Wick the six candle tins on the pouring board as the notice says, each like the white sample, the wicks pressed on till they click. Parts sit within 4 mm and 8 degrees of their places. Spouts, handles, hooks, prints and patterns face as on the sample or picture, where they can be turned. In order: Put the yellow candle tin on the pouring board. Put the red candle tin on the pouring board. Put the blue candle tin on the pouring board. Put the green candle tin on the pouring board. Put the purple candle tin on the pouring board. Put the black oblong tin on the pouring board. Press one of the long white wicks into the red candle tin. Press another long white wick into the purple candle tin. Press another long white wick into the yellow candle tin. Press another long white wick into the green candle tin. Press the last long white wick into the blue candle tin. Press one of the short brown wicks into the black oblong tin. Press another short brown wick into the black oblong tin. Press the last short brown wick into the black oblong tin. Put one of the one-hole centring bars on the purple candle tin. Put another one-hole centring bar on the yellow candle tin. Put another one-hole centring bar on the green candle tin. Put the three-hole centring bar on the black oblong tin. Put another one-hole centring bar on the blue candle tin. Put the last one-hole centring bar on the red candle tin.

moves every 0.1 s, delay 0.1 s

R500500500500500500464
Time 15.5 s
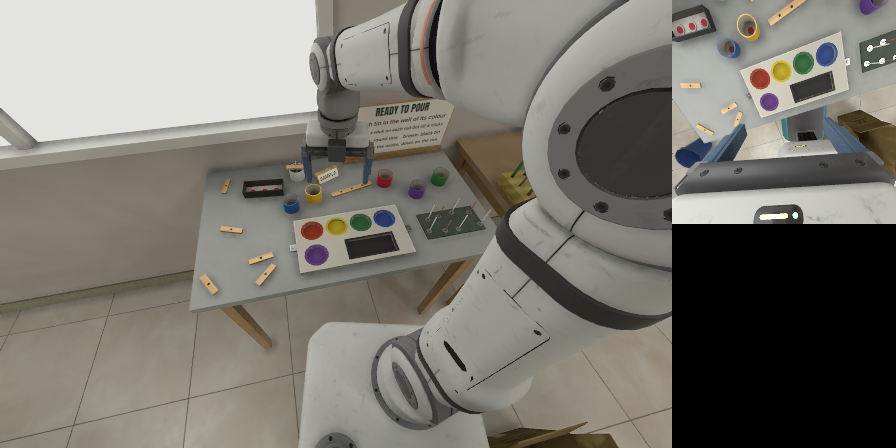C554 R499600352500600500600500494110e533513269

R499503503500502500500
R497507507500505500500
R495514514500510500500
R492521520500515500500
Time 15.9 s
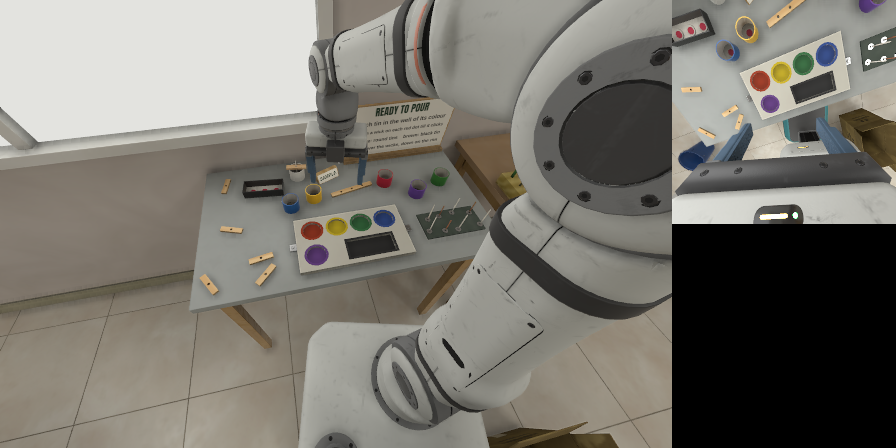C554 R498603355500600500599500488083e532513273

R491527525500518500500
R490528527500519500500
R490528527500520500500
R489528527500520500500
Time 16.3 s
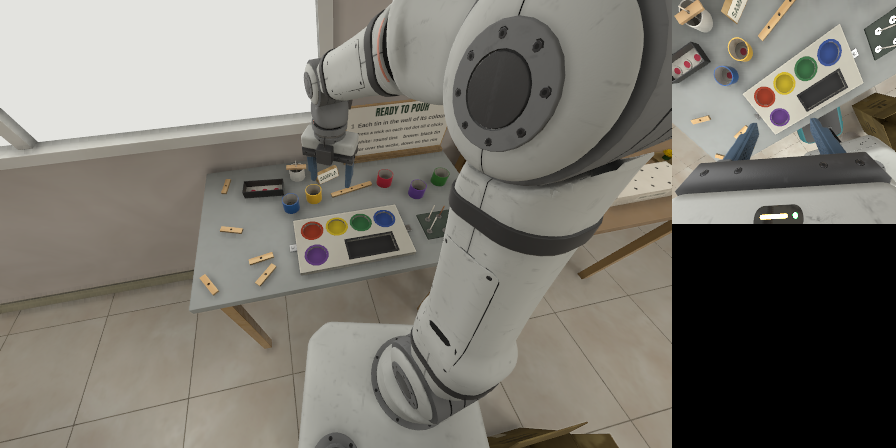C554 R495614365500600500593500462074e526516286

R489529528501520500500
R489529527501520500500
R490529527501520500500
R490528527500520500500
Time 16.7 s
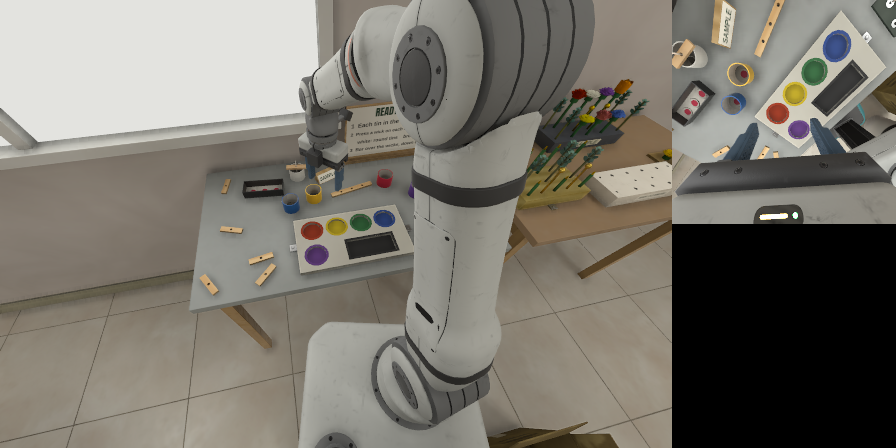C554 R490625376500600500579500438074e521521300

R490529527500520500500
R489529527501520500500
R489529527501519500500
R489528528500519500500
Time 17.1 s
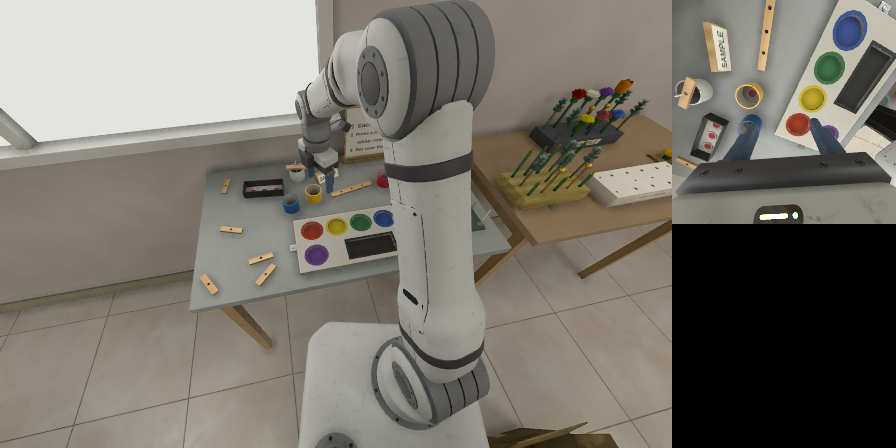C554 R486637387500600500559500419074e516529313

R490528528500520500500
R490528527501520500500
R490528526501519500500
R490526525501518501500
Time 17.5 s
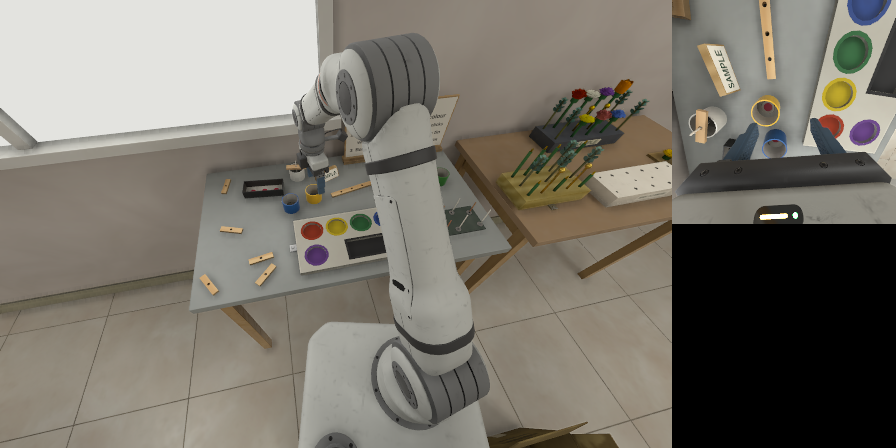C554 R482649398501600500534500406074e511539325

R492522521500515501500
R495515514500511500500
R497508508501506500500
R499503503
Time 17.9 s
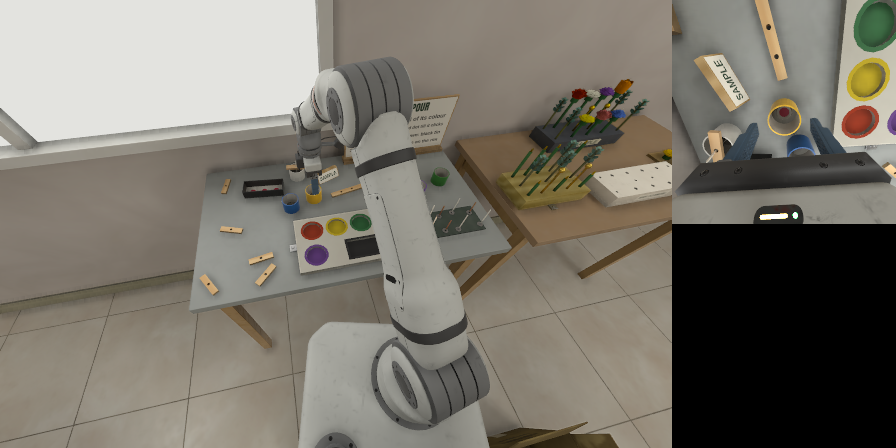C554 R480656404500600500519500402074e509546331

hold
R500499500500500500500
hold
hold
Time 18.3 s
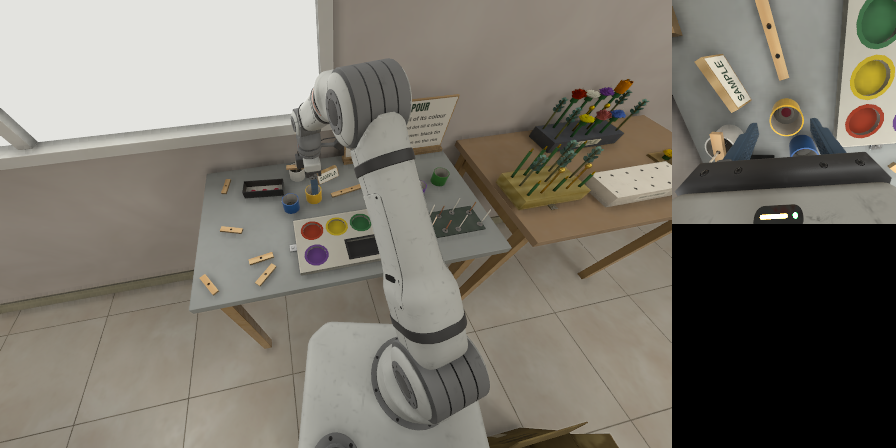C554 R480656405500600500518500402074e509546331

hold
R500507497
R499516496
R499523496
R500523498
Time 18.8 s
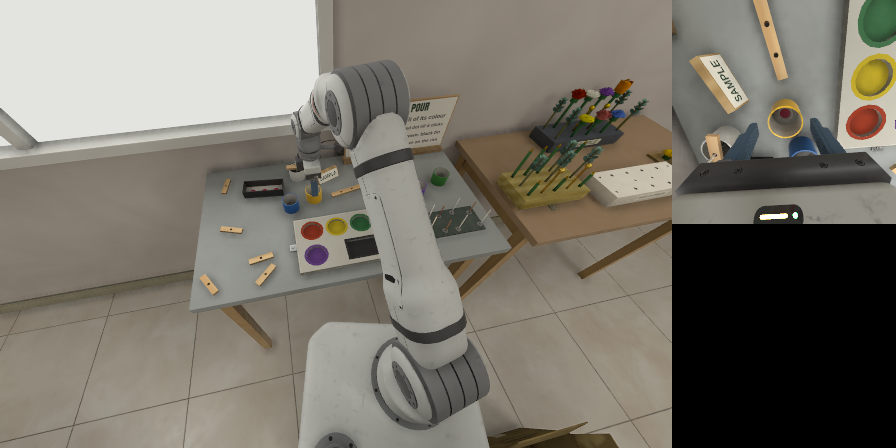C554 R480660404500600500518500402074e508548333

R500519500
R500513500
R500507500
hold
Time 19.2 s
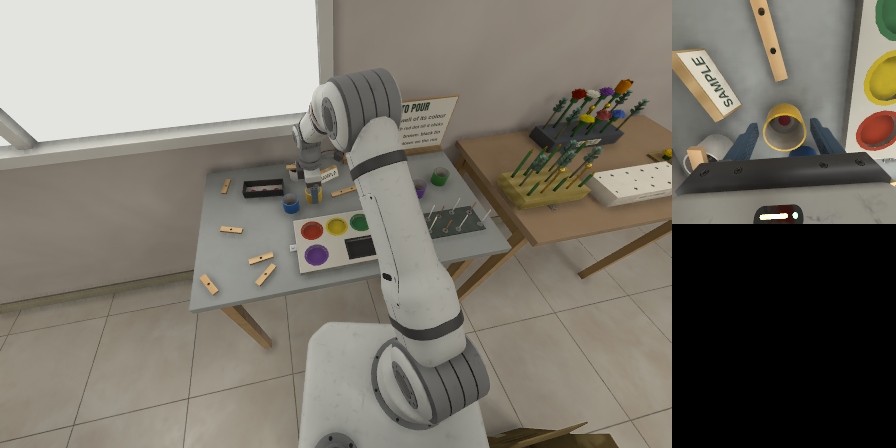C554 R480667403500600500518500402074e507550335

R500500500
R500499500500500500476
hold
hold
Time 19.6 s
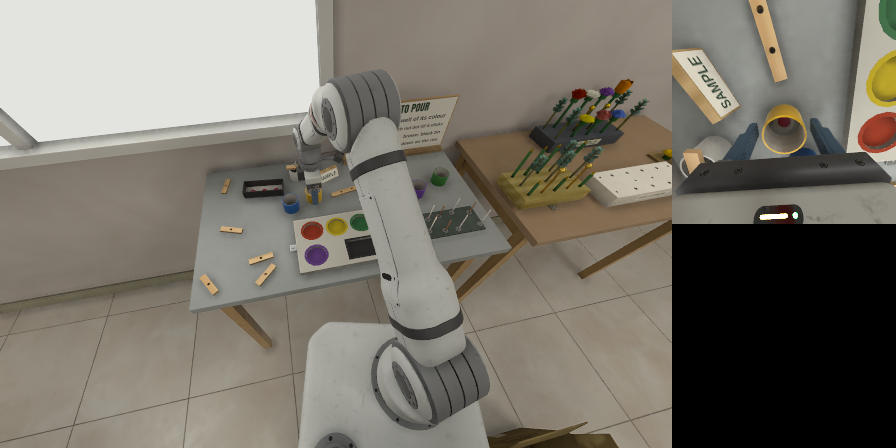C554 R480667403500600500518500402067e507550335

R500500500
hold
hold
R500500500500500500495
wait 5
R500492500
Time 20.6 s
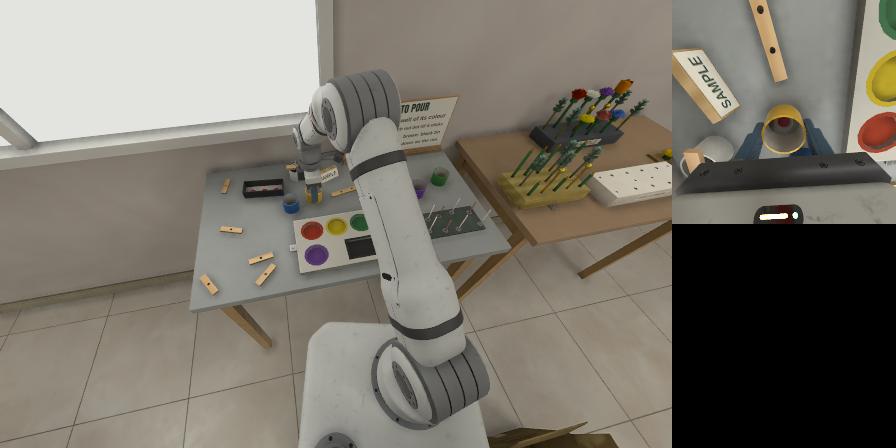C554 R480667404500600500518500402055e507550335

R501484498
R506475489
R513473478
R520477467
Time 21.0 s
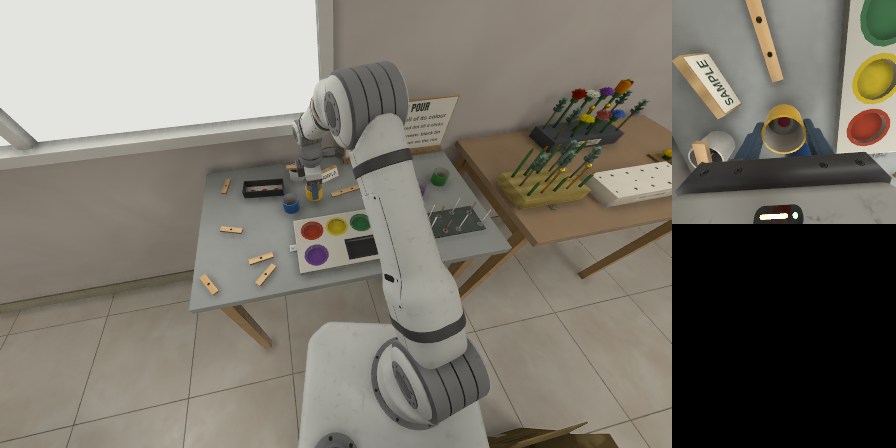C554 R482659399500600500518500402055e509544329

R525486460
R527495455
R527499455
R525502457
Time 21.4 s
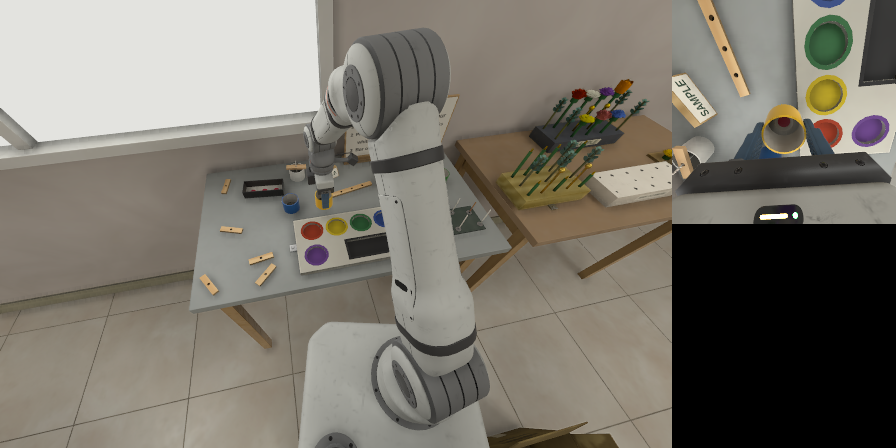C554 R492655383500600501518501402055e515532318

R522503463
R517502472
R512501482
R506501491
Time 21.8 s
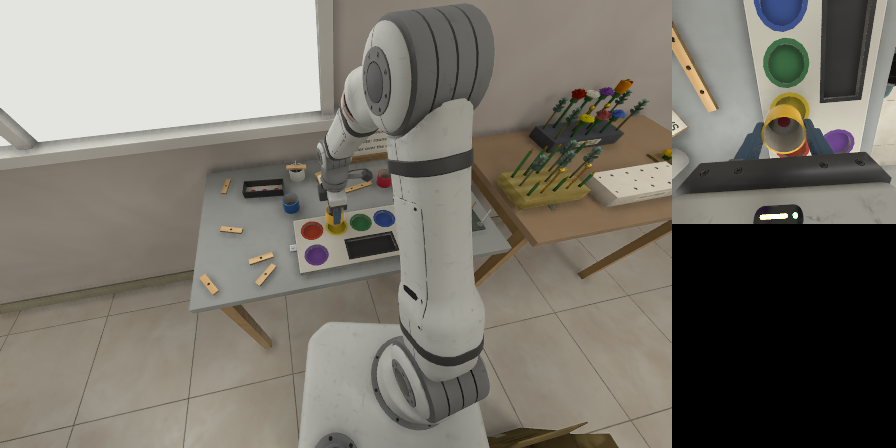C554 R499656371500600500518501402055e519527312

hold
hold
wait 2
R500507499
R500514499
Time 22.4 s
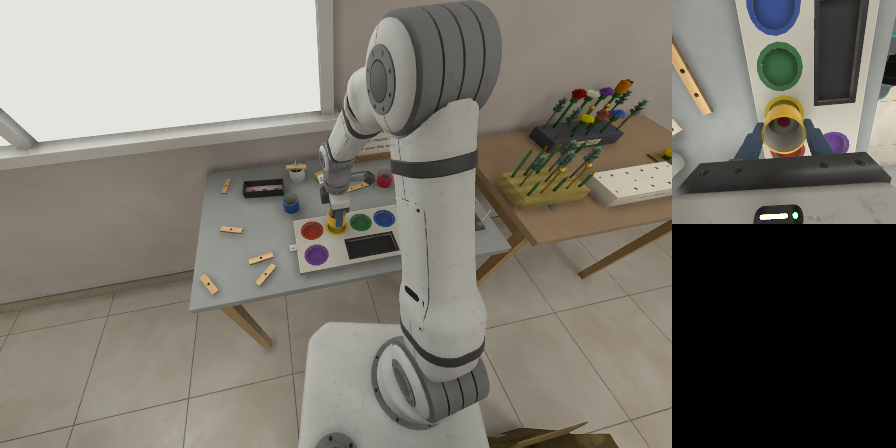C554 R499657370500600500518500402055e519528312

R499517499
R499515500
R500512500
R501510500
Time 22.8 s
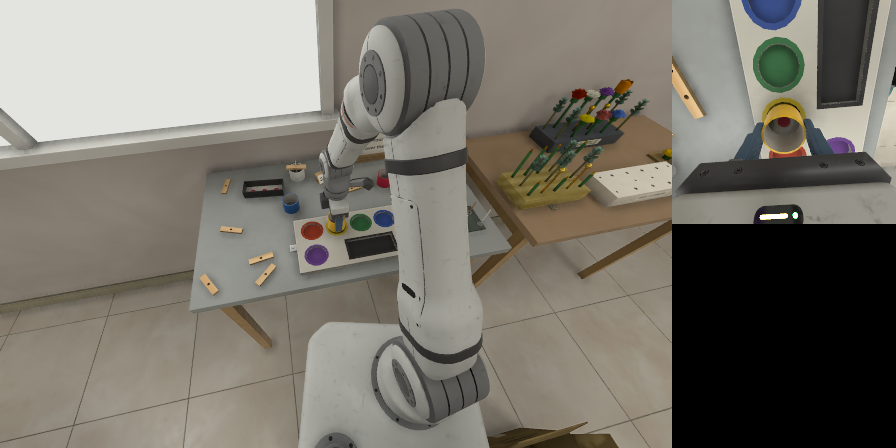C554 R499663370500600500518500402055e517530316

hold
R500502500
hold
hold
R500500500
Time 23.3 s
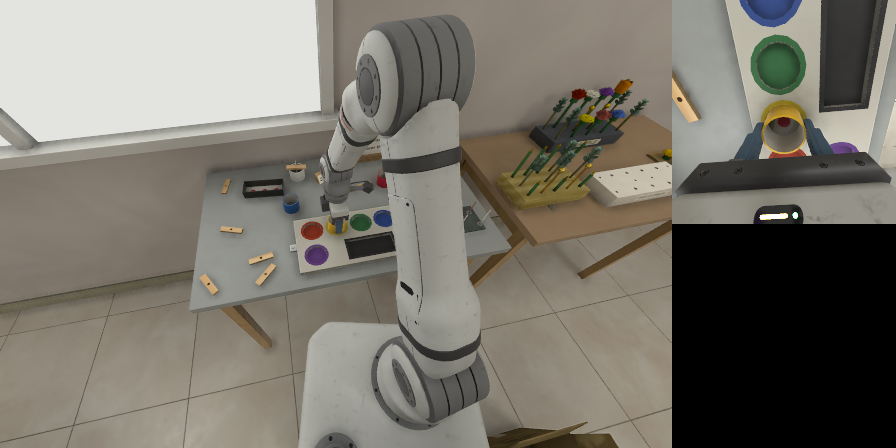C554 R499665370500600500518500402055e517531317

hold
hold
hold
R500500500500500500511
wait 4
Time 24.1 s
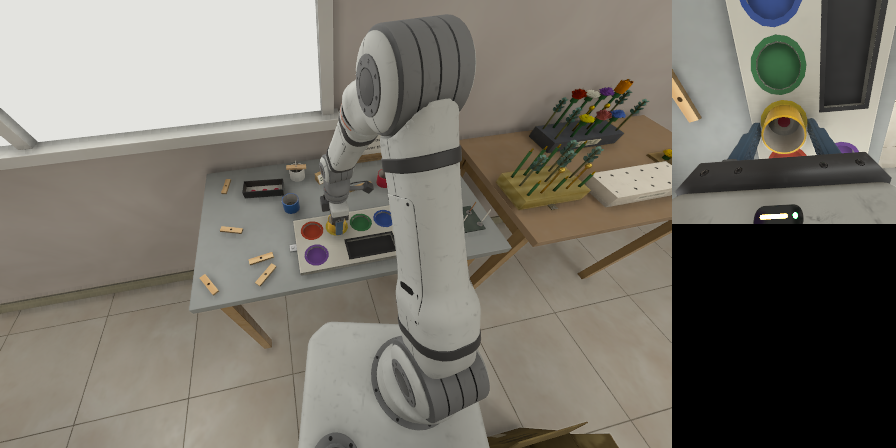C554 R499665370500600500518500402066e517531317

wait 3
R500492500
R501483501500500500508
R505472506
R512468514
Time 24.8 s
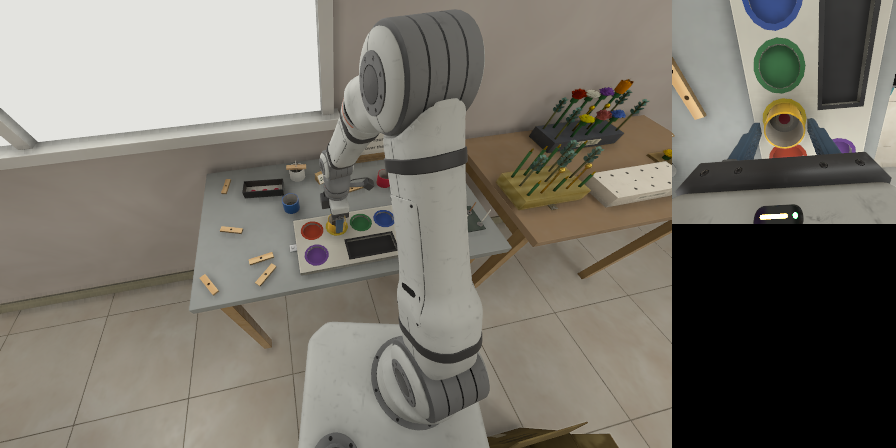C554 R500659371500600500518500402068e519528314

R522474526
R530485536
R534496541
R534499542
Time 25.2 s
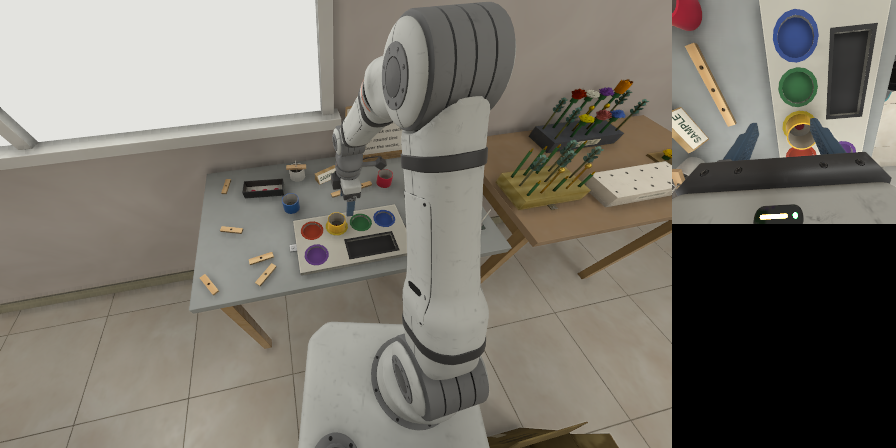C554 R511652383500600500518500402074e525529316

R535500541
R535500542
R535500542
R534500542
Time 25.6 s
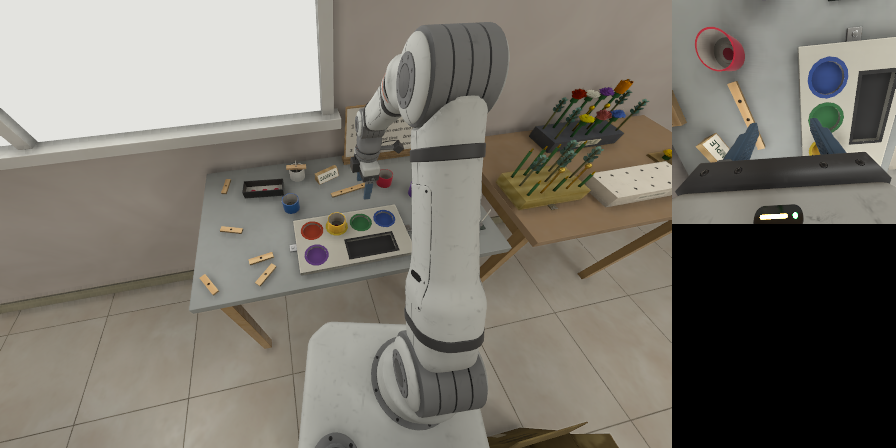C554 R525652400500600500518500402074e531536326

R535501542
R534502541
R532504539
R529506535
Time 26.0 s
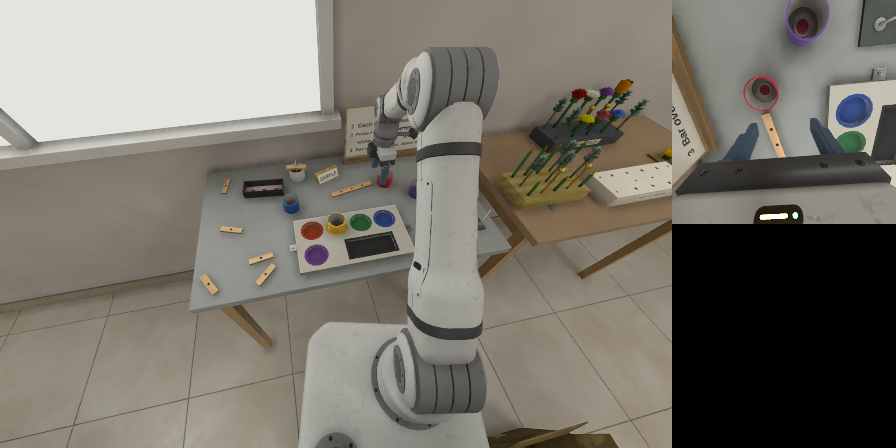C554 R539653416500600500518500402074e537545336

R521508525
R513509515
R505505506
hold
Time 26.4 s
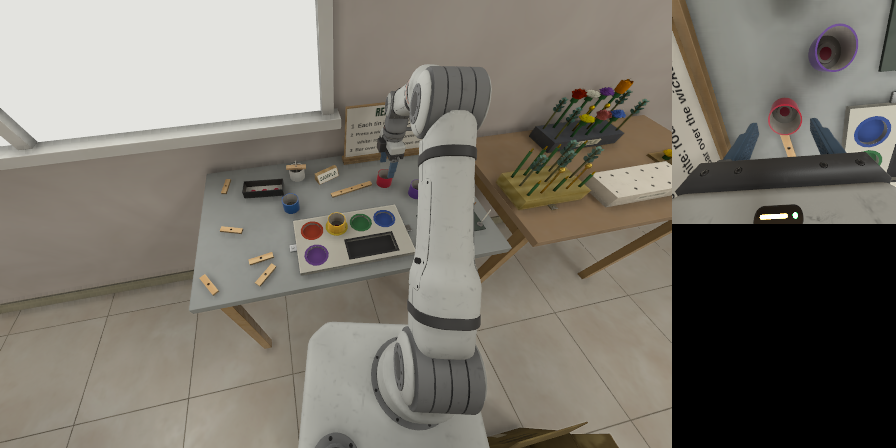C554 R545656423500600500518500402074e540552341

hold
hold
R500500500
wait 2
R499507497
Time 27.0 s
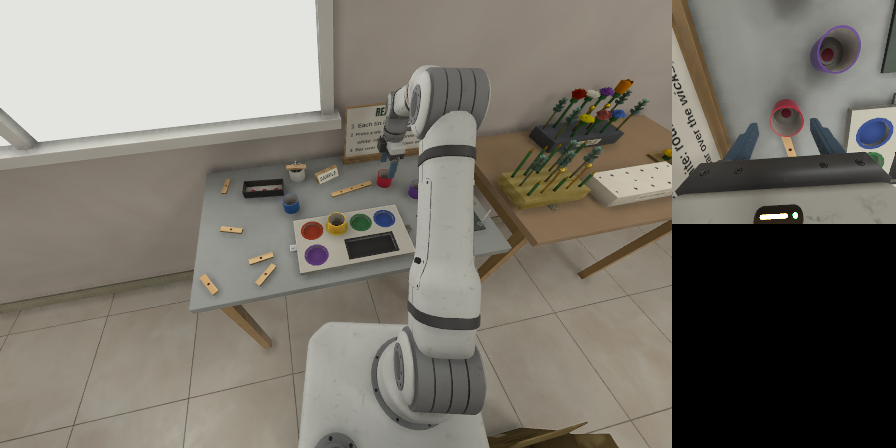C554 R545656423500600500518500402074e540552341

R498515496
R498523496
R499523499
R500520500
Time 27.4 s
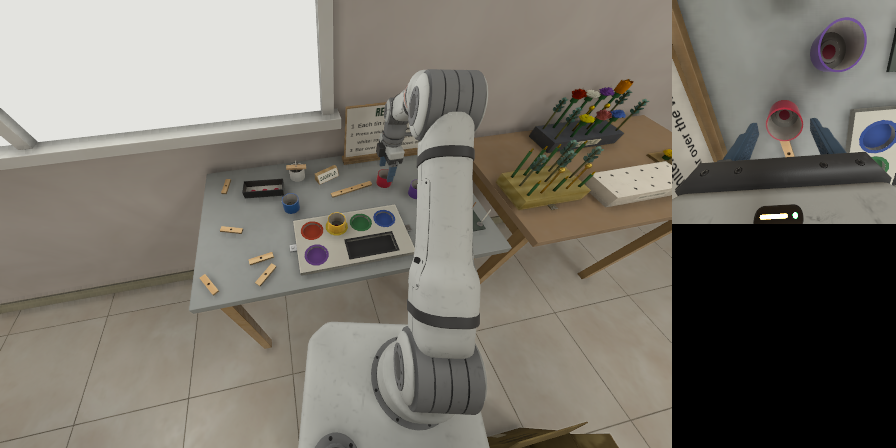C554 R545662422500600500518500402074e540554343

R500513500
R500507500
hold
hold
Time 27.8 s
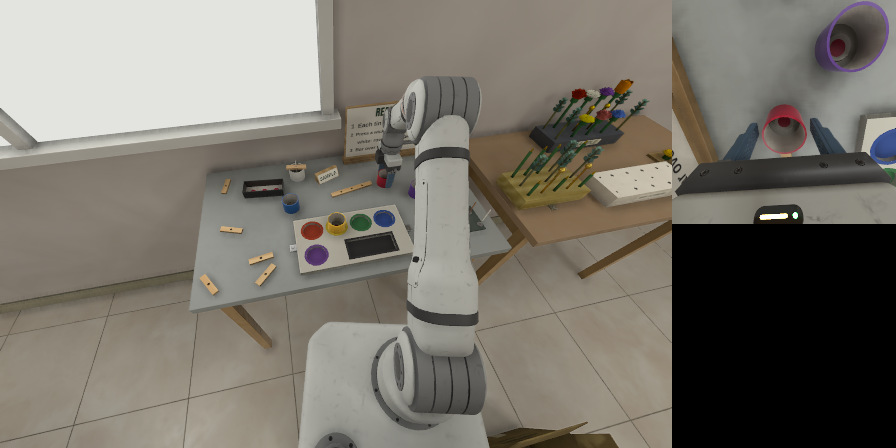C554 R545667422500600500518500402074e540556345

R500499499500500500476
hold
hold
hold
hold
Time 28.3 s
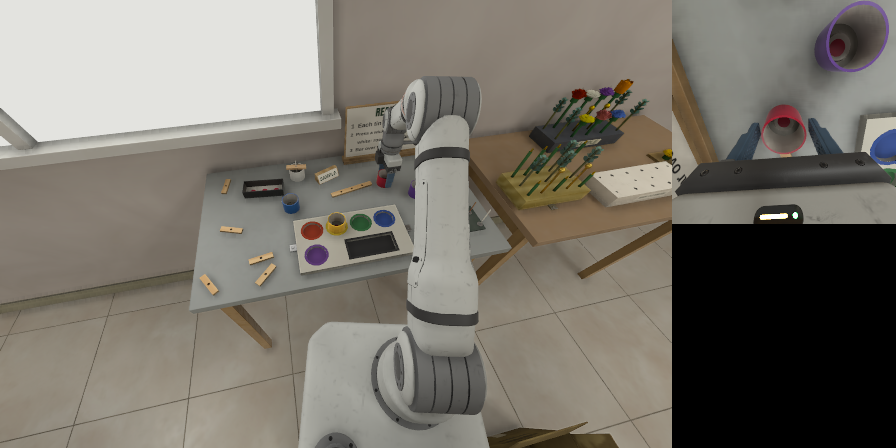C554 R545667422500600500518500402060e540556344

hold
hold
R500500500500500500494
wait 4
R500490500
R499479499
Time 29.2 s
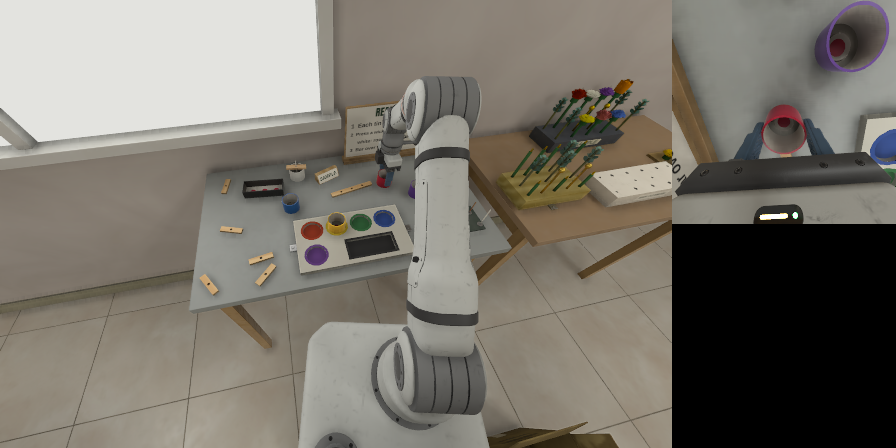C554 R545666422500600500518500402055e540556344

R492465493
R484459485
R472462475
R464471467
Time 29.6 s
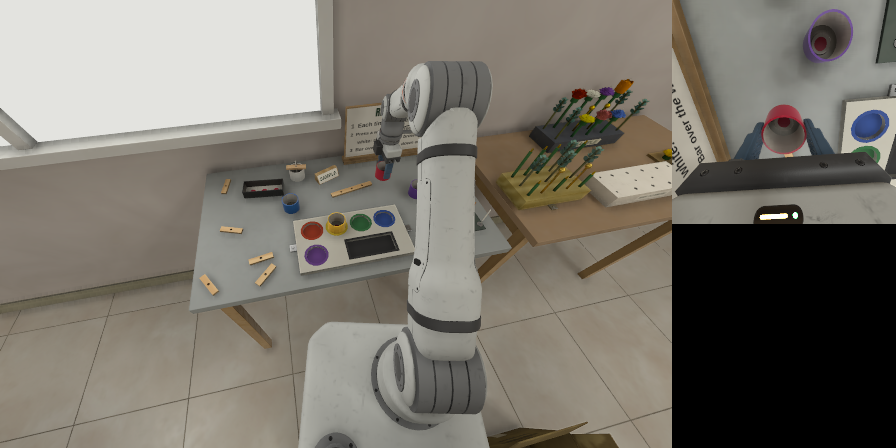C554 R539652417500600501518501402055e537545336

R458482462
R456489461
R456496460
R456498461
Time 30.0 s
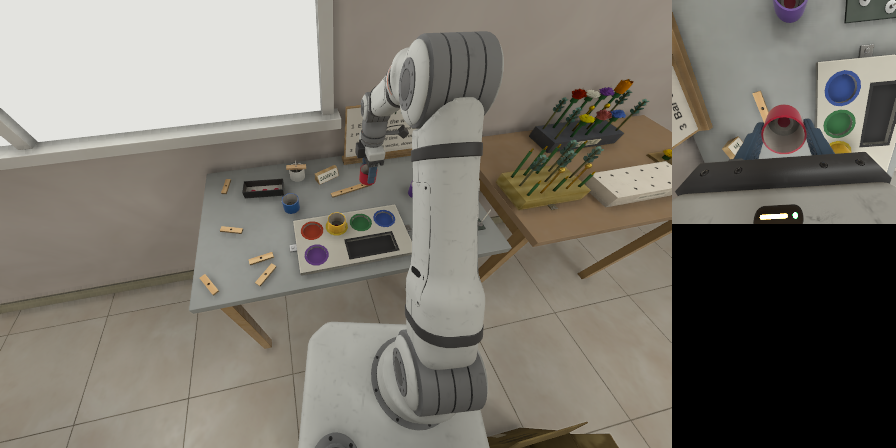C554 R521647402500600501518500402055e529535325

R456499460
R455500460
R455501460
R455502461
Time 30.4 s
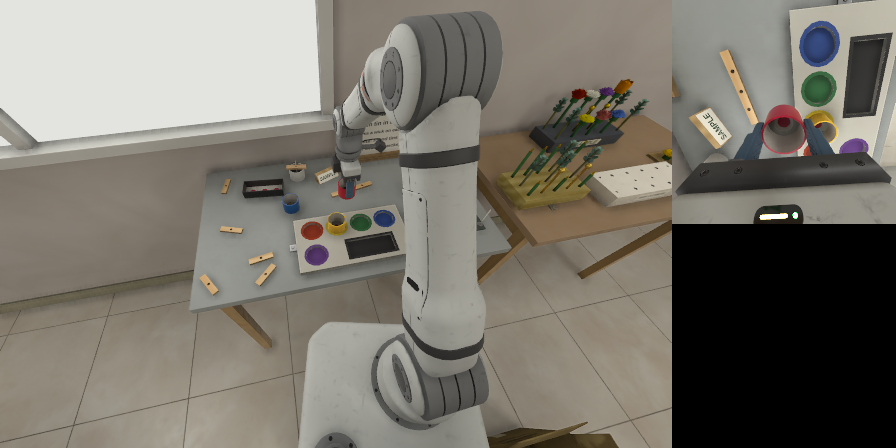C554 R503647386500600500518500402055e522529316

R456504461
R457509462
R461516465
R466523470
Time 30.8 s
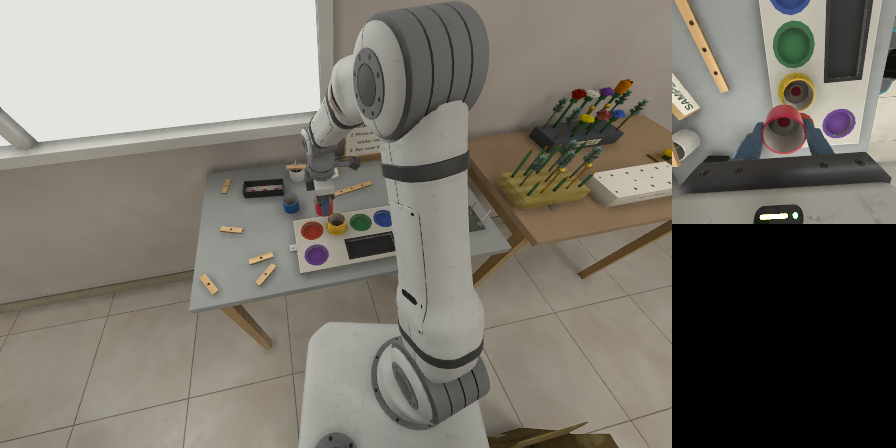C554 R486650372500600500518500402055e514527310

R478524480
R489520491
R497511498
hold
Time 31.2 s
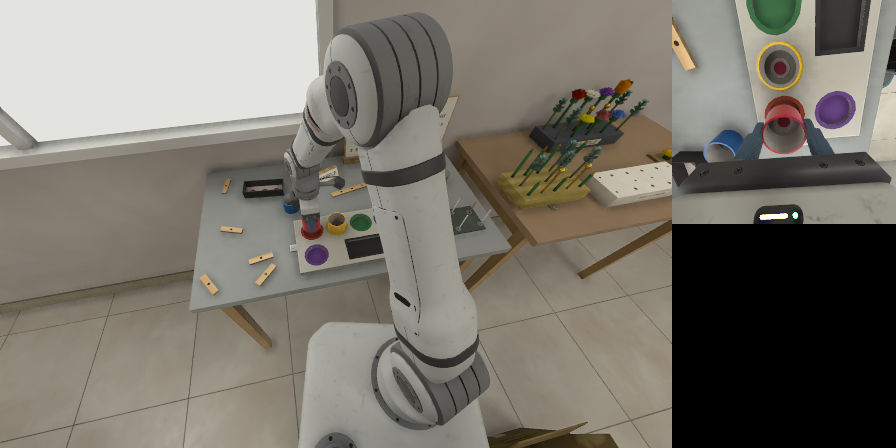C554 R479658366500600500518500402055e509530311

hold
hold
hold
R501506499
R502511498
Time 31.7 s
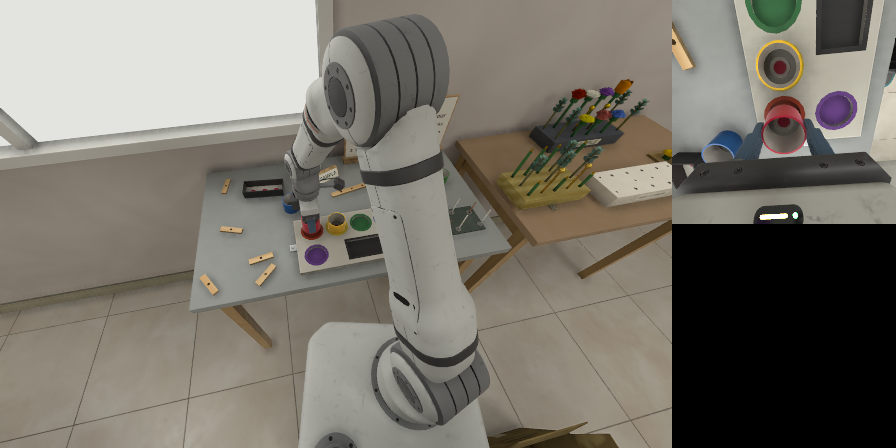C554 R480659366500600500518500402055e509530312

R501513499
R500511500
R500510500
R500508499
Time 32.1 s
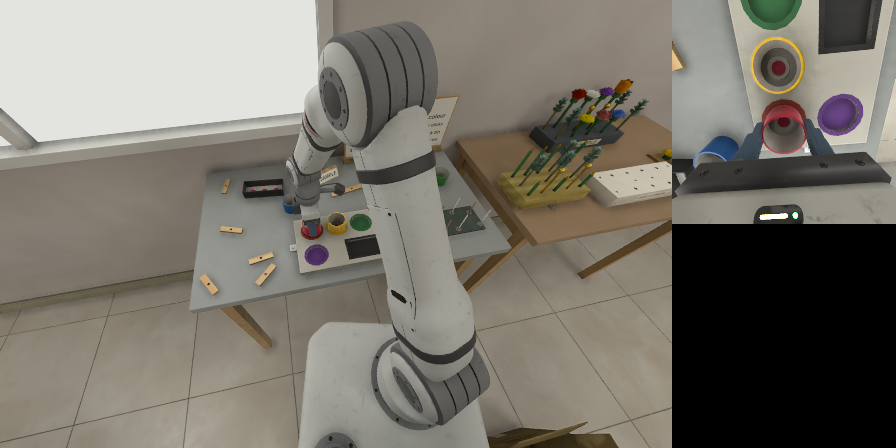C554 R480664366500600500518500402055e508532314

R500505500
hold
hold
R500501500501500500511
hold
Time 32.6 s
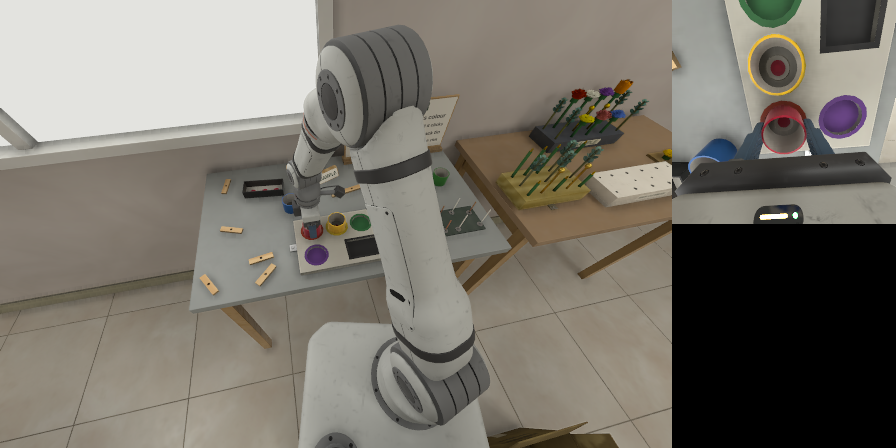C554 R480665366500600500518500402055e507533315

R500501500500500500500
hold
hold
hold
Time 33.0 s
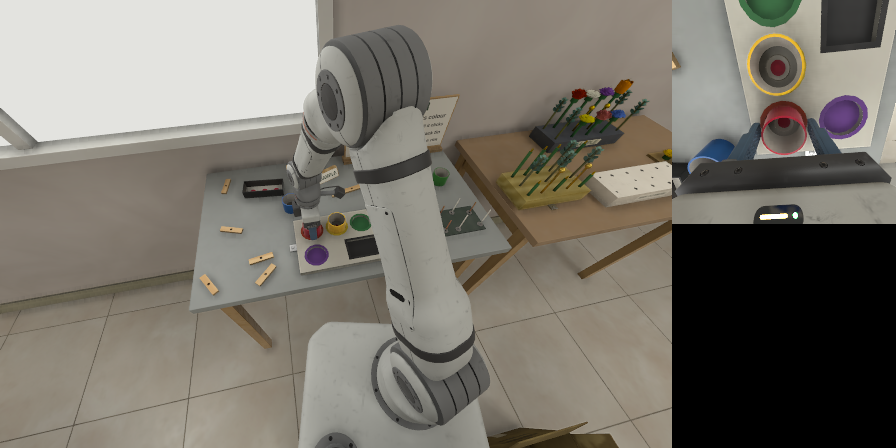C554 R480665366500600500518500402066e507533315

hold
hold
R500491500
R500482501500500500508
R498470504
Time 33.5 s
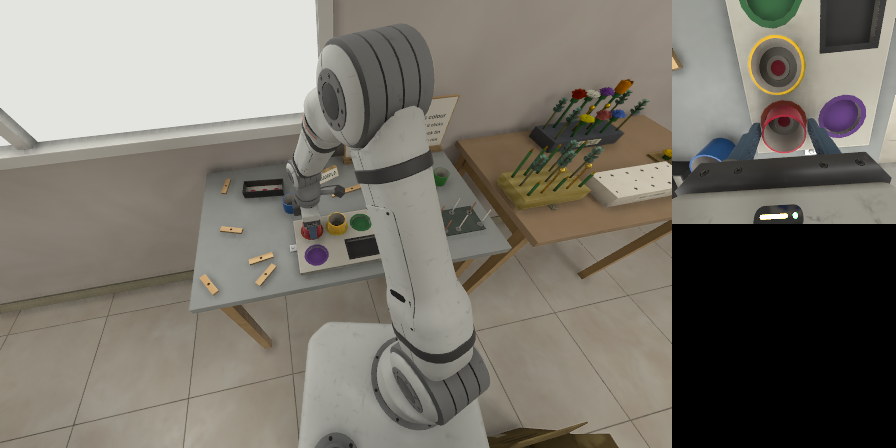C554 R480662366500600500518500402066e508531313

R494466509
R484474523
R476487535
R471498543
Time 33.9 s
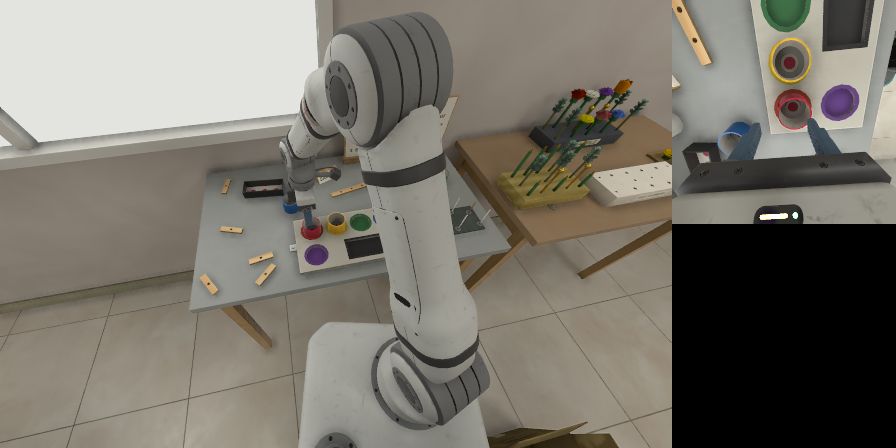C554 R474652374500600500518500402066e508531313

R471500543
R473503540
R476506535
R483509525
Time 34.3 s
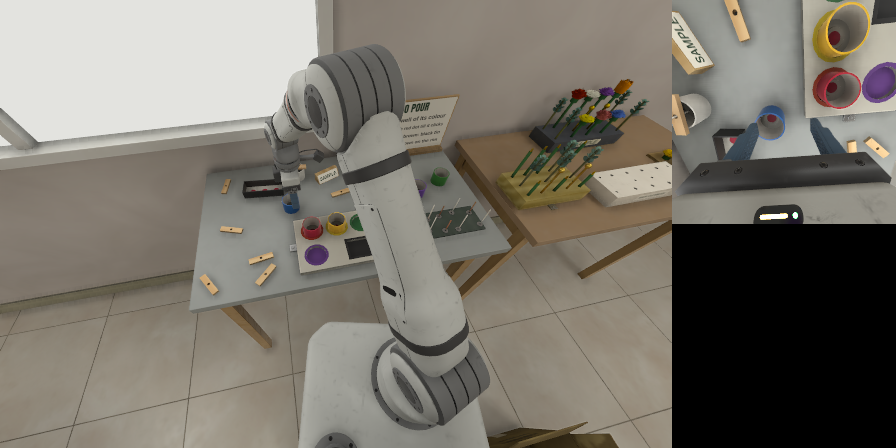C554 R464653390500600500518500402074e501541323

R490509514
R496507506
hold
R500500500
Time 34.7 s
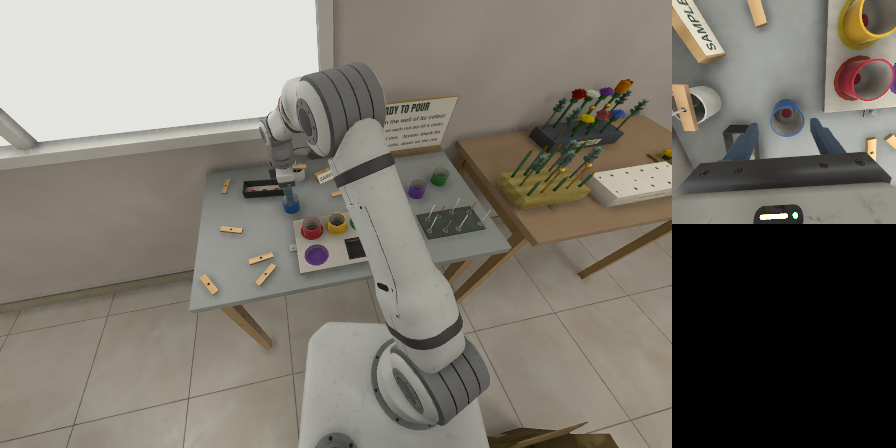C554 R461656394500600500518500402074e499545326

hold
hold
hold
R499507497
R499515494
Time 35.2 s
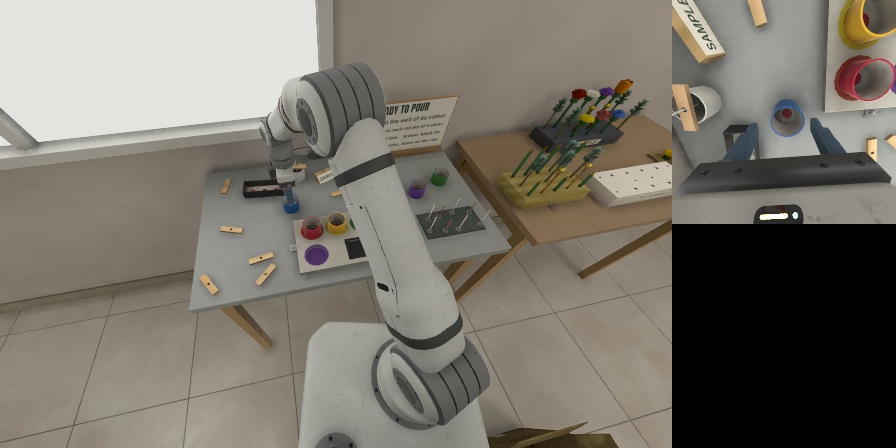C554 R461657394500600500518500402074e499545326

R499522494
R499522498
R500519500
R500514500
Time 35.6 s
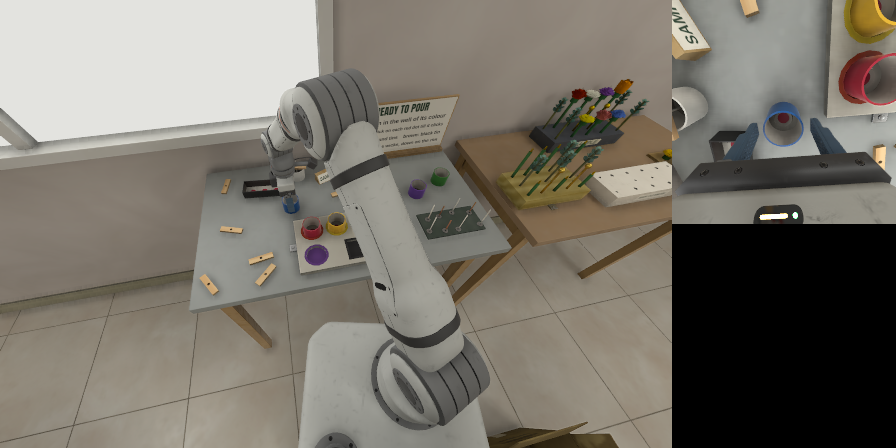C554 R461665393500600500518500402074e497549328

hold
hold
R500500500
R500500500500500500475
hold
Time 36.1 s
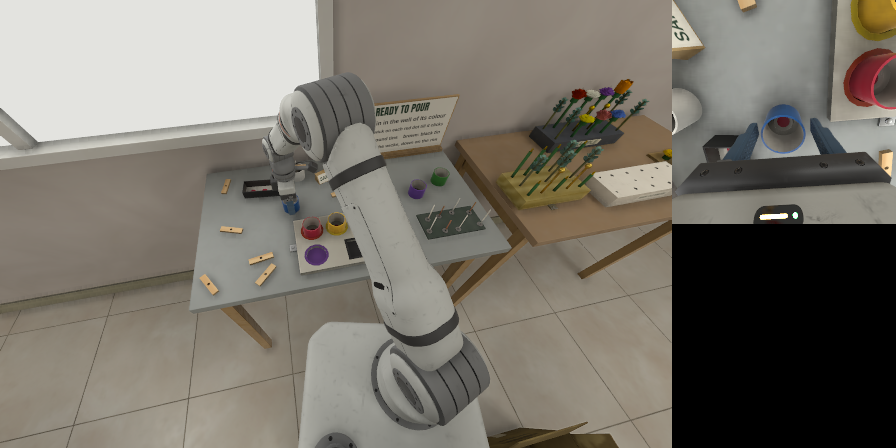C554 R461667392500600500518500402074e497549329

hold
hold
hold
hold
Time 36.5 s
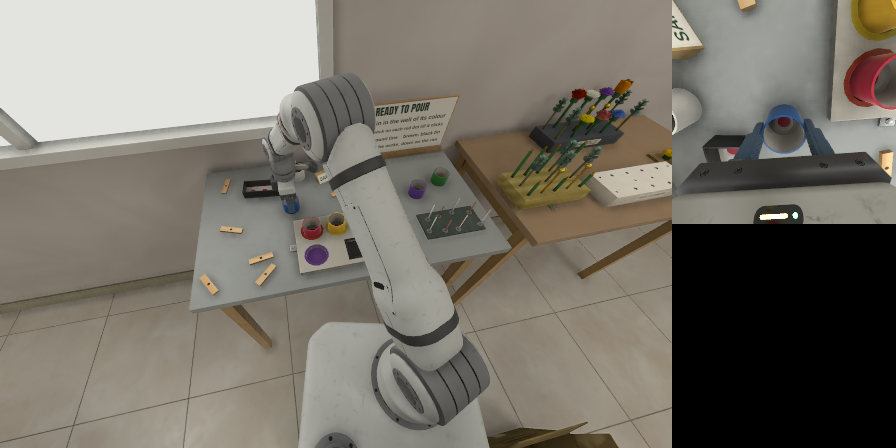C554 R461667392500600500518500402056e497549329

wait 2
R501490500
R503479500
R514467497
R529464494
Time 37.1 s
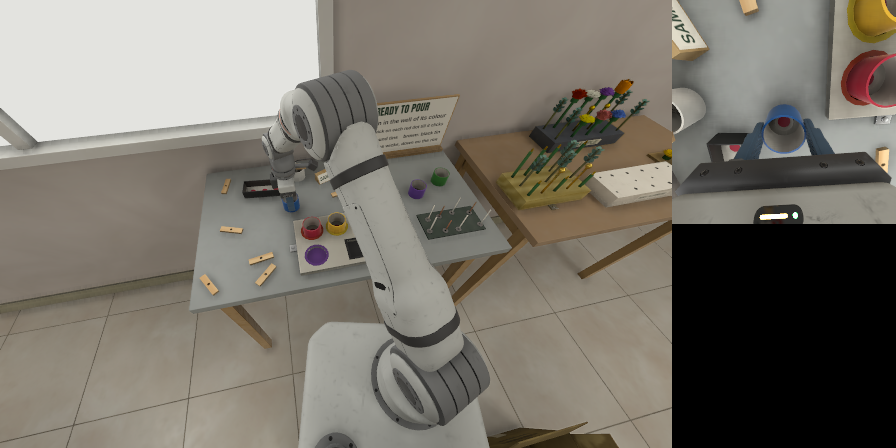C554 R462662392500600500518500402055e500545326

R544469492
R553479489
R557489488
R559494488
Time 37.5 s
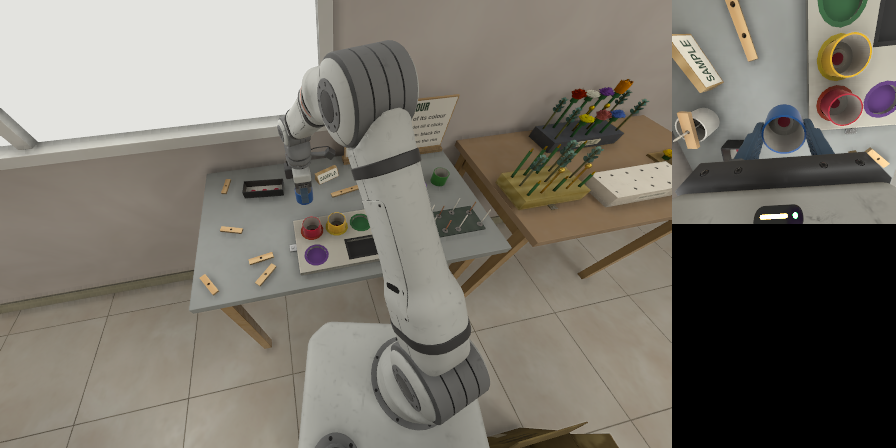C554 R479651389500600500518501402055e511535320

R559497488
R559499489500500500500
R559500489
R560501489
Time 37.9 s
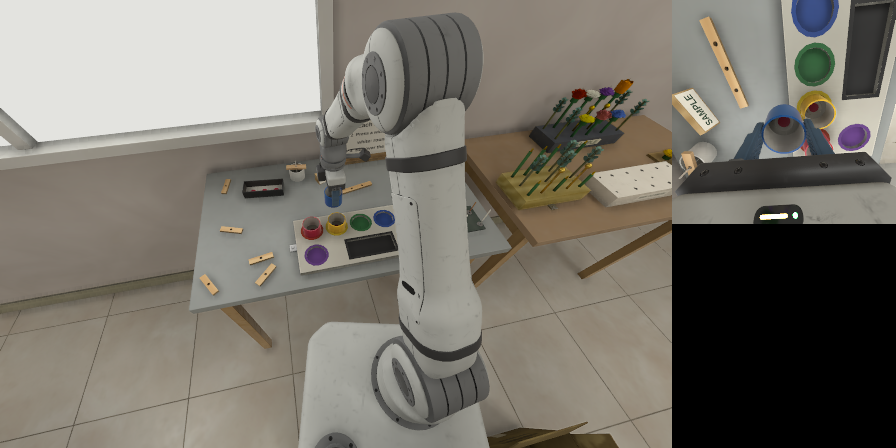C554 R503650384499600501518501402055e523529315

R559502488
R558505488
R555510489
R550515491
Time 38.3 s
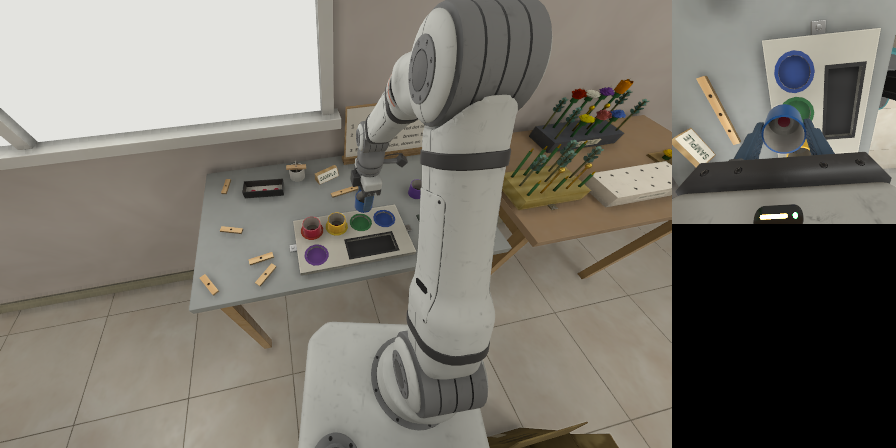C554 R526651379499600501518501402055e533526313

R534517494
R518517497
R506511499
hold
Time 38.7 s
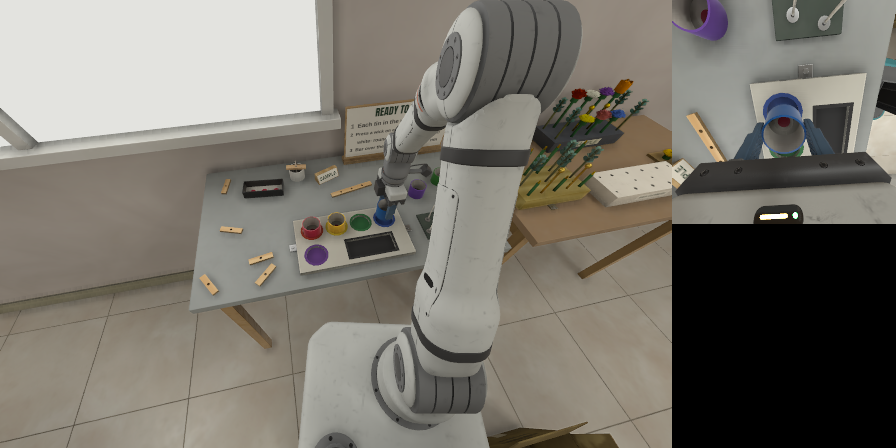C554 R539658377500600500518500402055e537528316

hold
hold
hold
hold
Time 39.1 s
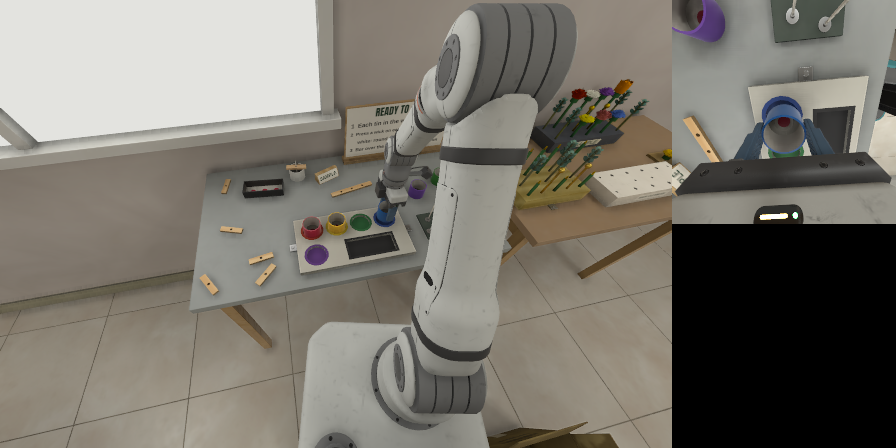C554 R539659377500600500518500402055e537528316

R500505501
R500510503500500499500
R500513503
R500511501
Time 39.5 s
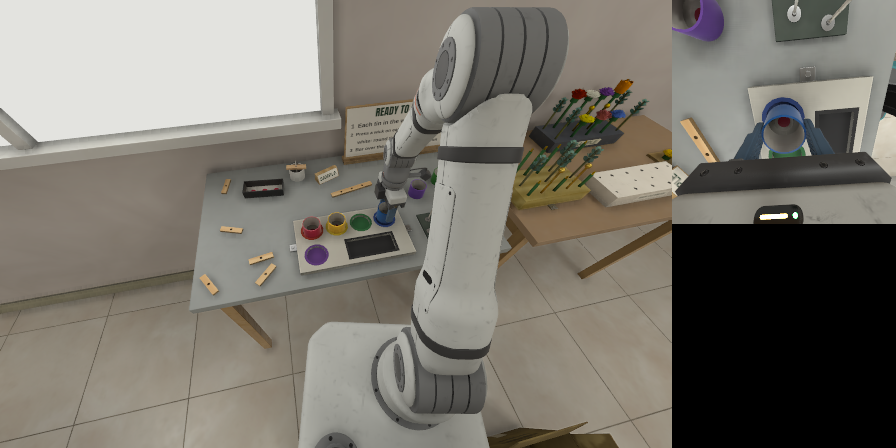C554 R539662377501600500518500402055e537530319

R500509500
R500507500
R500505500
hold
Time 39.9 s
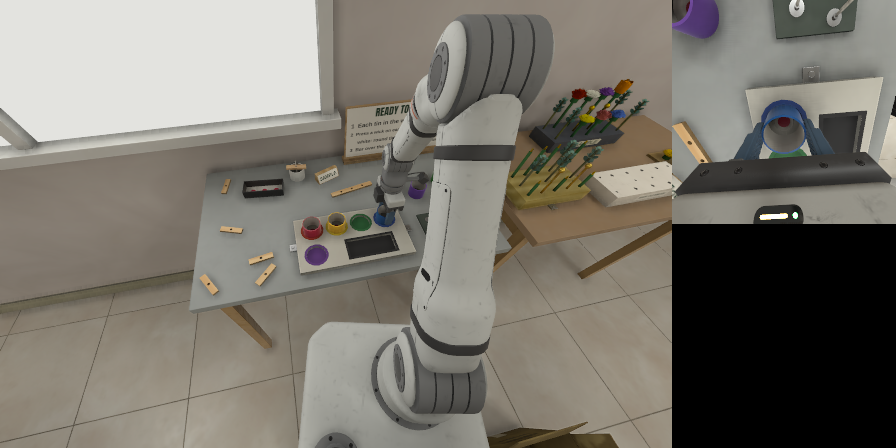C554 R539665378501600500518500402055e537531321

hold
hold
R500500500
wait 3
R500500500500500500511
hold
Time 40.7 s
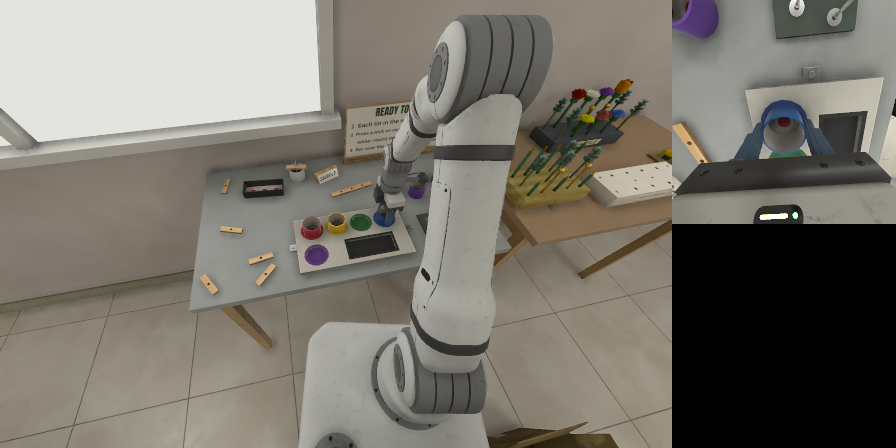C554 R539665378501600500518500402056e537531321

hold
hold
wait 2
R500491500
R502482501500500500508
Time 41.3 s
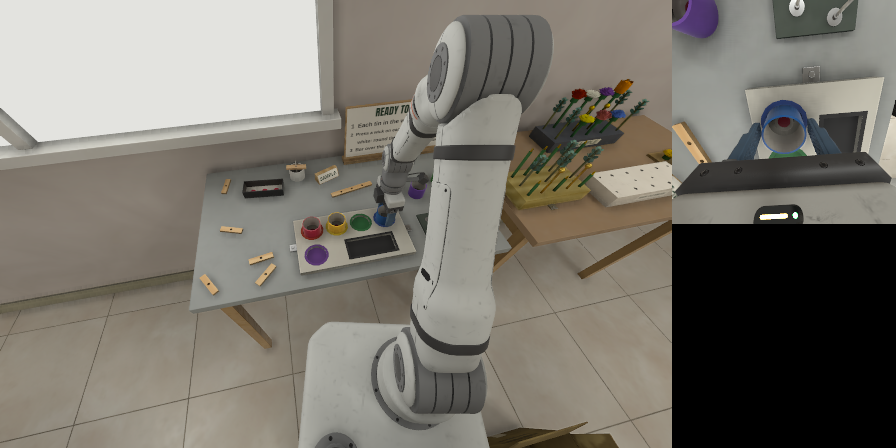C554 R539664377501600500518500402066e537531320

R508472506
R516469512
R528477523
R537489531
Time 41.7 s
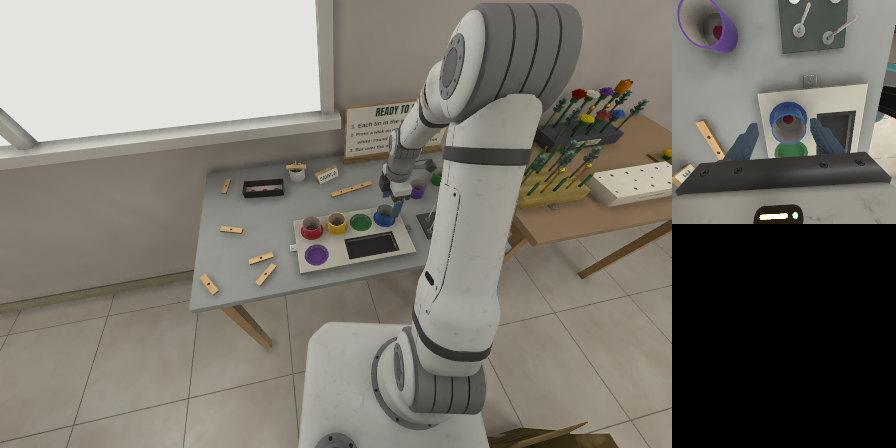C554 R545653382501600501518501402074e540528316

R542500535
R543503536
R543503535
R543503535
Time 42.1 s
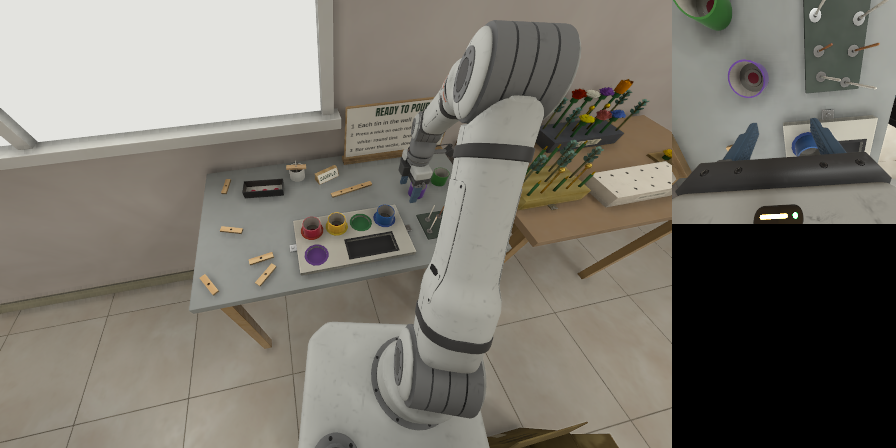C554 R562653396500600500518500402074e548535325

R542503535
R542503535
R543503535
R542503535
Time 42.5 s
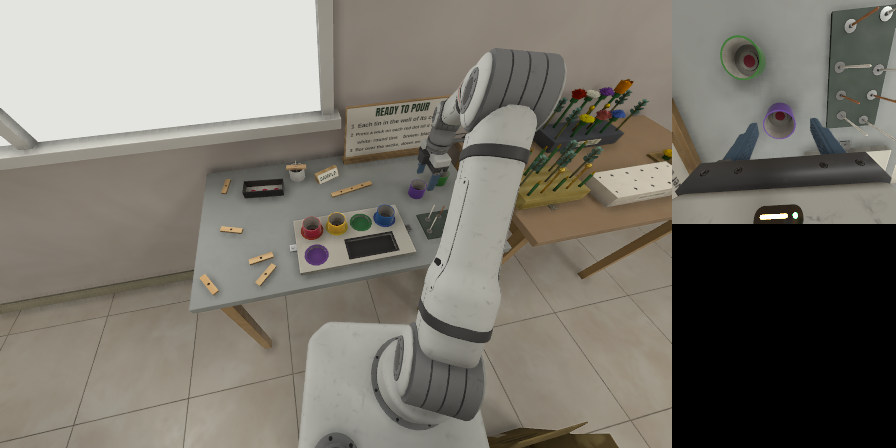C554 R579655410500600500518500402074e557546334

R540503533
R536503530
R528502523501500500500
R519501515
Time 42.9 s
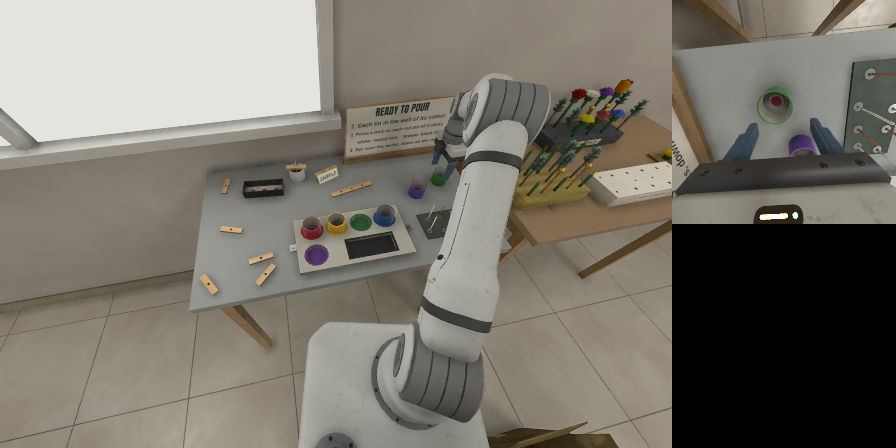C554 R594656421500600500518500402074e565558341

R509500507
R503500502500500500500
R500500500
hold
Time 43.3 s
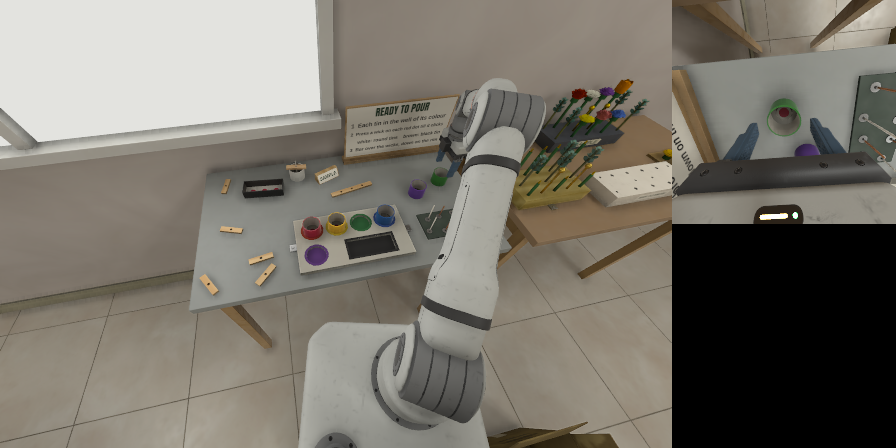C554 R596656423500600500518500402074e566561342

hold
R499507500
R499516500
R499523500
R499522500
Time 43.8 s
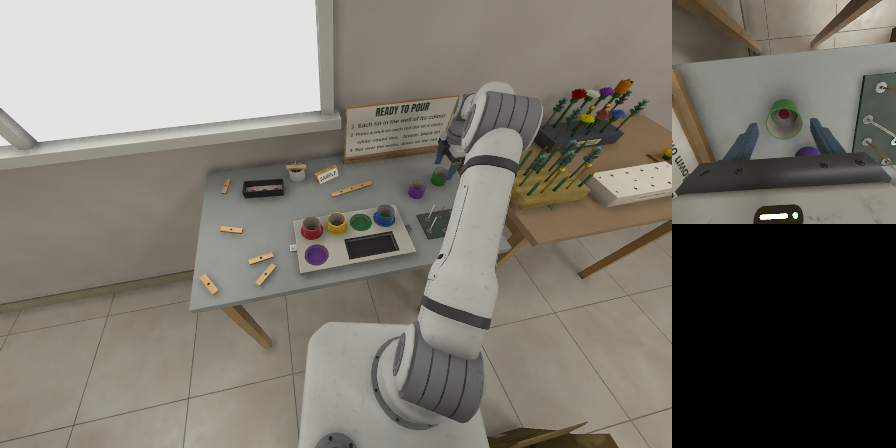C554 R596661423500600500518500402074e566563344

R500518500
R500513500
hold
R500502499
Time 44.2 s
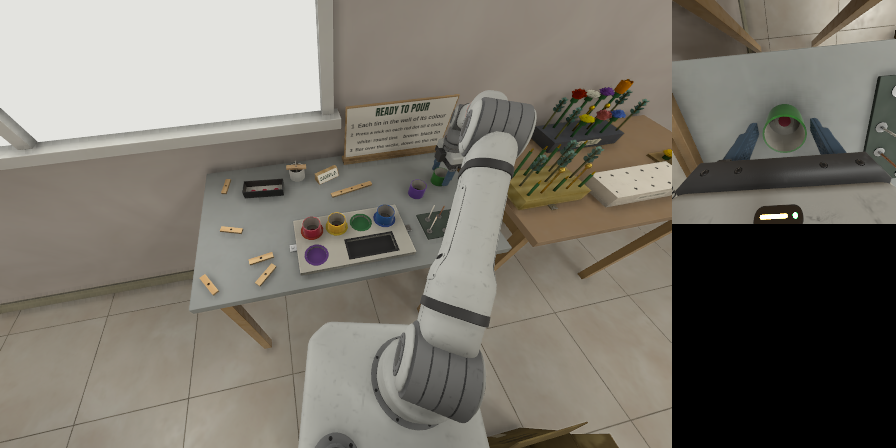C554 R596667423500600500518500402074e567566345

hold
R500500500500500500476
hold
hold
hold
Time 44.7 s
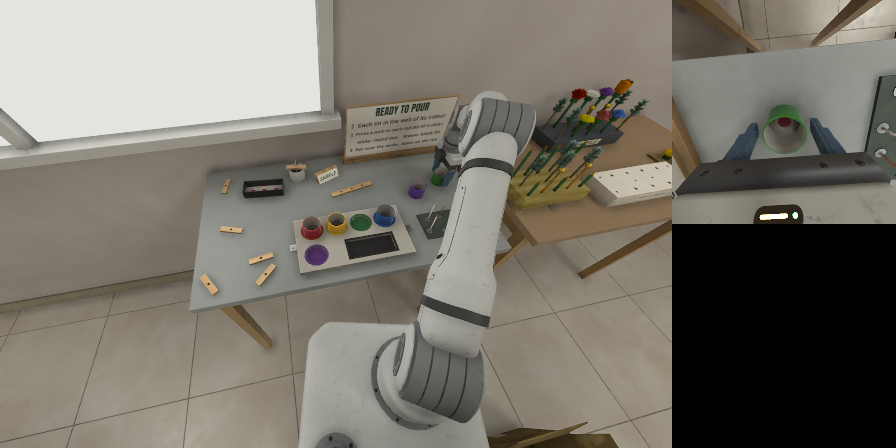C554 R596667423500600500518500402069e567566345

hold
hold
hold
R500500499500500500494
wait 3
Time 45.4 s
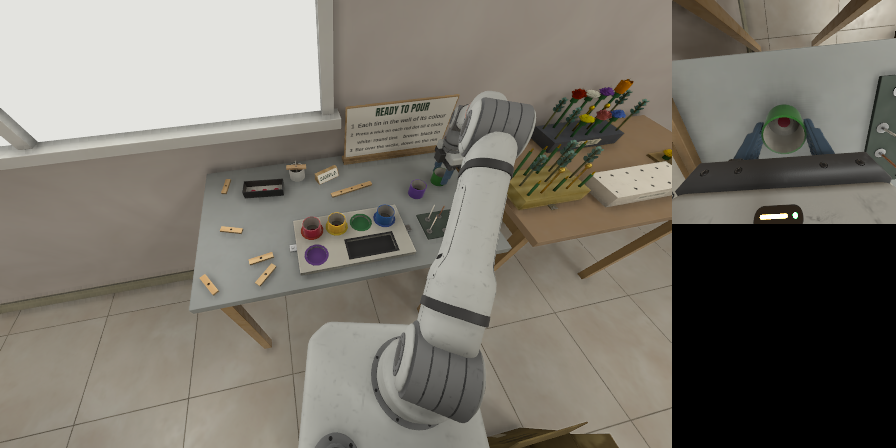C554 R596667423500600500518500402056e567566345

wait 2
R500490500
R499480499
R492466495
R483460489
R471462481
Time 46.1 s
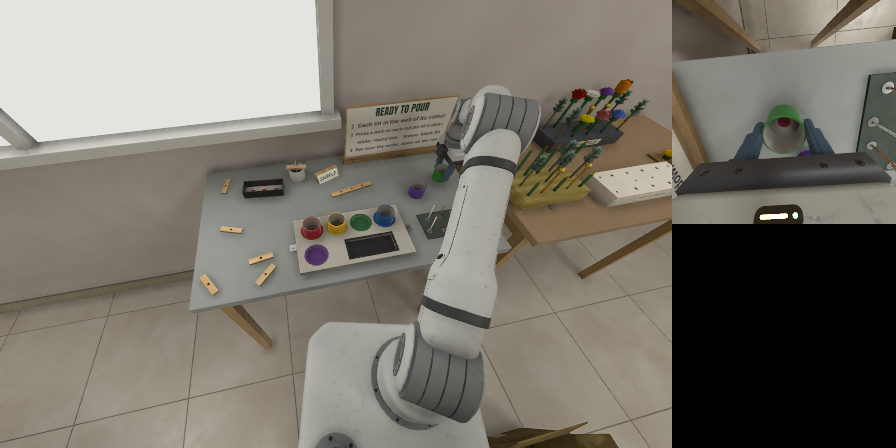C554 R594658422500600501518501402056e564558341

R462470474
R456481470
R453488469
R453495468
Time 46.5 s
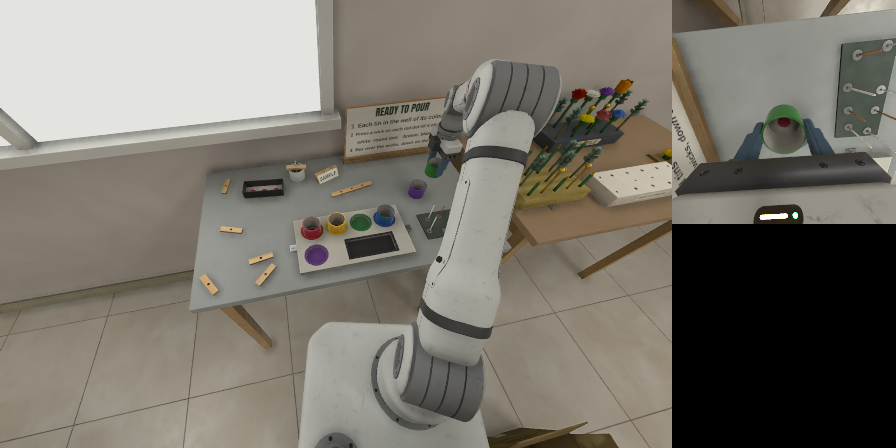C554 R579648412500600501518501402056e555543332

R452497468
R452499467
R452499468
R452500468
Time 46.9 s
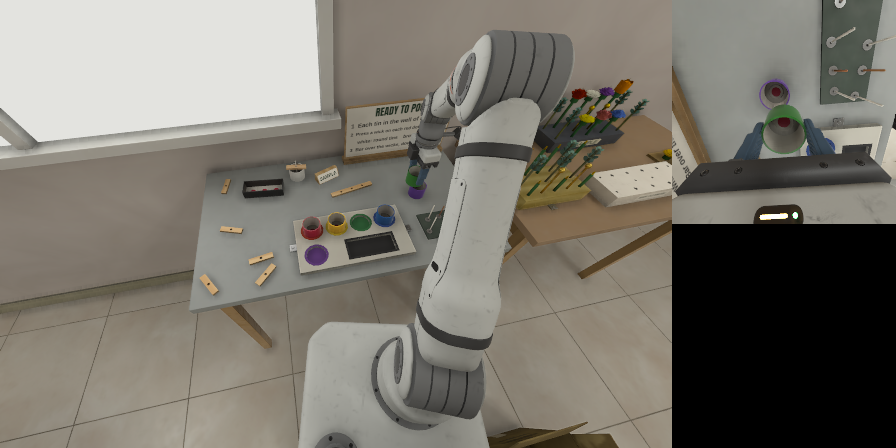C554 R559647400500600501518501402056e545533323

R452500468
R452500468
R453500468
R453502468
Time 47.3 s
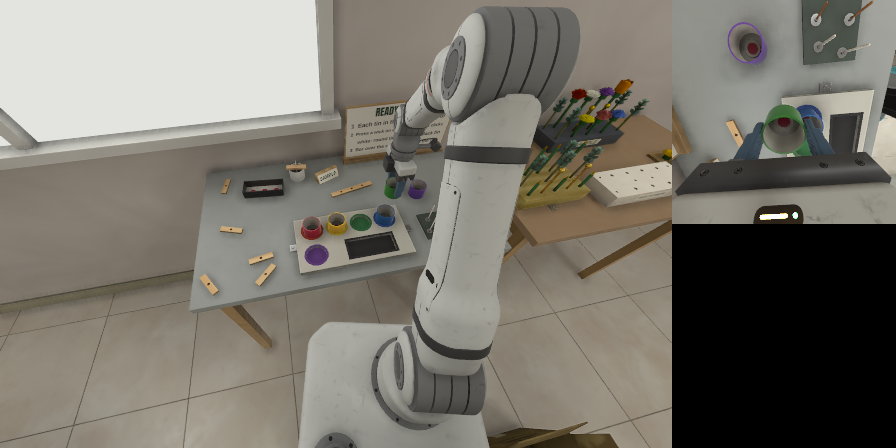C554 R540647387500600501518501402056e537527314

R454506469
R460516473
R469526479
R482527488
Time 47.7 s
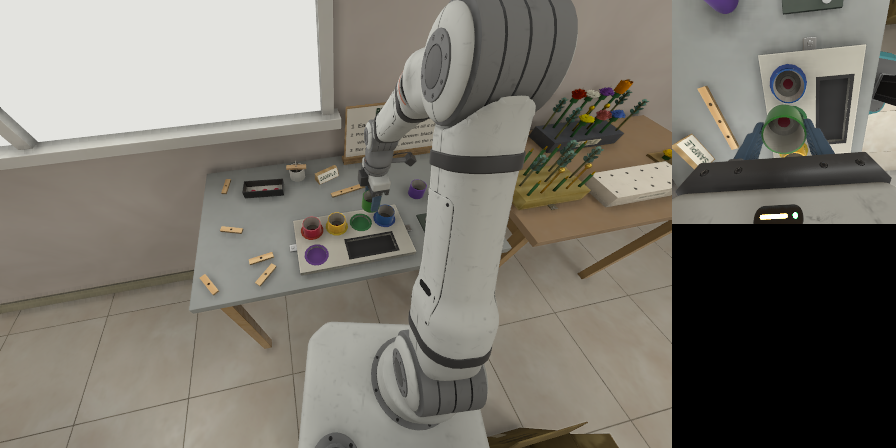C554 R523651376500600501518500402056e530526312

R492521495
R498511499
hold
hold
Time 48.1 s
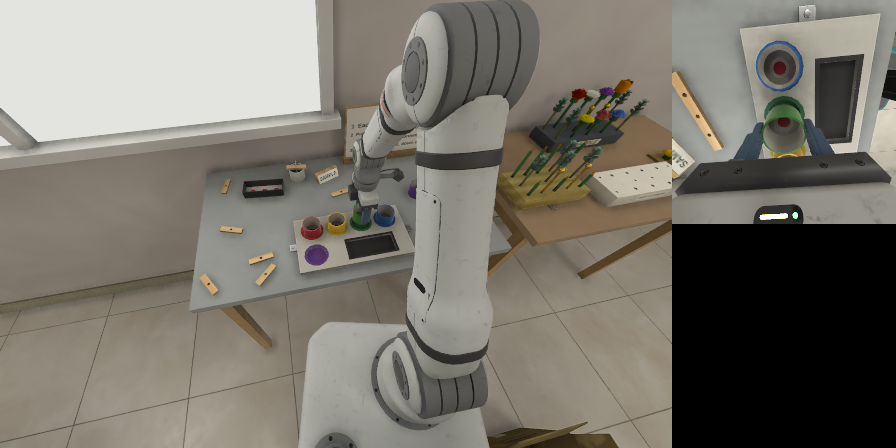C554 R519658374500600500518500402056e528528314

hold
hold
R501505500
R501511499
R501513499
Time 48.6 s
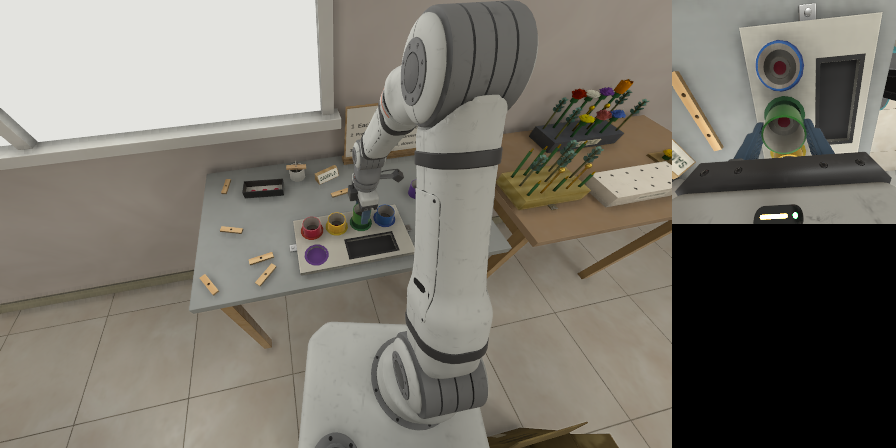C554 R519660374500600500518500402056e528528316

R500511499
R500509500
R500508500
hold
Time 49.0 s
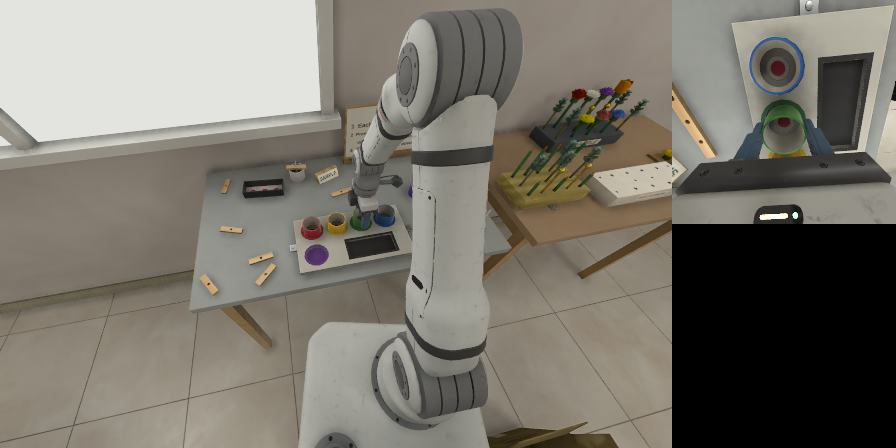C554 R519664374500600500518500402056e528530319

R500502499
hold
R500500500
hold
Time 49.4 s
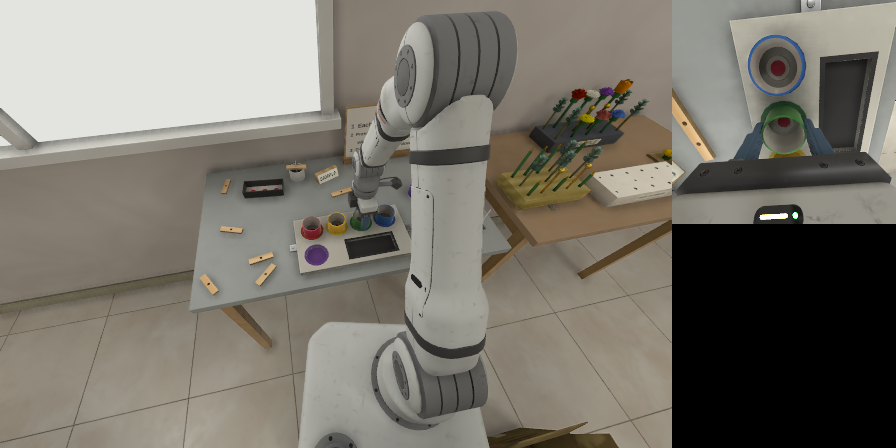C554 R519665374500600500518500402056e527531319

hold
R500500500500500500511
hold
hold
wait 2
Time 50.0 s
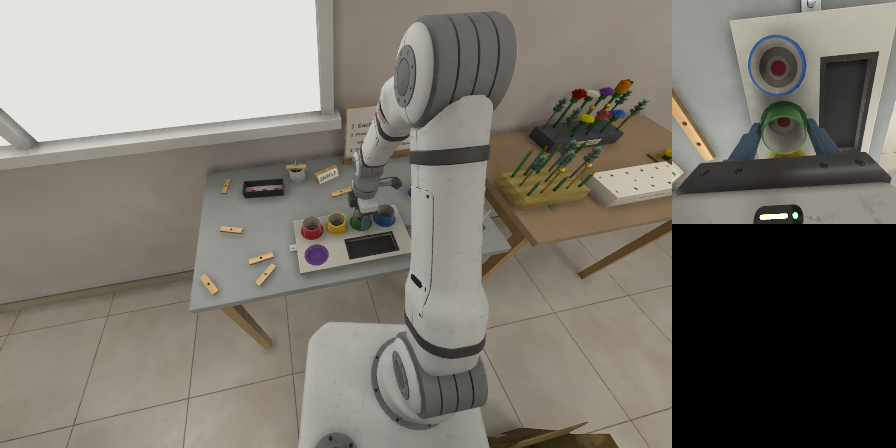C554 R519665374500600500518500402067e527531319

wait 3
R500491500
R501481501500500500508
R508471505
R518469512
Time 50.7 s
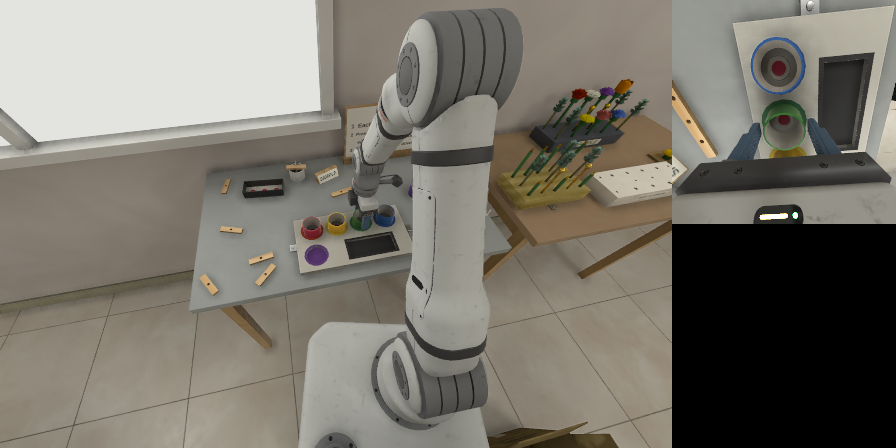C554 R520660374500600500518500402067e529528315

R531478521
R541490527
R546500531
R547503532
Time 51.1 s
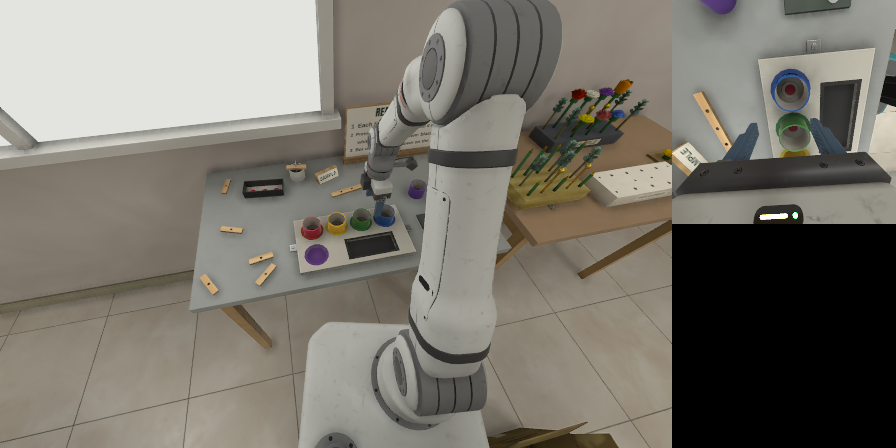C554 R533653382500600500518500402075e536529317

R546503531
R546503531
R546504531
R546504531
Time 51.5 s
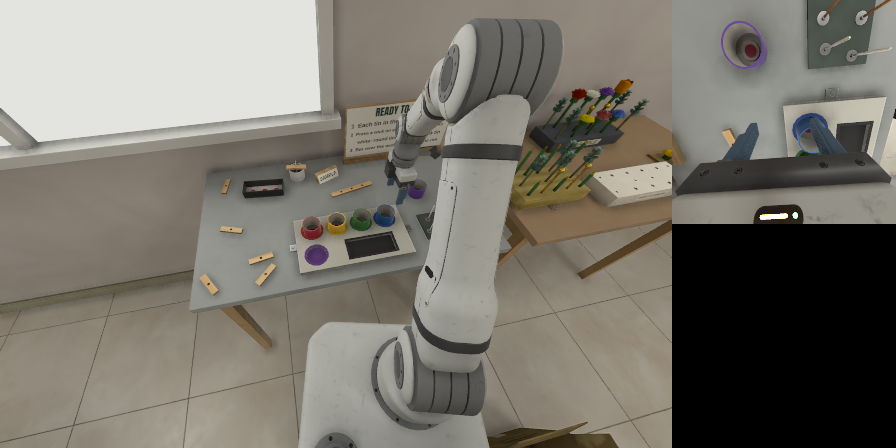C554 R552654395500600500518500402075e545535325

R543504530
R539503527
R530502520
R521501513
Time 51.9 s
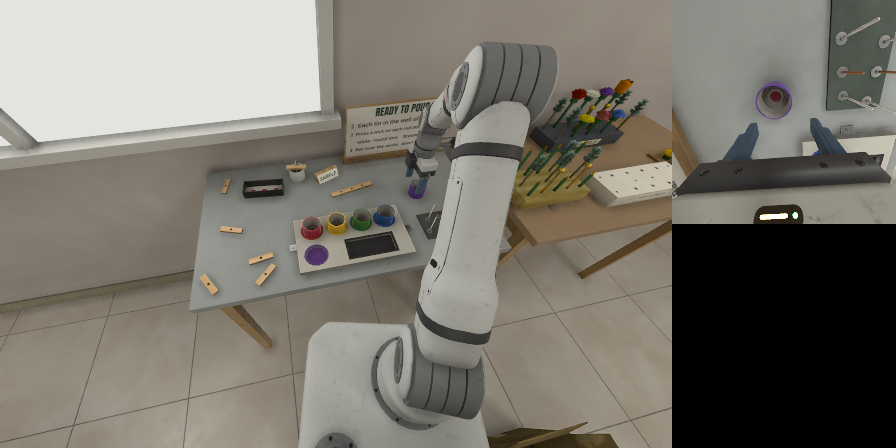C554 R569656406500600500518500402075e552543332

R510500507
hold
hold
hold
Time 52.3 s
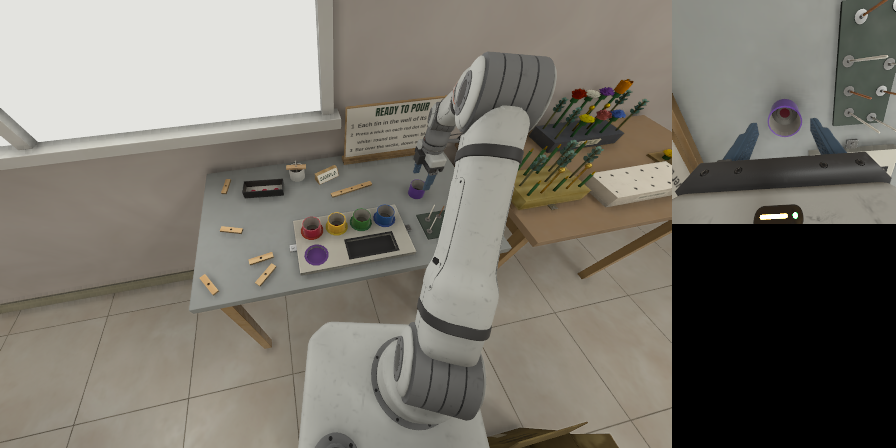C554 R572656408500600500518500402075e554544333

hold
R499508499
R498516498
R498522498
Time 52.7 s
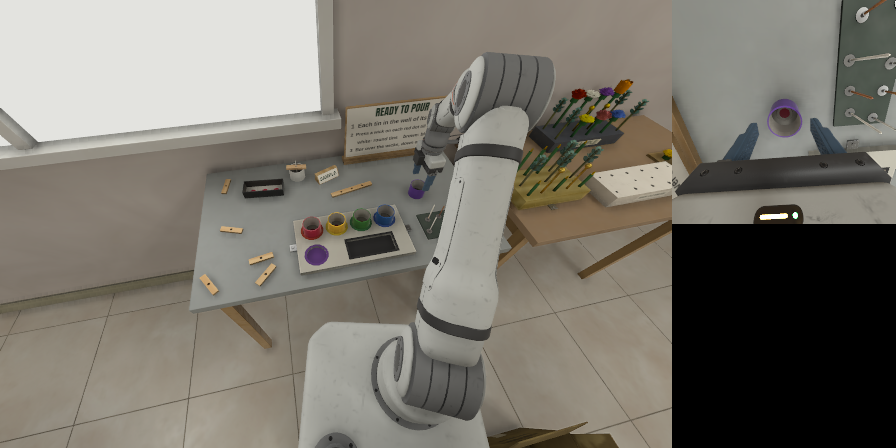C554 R572659408500600500518500402075e554545334

R499522499
R500518500
R500513500
R500506500
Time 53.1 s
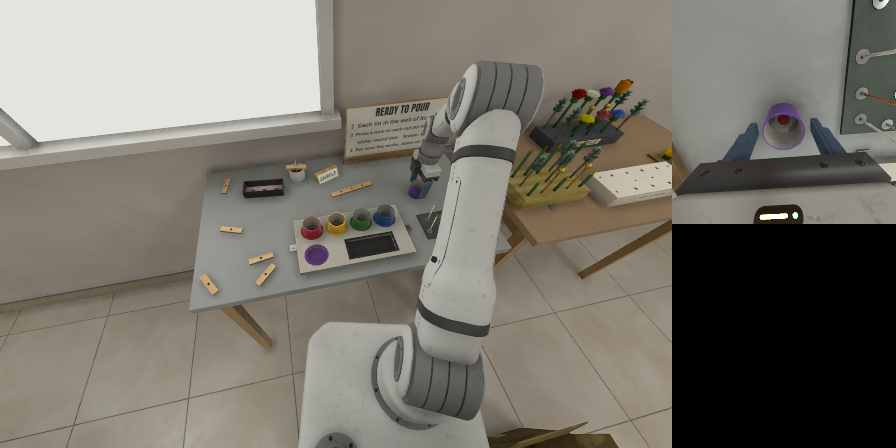C554 R572667408500600500518500402075e554549337

hold
R500500500
R500500500500500500475
hold
hold
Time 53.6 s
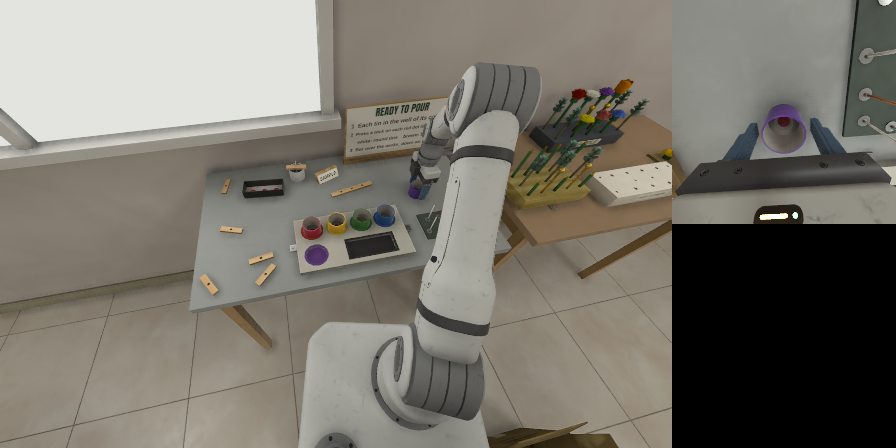C554 R572667408500600500518500402072e554549337

hold
hold
hold
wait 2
R500490500
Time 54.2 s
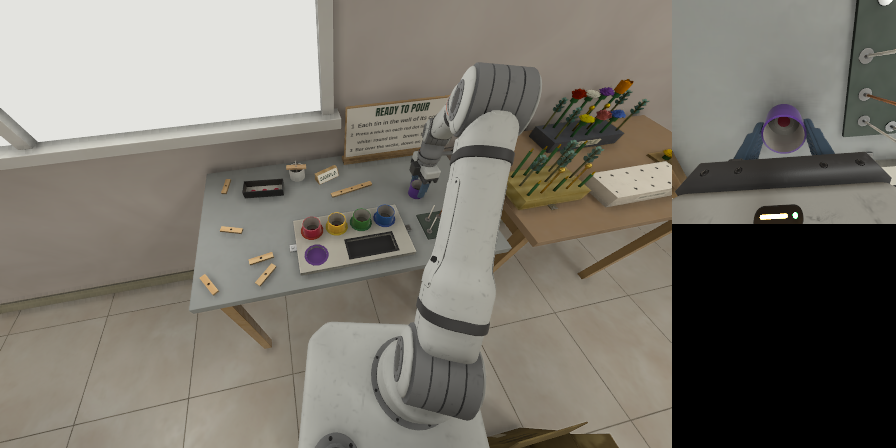C554 R572667408500600500518500402056e554549337

R498480498
R490468492
R480465484
R469469477
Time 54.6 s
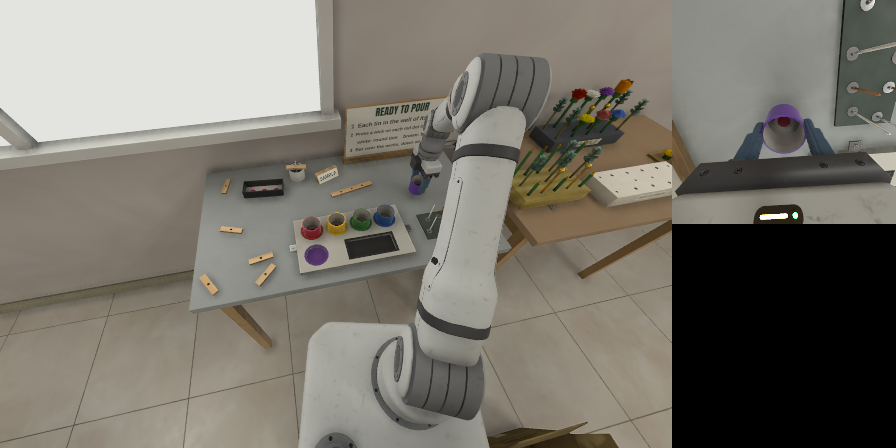C554 R568657405500600501518501402056e551542331

R461478470
R456487467
R454492465
R454496466
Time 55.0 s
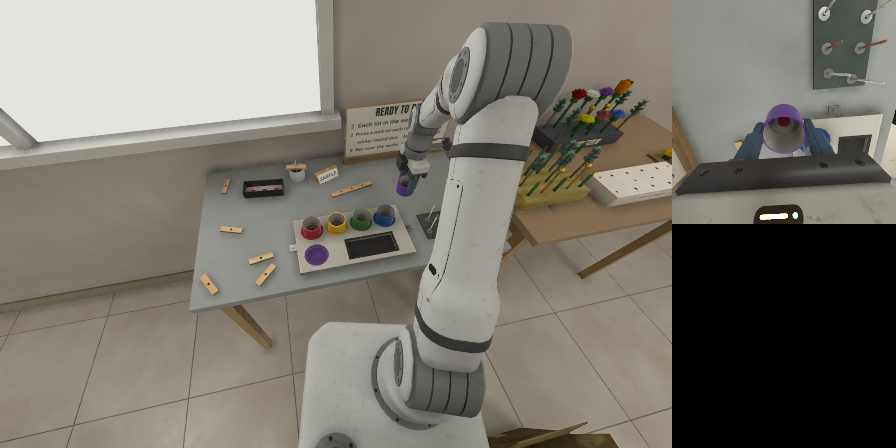C554 R551650393500600501518501402056e543532321

R454499465
R454500465
R454500465
R454499466
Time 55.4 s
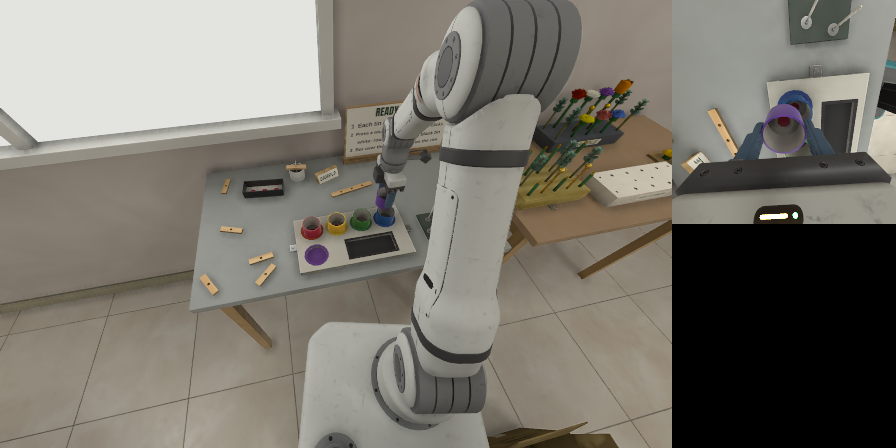C554 R532650379500600501518500402056e534526312

R455500466
R455500466
R454500465
R454500466
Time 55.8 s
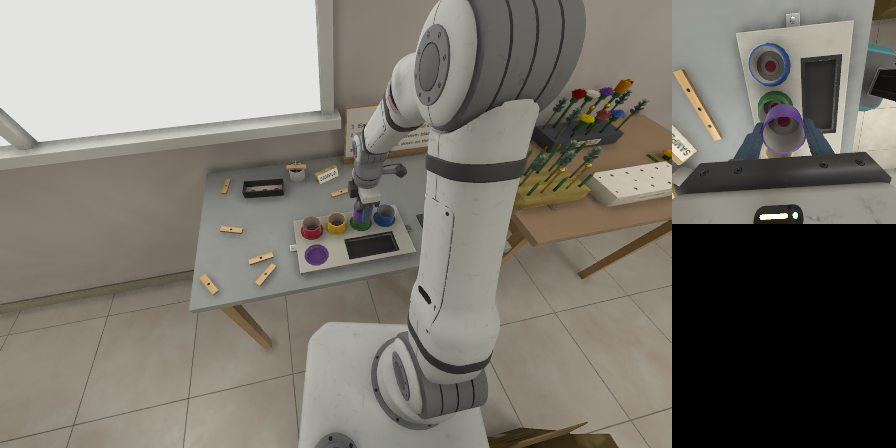C554 R514650366500600501518500402056e527522304

R454501466
R455503466
R455506466
R458510469
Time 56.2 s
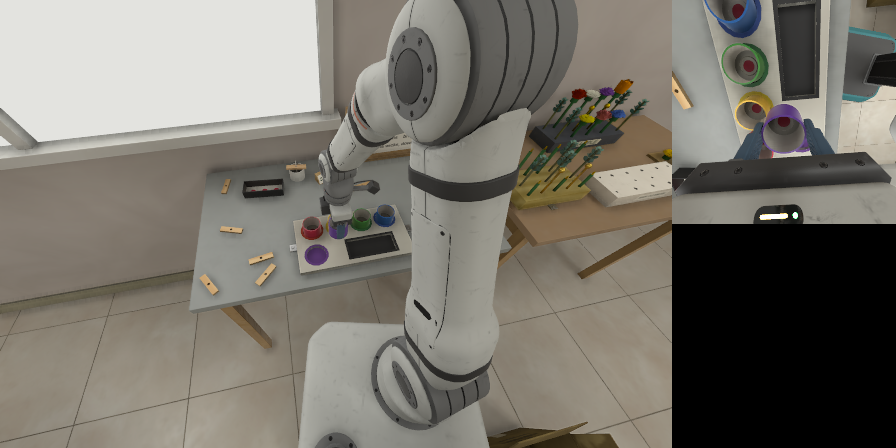C554 R495651353500600501518501402056e520520298

R463515473
R474517482
R486516490
R496510497
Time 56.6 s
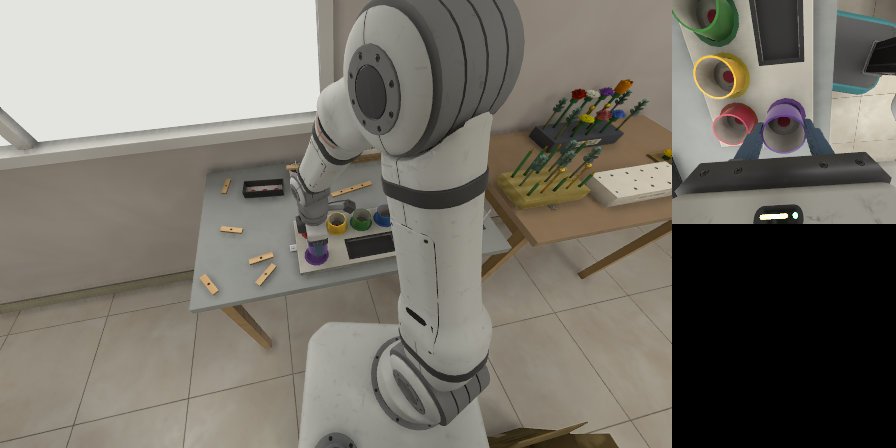C554 R484657344500600500518500402056e513522298

hold
R500500500
hold
hold
R499506499
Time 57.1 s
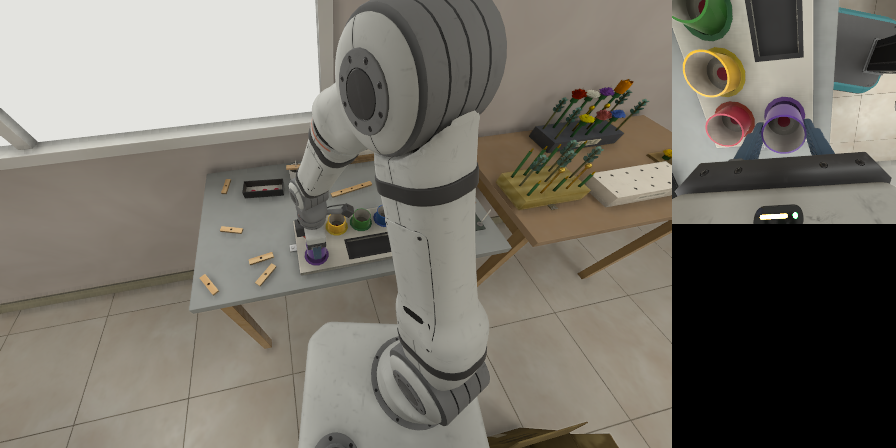C554 R484658344500600500518500402056e512523299

R499511499
R499514499
R499511500
R500509499
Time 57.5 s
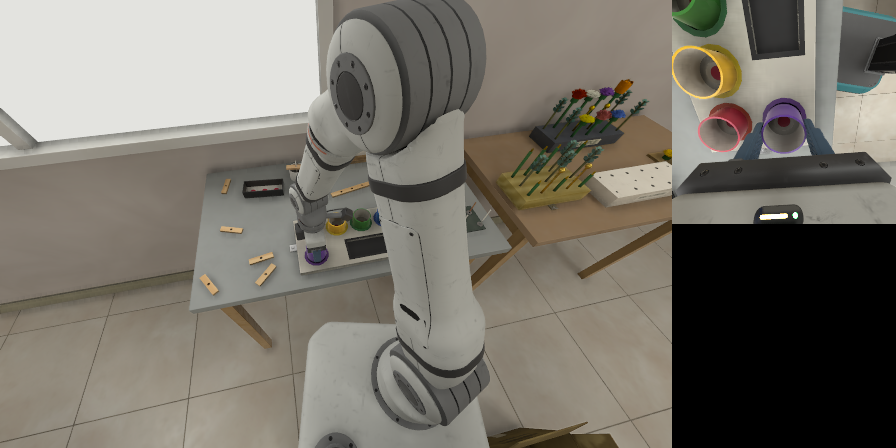C554 R484663344500600500518500402056e510525302

R500508500
hold
R500502500
hold
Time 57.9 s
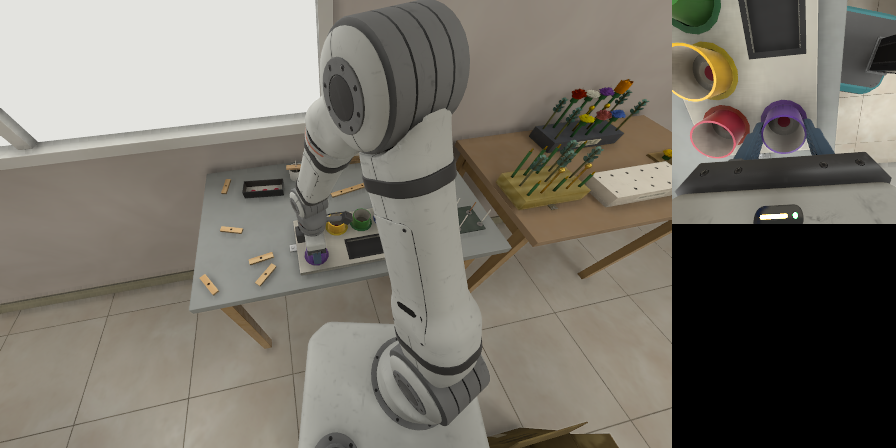C554 R484665344500600500518500402056e509526304

hold
R500501500500500500511
hold
hold
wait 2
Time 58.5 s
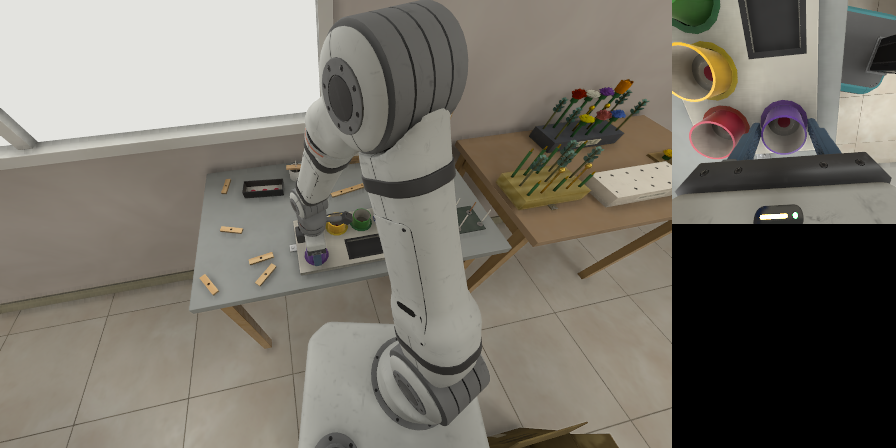C554 R484665344500600500518500402067e509526304

hold
R500490500
R499481501500500500508
R494470508500501500500
R487468518
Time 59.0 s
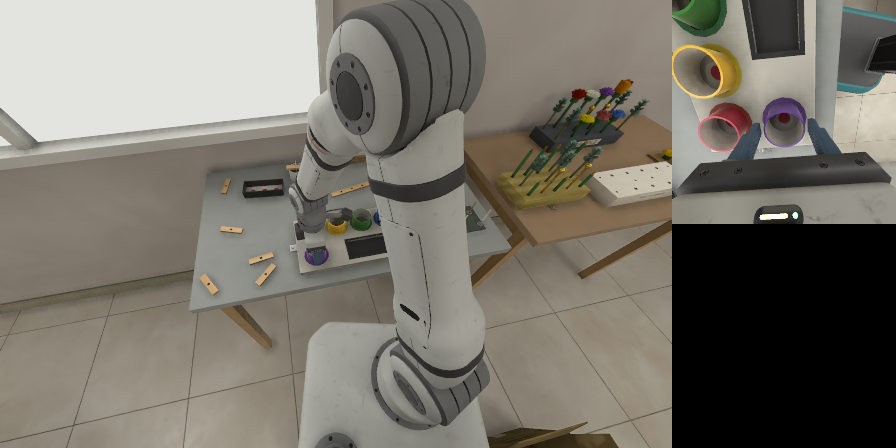C554 R483659345500600500518500402067e511523300

R478475531500502500500
R472487540
R467496546500502500500
R466499547500502500500
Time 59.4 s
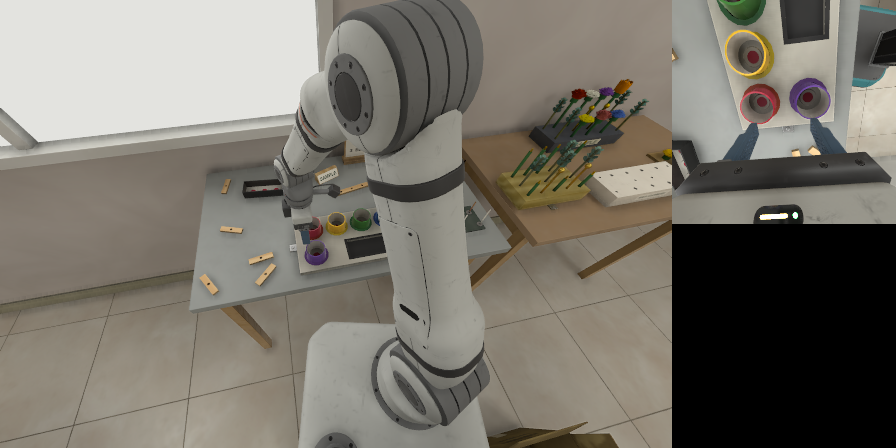C554 R473652360500600500516500401075e508526304

R467500546500502500500
R467500546501502500500
R467500547501502500500
R467500546501502500500
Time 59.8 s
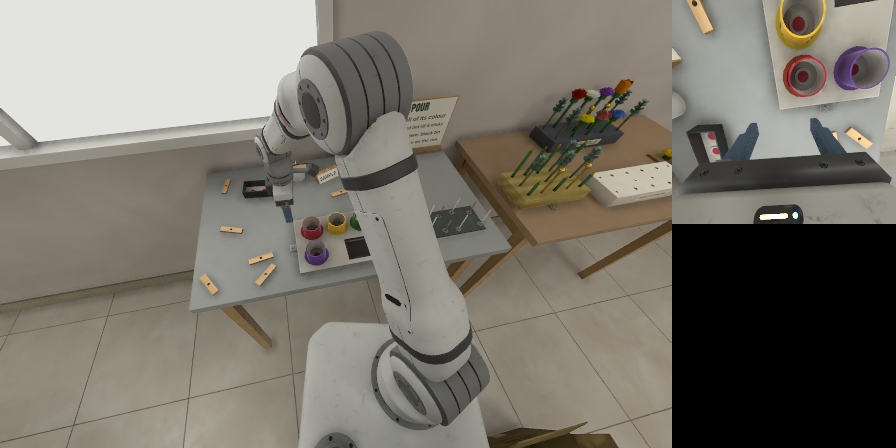C554 R460652378500600500513500401075e500536316

R467500546500502501500
R467501546500502501500
R467502547500502501500
R468504546501502500500
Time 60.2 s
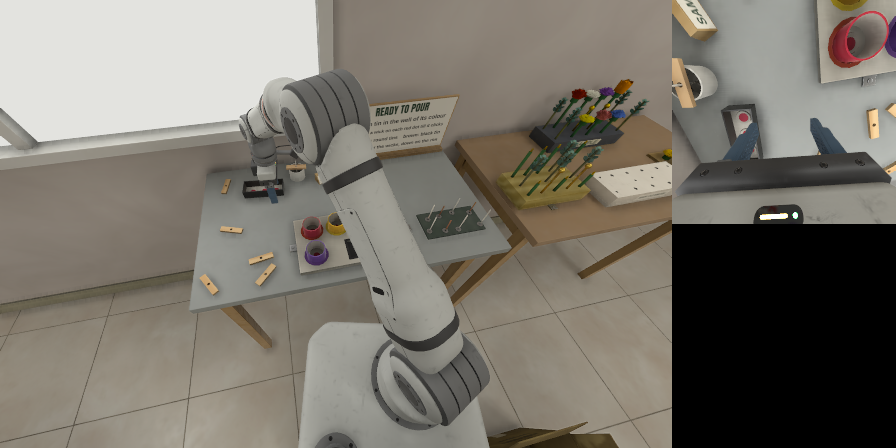C554 R447652397500600499510499400075e492551328

R469507544501502500500
R472510539
R480513528501501501500
R489513516501501501500
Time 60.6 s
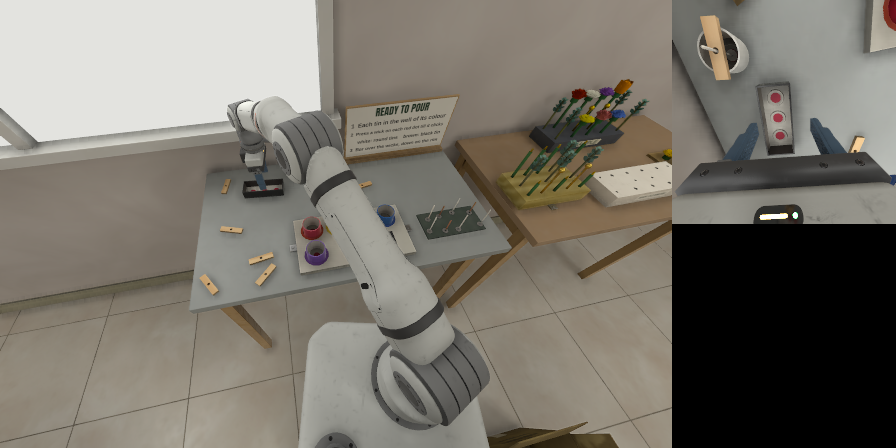C554 R436657412500600500508500400075e486571337

R496507506
hold
hold
hold
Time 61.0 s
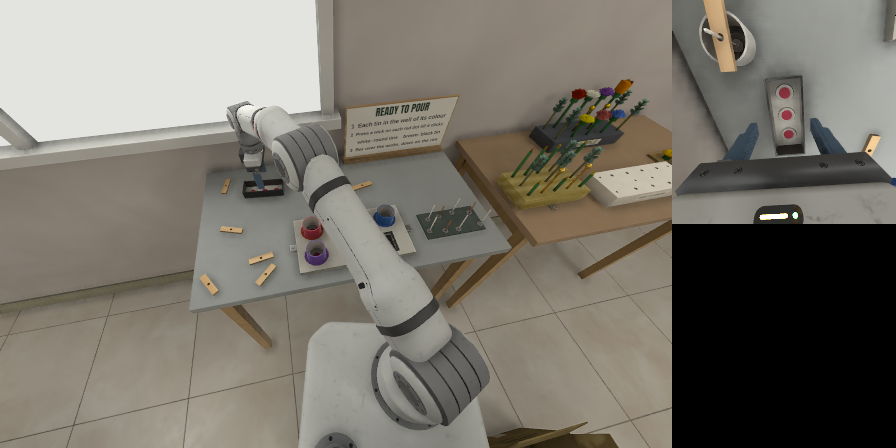C554 R435659414499600500507500400075e485574339

hold
R498507498
R497515496
R498523496
R499523498
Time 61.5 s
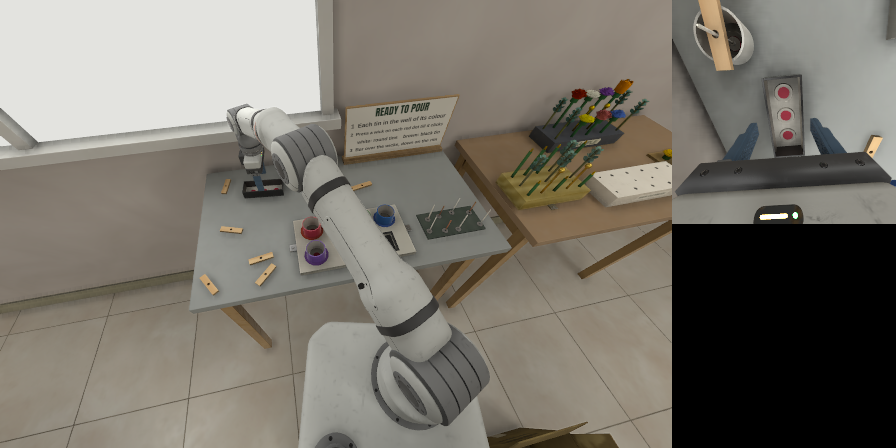C554 R434662413499600500507500400075e484575339

R500519499
R499513500500499500500
R500507500
R500503500
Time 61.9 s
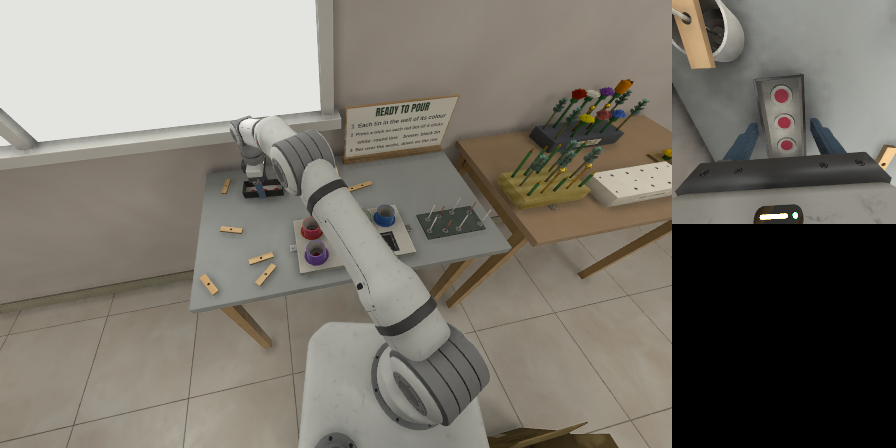C554 R434669413500600500508500400075e483578340

hold
R500499500500500500474
R500499500
hold
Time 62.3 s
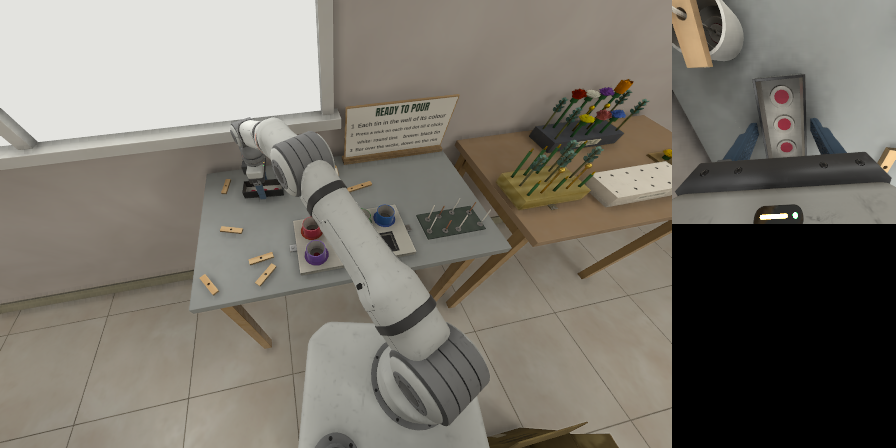C554 R434670413500600500508500400072e483578340

hold
hold
hold
hold
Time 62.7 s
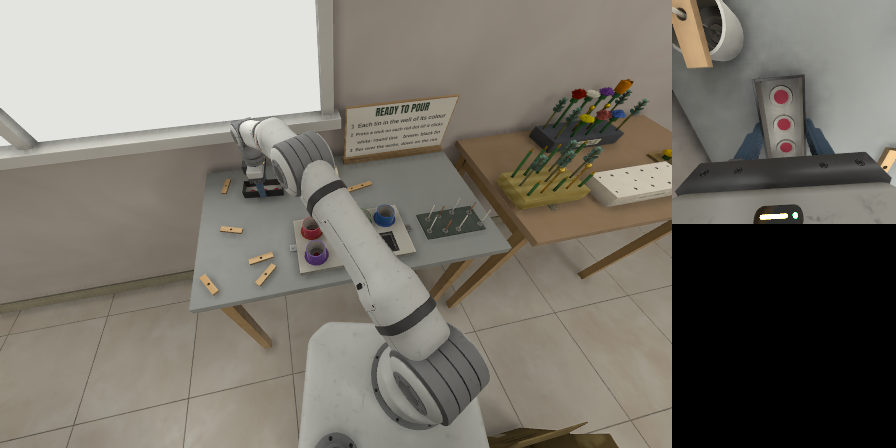C554 R434670413500600500508500400056e483578340

hold
R500500500500500500504
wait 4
R500490500
R502480498
R511467493
R523463485500499500500
R535467478
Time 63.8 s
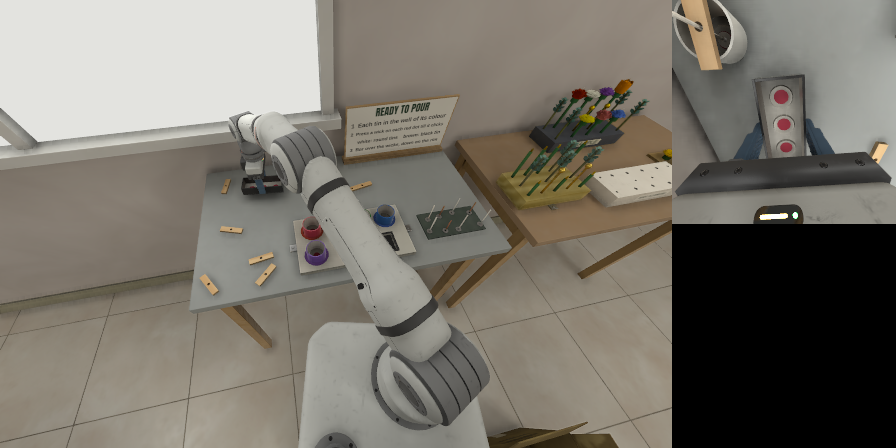C554 R437661411500600500508500400056e487568336

R543477471500499500500
R547488468
R549492468500498500500
R550496468499498499500
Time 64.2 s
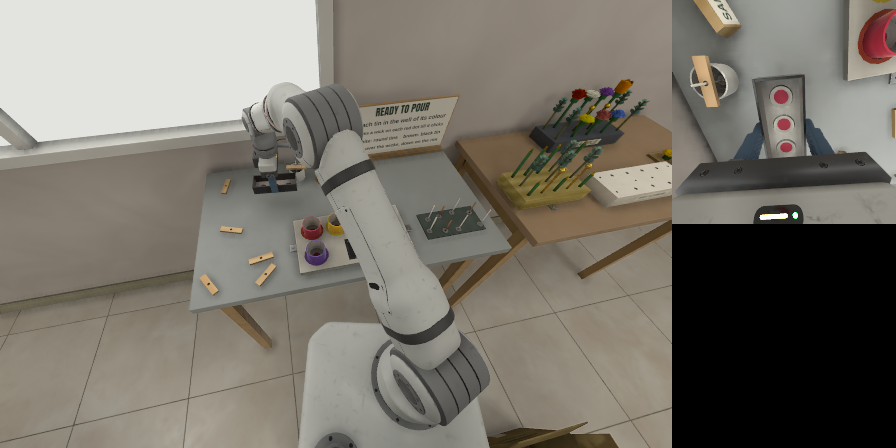C554 R454653400499600501510501400056e498547327

R549498468499498499500
R549500467
R549500467500499500500
R549500468500498500500
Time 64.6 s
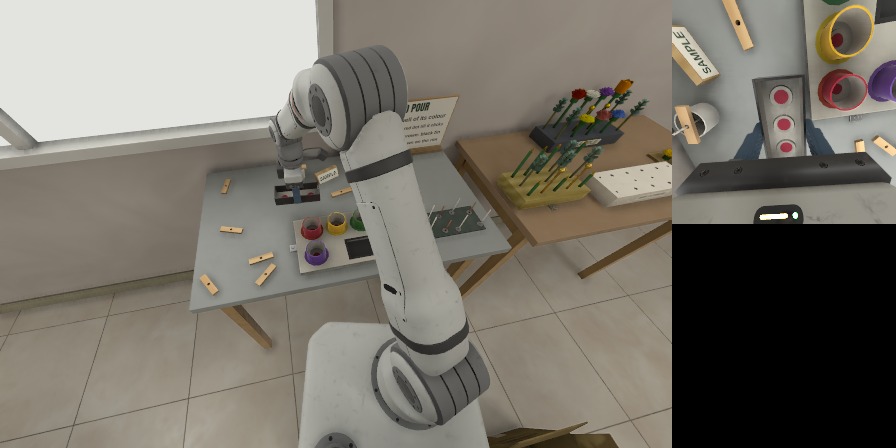C554 R473652387499600500512501401056e508535319

R549500468
R549500468
R549499468499499499500
R549499468499498499500
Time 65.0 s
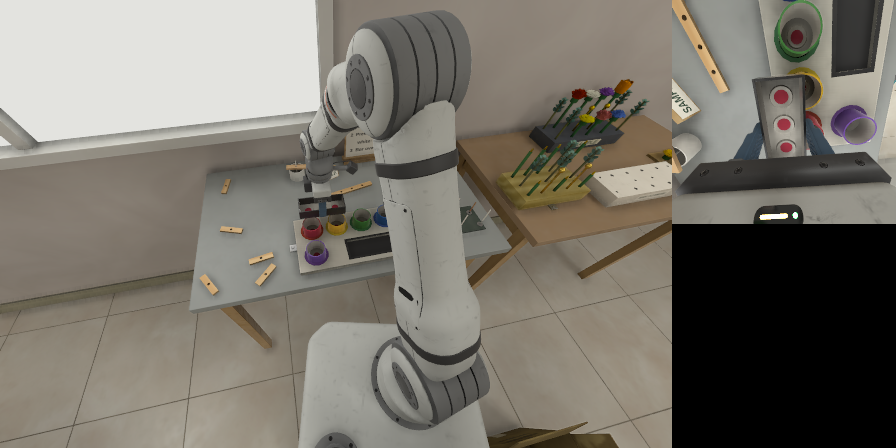C554 R493653374499600501514501401056e518527310

R549500468
R549500468500499500500
R548502468500499500500
R544509471500498500500
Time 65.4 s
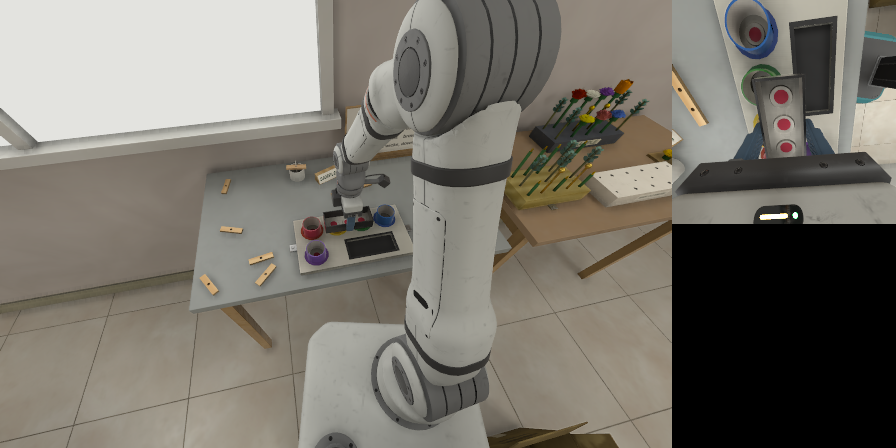C554 R512653361499600501516501401056e527521301

R538517475
R525520485500499499500
R512518492
R503511498
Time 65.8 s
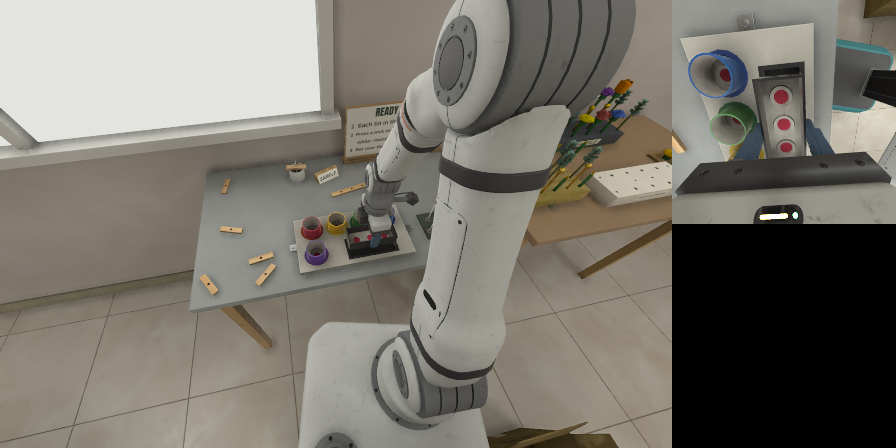C554 R525659352499600501518501402056e531521303

hold
hold
hold
hold
R500505501
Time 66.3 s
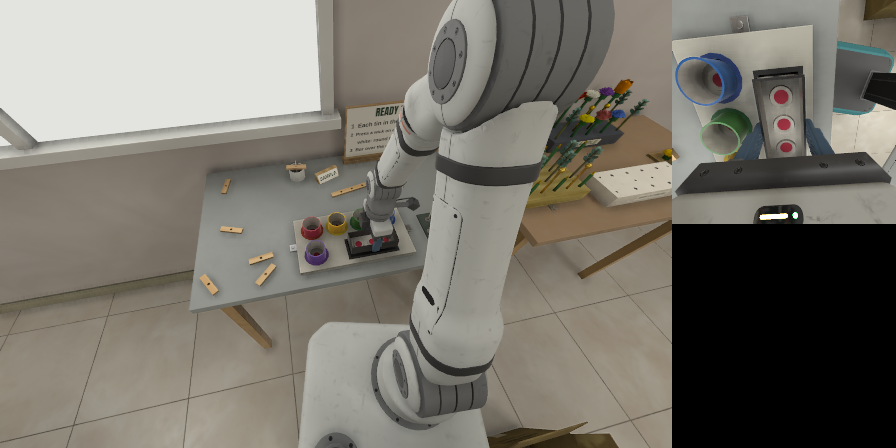C554 R526661352500600501518501402056e531522304

R500510502500499500500
R500512502
R500510501
R500508499
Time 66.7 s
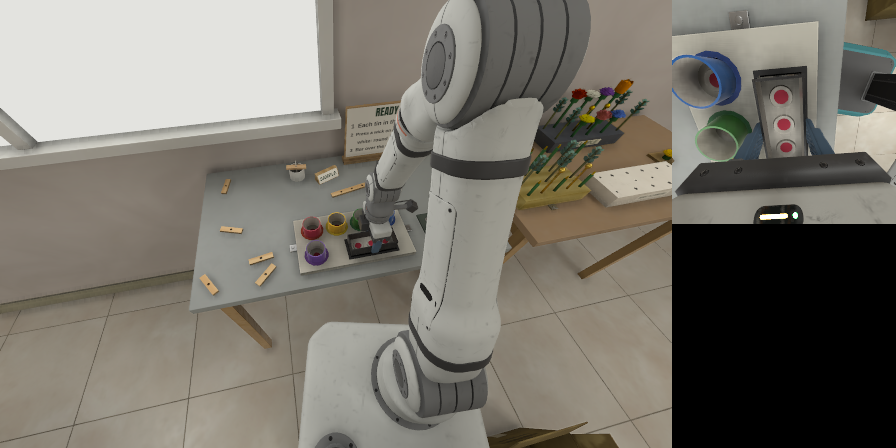C554 R526665352500600500519500402056e531524308

R500508499
R500505500
hold
hold
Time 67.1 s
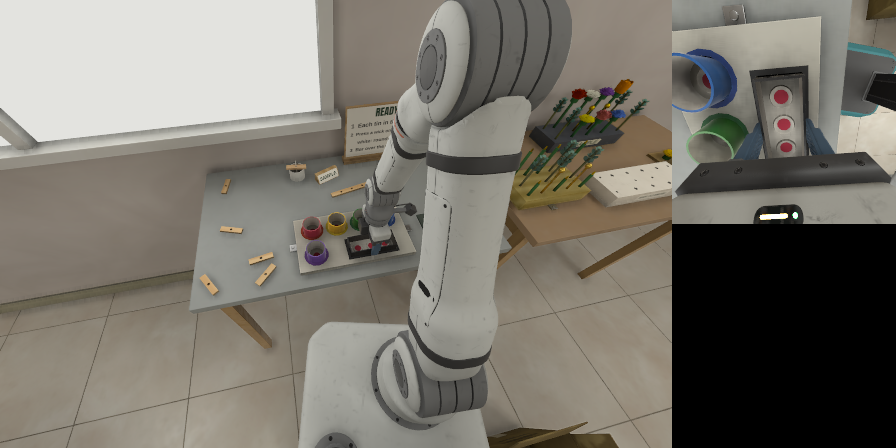C554 R526667352500600501519501402056e530525310

hold
R500500500500500500511
hold
hold
hold
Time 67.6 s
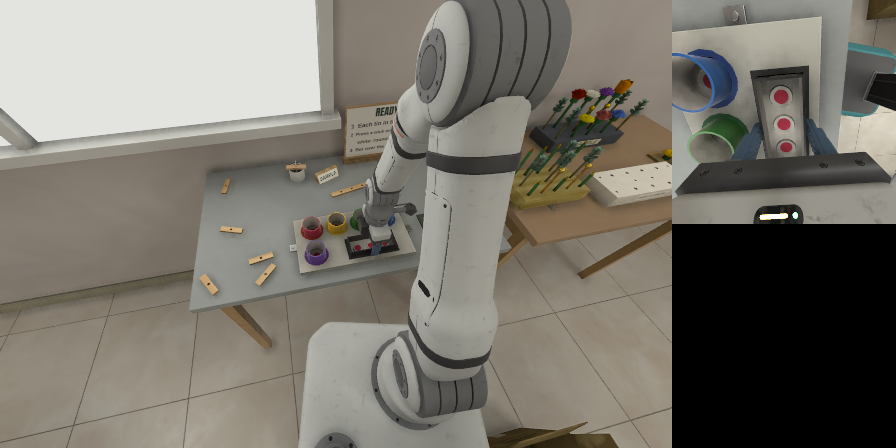C554 R526667352500600501519501402067e530525310

hold
hold
R500491500
R501480500500500500460
R505465501500500500460
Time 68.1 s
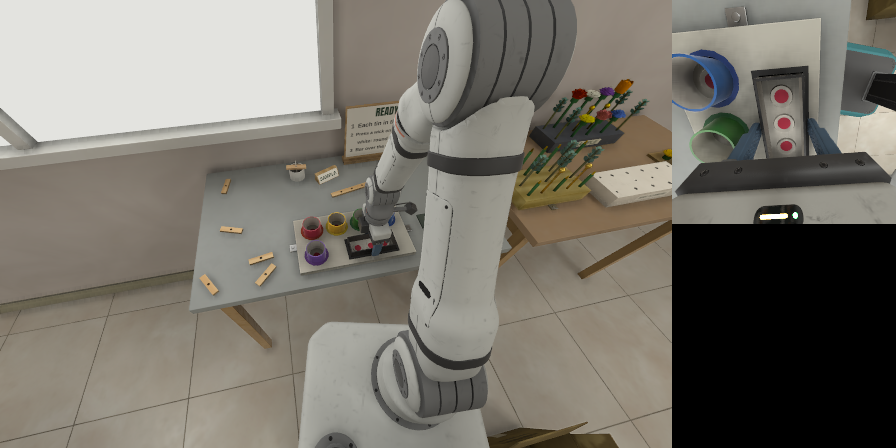C554 R526664352500600501519501402067e531523307

R512459502500500500460
R527466507500500500460
R542480512500500500463
R552491516
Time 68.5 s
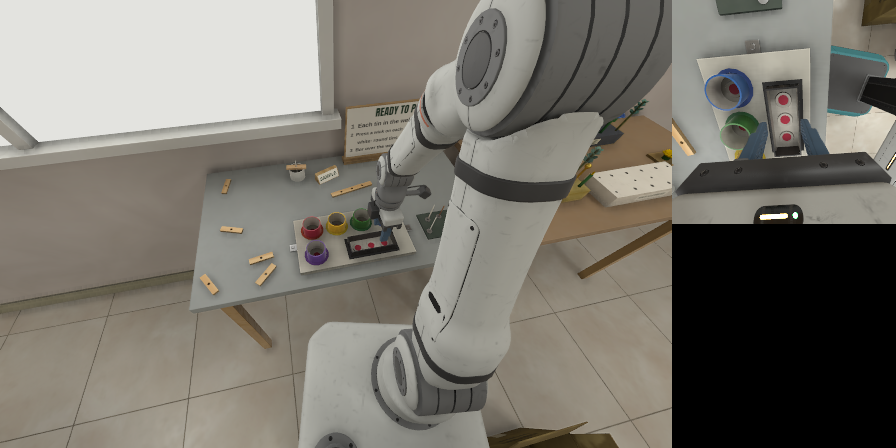C554 R536651355500600501519501402038e536518297

R555496516
R555497516
R555497516
R553497516500501499500
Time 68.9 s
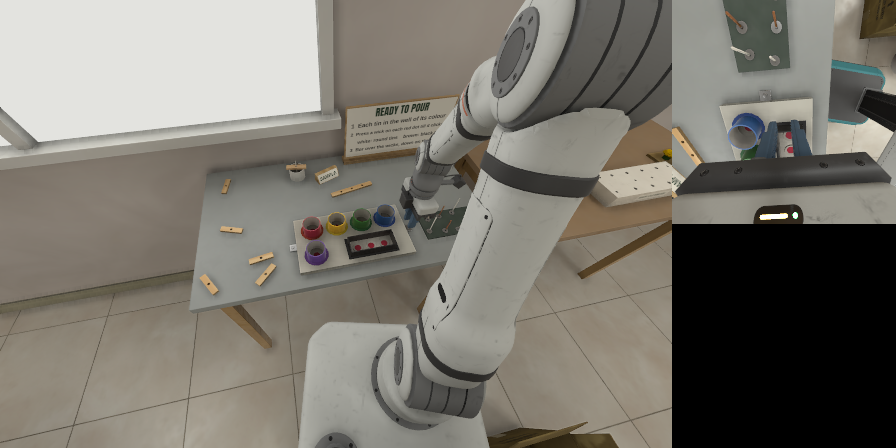C554 R557649361499600501519501402019e545520300

R548497514
R537498511
R524499507
R512499503
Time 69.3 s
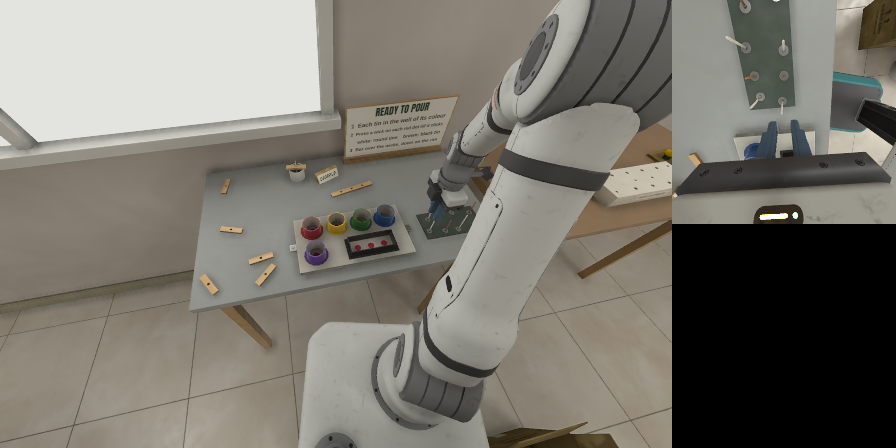C554 R573648365500600501518501402019e551522303

hold
hold
hold
hold
R501508501
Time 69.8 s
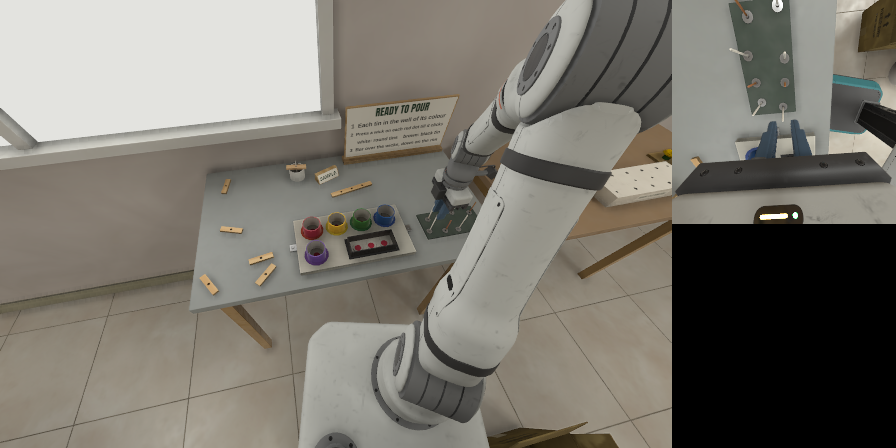C554 R574648365500600501518501402019e551522303

R501516502
R501522501
R501521500
R500517499
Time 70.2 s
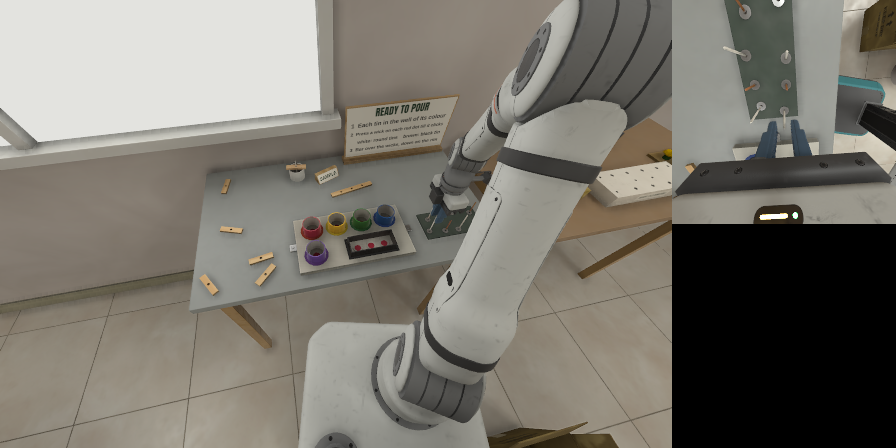C554 R575655366500600501518500402019e553525308

R500513500
hold
R500502500
hold
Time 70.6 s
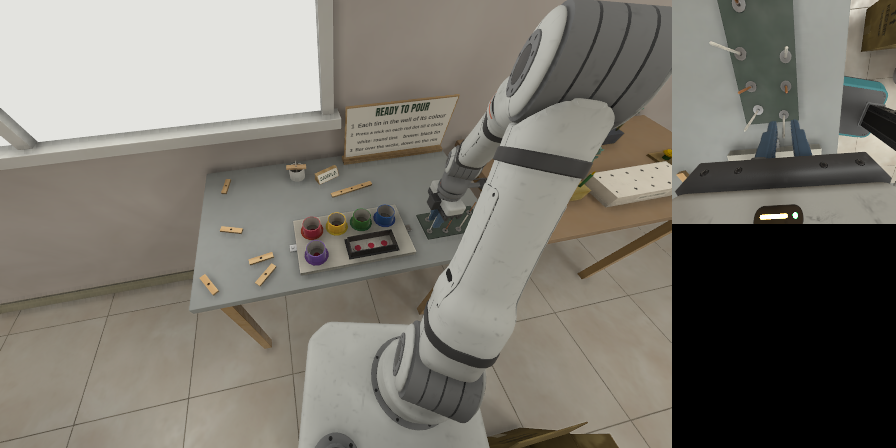C554 R575659366500600501518501402019e554527311

R500500500500500500481
hold
hold
hold
hold
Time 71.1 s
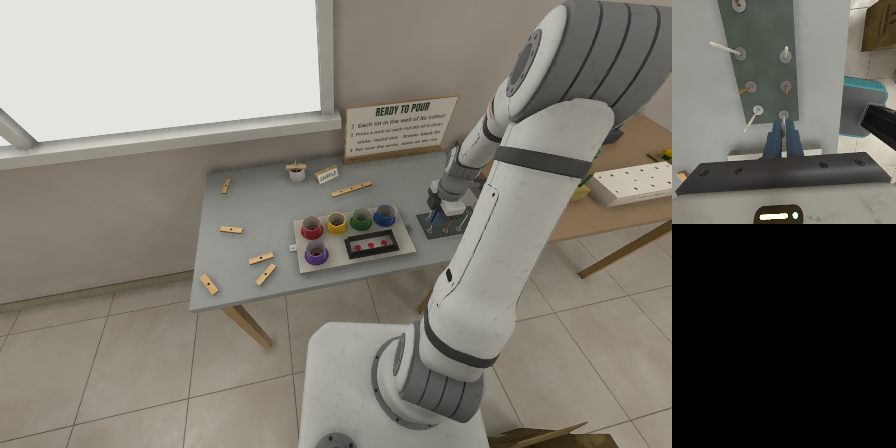C554 R575659366500600501518501402003e554527311

hold
hold
hold
R500490500
R498479500
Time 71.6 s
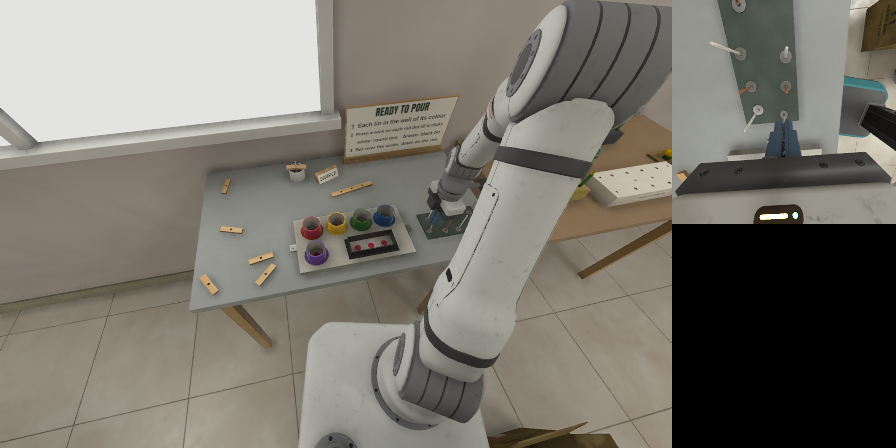C554 R574659366500600501518501402002e554526310

R487469500
R472468499
R456476499
R446486499
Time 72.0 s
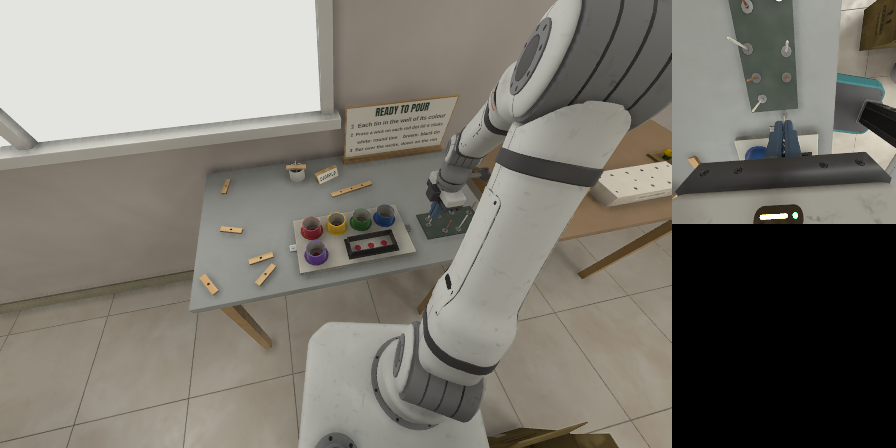C554 R567647366501600501518501402002e547521302

R441494499
R440497499
R439498499
R439500499
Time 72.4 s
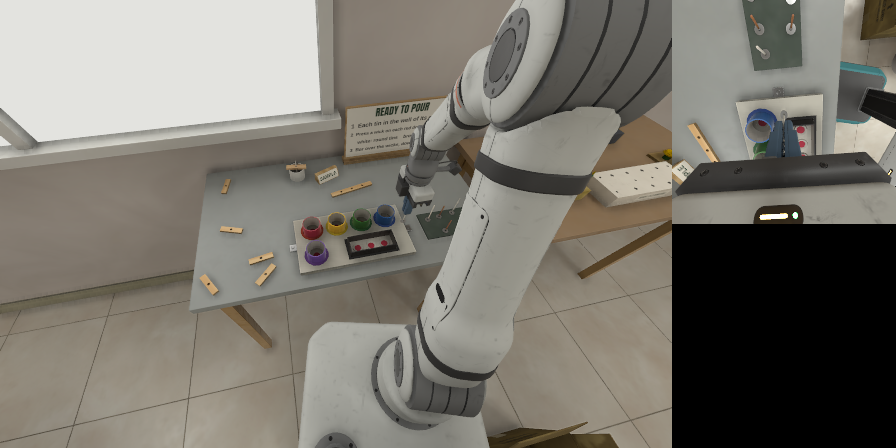C554 R544645366501600501518501402002e538520299

R439500499
R440501499
R440500500
R439501500
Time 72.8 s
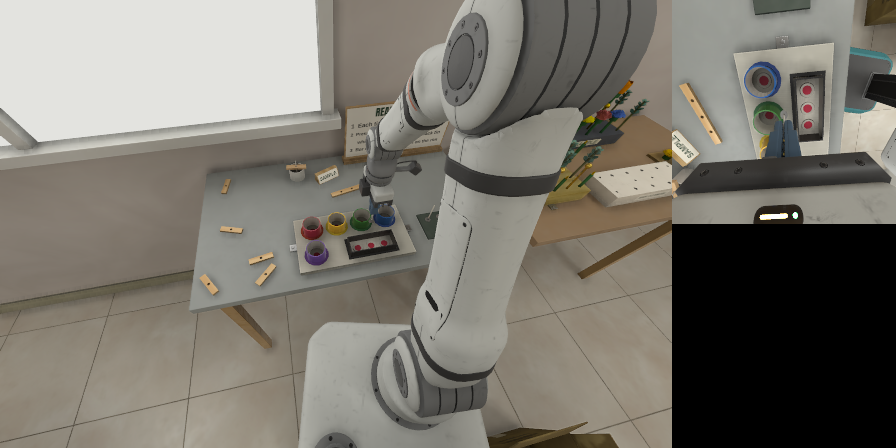C554 R520645366501600501518501402002e529520300

R439500500
R439500499
R441500500
R446501500
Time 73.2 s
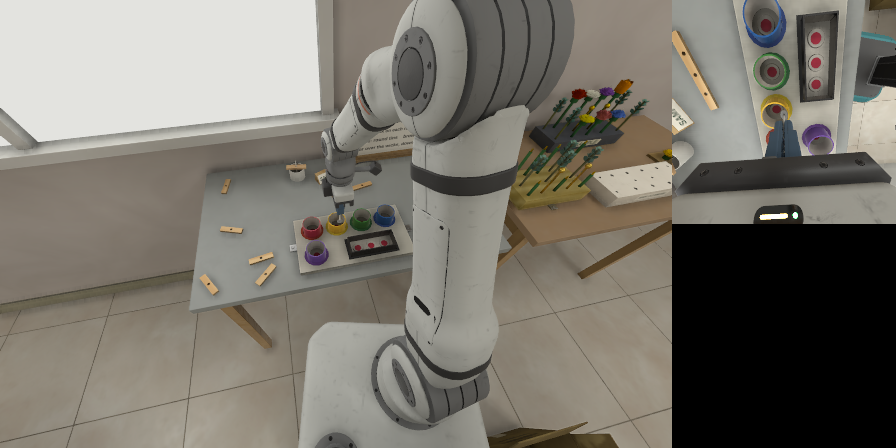C554 R495644366501600501518501402002e519522302

R458501500
R472500500
R487500500
R496500500
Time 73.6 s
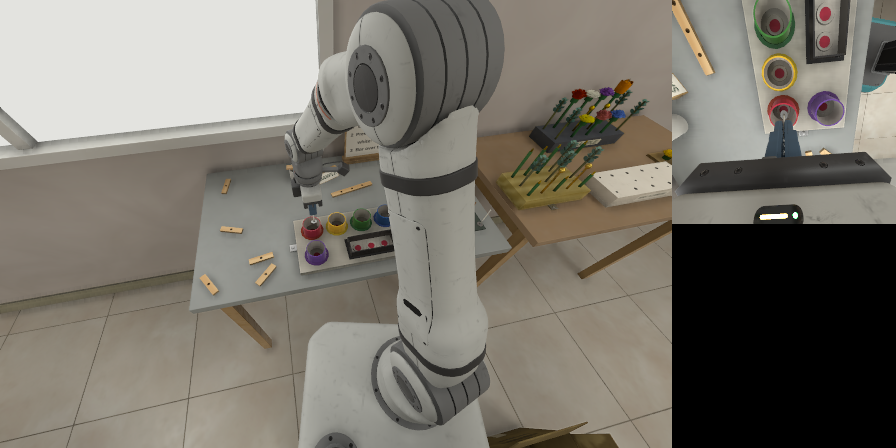C554 R480645366500600501518501402002e513524303

R500500500
hold
hold
R500507500
R500516500
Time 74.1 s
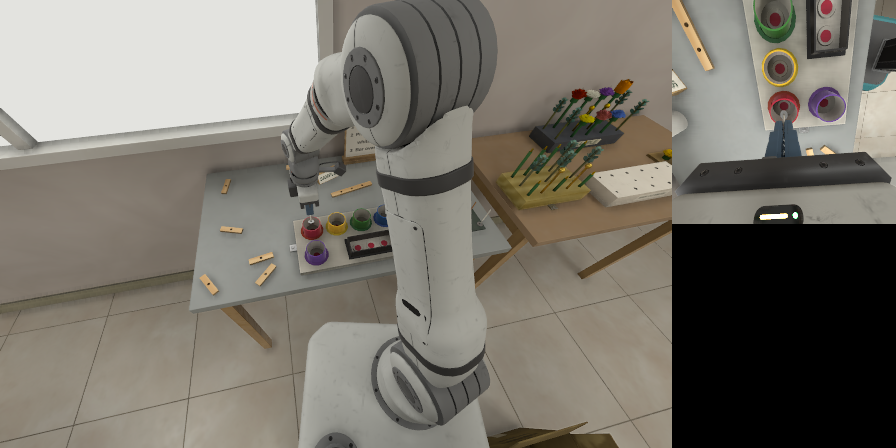C554 R480645366500600501518501402002e513524304

R500525500
R500527500
R500523500
R500517500
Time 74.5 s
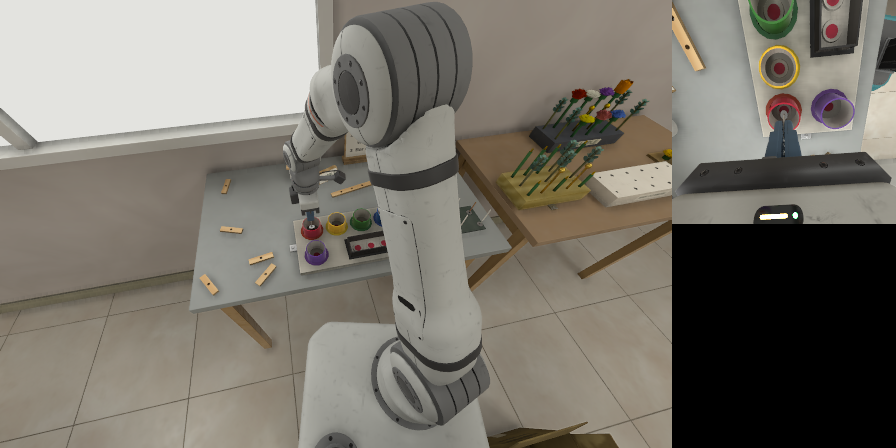C554 R480654366500600500518500402002e510528309

R500512500
R500509500
R500507500
hold
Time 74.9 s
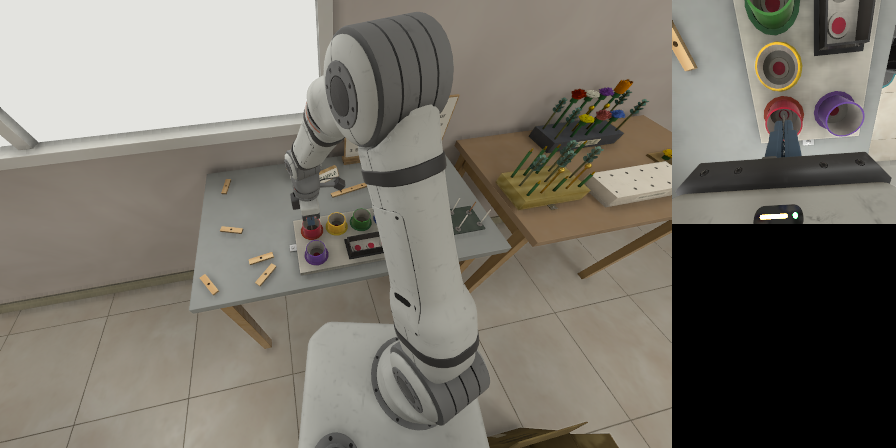C554 R480658366500600501518501402002e509529311

hold
R500503500500500500514
R500500500
R500499500
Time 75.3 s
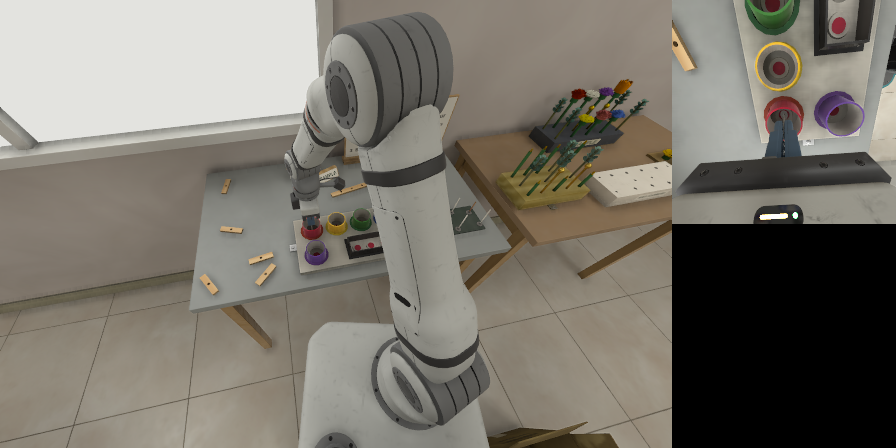C554 R480658366500600500518500402011e510529311

hold
hold
hold
hold
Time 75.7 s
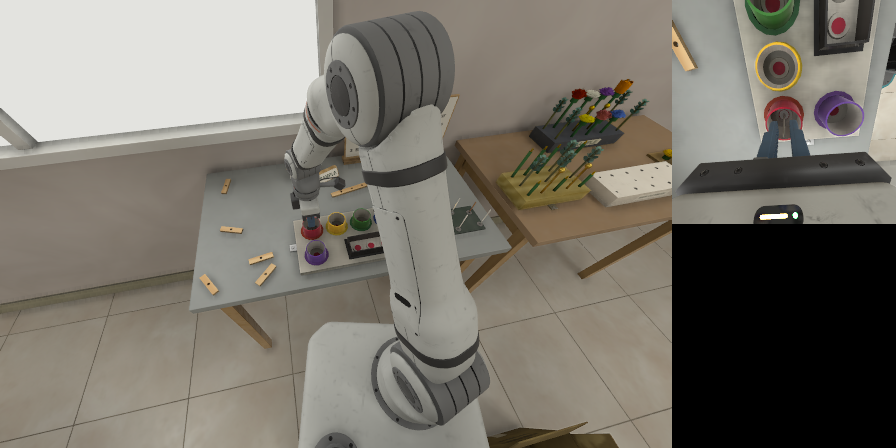C554 R480657366500600501518501402016e510529310

hold
R500491500
R502480500500500500503
R509468501
R519464502
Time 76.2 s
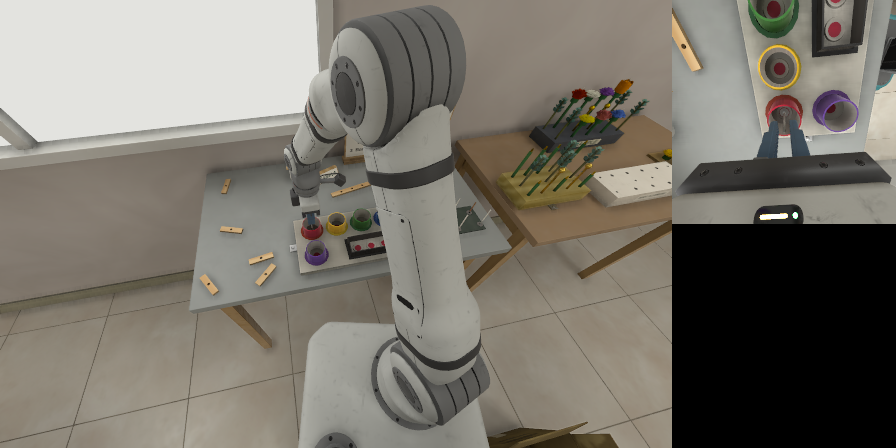C554 R481650366500600501518501402016e512526307

R535473504
R548485506
R555495507
R556498508
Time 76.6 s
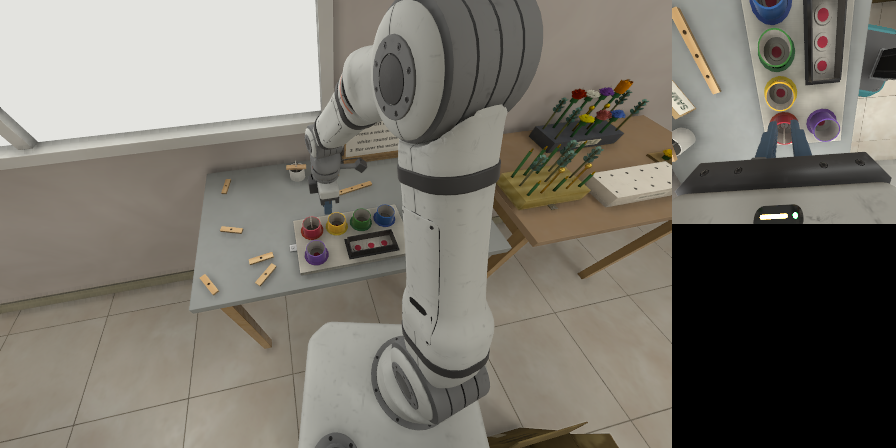C554 R498643368500600501518501402019e522522302

R556500507
R557500508
R557501507
R557500507
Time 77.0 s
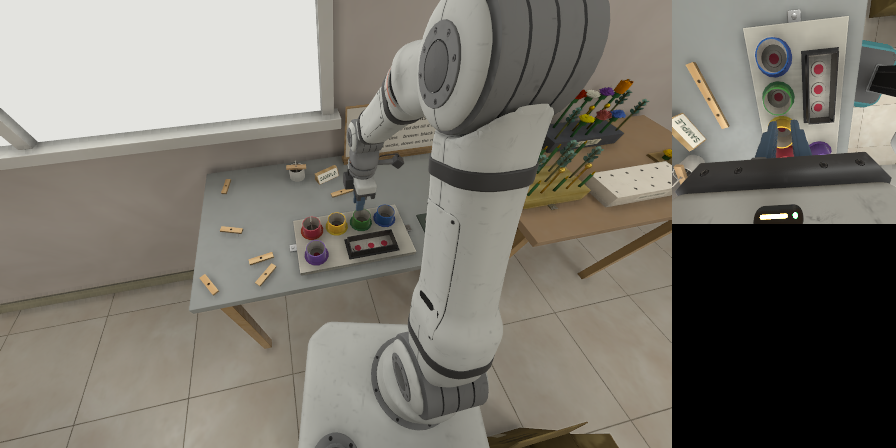C554 R521643371499600501518501402019e531521302

R556500508
R556500508
R557500508
R557501508
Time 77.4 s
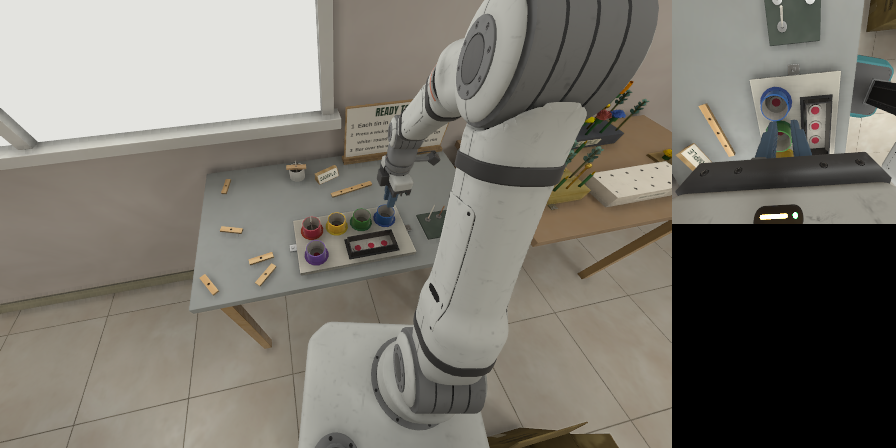C554 R544643373499600501518501402019e539521304

R556502508
R555503508
R553506507
R548508506
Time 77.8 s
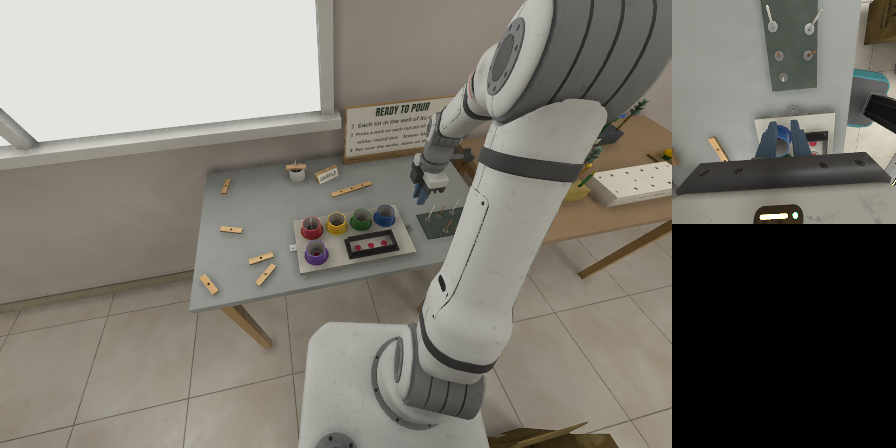C554 R566644376500600501518501402019e548524307

R534511505
R520511503
R508508501
R503503500500500500500
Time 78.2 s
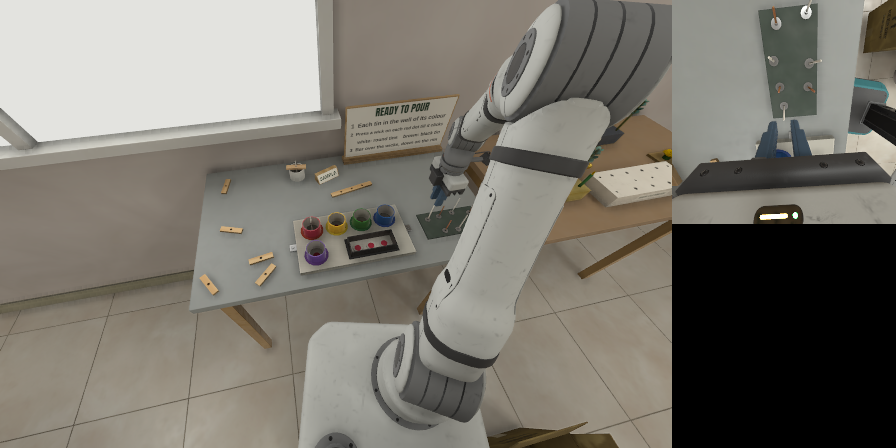C554 R576648377500600501518501402019e553527311

hold
hold
hold
R499507500
R499515500
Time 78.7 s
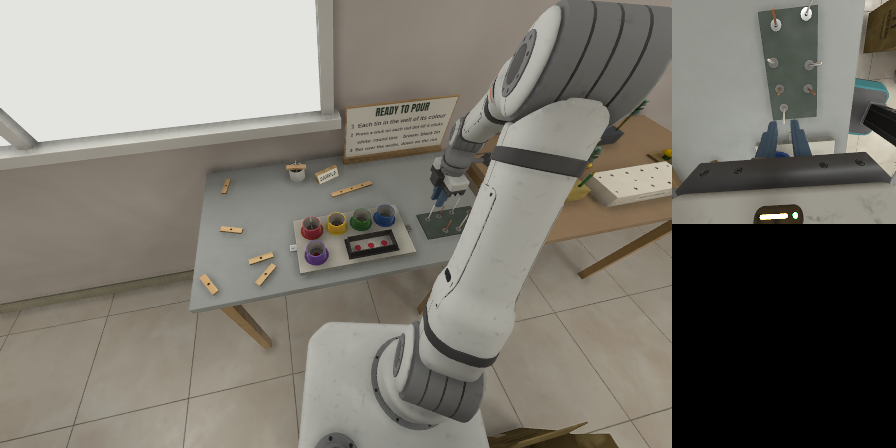C554 R576649378500600501518501402019e553527312

R499522500
R499521500
R500518499
R500512500
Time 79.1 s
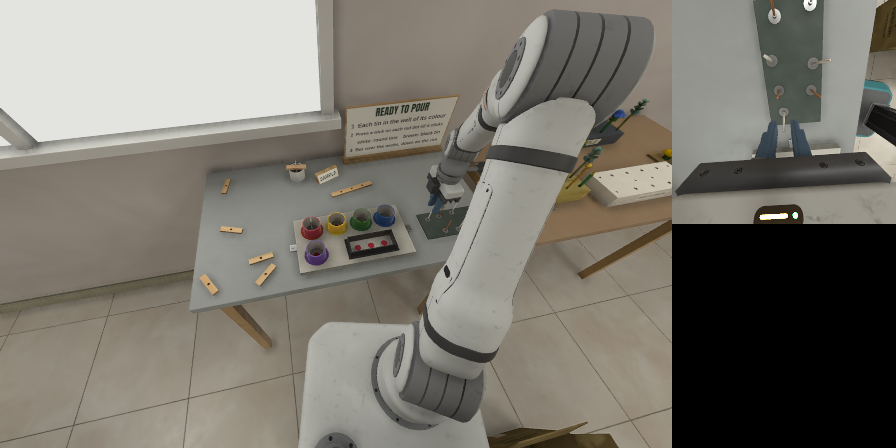C554 R576657377500600501518501402019e555530316

R500507500
hold
hold
R500499500500500500481
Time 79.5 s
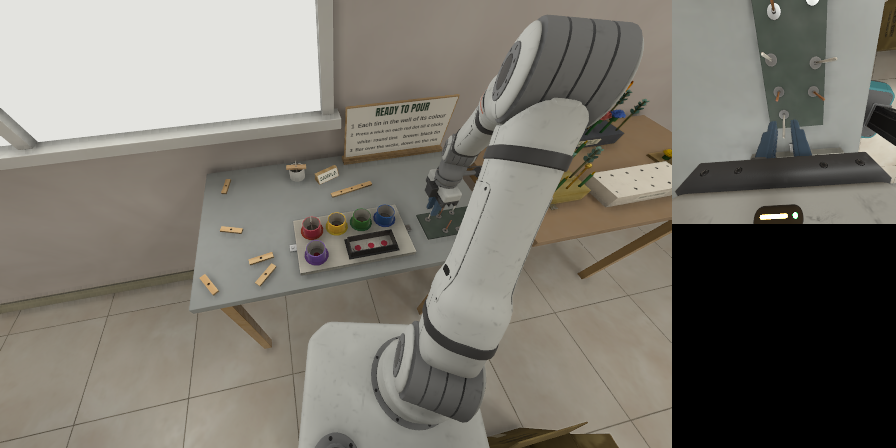C554 R576659377500600501518501402019e555531317

hold
hold
hold
hold
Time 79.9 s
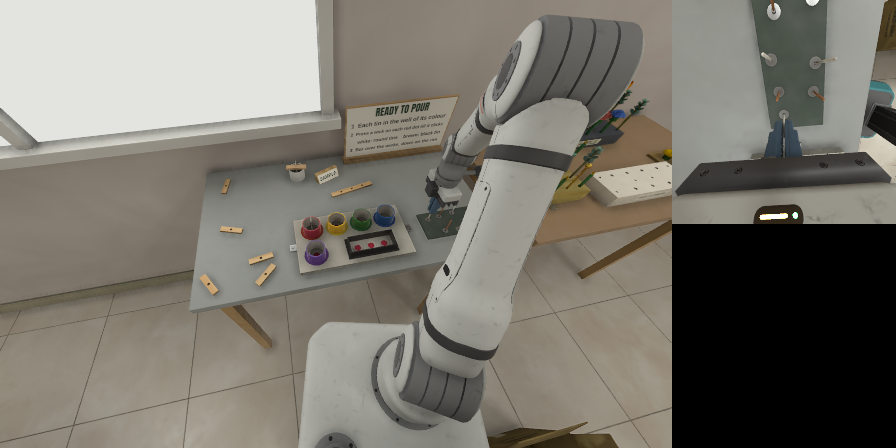C554 R576659377500600500518500402003e555531317

hold
hold
R500491500
R499481499
R491471496
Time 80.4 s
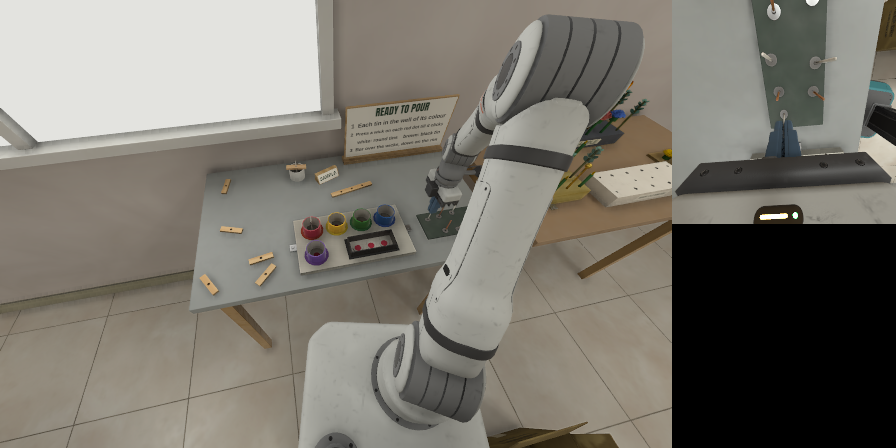C554 R576657377500600501518501402002e554530315

R480468491
R465474486
R454484482
R448493480
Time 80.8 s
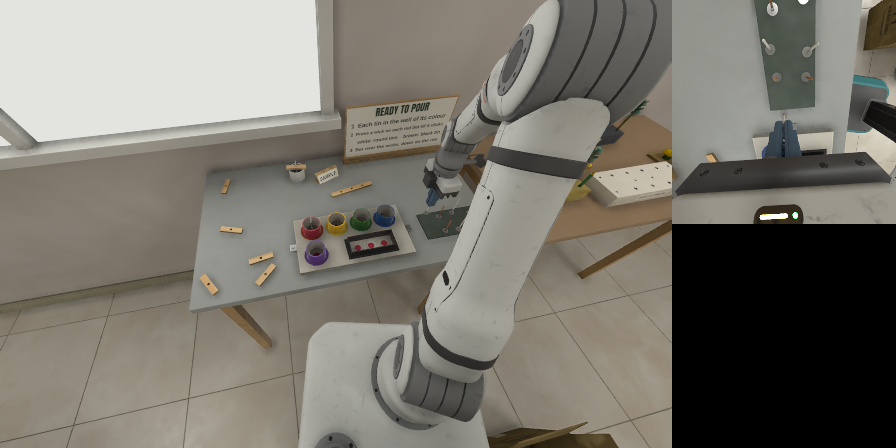C554 R566646374500600501518501402002e547523306

R447497480
R448499480
R448499480
R447499480
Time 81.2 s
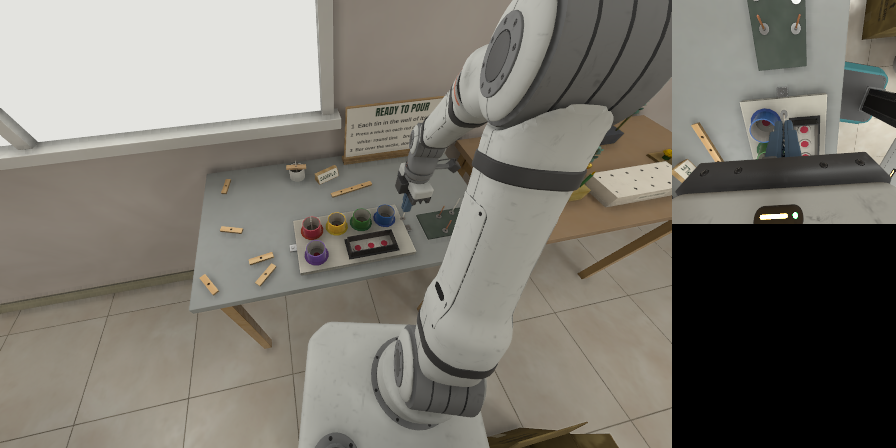C554 R545645366500600501518501402002e538519299

R447500479
R447500480
R448500480
R448500480
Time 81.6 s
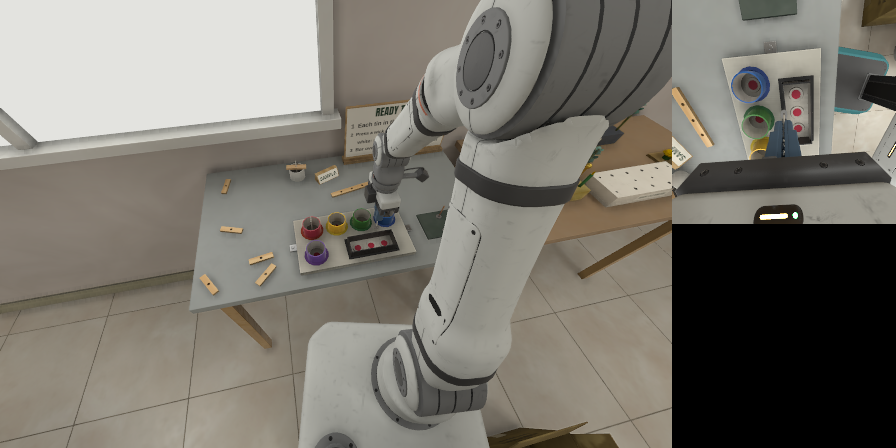C554 R523645358500600501518501402002e531518294

R447500480
R447500480
R447500481
R450500482
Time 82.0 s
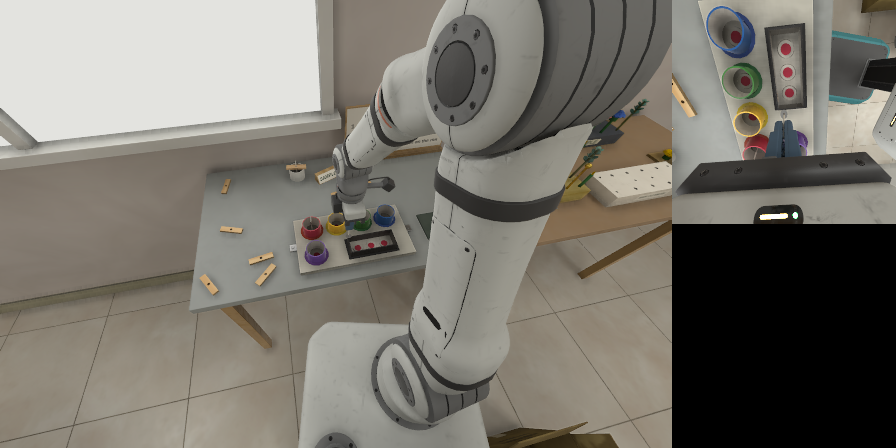C554 R502645350500600501518500402002e524517290

R454500484
R465500487
R477500492
R489500496
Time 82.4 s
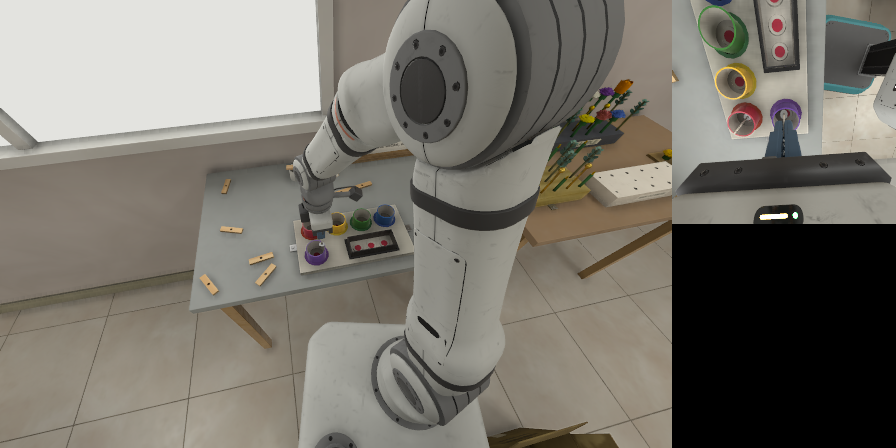C554 R486645344500600501518501402002e519518289

R496500499
hold
hold
hold
R499507500
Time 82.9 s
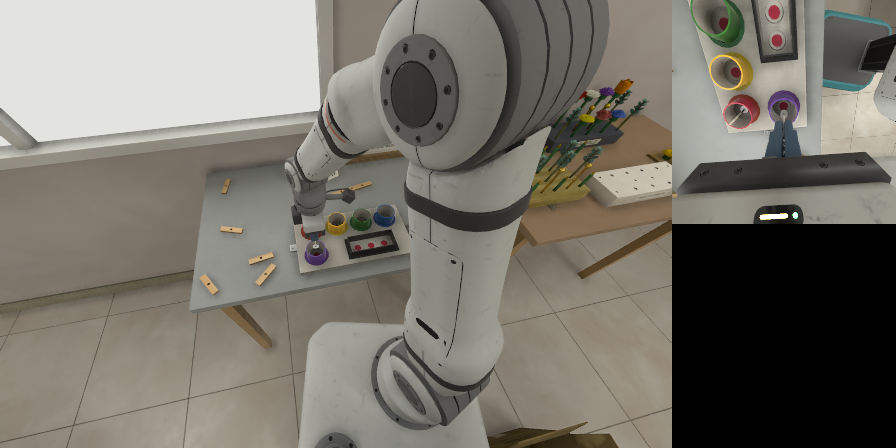C554 R484645344499600500518500402002e519518289

R499516501
R499525501
R500527500
R500523499
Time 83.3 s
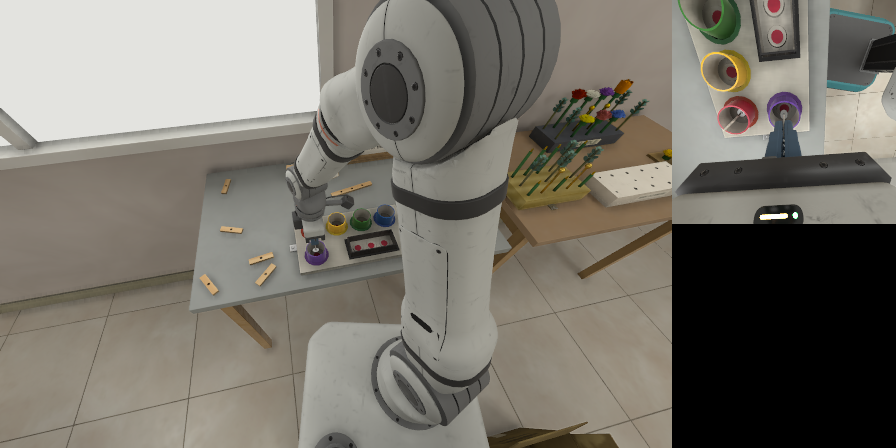C554 R484653344500600500518500402002e515521295

R500516499
R500511500
R500509500
R500508500
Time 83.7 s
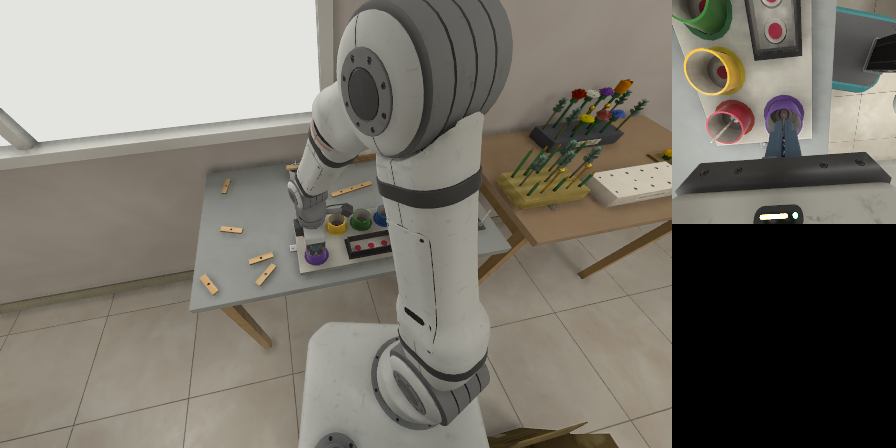C554 R483658344499600500518501402002e513522299

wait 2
R500503500500500500514
R500500500
hold
R500499500
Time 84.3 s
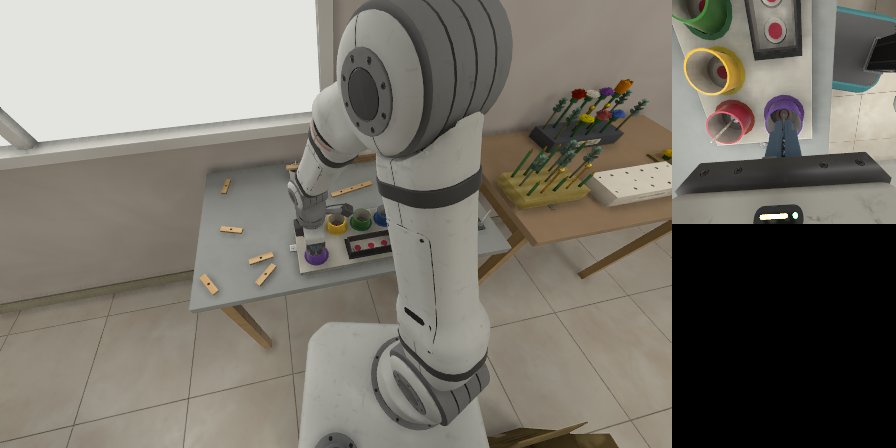C554 R484657344499600500518500402010e513522298

hold
hold
hold
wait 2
R500490500
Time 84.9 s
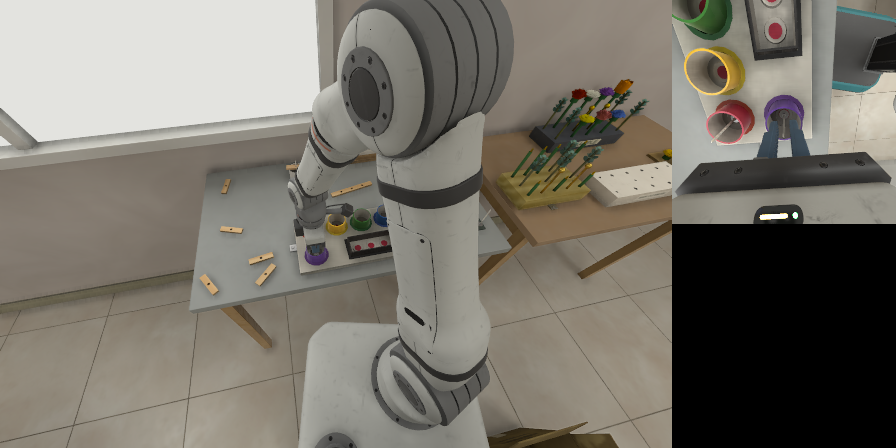C554 R483657344499600501518501402016e513522298

R502479501500500500503
R509466502
R520463504
R536474508
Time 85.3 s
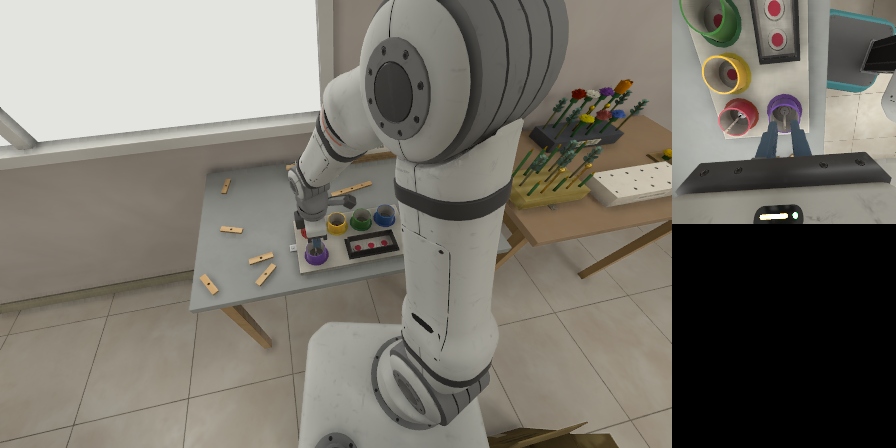C554 R487646345499600501518501402019e520518290

R551491510
R558502512
R560503513
R560503513
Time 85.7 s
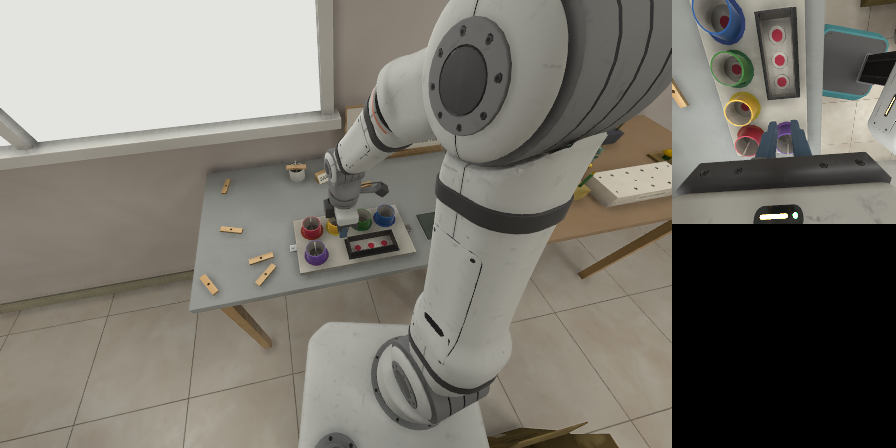C554 R508644349499600500518501402019e528516288

R560503513
R560504513
R560503513
R560503513
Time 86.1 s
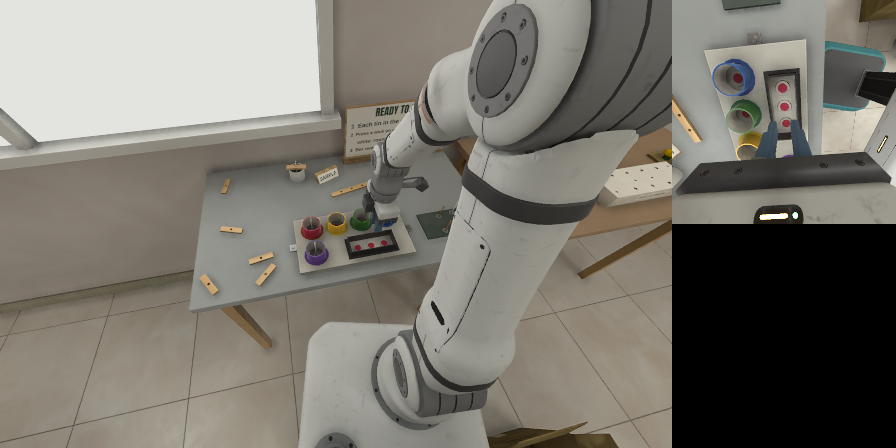C554 R532645354499600501518501402019e535517291

R560503513
R560504513
R560504514
R560504513
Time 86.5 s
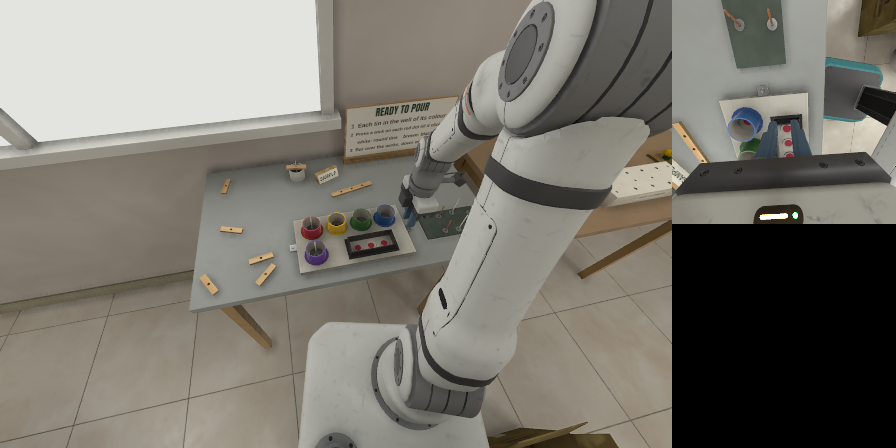C554 R556646359499600501518501402019e544519296

R560503514
R560503513
R560503513
R558503513
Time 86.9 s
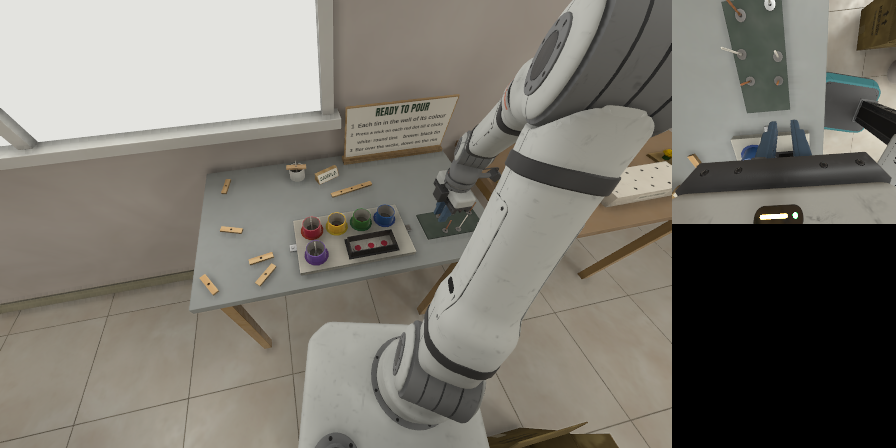C554 R580647363499600501518501402019e554522302

R553503512
R541503510
R528502506
R514501503
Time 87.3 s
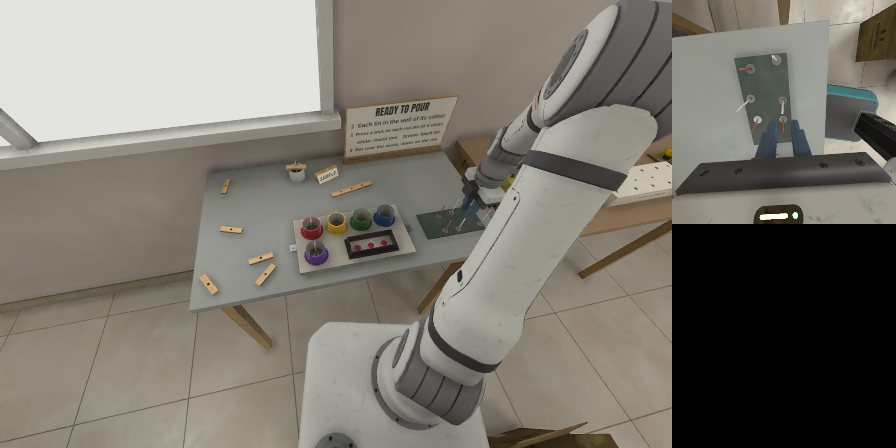C554 R597648367499600500518501402019e562527306

hold
hold
hold
hold
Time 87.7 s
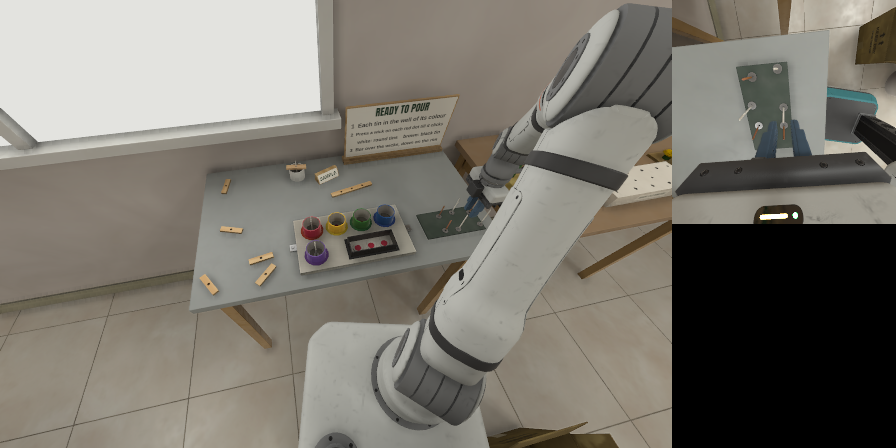C554 R598648367500600501518501402019e563527307

R500507501
R499515501
R499522501
R500521500
R500518500
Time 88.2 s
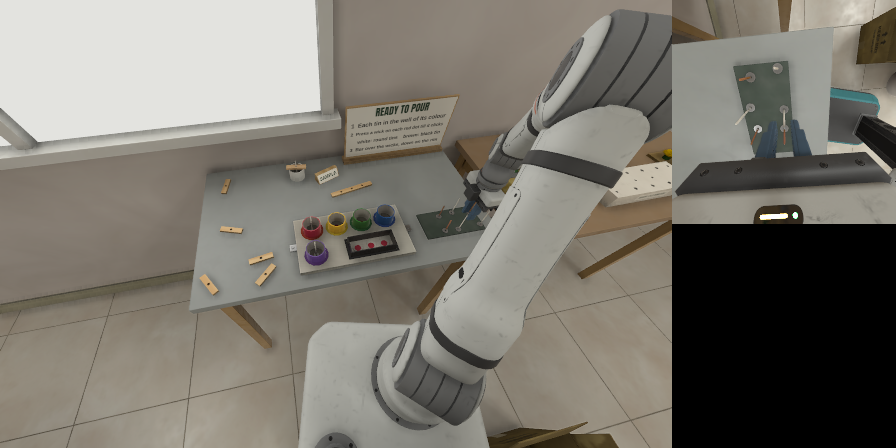C554 R598655367500600501518501402019e565530311

R500512500
R500507500
hold
hold
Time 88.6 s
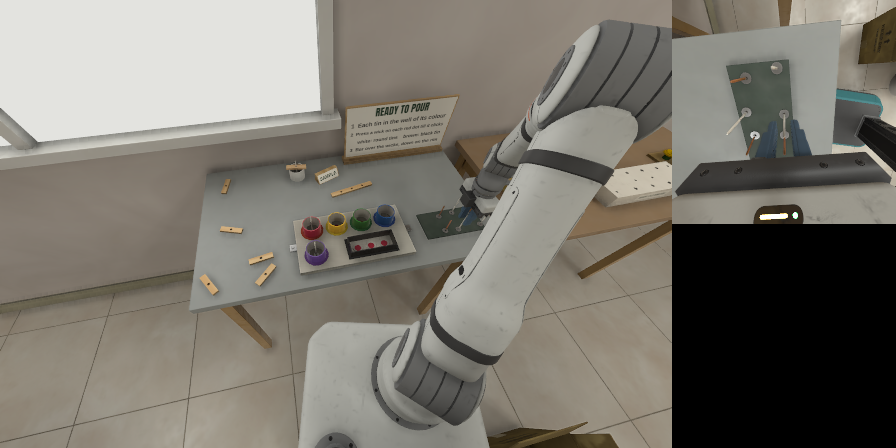C554 R598659367500600501518501402019e566531313

R500499500500500500481
hold
hold
hold
hold
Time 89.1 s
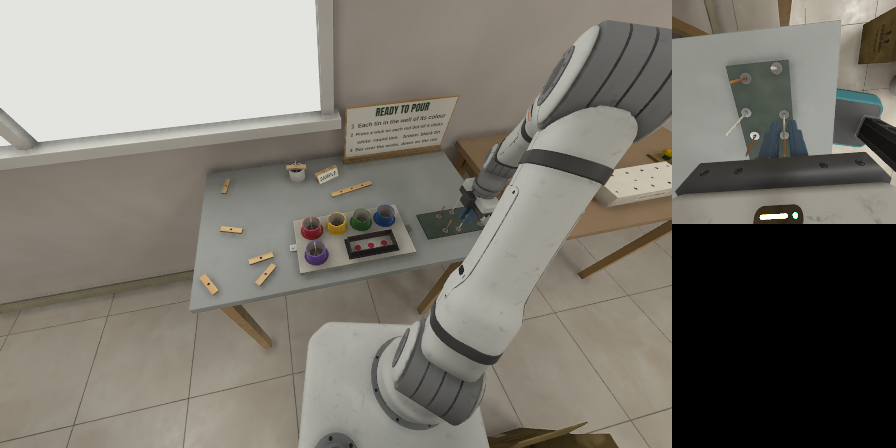C554 R598659367500600500518501402004e566531313

hold
hold
hold
R500490500
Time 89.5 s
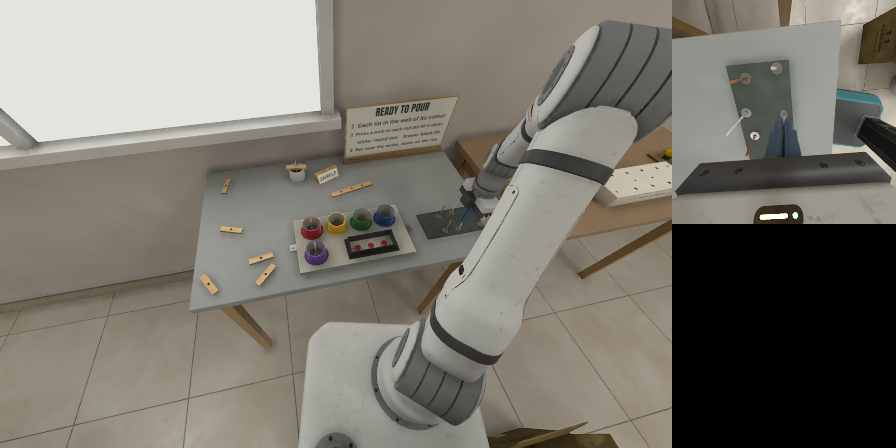C554 R598659367500600501518501402002e566531313

R499478500
R495462500
R488455500
R472459500
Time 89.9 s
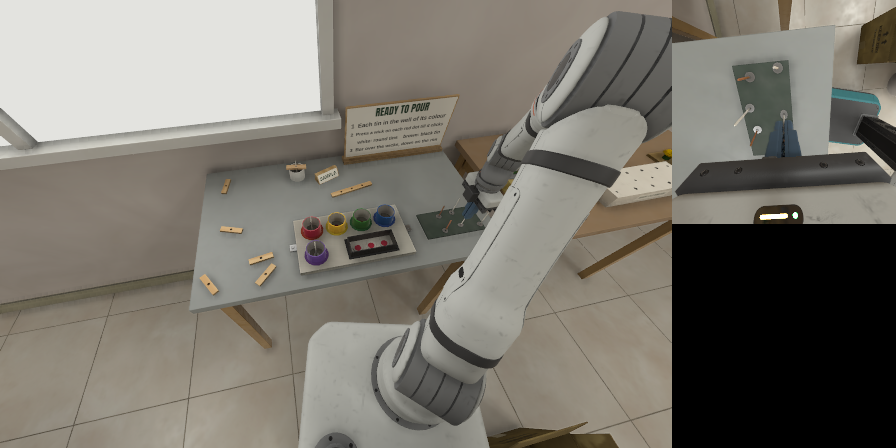C554 R597649368500600501518501402002e561526306

R456471500
R444485500
R441494500
R440499500
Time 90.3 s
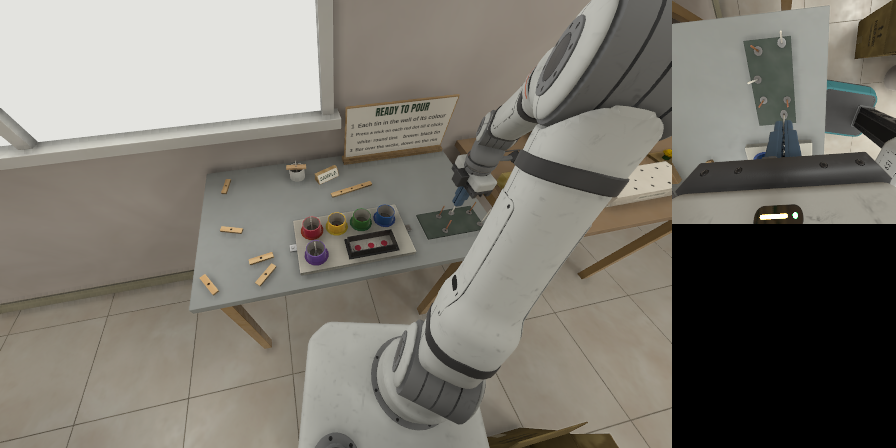C554 R579638368500600501518500402002e550521299

R440501501
R439501501
R440500500
R440500500
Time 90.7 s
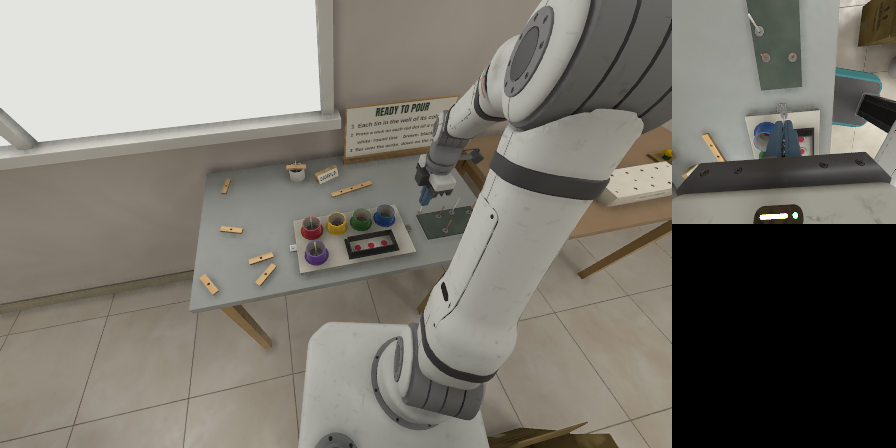C554 R555638368500600500518500402002e542519298

R440500501
R439501501
R439501501
R440502501
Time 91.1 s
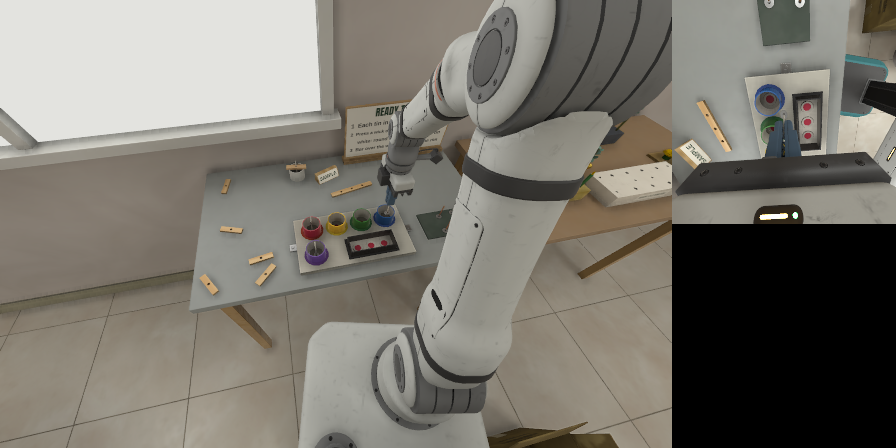C554 R531638369500600500518500402002e533519298

R440503501
R443507502
R448510501
R462514501
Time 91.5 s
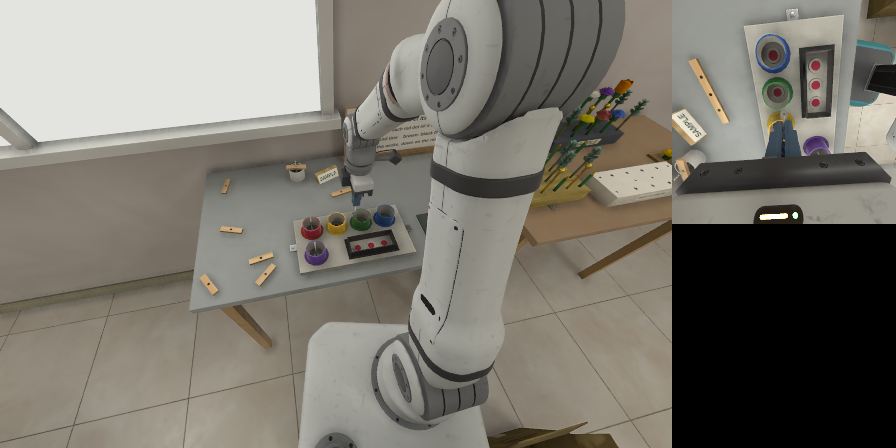C554 R508640370500600500518500402002e525521301

R478513501
R491509501
hold
hold
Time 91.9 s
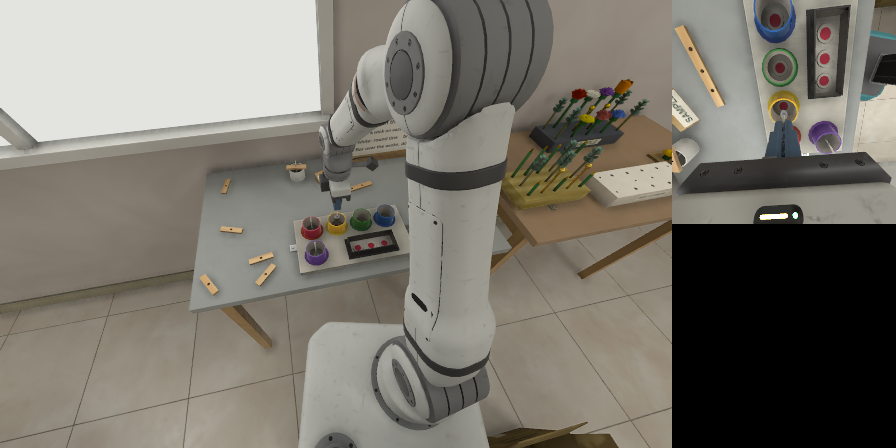C554 R499645370499600500518500402002e522523304

hold
hold
R501508500
R501516500
R500525500
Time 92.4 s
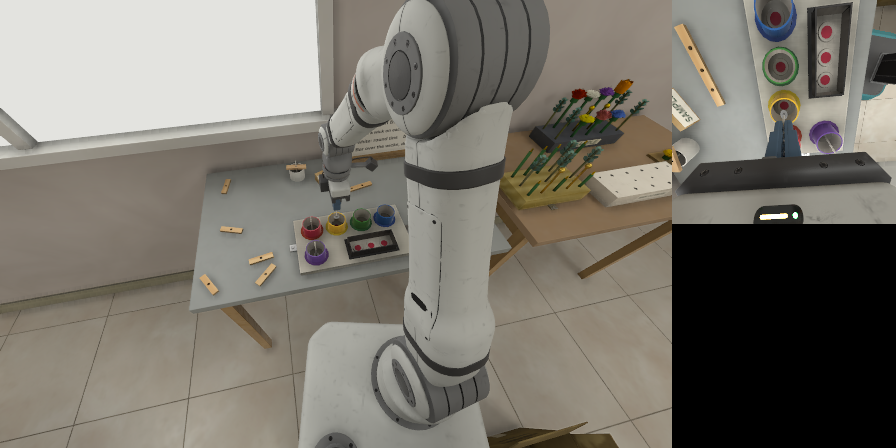C554 R499646370499600500518501402002e521524306

R500527500
R500524499
R500517500
R500512500
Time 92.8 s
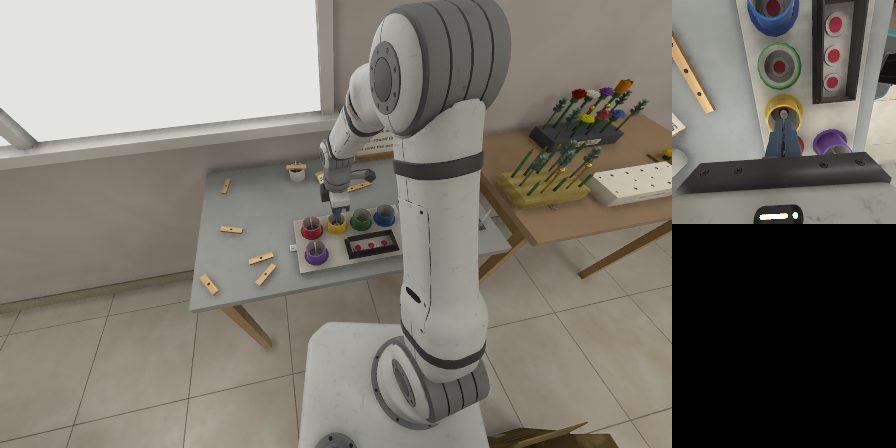C554 R499656370499600500518500402002e519527311

R500510500
R500508500
hold
hold
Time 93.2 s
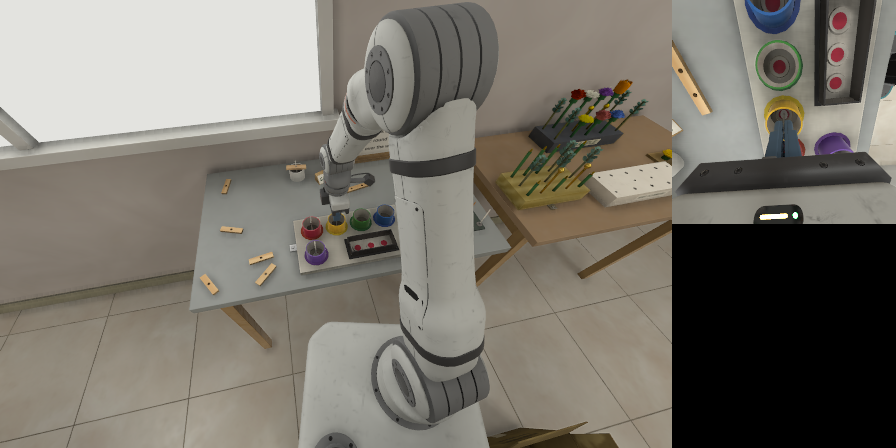C554 R499658370499600501518501402002e519528313

R500504500500500500514
R500500500
hold
hold
R500499499
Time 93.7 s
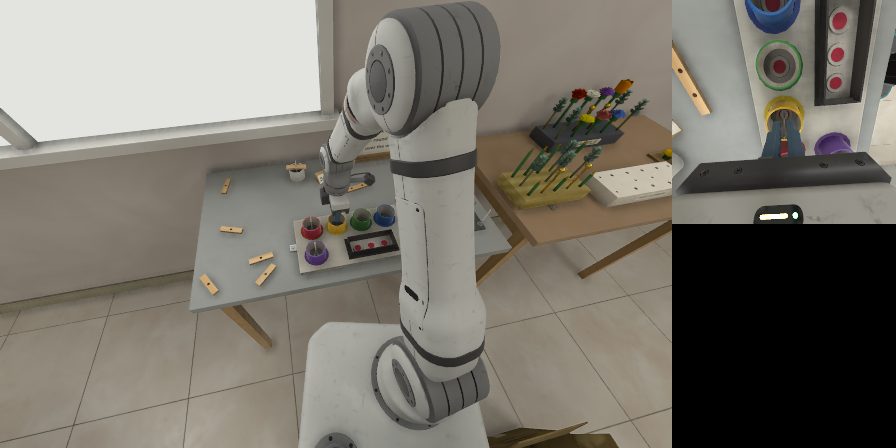C554 R499658370499600500518500402016e519528312

hold
R500499500
hold
hold
R500490500
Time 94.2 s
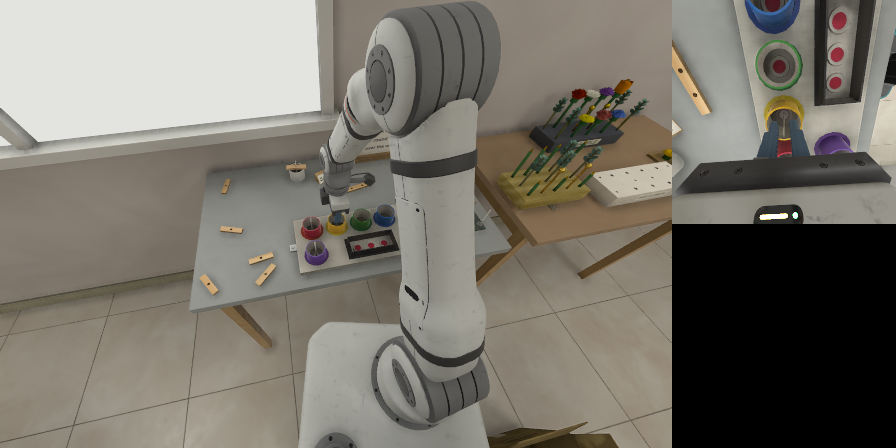C554 R499657370499600501518501402016e519527312

R502480500500500500503
R509469501
R520465503
R535474506
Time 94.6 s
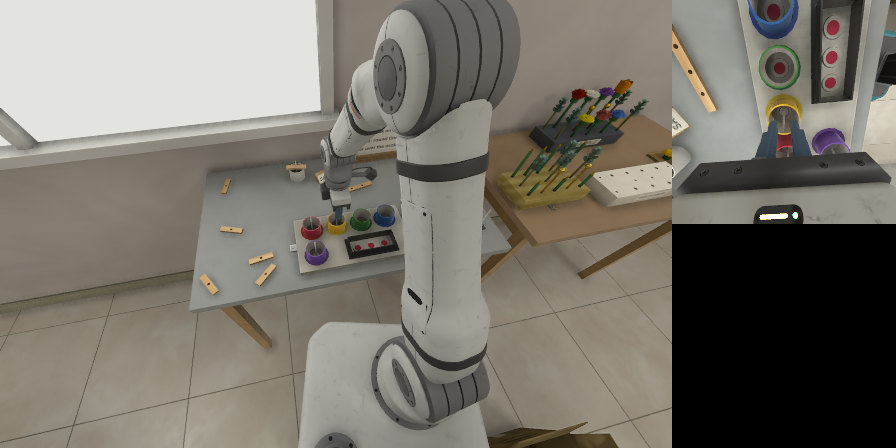C554 R502649370499600501518501402019e523523305

R549488508
R556499509
R557502509
R557503509
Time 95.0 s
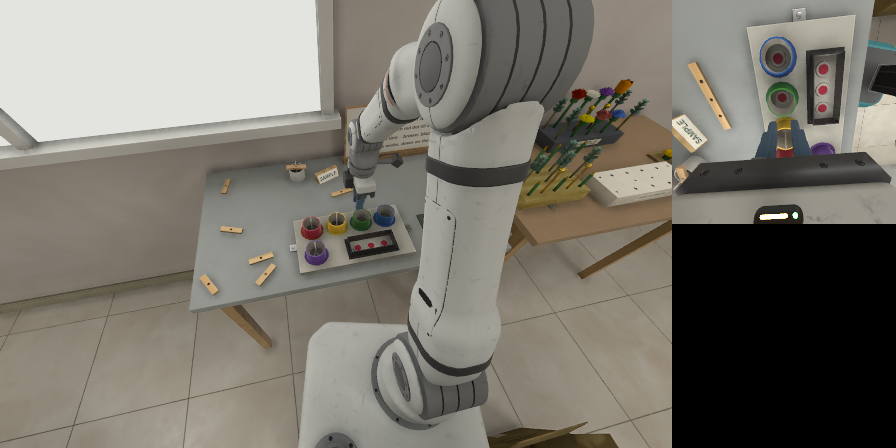C554 R521644373499600501518501402019e531522304

R557503509500500499500
R557503510
R557503509
R557504509
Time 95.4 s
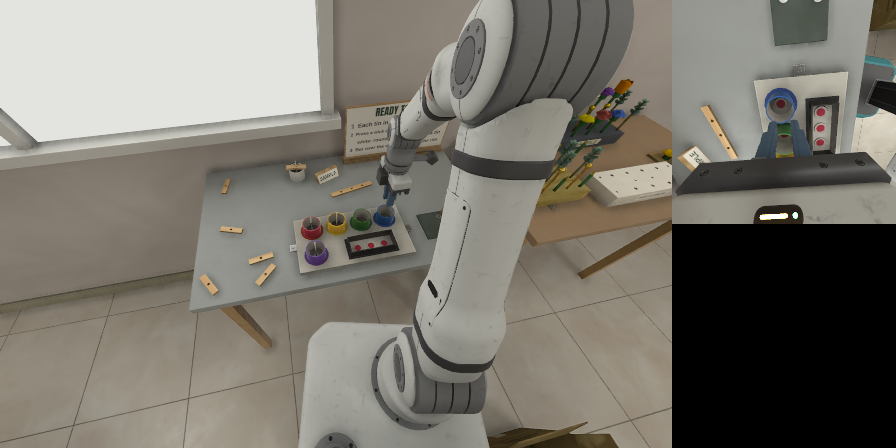C554 R544645377499600500518501402019e540523308

R557503510
R556503510
R557503510
R557503509
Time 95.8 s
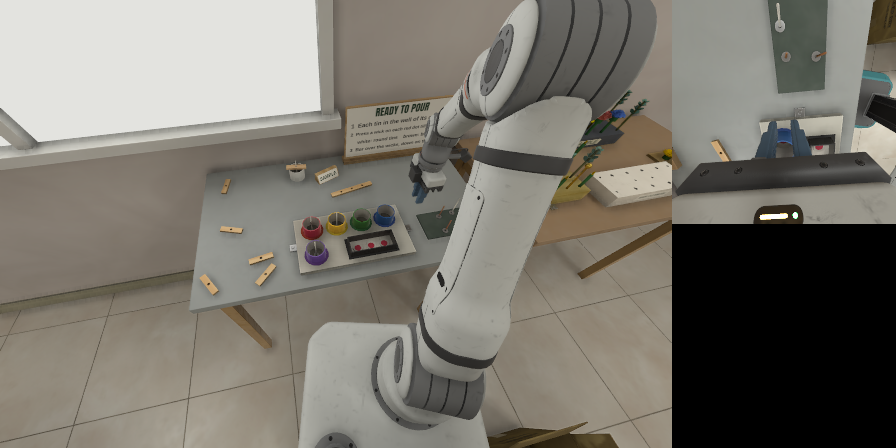C554 R566646380499600501518501402019e550527312

R557503509
R554503509
R549503508
R538502507
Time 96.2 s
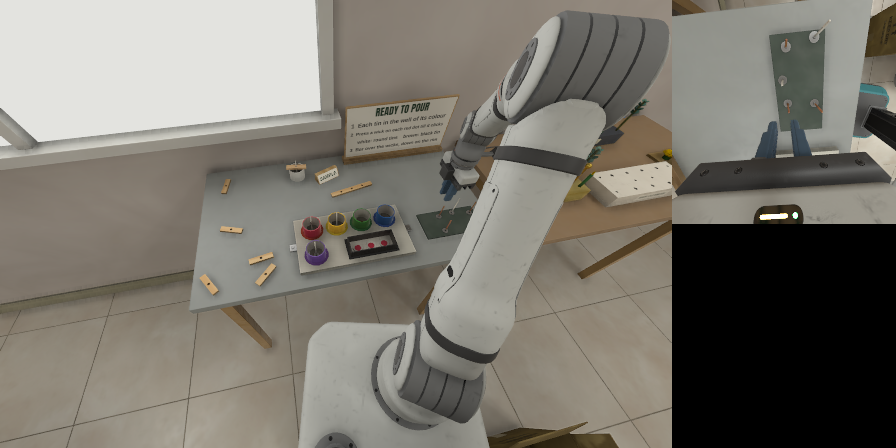C554 R589648383499600500518501402019e561532316

R525501504
R512500502
hold
hold
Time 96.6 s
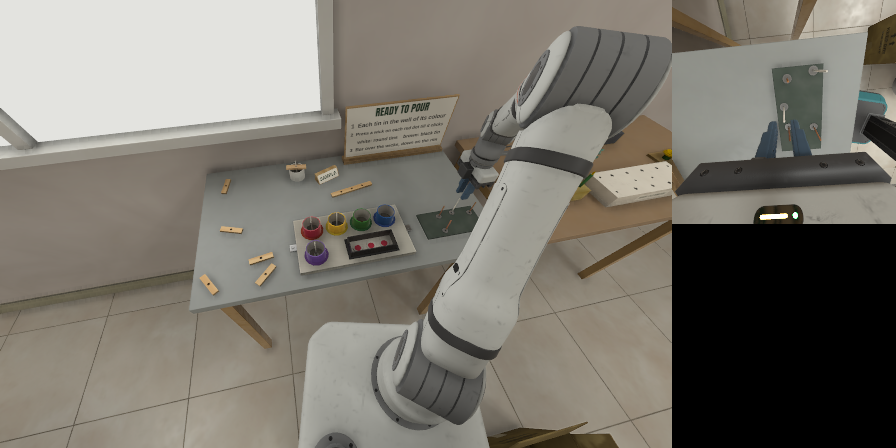C554 R598648385500600501518501402019e564534317

hold
hold
R499508499
R498516499
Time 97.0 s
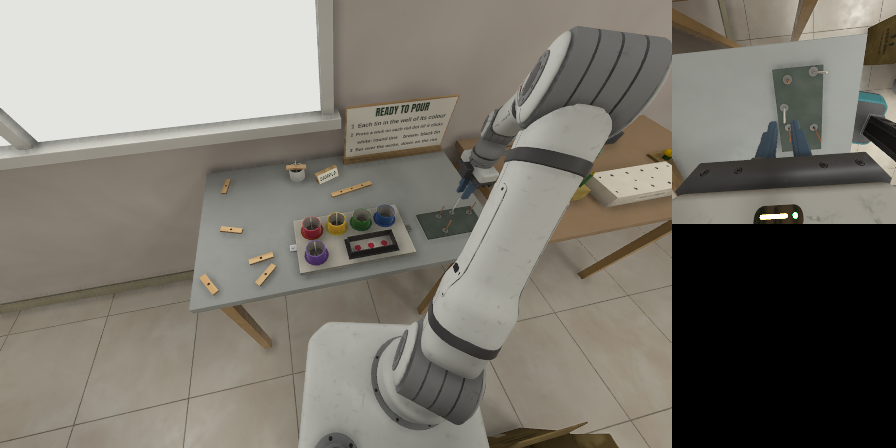C554 R598649385500600501518501402019e564534318

R499522499
R500521500
R500517500
R500513500
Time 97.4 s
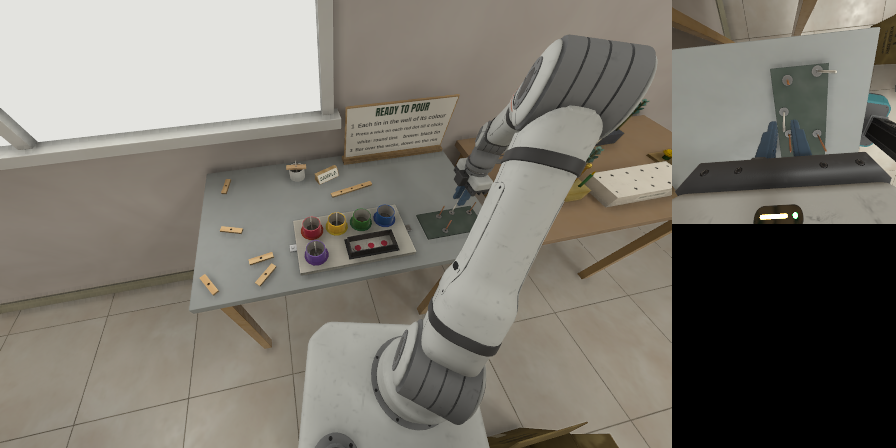C554 R598657384500600500518500402019e566537321

R500507500
hold
hold
R499499500500500500481
hold
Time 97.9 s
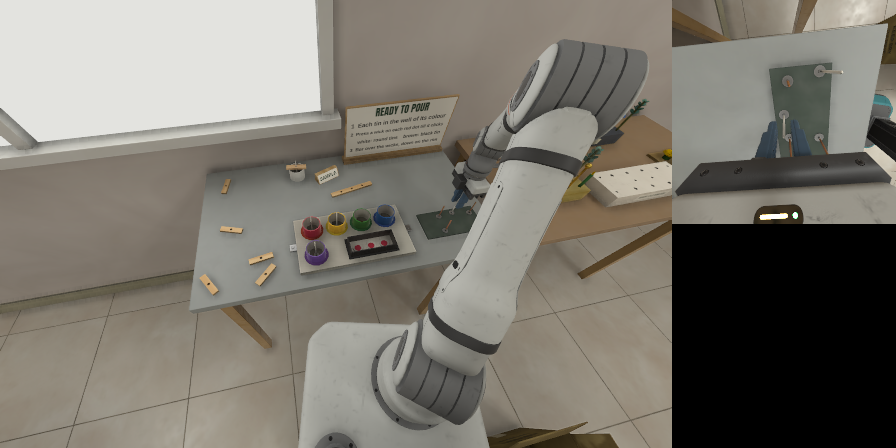C554 R598659384500600501518501402019e566538322

R500500500
hold
hold
hold
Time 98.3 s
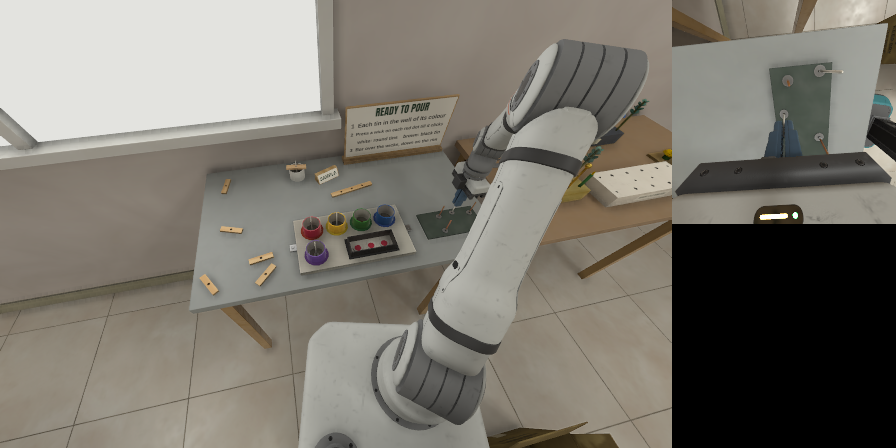C554 R598659384500600501518501402002e566538322

hold
hold
R500491499
R499481499
R497466499
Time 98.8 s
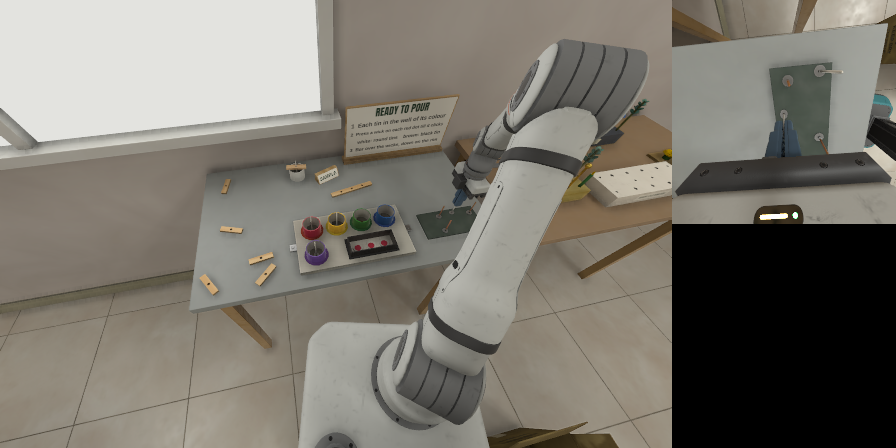C554 R597657384500600500518501402002e565536320

R493459499
R478464497
R462477494
R450490492
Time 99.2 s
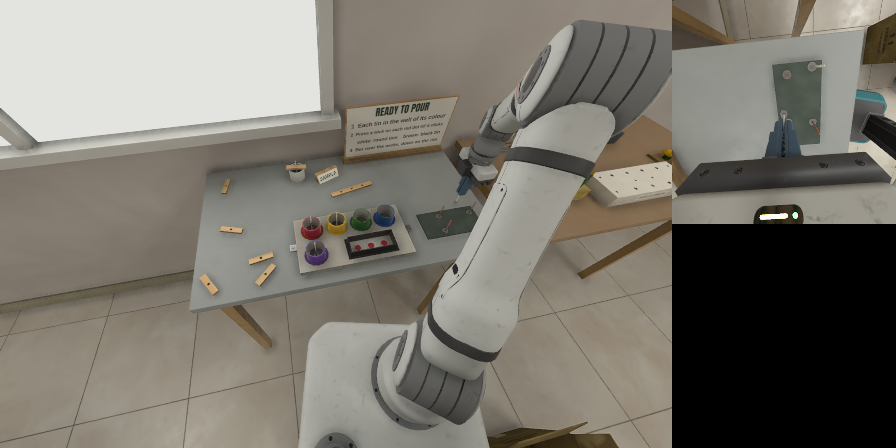C554 R592643384500600501518501402002e558529313

R446496492
R445500491
R445500491
R446500491
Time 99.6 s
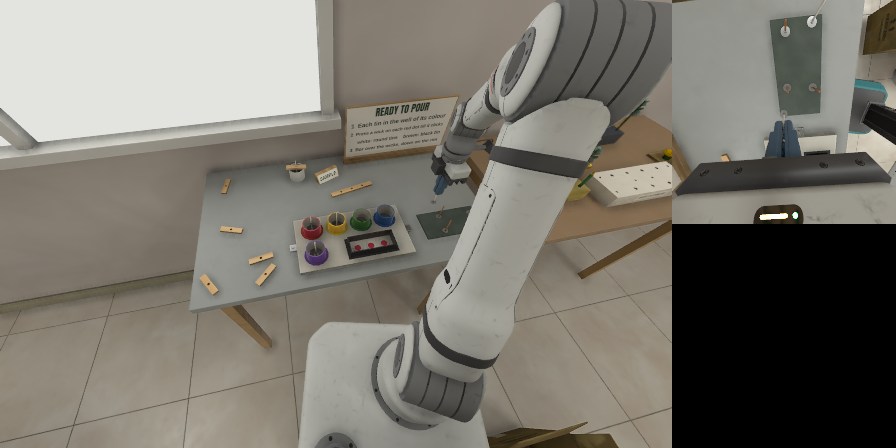C554 R570642381500600501518500402002e549525309

R446500492
R446500492
R445500492
R446500491
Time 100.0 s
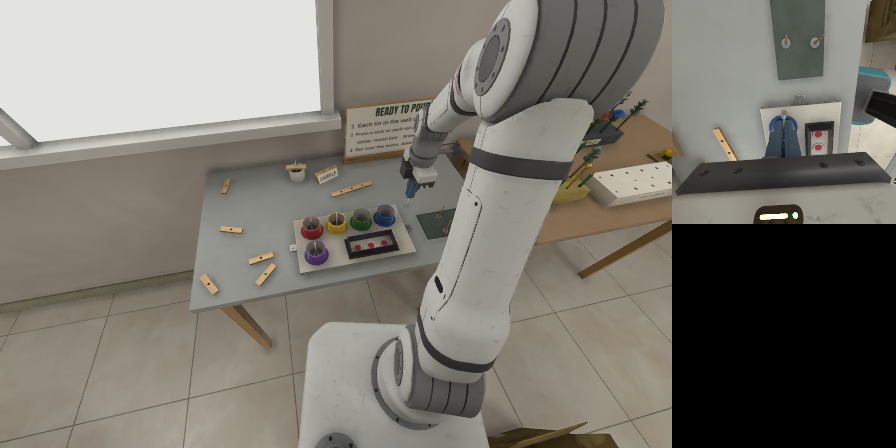C554 R548642378500600500518500402002e540522306

R446502491
R449503492
R454504493
R466506495
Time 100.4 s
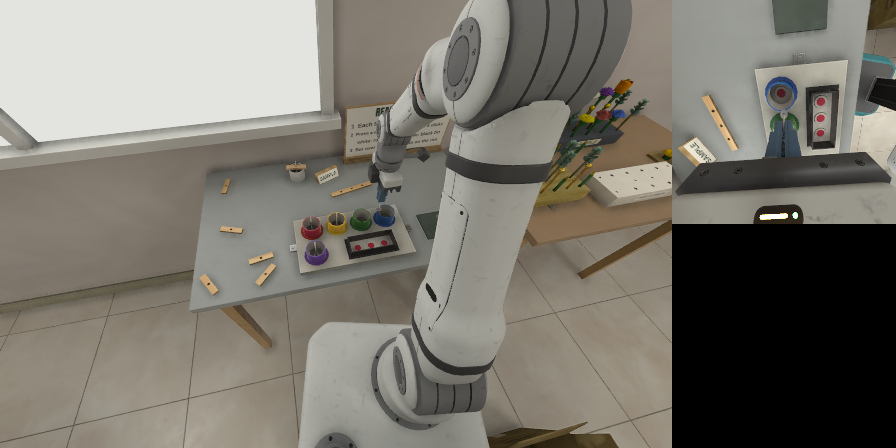C554 R527643375500600501518500402002e532522304

R479507497
R490505499
hold
hold
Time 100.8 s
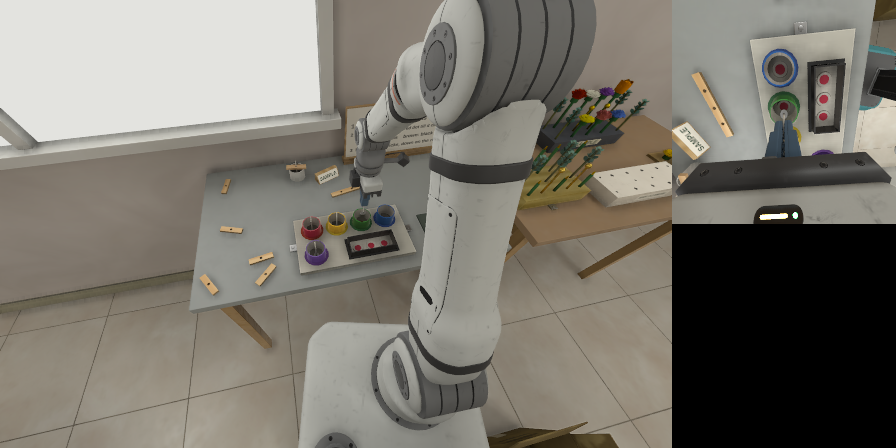C554 R519645374500600500518500402002e530522305

hold
hold
R500507500
R500516500
R500524500
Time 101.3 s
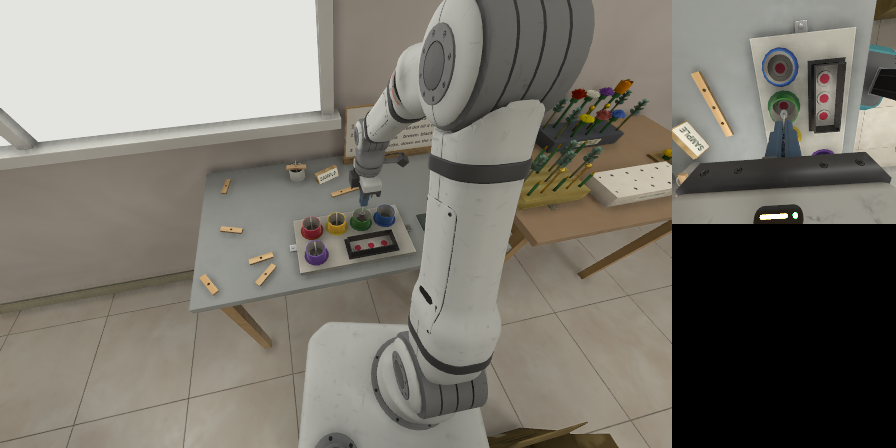C554 R519646374500600500518500402002e529523307

R500526500
R501523500
R501517500
R500512500
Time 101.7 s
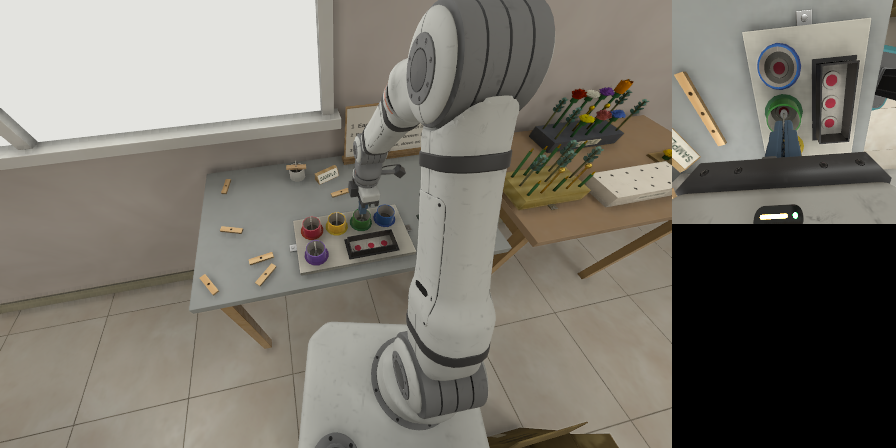C554 R519656374500600500518500402002e528527313

R500509500
R500507500
R500507500
hold
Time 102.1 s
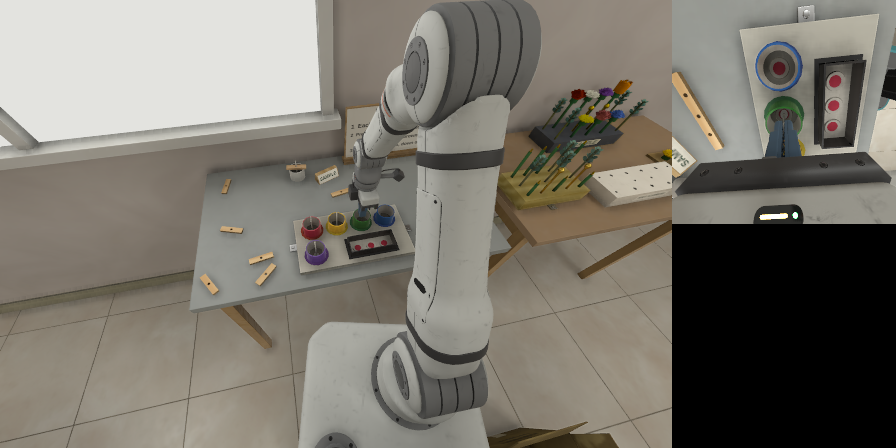C554 R519657374500600501518501402002e528527314

hold
R500503500500500500514
R500500500
R500499500
hold
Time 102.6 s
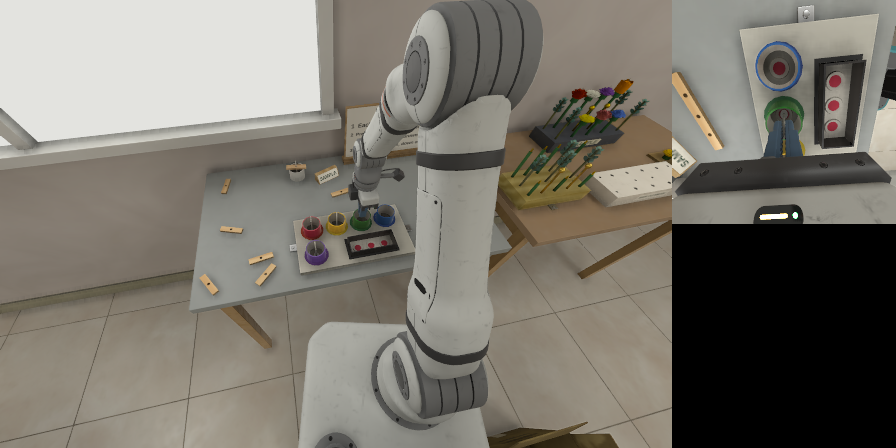C554 R519657374500600500518501402013e528527313

hold
hold
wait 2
R500491499
R502481499500500500503
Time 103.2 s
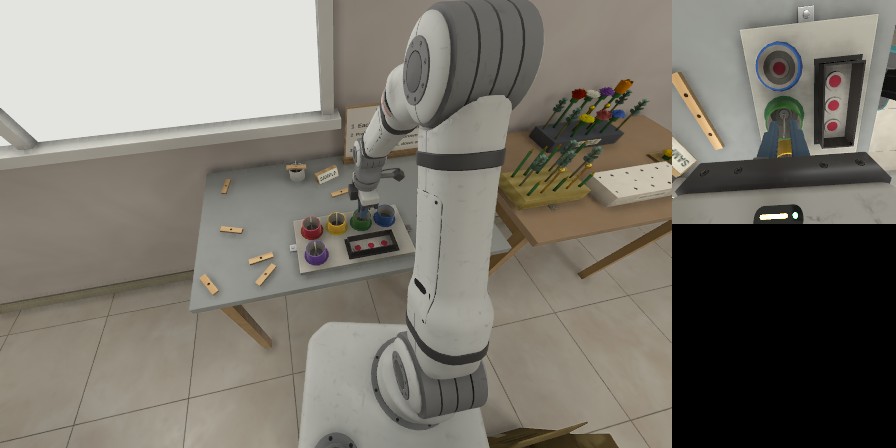C554 R519656373500600500518500402016e528527313

R509469500
R520465500
R535474500
R548488499
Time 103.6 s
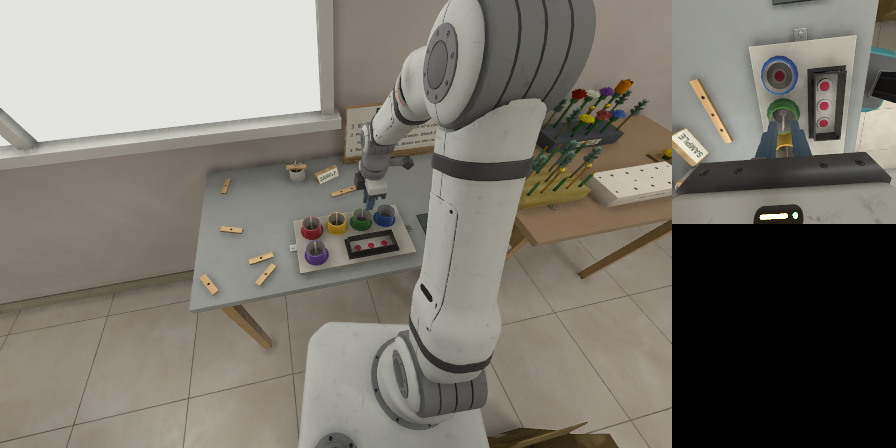C554 R527644374500600501518501402019e533522305

R556499500
R558502500
R557503499
R557503500
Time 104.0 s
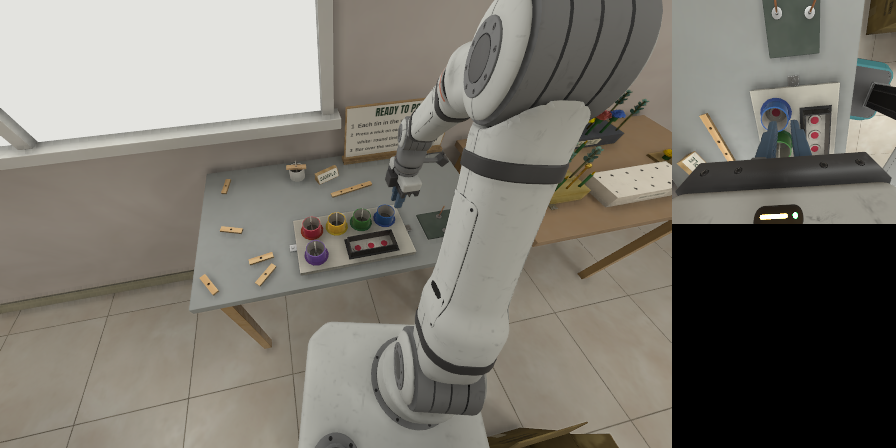C554 R549644373499600501518501402019e541522305

R557503500
R557503500
R557503500
R557503500
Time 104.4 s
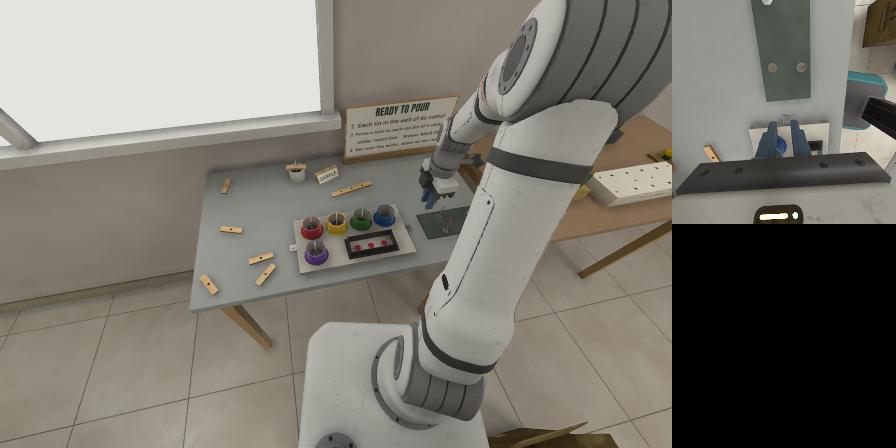C554 R572646373499600501518501402019e551524306

R557503500
R557503500
R557503500
R556503500
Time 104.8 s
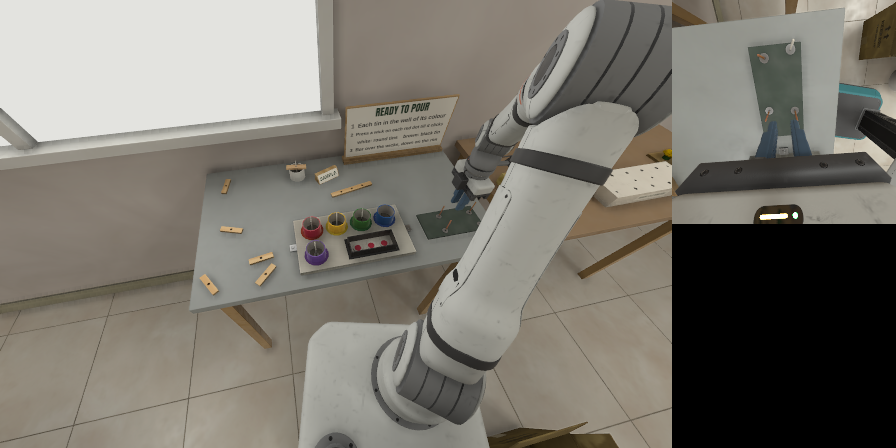C554 R595647372499600501518501402019e561528309

R554503500
R549503500
R538502500
R525501500
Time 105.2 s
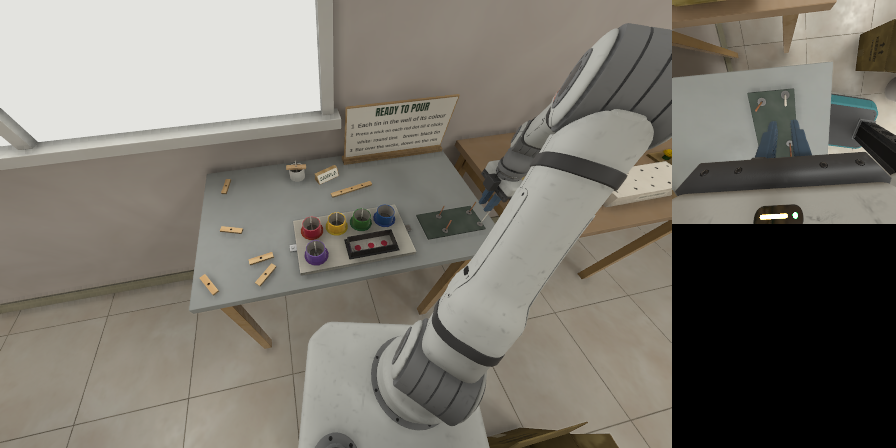C554 R614648372499600501518501402019e571533311

R512500500
hold
R500500500
hold
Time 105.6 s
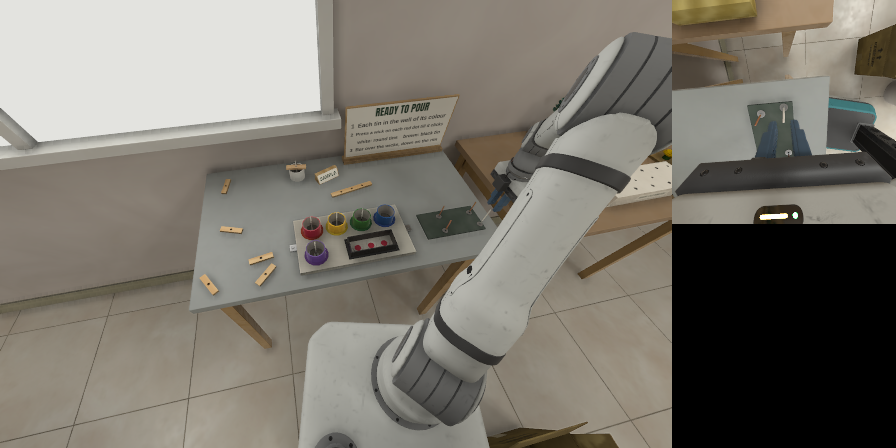C554 R618648372500600501518501402019e573533311

hold
hold
R500507500
R500515501
R500522500
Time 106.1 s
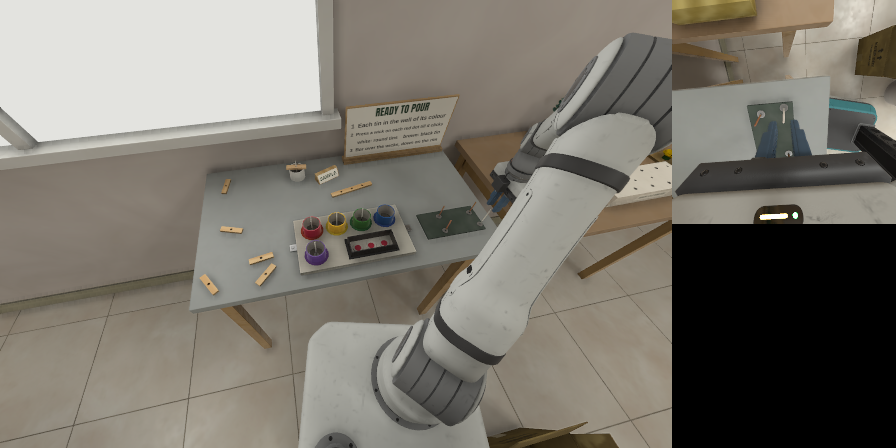C554 R618651372500600501518501402019e574534313

R499522500
R499518499
R500513500
R500507500
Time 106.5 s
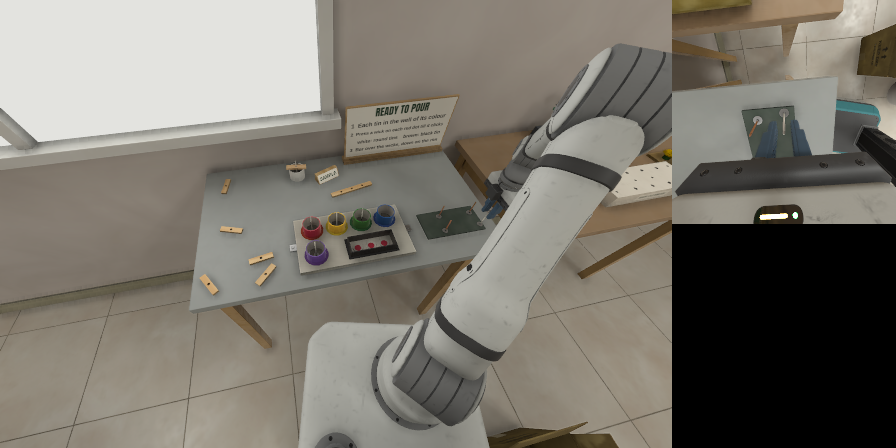C554 R617659372500600501518501402019e576537315

hold
hold
R500499500500500500481
hold
hold
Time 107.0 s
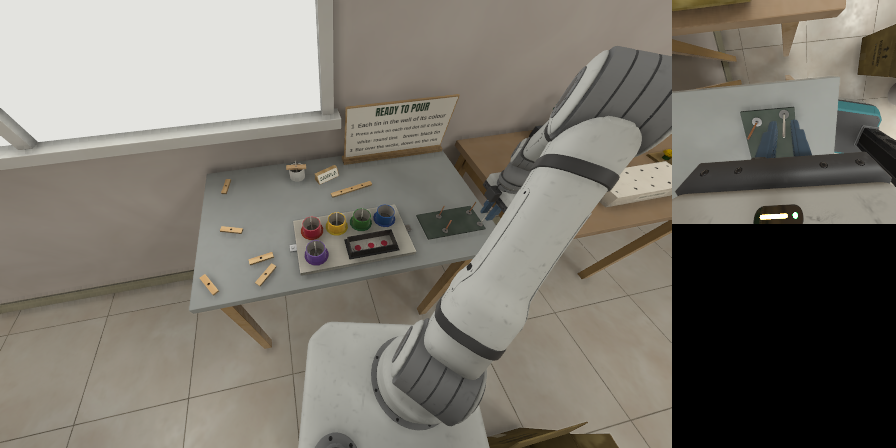C554 R617659372500600501518501402018e576538316

hold
hold
hold
hold
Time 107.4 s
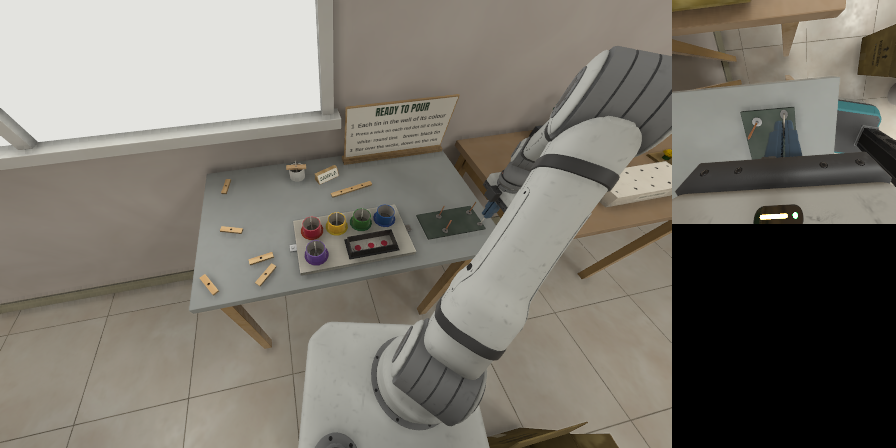C554 R617659372500600501518501402002e576538316

hold
R500491500
R498480500
R488470500
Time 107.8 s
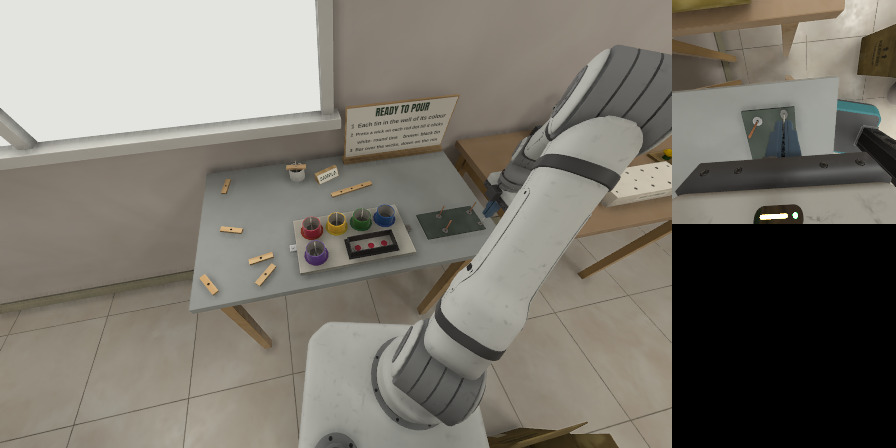C554 R617656372500600501518501402002e575536314

R475468501
R459475502
R449484503
R443493503
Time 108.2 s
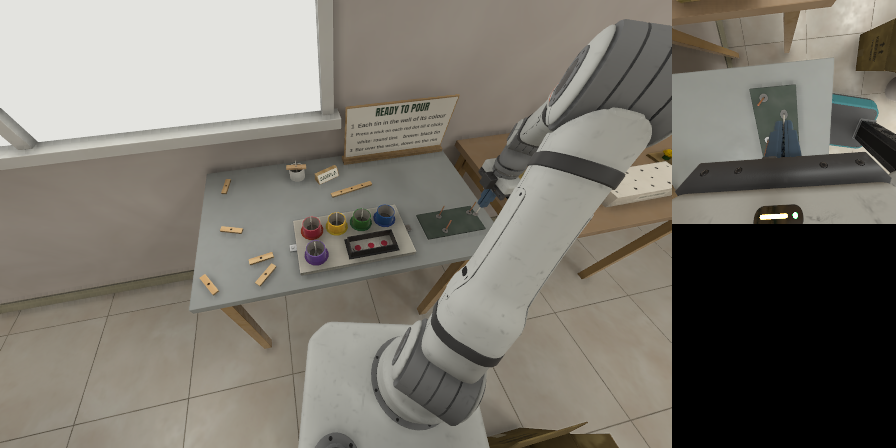C554 R603646373500600501518501402002e565529310

R442496503
R442499503
R441499503
R441500503
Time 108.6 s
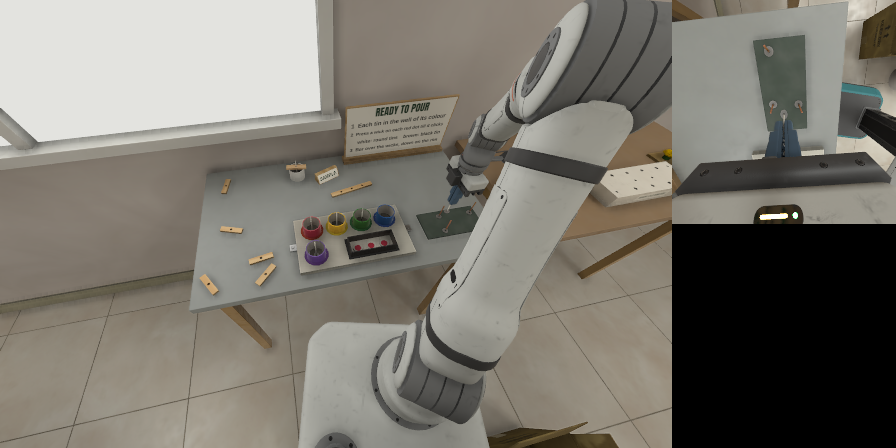C554 R580645375500600501518501402002e554525308

R442500503
R442500503
R443500503
R445500503
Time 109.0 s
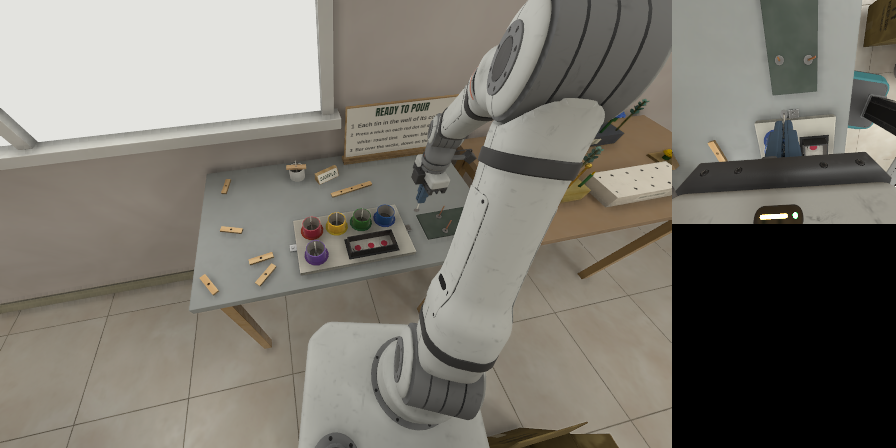C554 R556645376500600501518500402002e544523307

R449500502
R461499502
R474499501
R488499501
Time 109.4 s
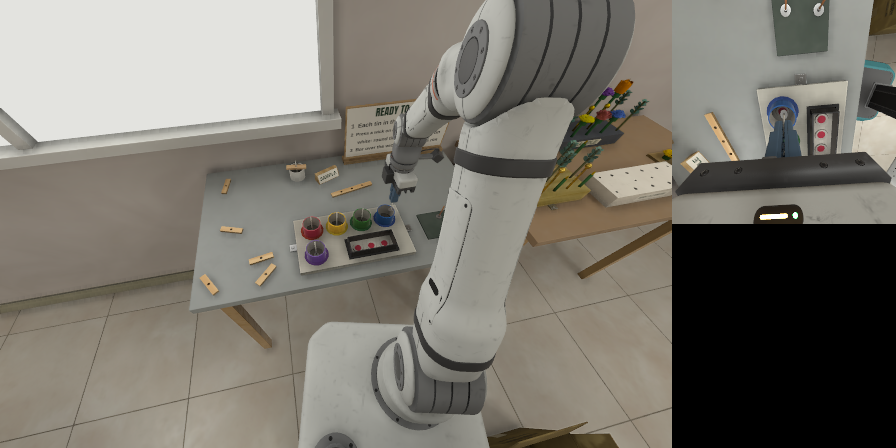C554 R540645377500600501518500402002e538523307

R496500501
hold
R500500500
hold
hold
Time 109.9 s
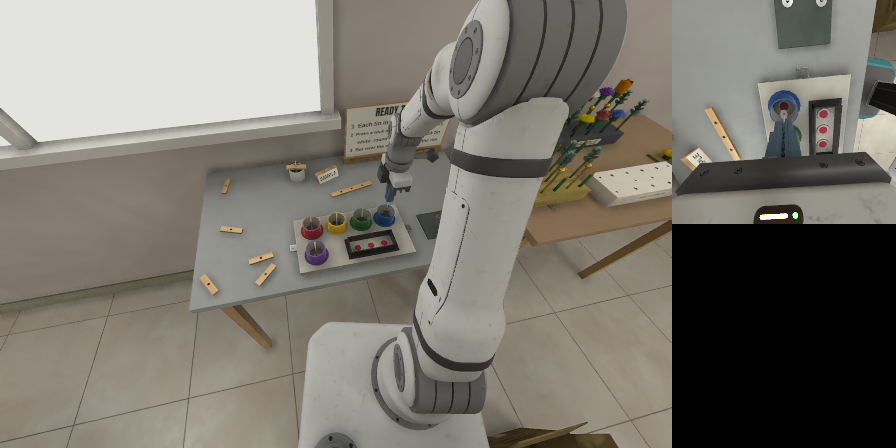C554 R539645377500600501518501402002e537523307

R500508500
R500516500
R500525500
R500527500
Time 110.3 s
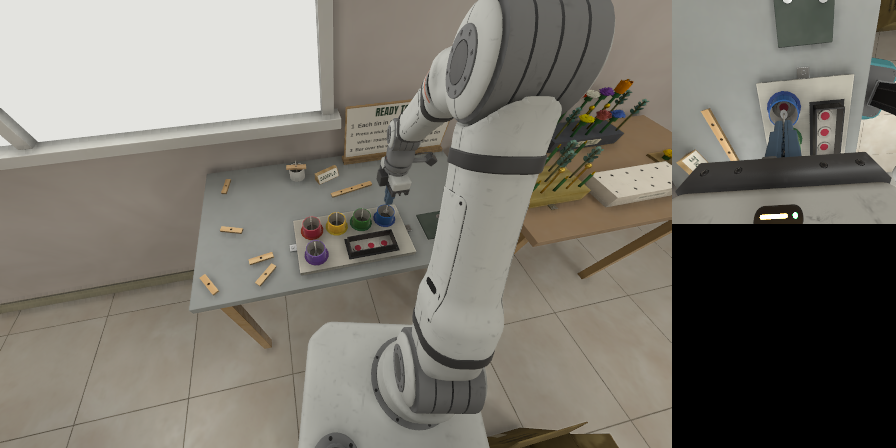C554 R539650378500600501518501402002e537525311

R500523500
R500517500
R500512500
R500510499
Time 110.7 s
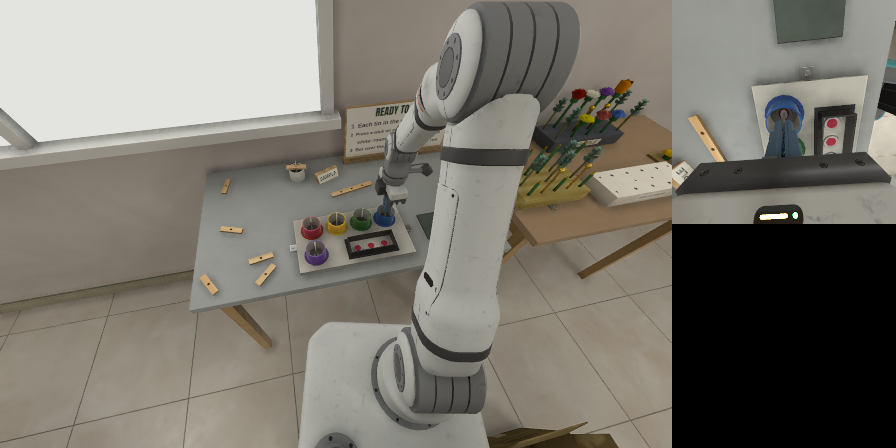C554 R539657378500600501518501402002e537528316

R500508500
hold
hold
R500504500500500500514
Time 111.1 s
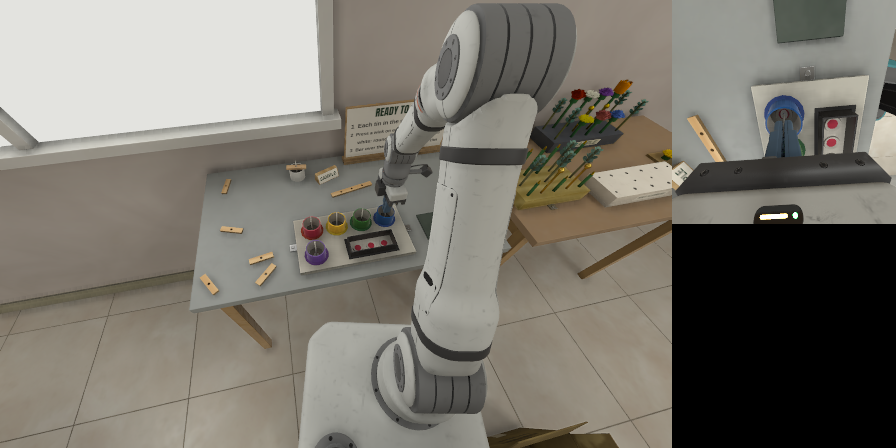C554 R539657378500600501518501402002e537528317

R500500500
R500499500
hold
hold
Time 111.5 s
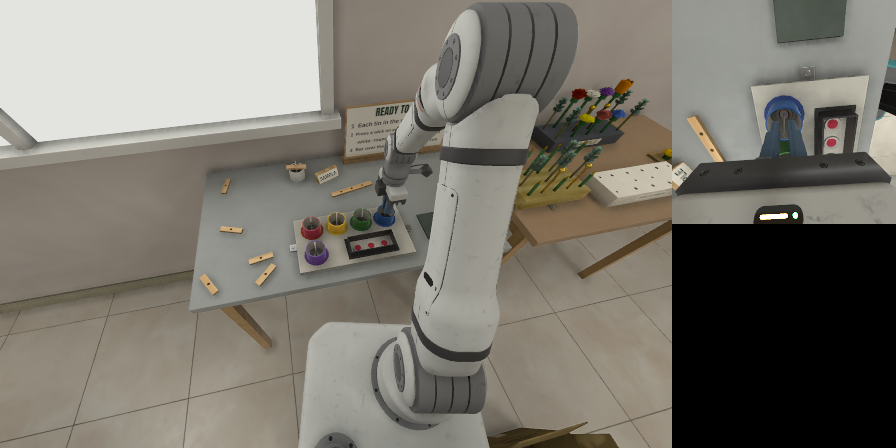C554 R539657378500600501518501402016e537528316

hold
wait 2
R500491500
R502480499500500500503
R509468497
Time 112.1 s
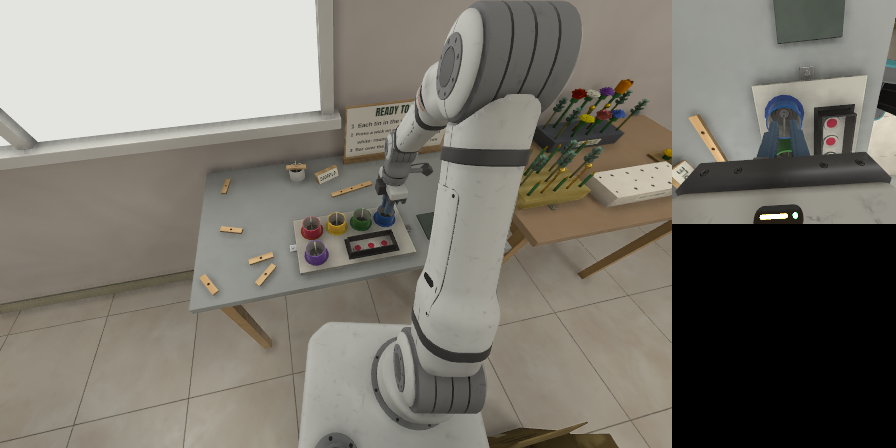C554 R539654377500600501518501402016e537526313

R519465495
R535473492
R548485489
R555495487
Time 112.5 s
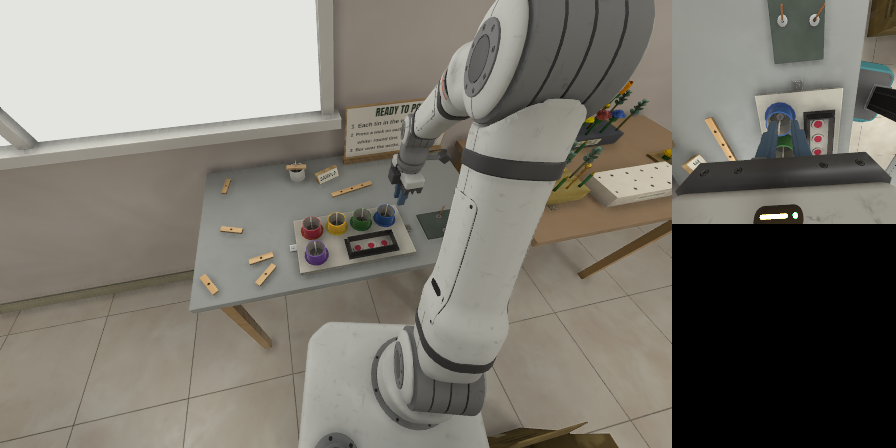C554 R551643375500600501518501402019e542522305

R556500488
R556503488
R556505488
R552511488
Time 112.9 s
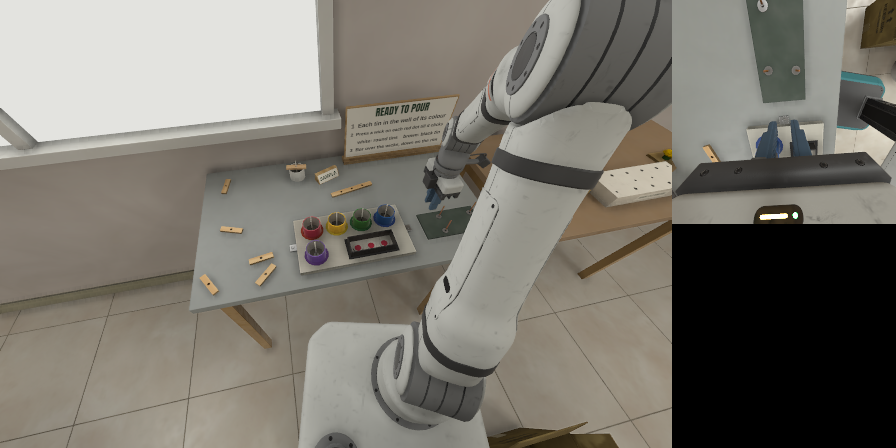C554 R574644369499600501518501402019e551522303

R545517490
R529520494
R515518497
R504511499
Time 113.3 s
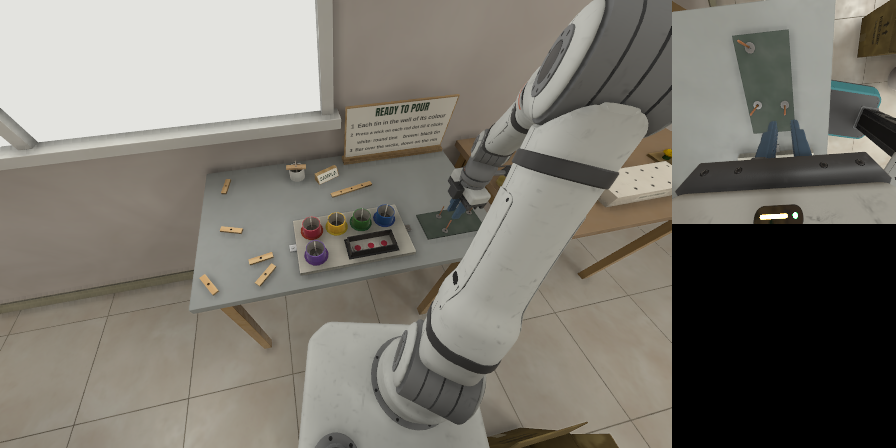C554 R587651366500600501518501402019e558525306

hold
R500500500
hold
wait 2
R501507500
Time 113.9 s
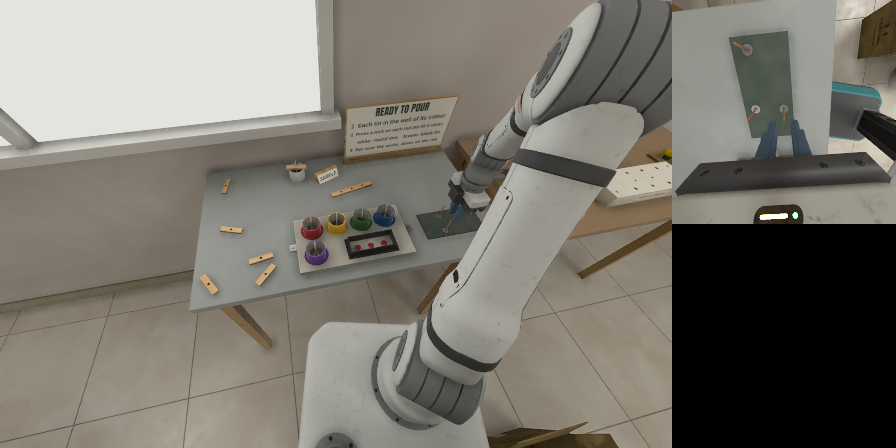C554 R587652366500600501518501402019e558526307

R502515500
R501522500
R500522500
R499518500
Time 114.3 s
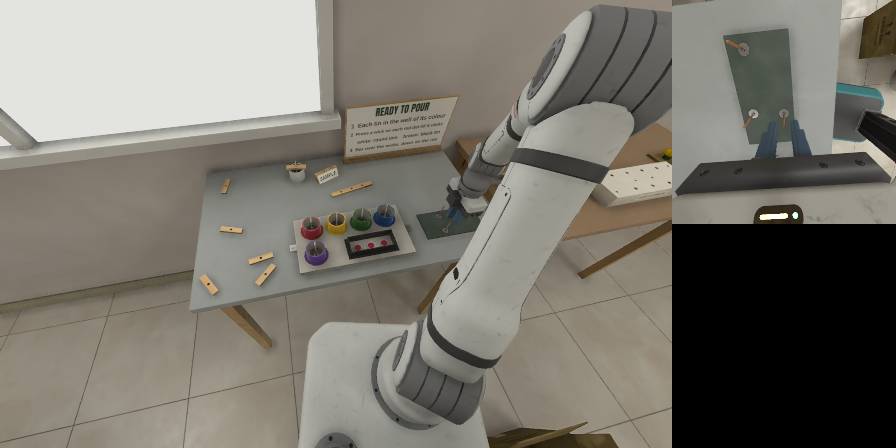C554 R587659366500600501518501402019e561529311

R500513500
hold
hold
R500500500
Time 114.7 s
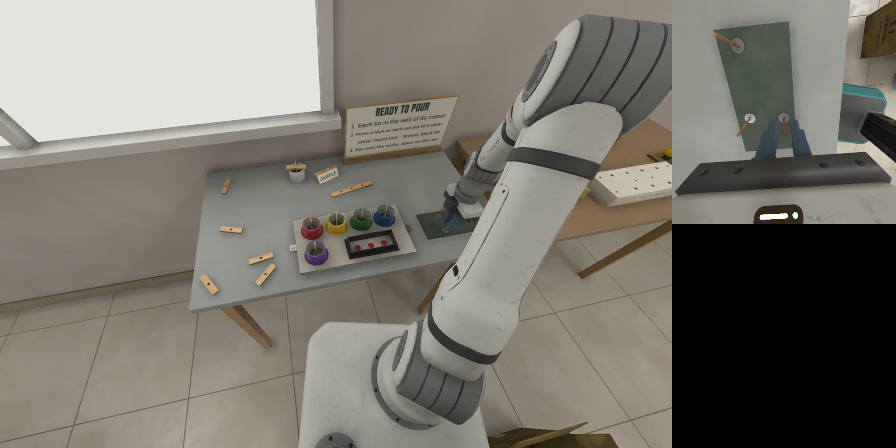C554 R587662366500600501518501402019e561530313

R500500500500500500481
hold
hold
hold
hold
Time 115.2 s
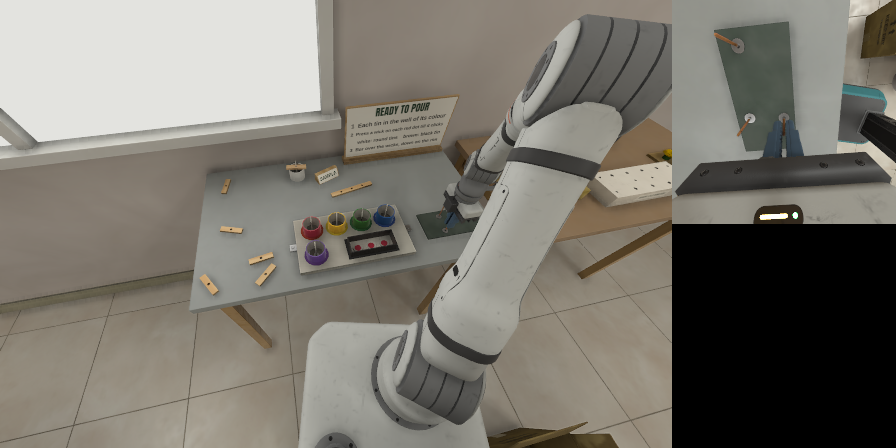C554 R587662366500600501518501402003e562530313

hold
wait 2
R500491500
R498482499
R489475497
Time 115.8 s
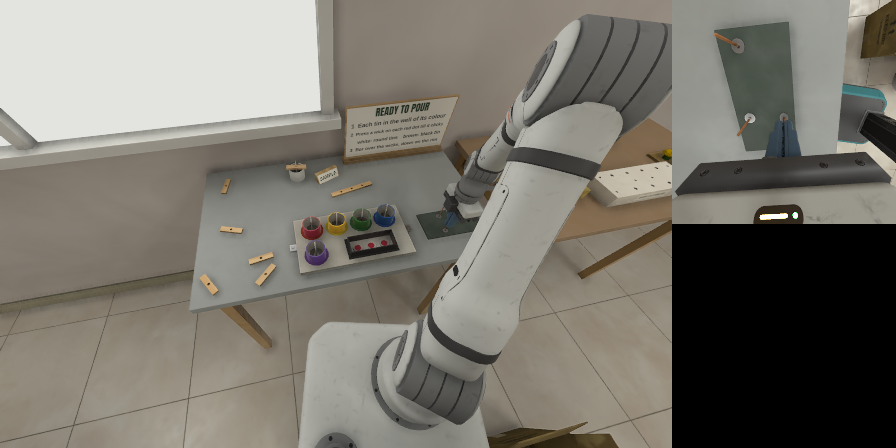C554 R587660366500600501518501402002e560529311

R476475493
R461481491
R451490487
R447497486
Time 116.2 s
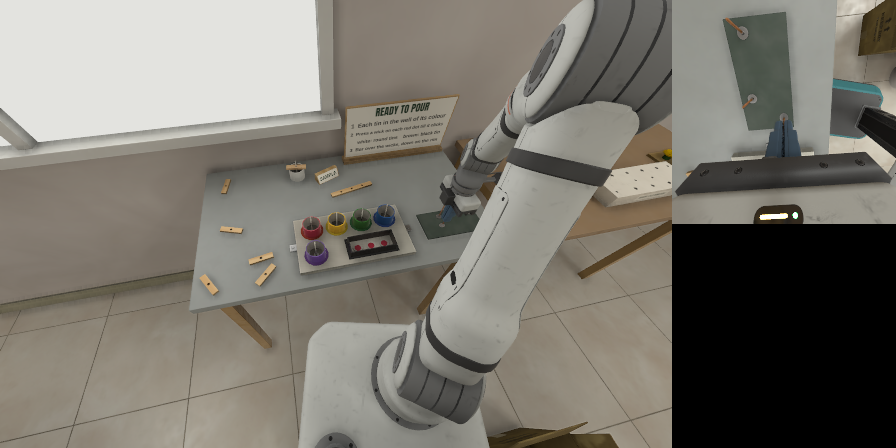C554 R576652364500600501518501402002e552523304

R447499486
R446499487
R446499487
R449500487
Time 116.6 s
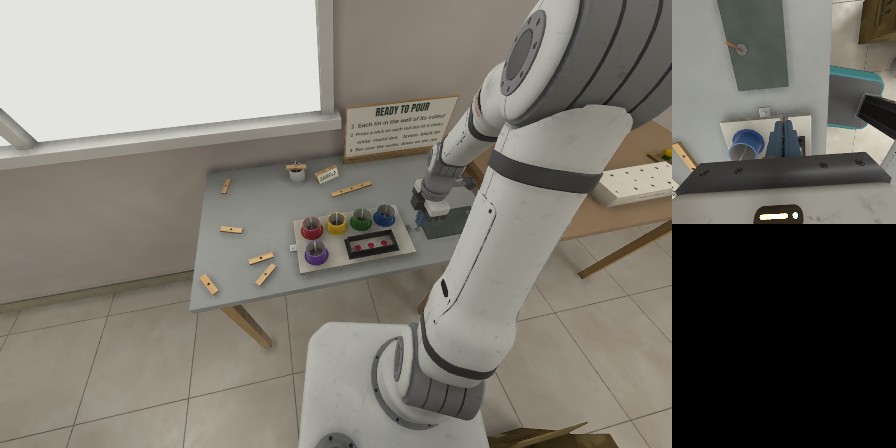C554 R555651358500600501518501402002e542520299

R455500488
R466500491
R477500494
R489500497
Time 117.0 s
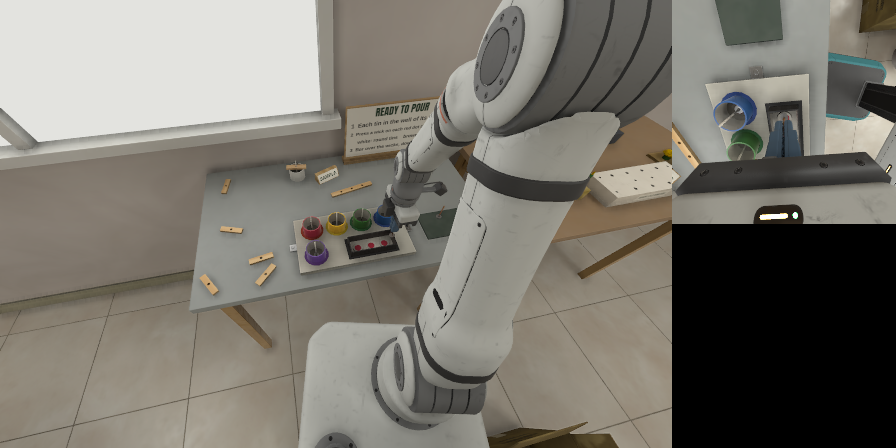C554 R538651354500600501518501402002e537518297

R496500499
hold
hold
hold
R500506501
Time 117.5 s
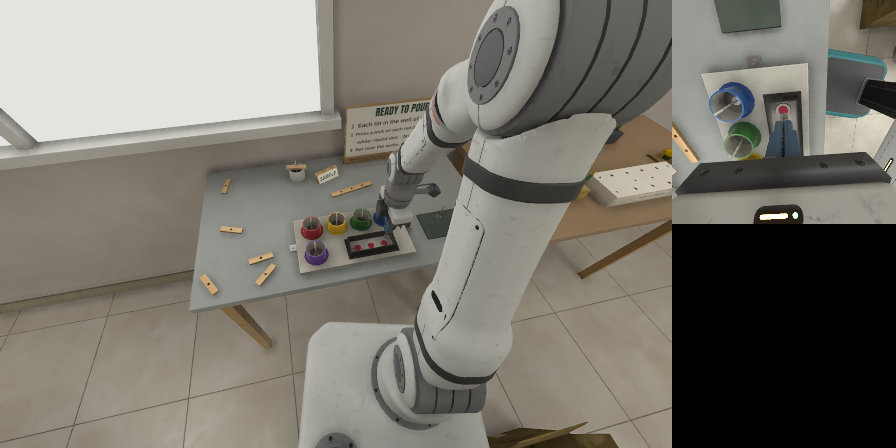C554 R536651354500600501518501402002e536518296

R500513501
R499519501
R499519501
R500516500
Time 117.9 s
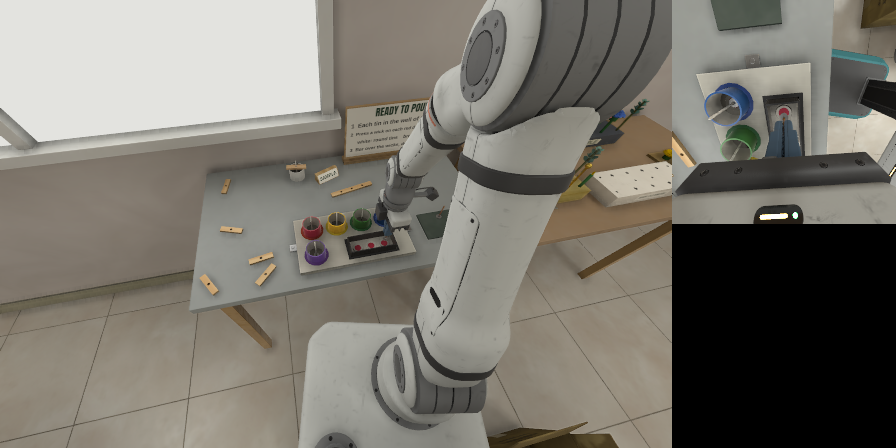C554 R536657354500600501518501402002e536521302

R500513500
R500510500
R500508500
R500507500
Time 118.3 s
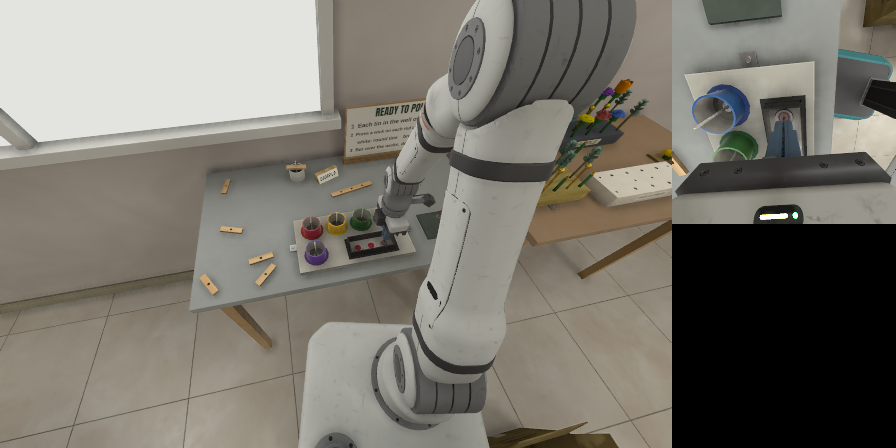C554 R536661355500600501518501402002e536522306

hold
hold
R500503500500500500515
R500500500
R500499500
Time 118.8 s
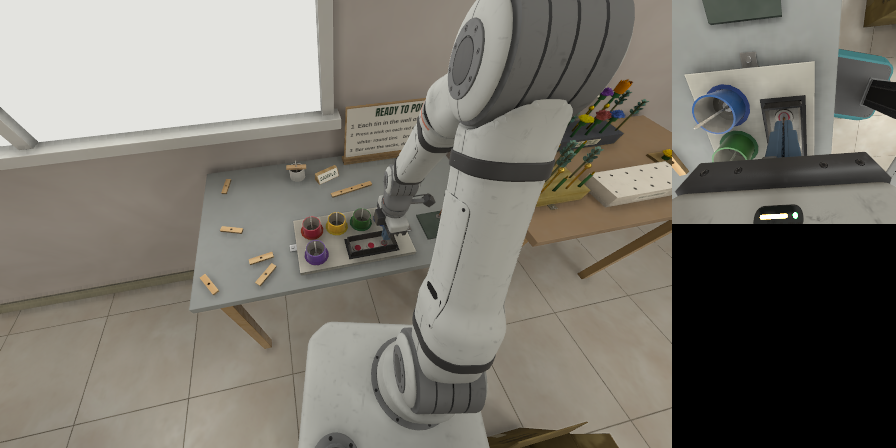C554 R536661354500600501518501402006e536522305

hold
hold
hold
hold
hold
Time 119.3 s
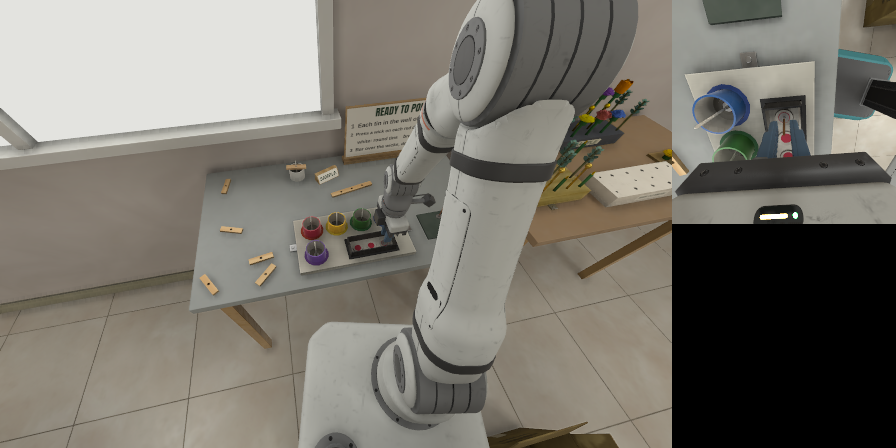C554 R536661354500600501518501402017e536522305

R500492500
R501482501500500500503
R505470503
R513466506
R527474514
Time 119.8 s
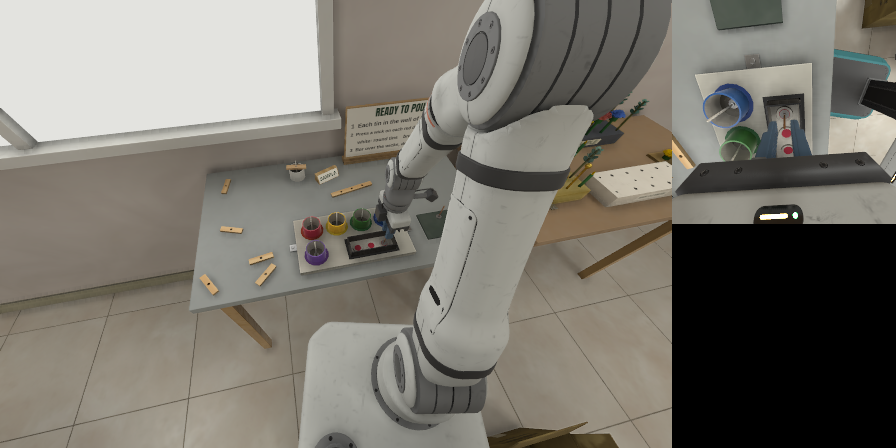C554 R537652355500600501518501402020e537519297

R539487522
R546498526499500500500
R547500526
R547500525
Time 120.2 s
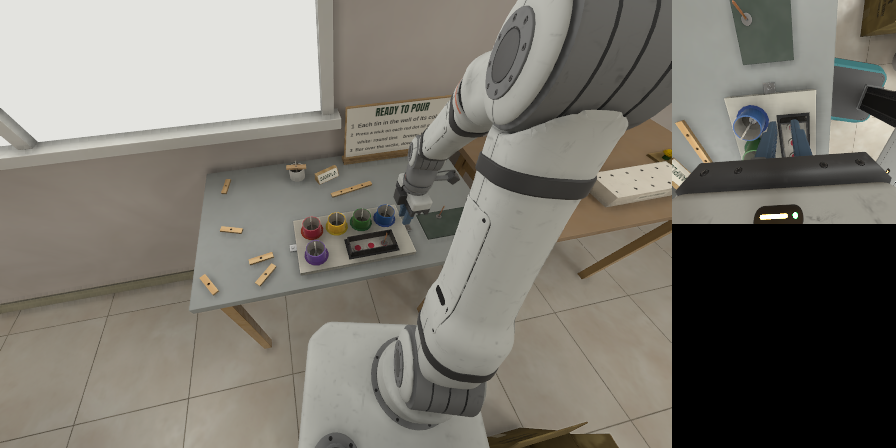C554 R553647363499600500518500402020e544521301

R548500526
R548501526
R547500526
R544502524
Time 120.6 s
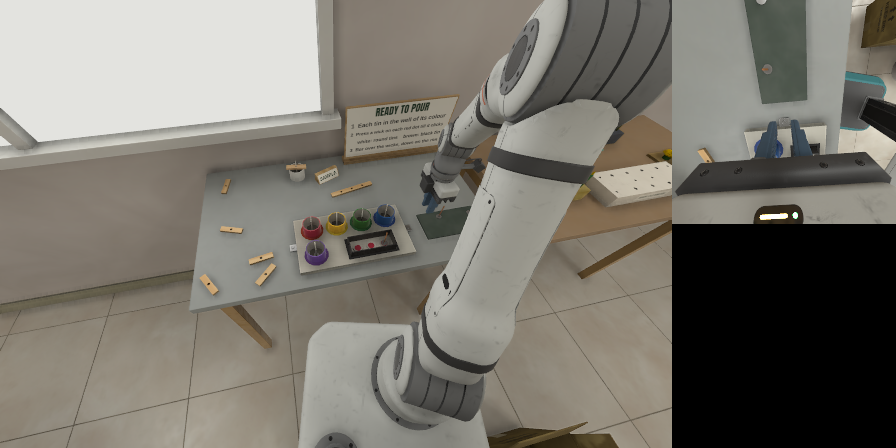C554 R572648373499600500518500402020e552526309

R538505521
R526510514
R513512507
R504508502
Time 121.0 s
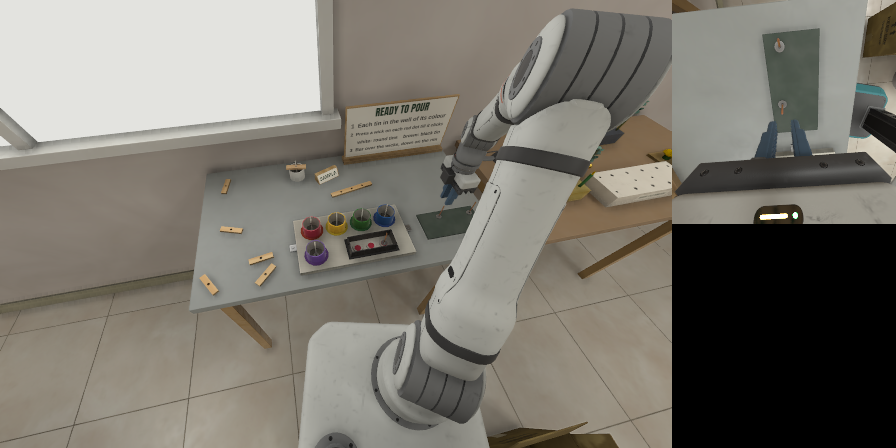C554 R585650380499600500518500402020e558531315

hold
hold
hold
hold
R499508500
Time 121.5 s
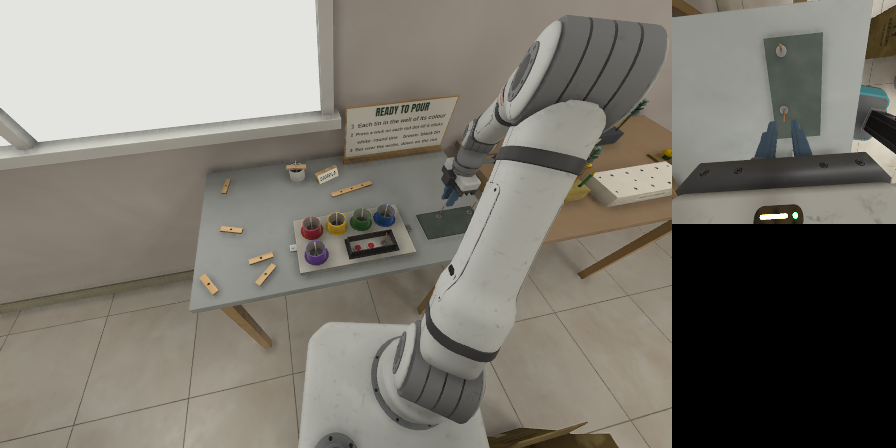C554 R586652381500600500518500402020e559531316

R499516500
R499522500
R500521500
R500518499
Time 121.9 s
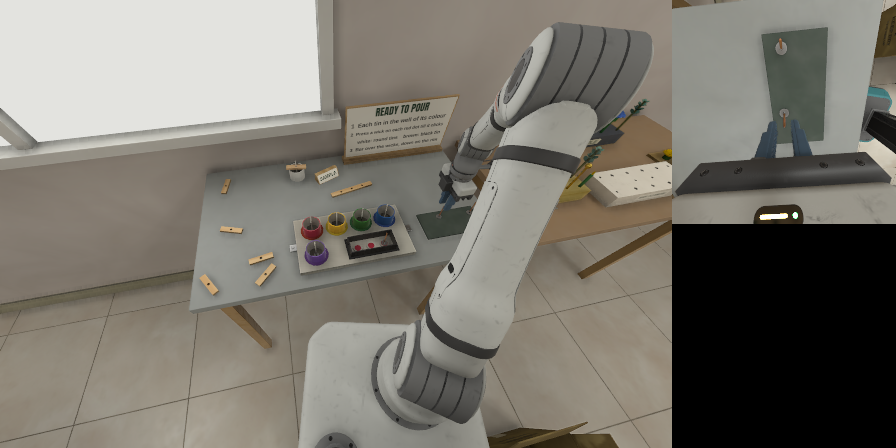C554 R586659381500600500518500402020e560534319

R500513499
R500507500
hold
hold
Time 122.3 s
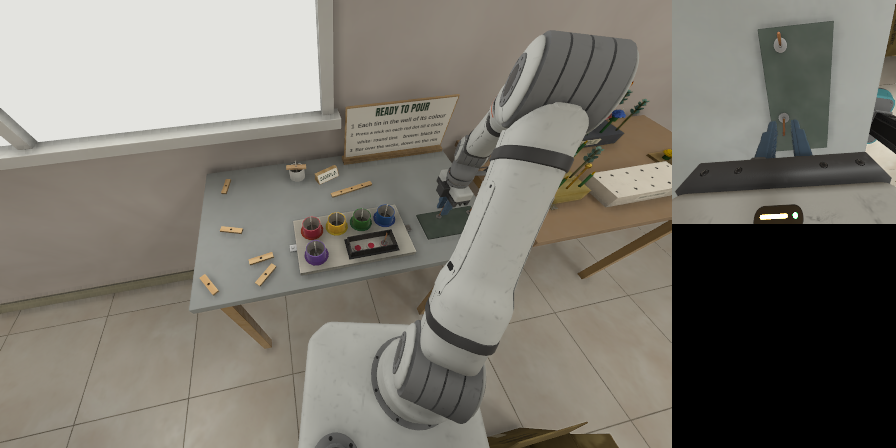C554 R586663381500600500518500402020e561536321

R500499500500500500481
hold
hold
hold
hold
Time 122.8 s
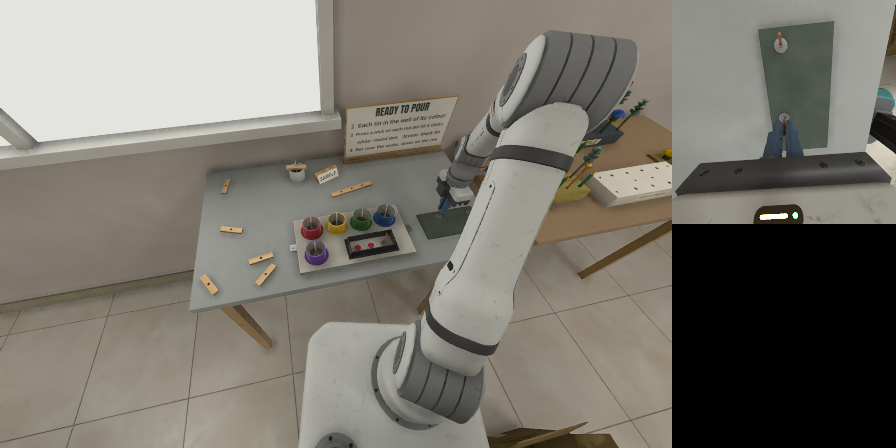C554 R586662381500600500518500402003e561535321

hold
hold
hold
R500491499
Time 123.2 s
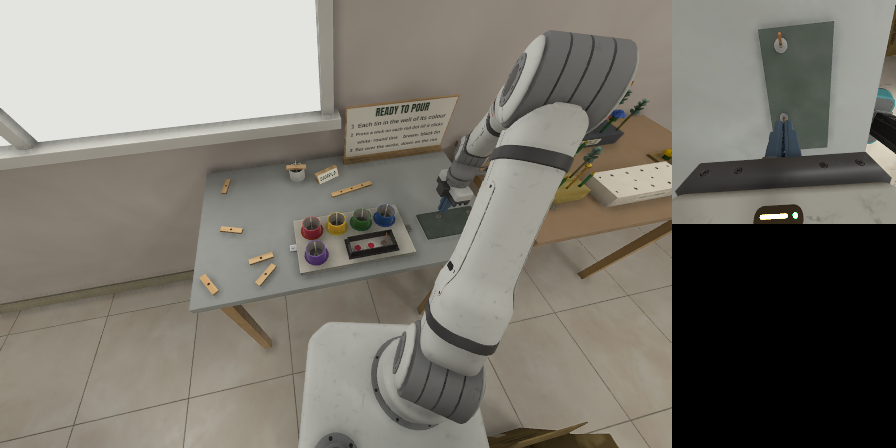C554 R586662381500600500518500402002e561535321

R499480499
R494466497
R487460494
R474462487
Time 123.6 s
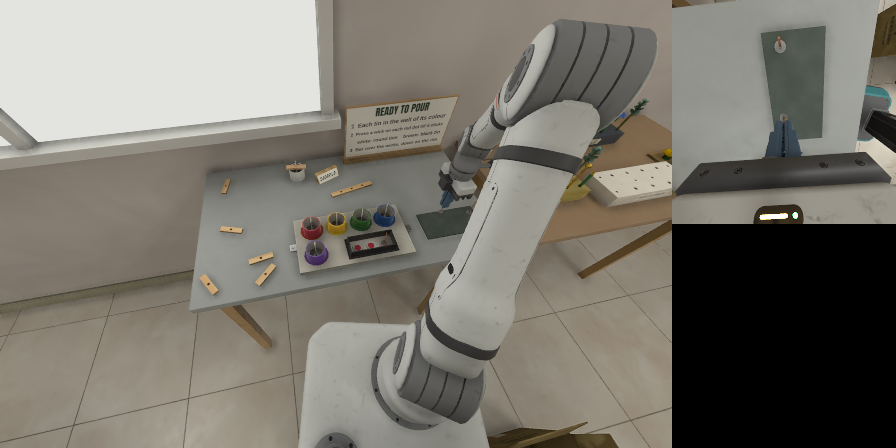C554 R583651380500600501518501402002e557530314

R462471481
R453482477
R450490476
R449495475
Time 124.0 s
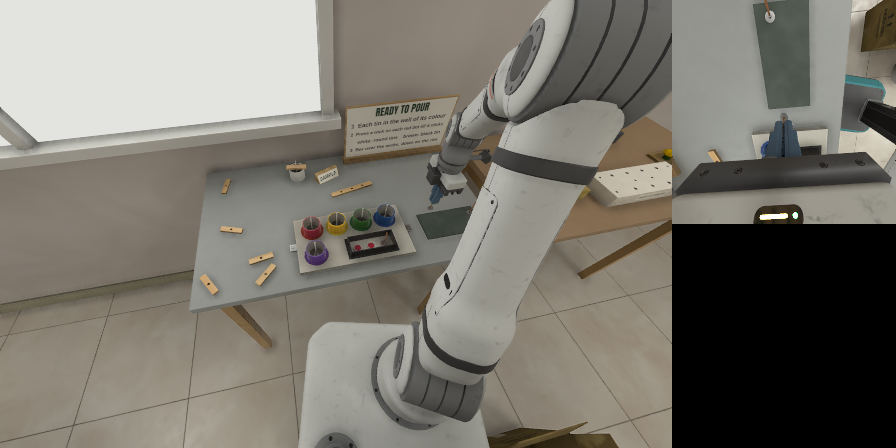C554 R566642372500600501518501402002e547522303

R449498475
R449499475
R449500475
R448500475
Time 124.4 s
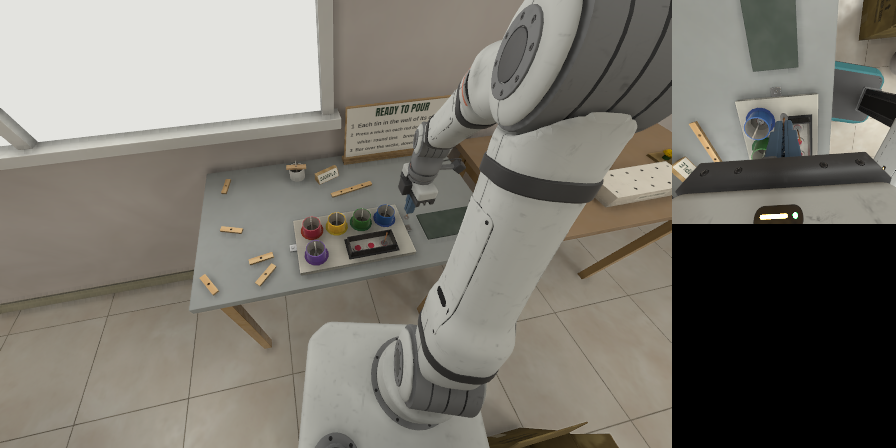C554 R546642362500600501518500402002e539518295

R450502475
R457511479
R467521484
R480524491
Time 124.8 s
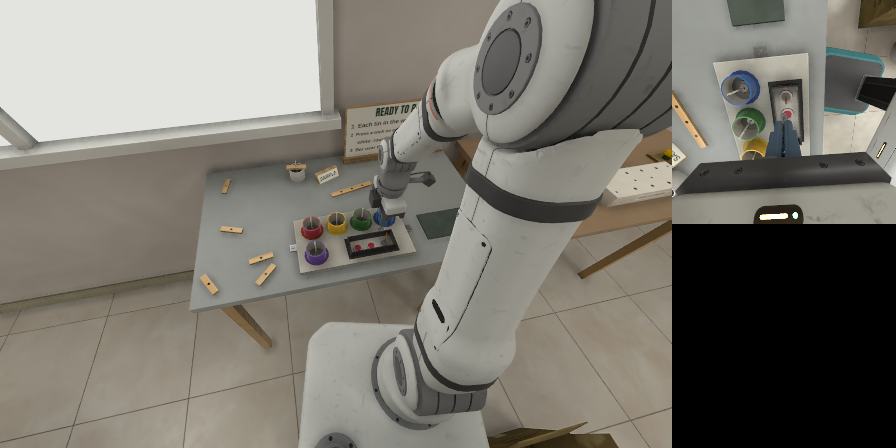C554 R528646354500600501518501402002e534517292

R491520496
R498511499
hold
hold
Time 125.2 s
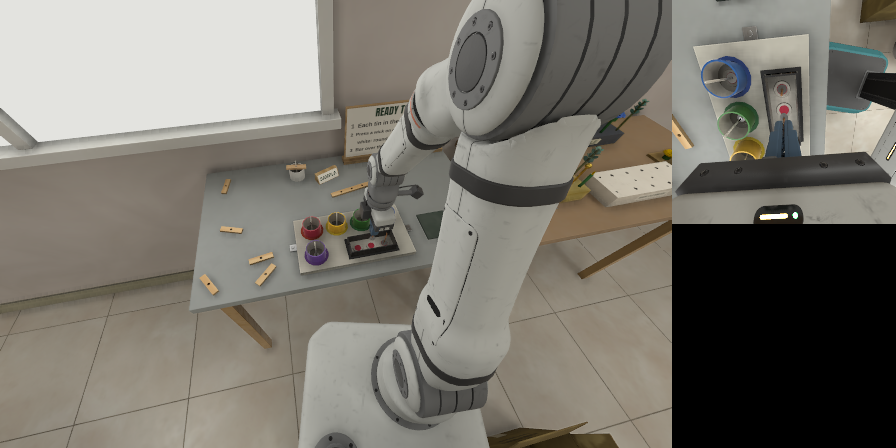C554 R526651352500600500518500402002e532518296

hold
hold
R501506500
R501513499
R501519499
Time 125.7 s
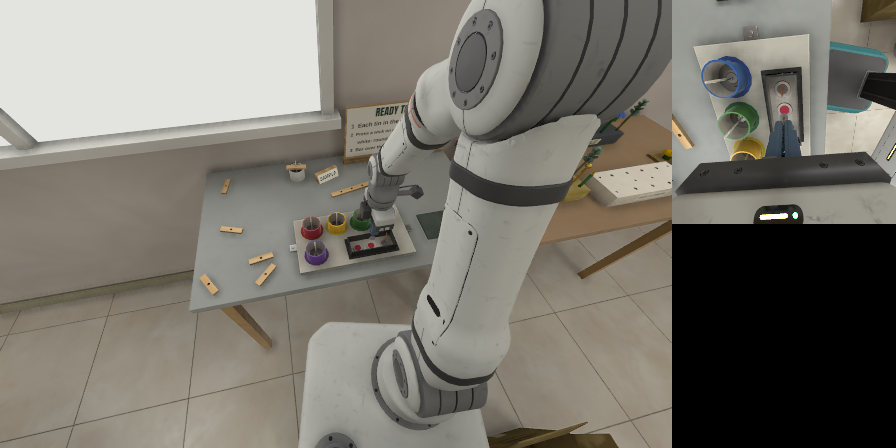C554 R526653353500600500518500402002e532519298

R500520500
R500517500
R500513500
R500510500
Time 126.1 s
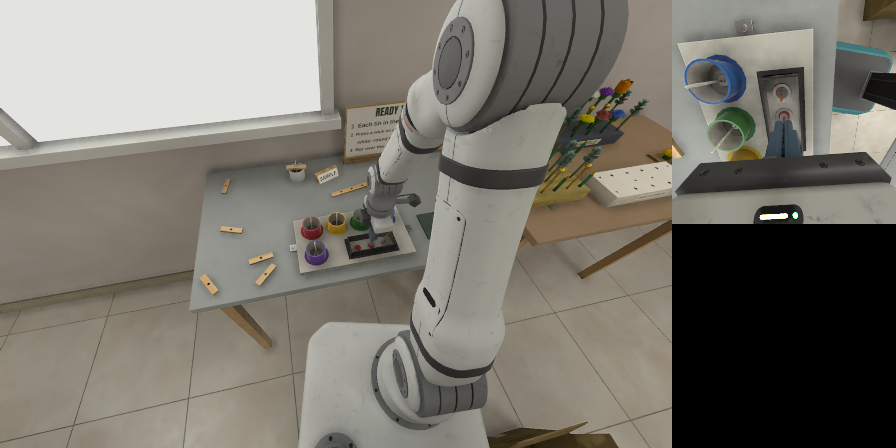C554 R526660352500600500518500402002e531522304

R500508500
hold
R500508500
hold
hold
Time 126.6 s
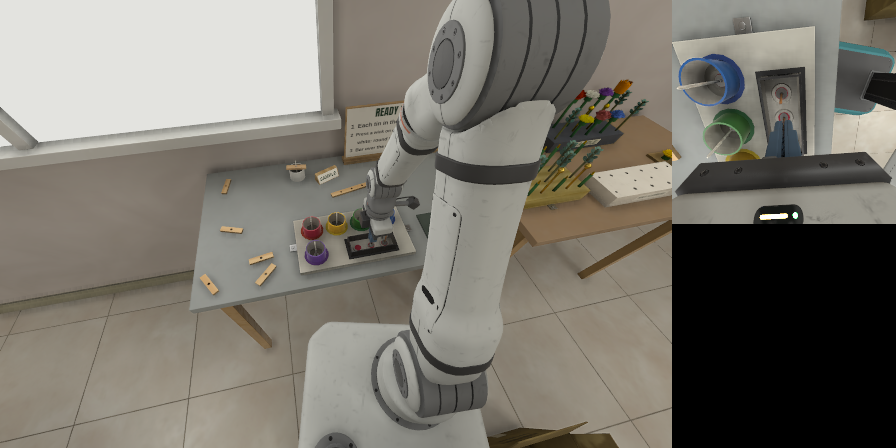C554 R526661353500600501518501402002e531522305

R500504500500500500515
R500500500
hold
hold
R500499499
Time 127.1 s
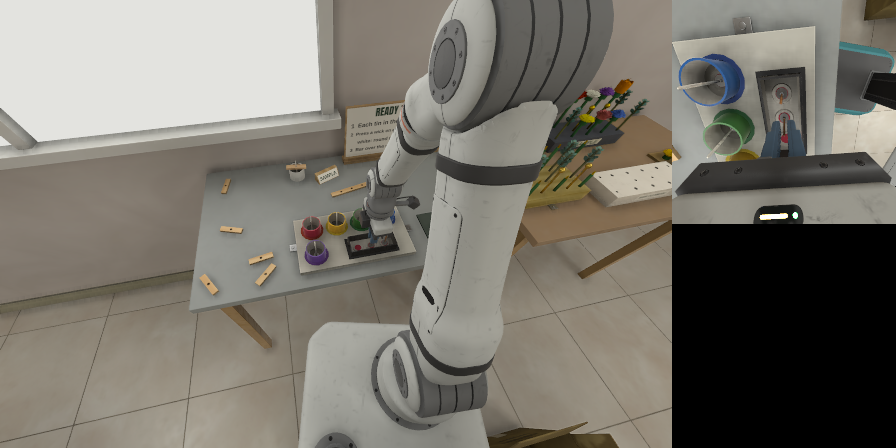C554 R526661352500600501518501402017e531522304

hold
hold
hold
hold
R500491500
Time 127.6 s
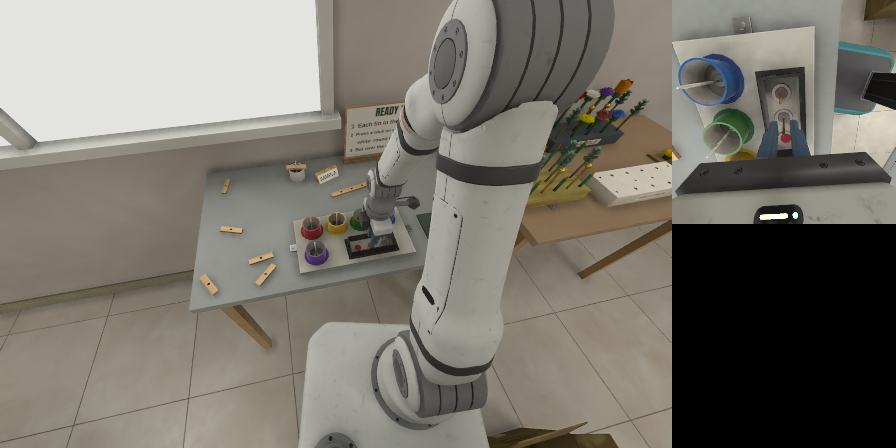C554 R526661352500600501518501402017e531522304

R501481500500500500503
R504467501
R509461503
R524468510
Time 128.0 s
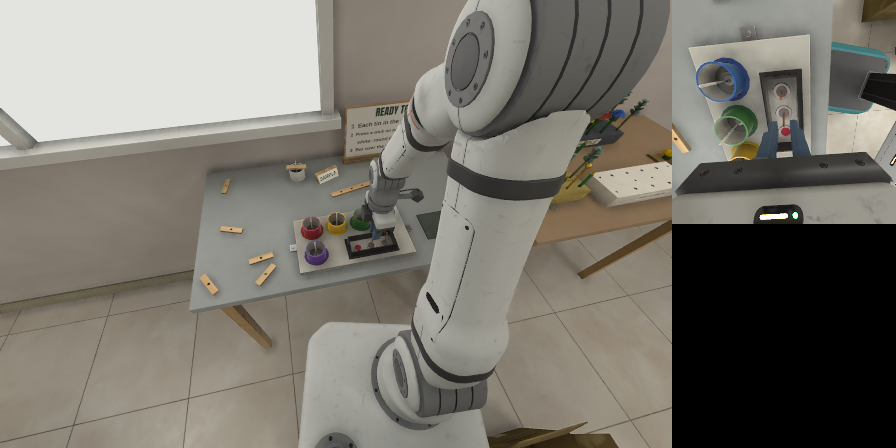C554 R528650353500600501518501402020e533518294

R539484516
R549497520
R551503520
R552504520
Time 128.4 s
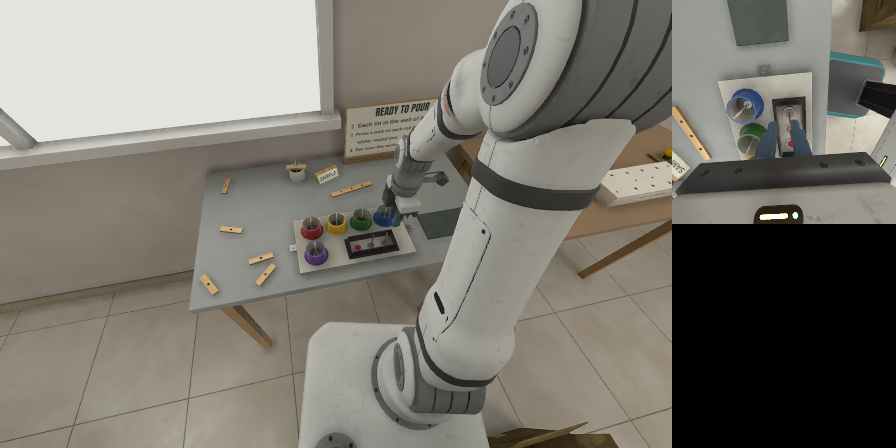C554 R545646359499600501518501402020e539518296

R553505520
R552505520
R552505520
R552505521
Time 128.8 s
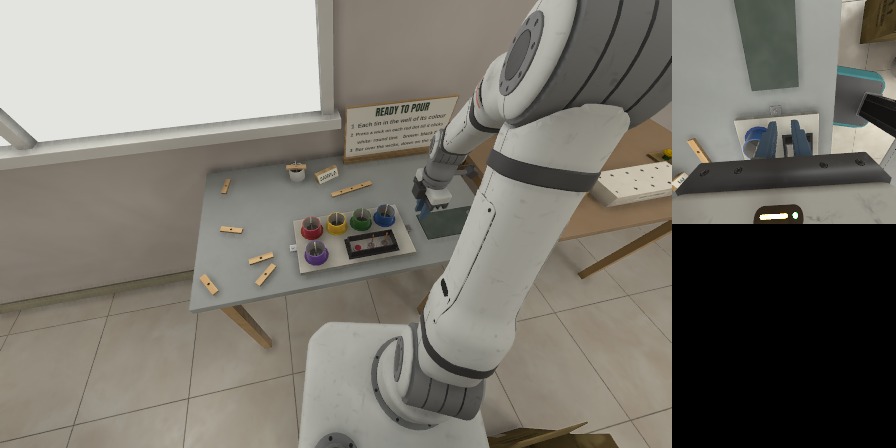C554 R566648367499600500518501402020e548522304

R552505521
R551505520
R552504520
R552504520
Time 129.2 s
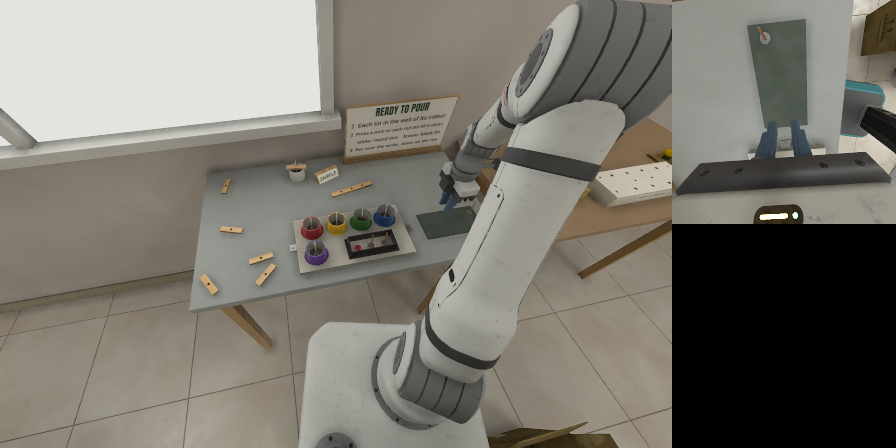C554 R587649375499600500518501402020e558528311

R552504520
R549505519
R544504517
R533503513
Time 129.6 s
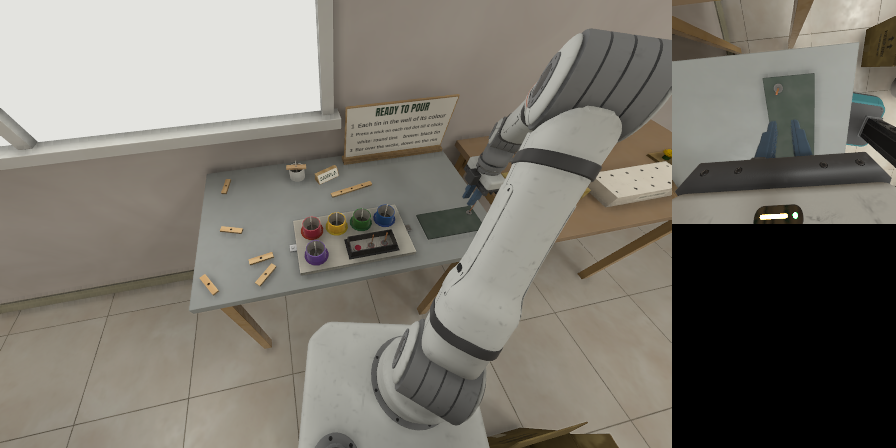C554 R607651382499600500518500402020e569536318

R522501509
R511500504
hold
R500500500
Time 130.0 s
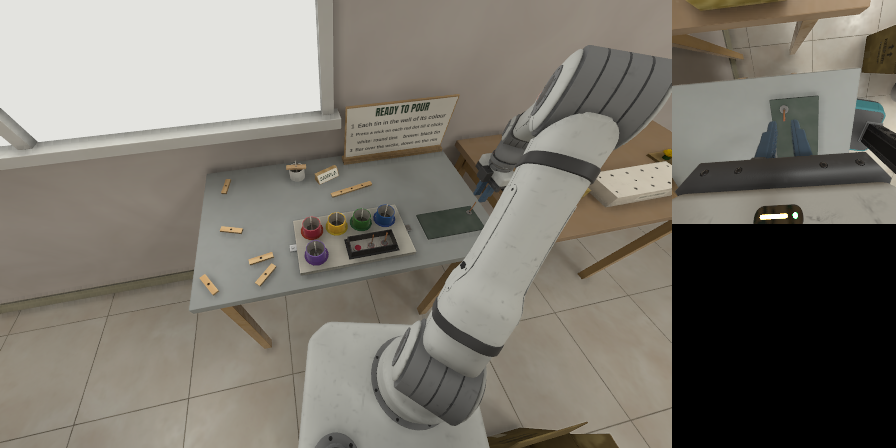C554 R613652384500600501518501402020e572539319

hold
hold
R499508500
R499516499
R499522499
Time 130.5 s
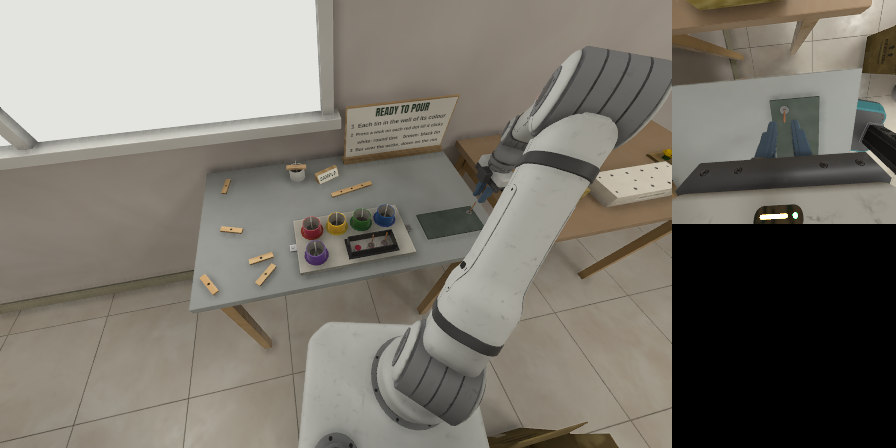C554 R612655384500600501518501402020e573540321

R500521500
R500517500
R500512501
R500506500
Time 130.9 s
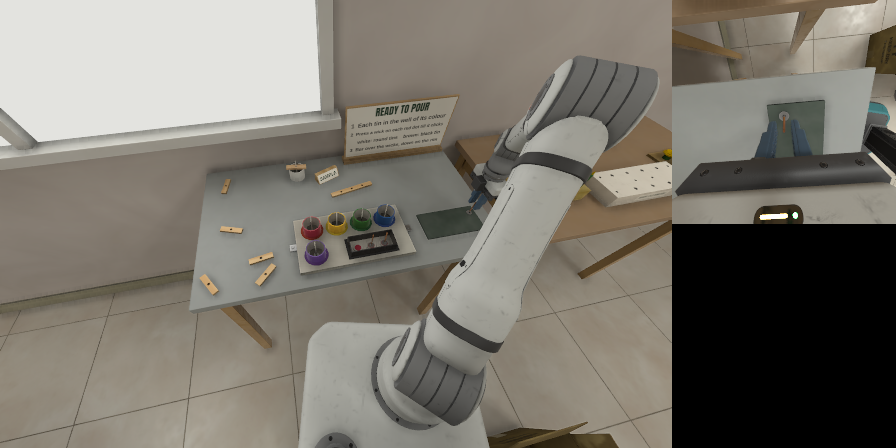C554 R612662384500600501518501402020e574543323

hold
hold
R500500500500500500481
hold
hold
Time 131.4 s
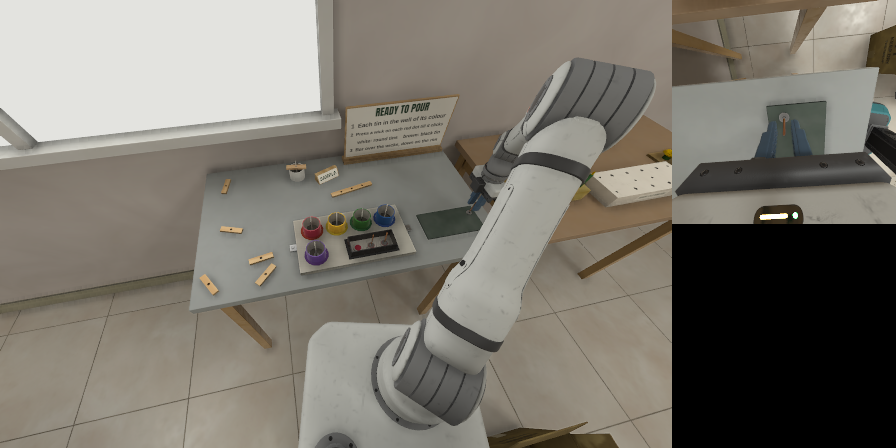C554 R612663384500600501518501402015e574543323

hold
hold
hold
hold
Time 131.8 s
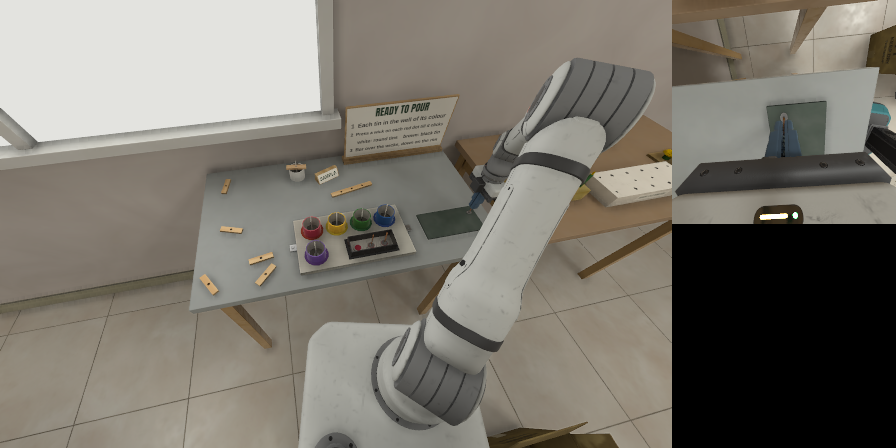C554 R612663384500600501518501402002e574543323

hold
R500491500
R499480499
R494466497
R487459495
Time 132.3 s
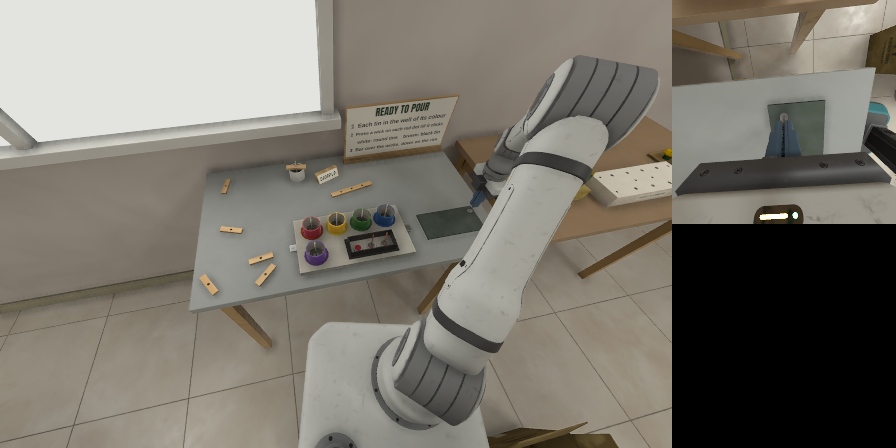C554 R612658384500600501518501402002e572540321

R473461490
R459471485
R450482481
R447489480
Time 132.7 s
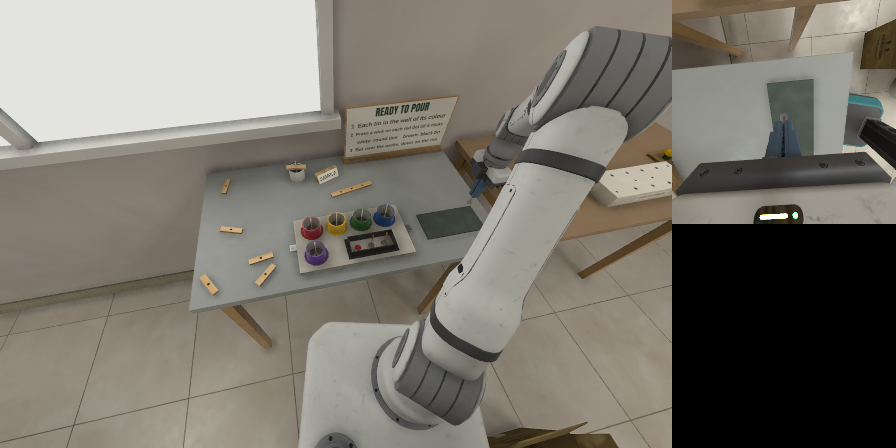C554 R600644380500600501518501402002e562529312

R447495480
R446498480
R446500480
R446500480
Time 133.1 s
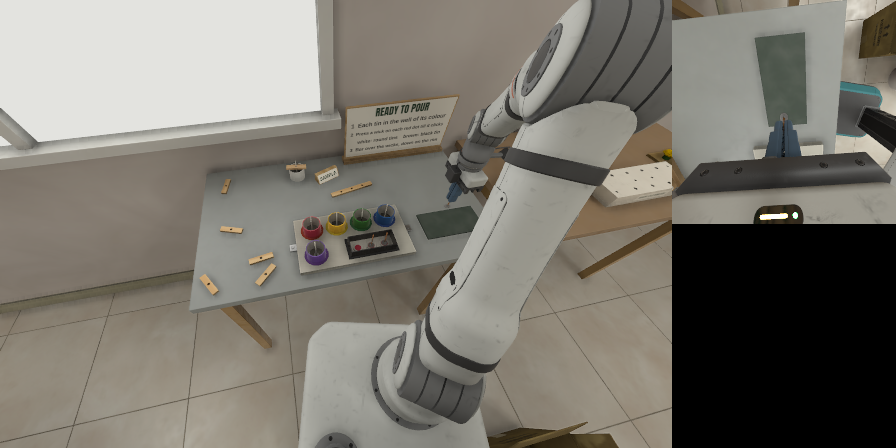C554 R578642372500600501518501402002e551523304

R447500480
R447500480
R447500480
R446500480
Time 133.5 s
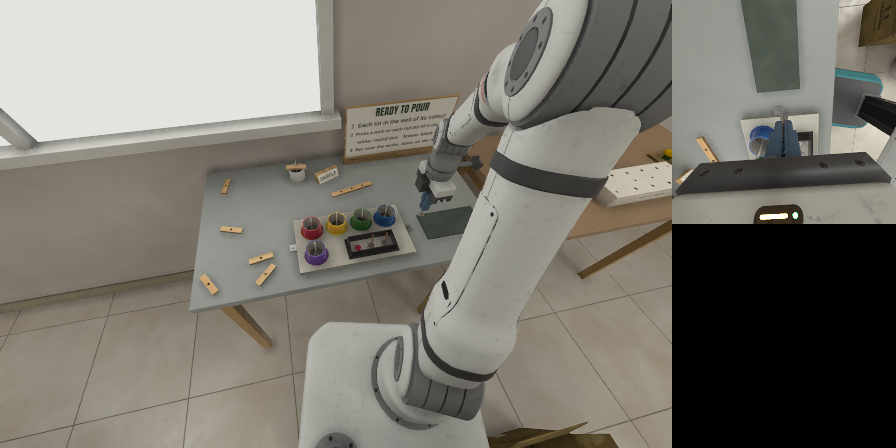C554 R557642365500600501518501402002e542519297

R446499481
R446499481
R447501480
R448504481
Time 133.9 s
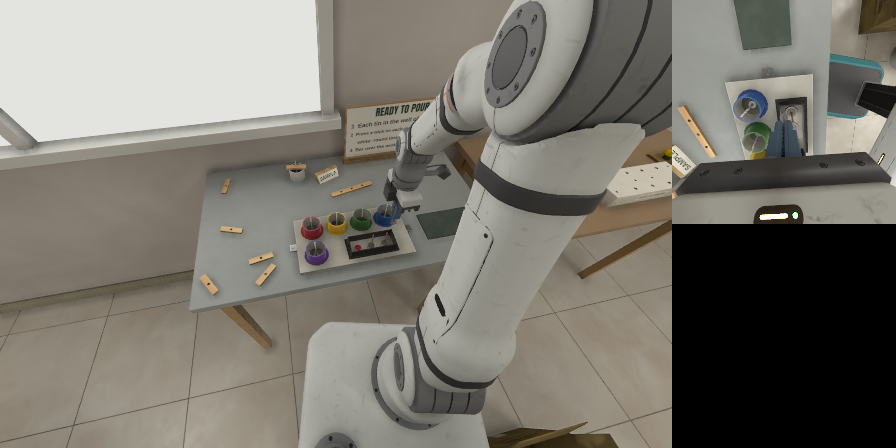C554 R535642357500600501518501402002e535516290

R453512483
R460519486
R475523491
R488520497
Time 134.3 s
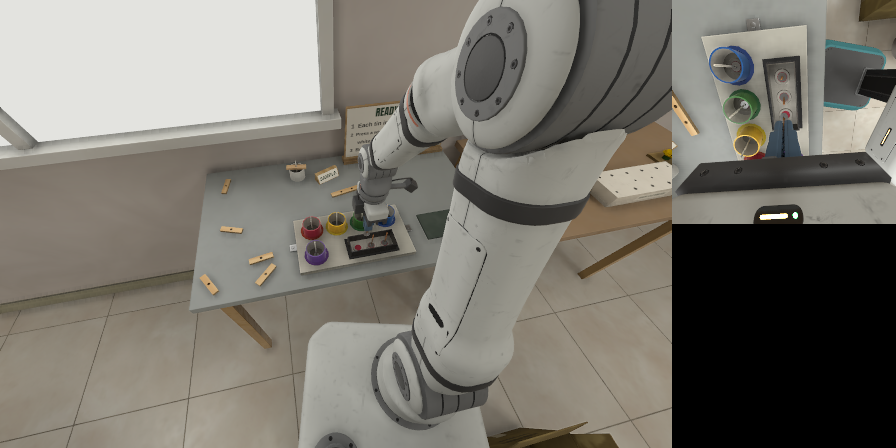C554 R517647351500600501518501402002e529517292

R497511500
R499504500
hold
hold
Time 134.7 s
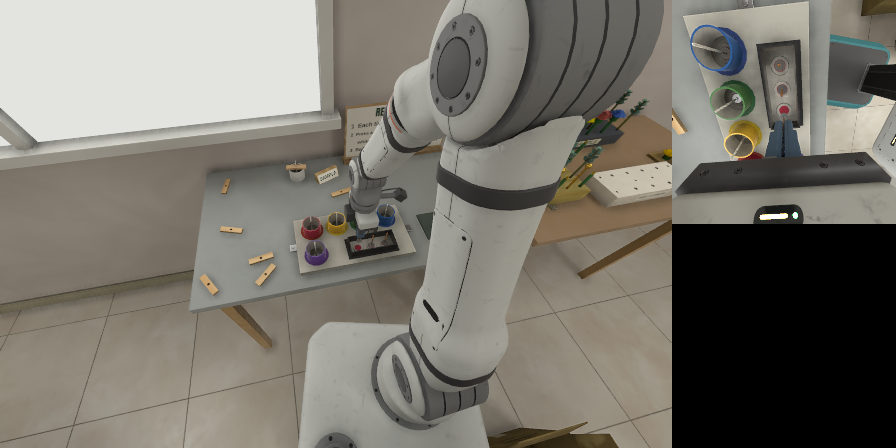C554 R515651350500600500518500402002e528518295

hold
R500506500
R500512500
R500519500
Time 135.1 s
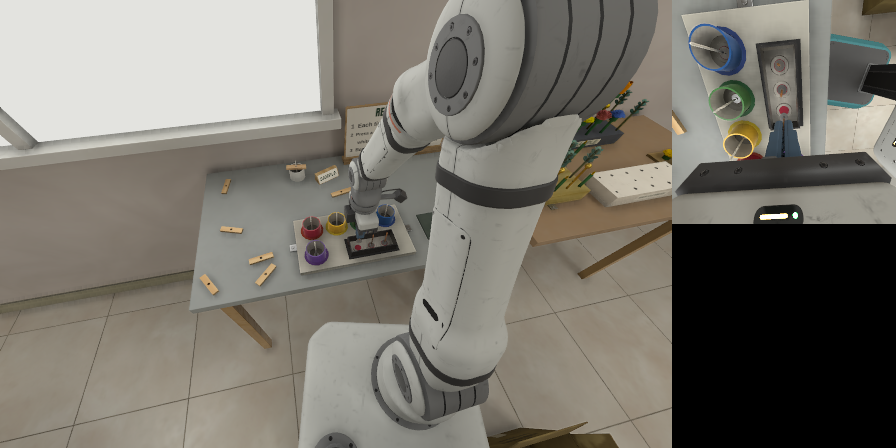C554 R515654350500600501518501402002e528519297

R500520500
R500517499
R500512499
R500510499
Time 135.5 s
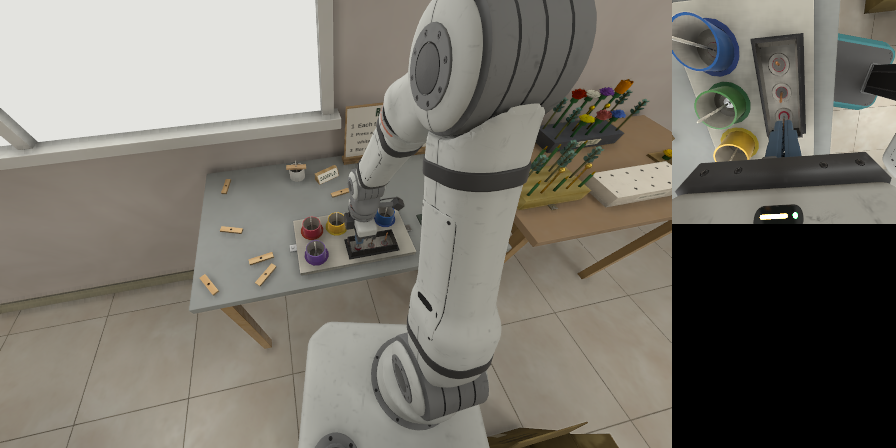C554 R515660350500600500518501402002e527522303

R500508500
R501508500
hold
hold
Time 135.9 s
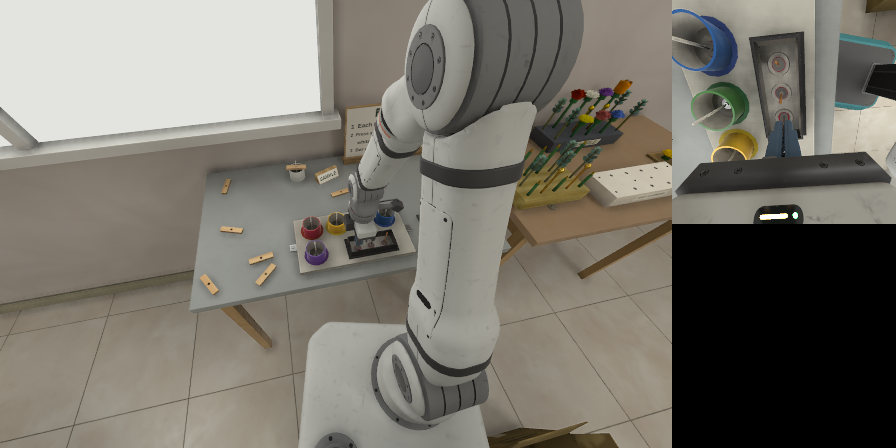C554 R515661351499600501518501402002e526522304

R501504500500500500515
R501500500
R500499500
hold
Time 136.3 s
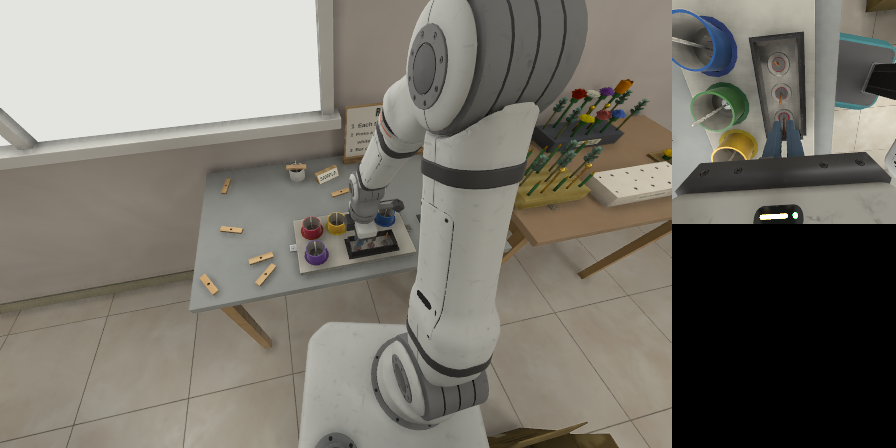C554 R516661350499600501518501402016e527522303

hold
hold
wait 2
R501490500
R499480499500499500518
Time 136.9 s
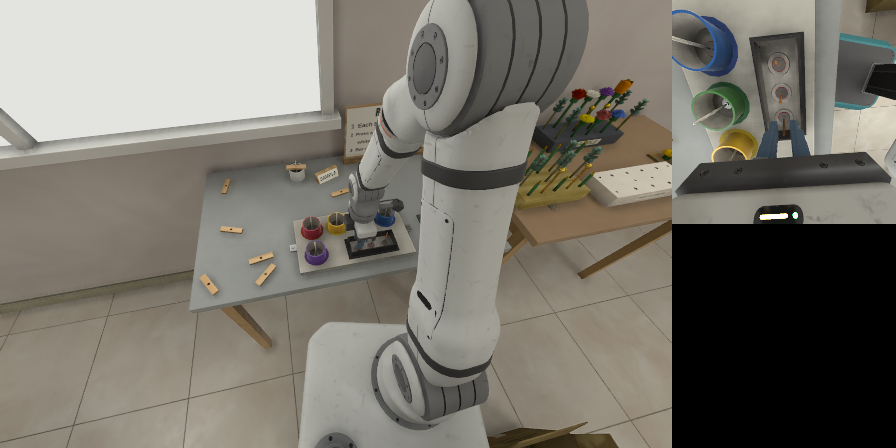C554 R515661350499600501518501402017e527521302

R492473497500493500500
R482474495500487500500
R472480493500482500500
R466488491500480500500
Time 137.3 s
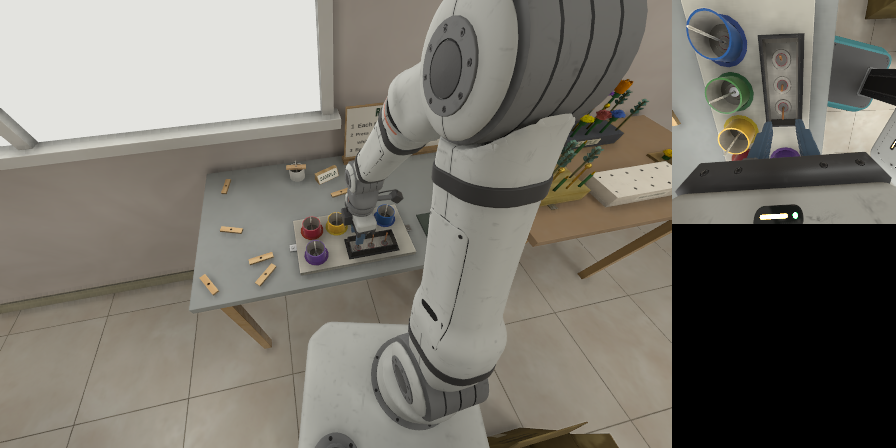C554 R511651349499600501529501404035e527518293

R463494490499479500500
R462496491499480500500
R462497490500480500500
R462498490500479500500
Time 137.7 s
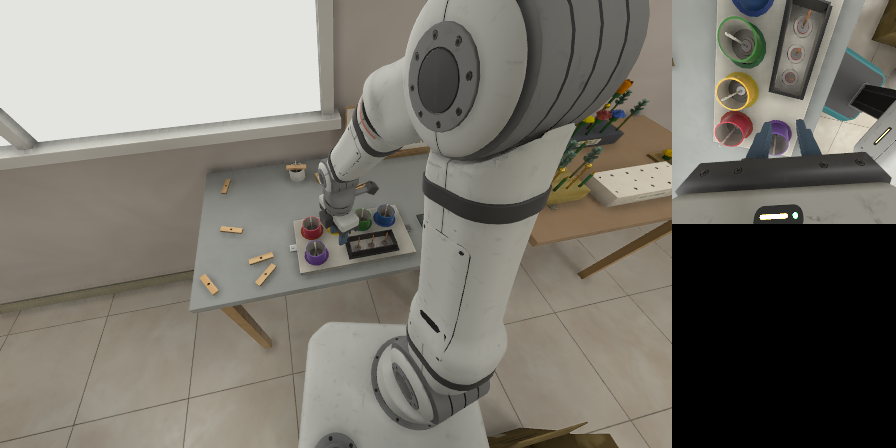C554 R496648345500600500555500416035e522518290

R462499490500479501500
R462500490500479501500
R462500490500479501500
R462500490500479500500
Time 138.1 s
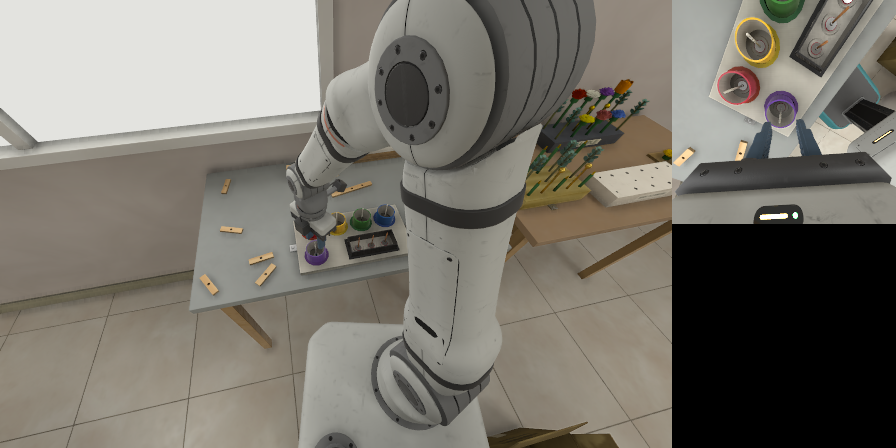C554 R481647342500600501577501436035e515519290

R462500491500480500500
R462500490500480500500
R462500490499479501500
R462500490499479501500
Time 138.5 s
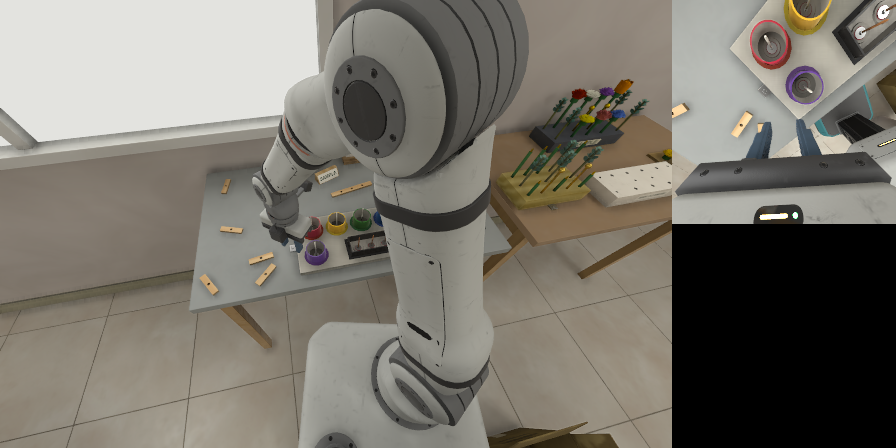C554 R465648338500600501592500460035e508521291

R462500490500479500500
R461500490500480500500
R461499490500480500500
R462500490500479501500
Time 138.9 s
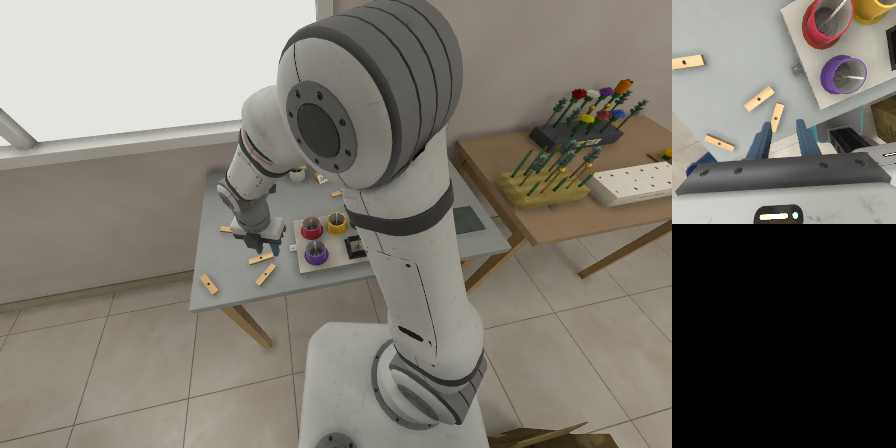C554 R450648334500600500599500488035e500524291

R462500490500479501500
R462501490500479500500
R462501491500479500500
R462503490500479500500
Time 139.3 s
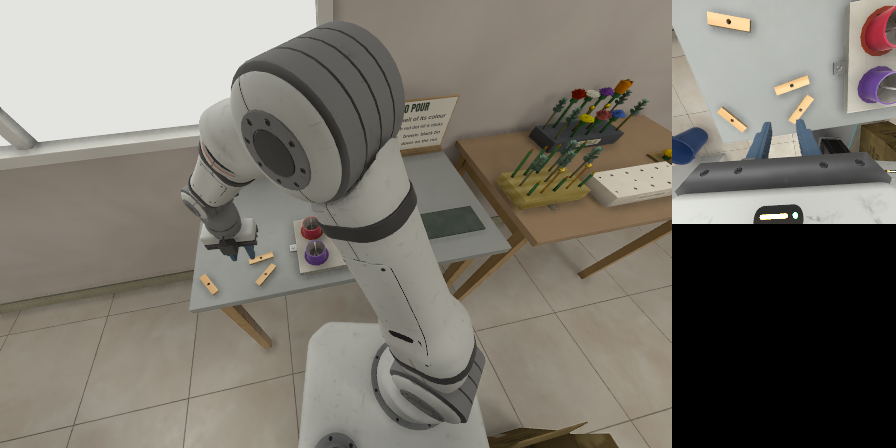C554 R434648330500600500598500517035e492528291

R462505490500480501500
R462508490500480501500
R464512491500480500500
R467516492500479500500
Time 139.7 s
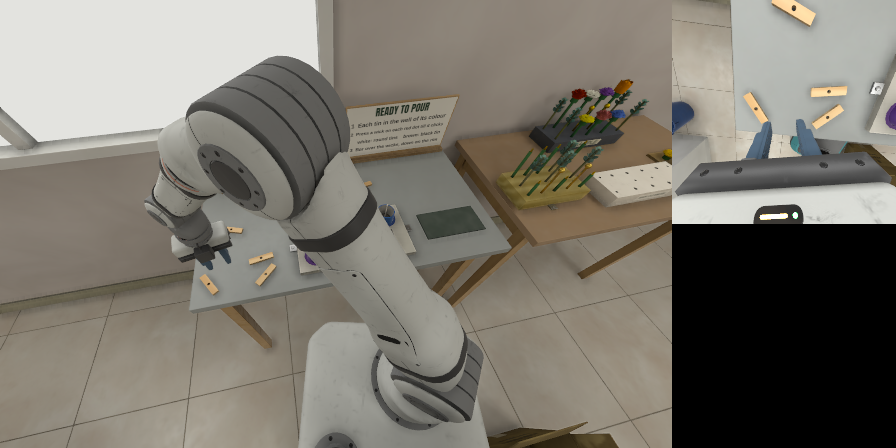C554 R419650326499600500590500544035e482534291

R472522493500480500500
R479525495500482501500
R488523497500486500500
R495517499500490500500
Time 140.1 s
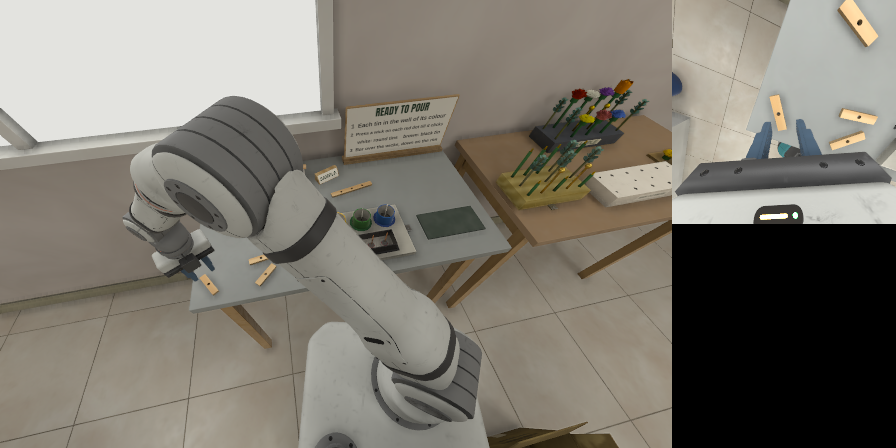C554 R409659324500600500575500567035e473541292

R499508500
R500502500
hold
hold
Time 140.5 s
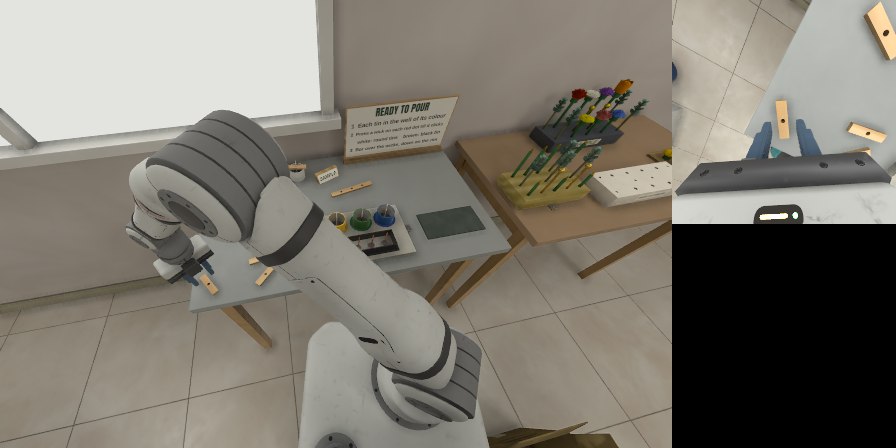C554 R408662324500600500570500571035e472542293

hold
R502507498
R502513496
R502518496
R501518498
R501516499
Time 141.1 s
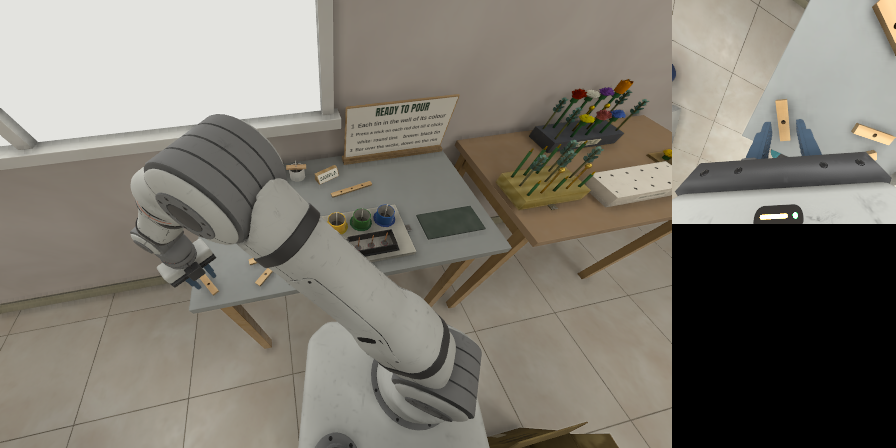C554 R409668323500600500571500571035e470545293

R500512500
R500506500
R500502500
hold
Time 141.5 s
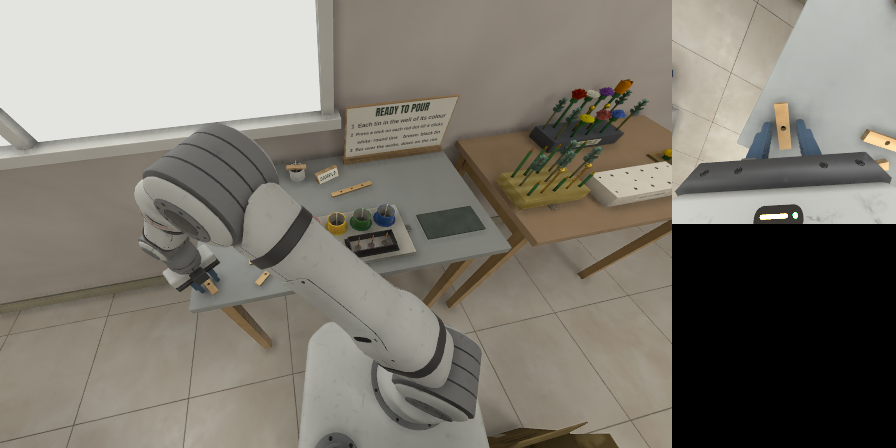C554 R409672322500600500571500571035e468546294

R500500500500501500477
hold
hold
R500499500
hold
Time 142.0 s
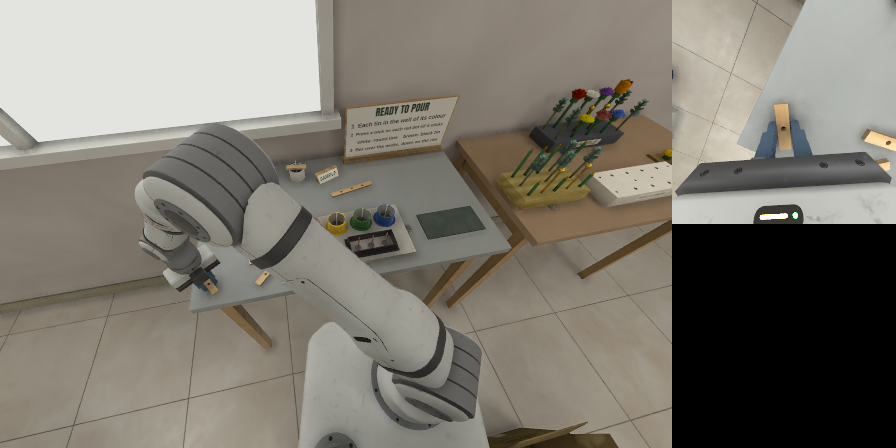C554 R409672322500600500571500570018e468546294

hold
R500500500500500500493
R500500500500500500504
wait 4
R501490500500498500500
R503480501500495500500
R512467503500490500500
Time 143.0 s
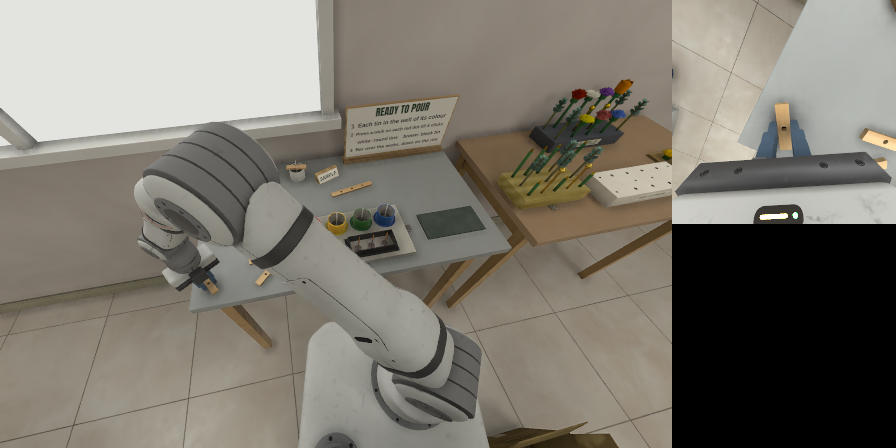C554 R409668323500600500569500572018e470544293

R524462507499486500500
R537464511499483500500
R546471514500482500500
R552481515500481500500
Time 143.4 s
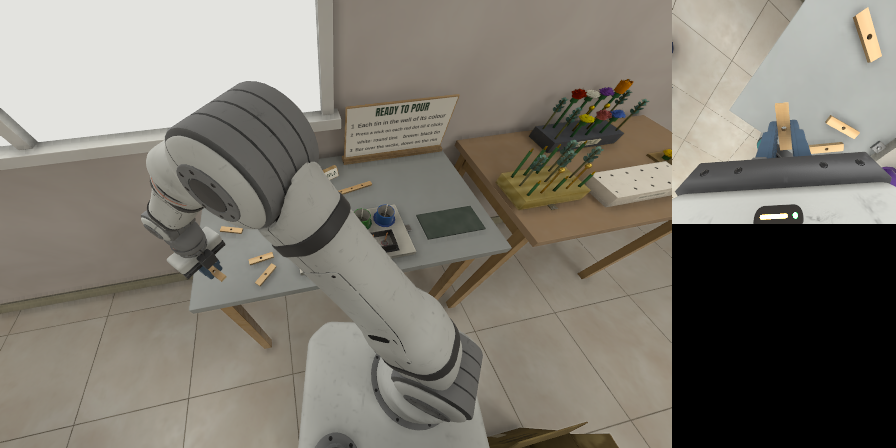C554 R422655326499600500552501586018e483533292

R555486516500481499500
R556491517500481499500
R556493517501481499500
R556495517501481500500
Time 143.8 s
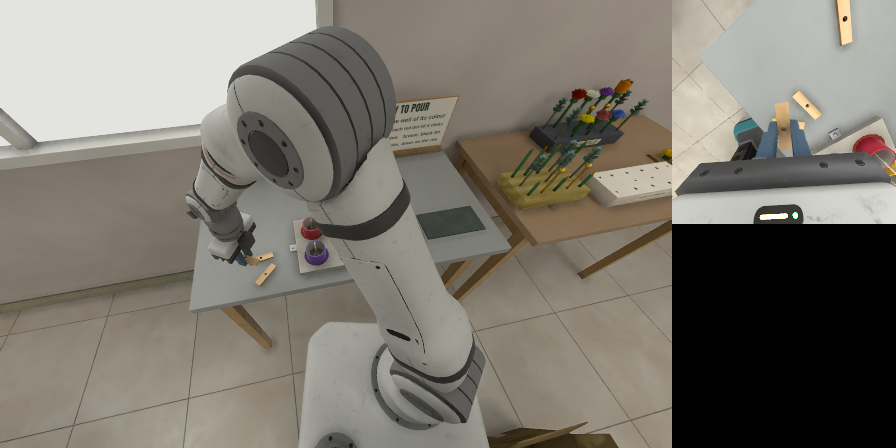C554 R444650333499600500528500596018e497525292

R556495517500481500500
R556495517500481499500
R555495516500481499500
R553495515501482499500
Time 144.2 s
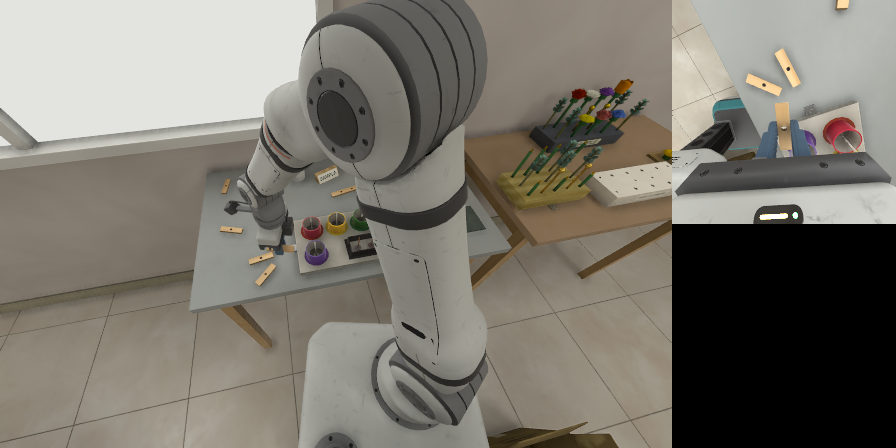C554 R467648339499600500502500600018e510521292

R549495515500484500500
R538496512500487499500
R525497508500491499500
R512499504
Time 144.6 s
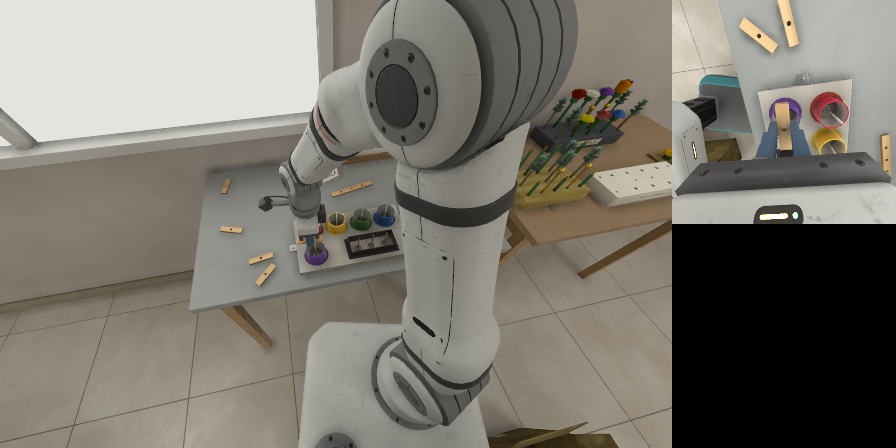C554 R483647344499600500483500599018e517518291

hold
hold
hold
hold
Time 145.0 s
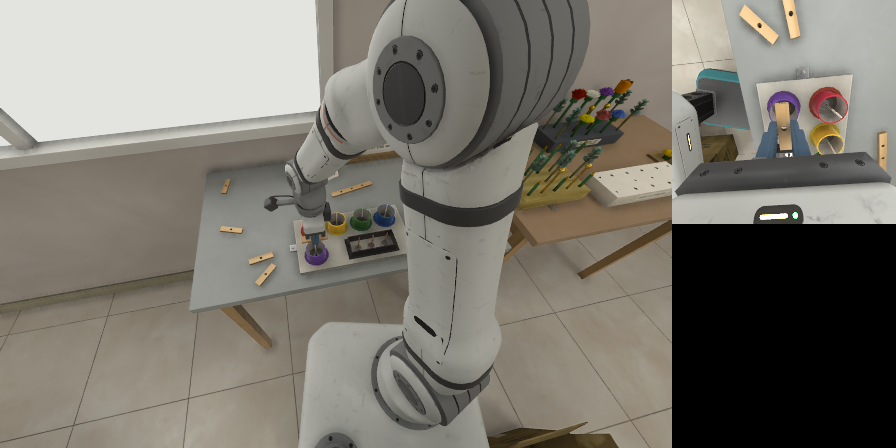C554 R484646344500600500482500598018e518518291

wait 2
R500506499
R500512499501499501500
R499516499
R499515500
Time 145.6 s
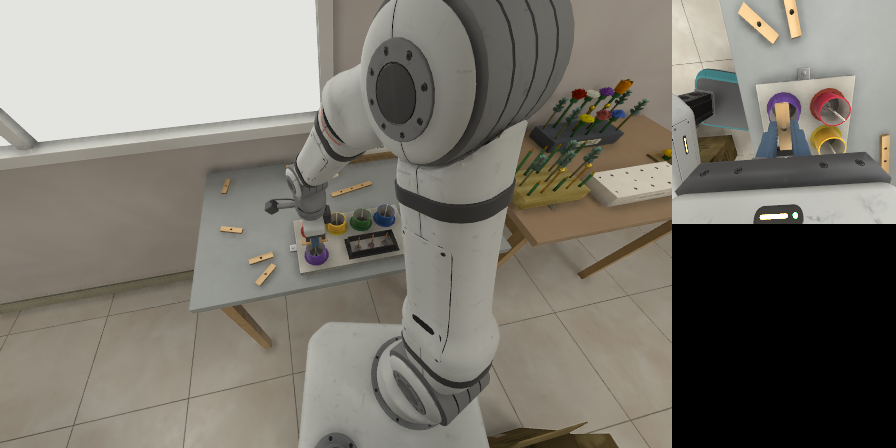C554 R484650344499600501481499598018e516519293

R500515500
R500515500
R500515500
R500513500
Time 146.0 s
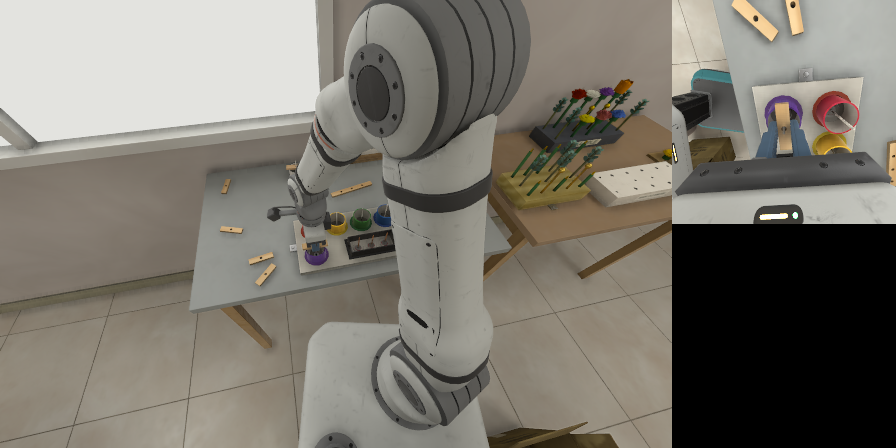C554 R483656344499600501481499598018e513522297

R500508500
hold
hold
R500500500500500500510
R500500500500500500506
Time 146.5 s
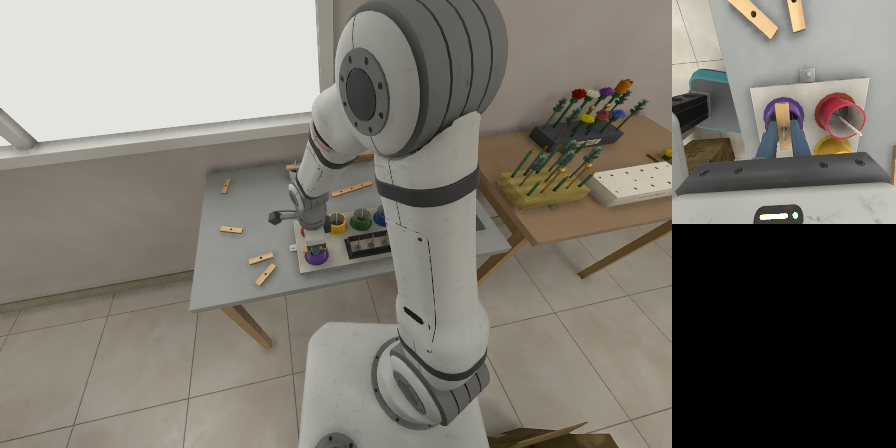C554 R484658344499600501481499598018e512522299

hold
hold
hold
hold
R500490500
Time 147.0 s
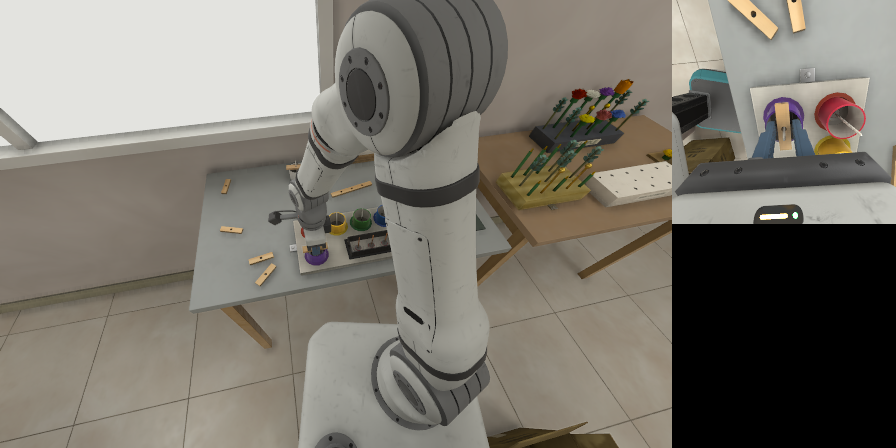C554 R484658344499600501481499598024e512522299

R498481500500500500510
R488476499500498500500
R475481498500497500500
R459495498499495500500
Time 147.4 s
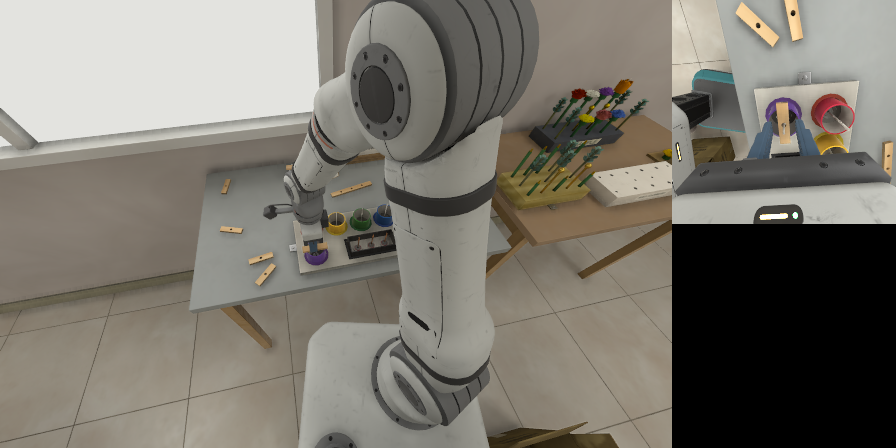C554 R479651344499600501479499598034e514520294

R450509498499494500500
R445518498500494500500
R445520498500494500500
R448519498500494500500
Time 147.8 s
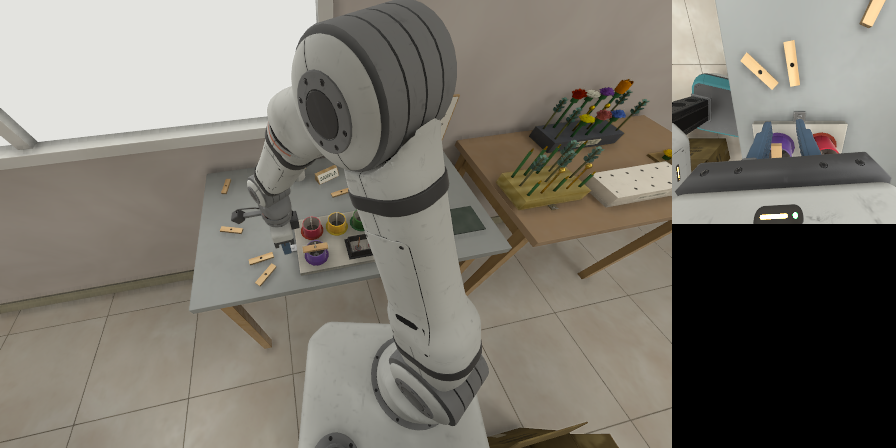C554 R458656343500600500472500596034e501526299

R452518498500494500500
R463514499500496501500
R476509498500497501500
R489504500
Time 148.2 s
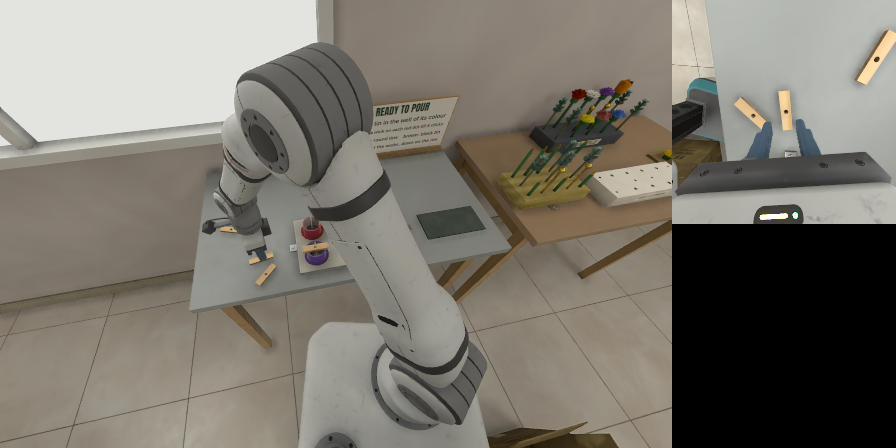C554 R443662343500600500466500594034e490533302

hold
R500500500
hold
hold
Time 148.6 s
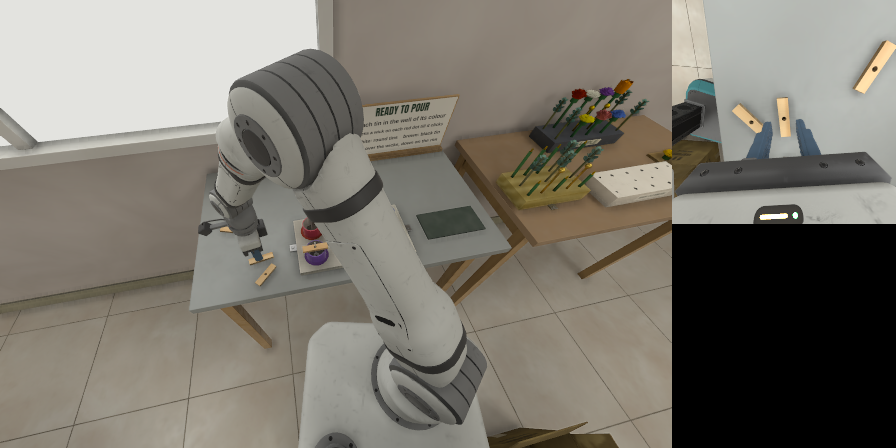C554 R442662342499600500465500594034e489534302

hold
R501507500
R501513501
R501518501
R500518501
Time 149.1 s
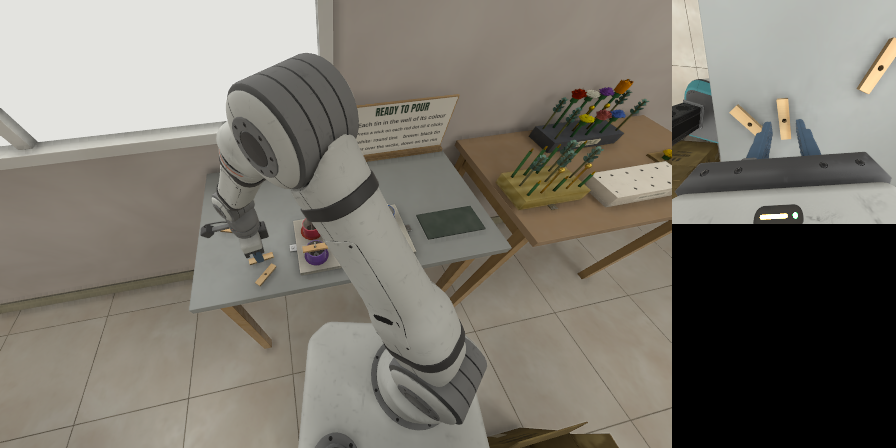C554 R442667343499600500465500594034e488536304

R500515500
R500512500
hold
hold
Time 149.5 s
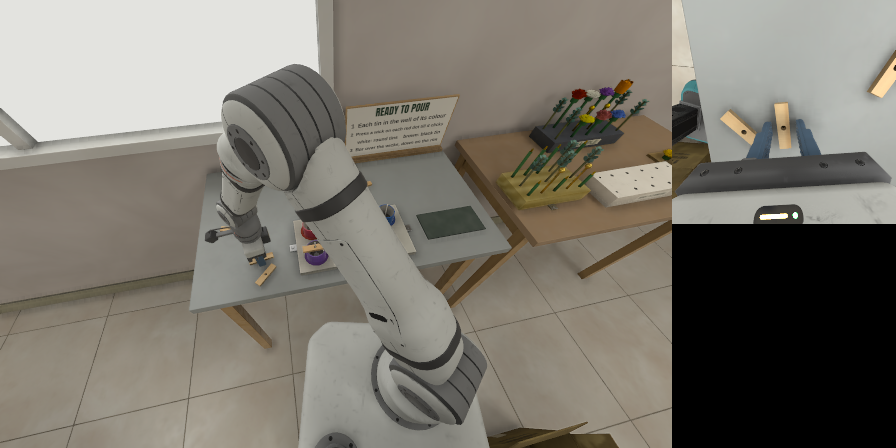C554 R442672343499600500465500594034e485538306

hold
R500500499500501500477
hold
hold
hold
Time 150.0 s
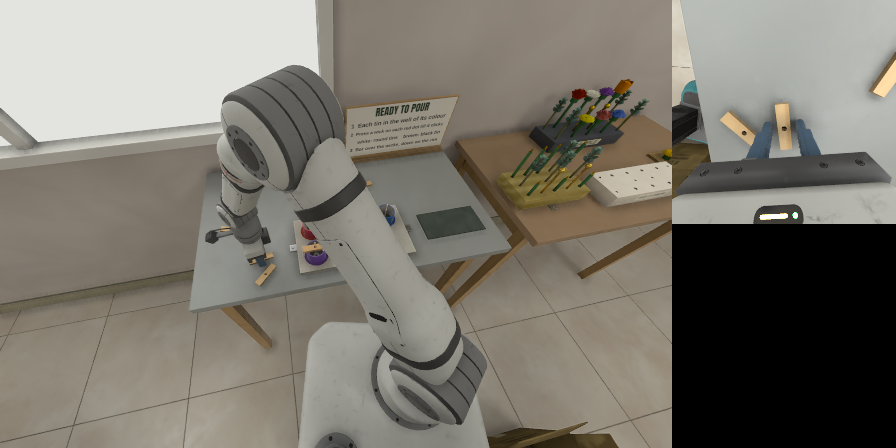C554 R442672343499600500466500594028e485538305

hold
hold
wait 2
R500490500500500500504
R502479501
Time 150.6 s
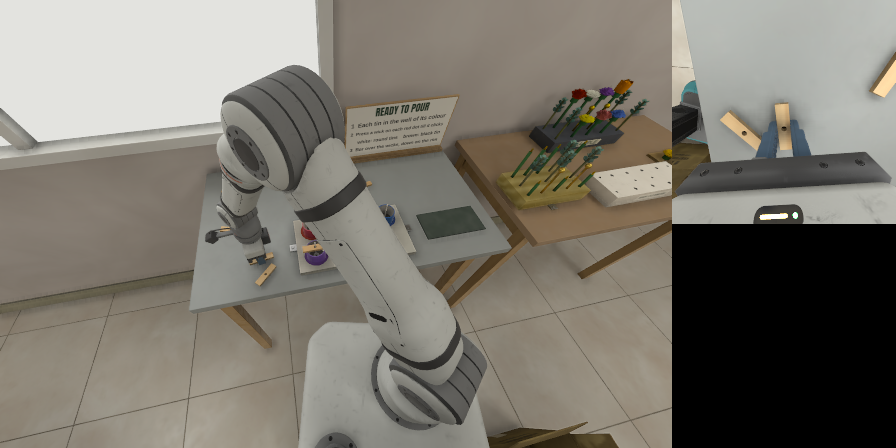C554 R442672343499600500466500594018e486538305

R507464504500502500500
R515456507500503500500
R527456513500504500500
R538463518500504499500
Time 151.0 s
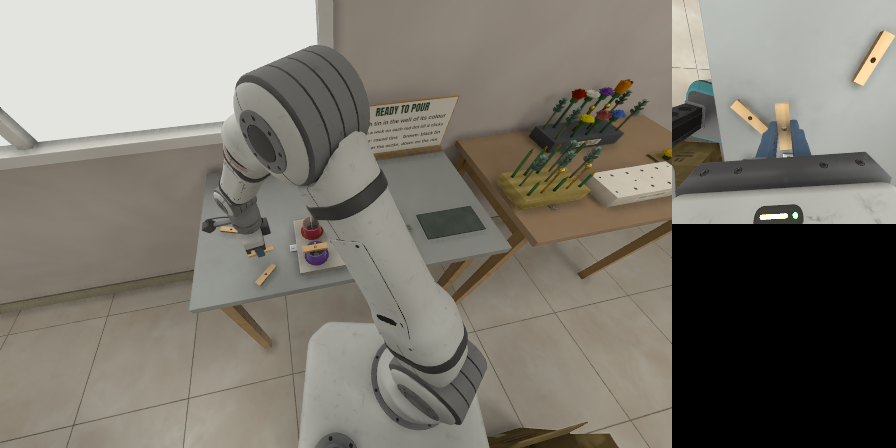C554 R446657344499600500468499595018e496529300

R546474522500504499500
R550483524500504499500
R552490525500504500500
R553495526500504500500
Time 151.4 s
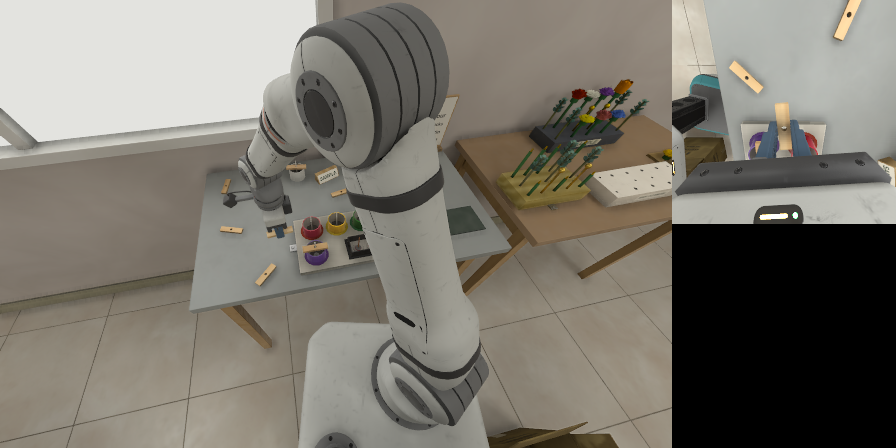C554 R464647353499600500474500596018e508524300

R553499526500504499500
R552500526500503499500
R550500525500503499500
R547499523501503500500
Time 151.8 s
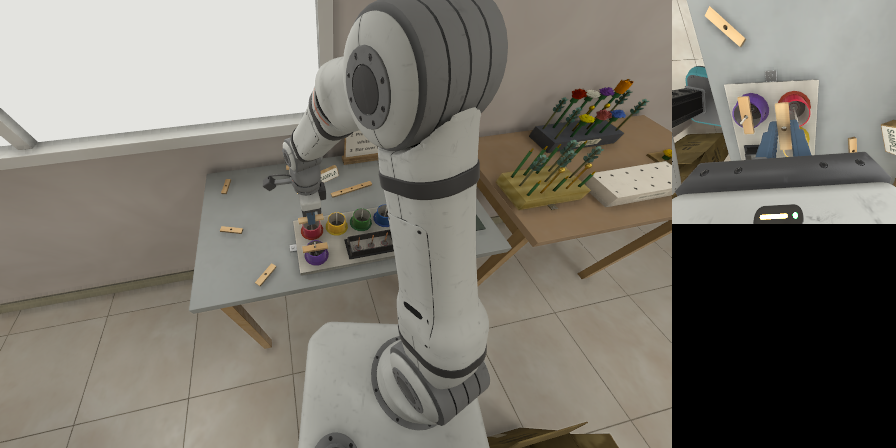C554 R486646363499600500478500598018e517523303

R536500517501503500500
R524500512
R511500506500501499500
hold
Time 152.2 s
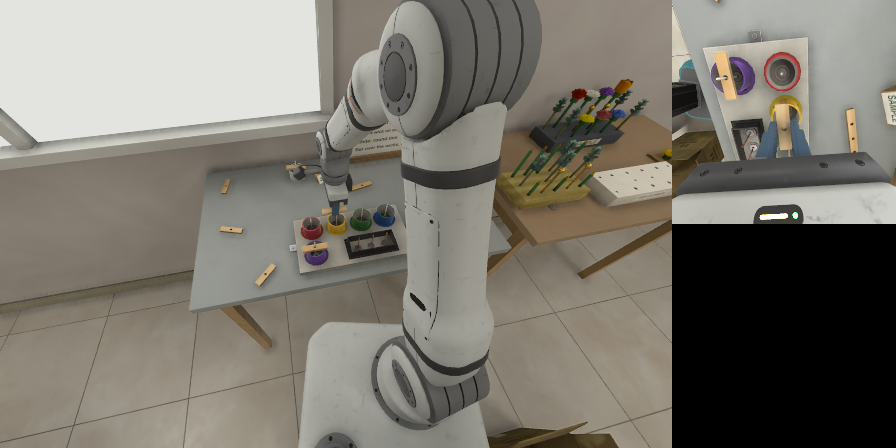C554 R499646370499600500482499598018e521523305

R500500500
hold
hold
hold
hold
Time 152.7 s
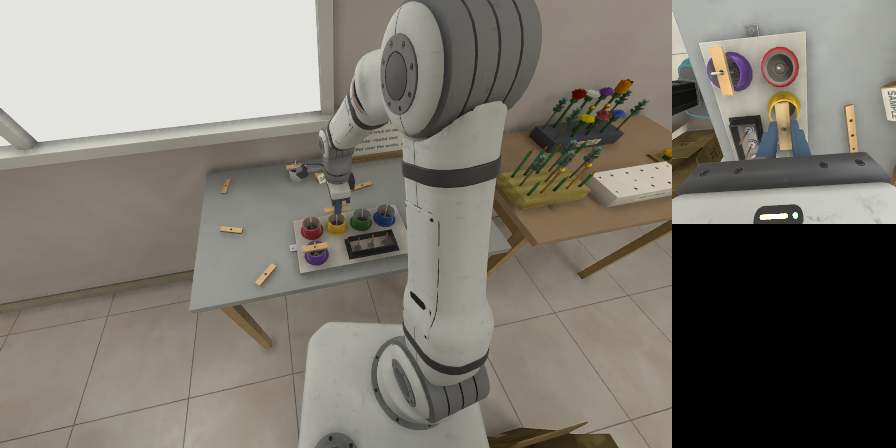C554 R499647370500600500482500598018e521523305

R500505500
R500511500
R500516500
R500516500
R500515500
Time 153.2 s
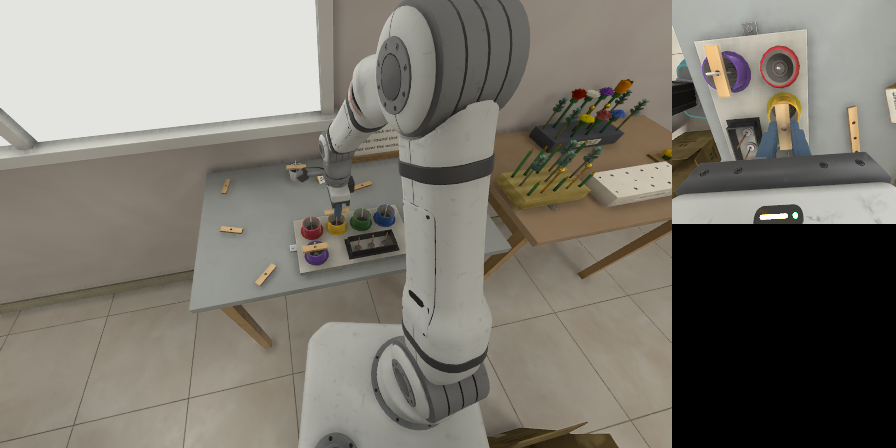C554 R499651370500600500482500598018e520525308

R500515500
R500515500
R500513500
R500508500
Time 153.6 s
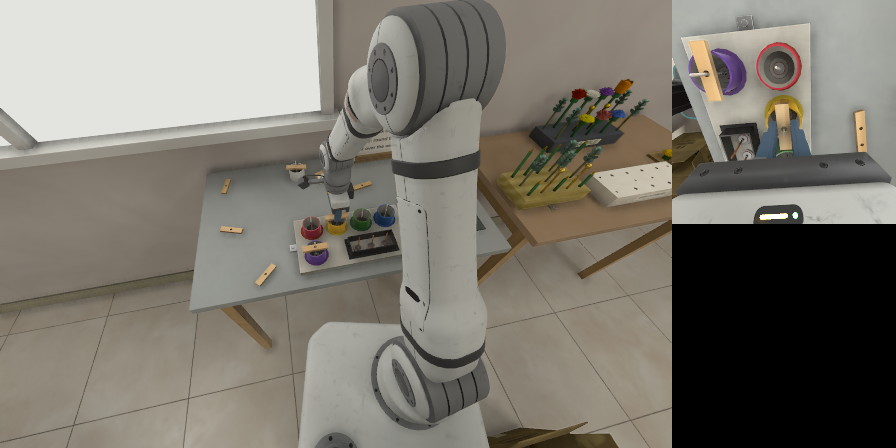C554 R499657370500600500482500598018e519528312

hold
hold
R500500500500499500510
R500500500500499500506
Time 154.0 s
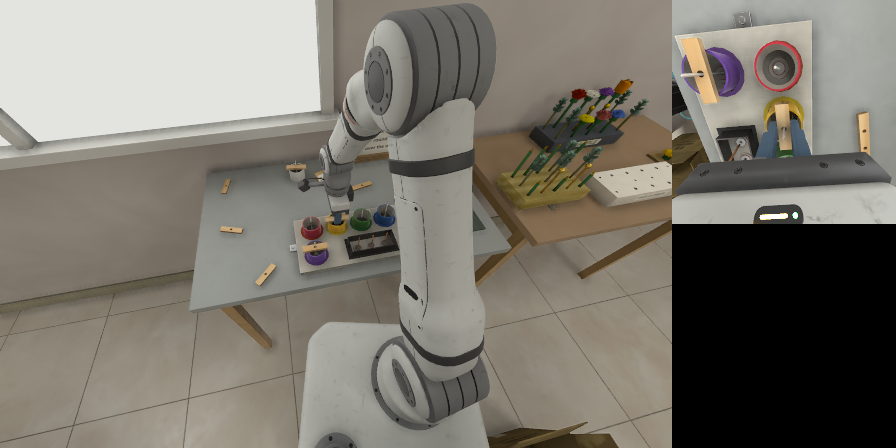C554 R499658370500600500482500598018e519528313

hold
hold
hold
R500499500
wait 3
R500490500
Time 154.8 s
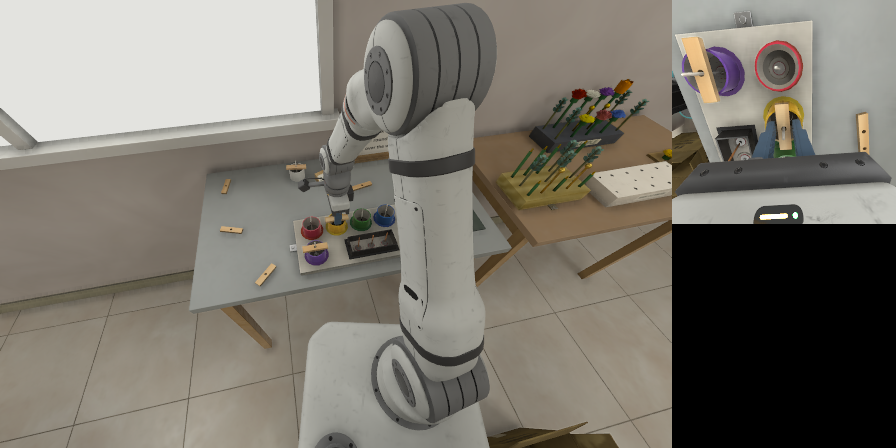C554 R499658370500600500481500598024e519528313

R498480500500501500510
R487471499500502500500
R473472499500503500500
R457480499500504500500
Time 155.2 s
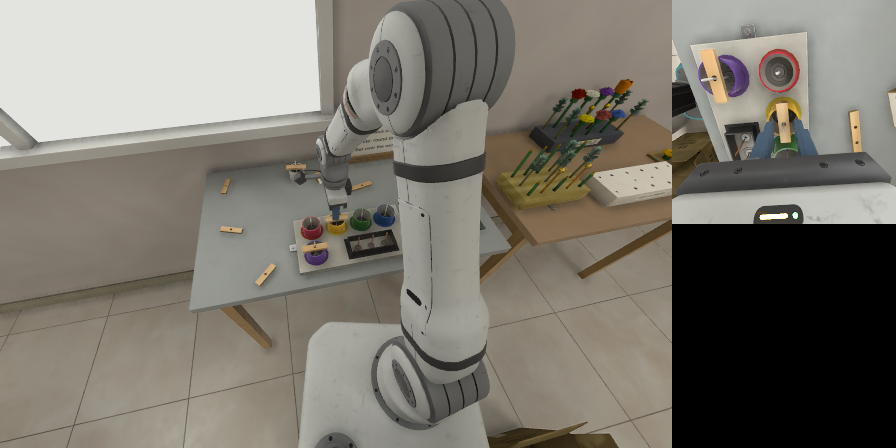C554 R494649370500600500484500599034e519525307

R446490499500505500500
R441496498500506500500
R440499499500506500500
R440499499500506500500
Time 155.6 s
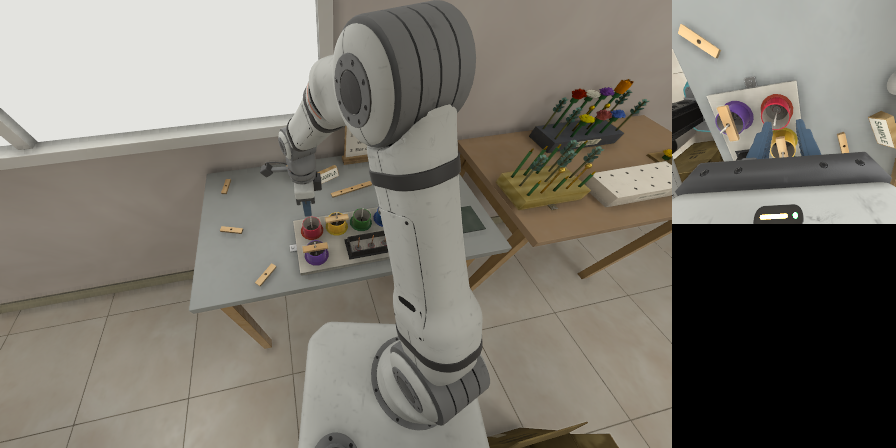C554 R472646370500600501491499600034e509527307

R440500499500506501500
R440500499500506501500
R441500498500506501500
R440502499500506500500
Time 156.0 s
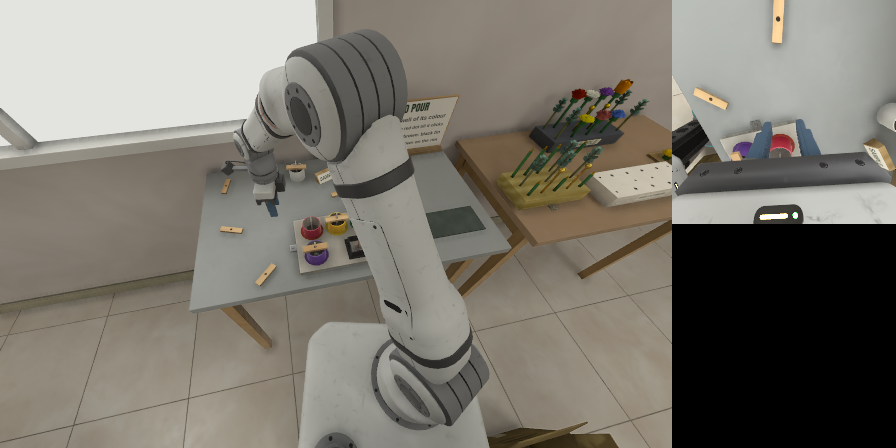C554 R448646369500600500500500600034e497534310

R440504499500506501500
R441510499500506501500
R444516499500506501500
R452526499500505500500
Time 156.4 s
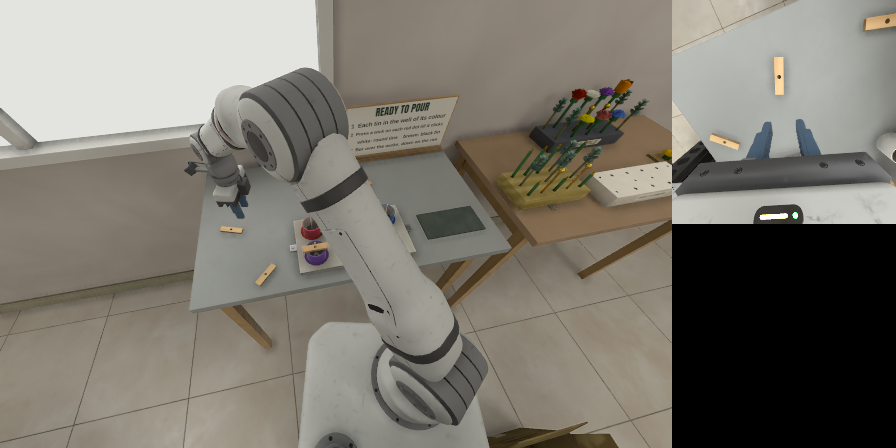C554 R424650369500600500508500600034e483545313

R462533500500505500500
R478531500500504501500
R490524500500503501500
R498511500
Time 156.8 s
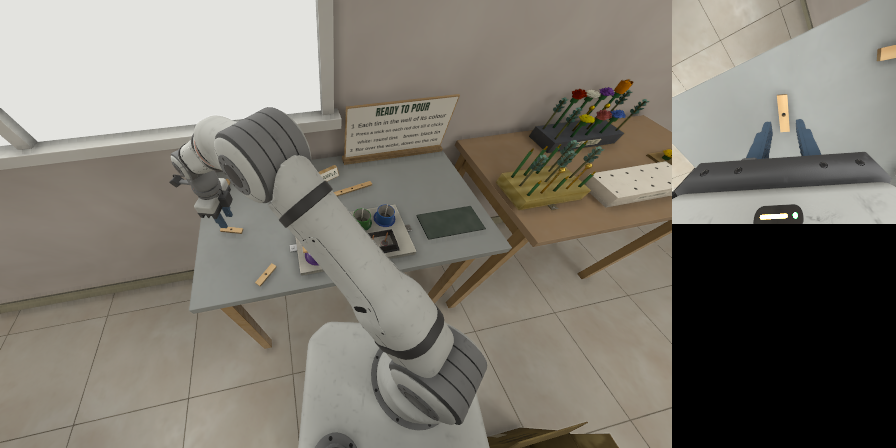C554 R414661369500600500514500599034e474555316

R500504499
hold
hold
hold
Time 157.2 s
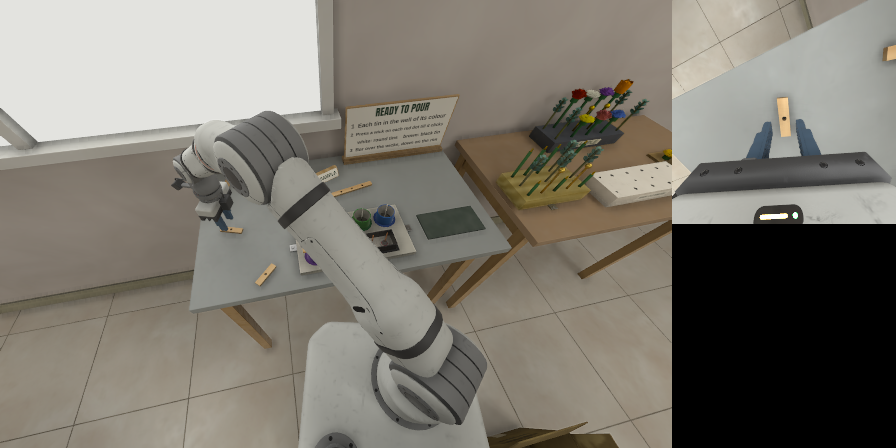C554 R414662369500600500514500599034e474555316

hold
R501507500
R502514500
R502519500
R500517501
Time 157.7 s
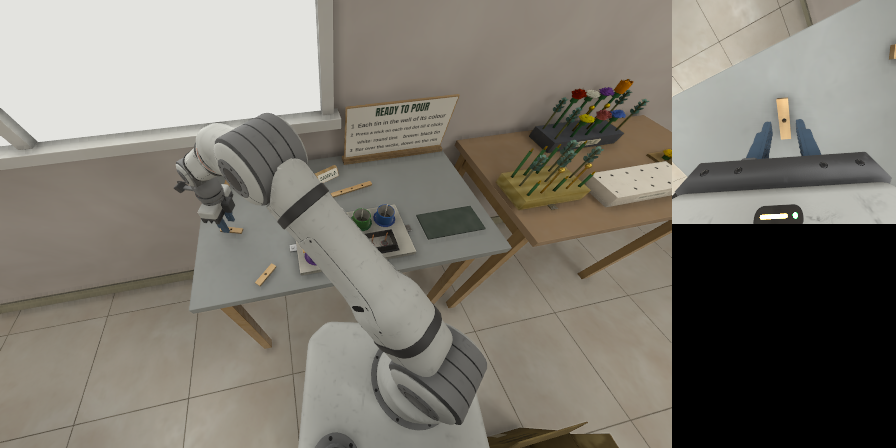C554 R414667369500600500514500599034e473557317

R500515500
R500512500
hold
hold
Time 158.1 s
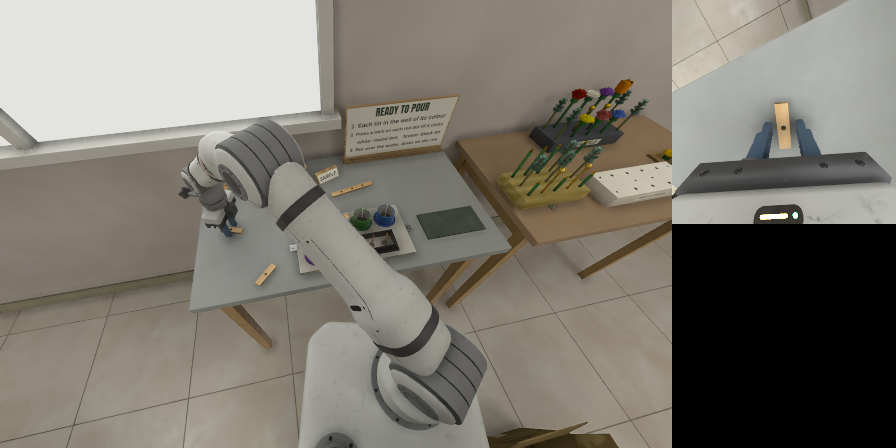C554 R414672369500600500514500599034e472560318

R500500500
R500500500500500500477
hold
hold
hold
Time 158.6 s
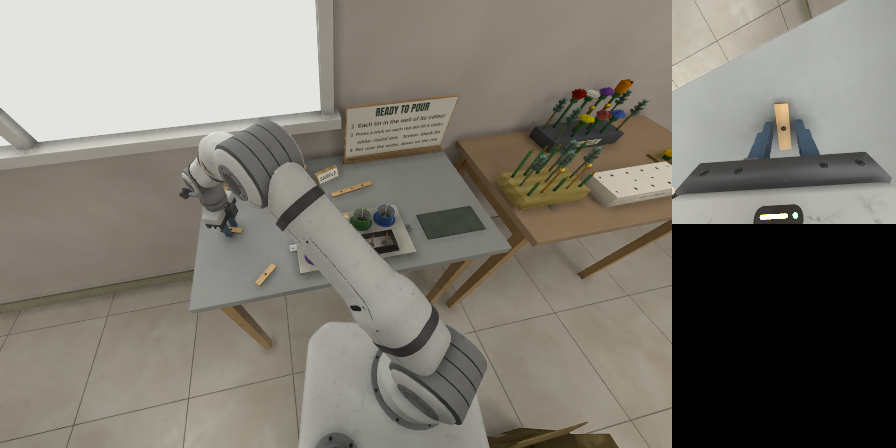C554 R414672369500600500514500599023e472560318

hold
hold
hold
R500500500500500500504
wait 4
R501491500
R502480500
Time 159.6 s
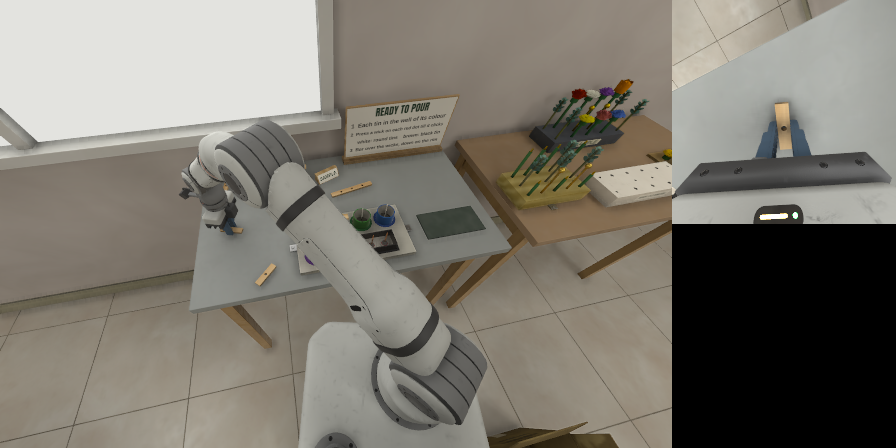C554 R414671369500600500514500599018e472559318

R507465500500498500500
R514457500500496500500
R527456501500496500500
R538462502500496500500
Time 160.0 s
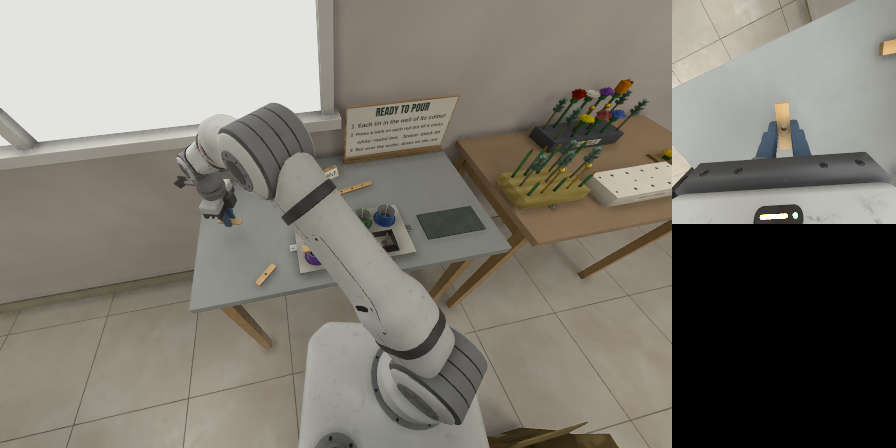C554 R420656369499600500510500599018e479549314

R548472503500496500500
R553481503500495499500
R556490503500495499500
R556495503500495499500
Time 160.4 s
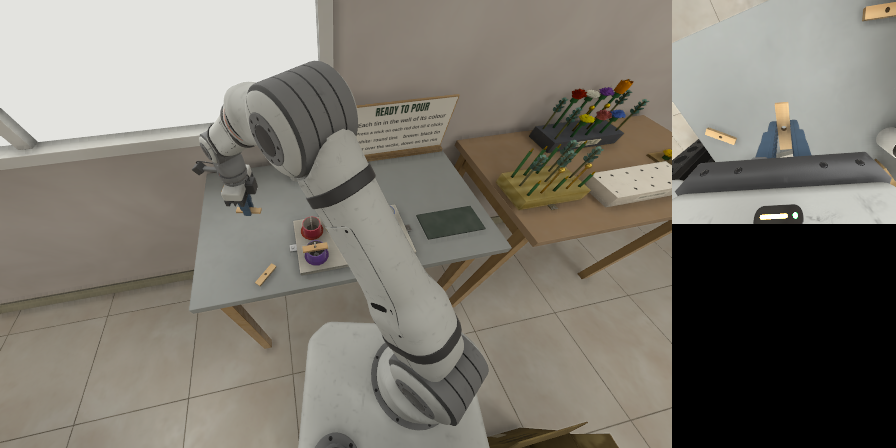C554 R440647370499600500504500600018e492537311

R557498503500496500500
R557499503500496500500
R557500502500496499500
R557500503500495499500
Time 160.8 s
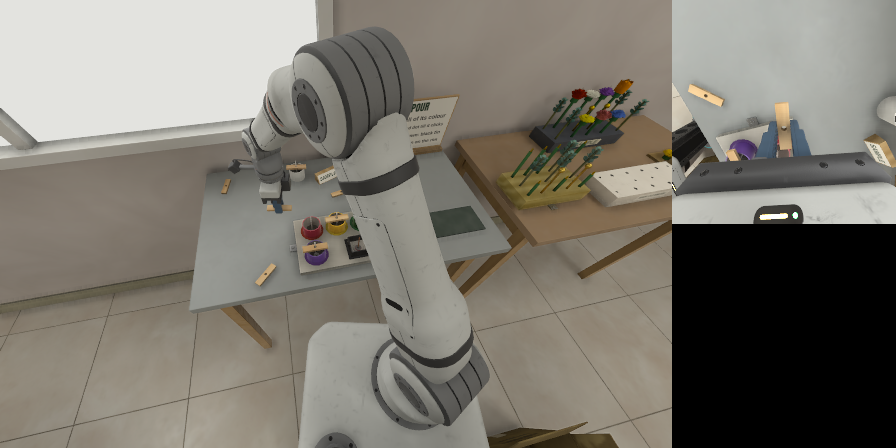C554 R463647371499600500498499600018e504530309

R557499503500495499500
R557499503500496500500
R556500503500496500500
R556500503500495499500
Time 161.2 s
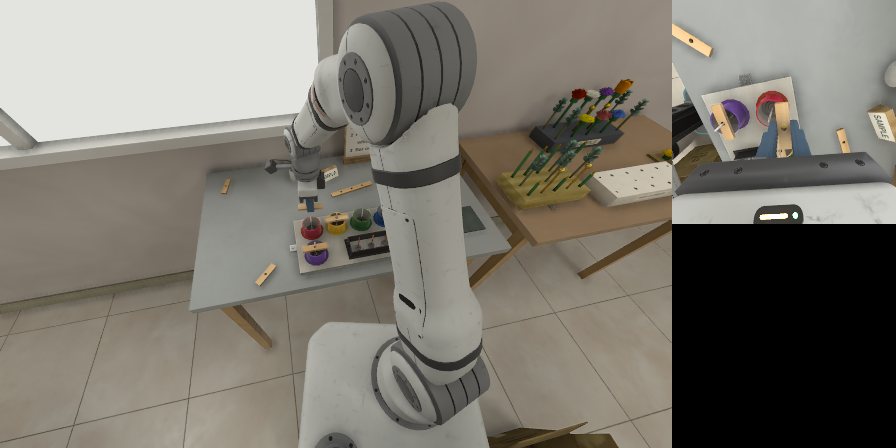C554 R486647372499600500492499600018e515526308

R557499503500495499500
R556499503500496499500
R554500503500496500500
R549500502500496499500
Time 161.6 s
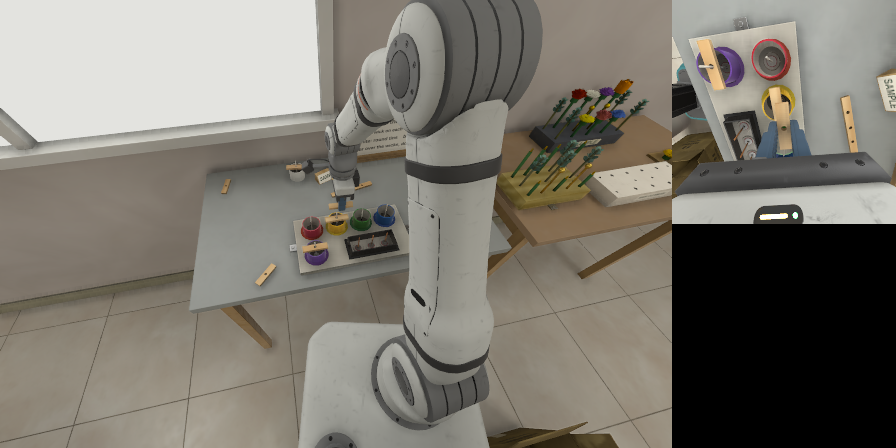C554 R508646373499600500485499599018e525524307

R537500502500497499500
R525499501500498499500
R512500501
hold
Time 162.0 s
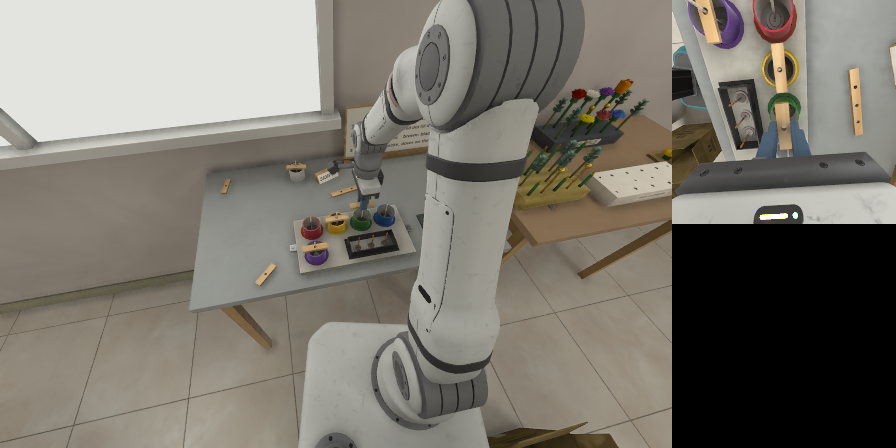C554 R520646374500600500482500598018e529523306

hold
hold
hold
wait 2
R500505500
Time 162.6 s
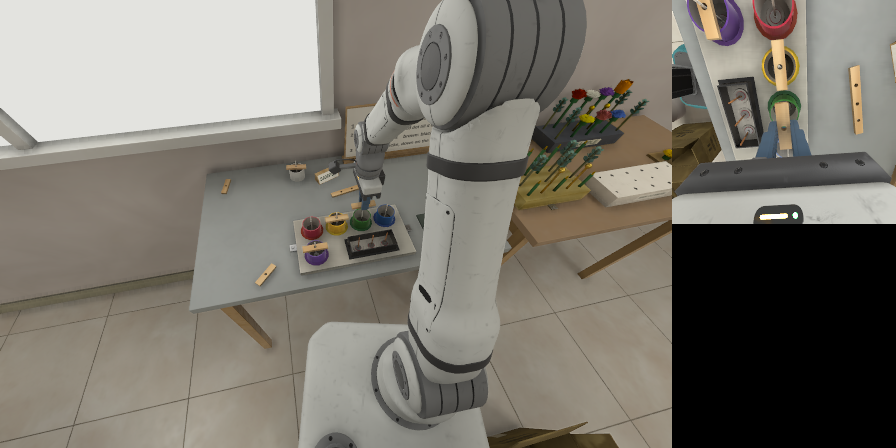C554 R519647374500600500482500598018e529523306

R500511501500500501500
R500515501
R500516500
R500516500
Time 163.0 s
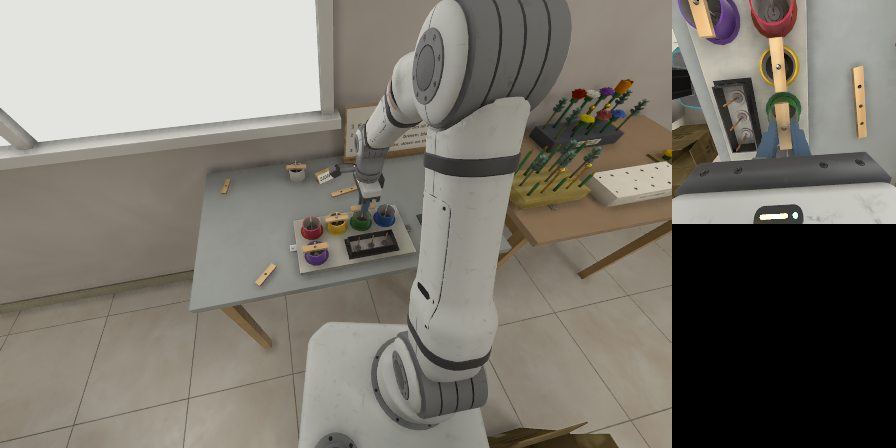C554 R519652374499600500482500598018e529525310

R500515500
R501514500
R501513499
R500508499
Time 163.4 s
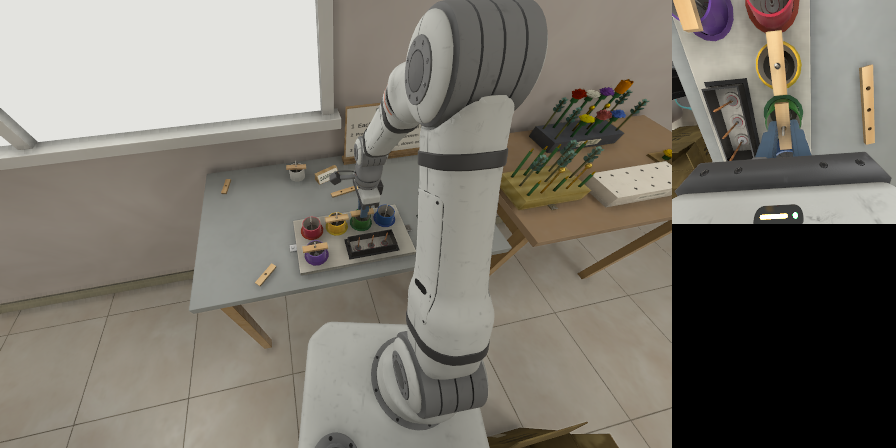C554 R520658374499600500482500598018e529527314

hold
hold
R500500500
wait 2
R500500500500500500510
R500500500500500500506
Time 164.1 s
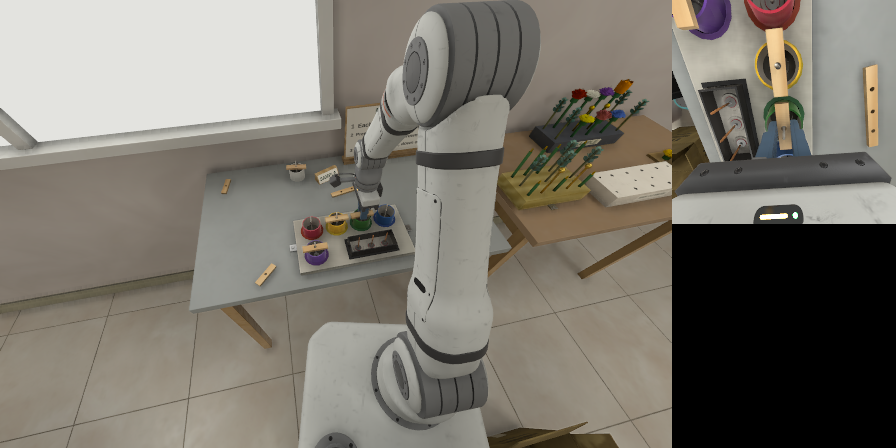C554 R520658374499600500482500598018e528528314

R500499500
hold
hold
hold
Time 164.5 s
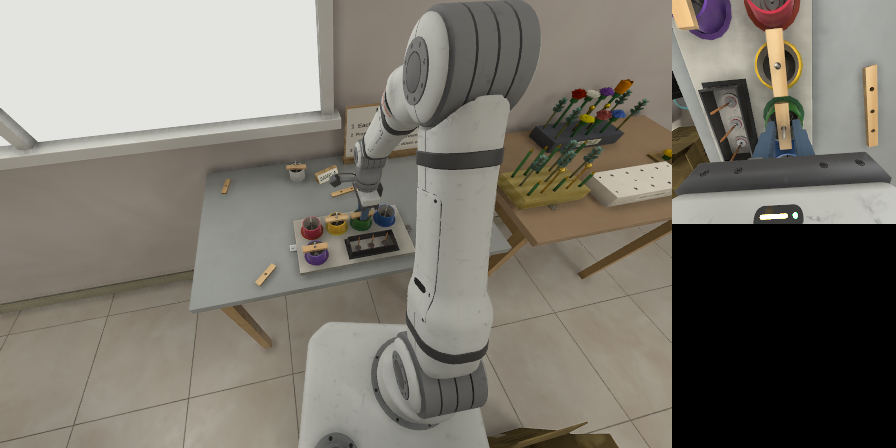C554 R520658374499600500482500598024e528527314

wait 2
R500491500
R500480501500499500510
R499465506500498500500
R498459513500497500500
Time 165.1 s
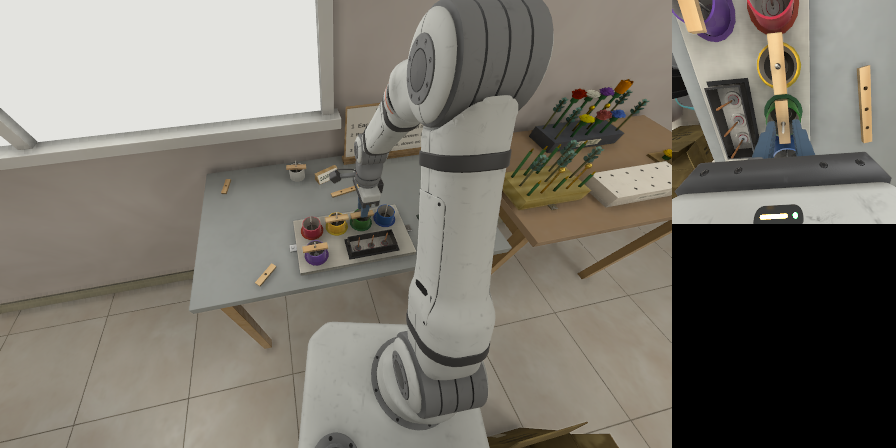C554 R519651375499600500481500598027e529525310

R496469531500496500500
R494486547500495500500
R492499558500494500500
R491504559500494500500
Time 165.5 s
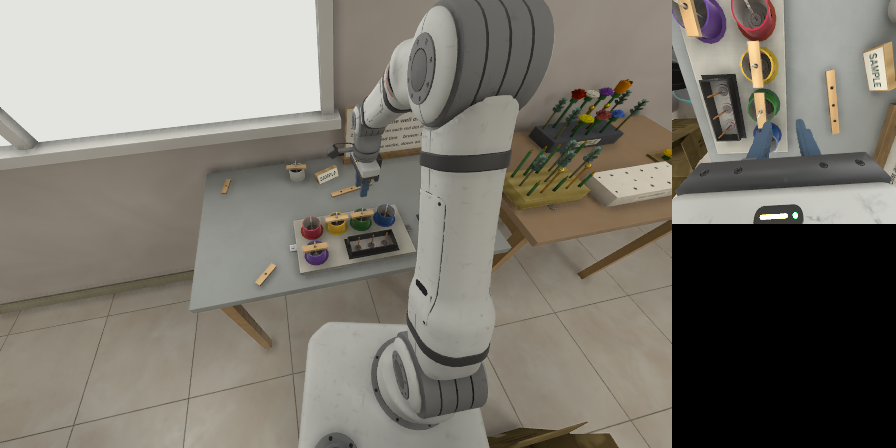C554 R517643391499600500474500597034e528529316

R492512555500494500500
R493523550500494500500
R494535539501495500500
R496541525501495500500
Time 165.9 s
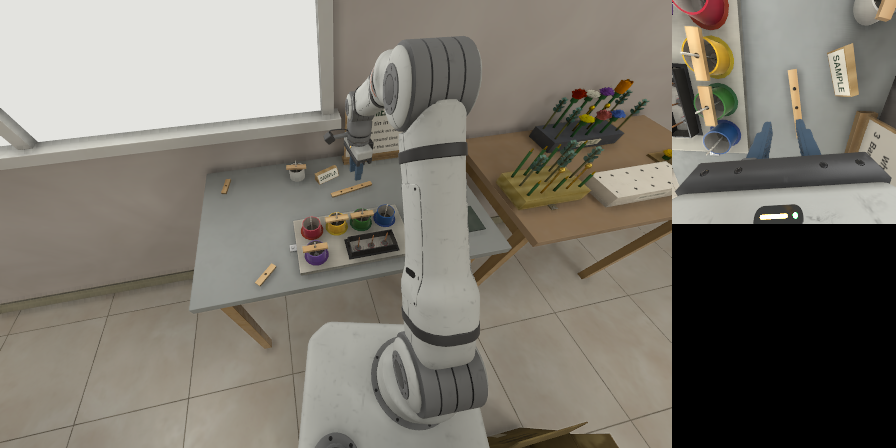C554 R515651411499600499467500594034e526542332

R498536512501496500500
R499526505501497500500
R500512501
hold
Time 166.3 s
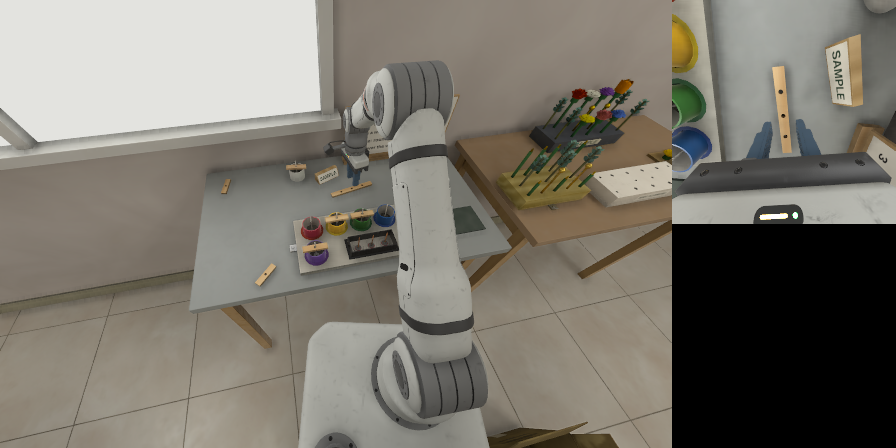C554 R514662414500600500463500593034e525549338

hold
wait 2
R499507499
R499513499
R499519499
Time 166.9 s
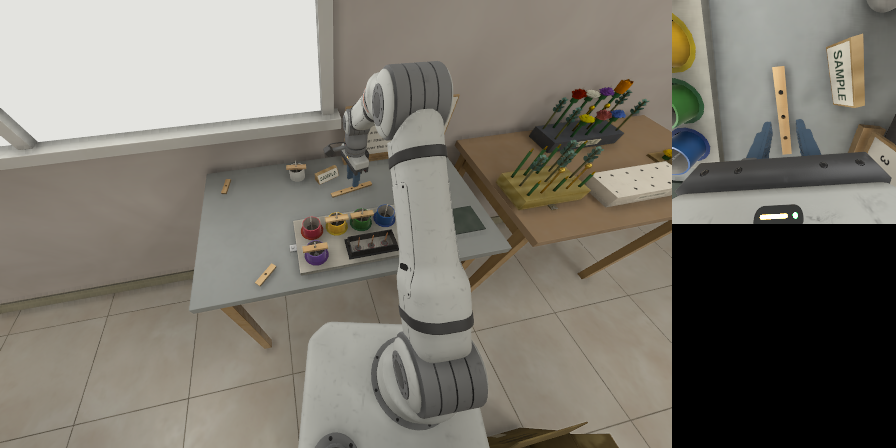C554 R514664414499600501463499593034e525550339

R500518500
R500515499
R500511500
hold
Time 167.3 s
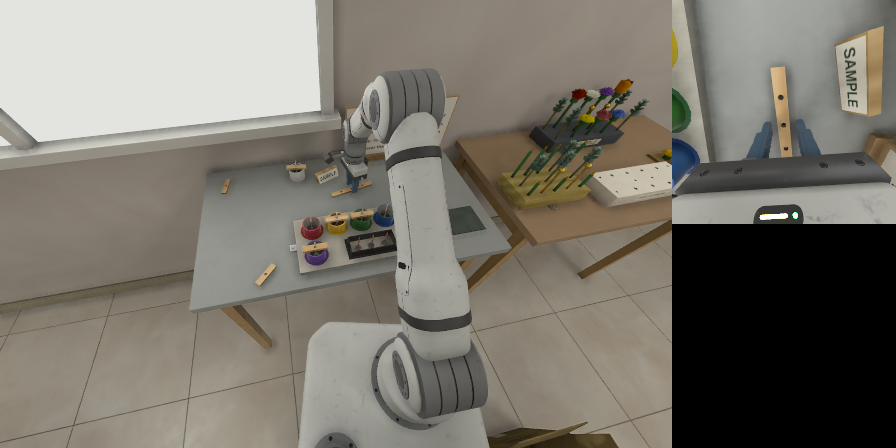C554 R514670414500600500463499593034e524553341

R500502500
hold
R500499500500500500477
R500500500
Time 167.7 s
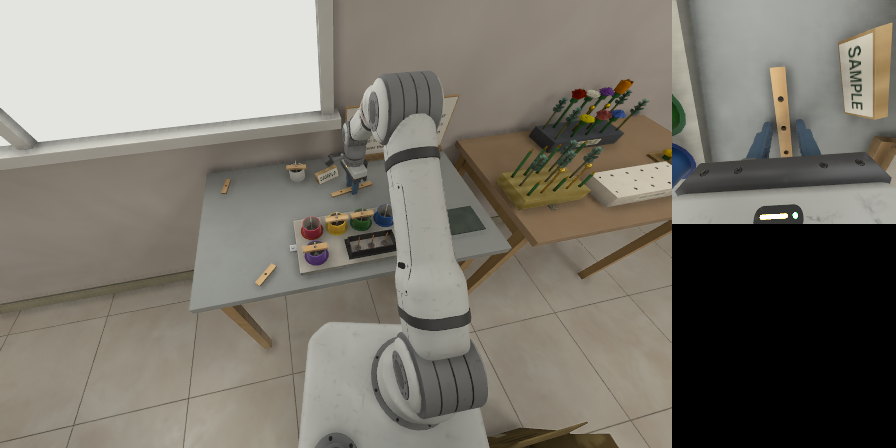C554 R514672414500600501463499593033e524553342

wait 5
R500499500500500500504
hold
hold
hold
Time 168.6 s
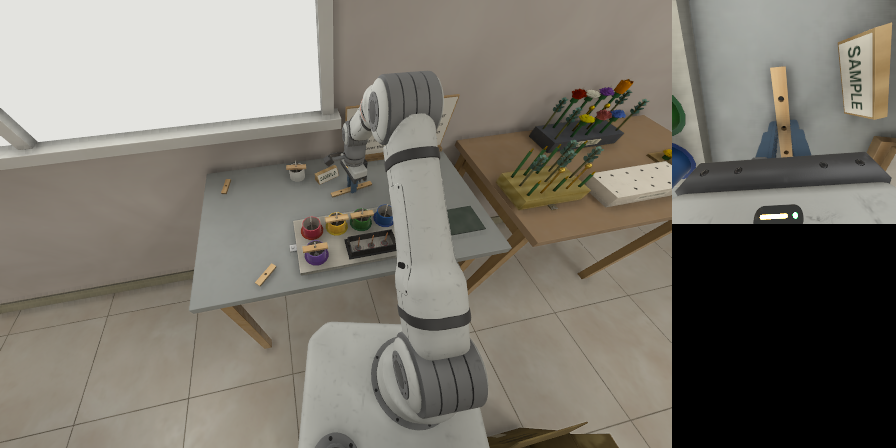C554 R514671414500600500463499593018e524553342

hold
R500490499
R501479498500501500500
R502463492500503500500
R503456483500504500500
R506455470500504500500
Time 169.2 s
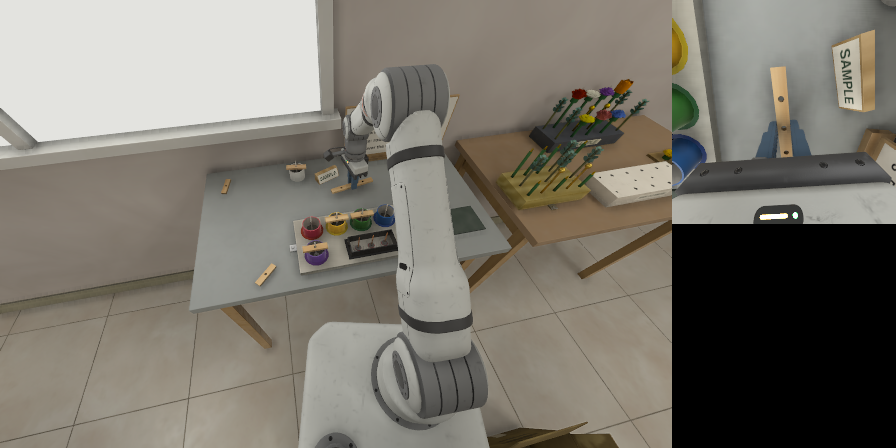C554 R514662412499600501465499594018e525545335

R509462458500504500500
R511474449499505500500
R511483445499505500500
R512492442499504500500
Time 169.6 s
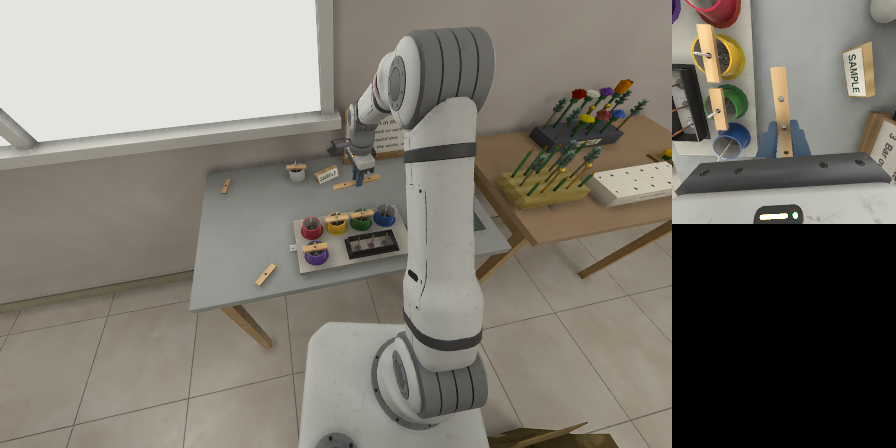C554 R518648395499600501471499596018e528531319

R512496441500504500500
R512500441499504500500
R512502442499505500500
R512505444499505500500
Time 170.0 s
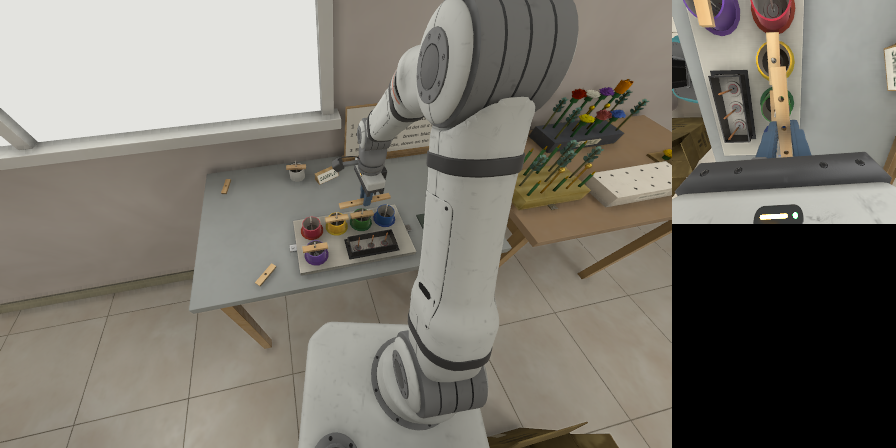C554 R522647372499600501476499597018e531521303

R511507449500504499500
R508509463500503499500
R504510477
R502508490
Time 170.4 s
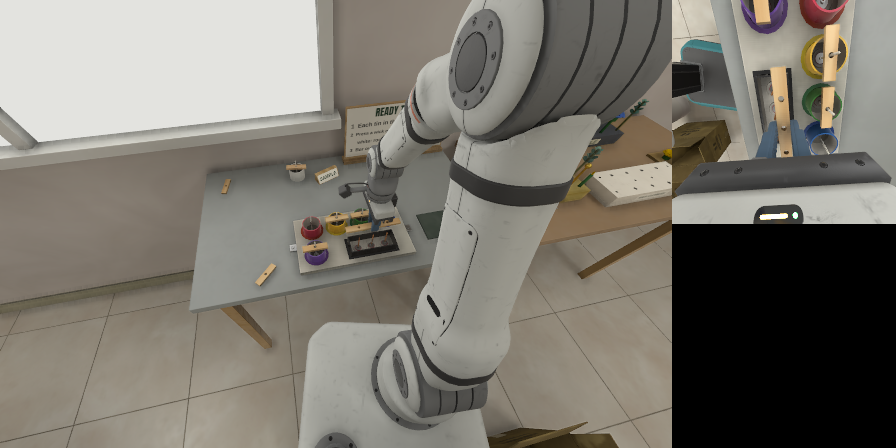C554 R526650354500600501482499598018e532518295

hold
hold
hold
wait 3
R500504501
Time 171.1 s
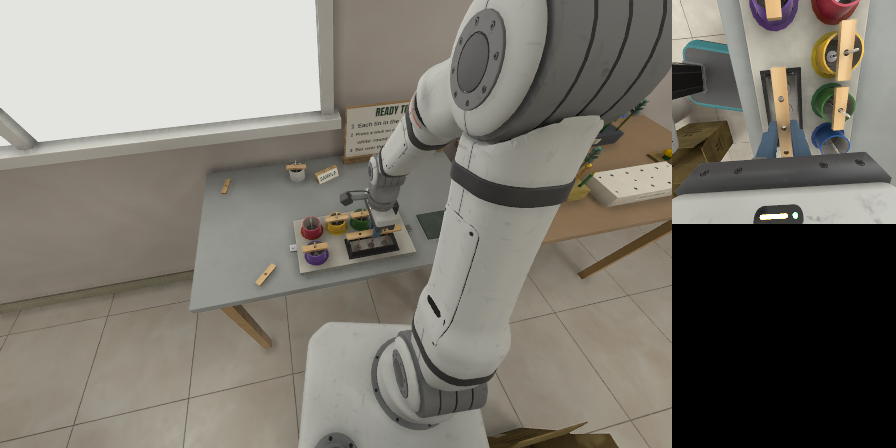C554 R526651352500600501482499598018e532518295

R500509502499500501500
R500513502
R500514501
R500514499
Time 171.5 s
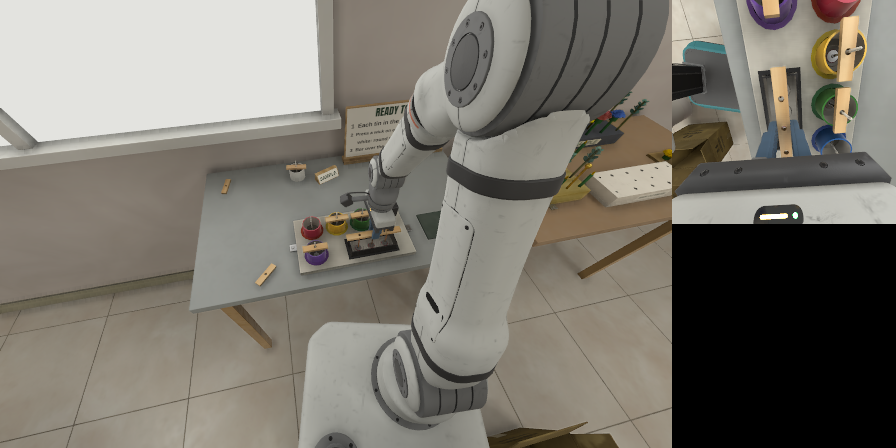C554 R526655353499600500482500598018e532520300

R500514499
R500513500
R500511500
R500506500
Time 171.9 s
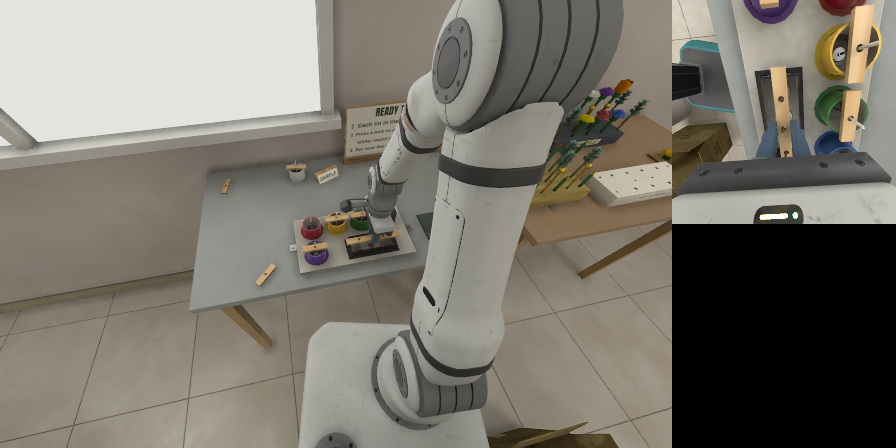C554 R526660353499600500482500598018e532522305

R500502500
hold
hold
R500500500500500500510
R500500500500500500506
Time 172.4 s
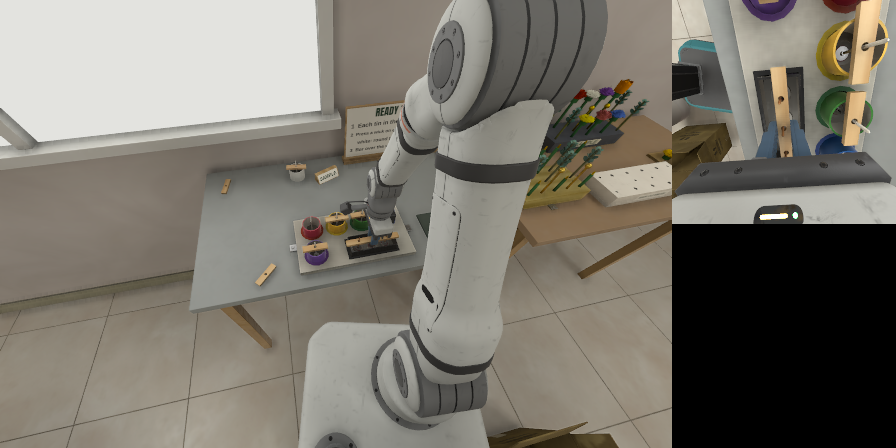C554 R526661353499600500482500598018e531522305

hold
hold
hold
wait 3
R500490500
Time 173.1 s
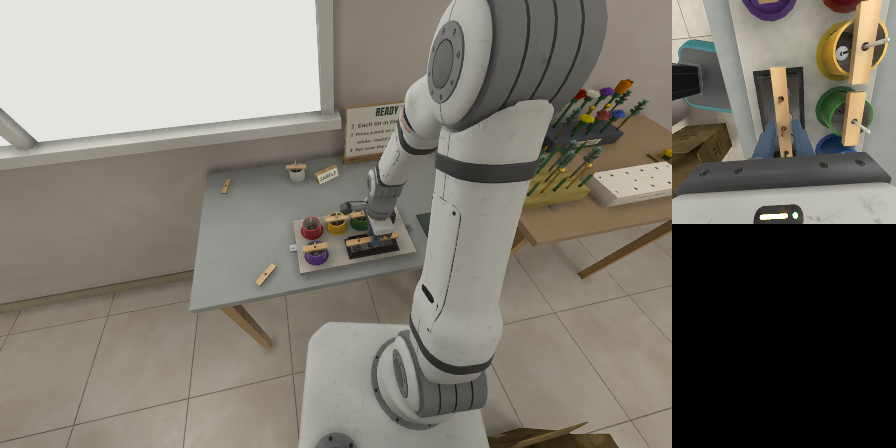C554 R526661353499600500482500598024e531522305

R498480499500500500510
R489471496501496500500
R477470492500492500500
R462476489500488500500
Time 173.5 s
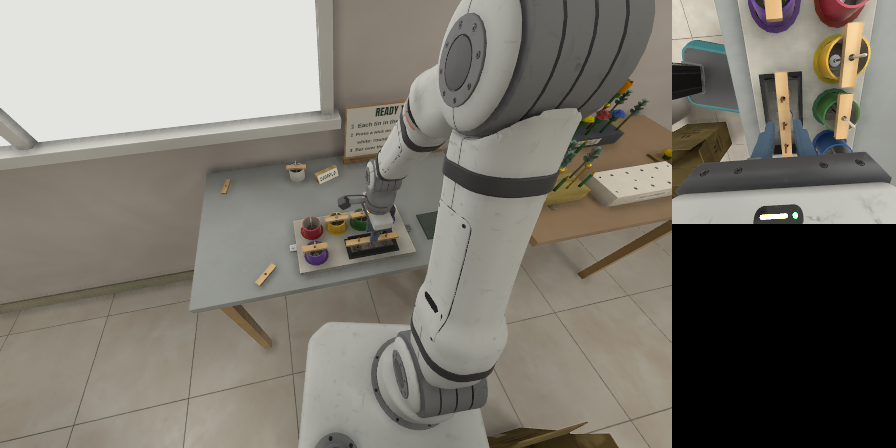C554 R522652351499600500477500597034e531518296

R451485486500487500500
R446494484500485500500
R444497484500485500500
R444499484500485500500
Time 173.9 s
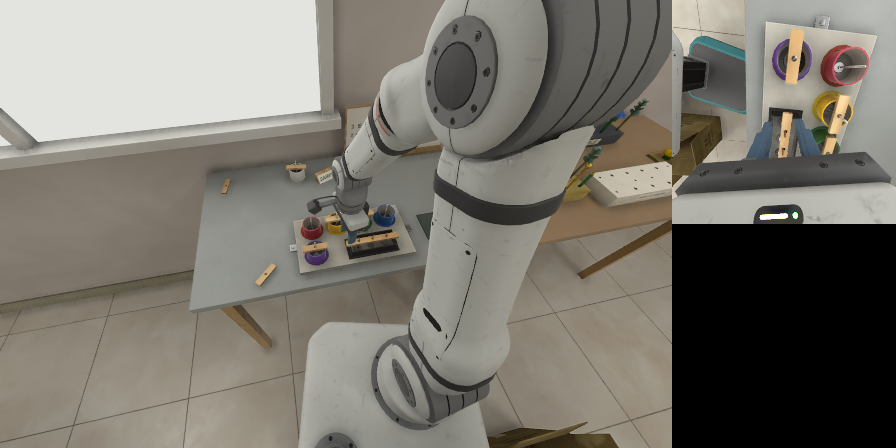C554 R501648346500600500458500591034e524517290

R444500483500486501500
R445500483499486501500
R445501484499485501500
R444503484500485500500
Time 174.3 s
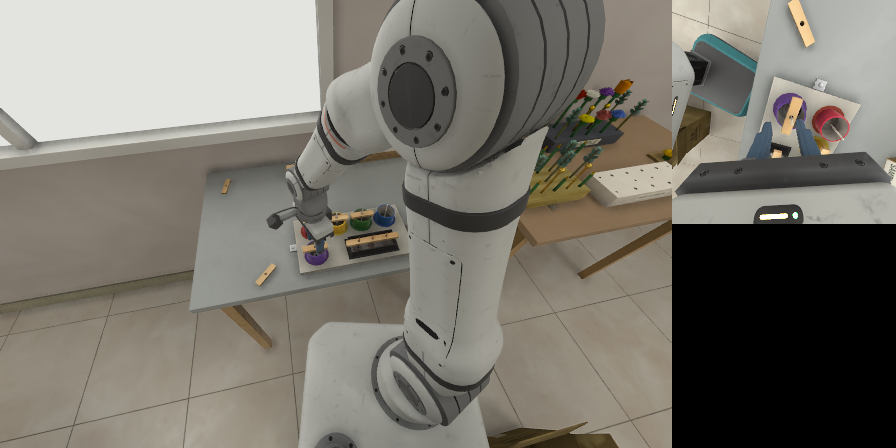C554 R479647339500600500441500581034e516518290

R444505484500485501500
R445509484500486501500
R447514485500486501500
R454523487500486500500
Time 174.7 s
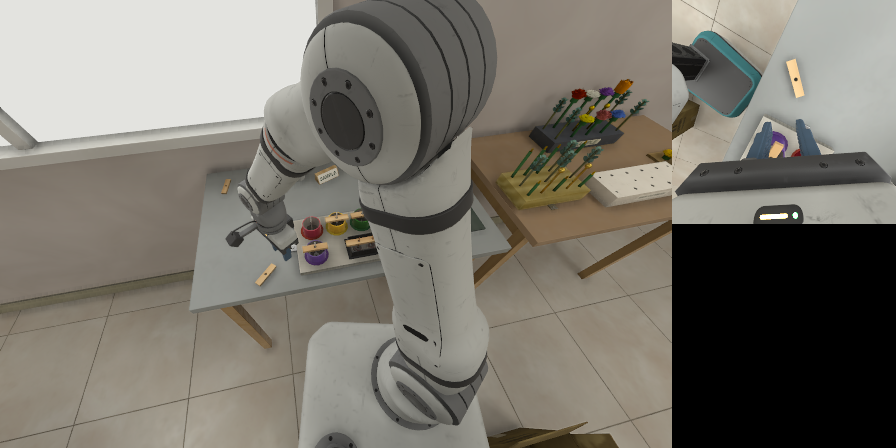C554 R457651333500600501426500567034e504522291

R463530489499487500500
R478529494499490501500
R489523497500493501500
R498512499
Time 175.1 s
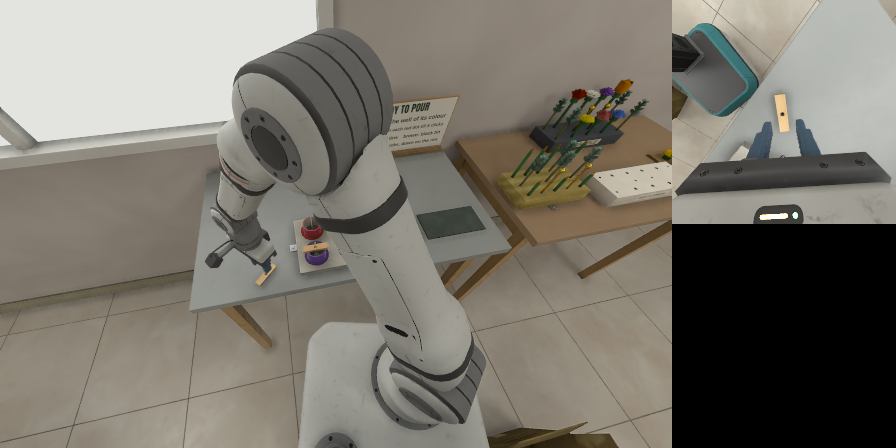C554 R447661330500600500417500556034e493529295

hold
hold
hold
hold
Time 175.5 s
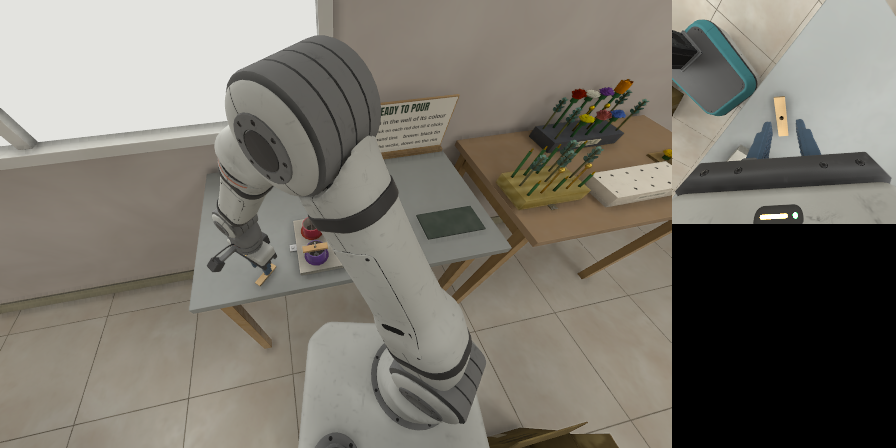C554 R447662330500600500417500555034e492529295

R501506499
R503513498
R503518498
R501517499
R500515500
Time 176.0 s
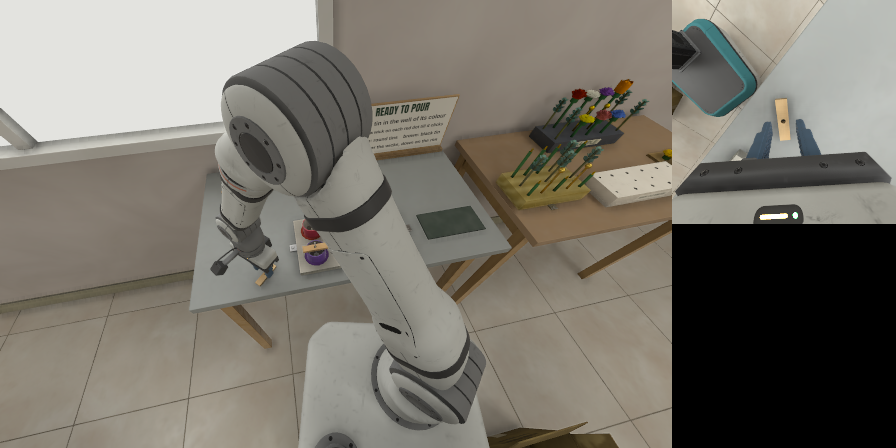C554 R448668330500600500417500555034e489532298

R500511500
R501506500
hold
R500500500
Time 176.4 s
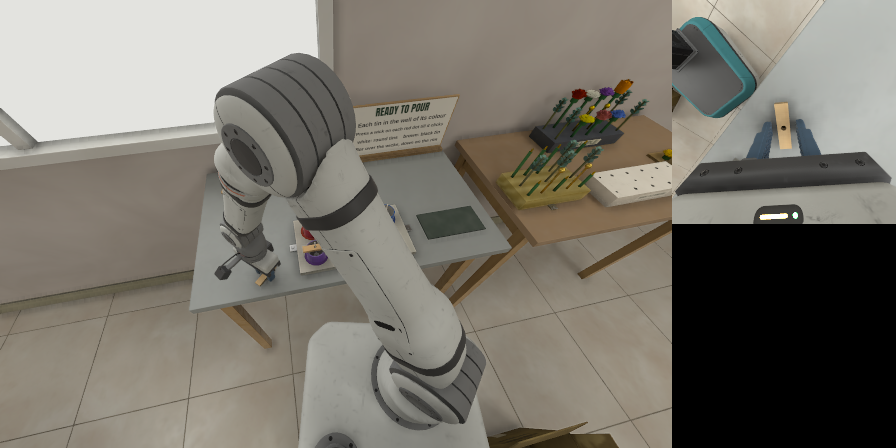C554 R448672330500600500417500555034e487533299

R499500500500500500477
hold
hold
hold
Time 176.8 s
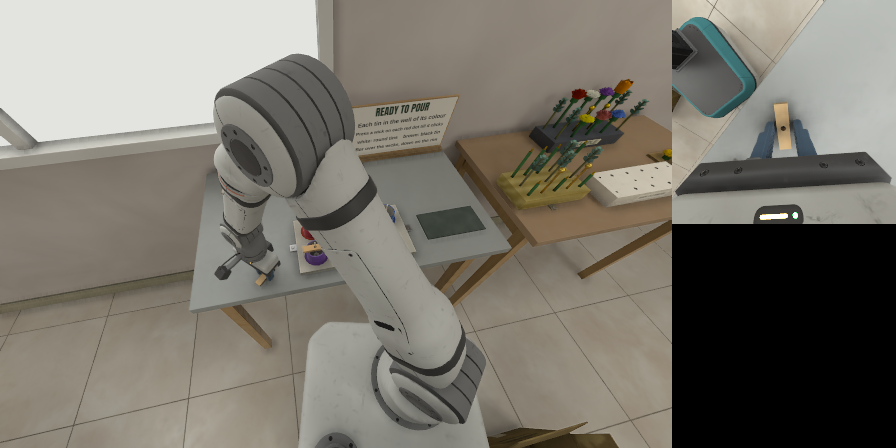C554 R447672330500600500417500555018e487534299

hold
hold
hold
R501500500500500500504
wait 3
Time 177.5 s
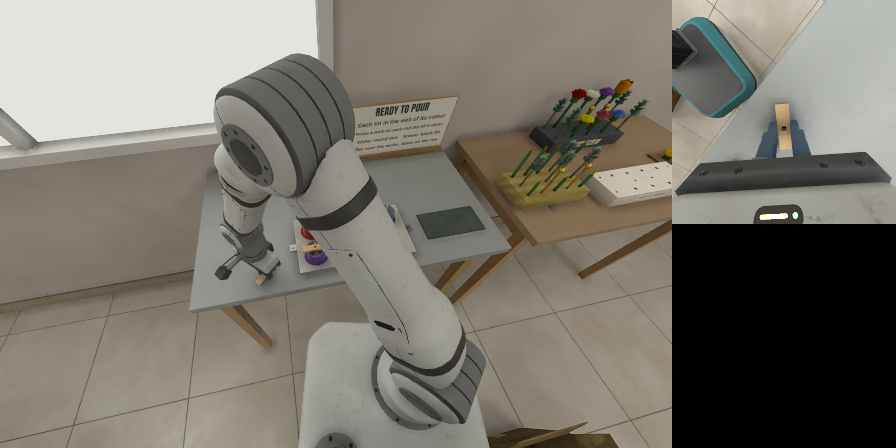C554 R448672330500600500417500555018e487533299

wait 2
R500491500500501500500
R501480501500502500500
R505466503500505500500
R512459506500508500500
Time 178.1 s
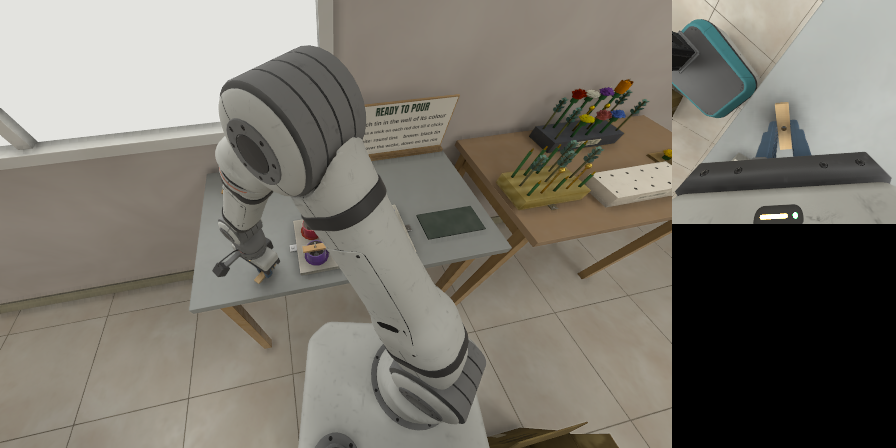C554 R448665330500600500418500558018e492530296

R523458512500511500500
R533463517500511500500
R540472522500511500500
R545481524500511500500
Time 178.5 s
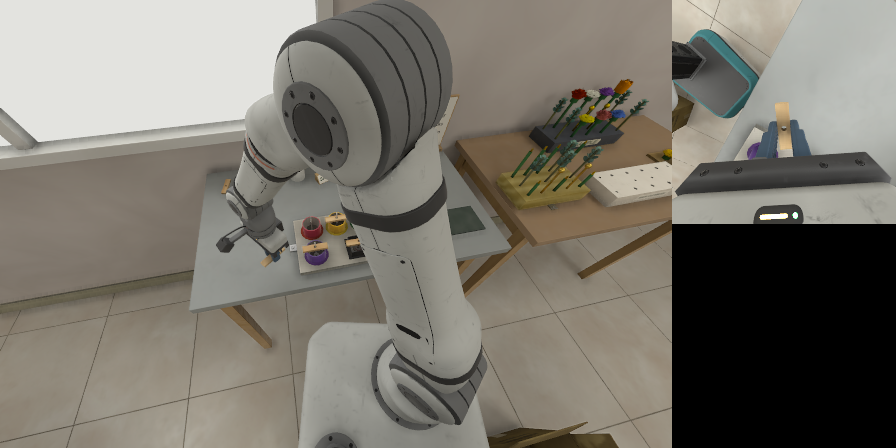C554 R460650336499600500428499569018e506522292

R548489526500512499500
R549494526500511499500
R549498527500511499500
R549500526500511499500
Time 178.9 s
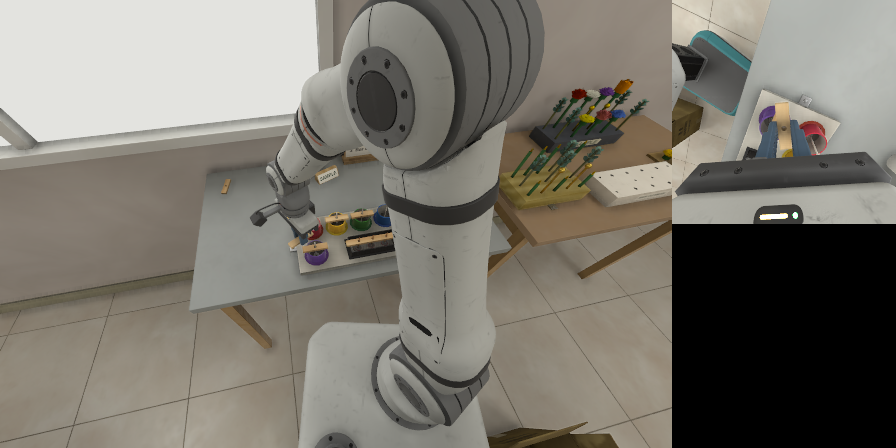C554 R480646346499600500440499580018e516519293

R549500527500511499500
R549500527500511499500
R550500527501511500500
R550501527501511500500
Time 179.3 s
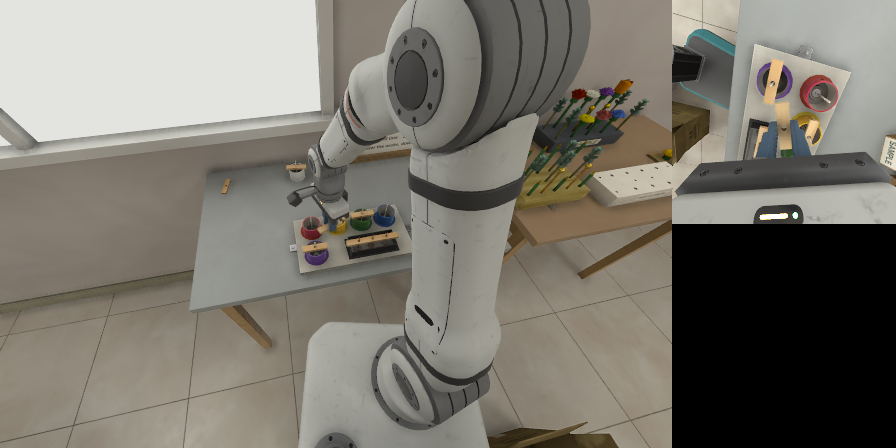C554 R499646357499600500453500588018e523519297

R549500527500511499500
R549500527500512499500
R549500527500511499500
R549500527501511499500
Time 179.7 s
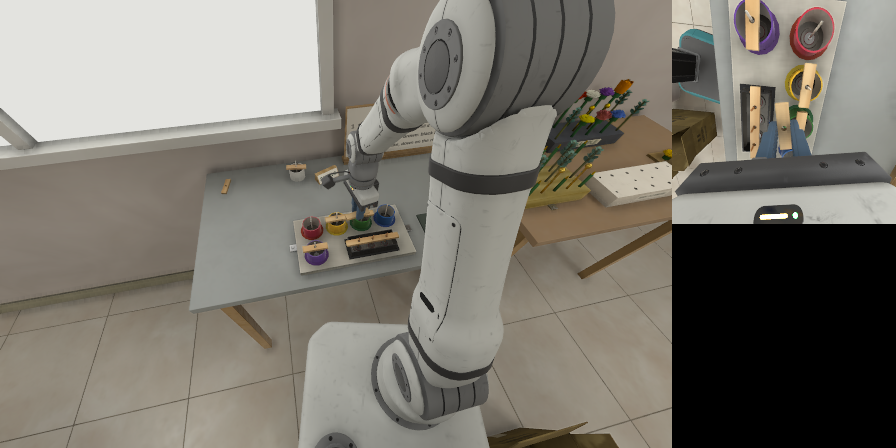C554 R519646367499600500467500594018e530521302

R546500526500510499500
R542501524500510500500
R532500518500508500500
R521500511501505499500
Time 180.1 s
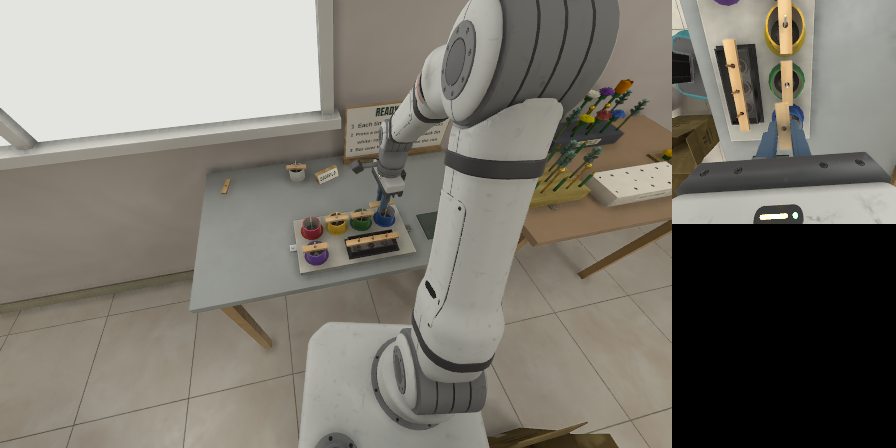C554 R536646376499600500480500598018e536524308

R510499505
hold
hold
hold
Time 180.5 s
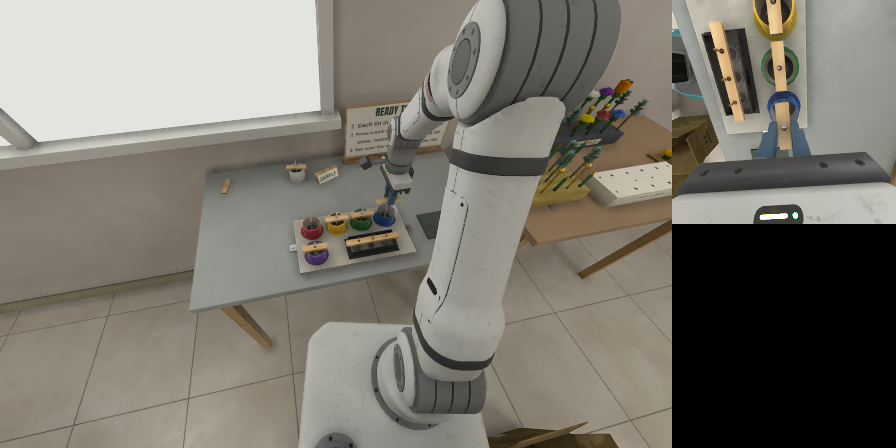C554 R539646377500600501482499598018e537524308

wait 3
R500505500
R500510501499500501500
R499513501
R500512501
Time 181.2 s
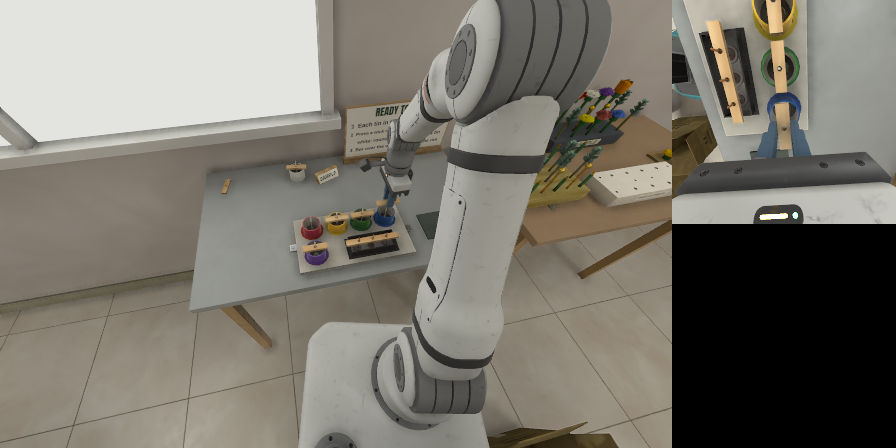C554 R539650378499600500482500598018e537525311

R500512499
R500513499
R500513500
R500513500
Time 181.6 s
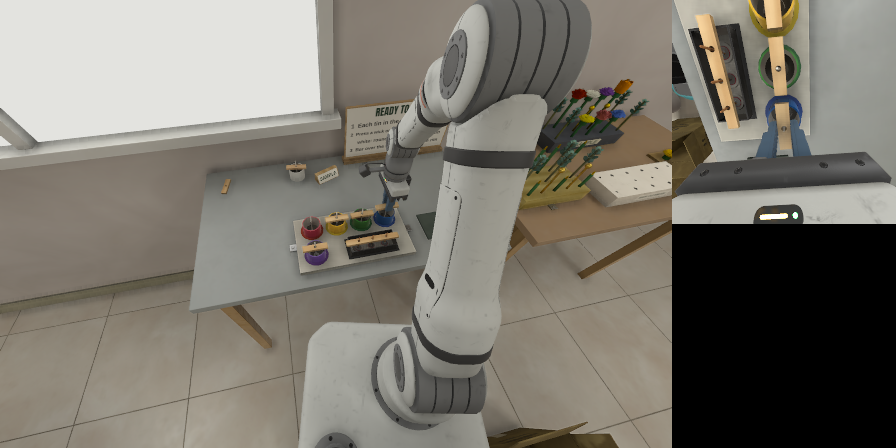C554 R539655378499600500482500598018e537527314

R500512500
R500510500
R500506500
hold
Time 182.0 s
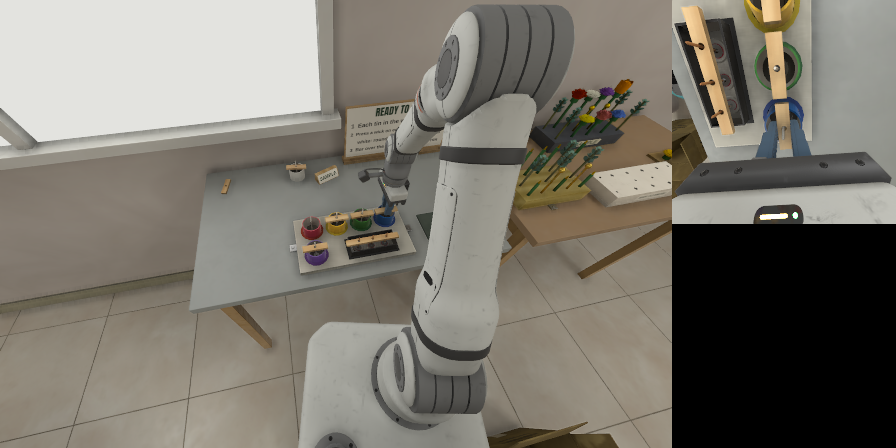C554 R539658378499600500482500598018e538529317

hold
R500500500
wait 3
R500500500500500500510
R500501500500500500506
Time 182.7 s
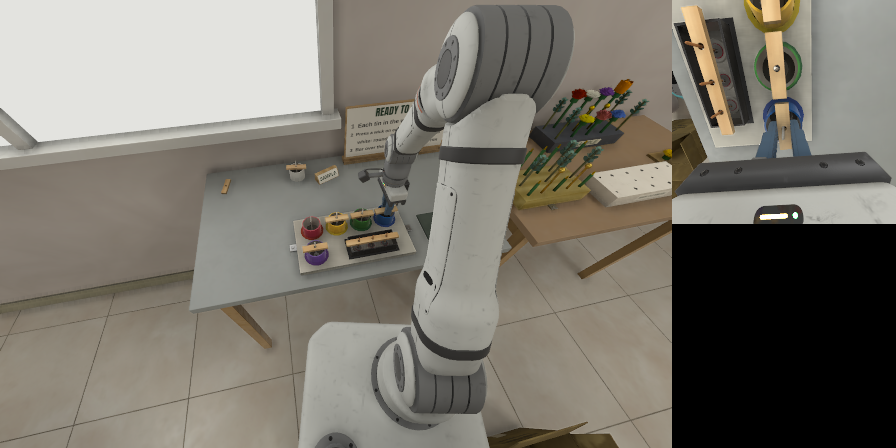C554 R539658378499600500482500598020e538529317

R500501499
hold
hold
hold
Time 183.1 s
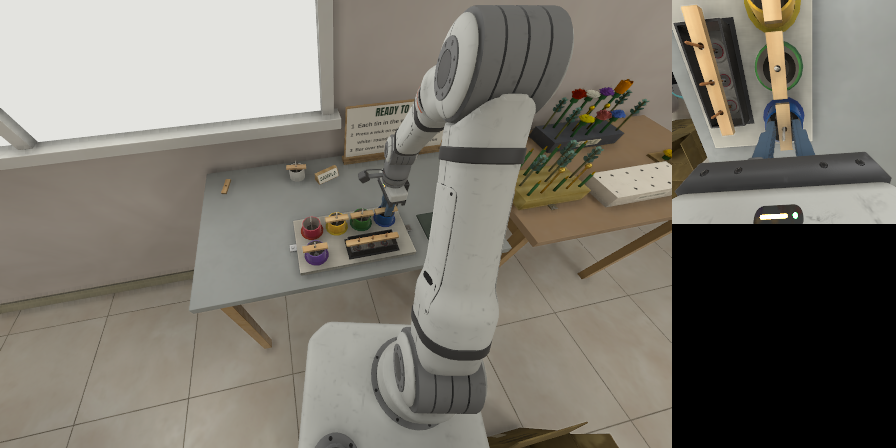C554 R539659378499600500482500598024e538529317

R500490500
R500480500500500500510
R497471501500504500500
R494471502500510500500
R487477505500516500500
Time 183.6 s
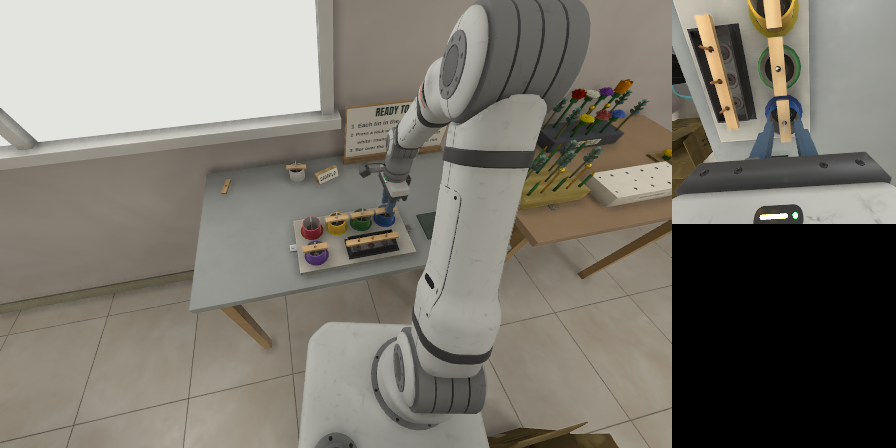C554 R538651378499600500485500599034e537525311

R482485506500519500500
R478492507500520500500
R478494508500520500500
R478496508500521500500
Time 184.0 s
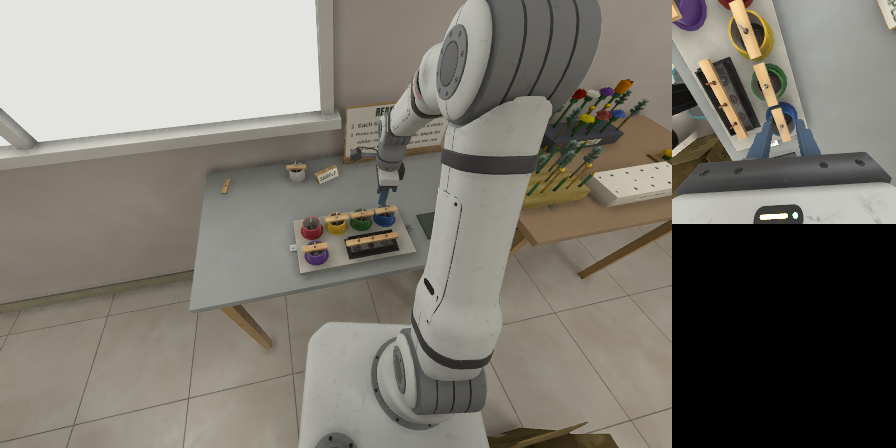C554 R531645380499600500511500599034e534525310

R477497507500521500500
R477498508500521500500
R477498507500520500500
R477498508500520500500
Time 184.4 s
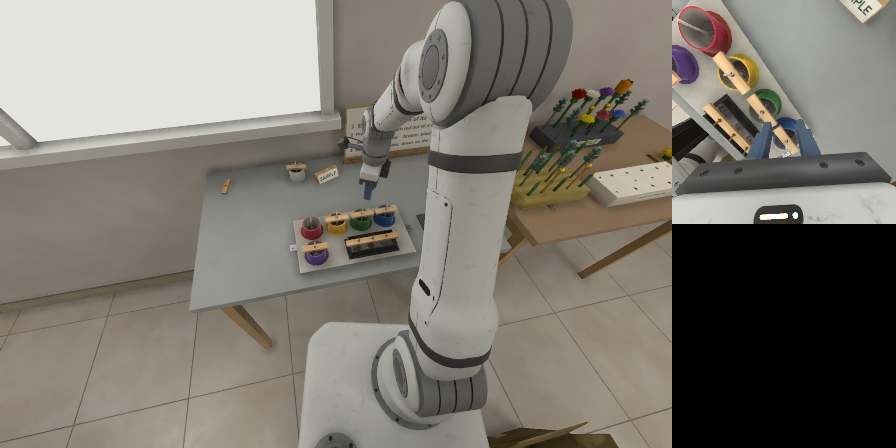C554 R522644384500600500539500592034e530526312

R477499508500521500500
R477499508500521500500
R477499507500521500500
R477499507500520501500
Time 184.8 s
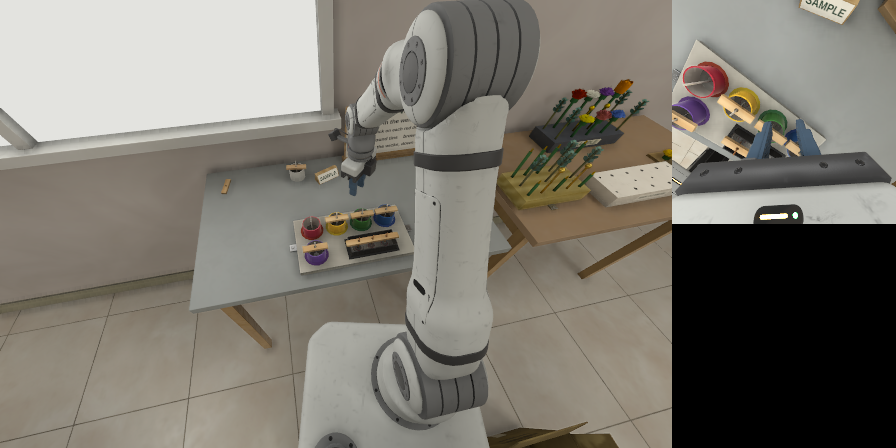C554 R513643387500600500563500577034e526528314

R477500508500520501500
R477500509500520500500
R477500508500521500500
R477500507500521500500
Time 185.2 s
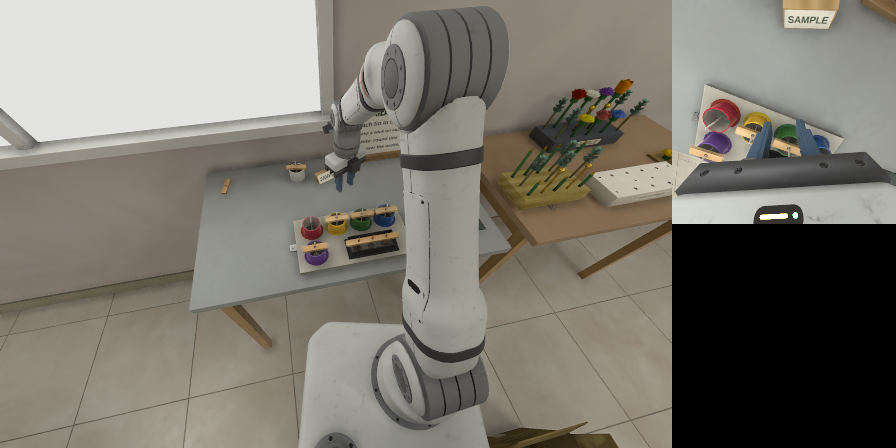C554 R503643390500600500582500557034e522530317

R477500507500521500500
R477500508500520500500
R477499508500520500500
R477499508500520500500
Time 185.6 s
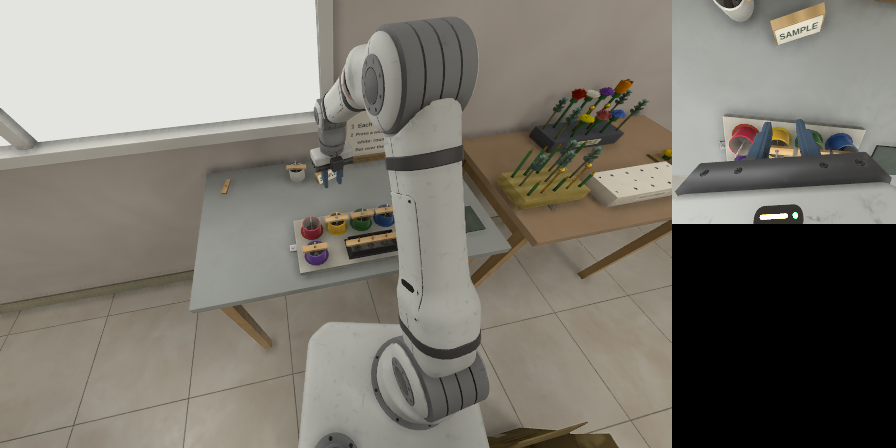C554 R494643393500600500595500531034e517533319

R477500508501521500500
R477500508501521500500
R477500507500521501500
R477500507500520501500
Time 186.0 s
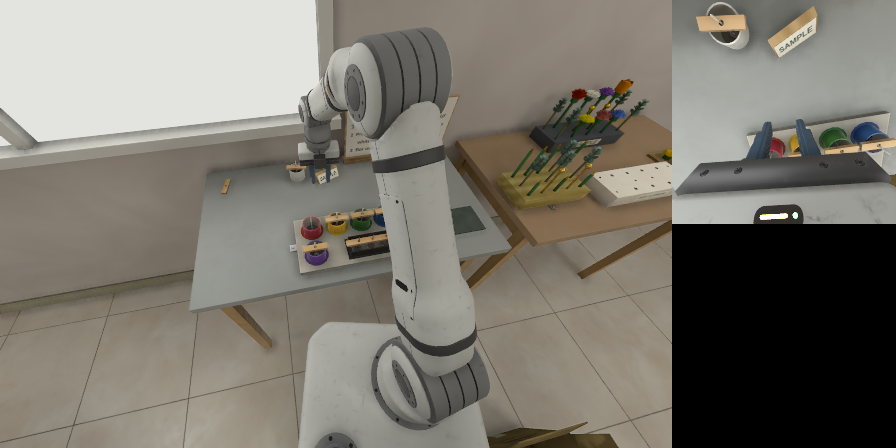C554 R485643397500600500600500502034e513536322

R477500508500520500500
R478500508500519500500
R479499507500518500500
R485500505500514500500
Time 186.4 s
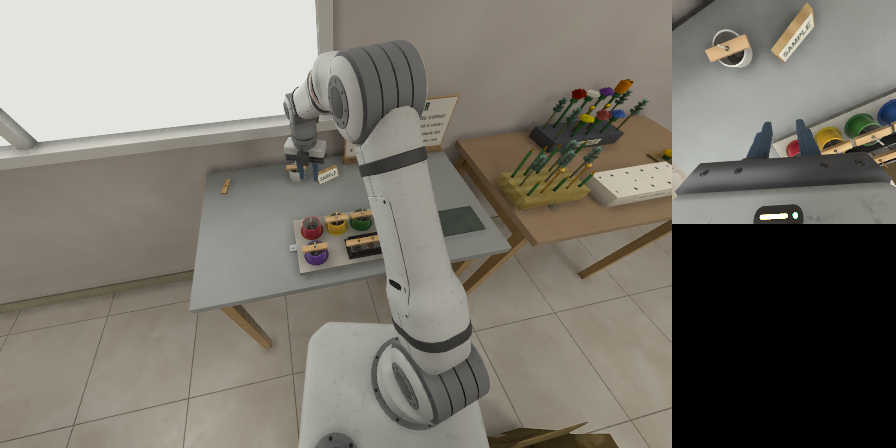C554 R476643400500600500597500475034e508540325

R490499503500510500500
R495500502
hold
hold
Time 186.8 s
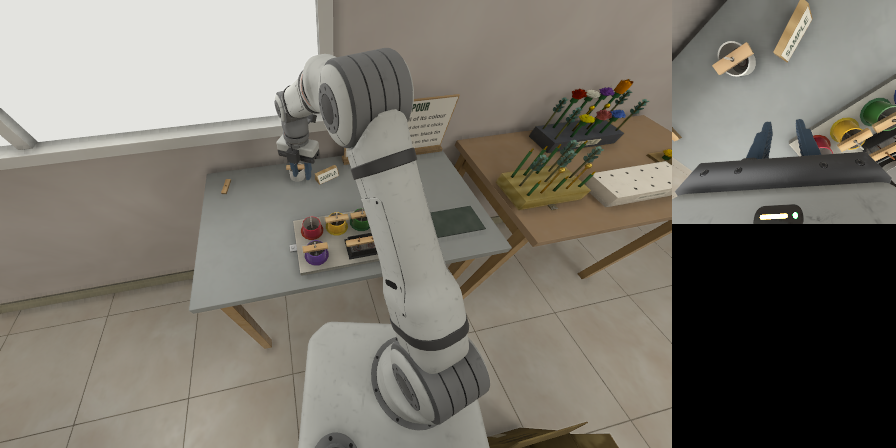C554 R472643401500600500593500464034e507541326

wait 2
B501500501
B505500509
B513500525
R499500500 B523501547
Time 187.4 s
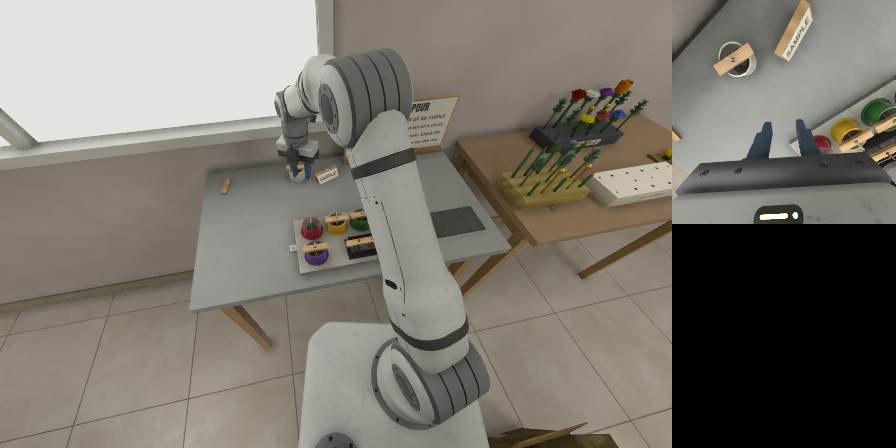C554 R472643401500600500593500464034e506541327

B532502568
R498501500 B539504583
R499500499 B542505592
R499500499 B542508593
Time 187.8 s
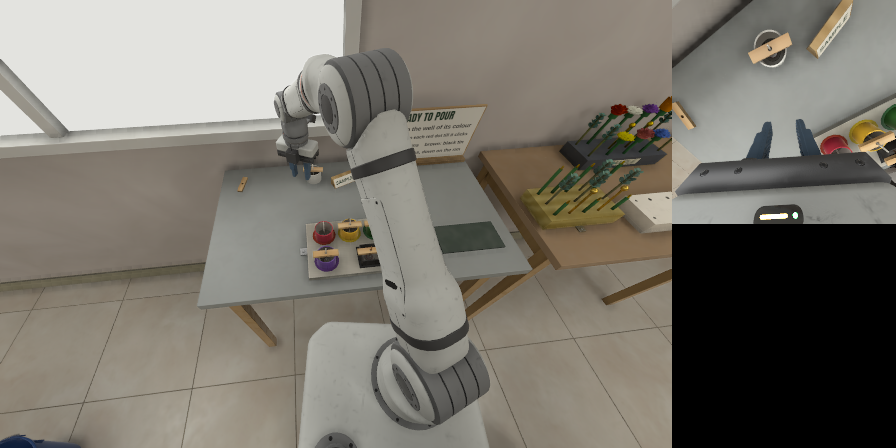C554 R472643401500600500593500464034e504541327

B538508583
B529509564
B518513532
R501500501
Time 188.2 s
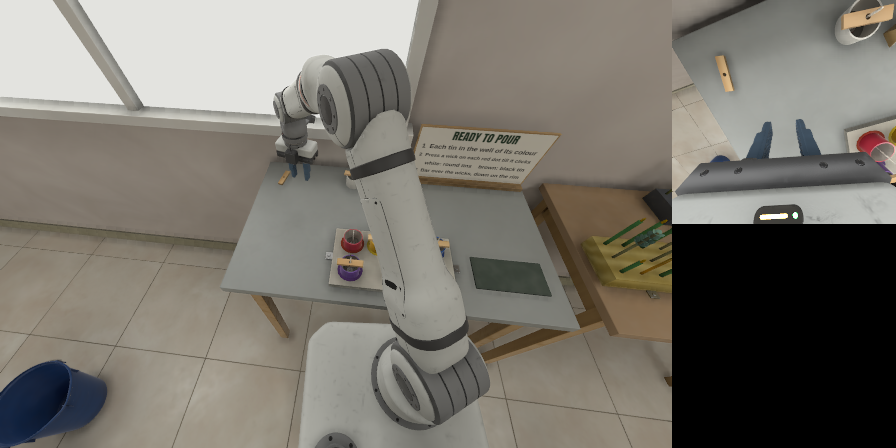C554 R471643401500600500593500464034e506541326

R504499500
hold
R500500500
hold
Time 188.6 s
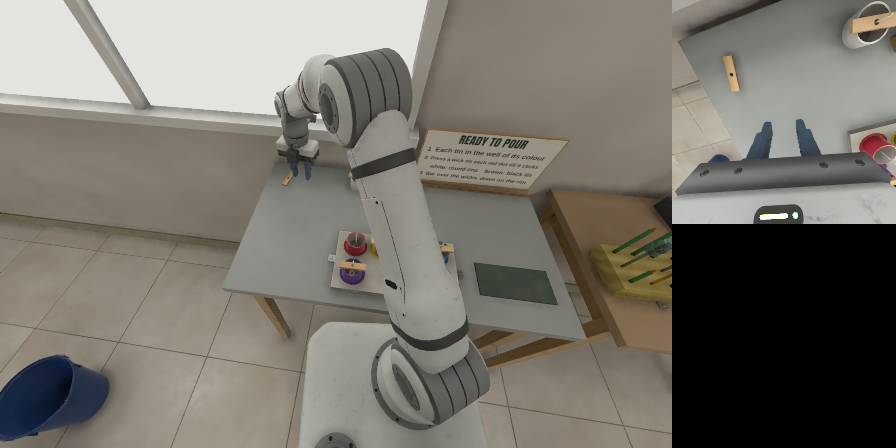C554 R472643401500600500593500464034e507541325

hold
hold
hold
hold
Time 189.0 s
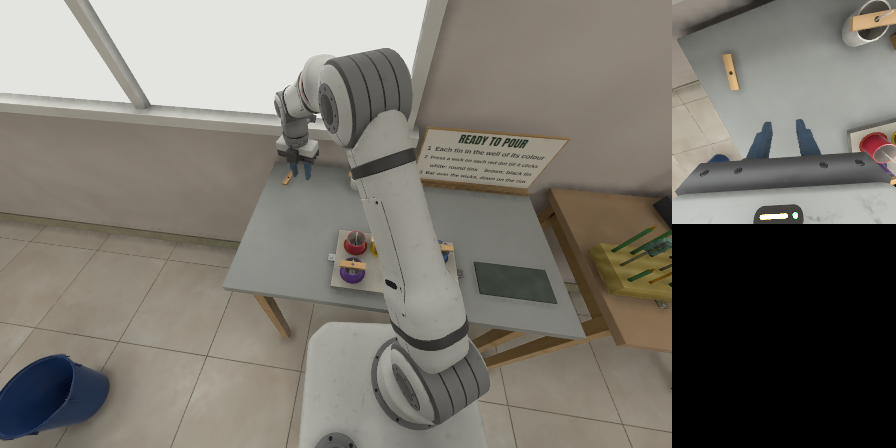C554 R472643401500600500593500464034e507541325

R496504505 B500500500
R491509512501500500500
R484517522502500499500
R480522530503500499500
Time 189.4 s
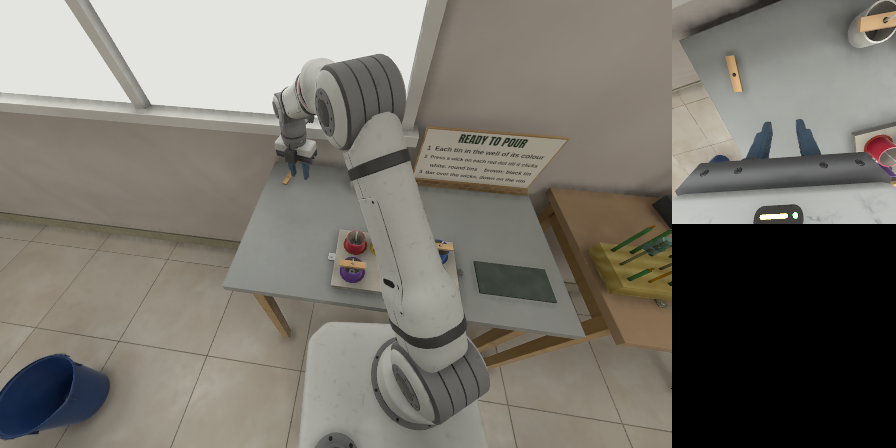C554 R469646406500600501593500464034e504546329

R476527535
R474527535503500499500
R475526534503500499500
R478523531503500500500
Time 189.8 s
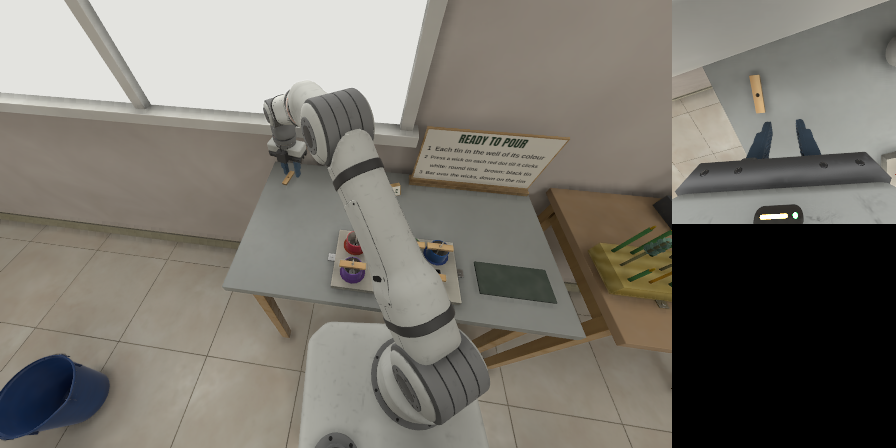C554 R459657419502600504593500464034e497563339

R484517524503499500500
R489511516
R494505507
hold
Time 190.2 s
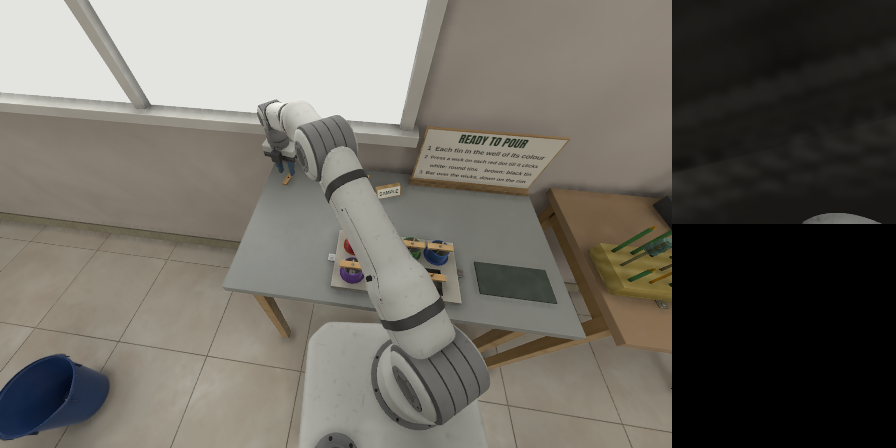C554 R455662426502600506594500465034e494574344

hold
R500499500
hold
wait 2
R500504502499500500500
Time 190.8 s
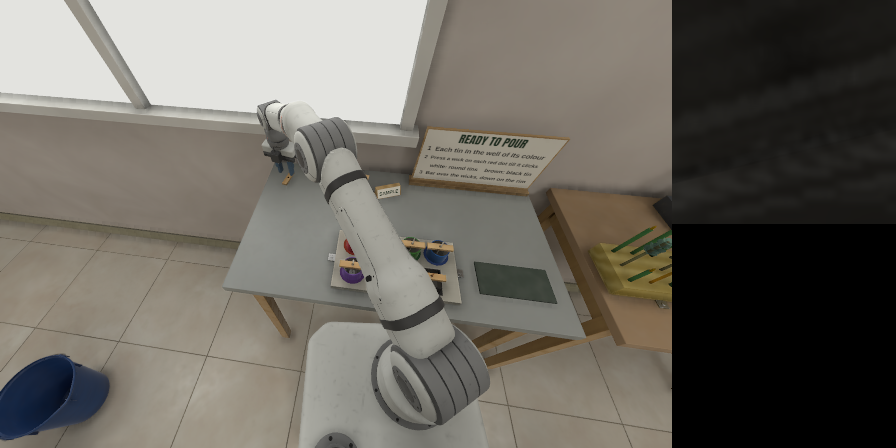C554 R455662427502600507594500465034e494574344

R500508504497500501500
R501513506496500501500
R501512506497500501500
R500511504497500501500
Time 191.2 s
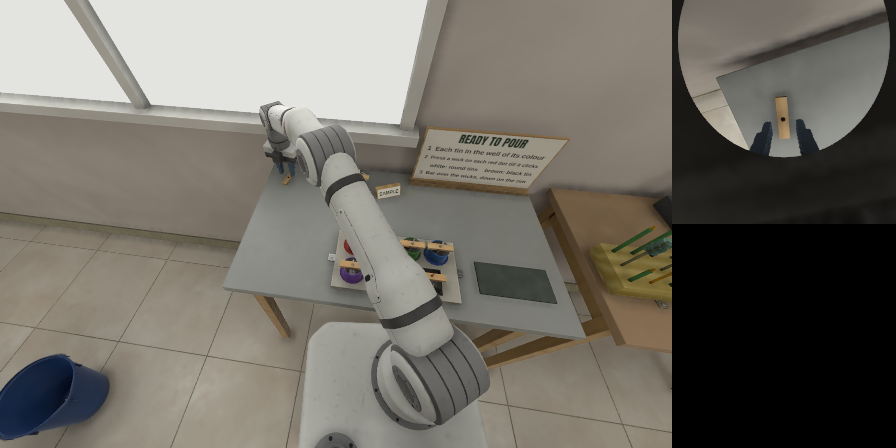C554 R455667429501600503594500465034e494581347

R500509502498500501500
R500508500
R501510501
R501511501499500500500
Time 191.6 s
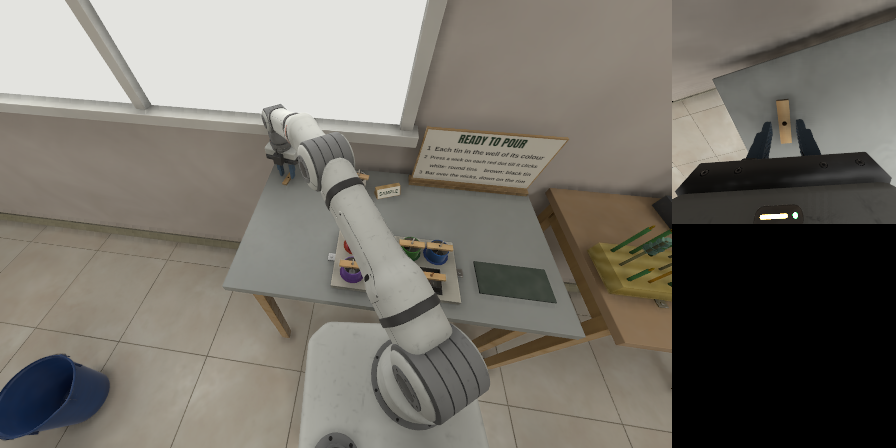C554 R454669429500600501594500465034e493584349

R501509502
R501508502
hold
R501505502499501500500
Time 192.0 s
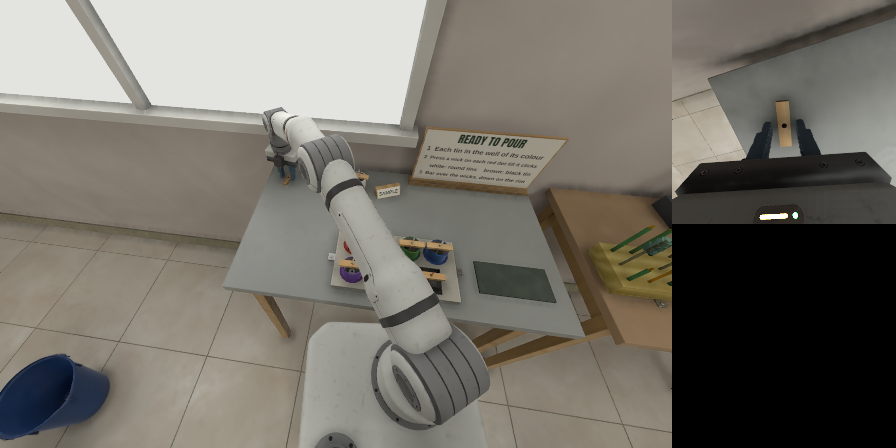C554 R454671430500600501594501465034e493585349

R501503502499501500477
hold
hold
hold
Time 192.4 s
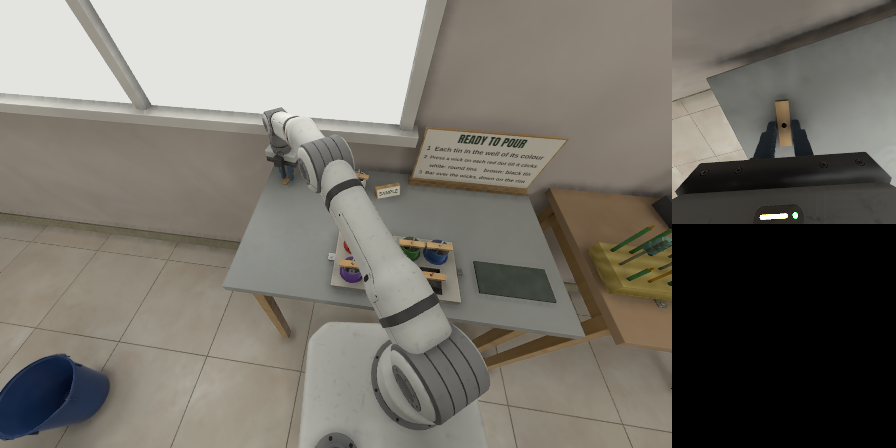C554 R454671429500600500593500464018e493586350

hold
hold
hold
R502504503500500500504
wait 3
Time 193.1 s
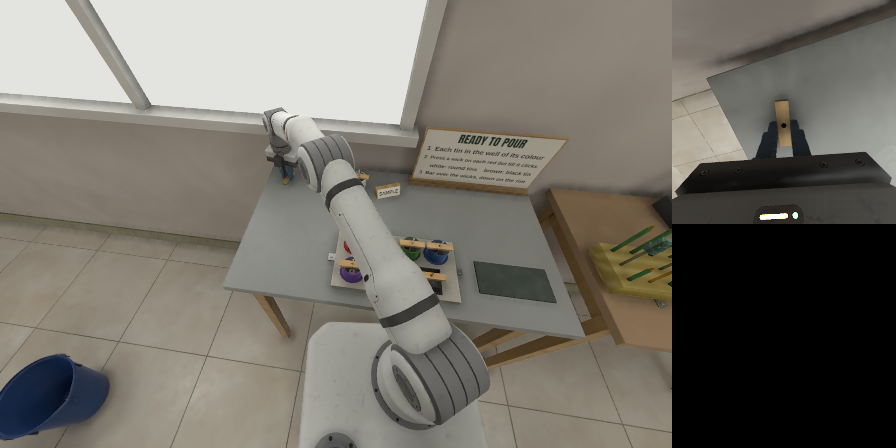C554 R454671429500600501594501465018e493585349

hold
R501497498500502500500
R500489491500505500500
R500477479500511500500
R502469467500516500500
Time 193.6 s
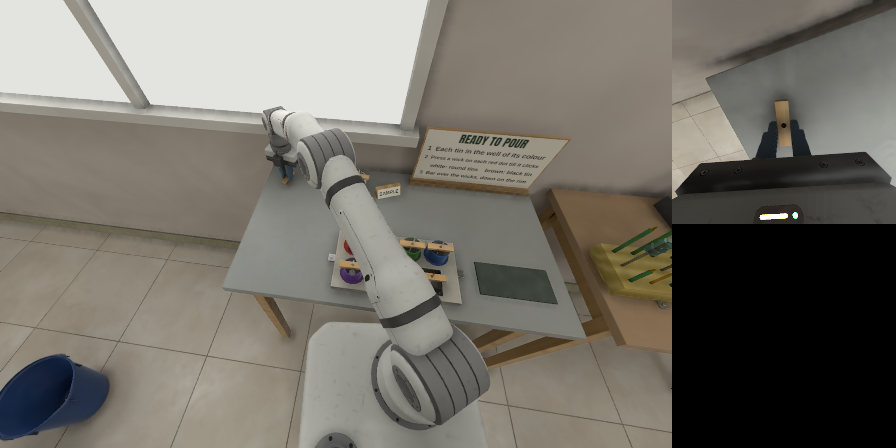C554 R454667425500600500591501458018e494577345

R514473462500520500500
R526481459499521500500
R535486458499521500500
R536488458499520500500
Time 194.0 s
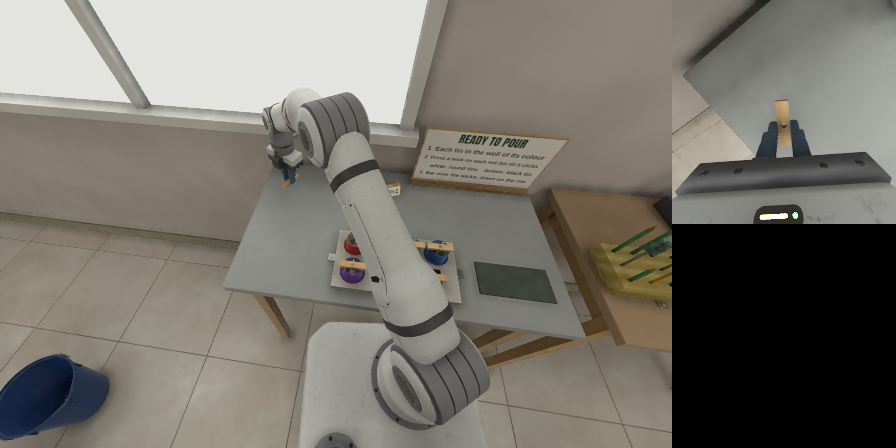C554 R462658409499600501575501434018e499555335

R537490459500521500500
R537492459499521500500
R538492459499521500500
R538492459499521499500
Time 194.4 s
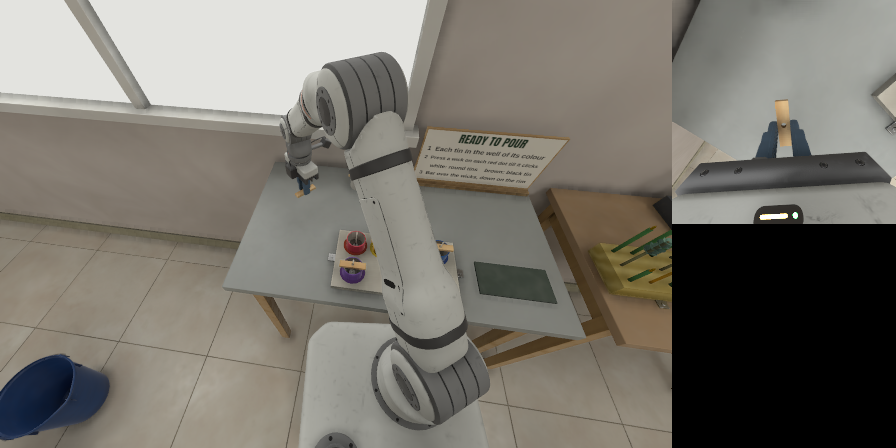C554 R477655393499600500554501416018e508539324

R538492459500521499500
R537492459500520499500
R537492460500520500500
R537491460499521500500
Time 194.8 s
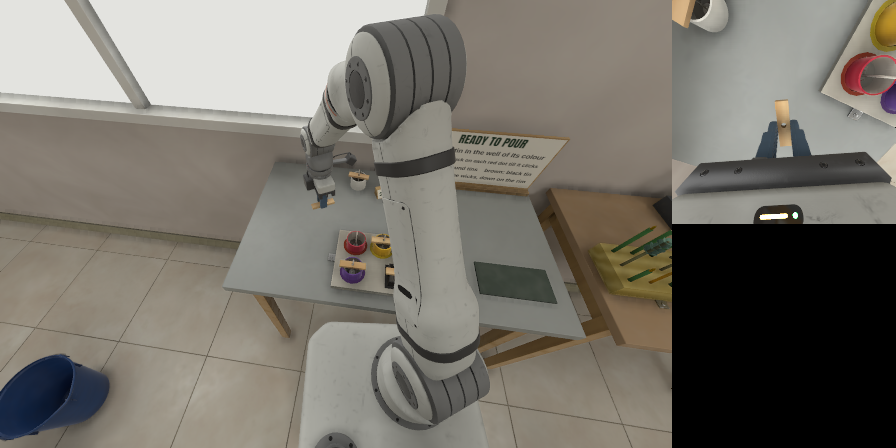C554 R492651376500600501528501404018e517528312

R537492460499521500500
R537492460499521500500
R535492461500520500500
R533493464500518499500
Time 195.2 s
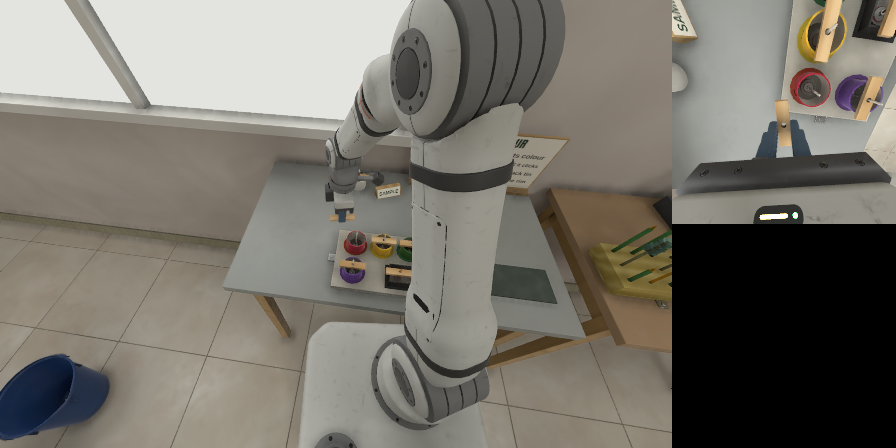C554 R506648360499600501498501400018e525520299

R525494472500514499500
R517496482499509500500
R508498492499505500500
R503500497
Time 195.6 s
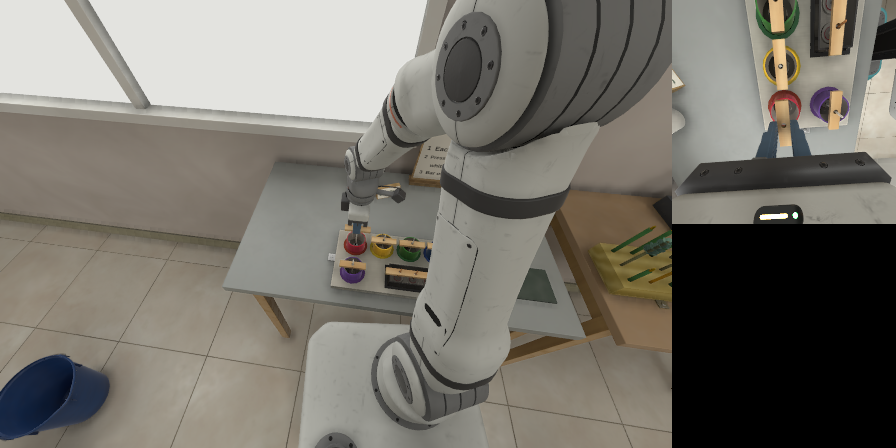C554 R514646352499600500484500401018e529517292

hold
hold
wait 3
R500505500
R499511501501499500500
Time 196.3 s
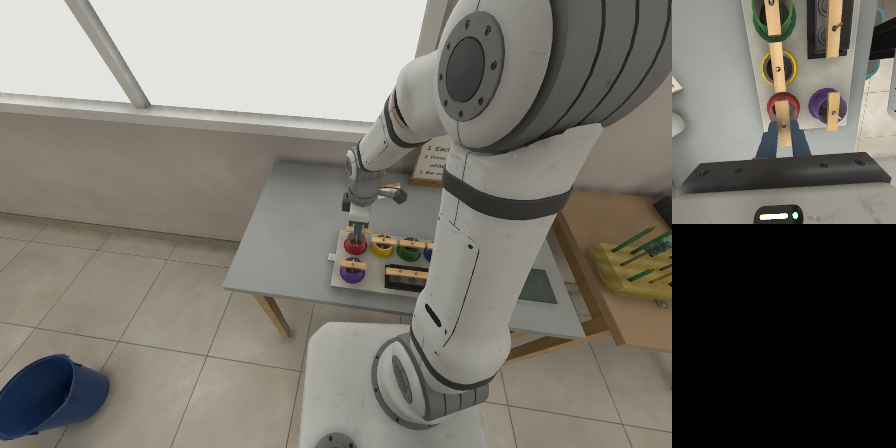C554 R514647352500600500484500401018e529517292

R499516501
R499516500
R500517500
R500516500
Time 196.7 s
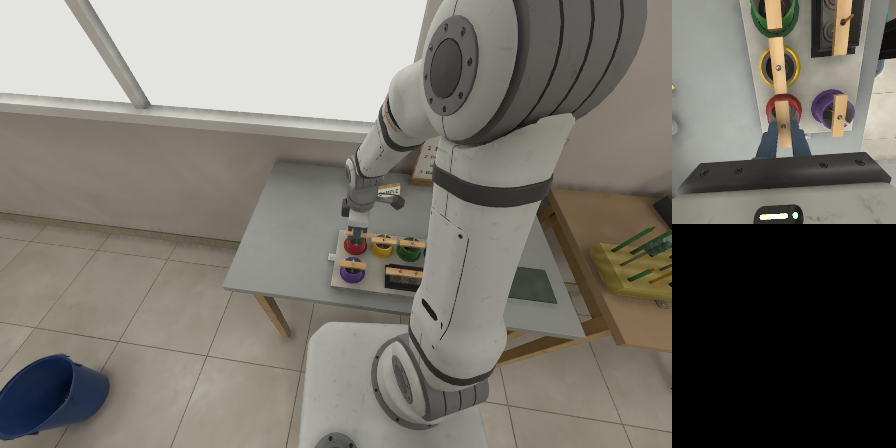C554 R514653352500600501484501401018e527519297

R501515500
R500513500
R500508500
hold
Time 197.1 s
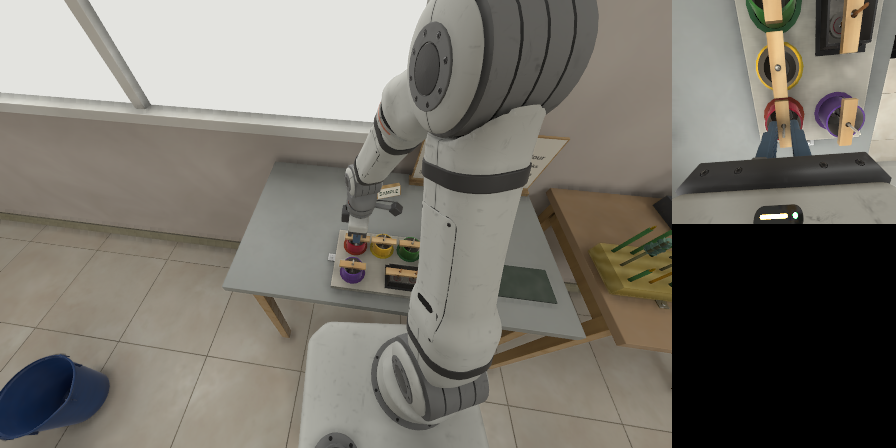C554 R514658352500600501484501401018e526521302

hold
R500500500
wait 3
R500500500500500500510
R500500500500500500506
R500501499
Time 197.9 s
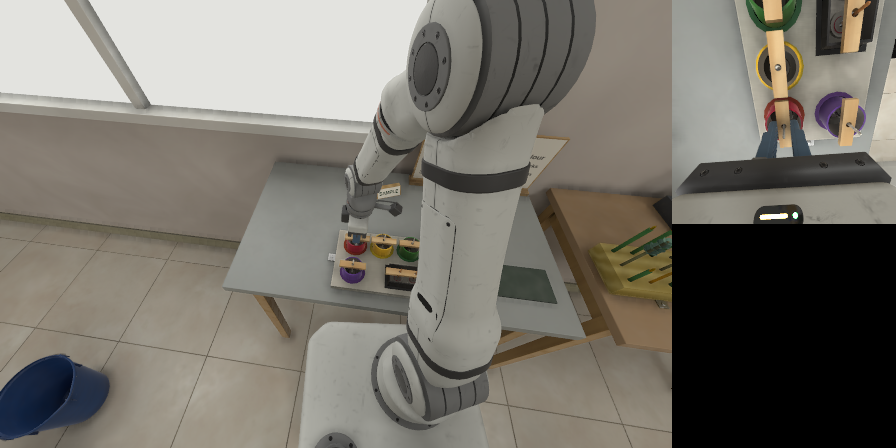C554 R514658352500600501484501401020e526521301

hold
hold
hold
R500491500
R500481500500500500540
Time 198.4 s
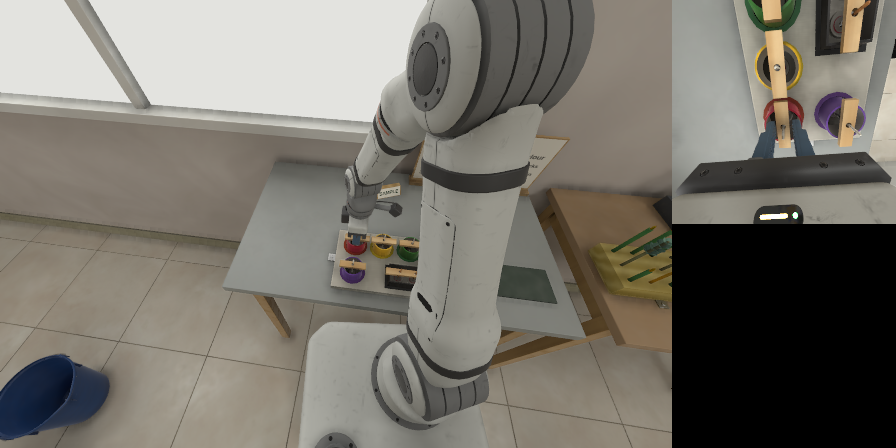C554 R514657352500600501484501401024e526521301

R502466499500500500540
R504457496500500500540
R511453490500500500540
R518455482500500500534
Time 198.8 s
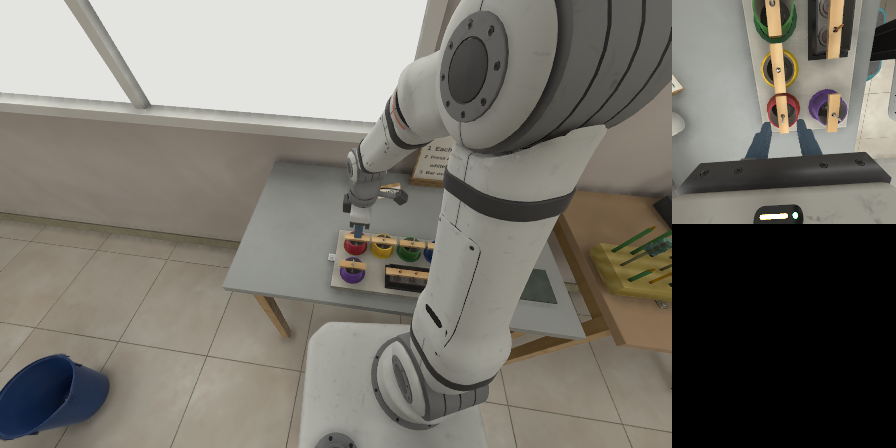C554 R515642350500600501484501401045e531515286

R526460476
R530465471
R532469469
R533471468
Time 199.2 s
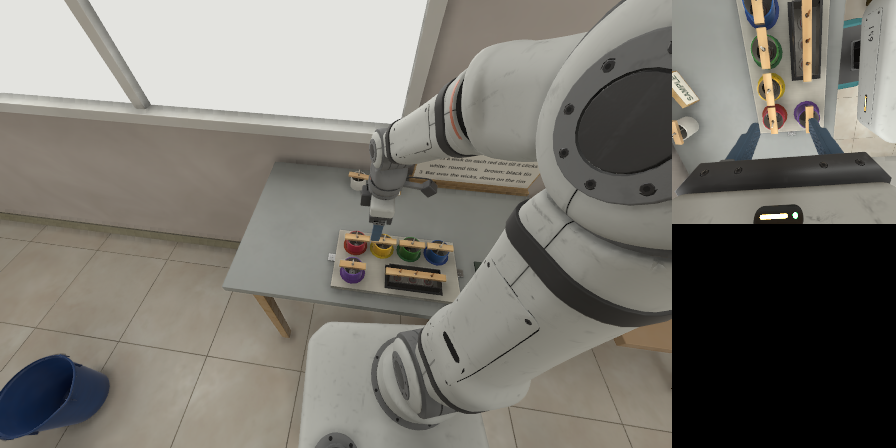C554 R526627339499600501484501401070e536512264

R532473469
R529476472
R522482479
R515488487
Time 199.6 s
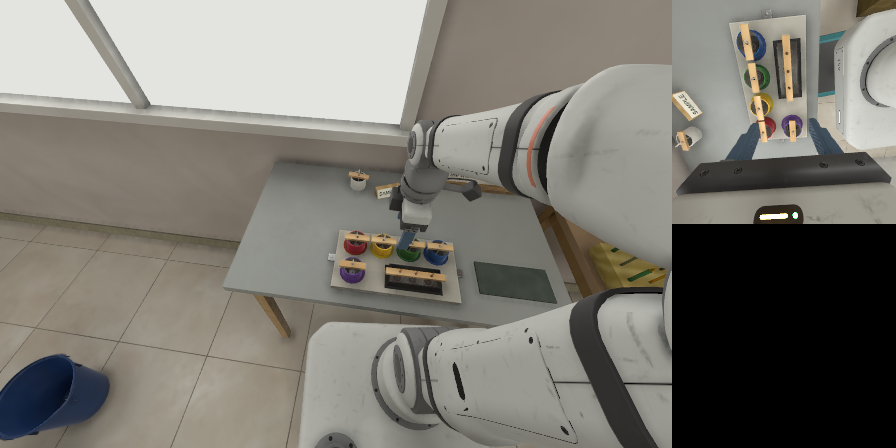C554 R538617328499600502484501401070e536514245

R508495494
R503498498
hold
hold
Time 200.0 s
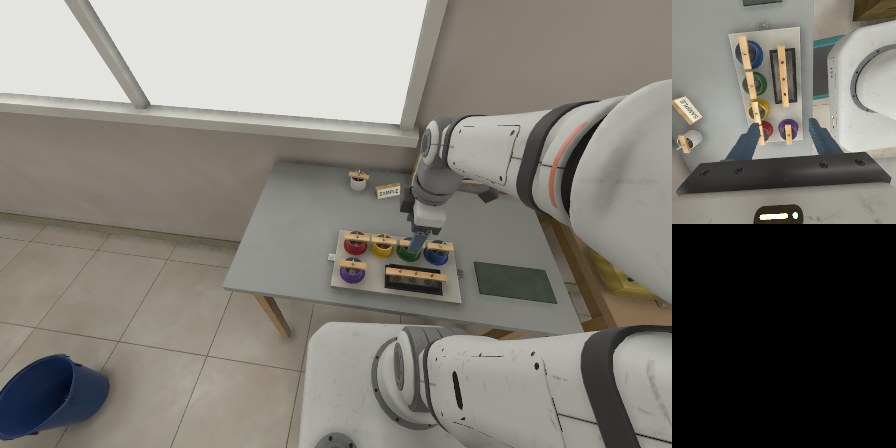C554 R540615326500600501485501401070e535514243

hold
hold
hold
hold
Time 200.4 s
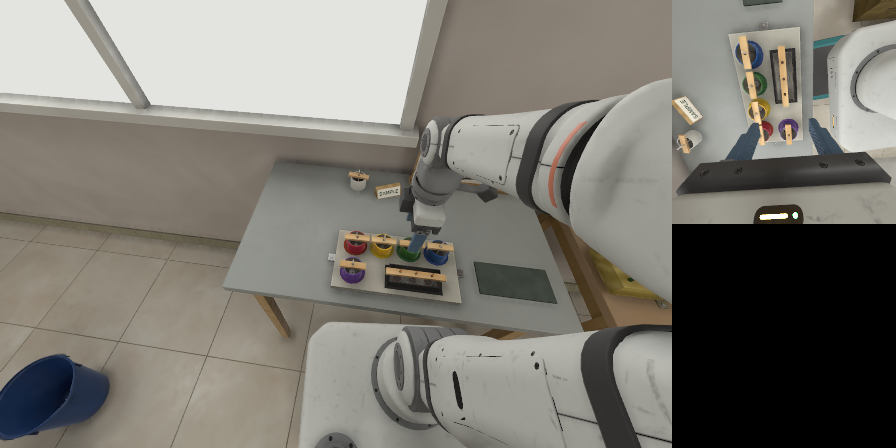C554 R540615327500600501485501401070e535514243

hold
hold
hold
hold
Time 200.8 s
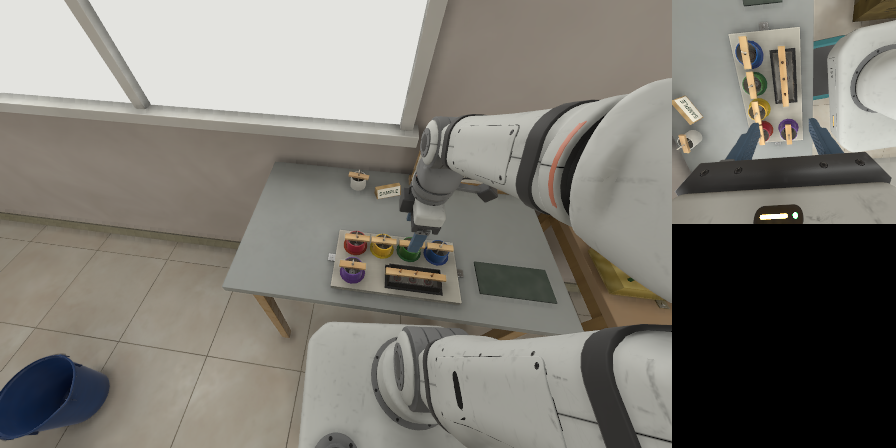C554 R540615327500600501485501401070e535514243

done
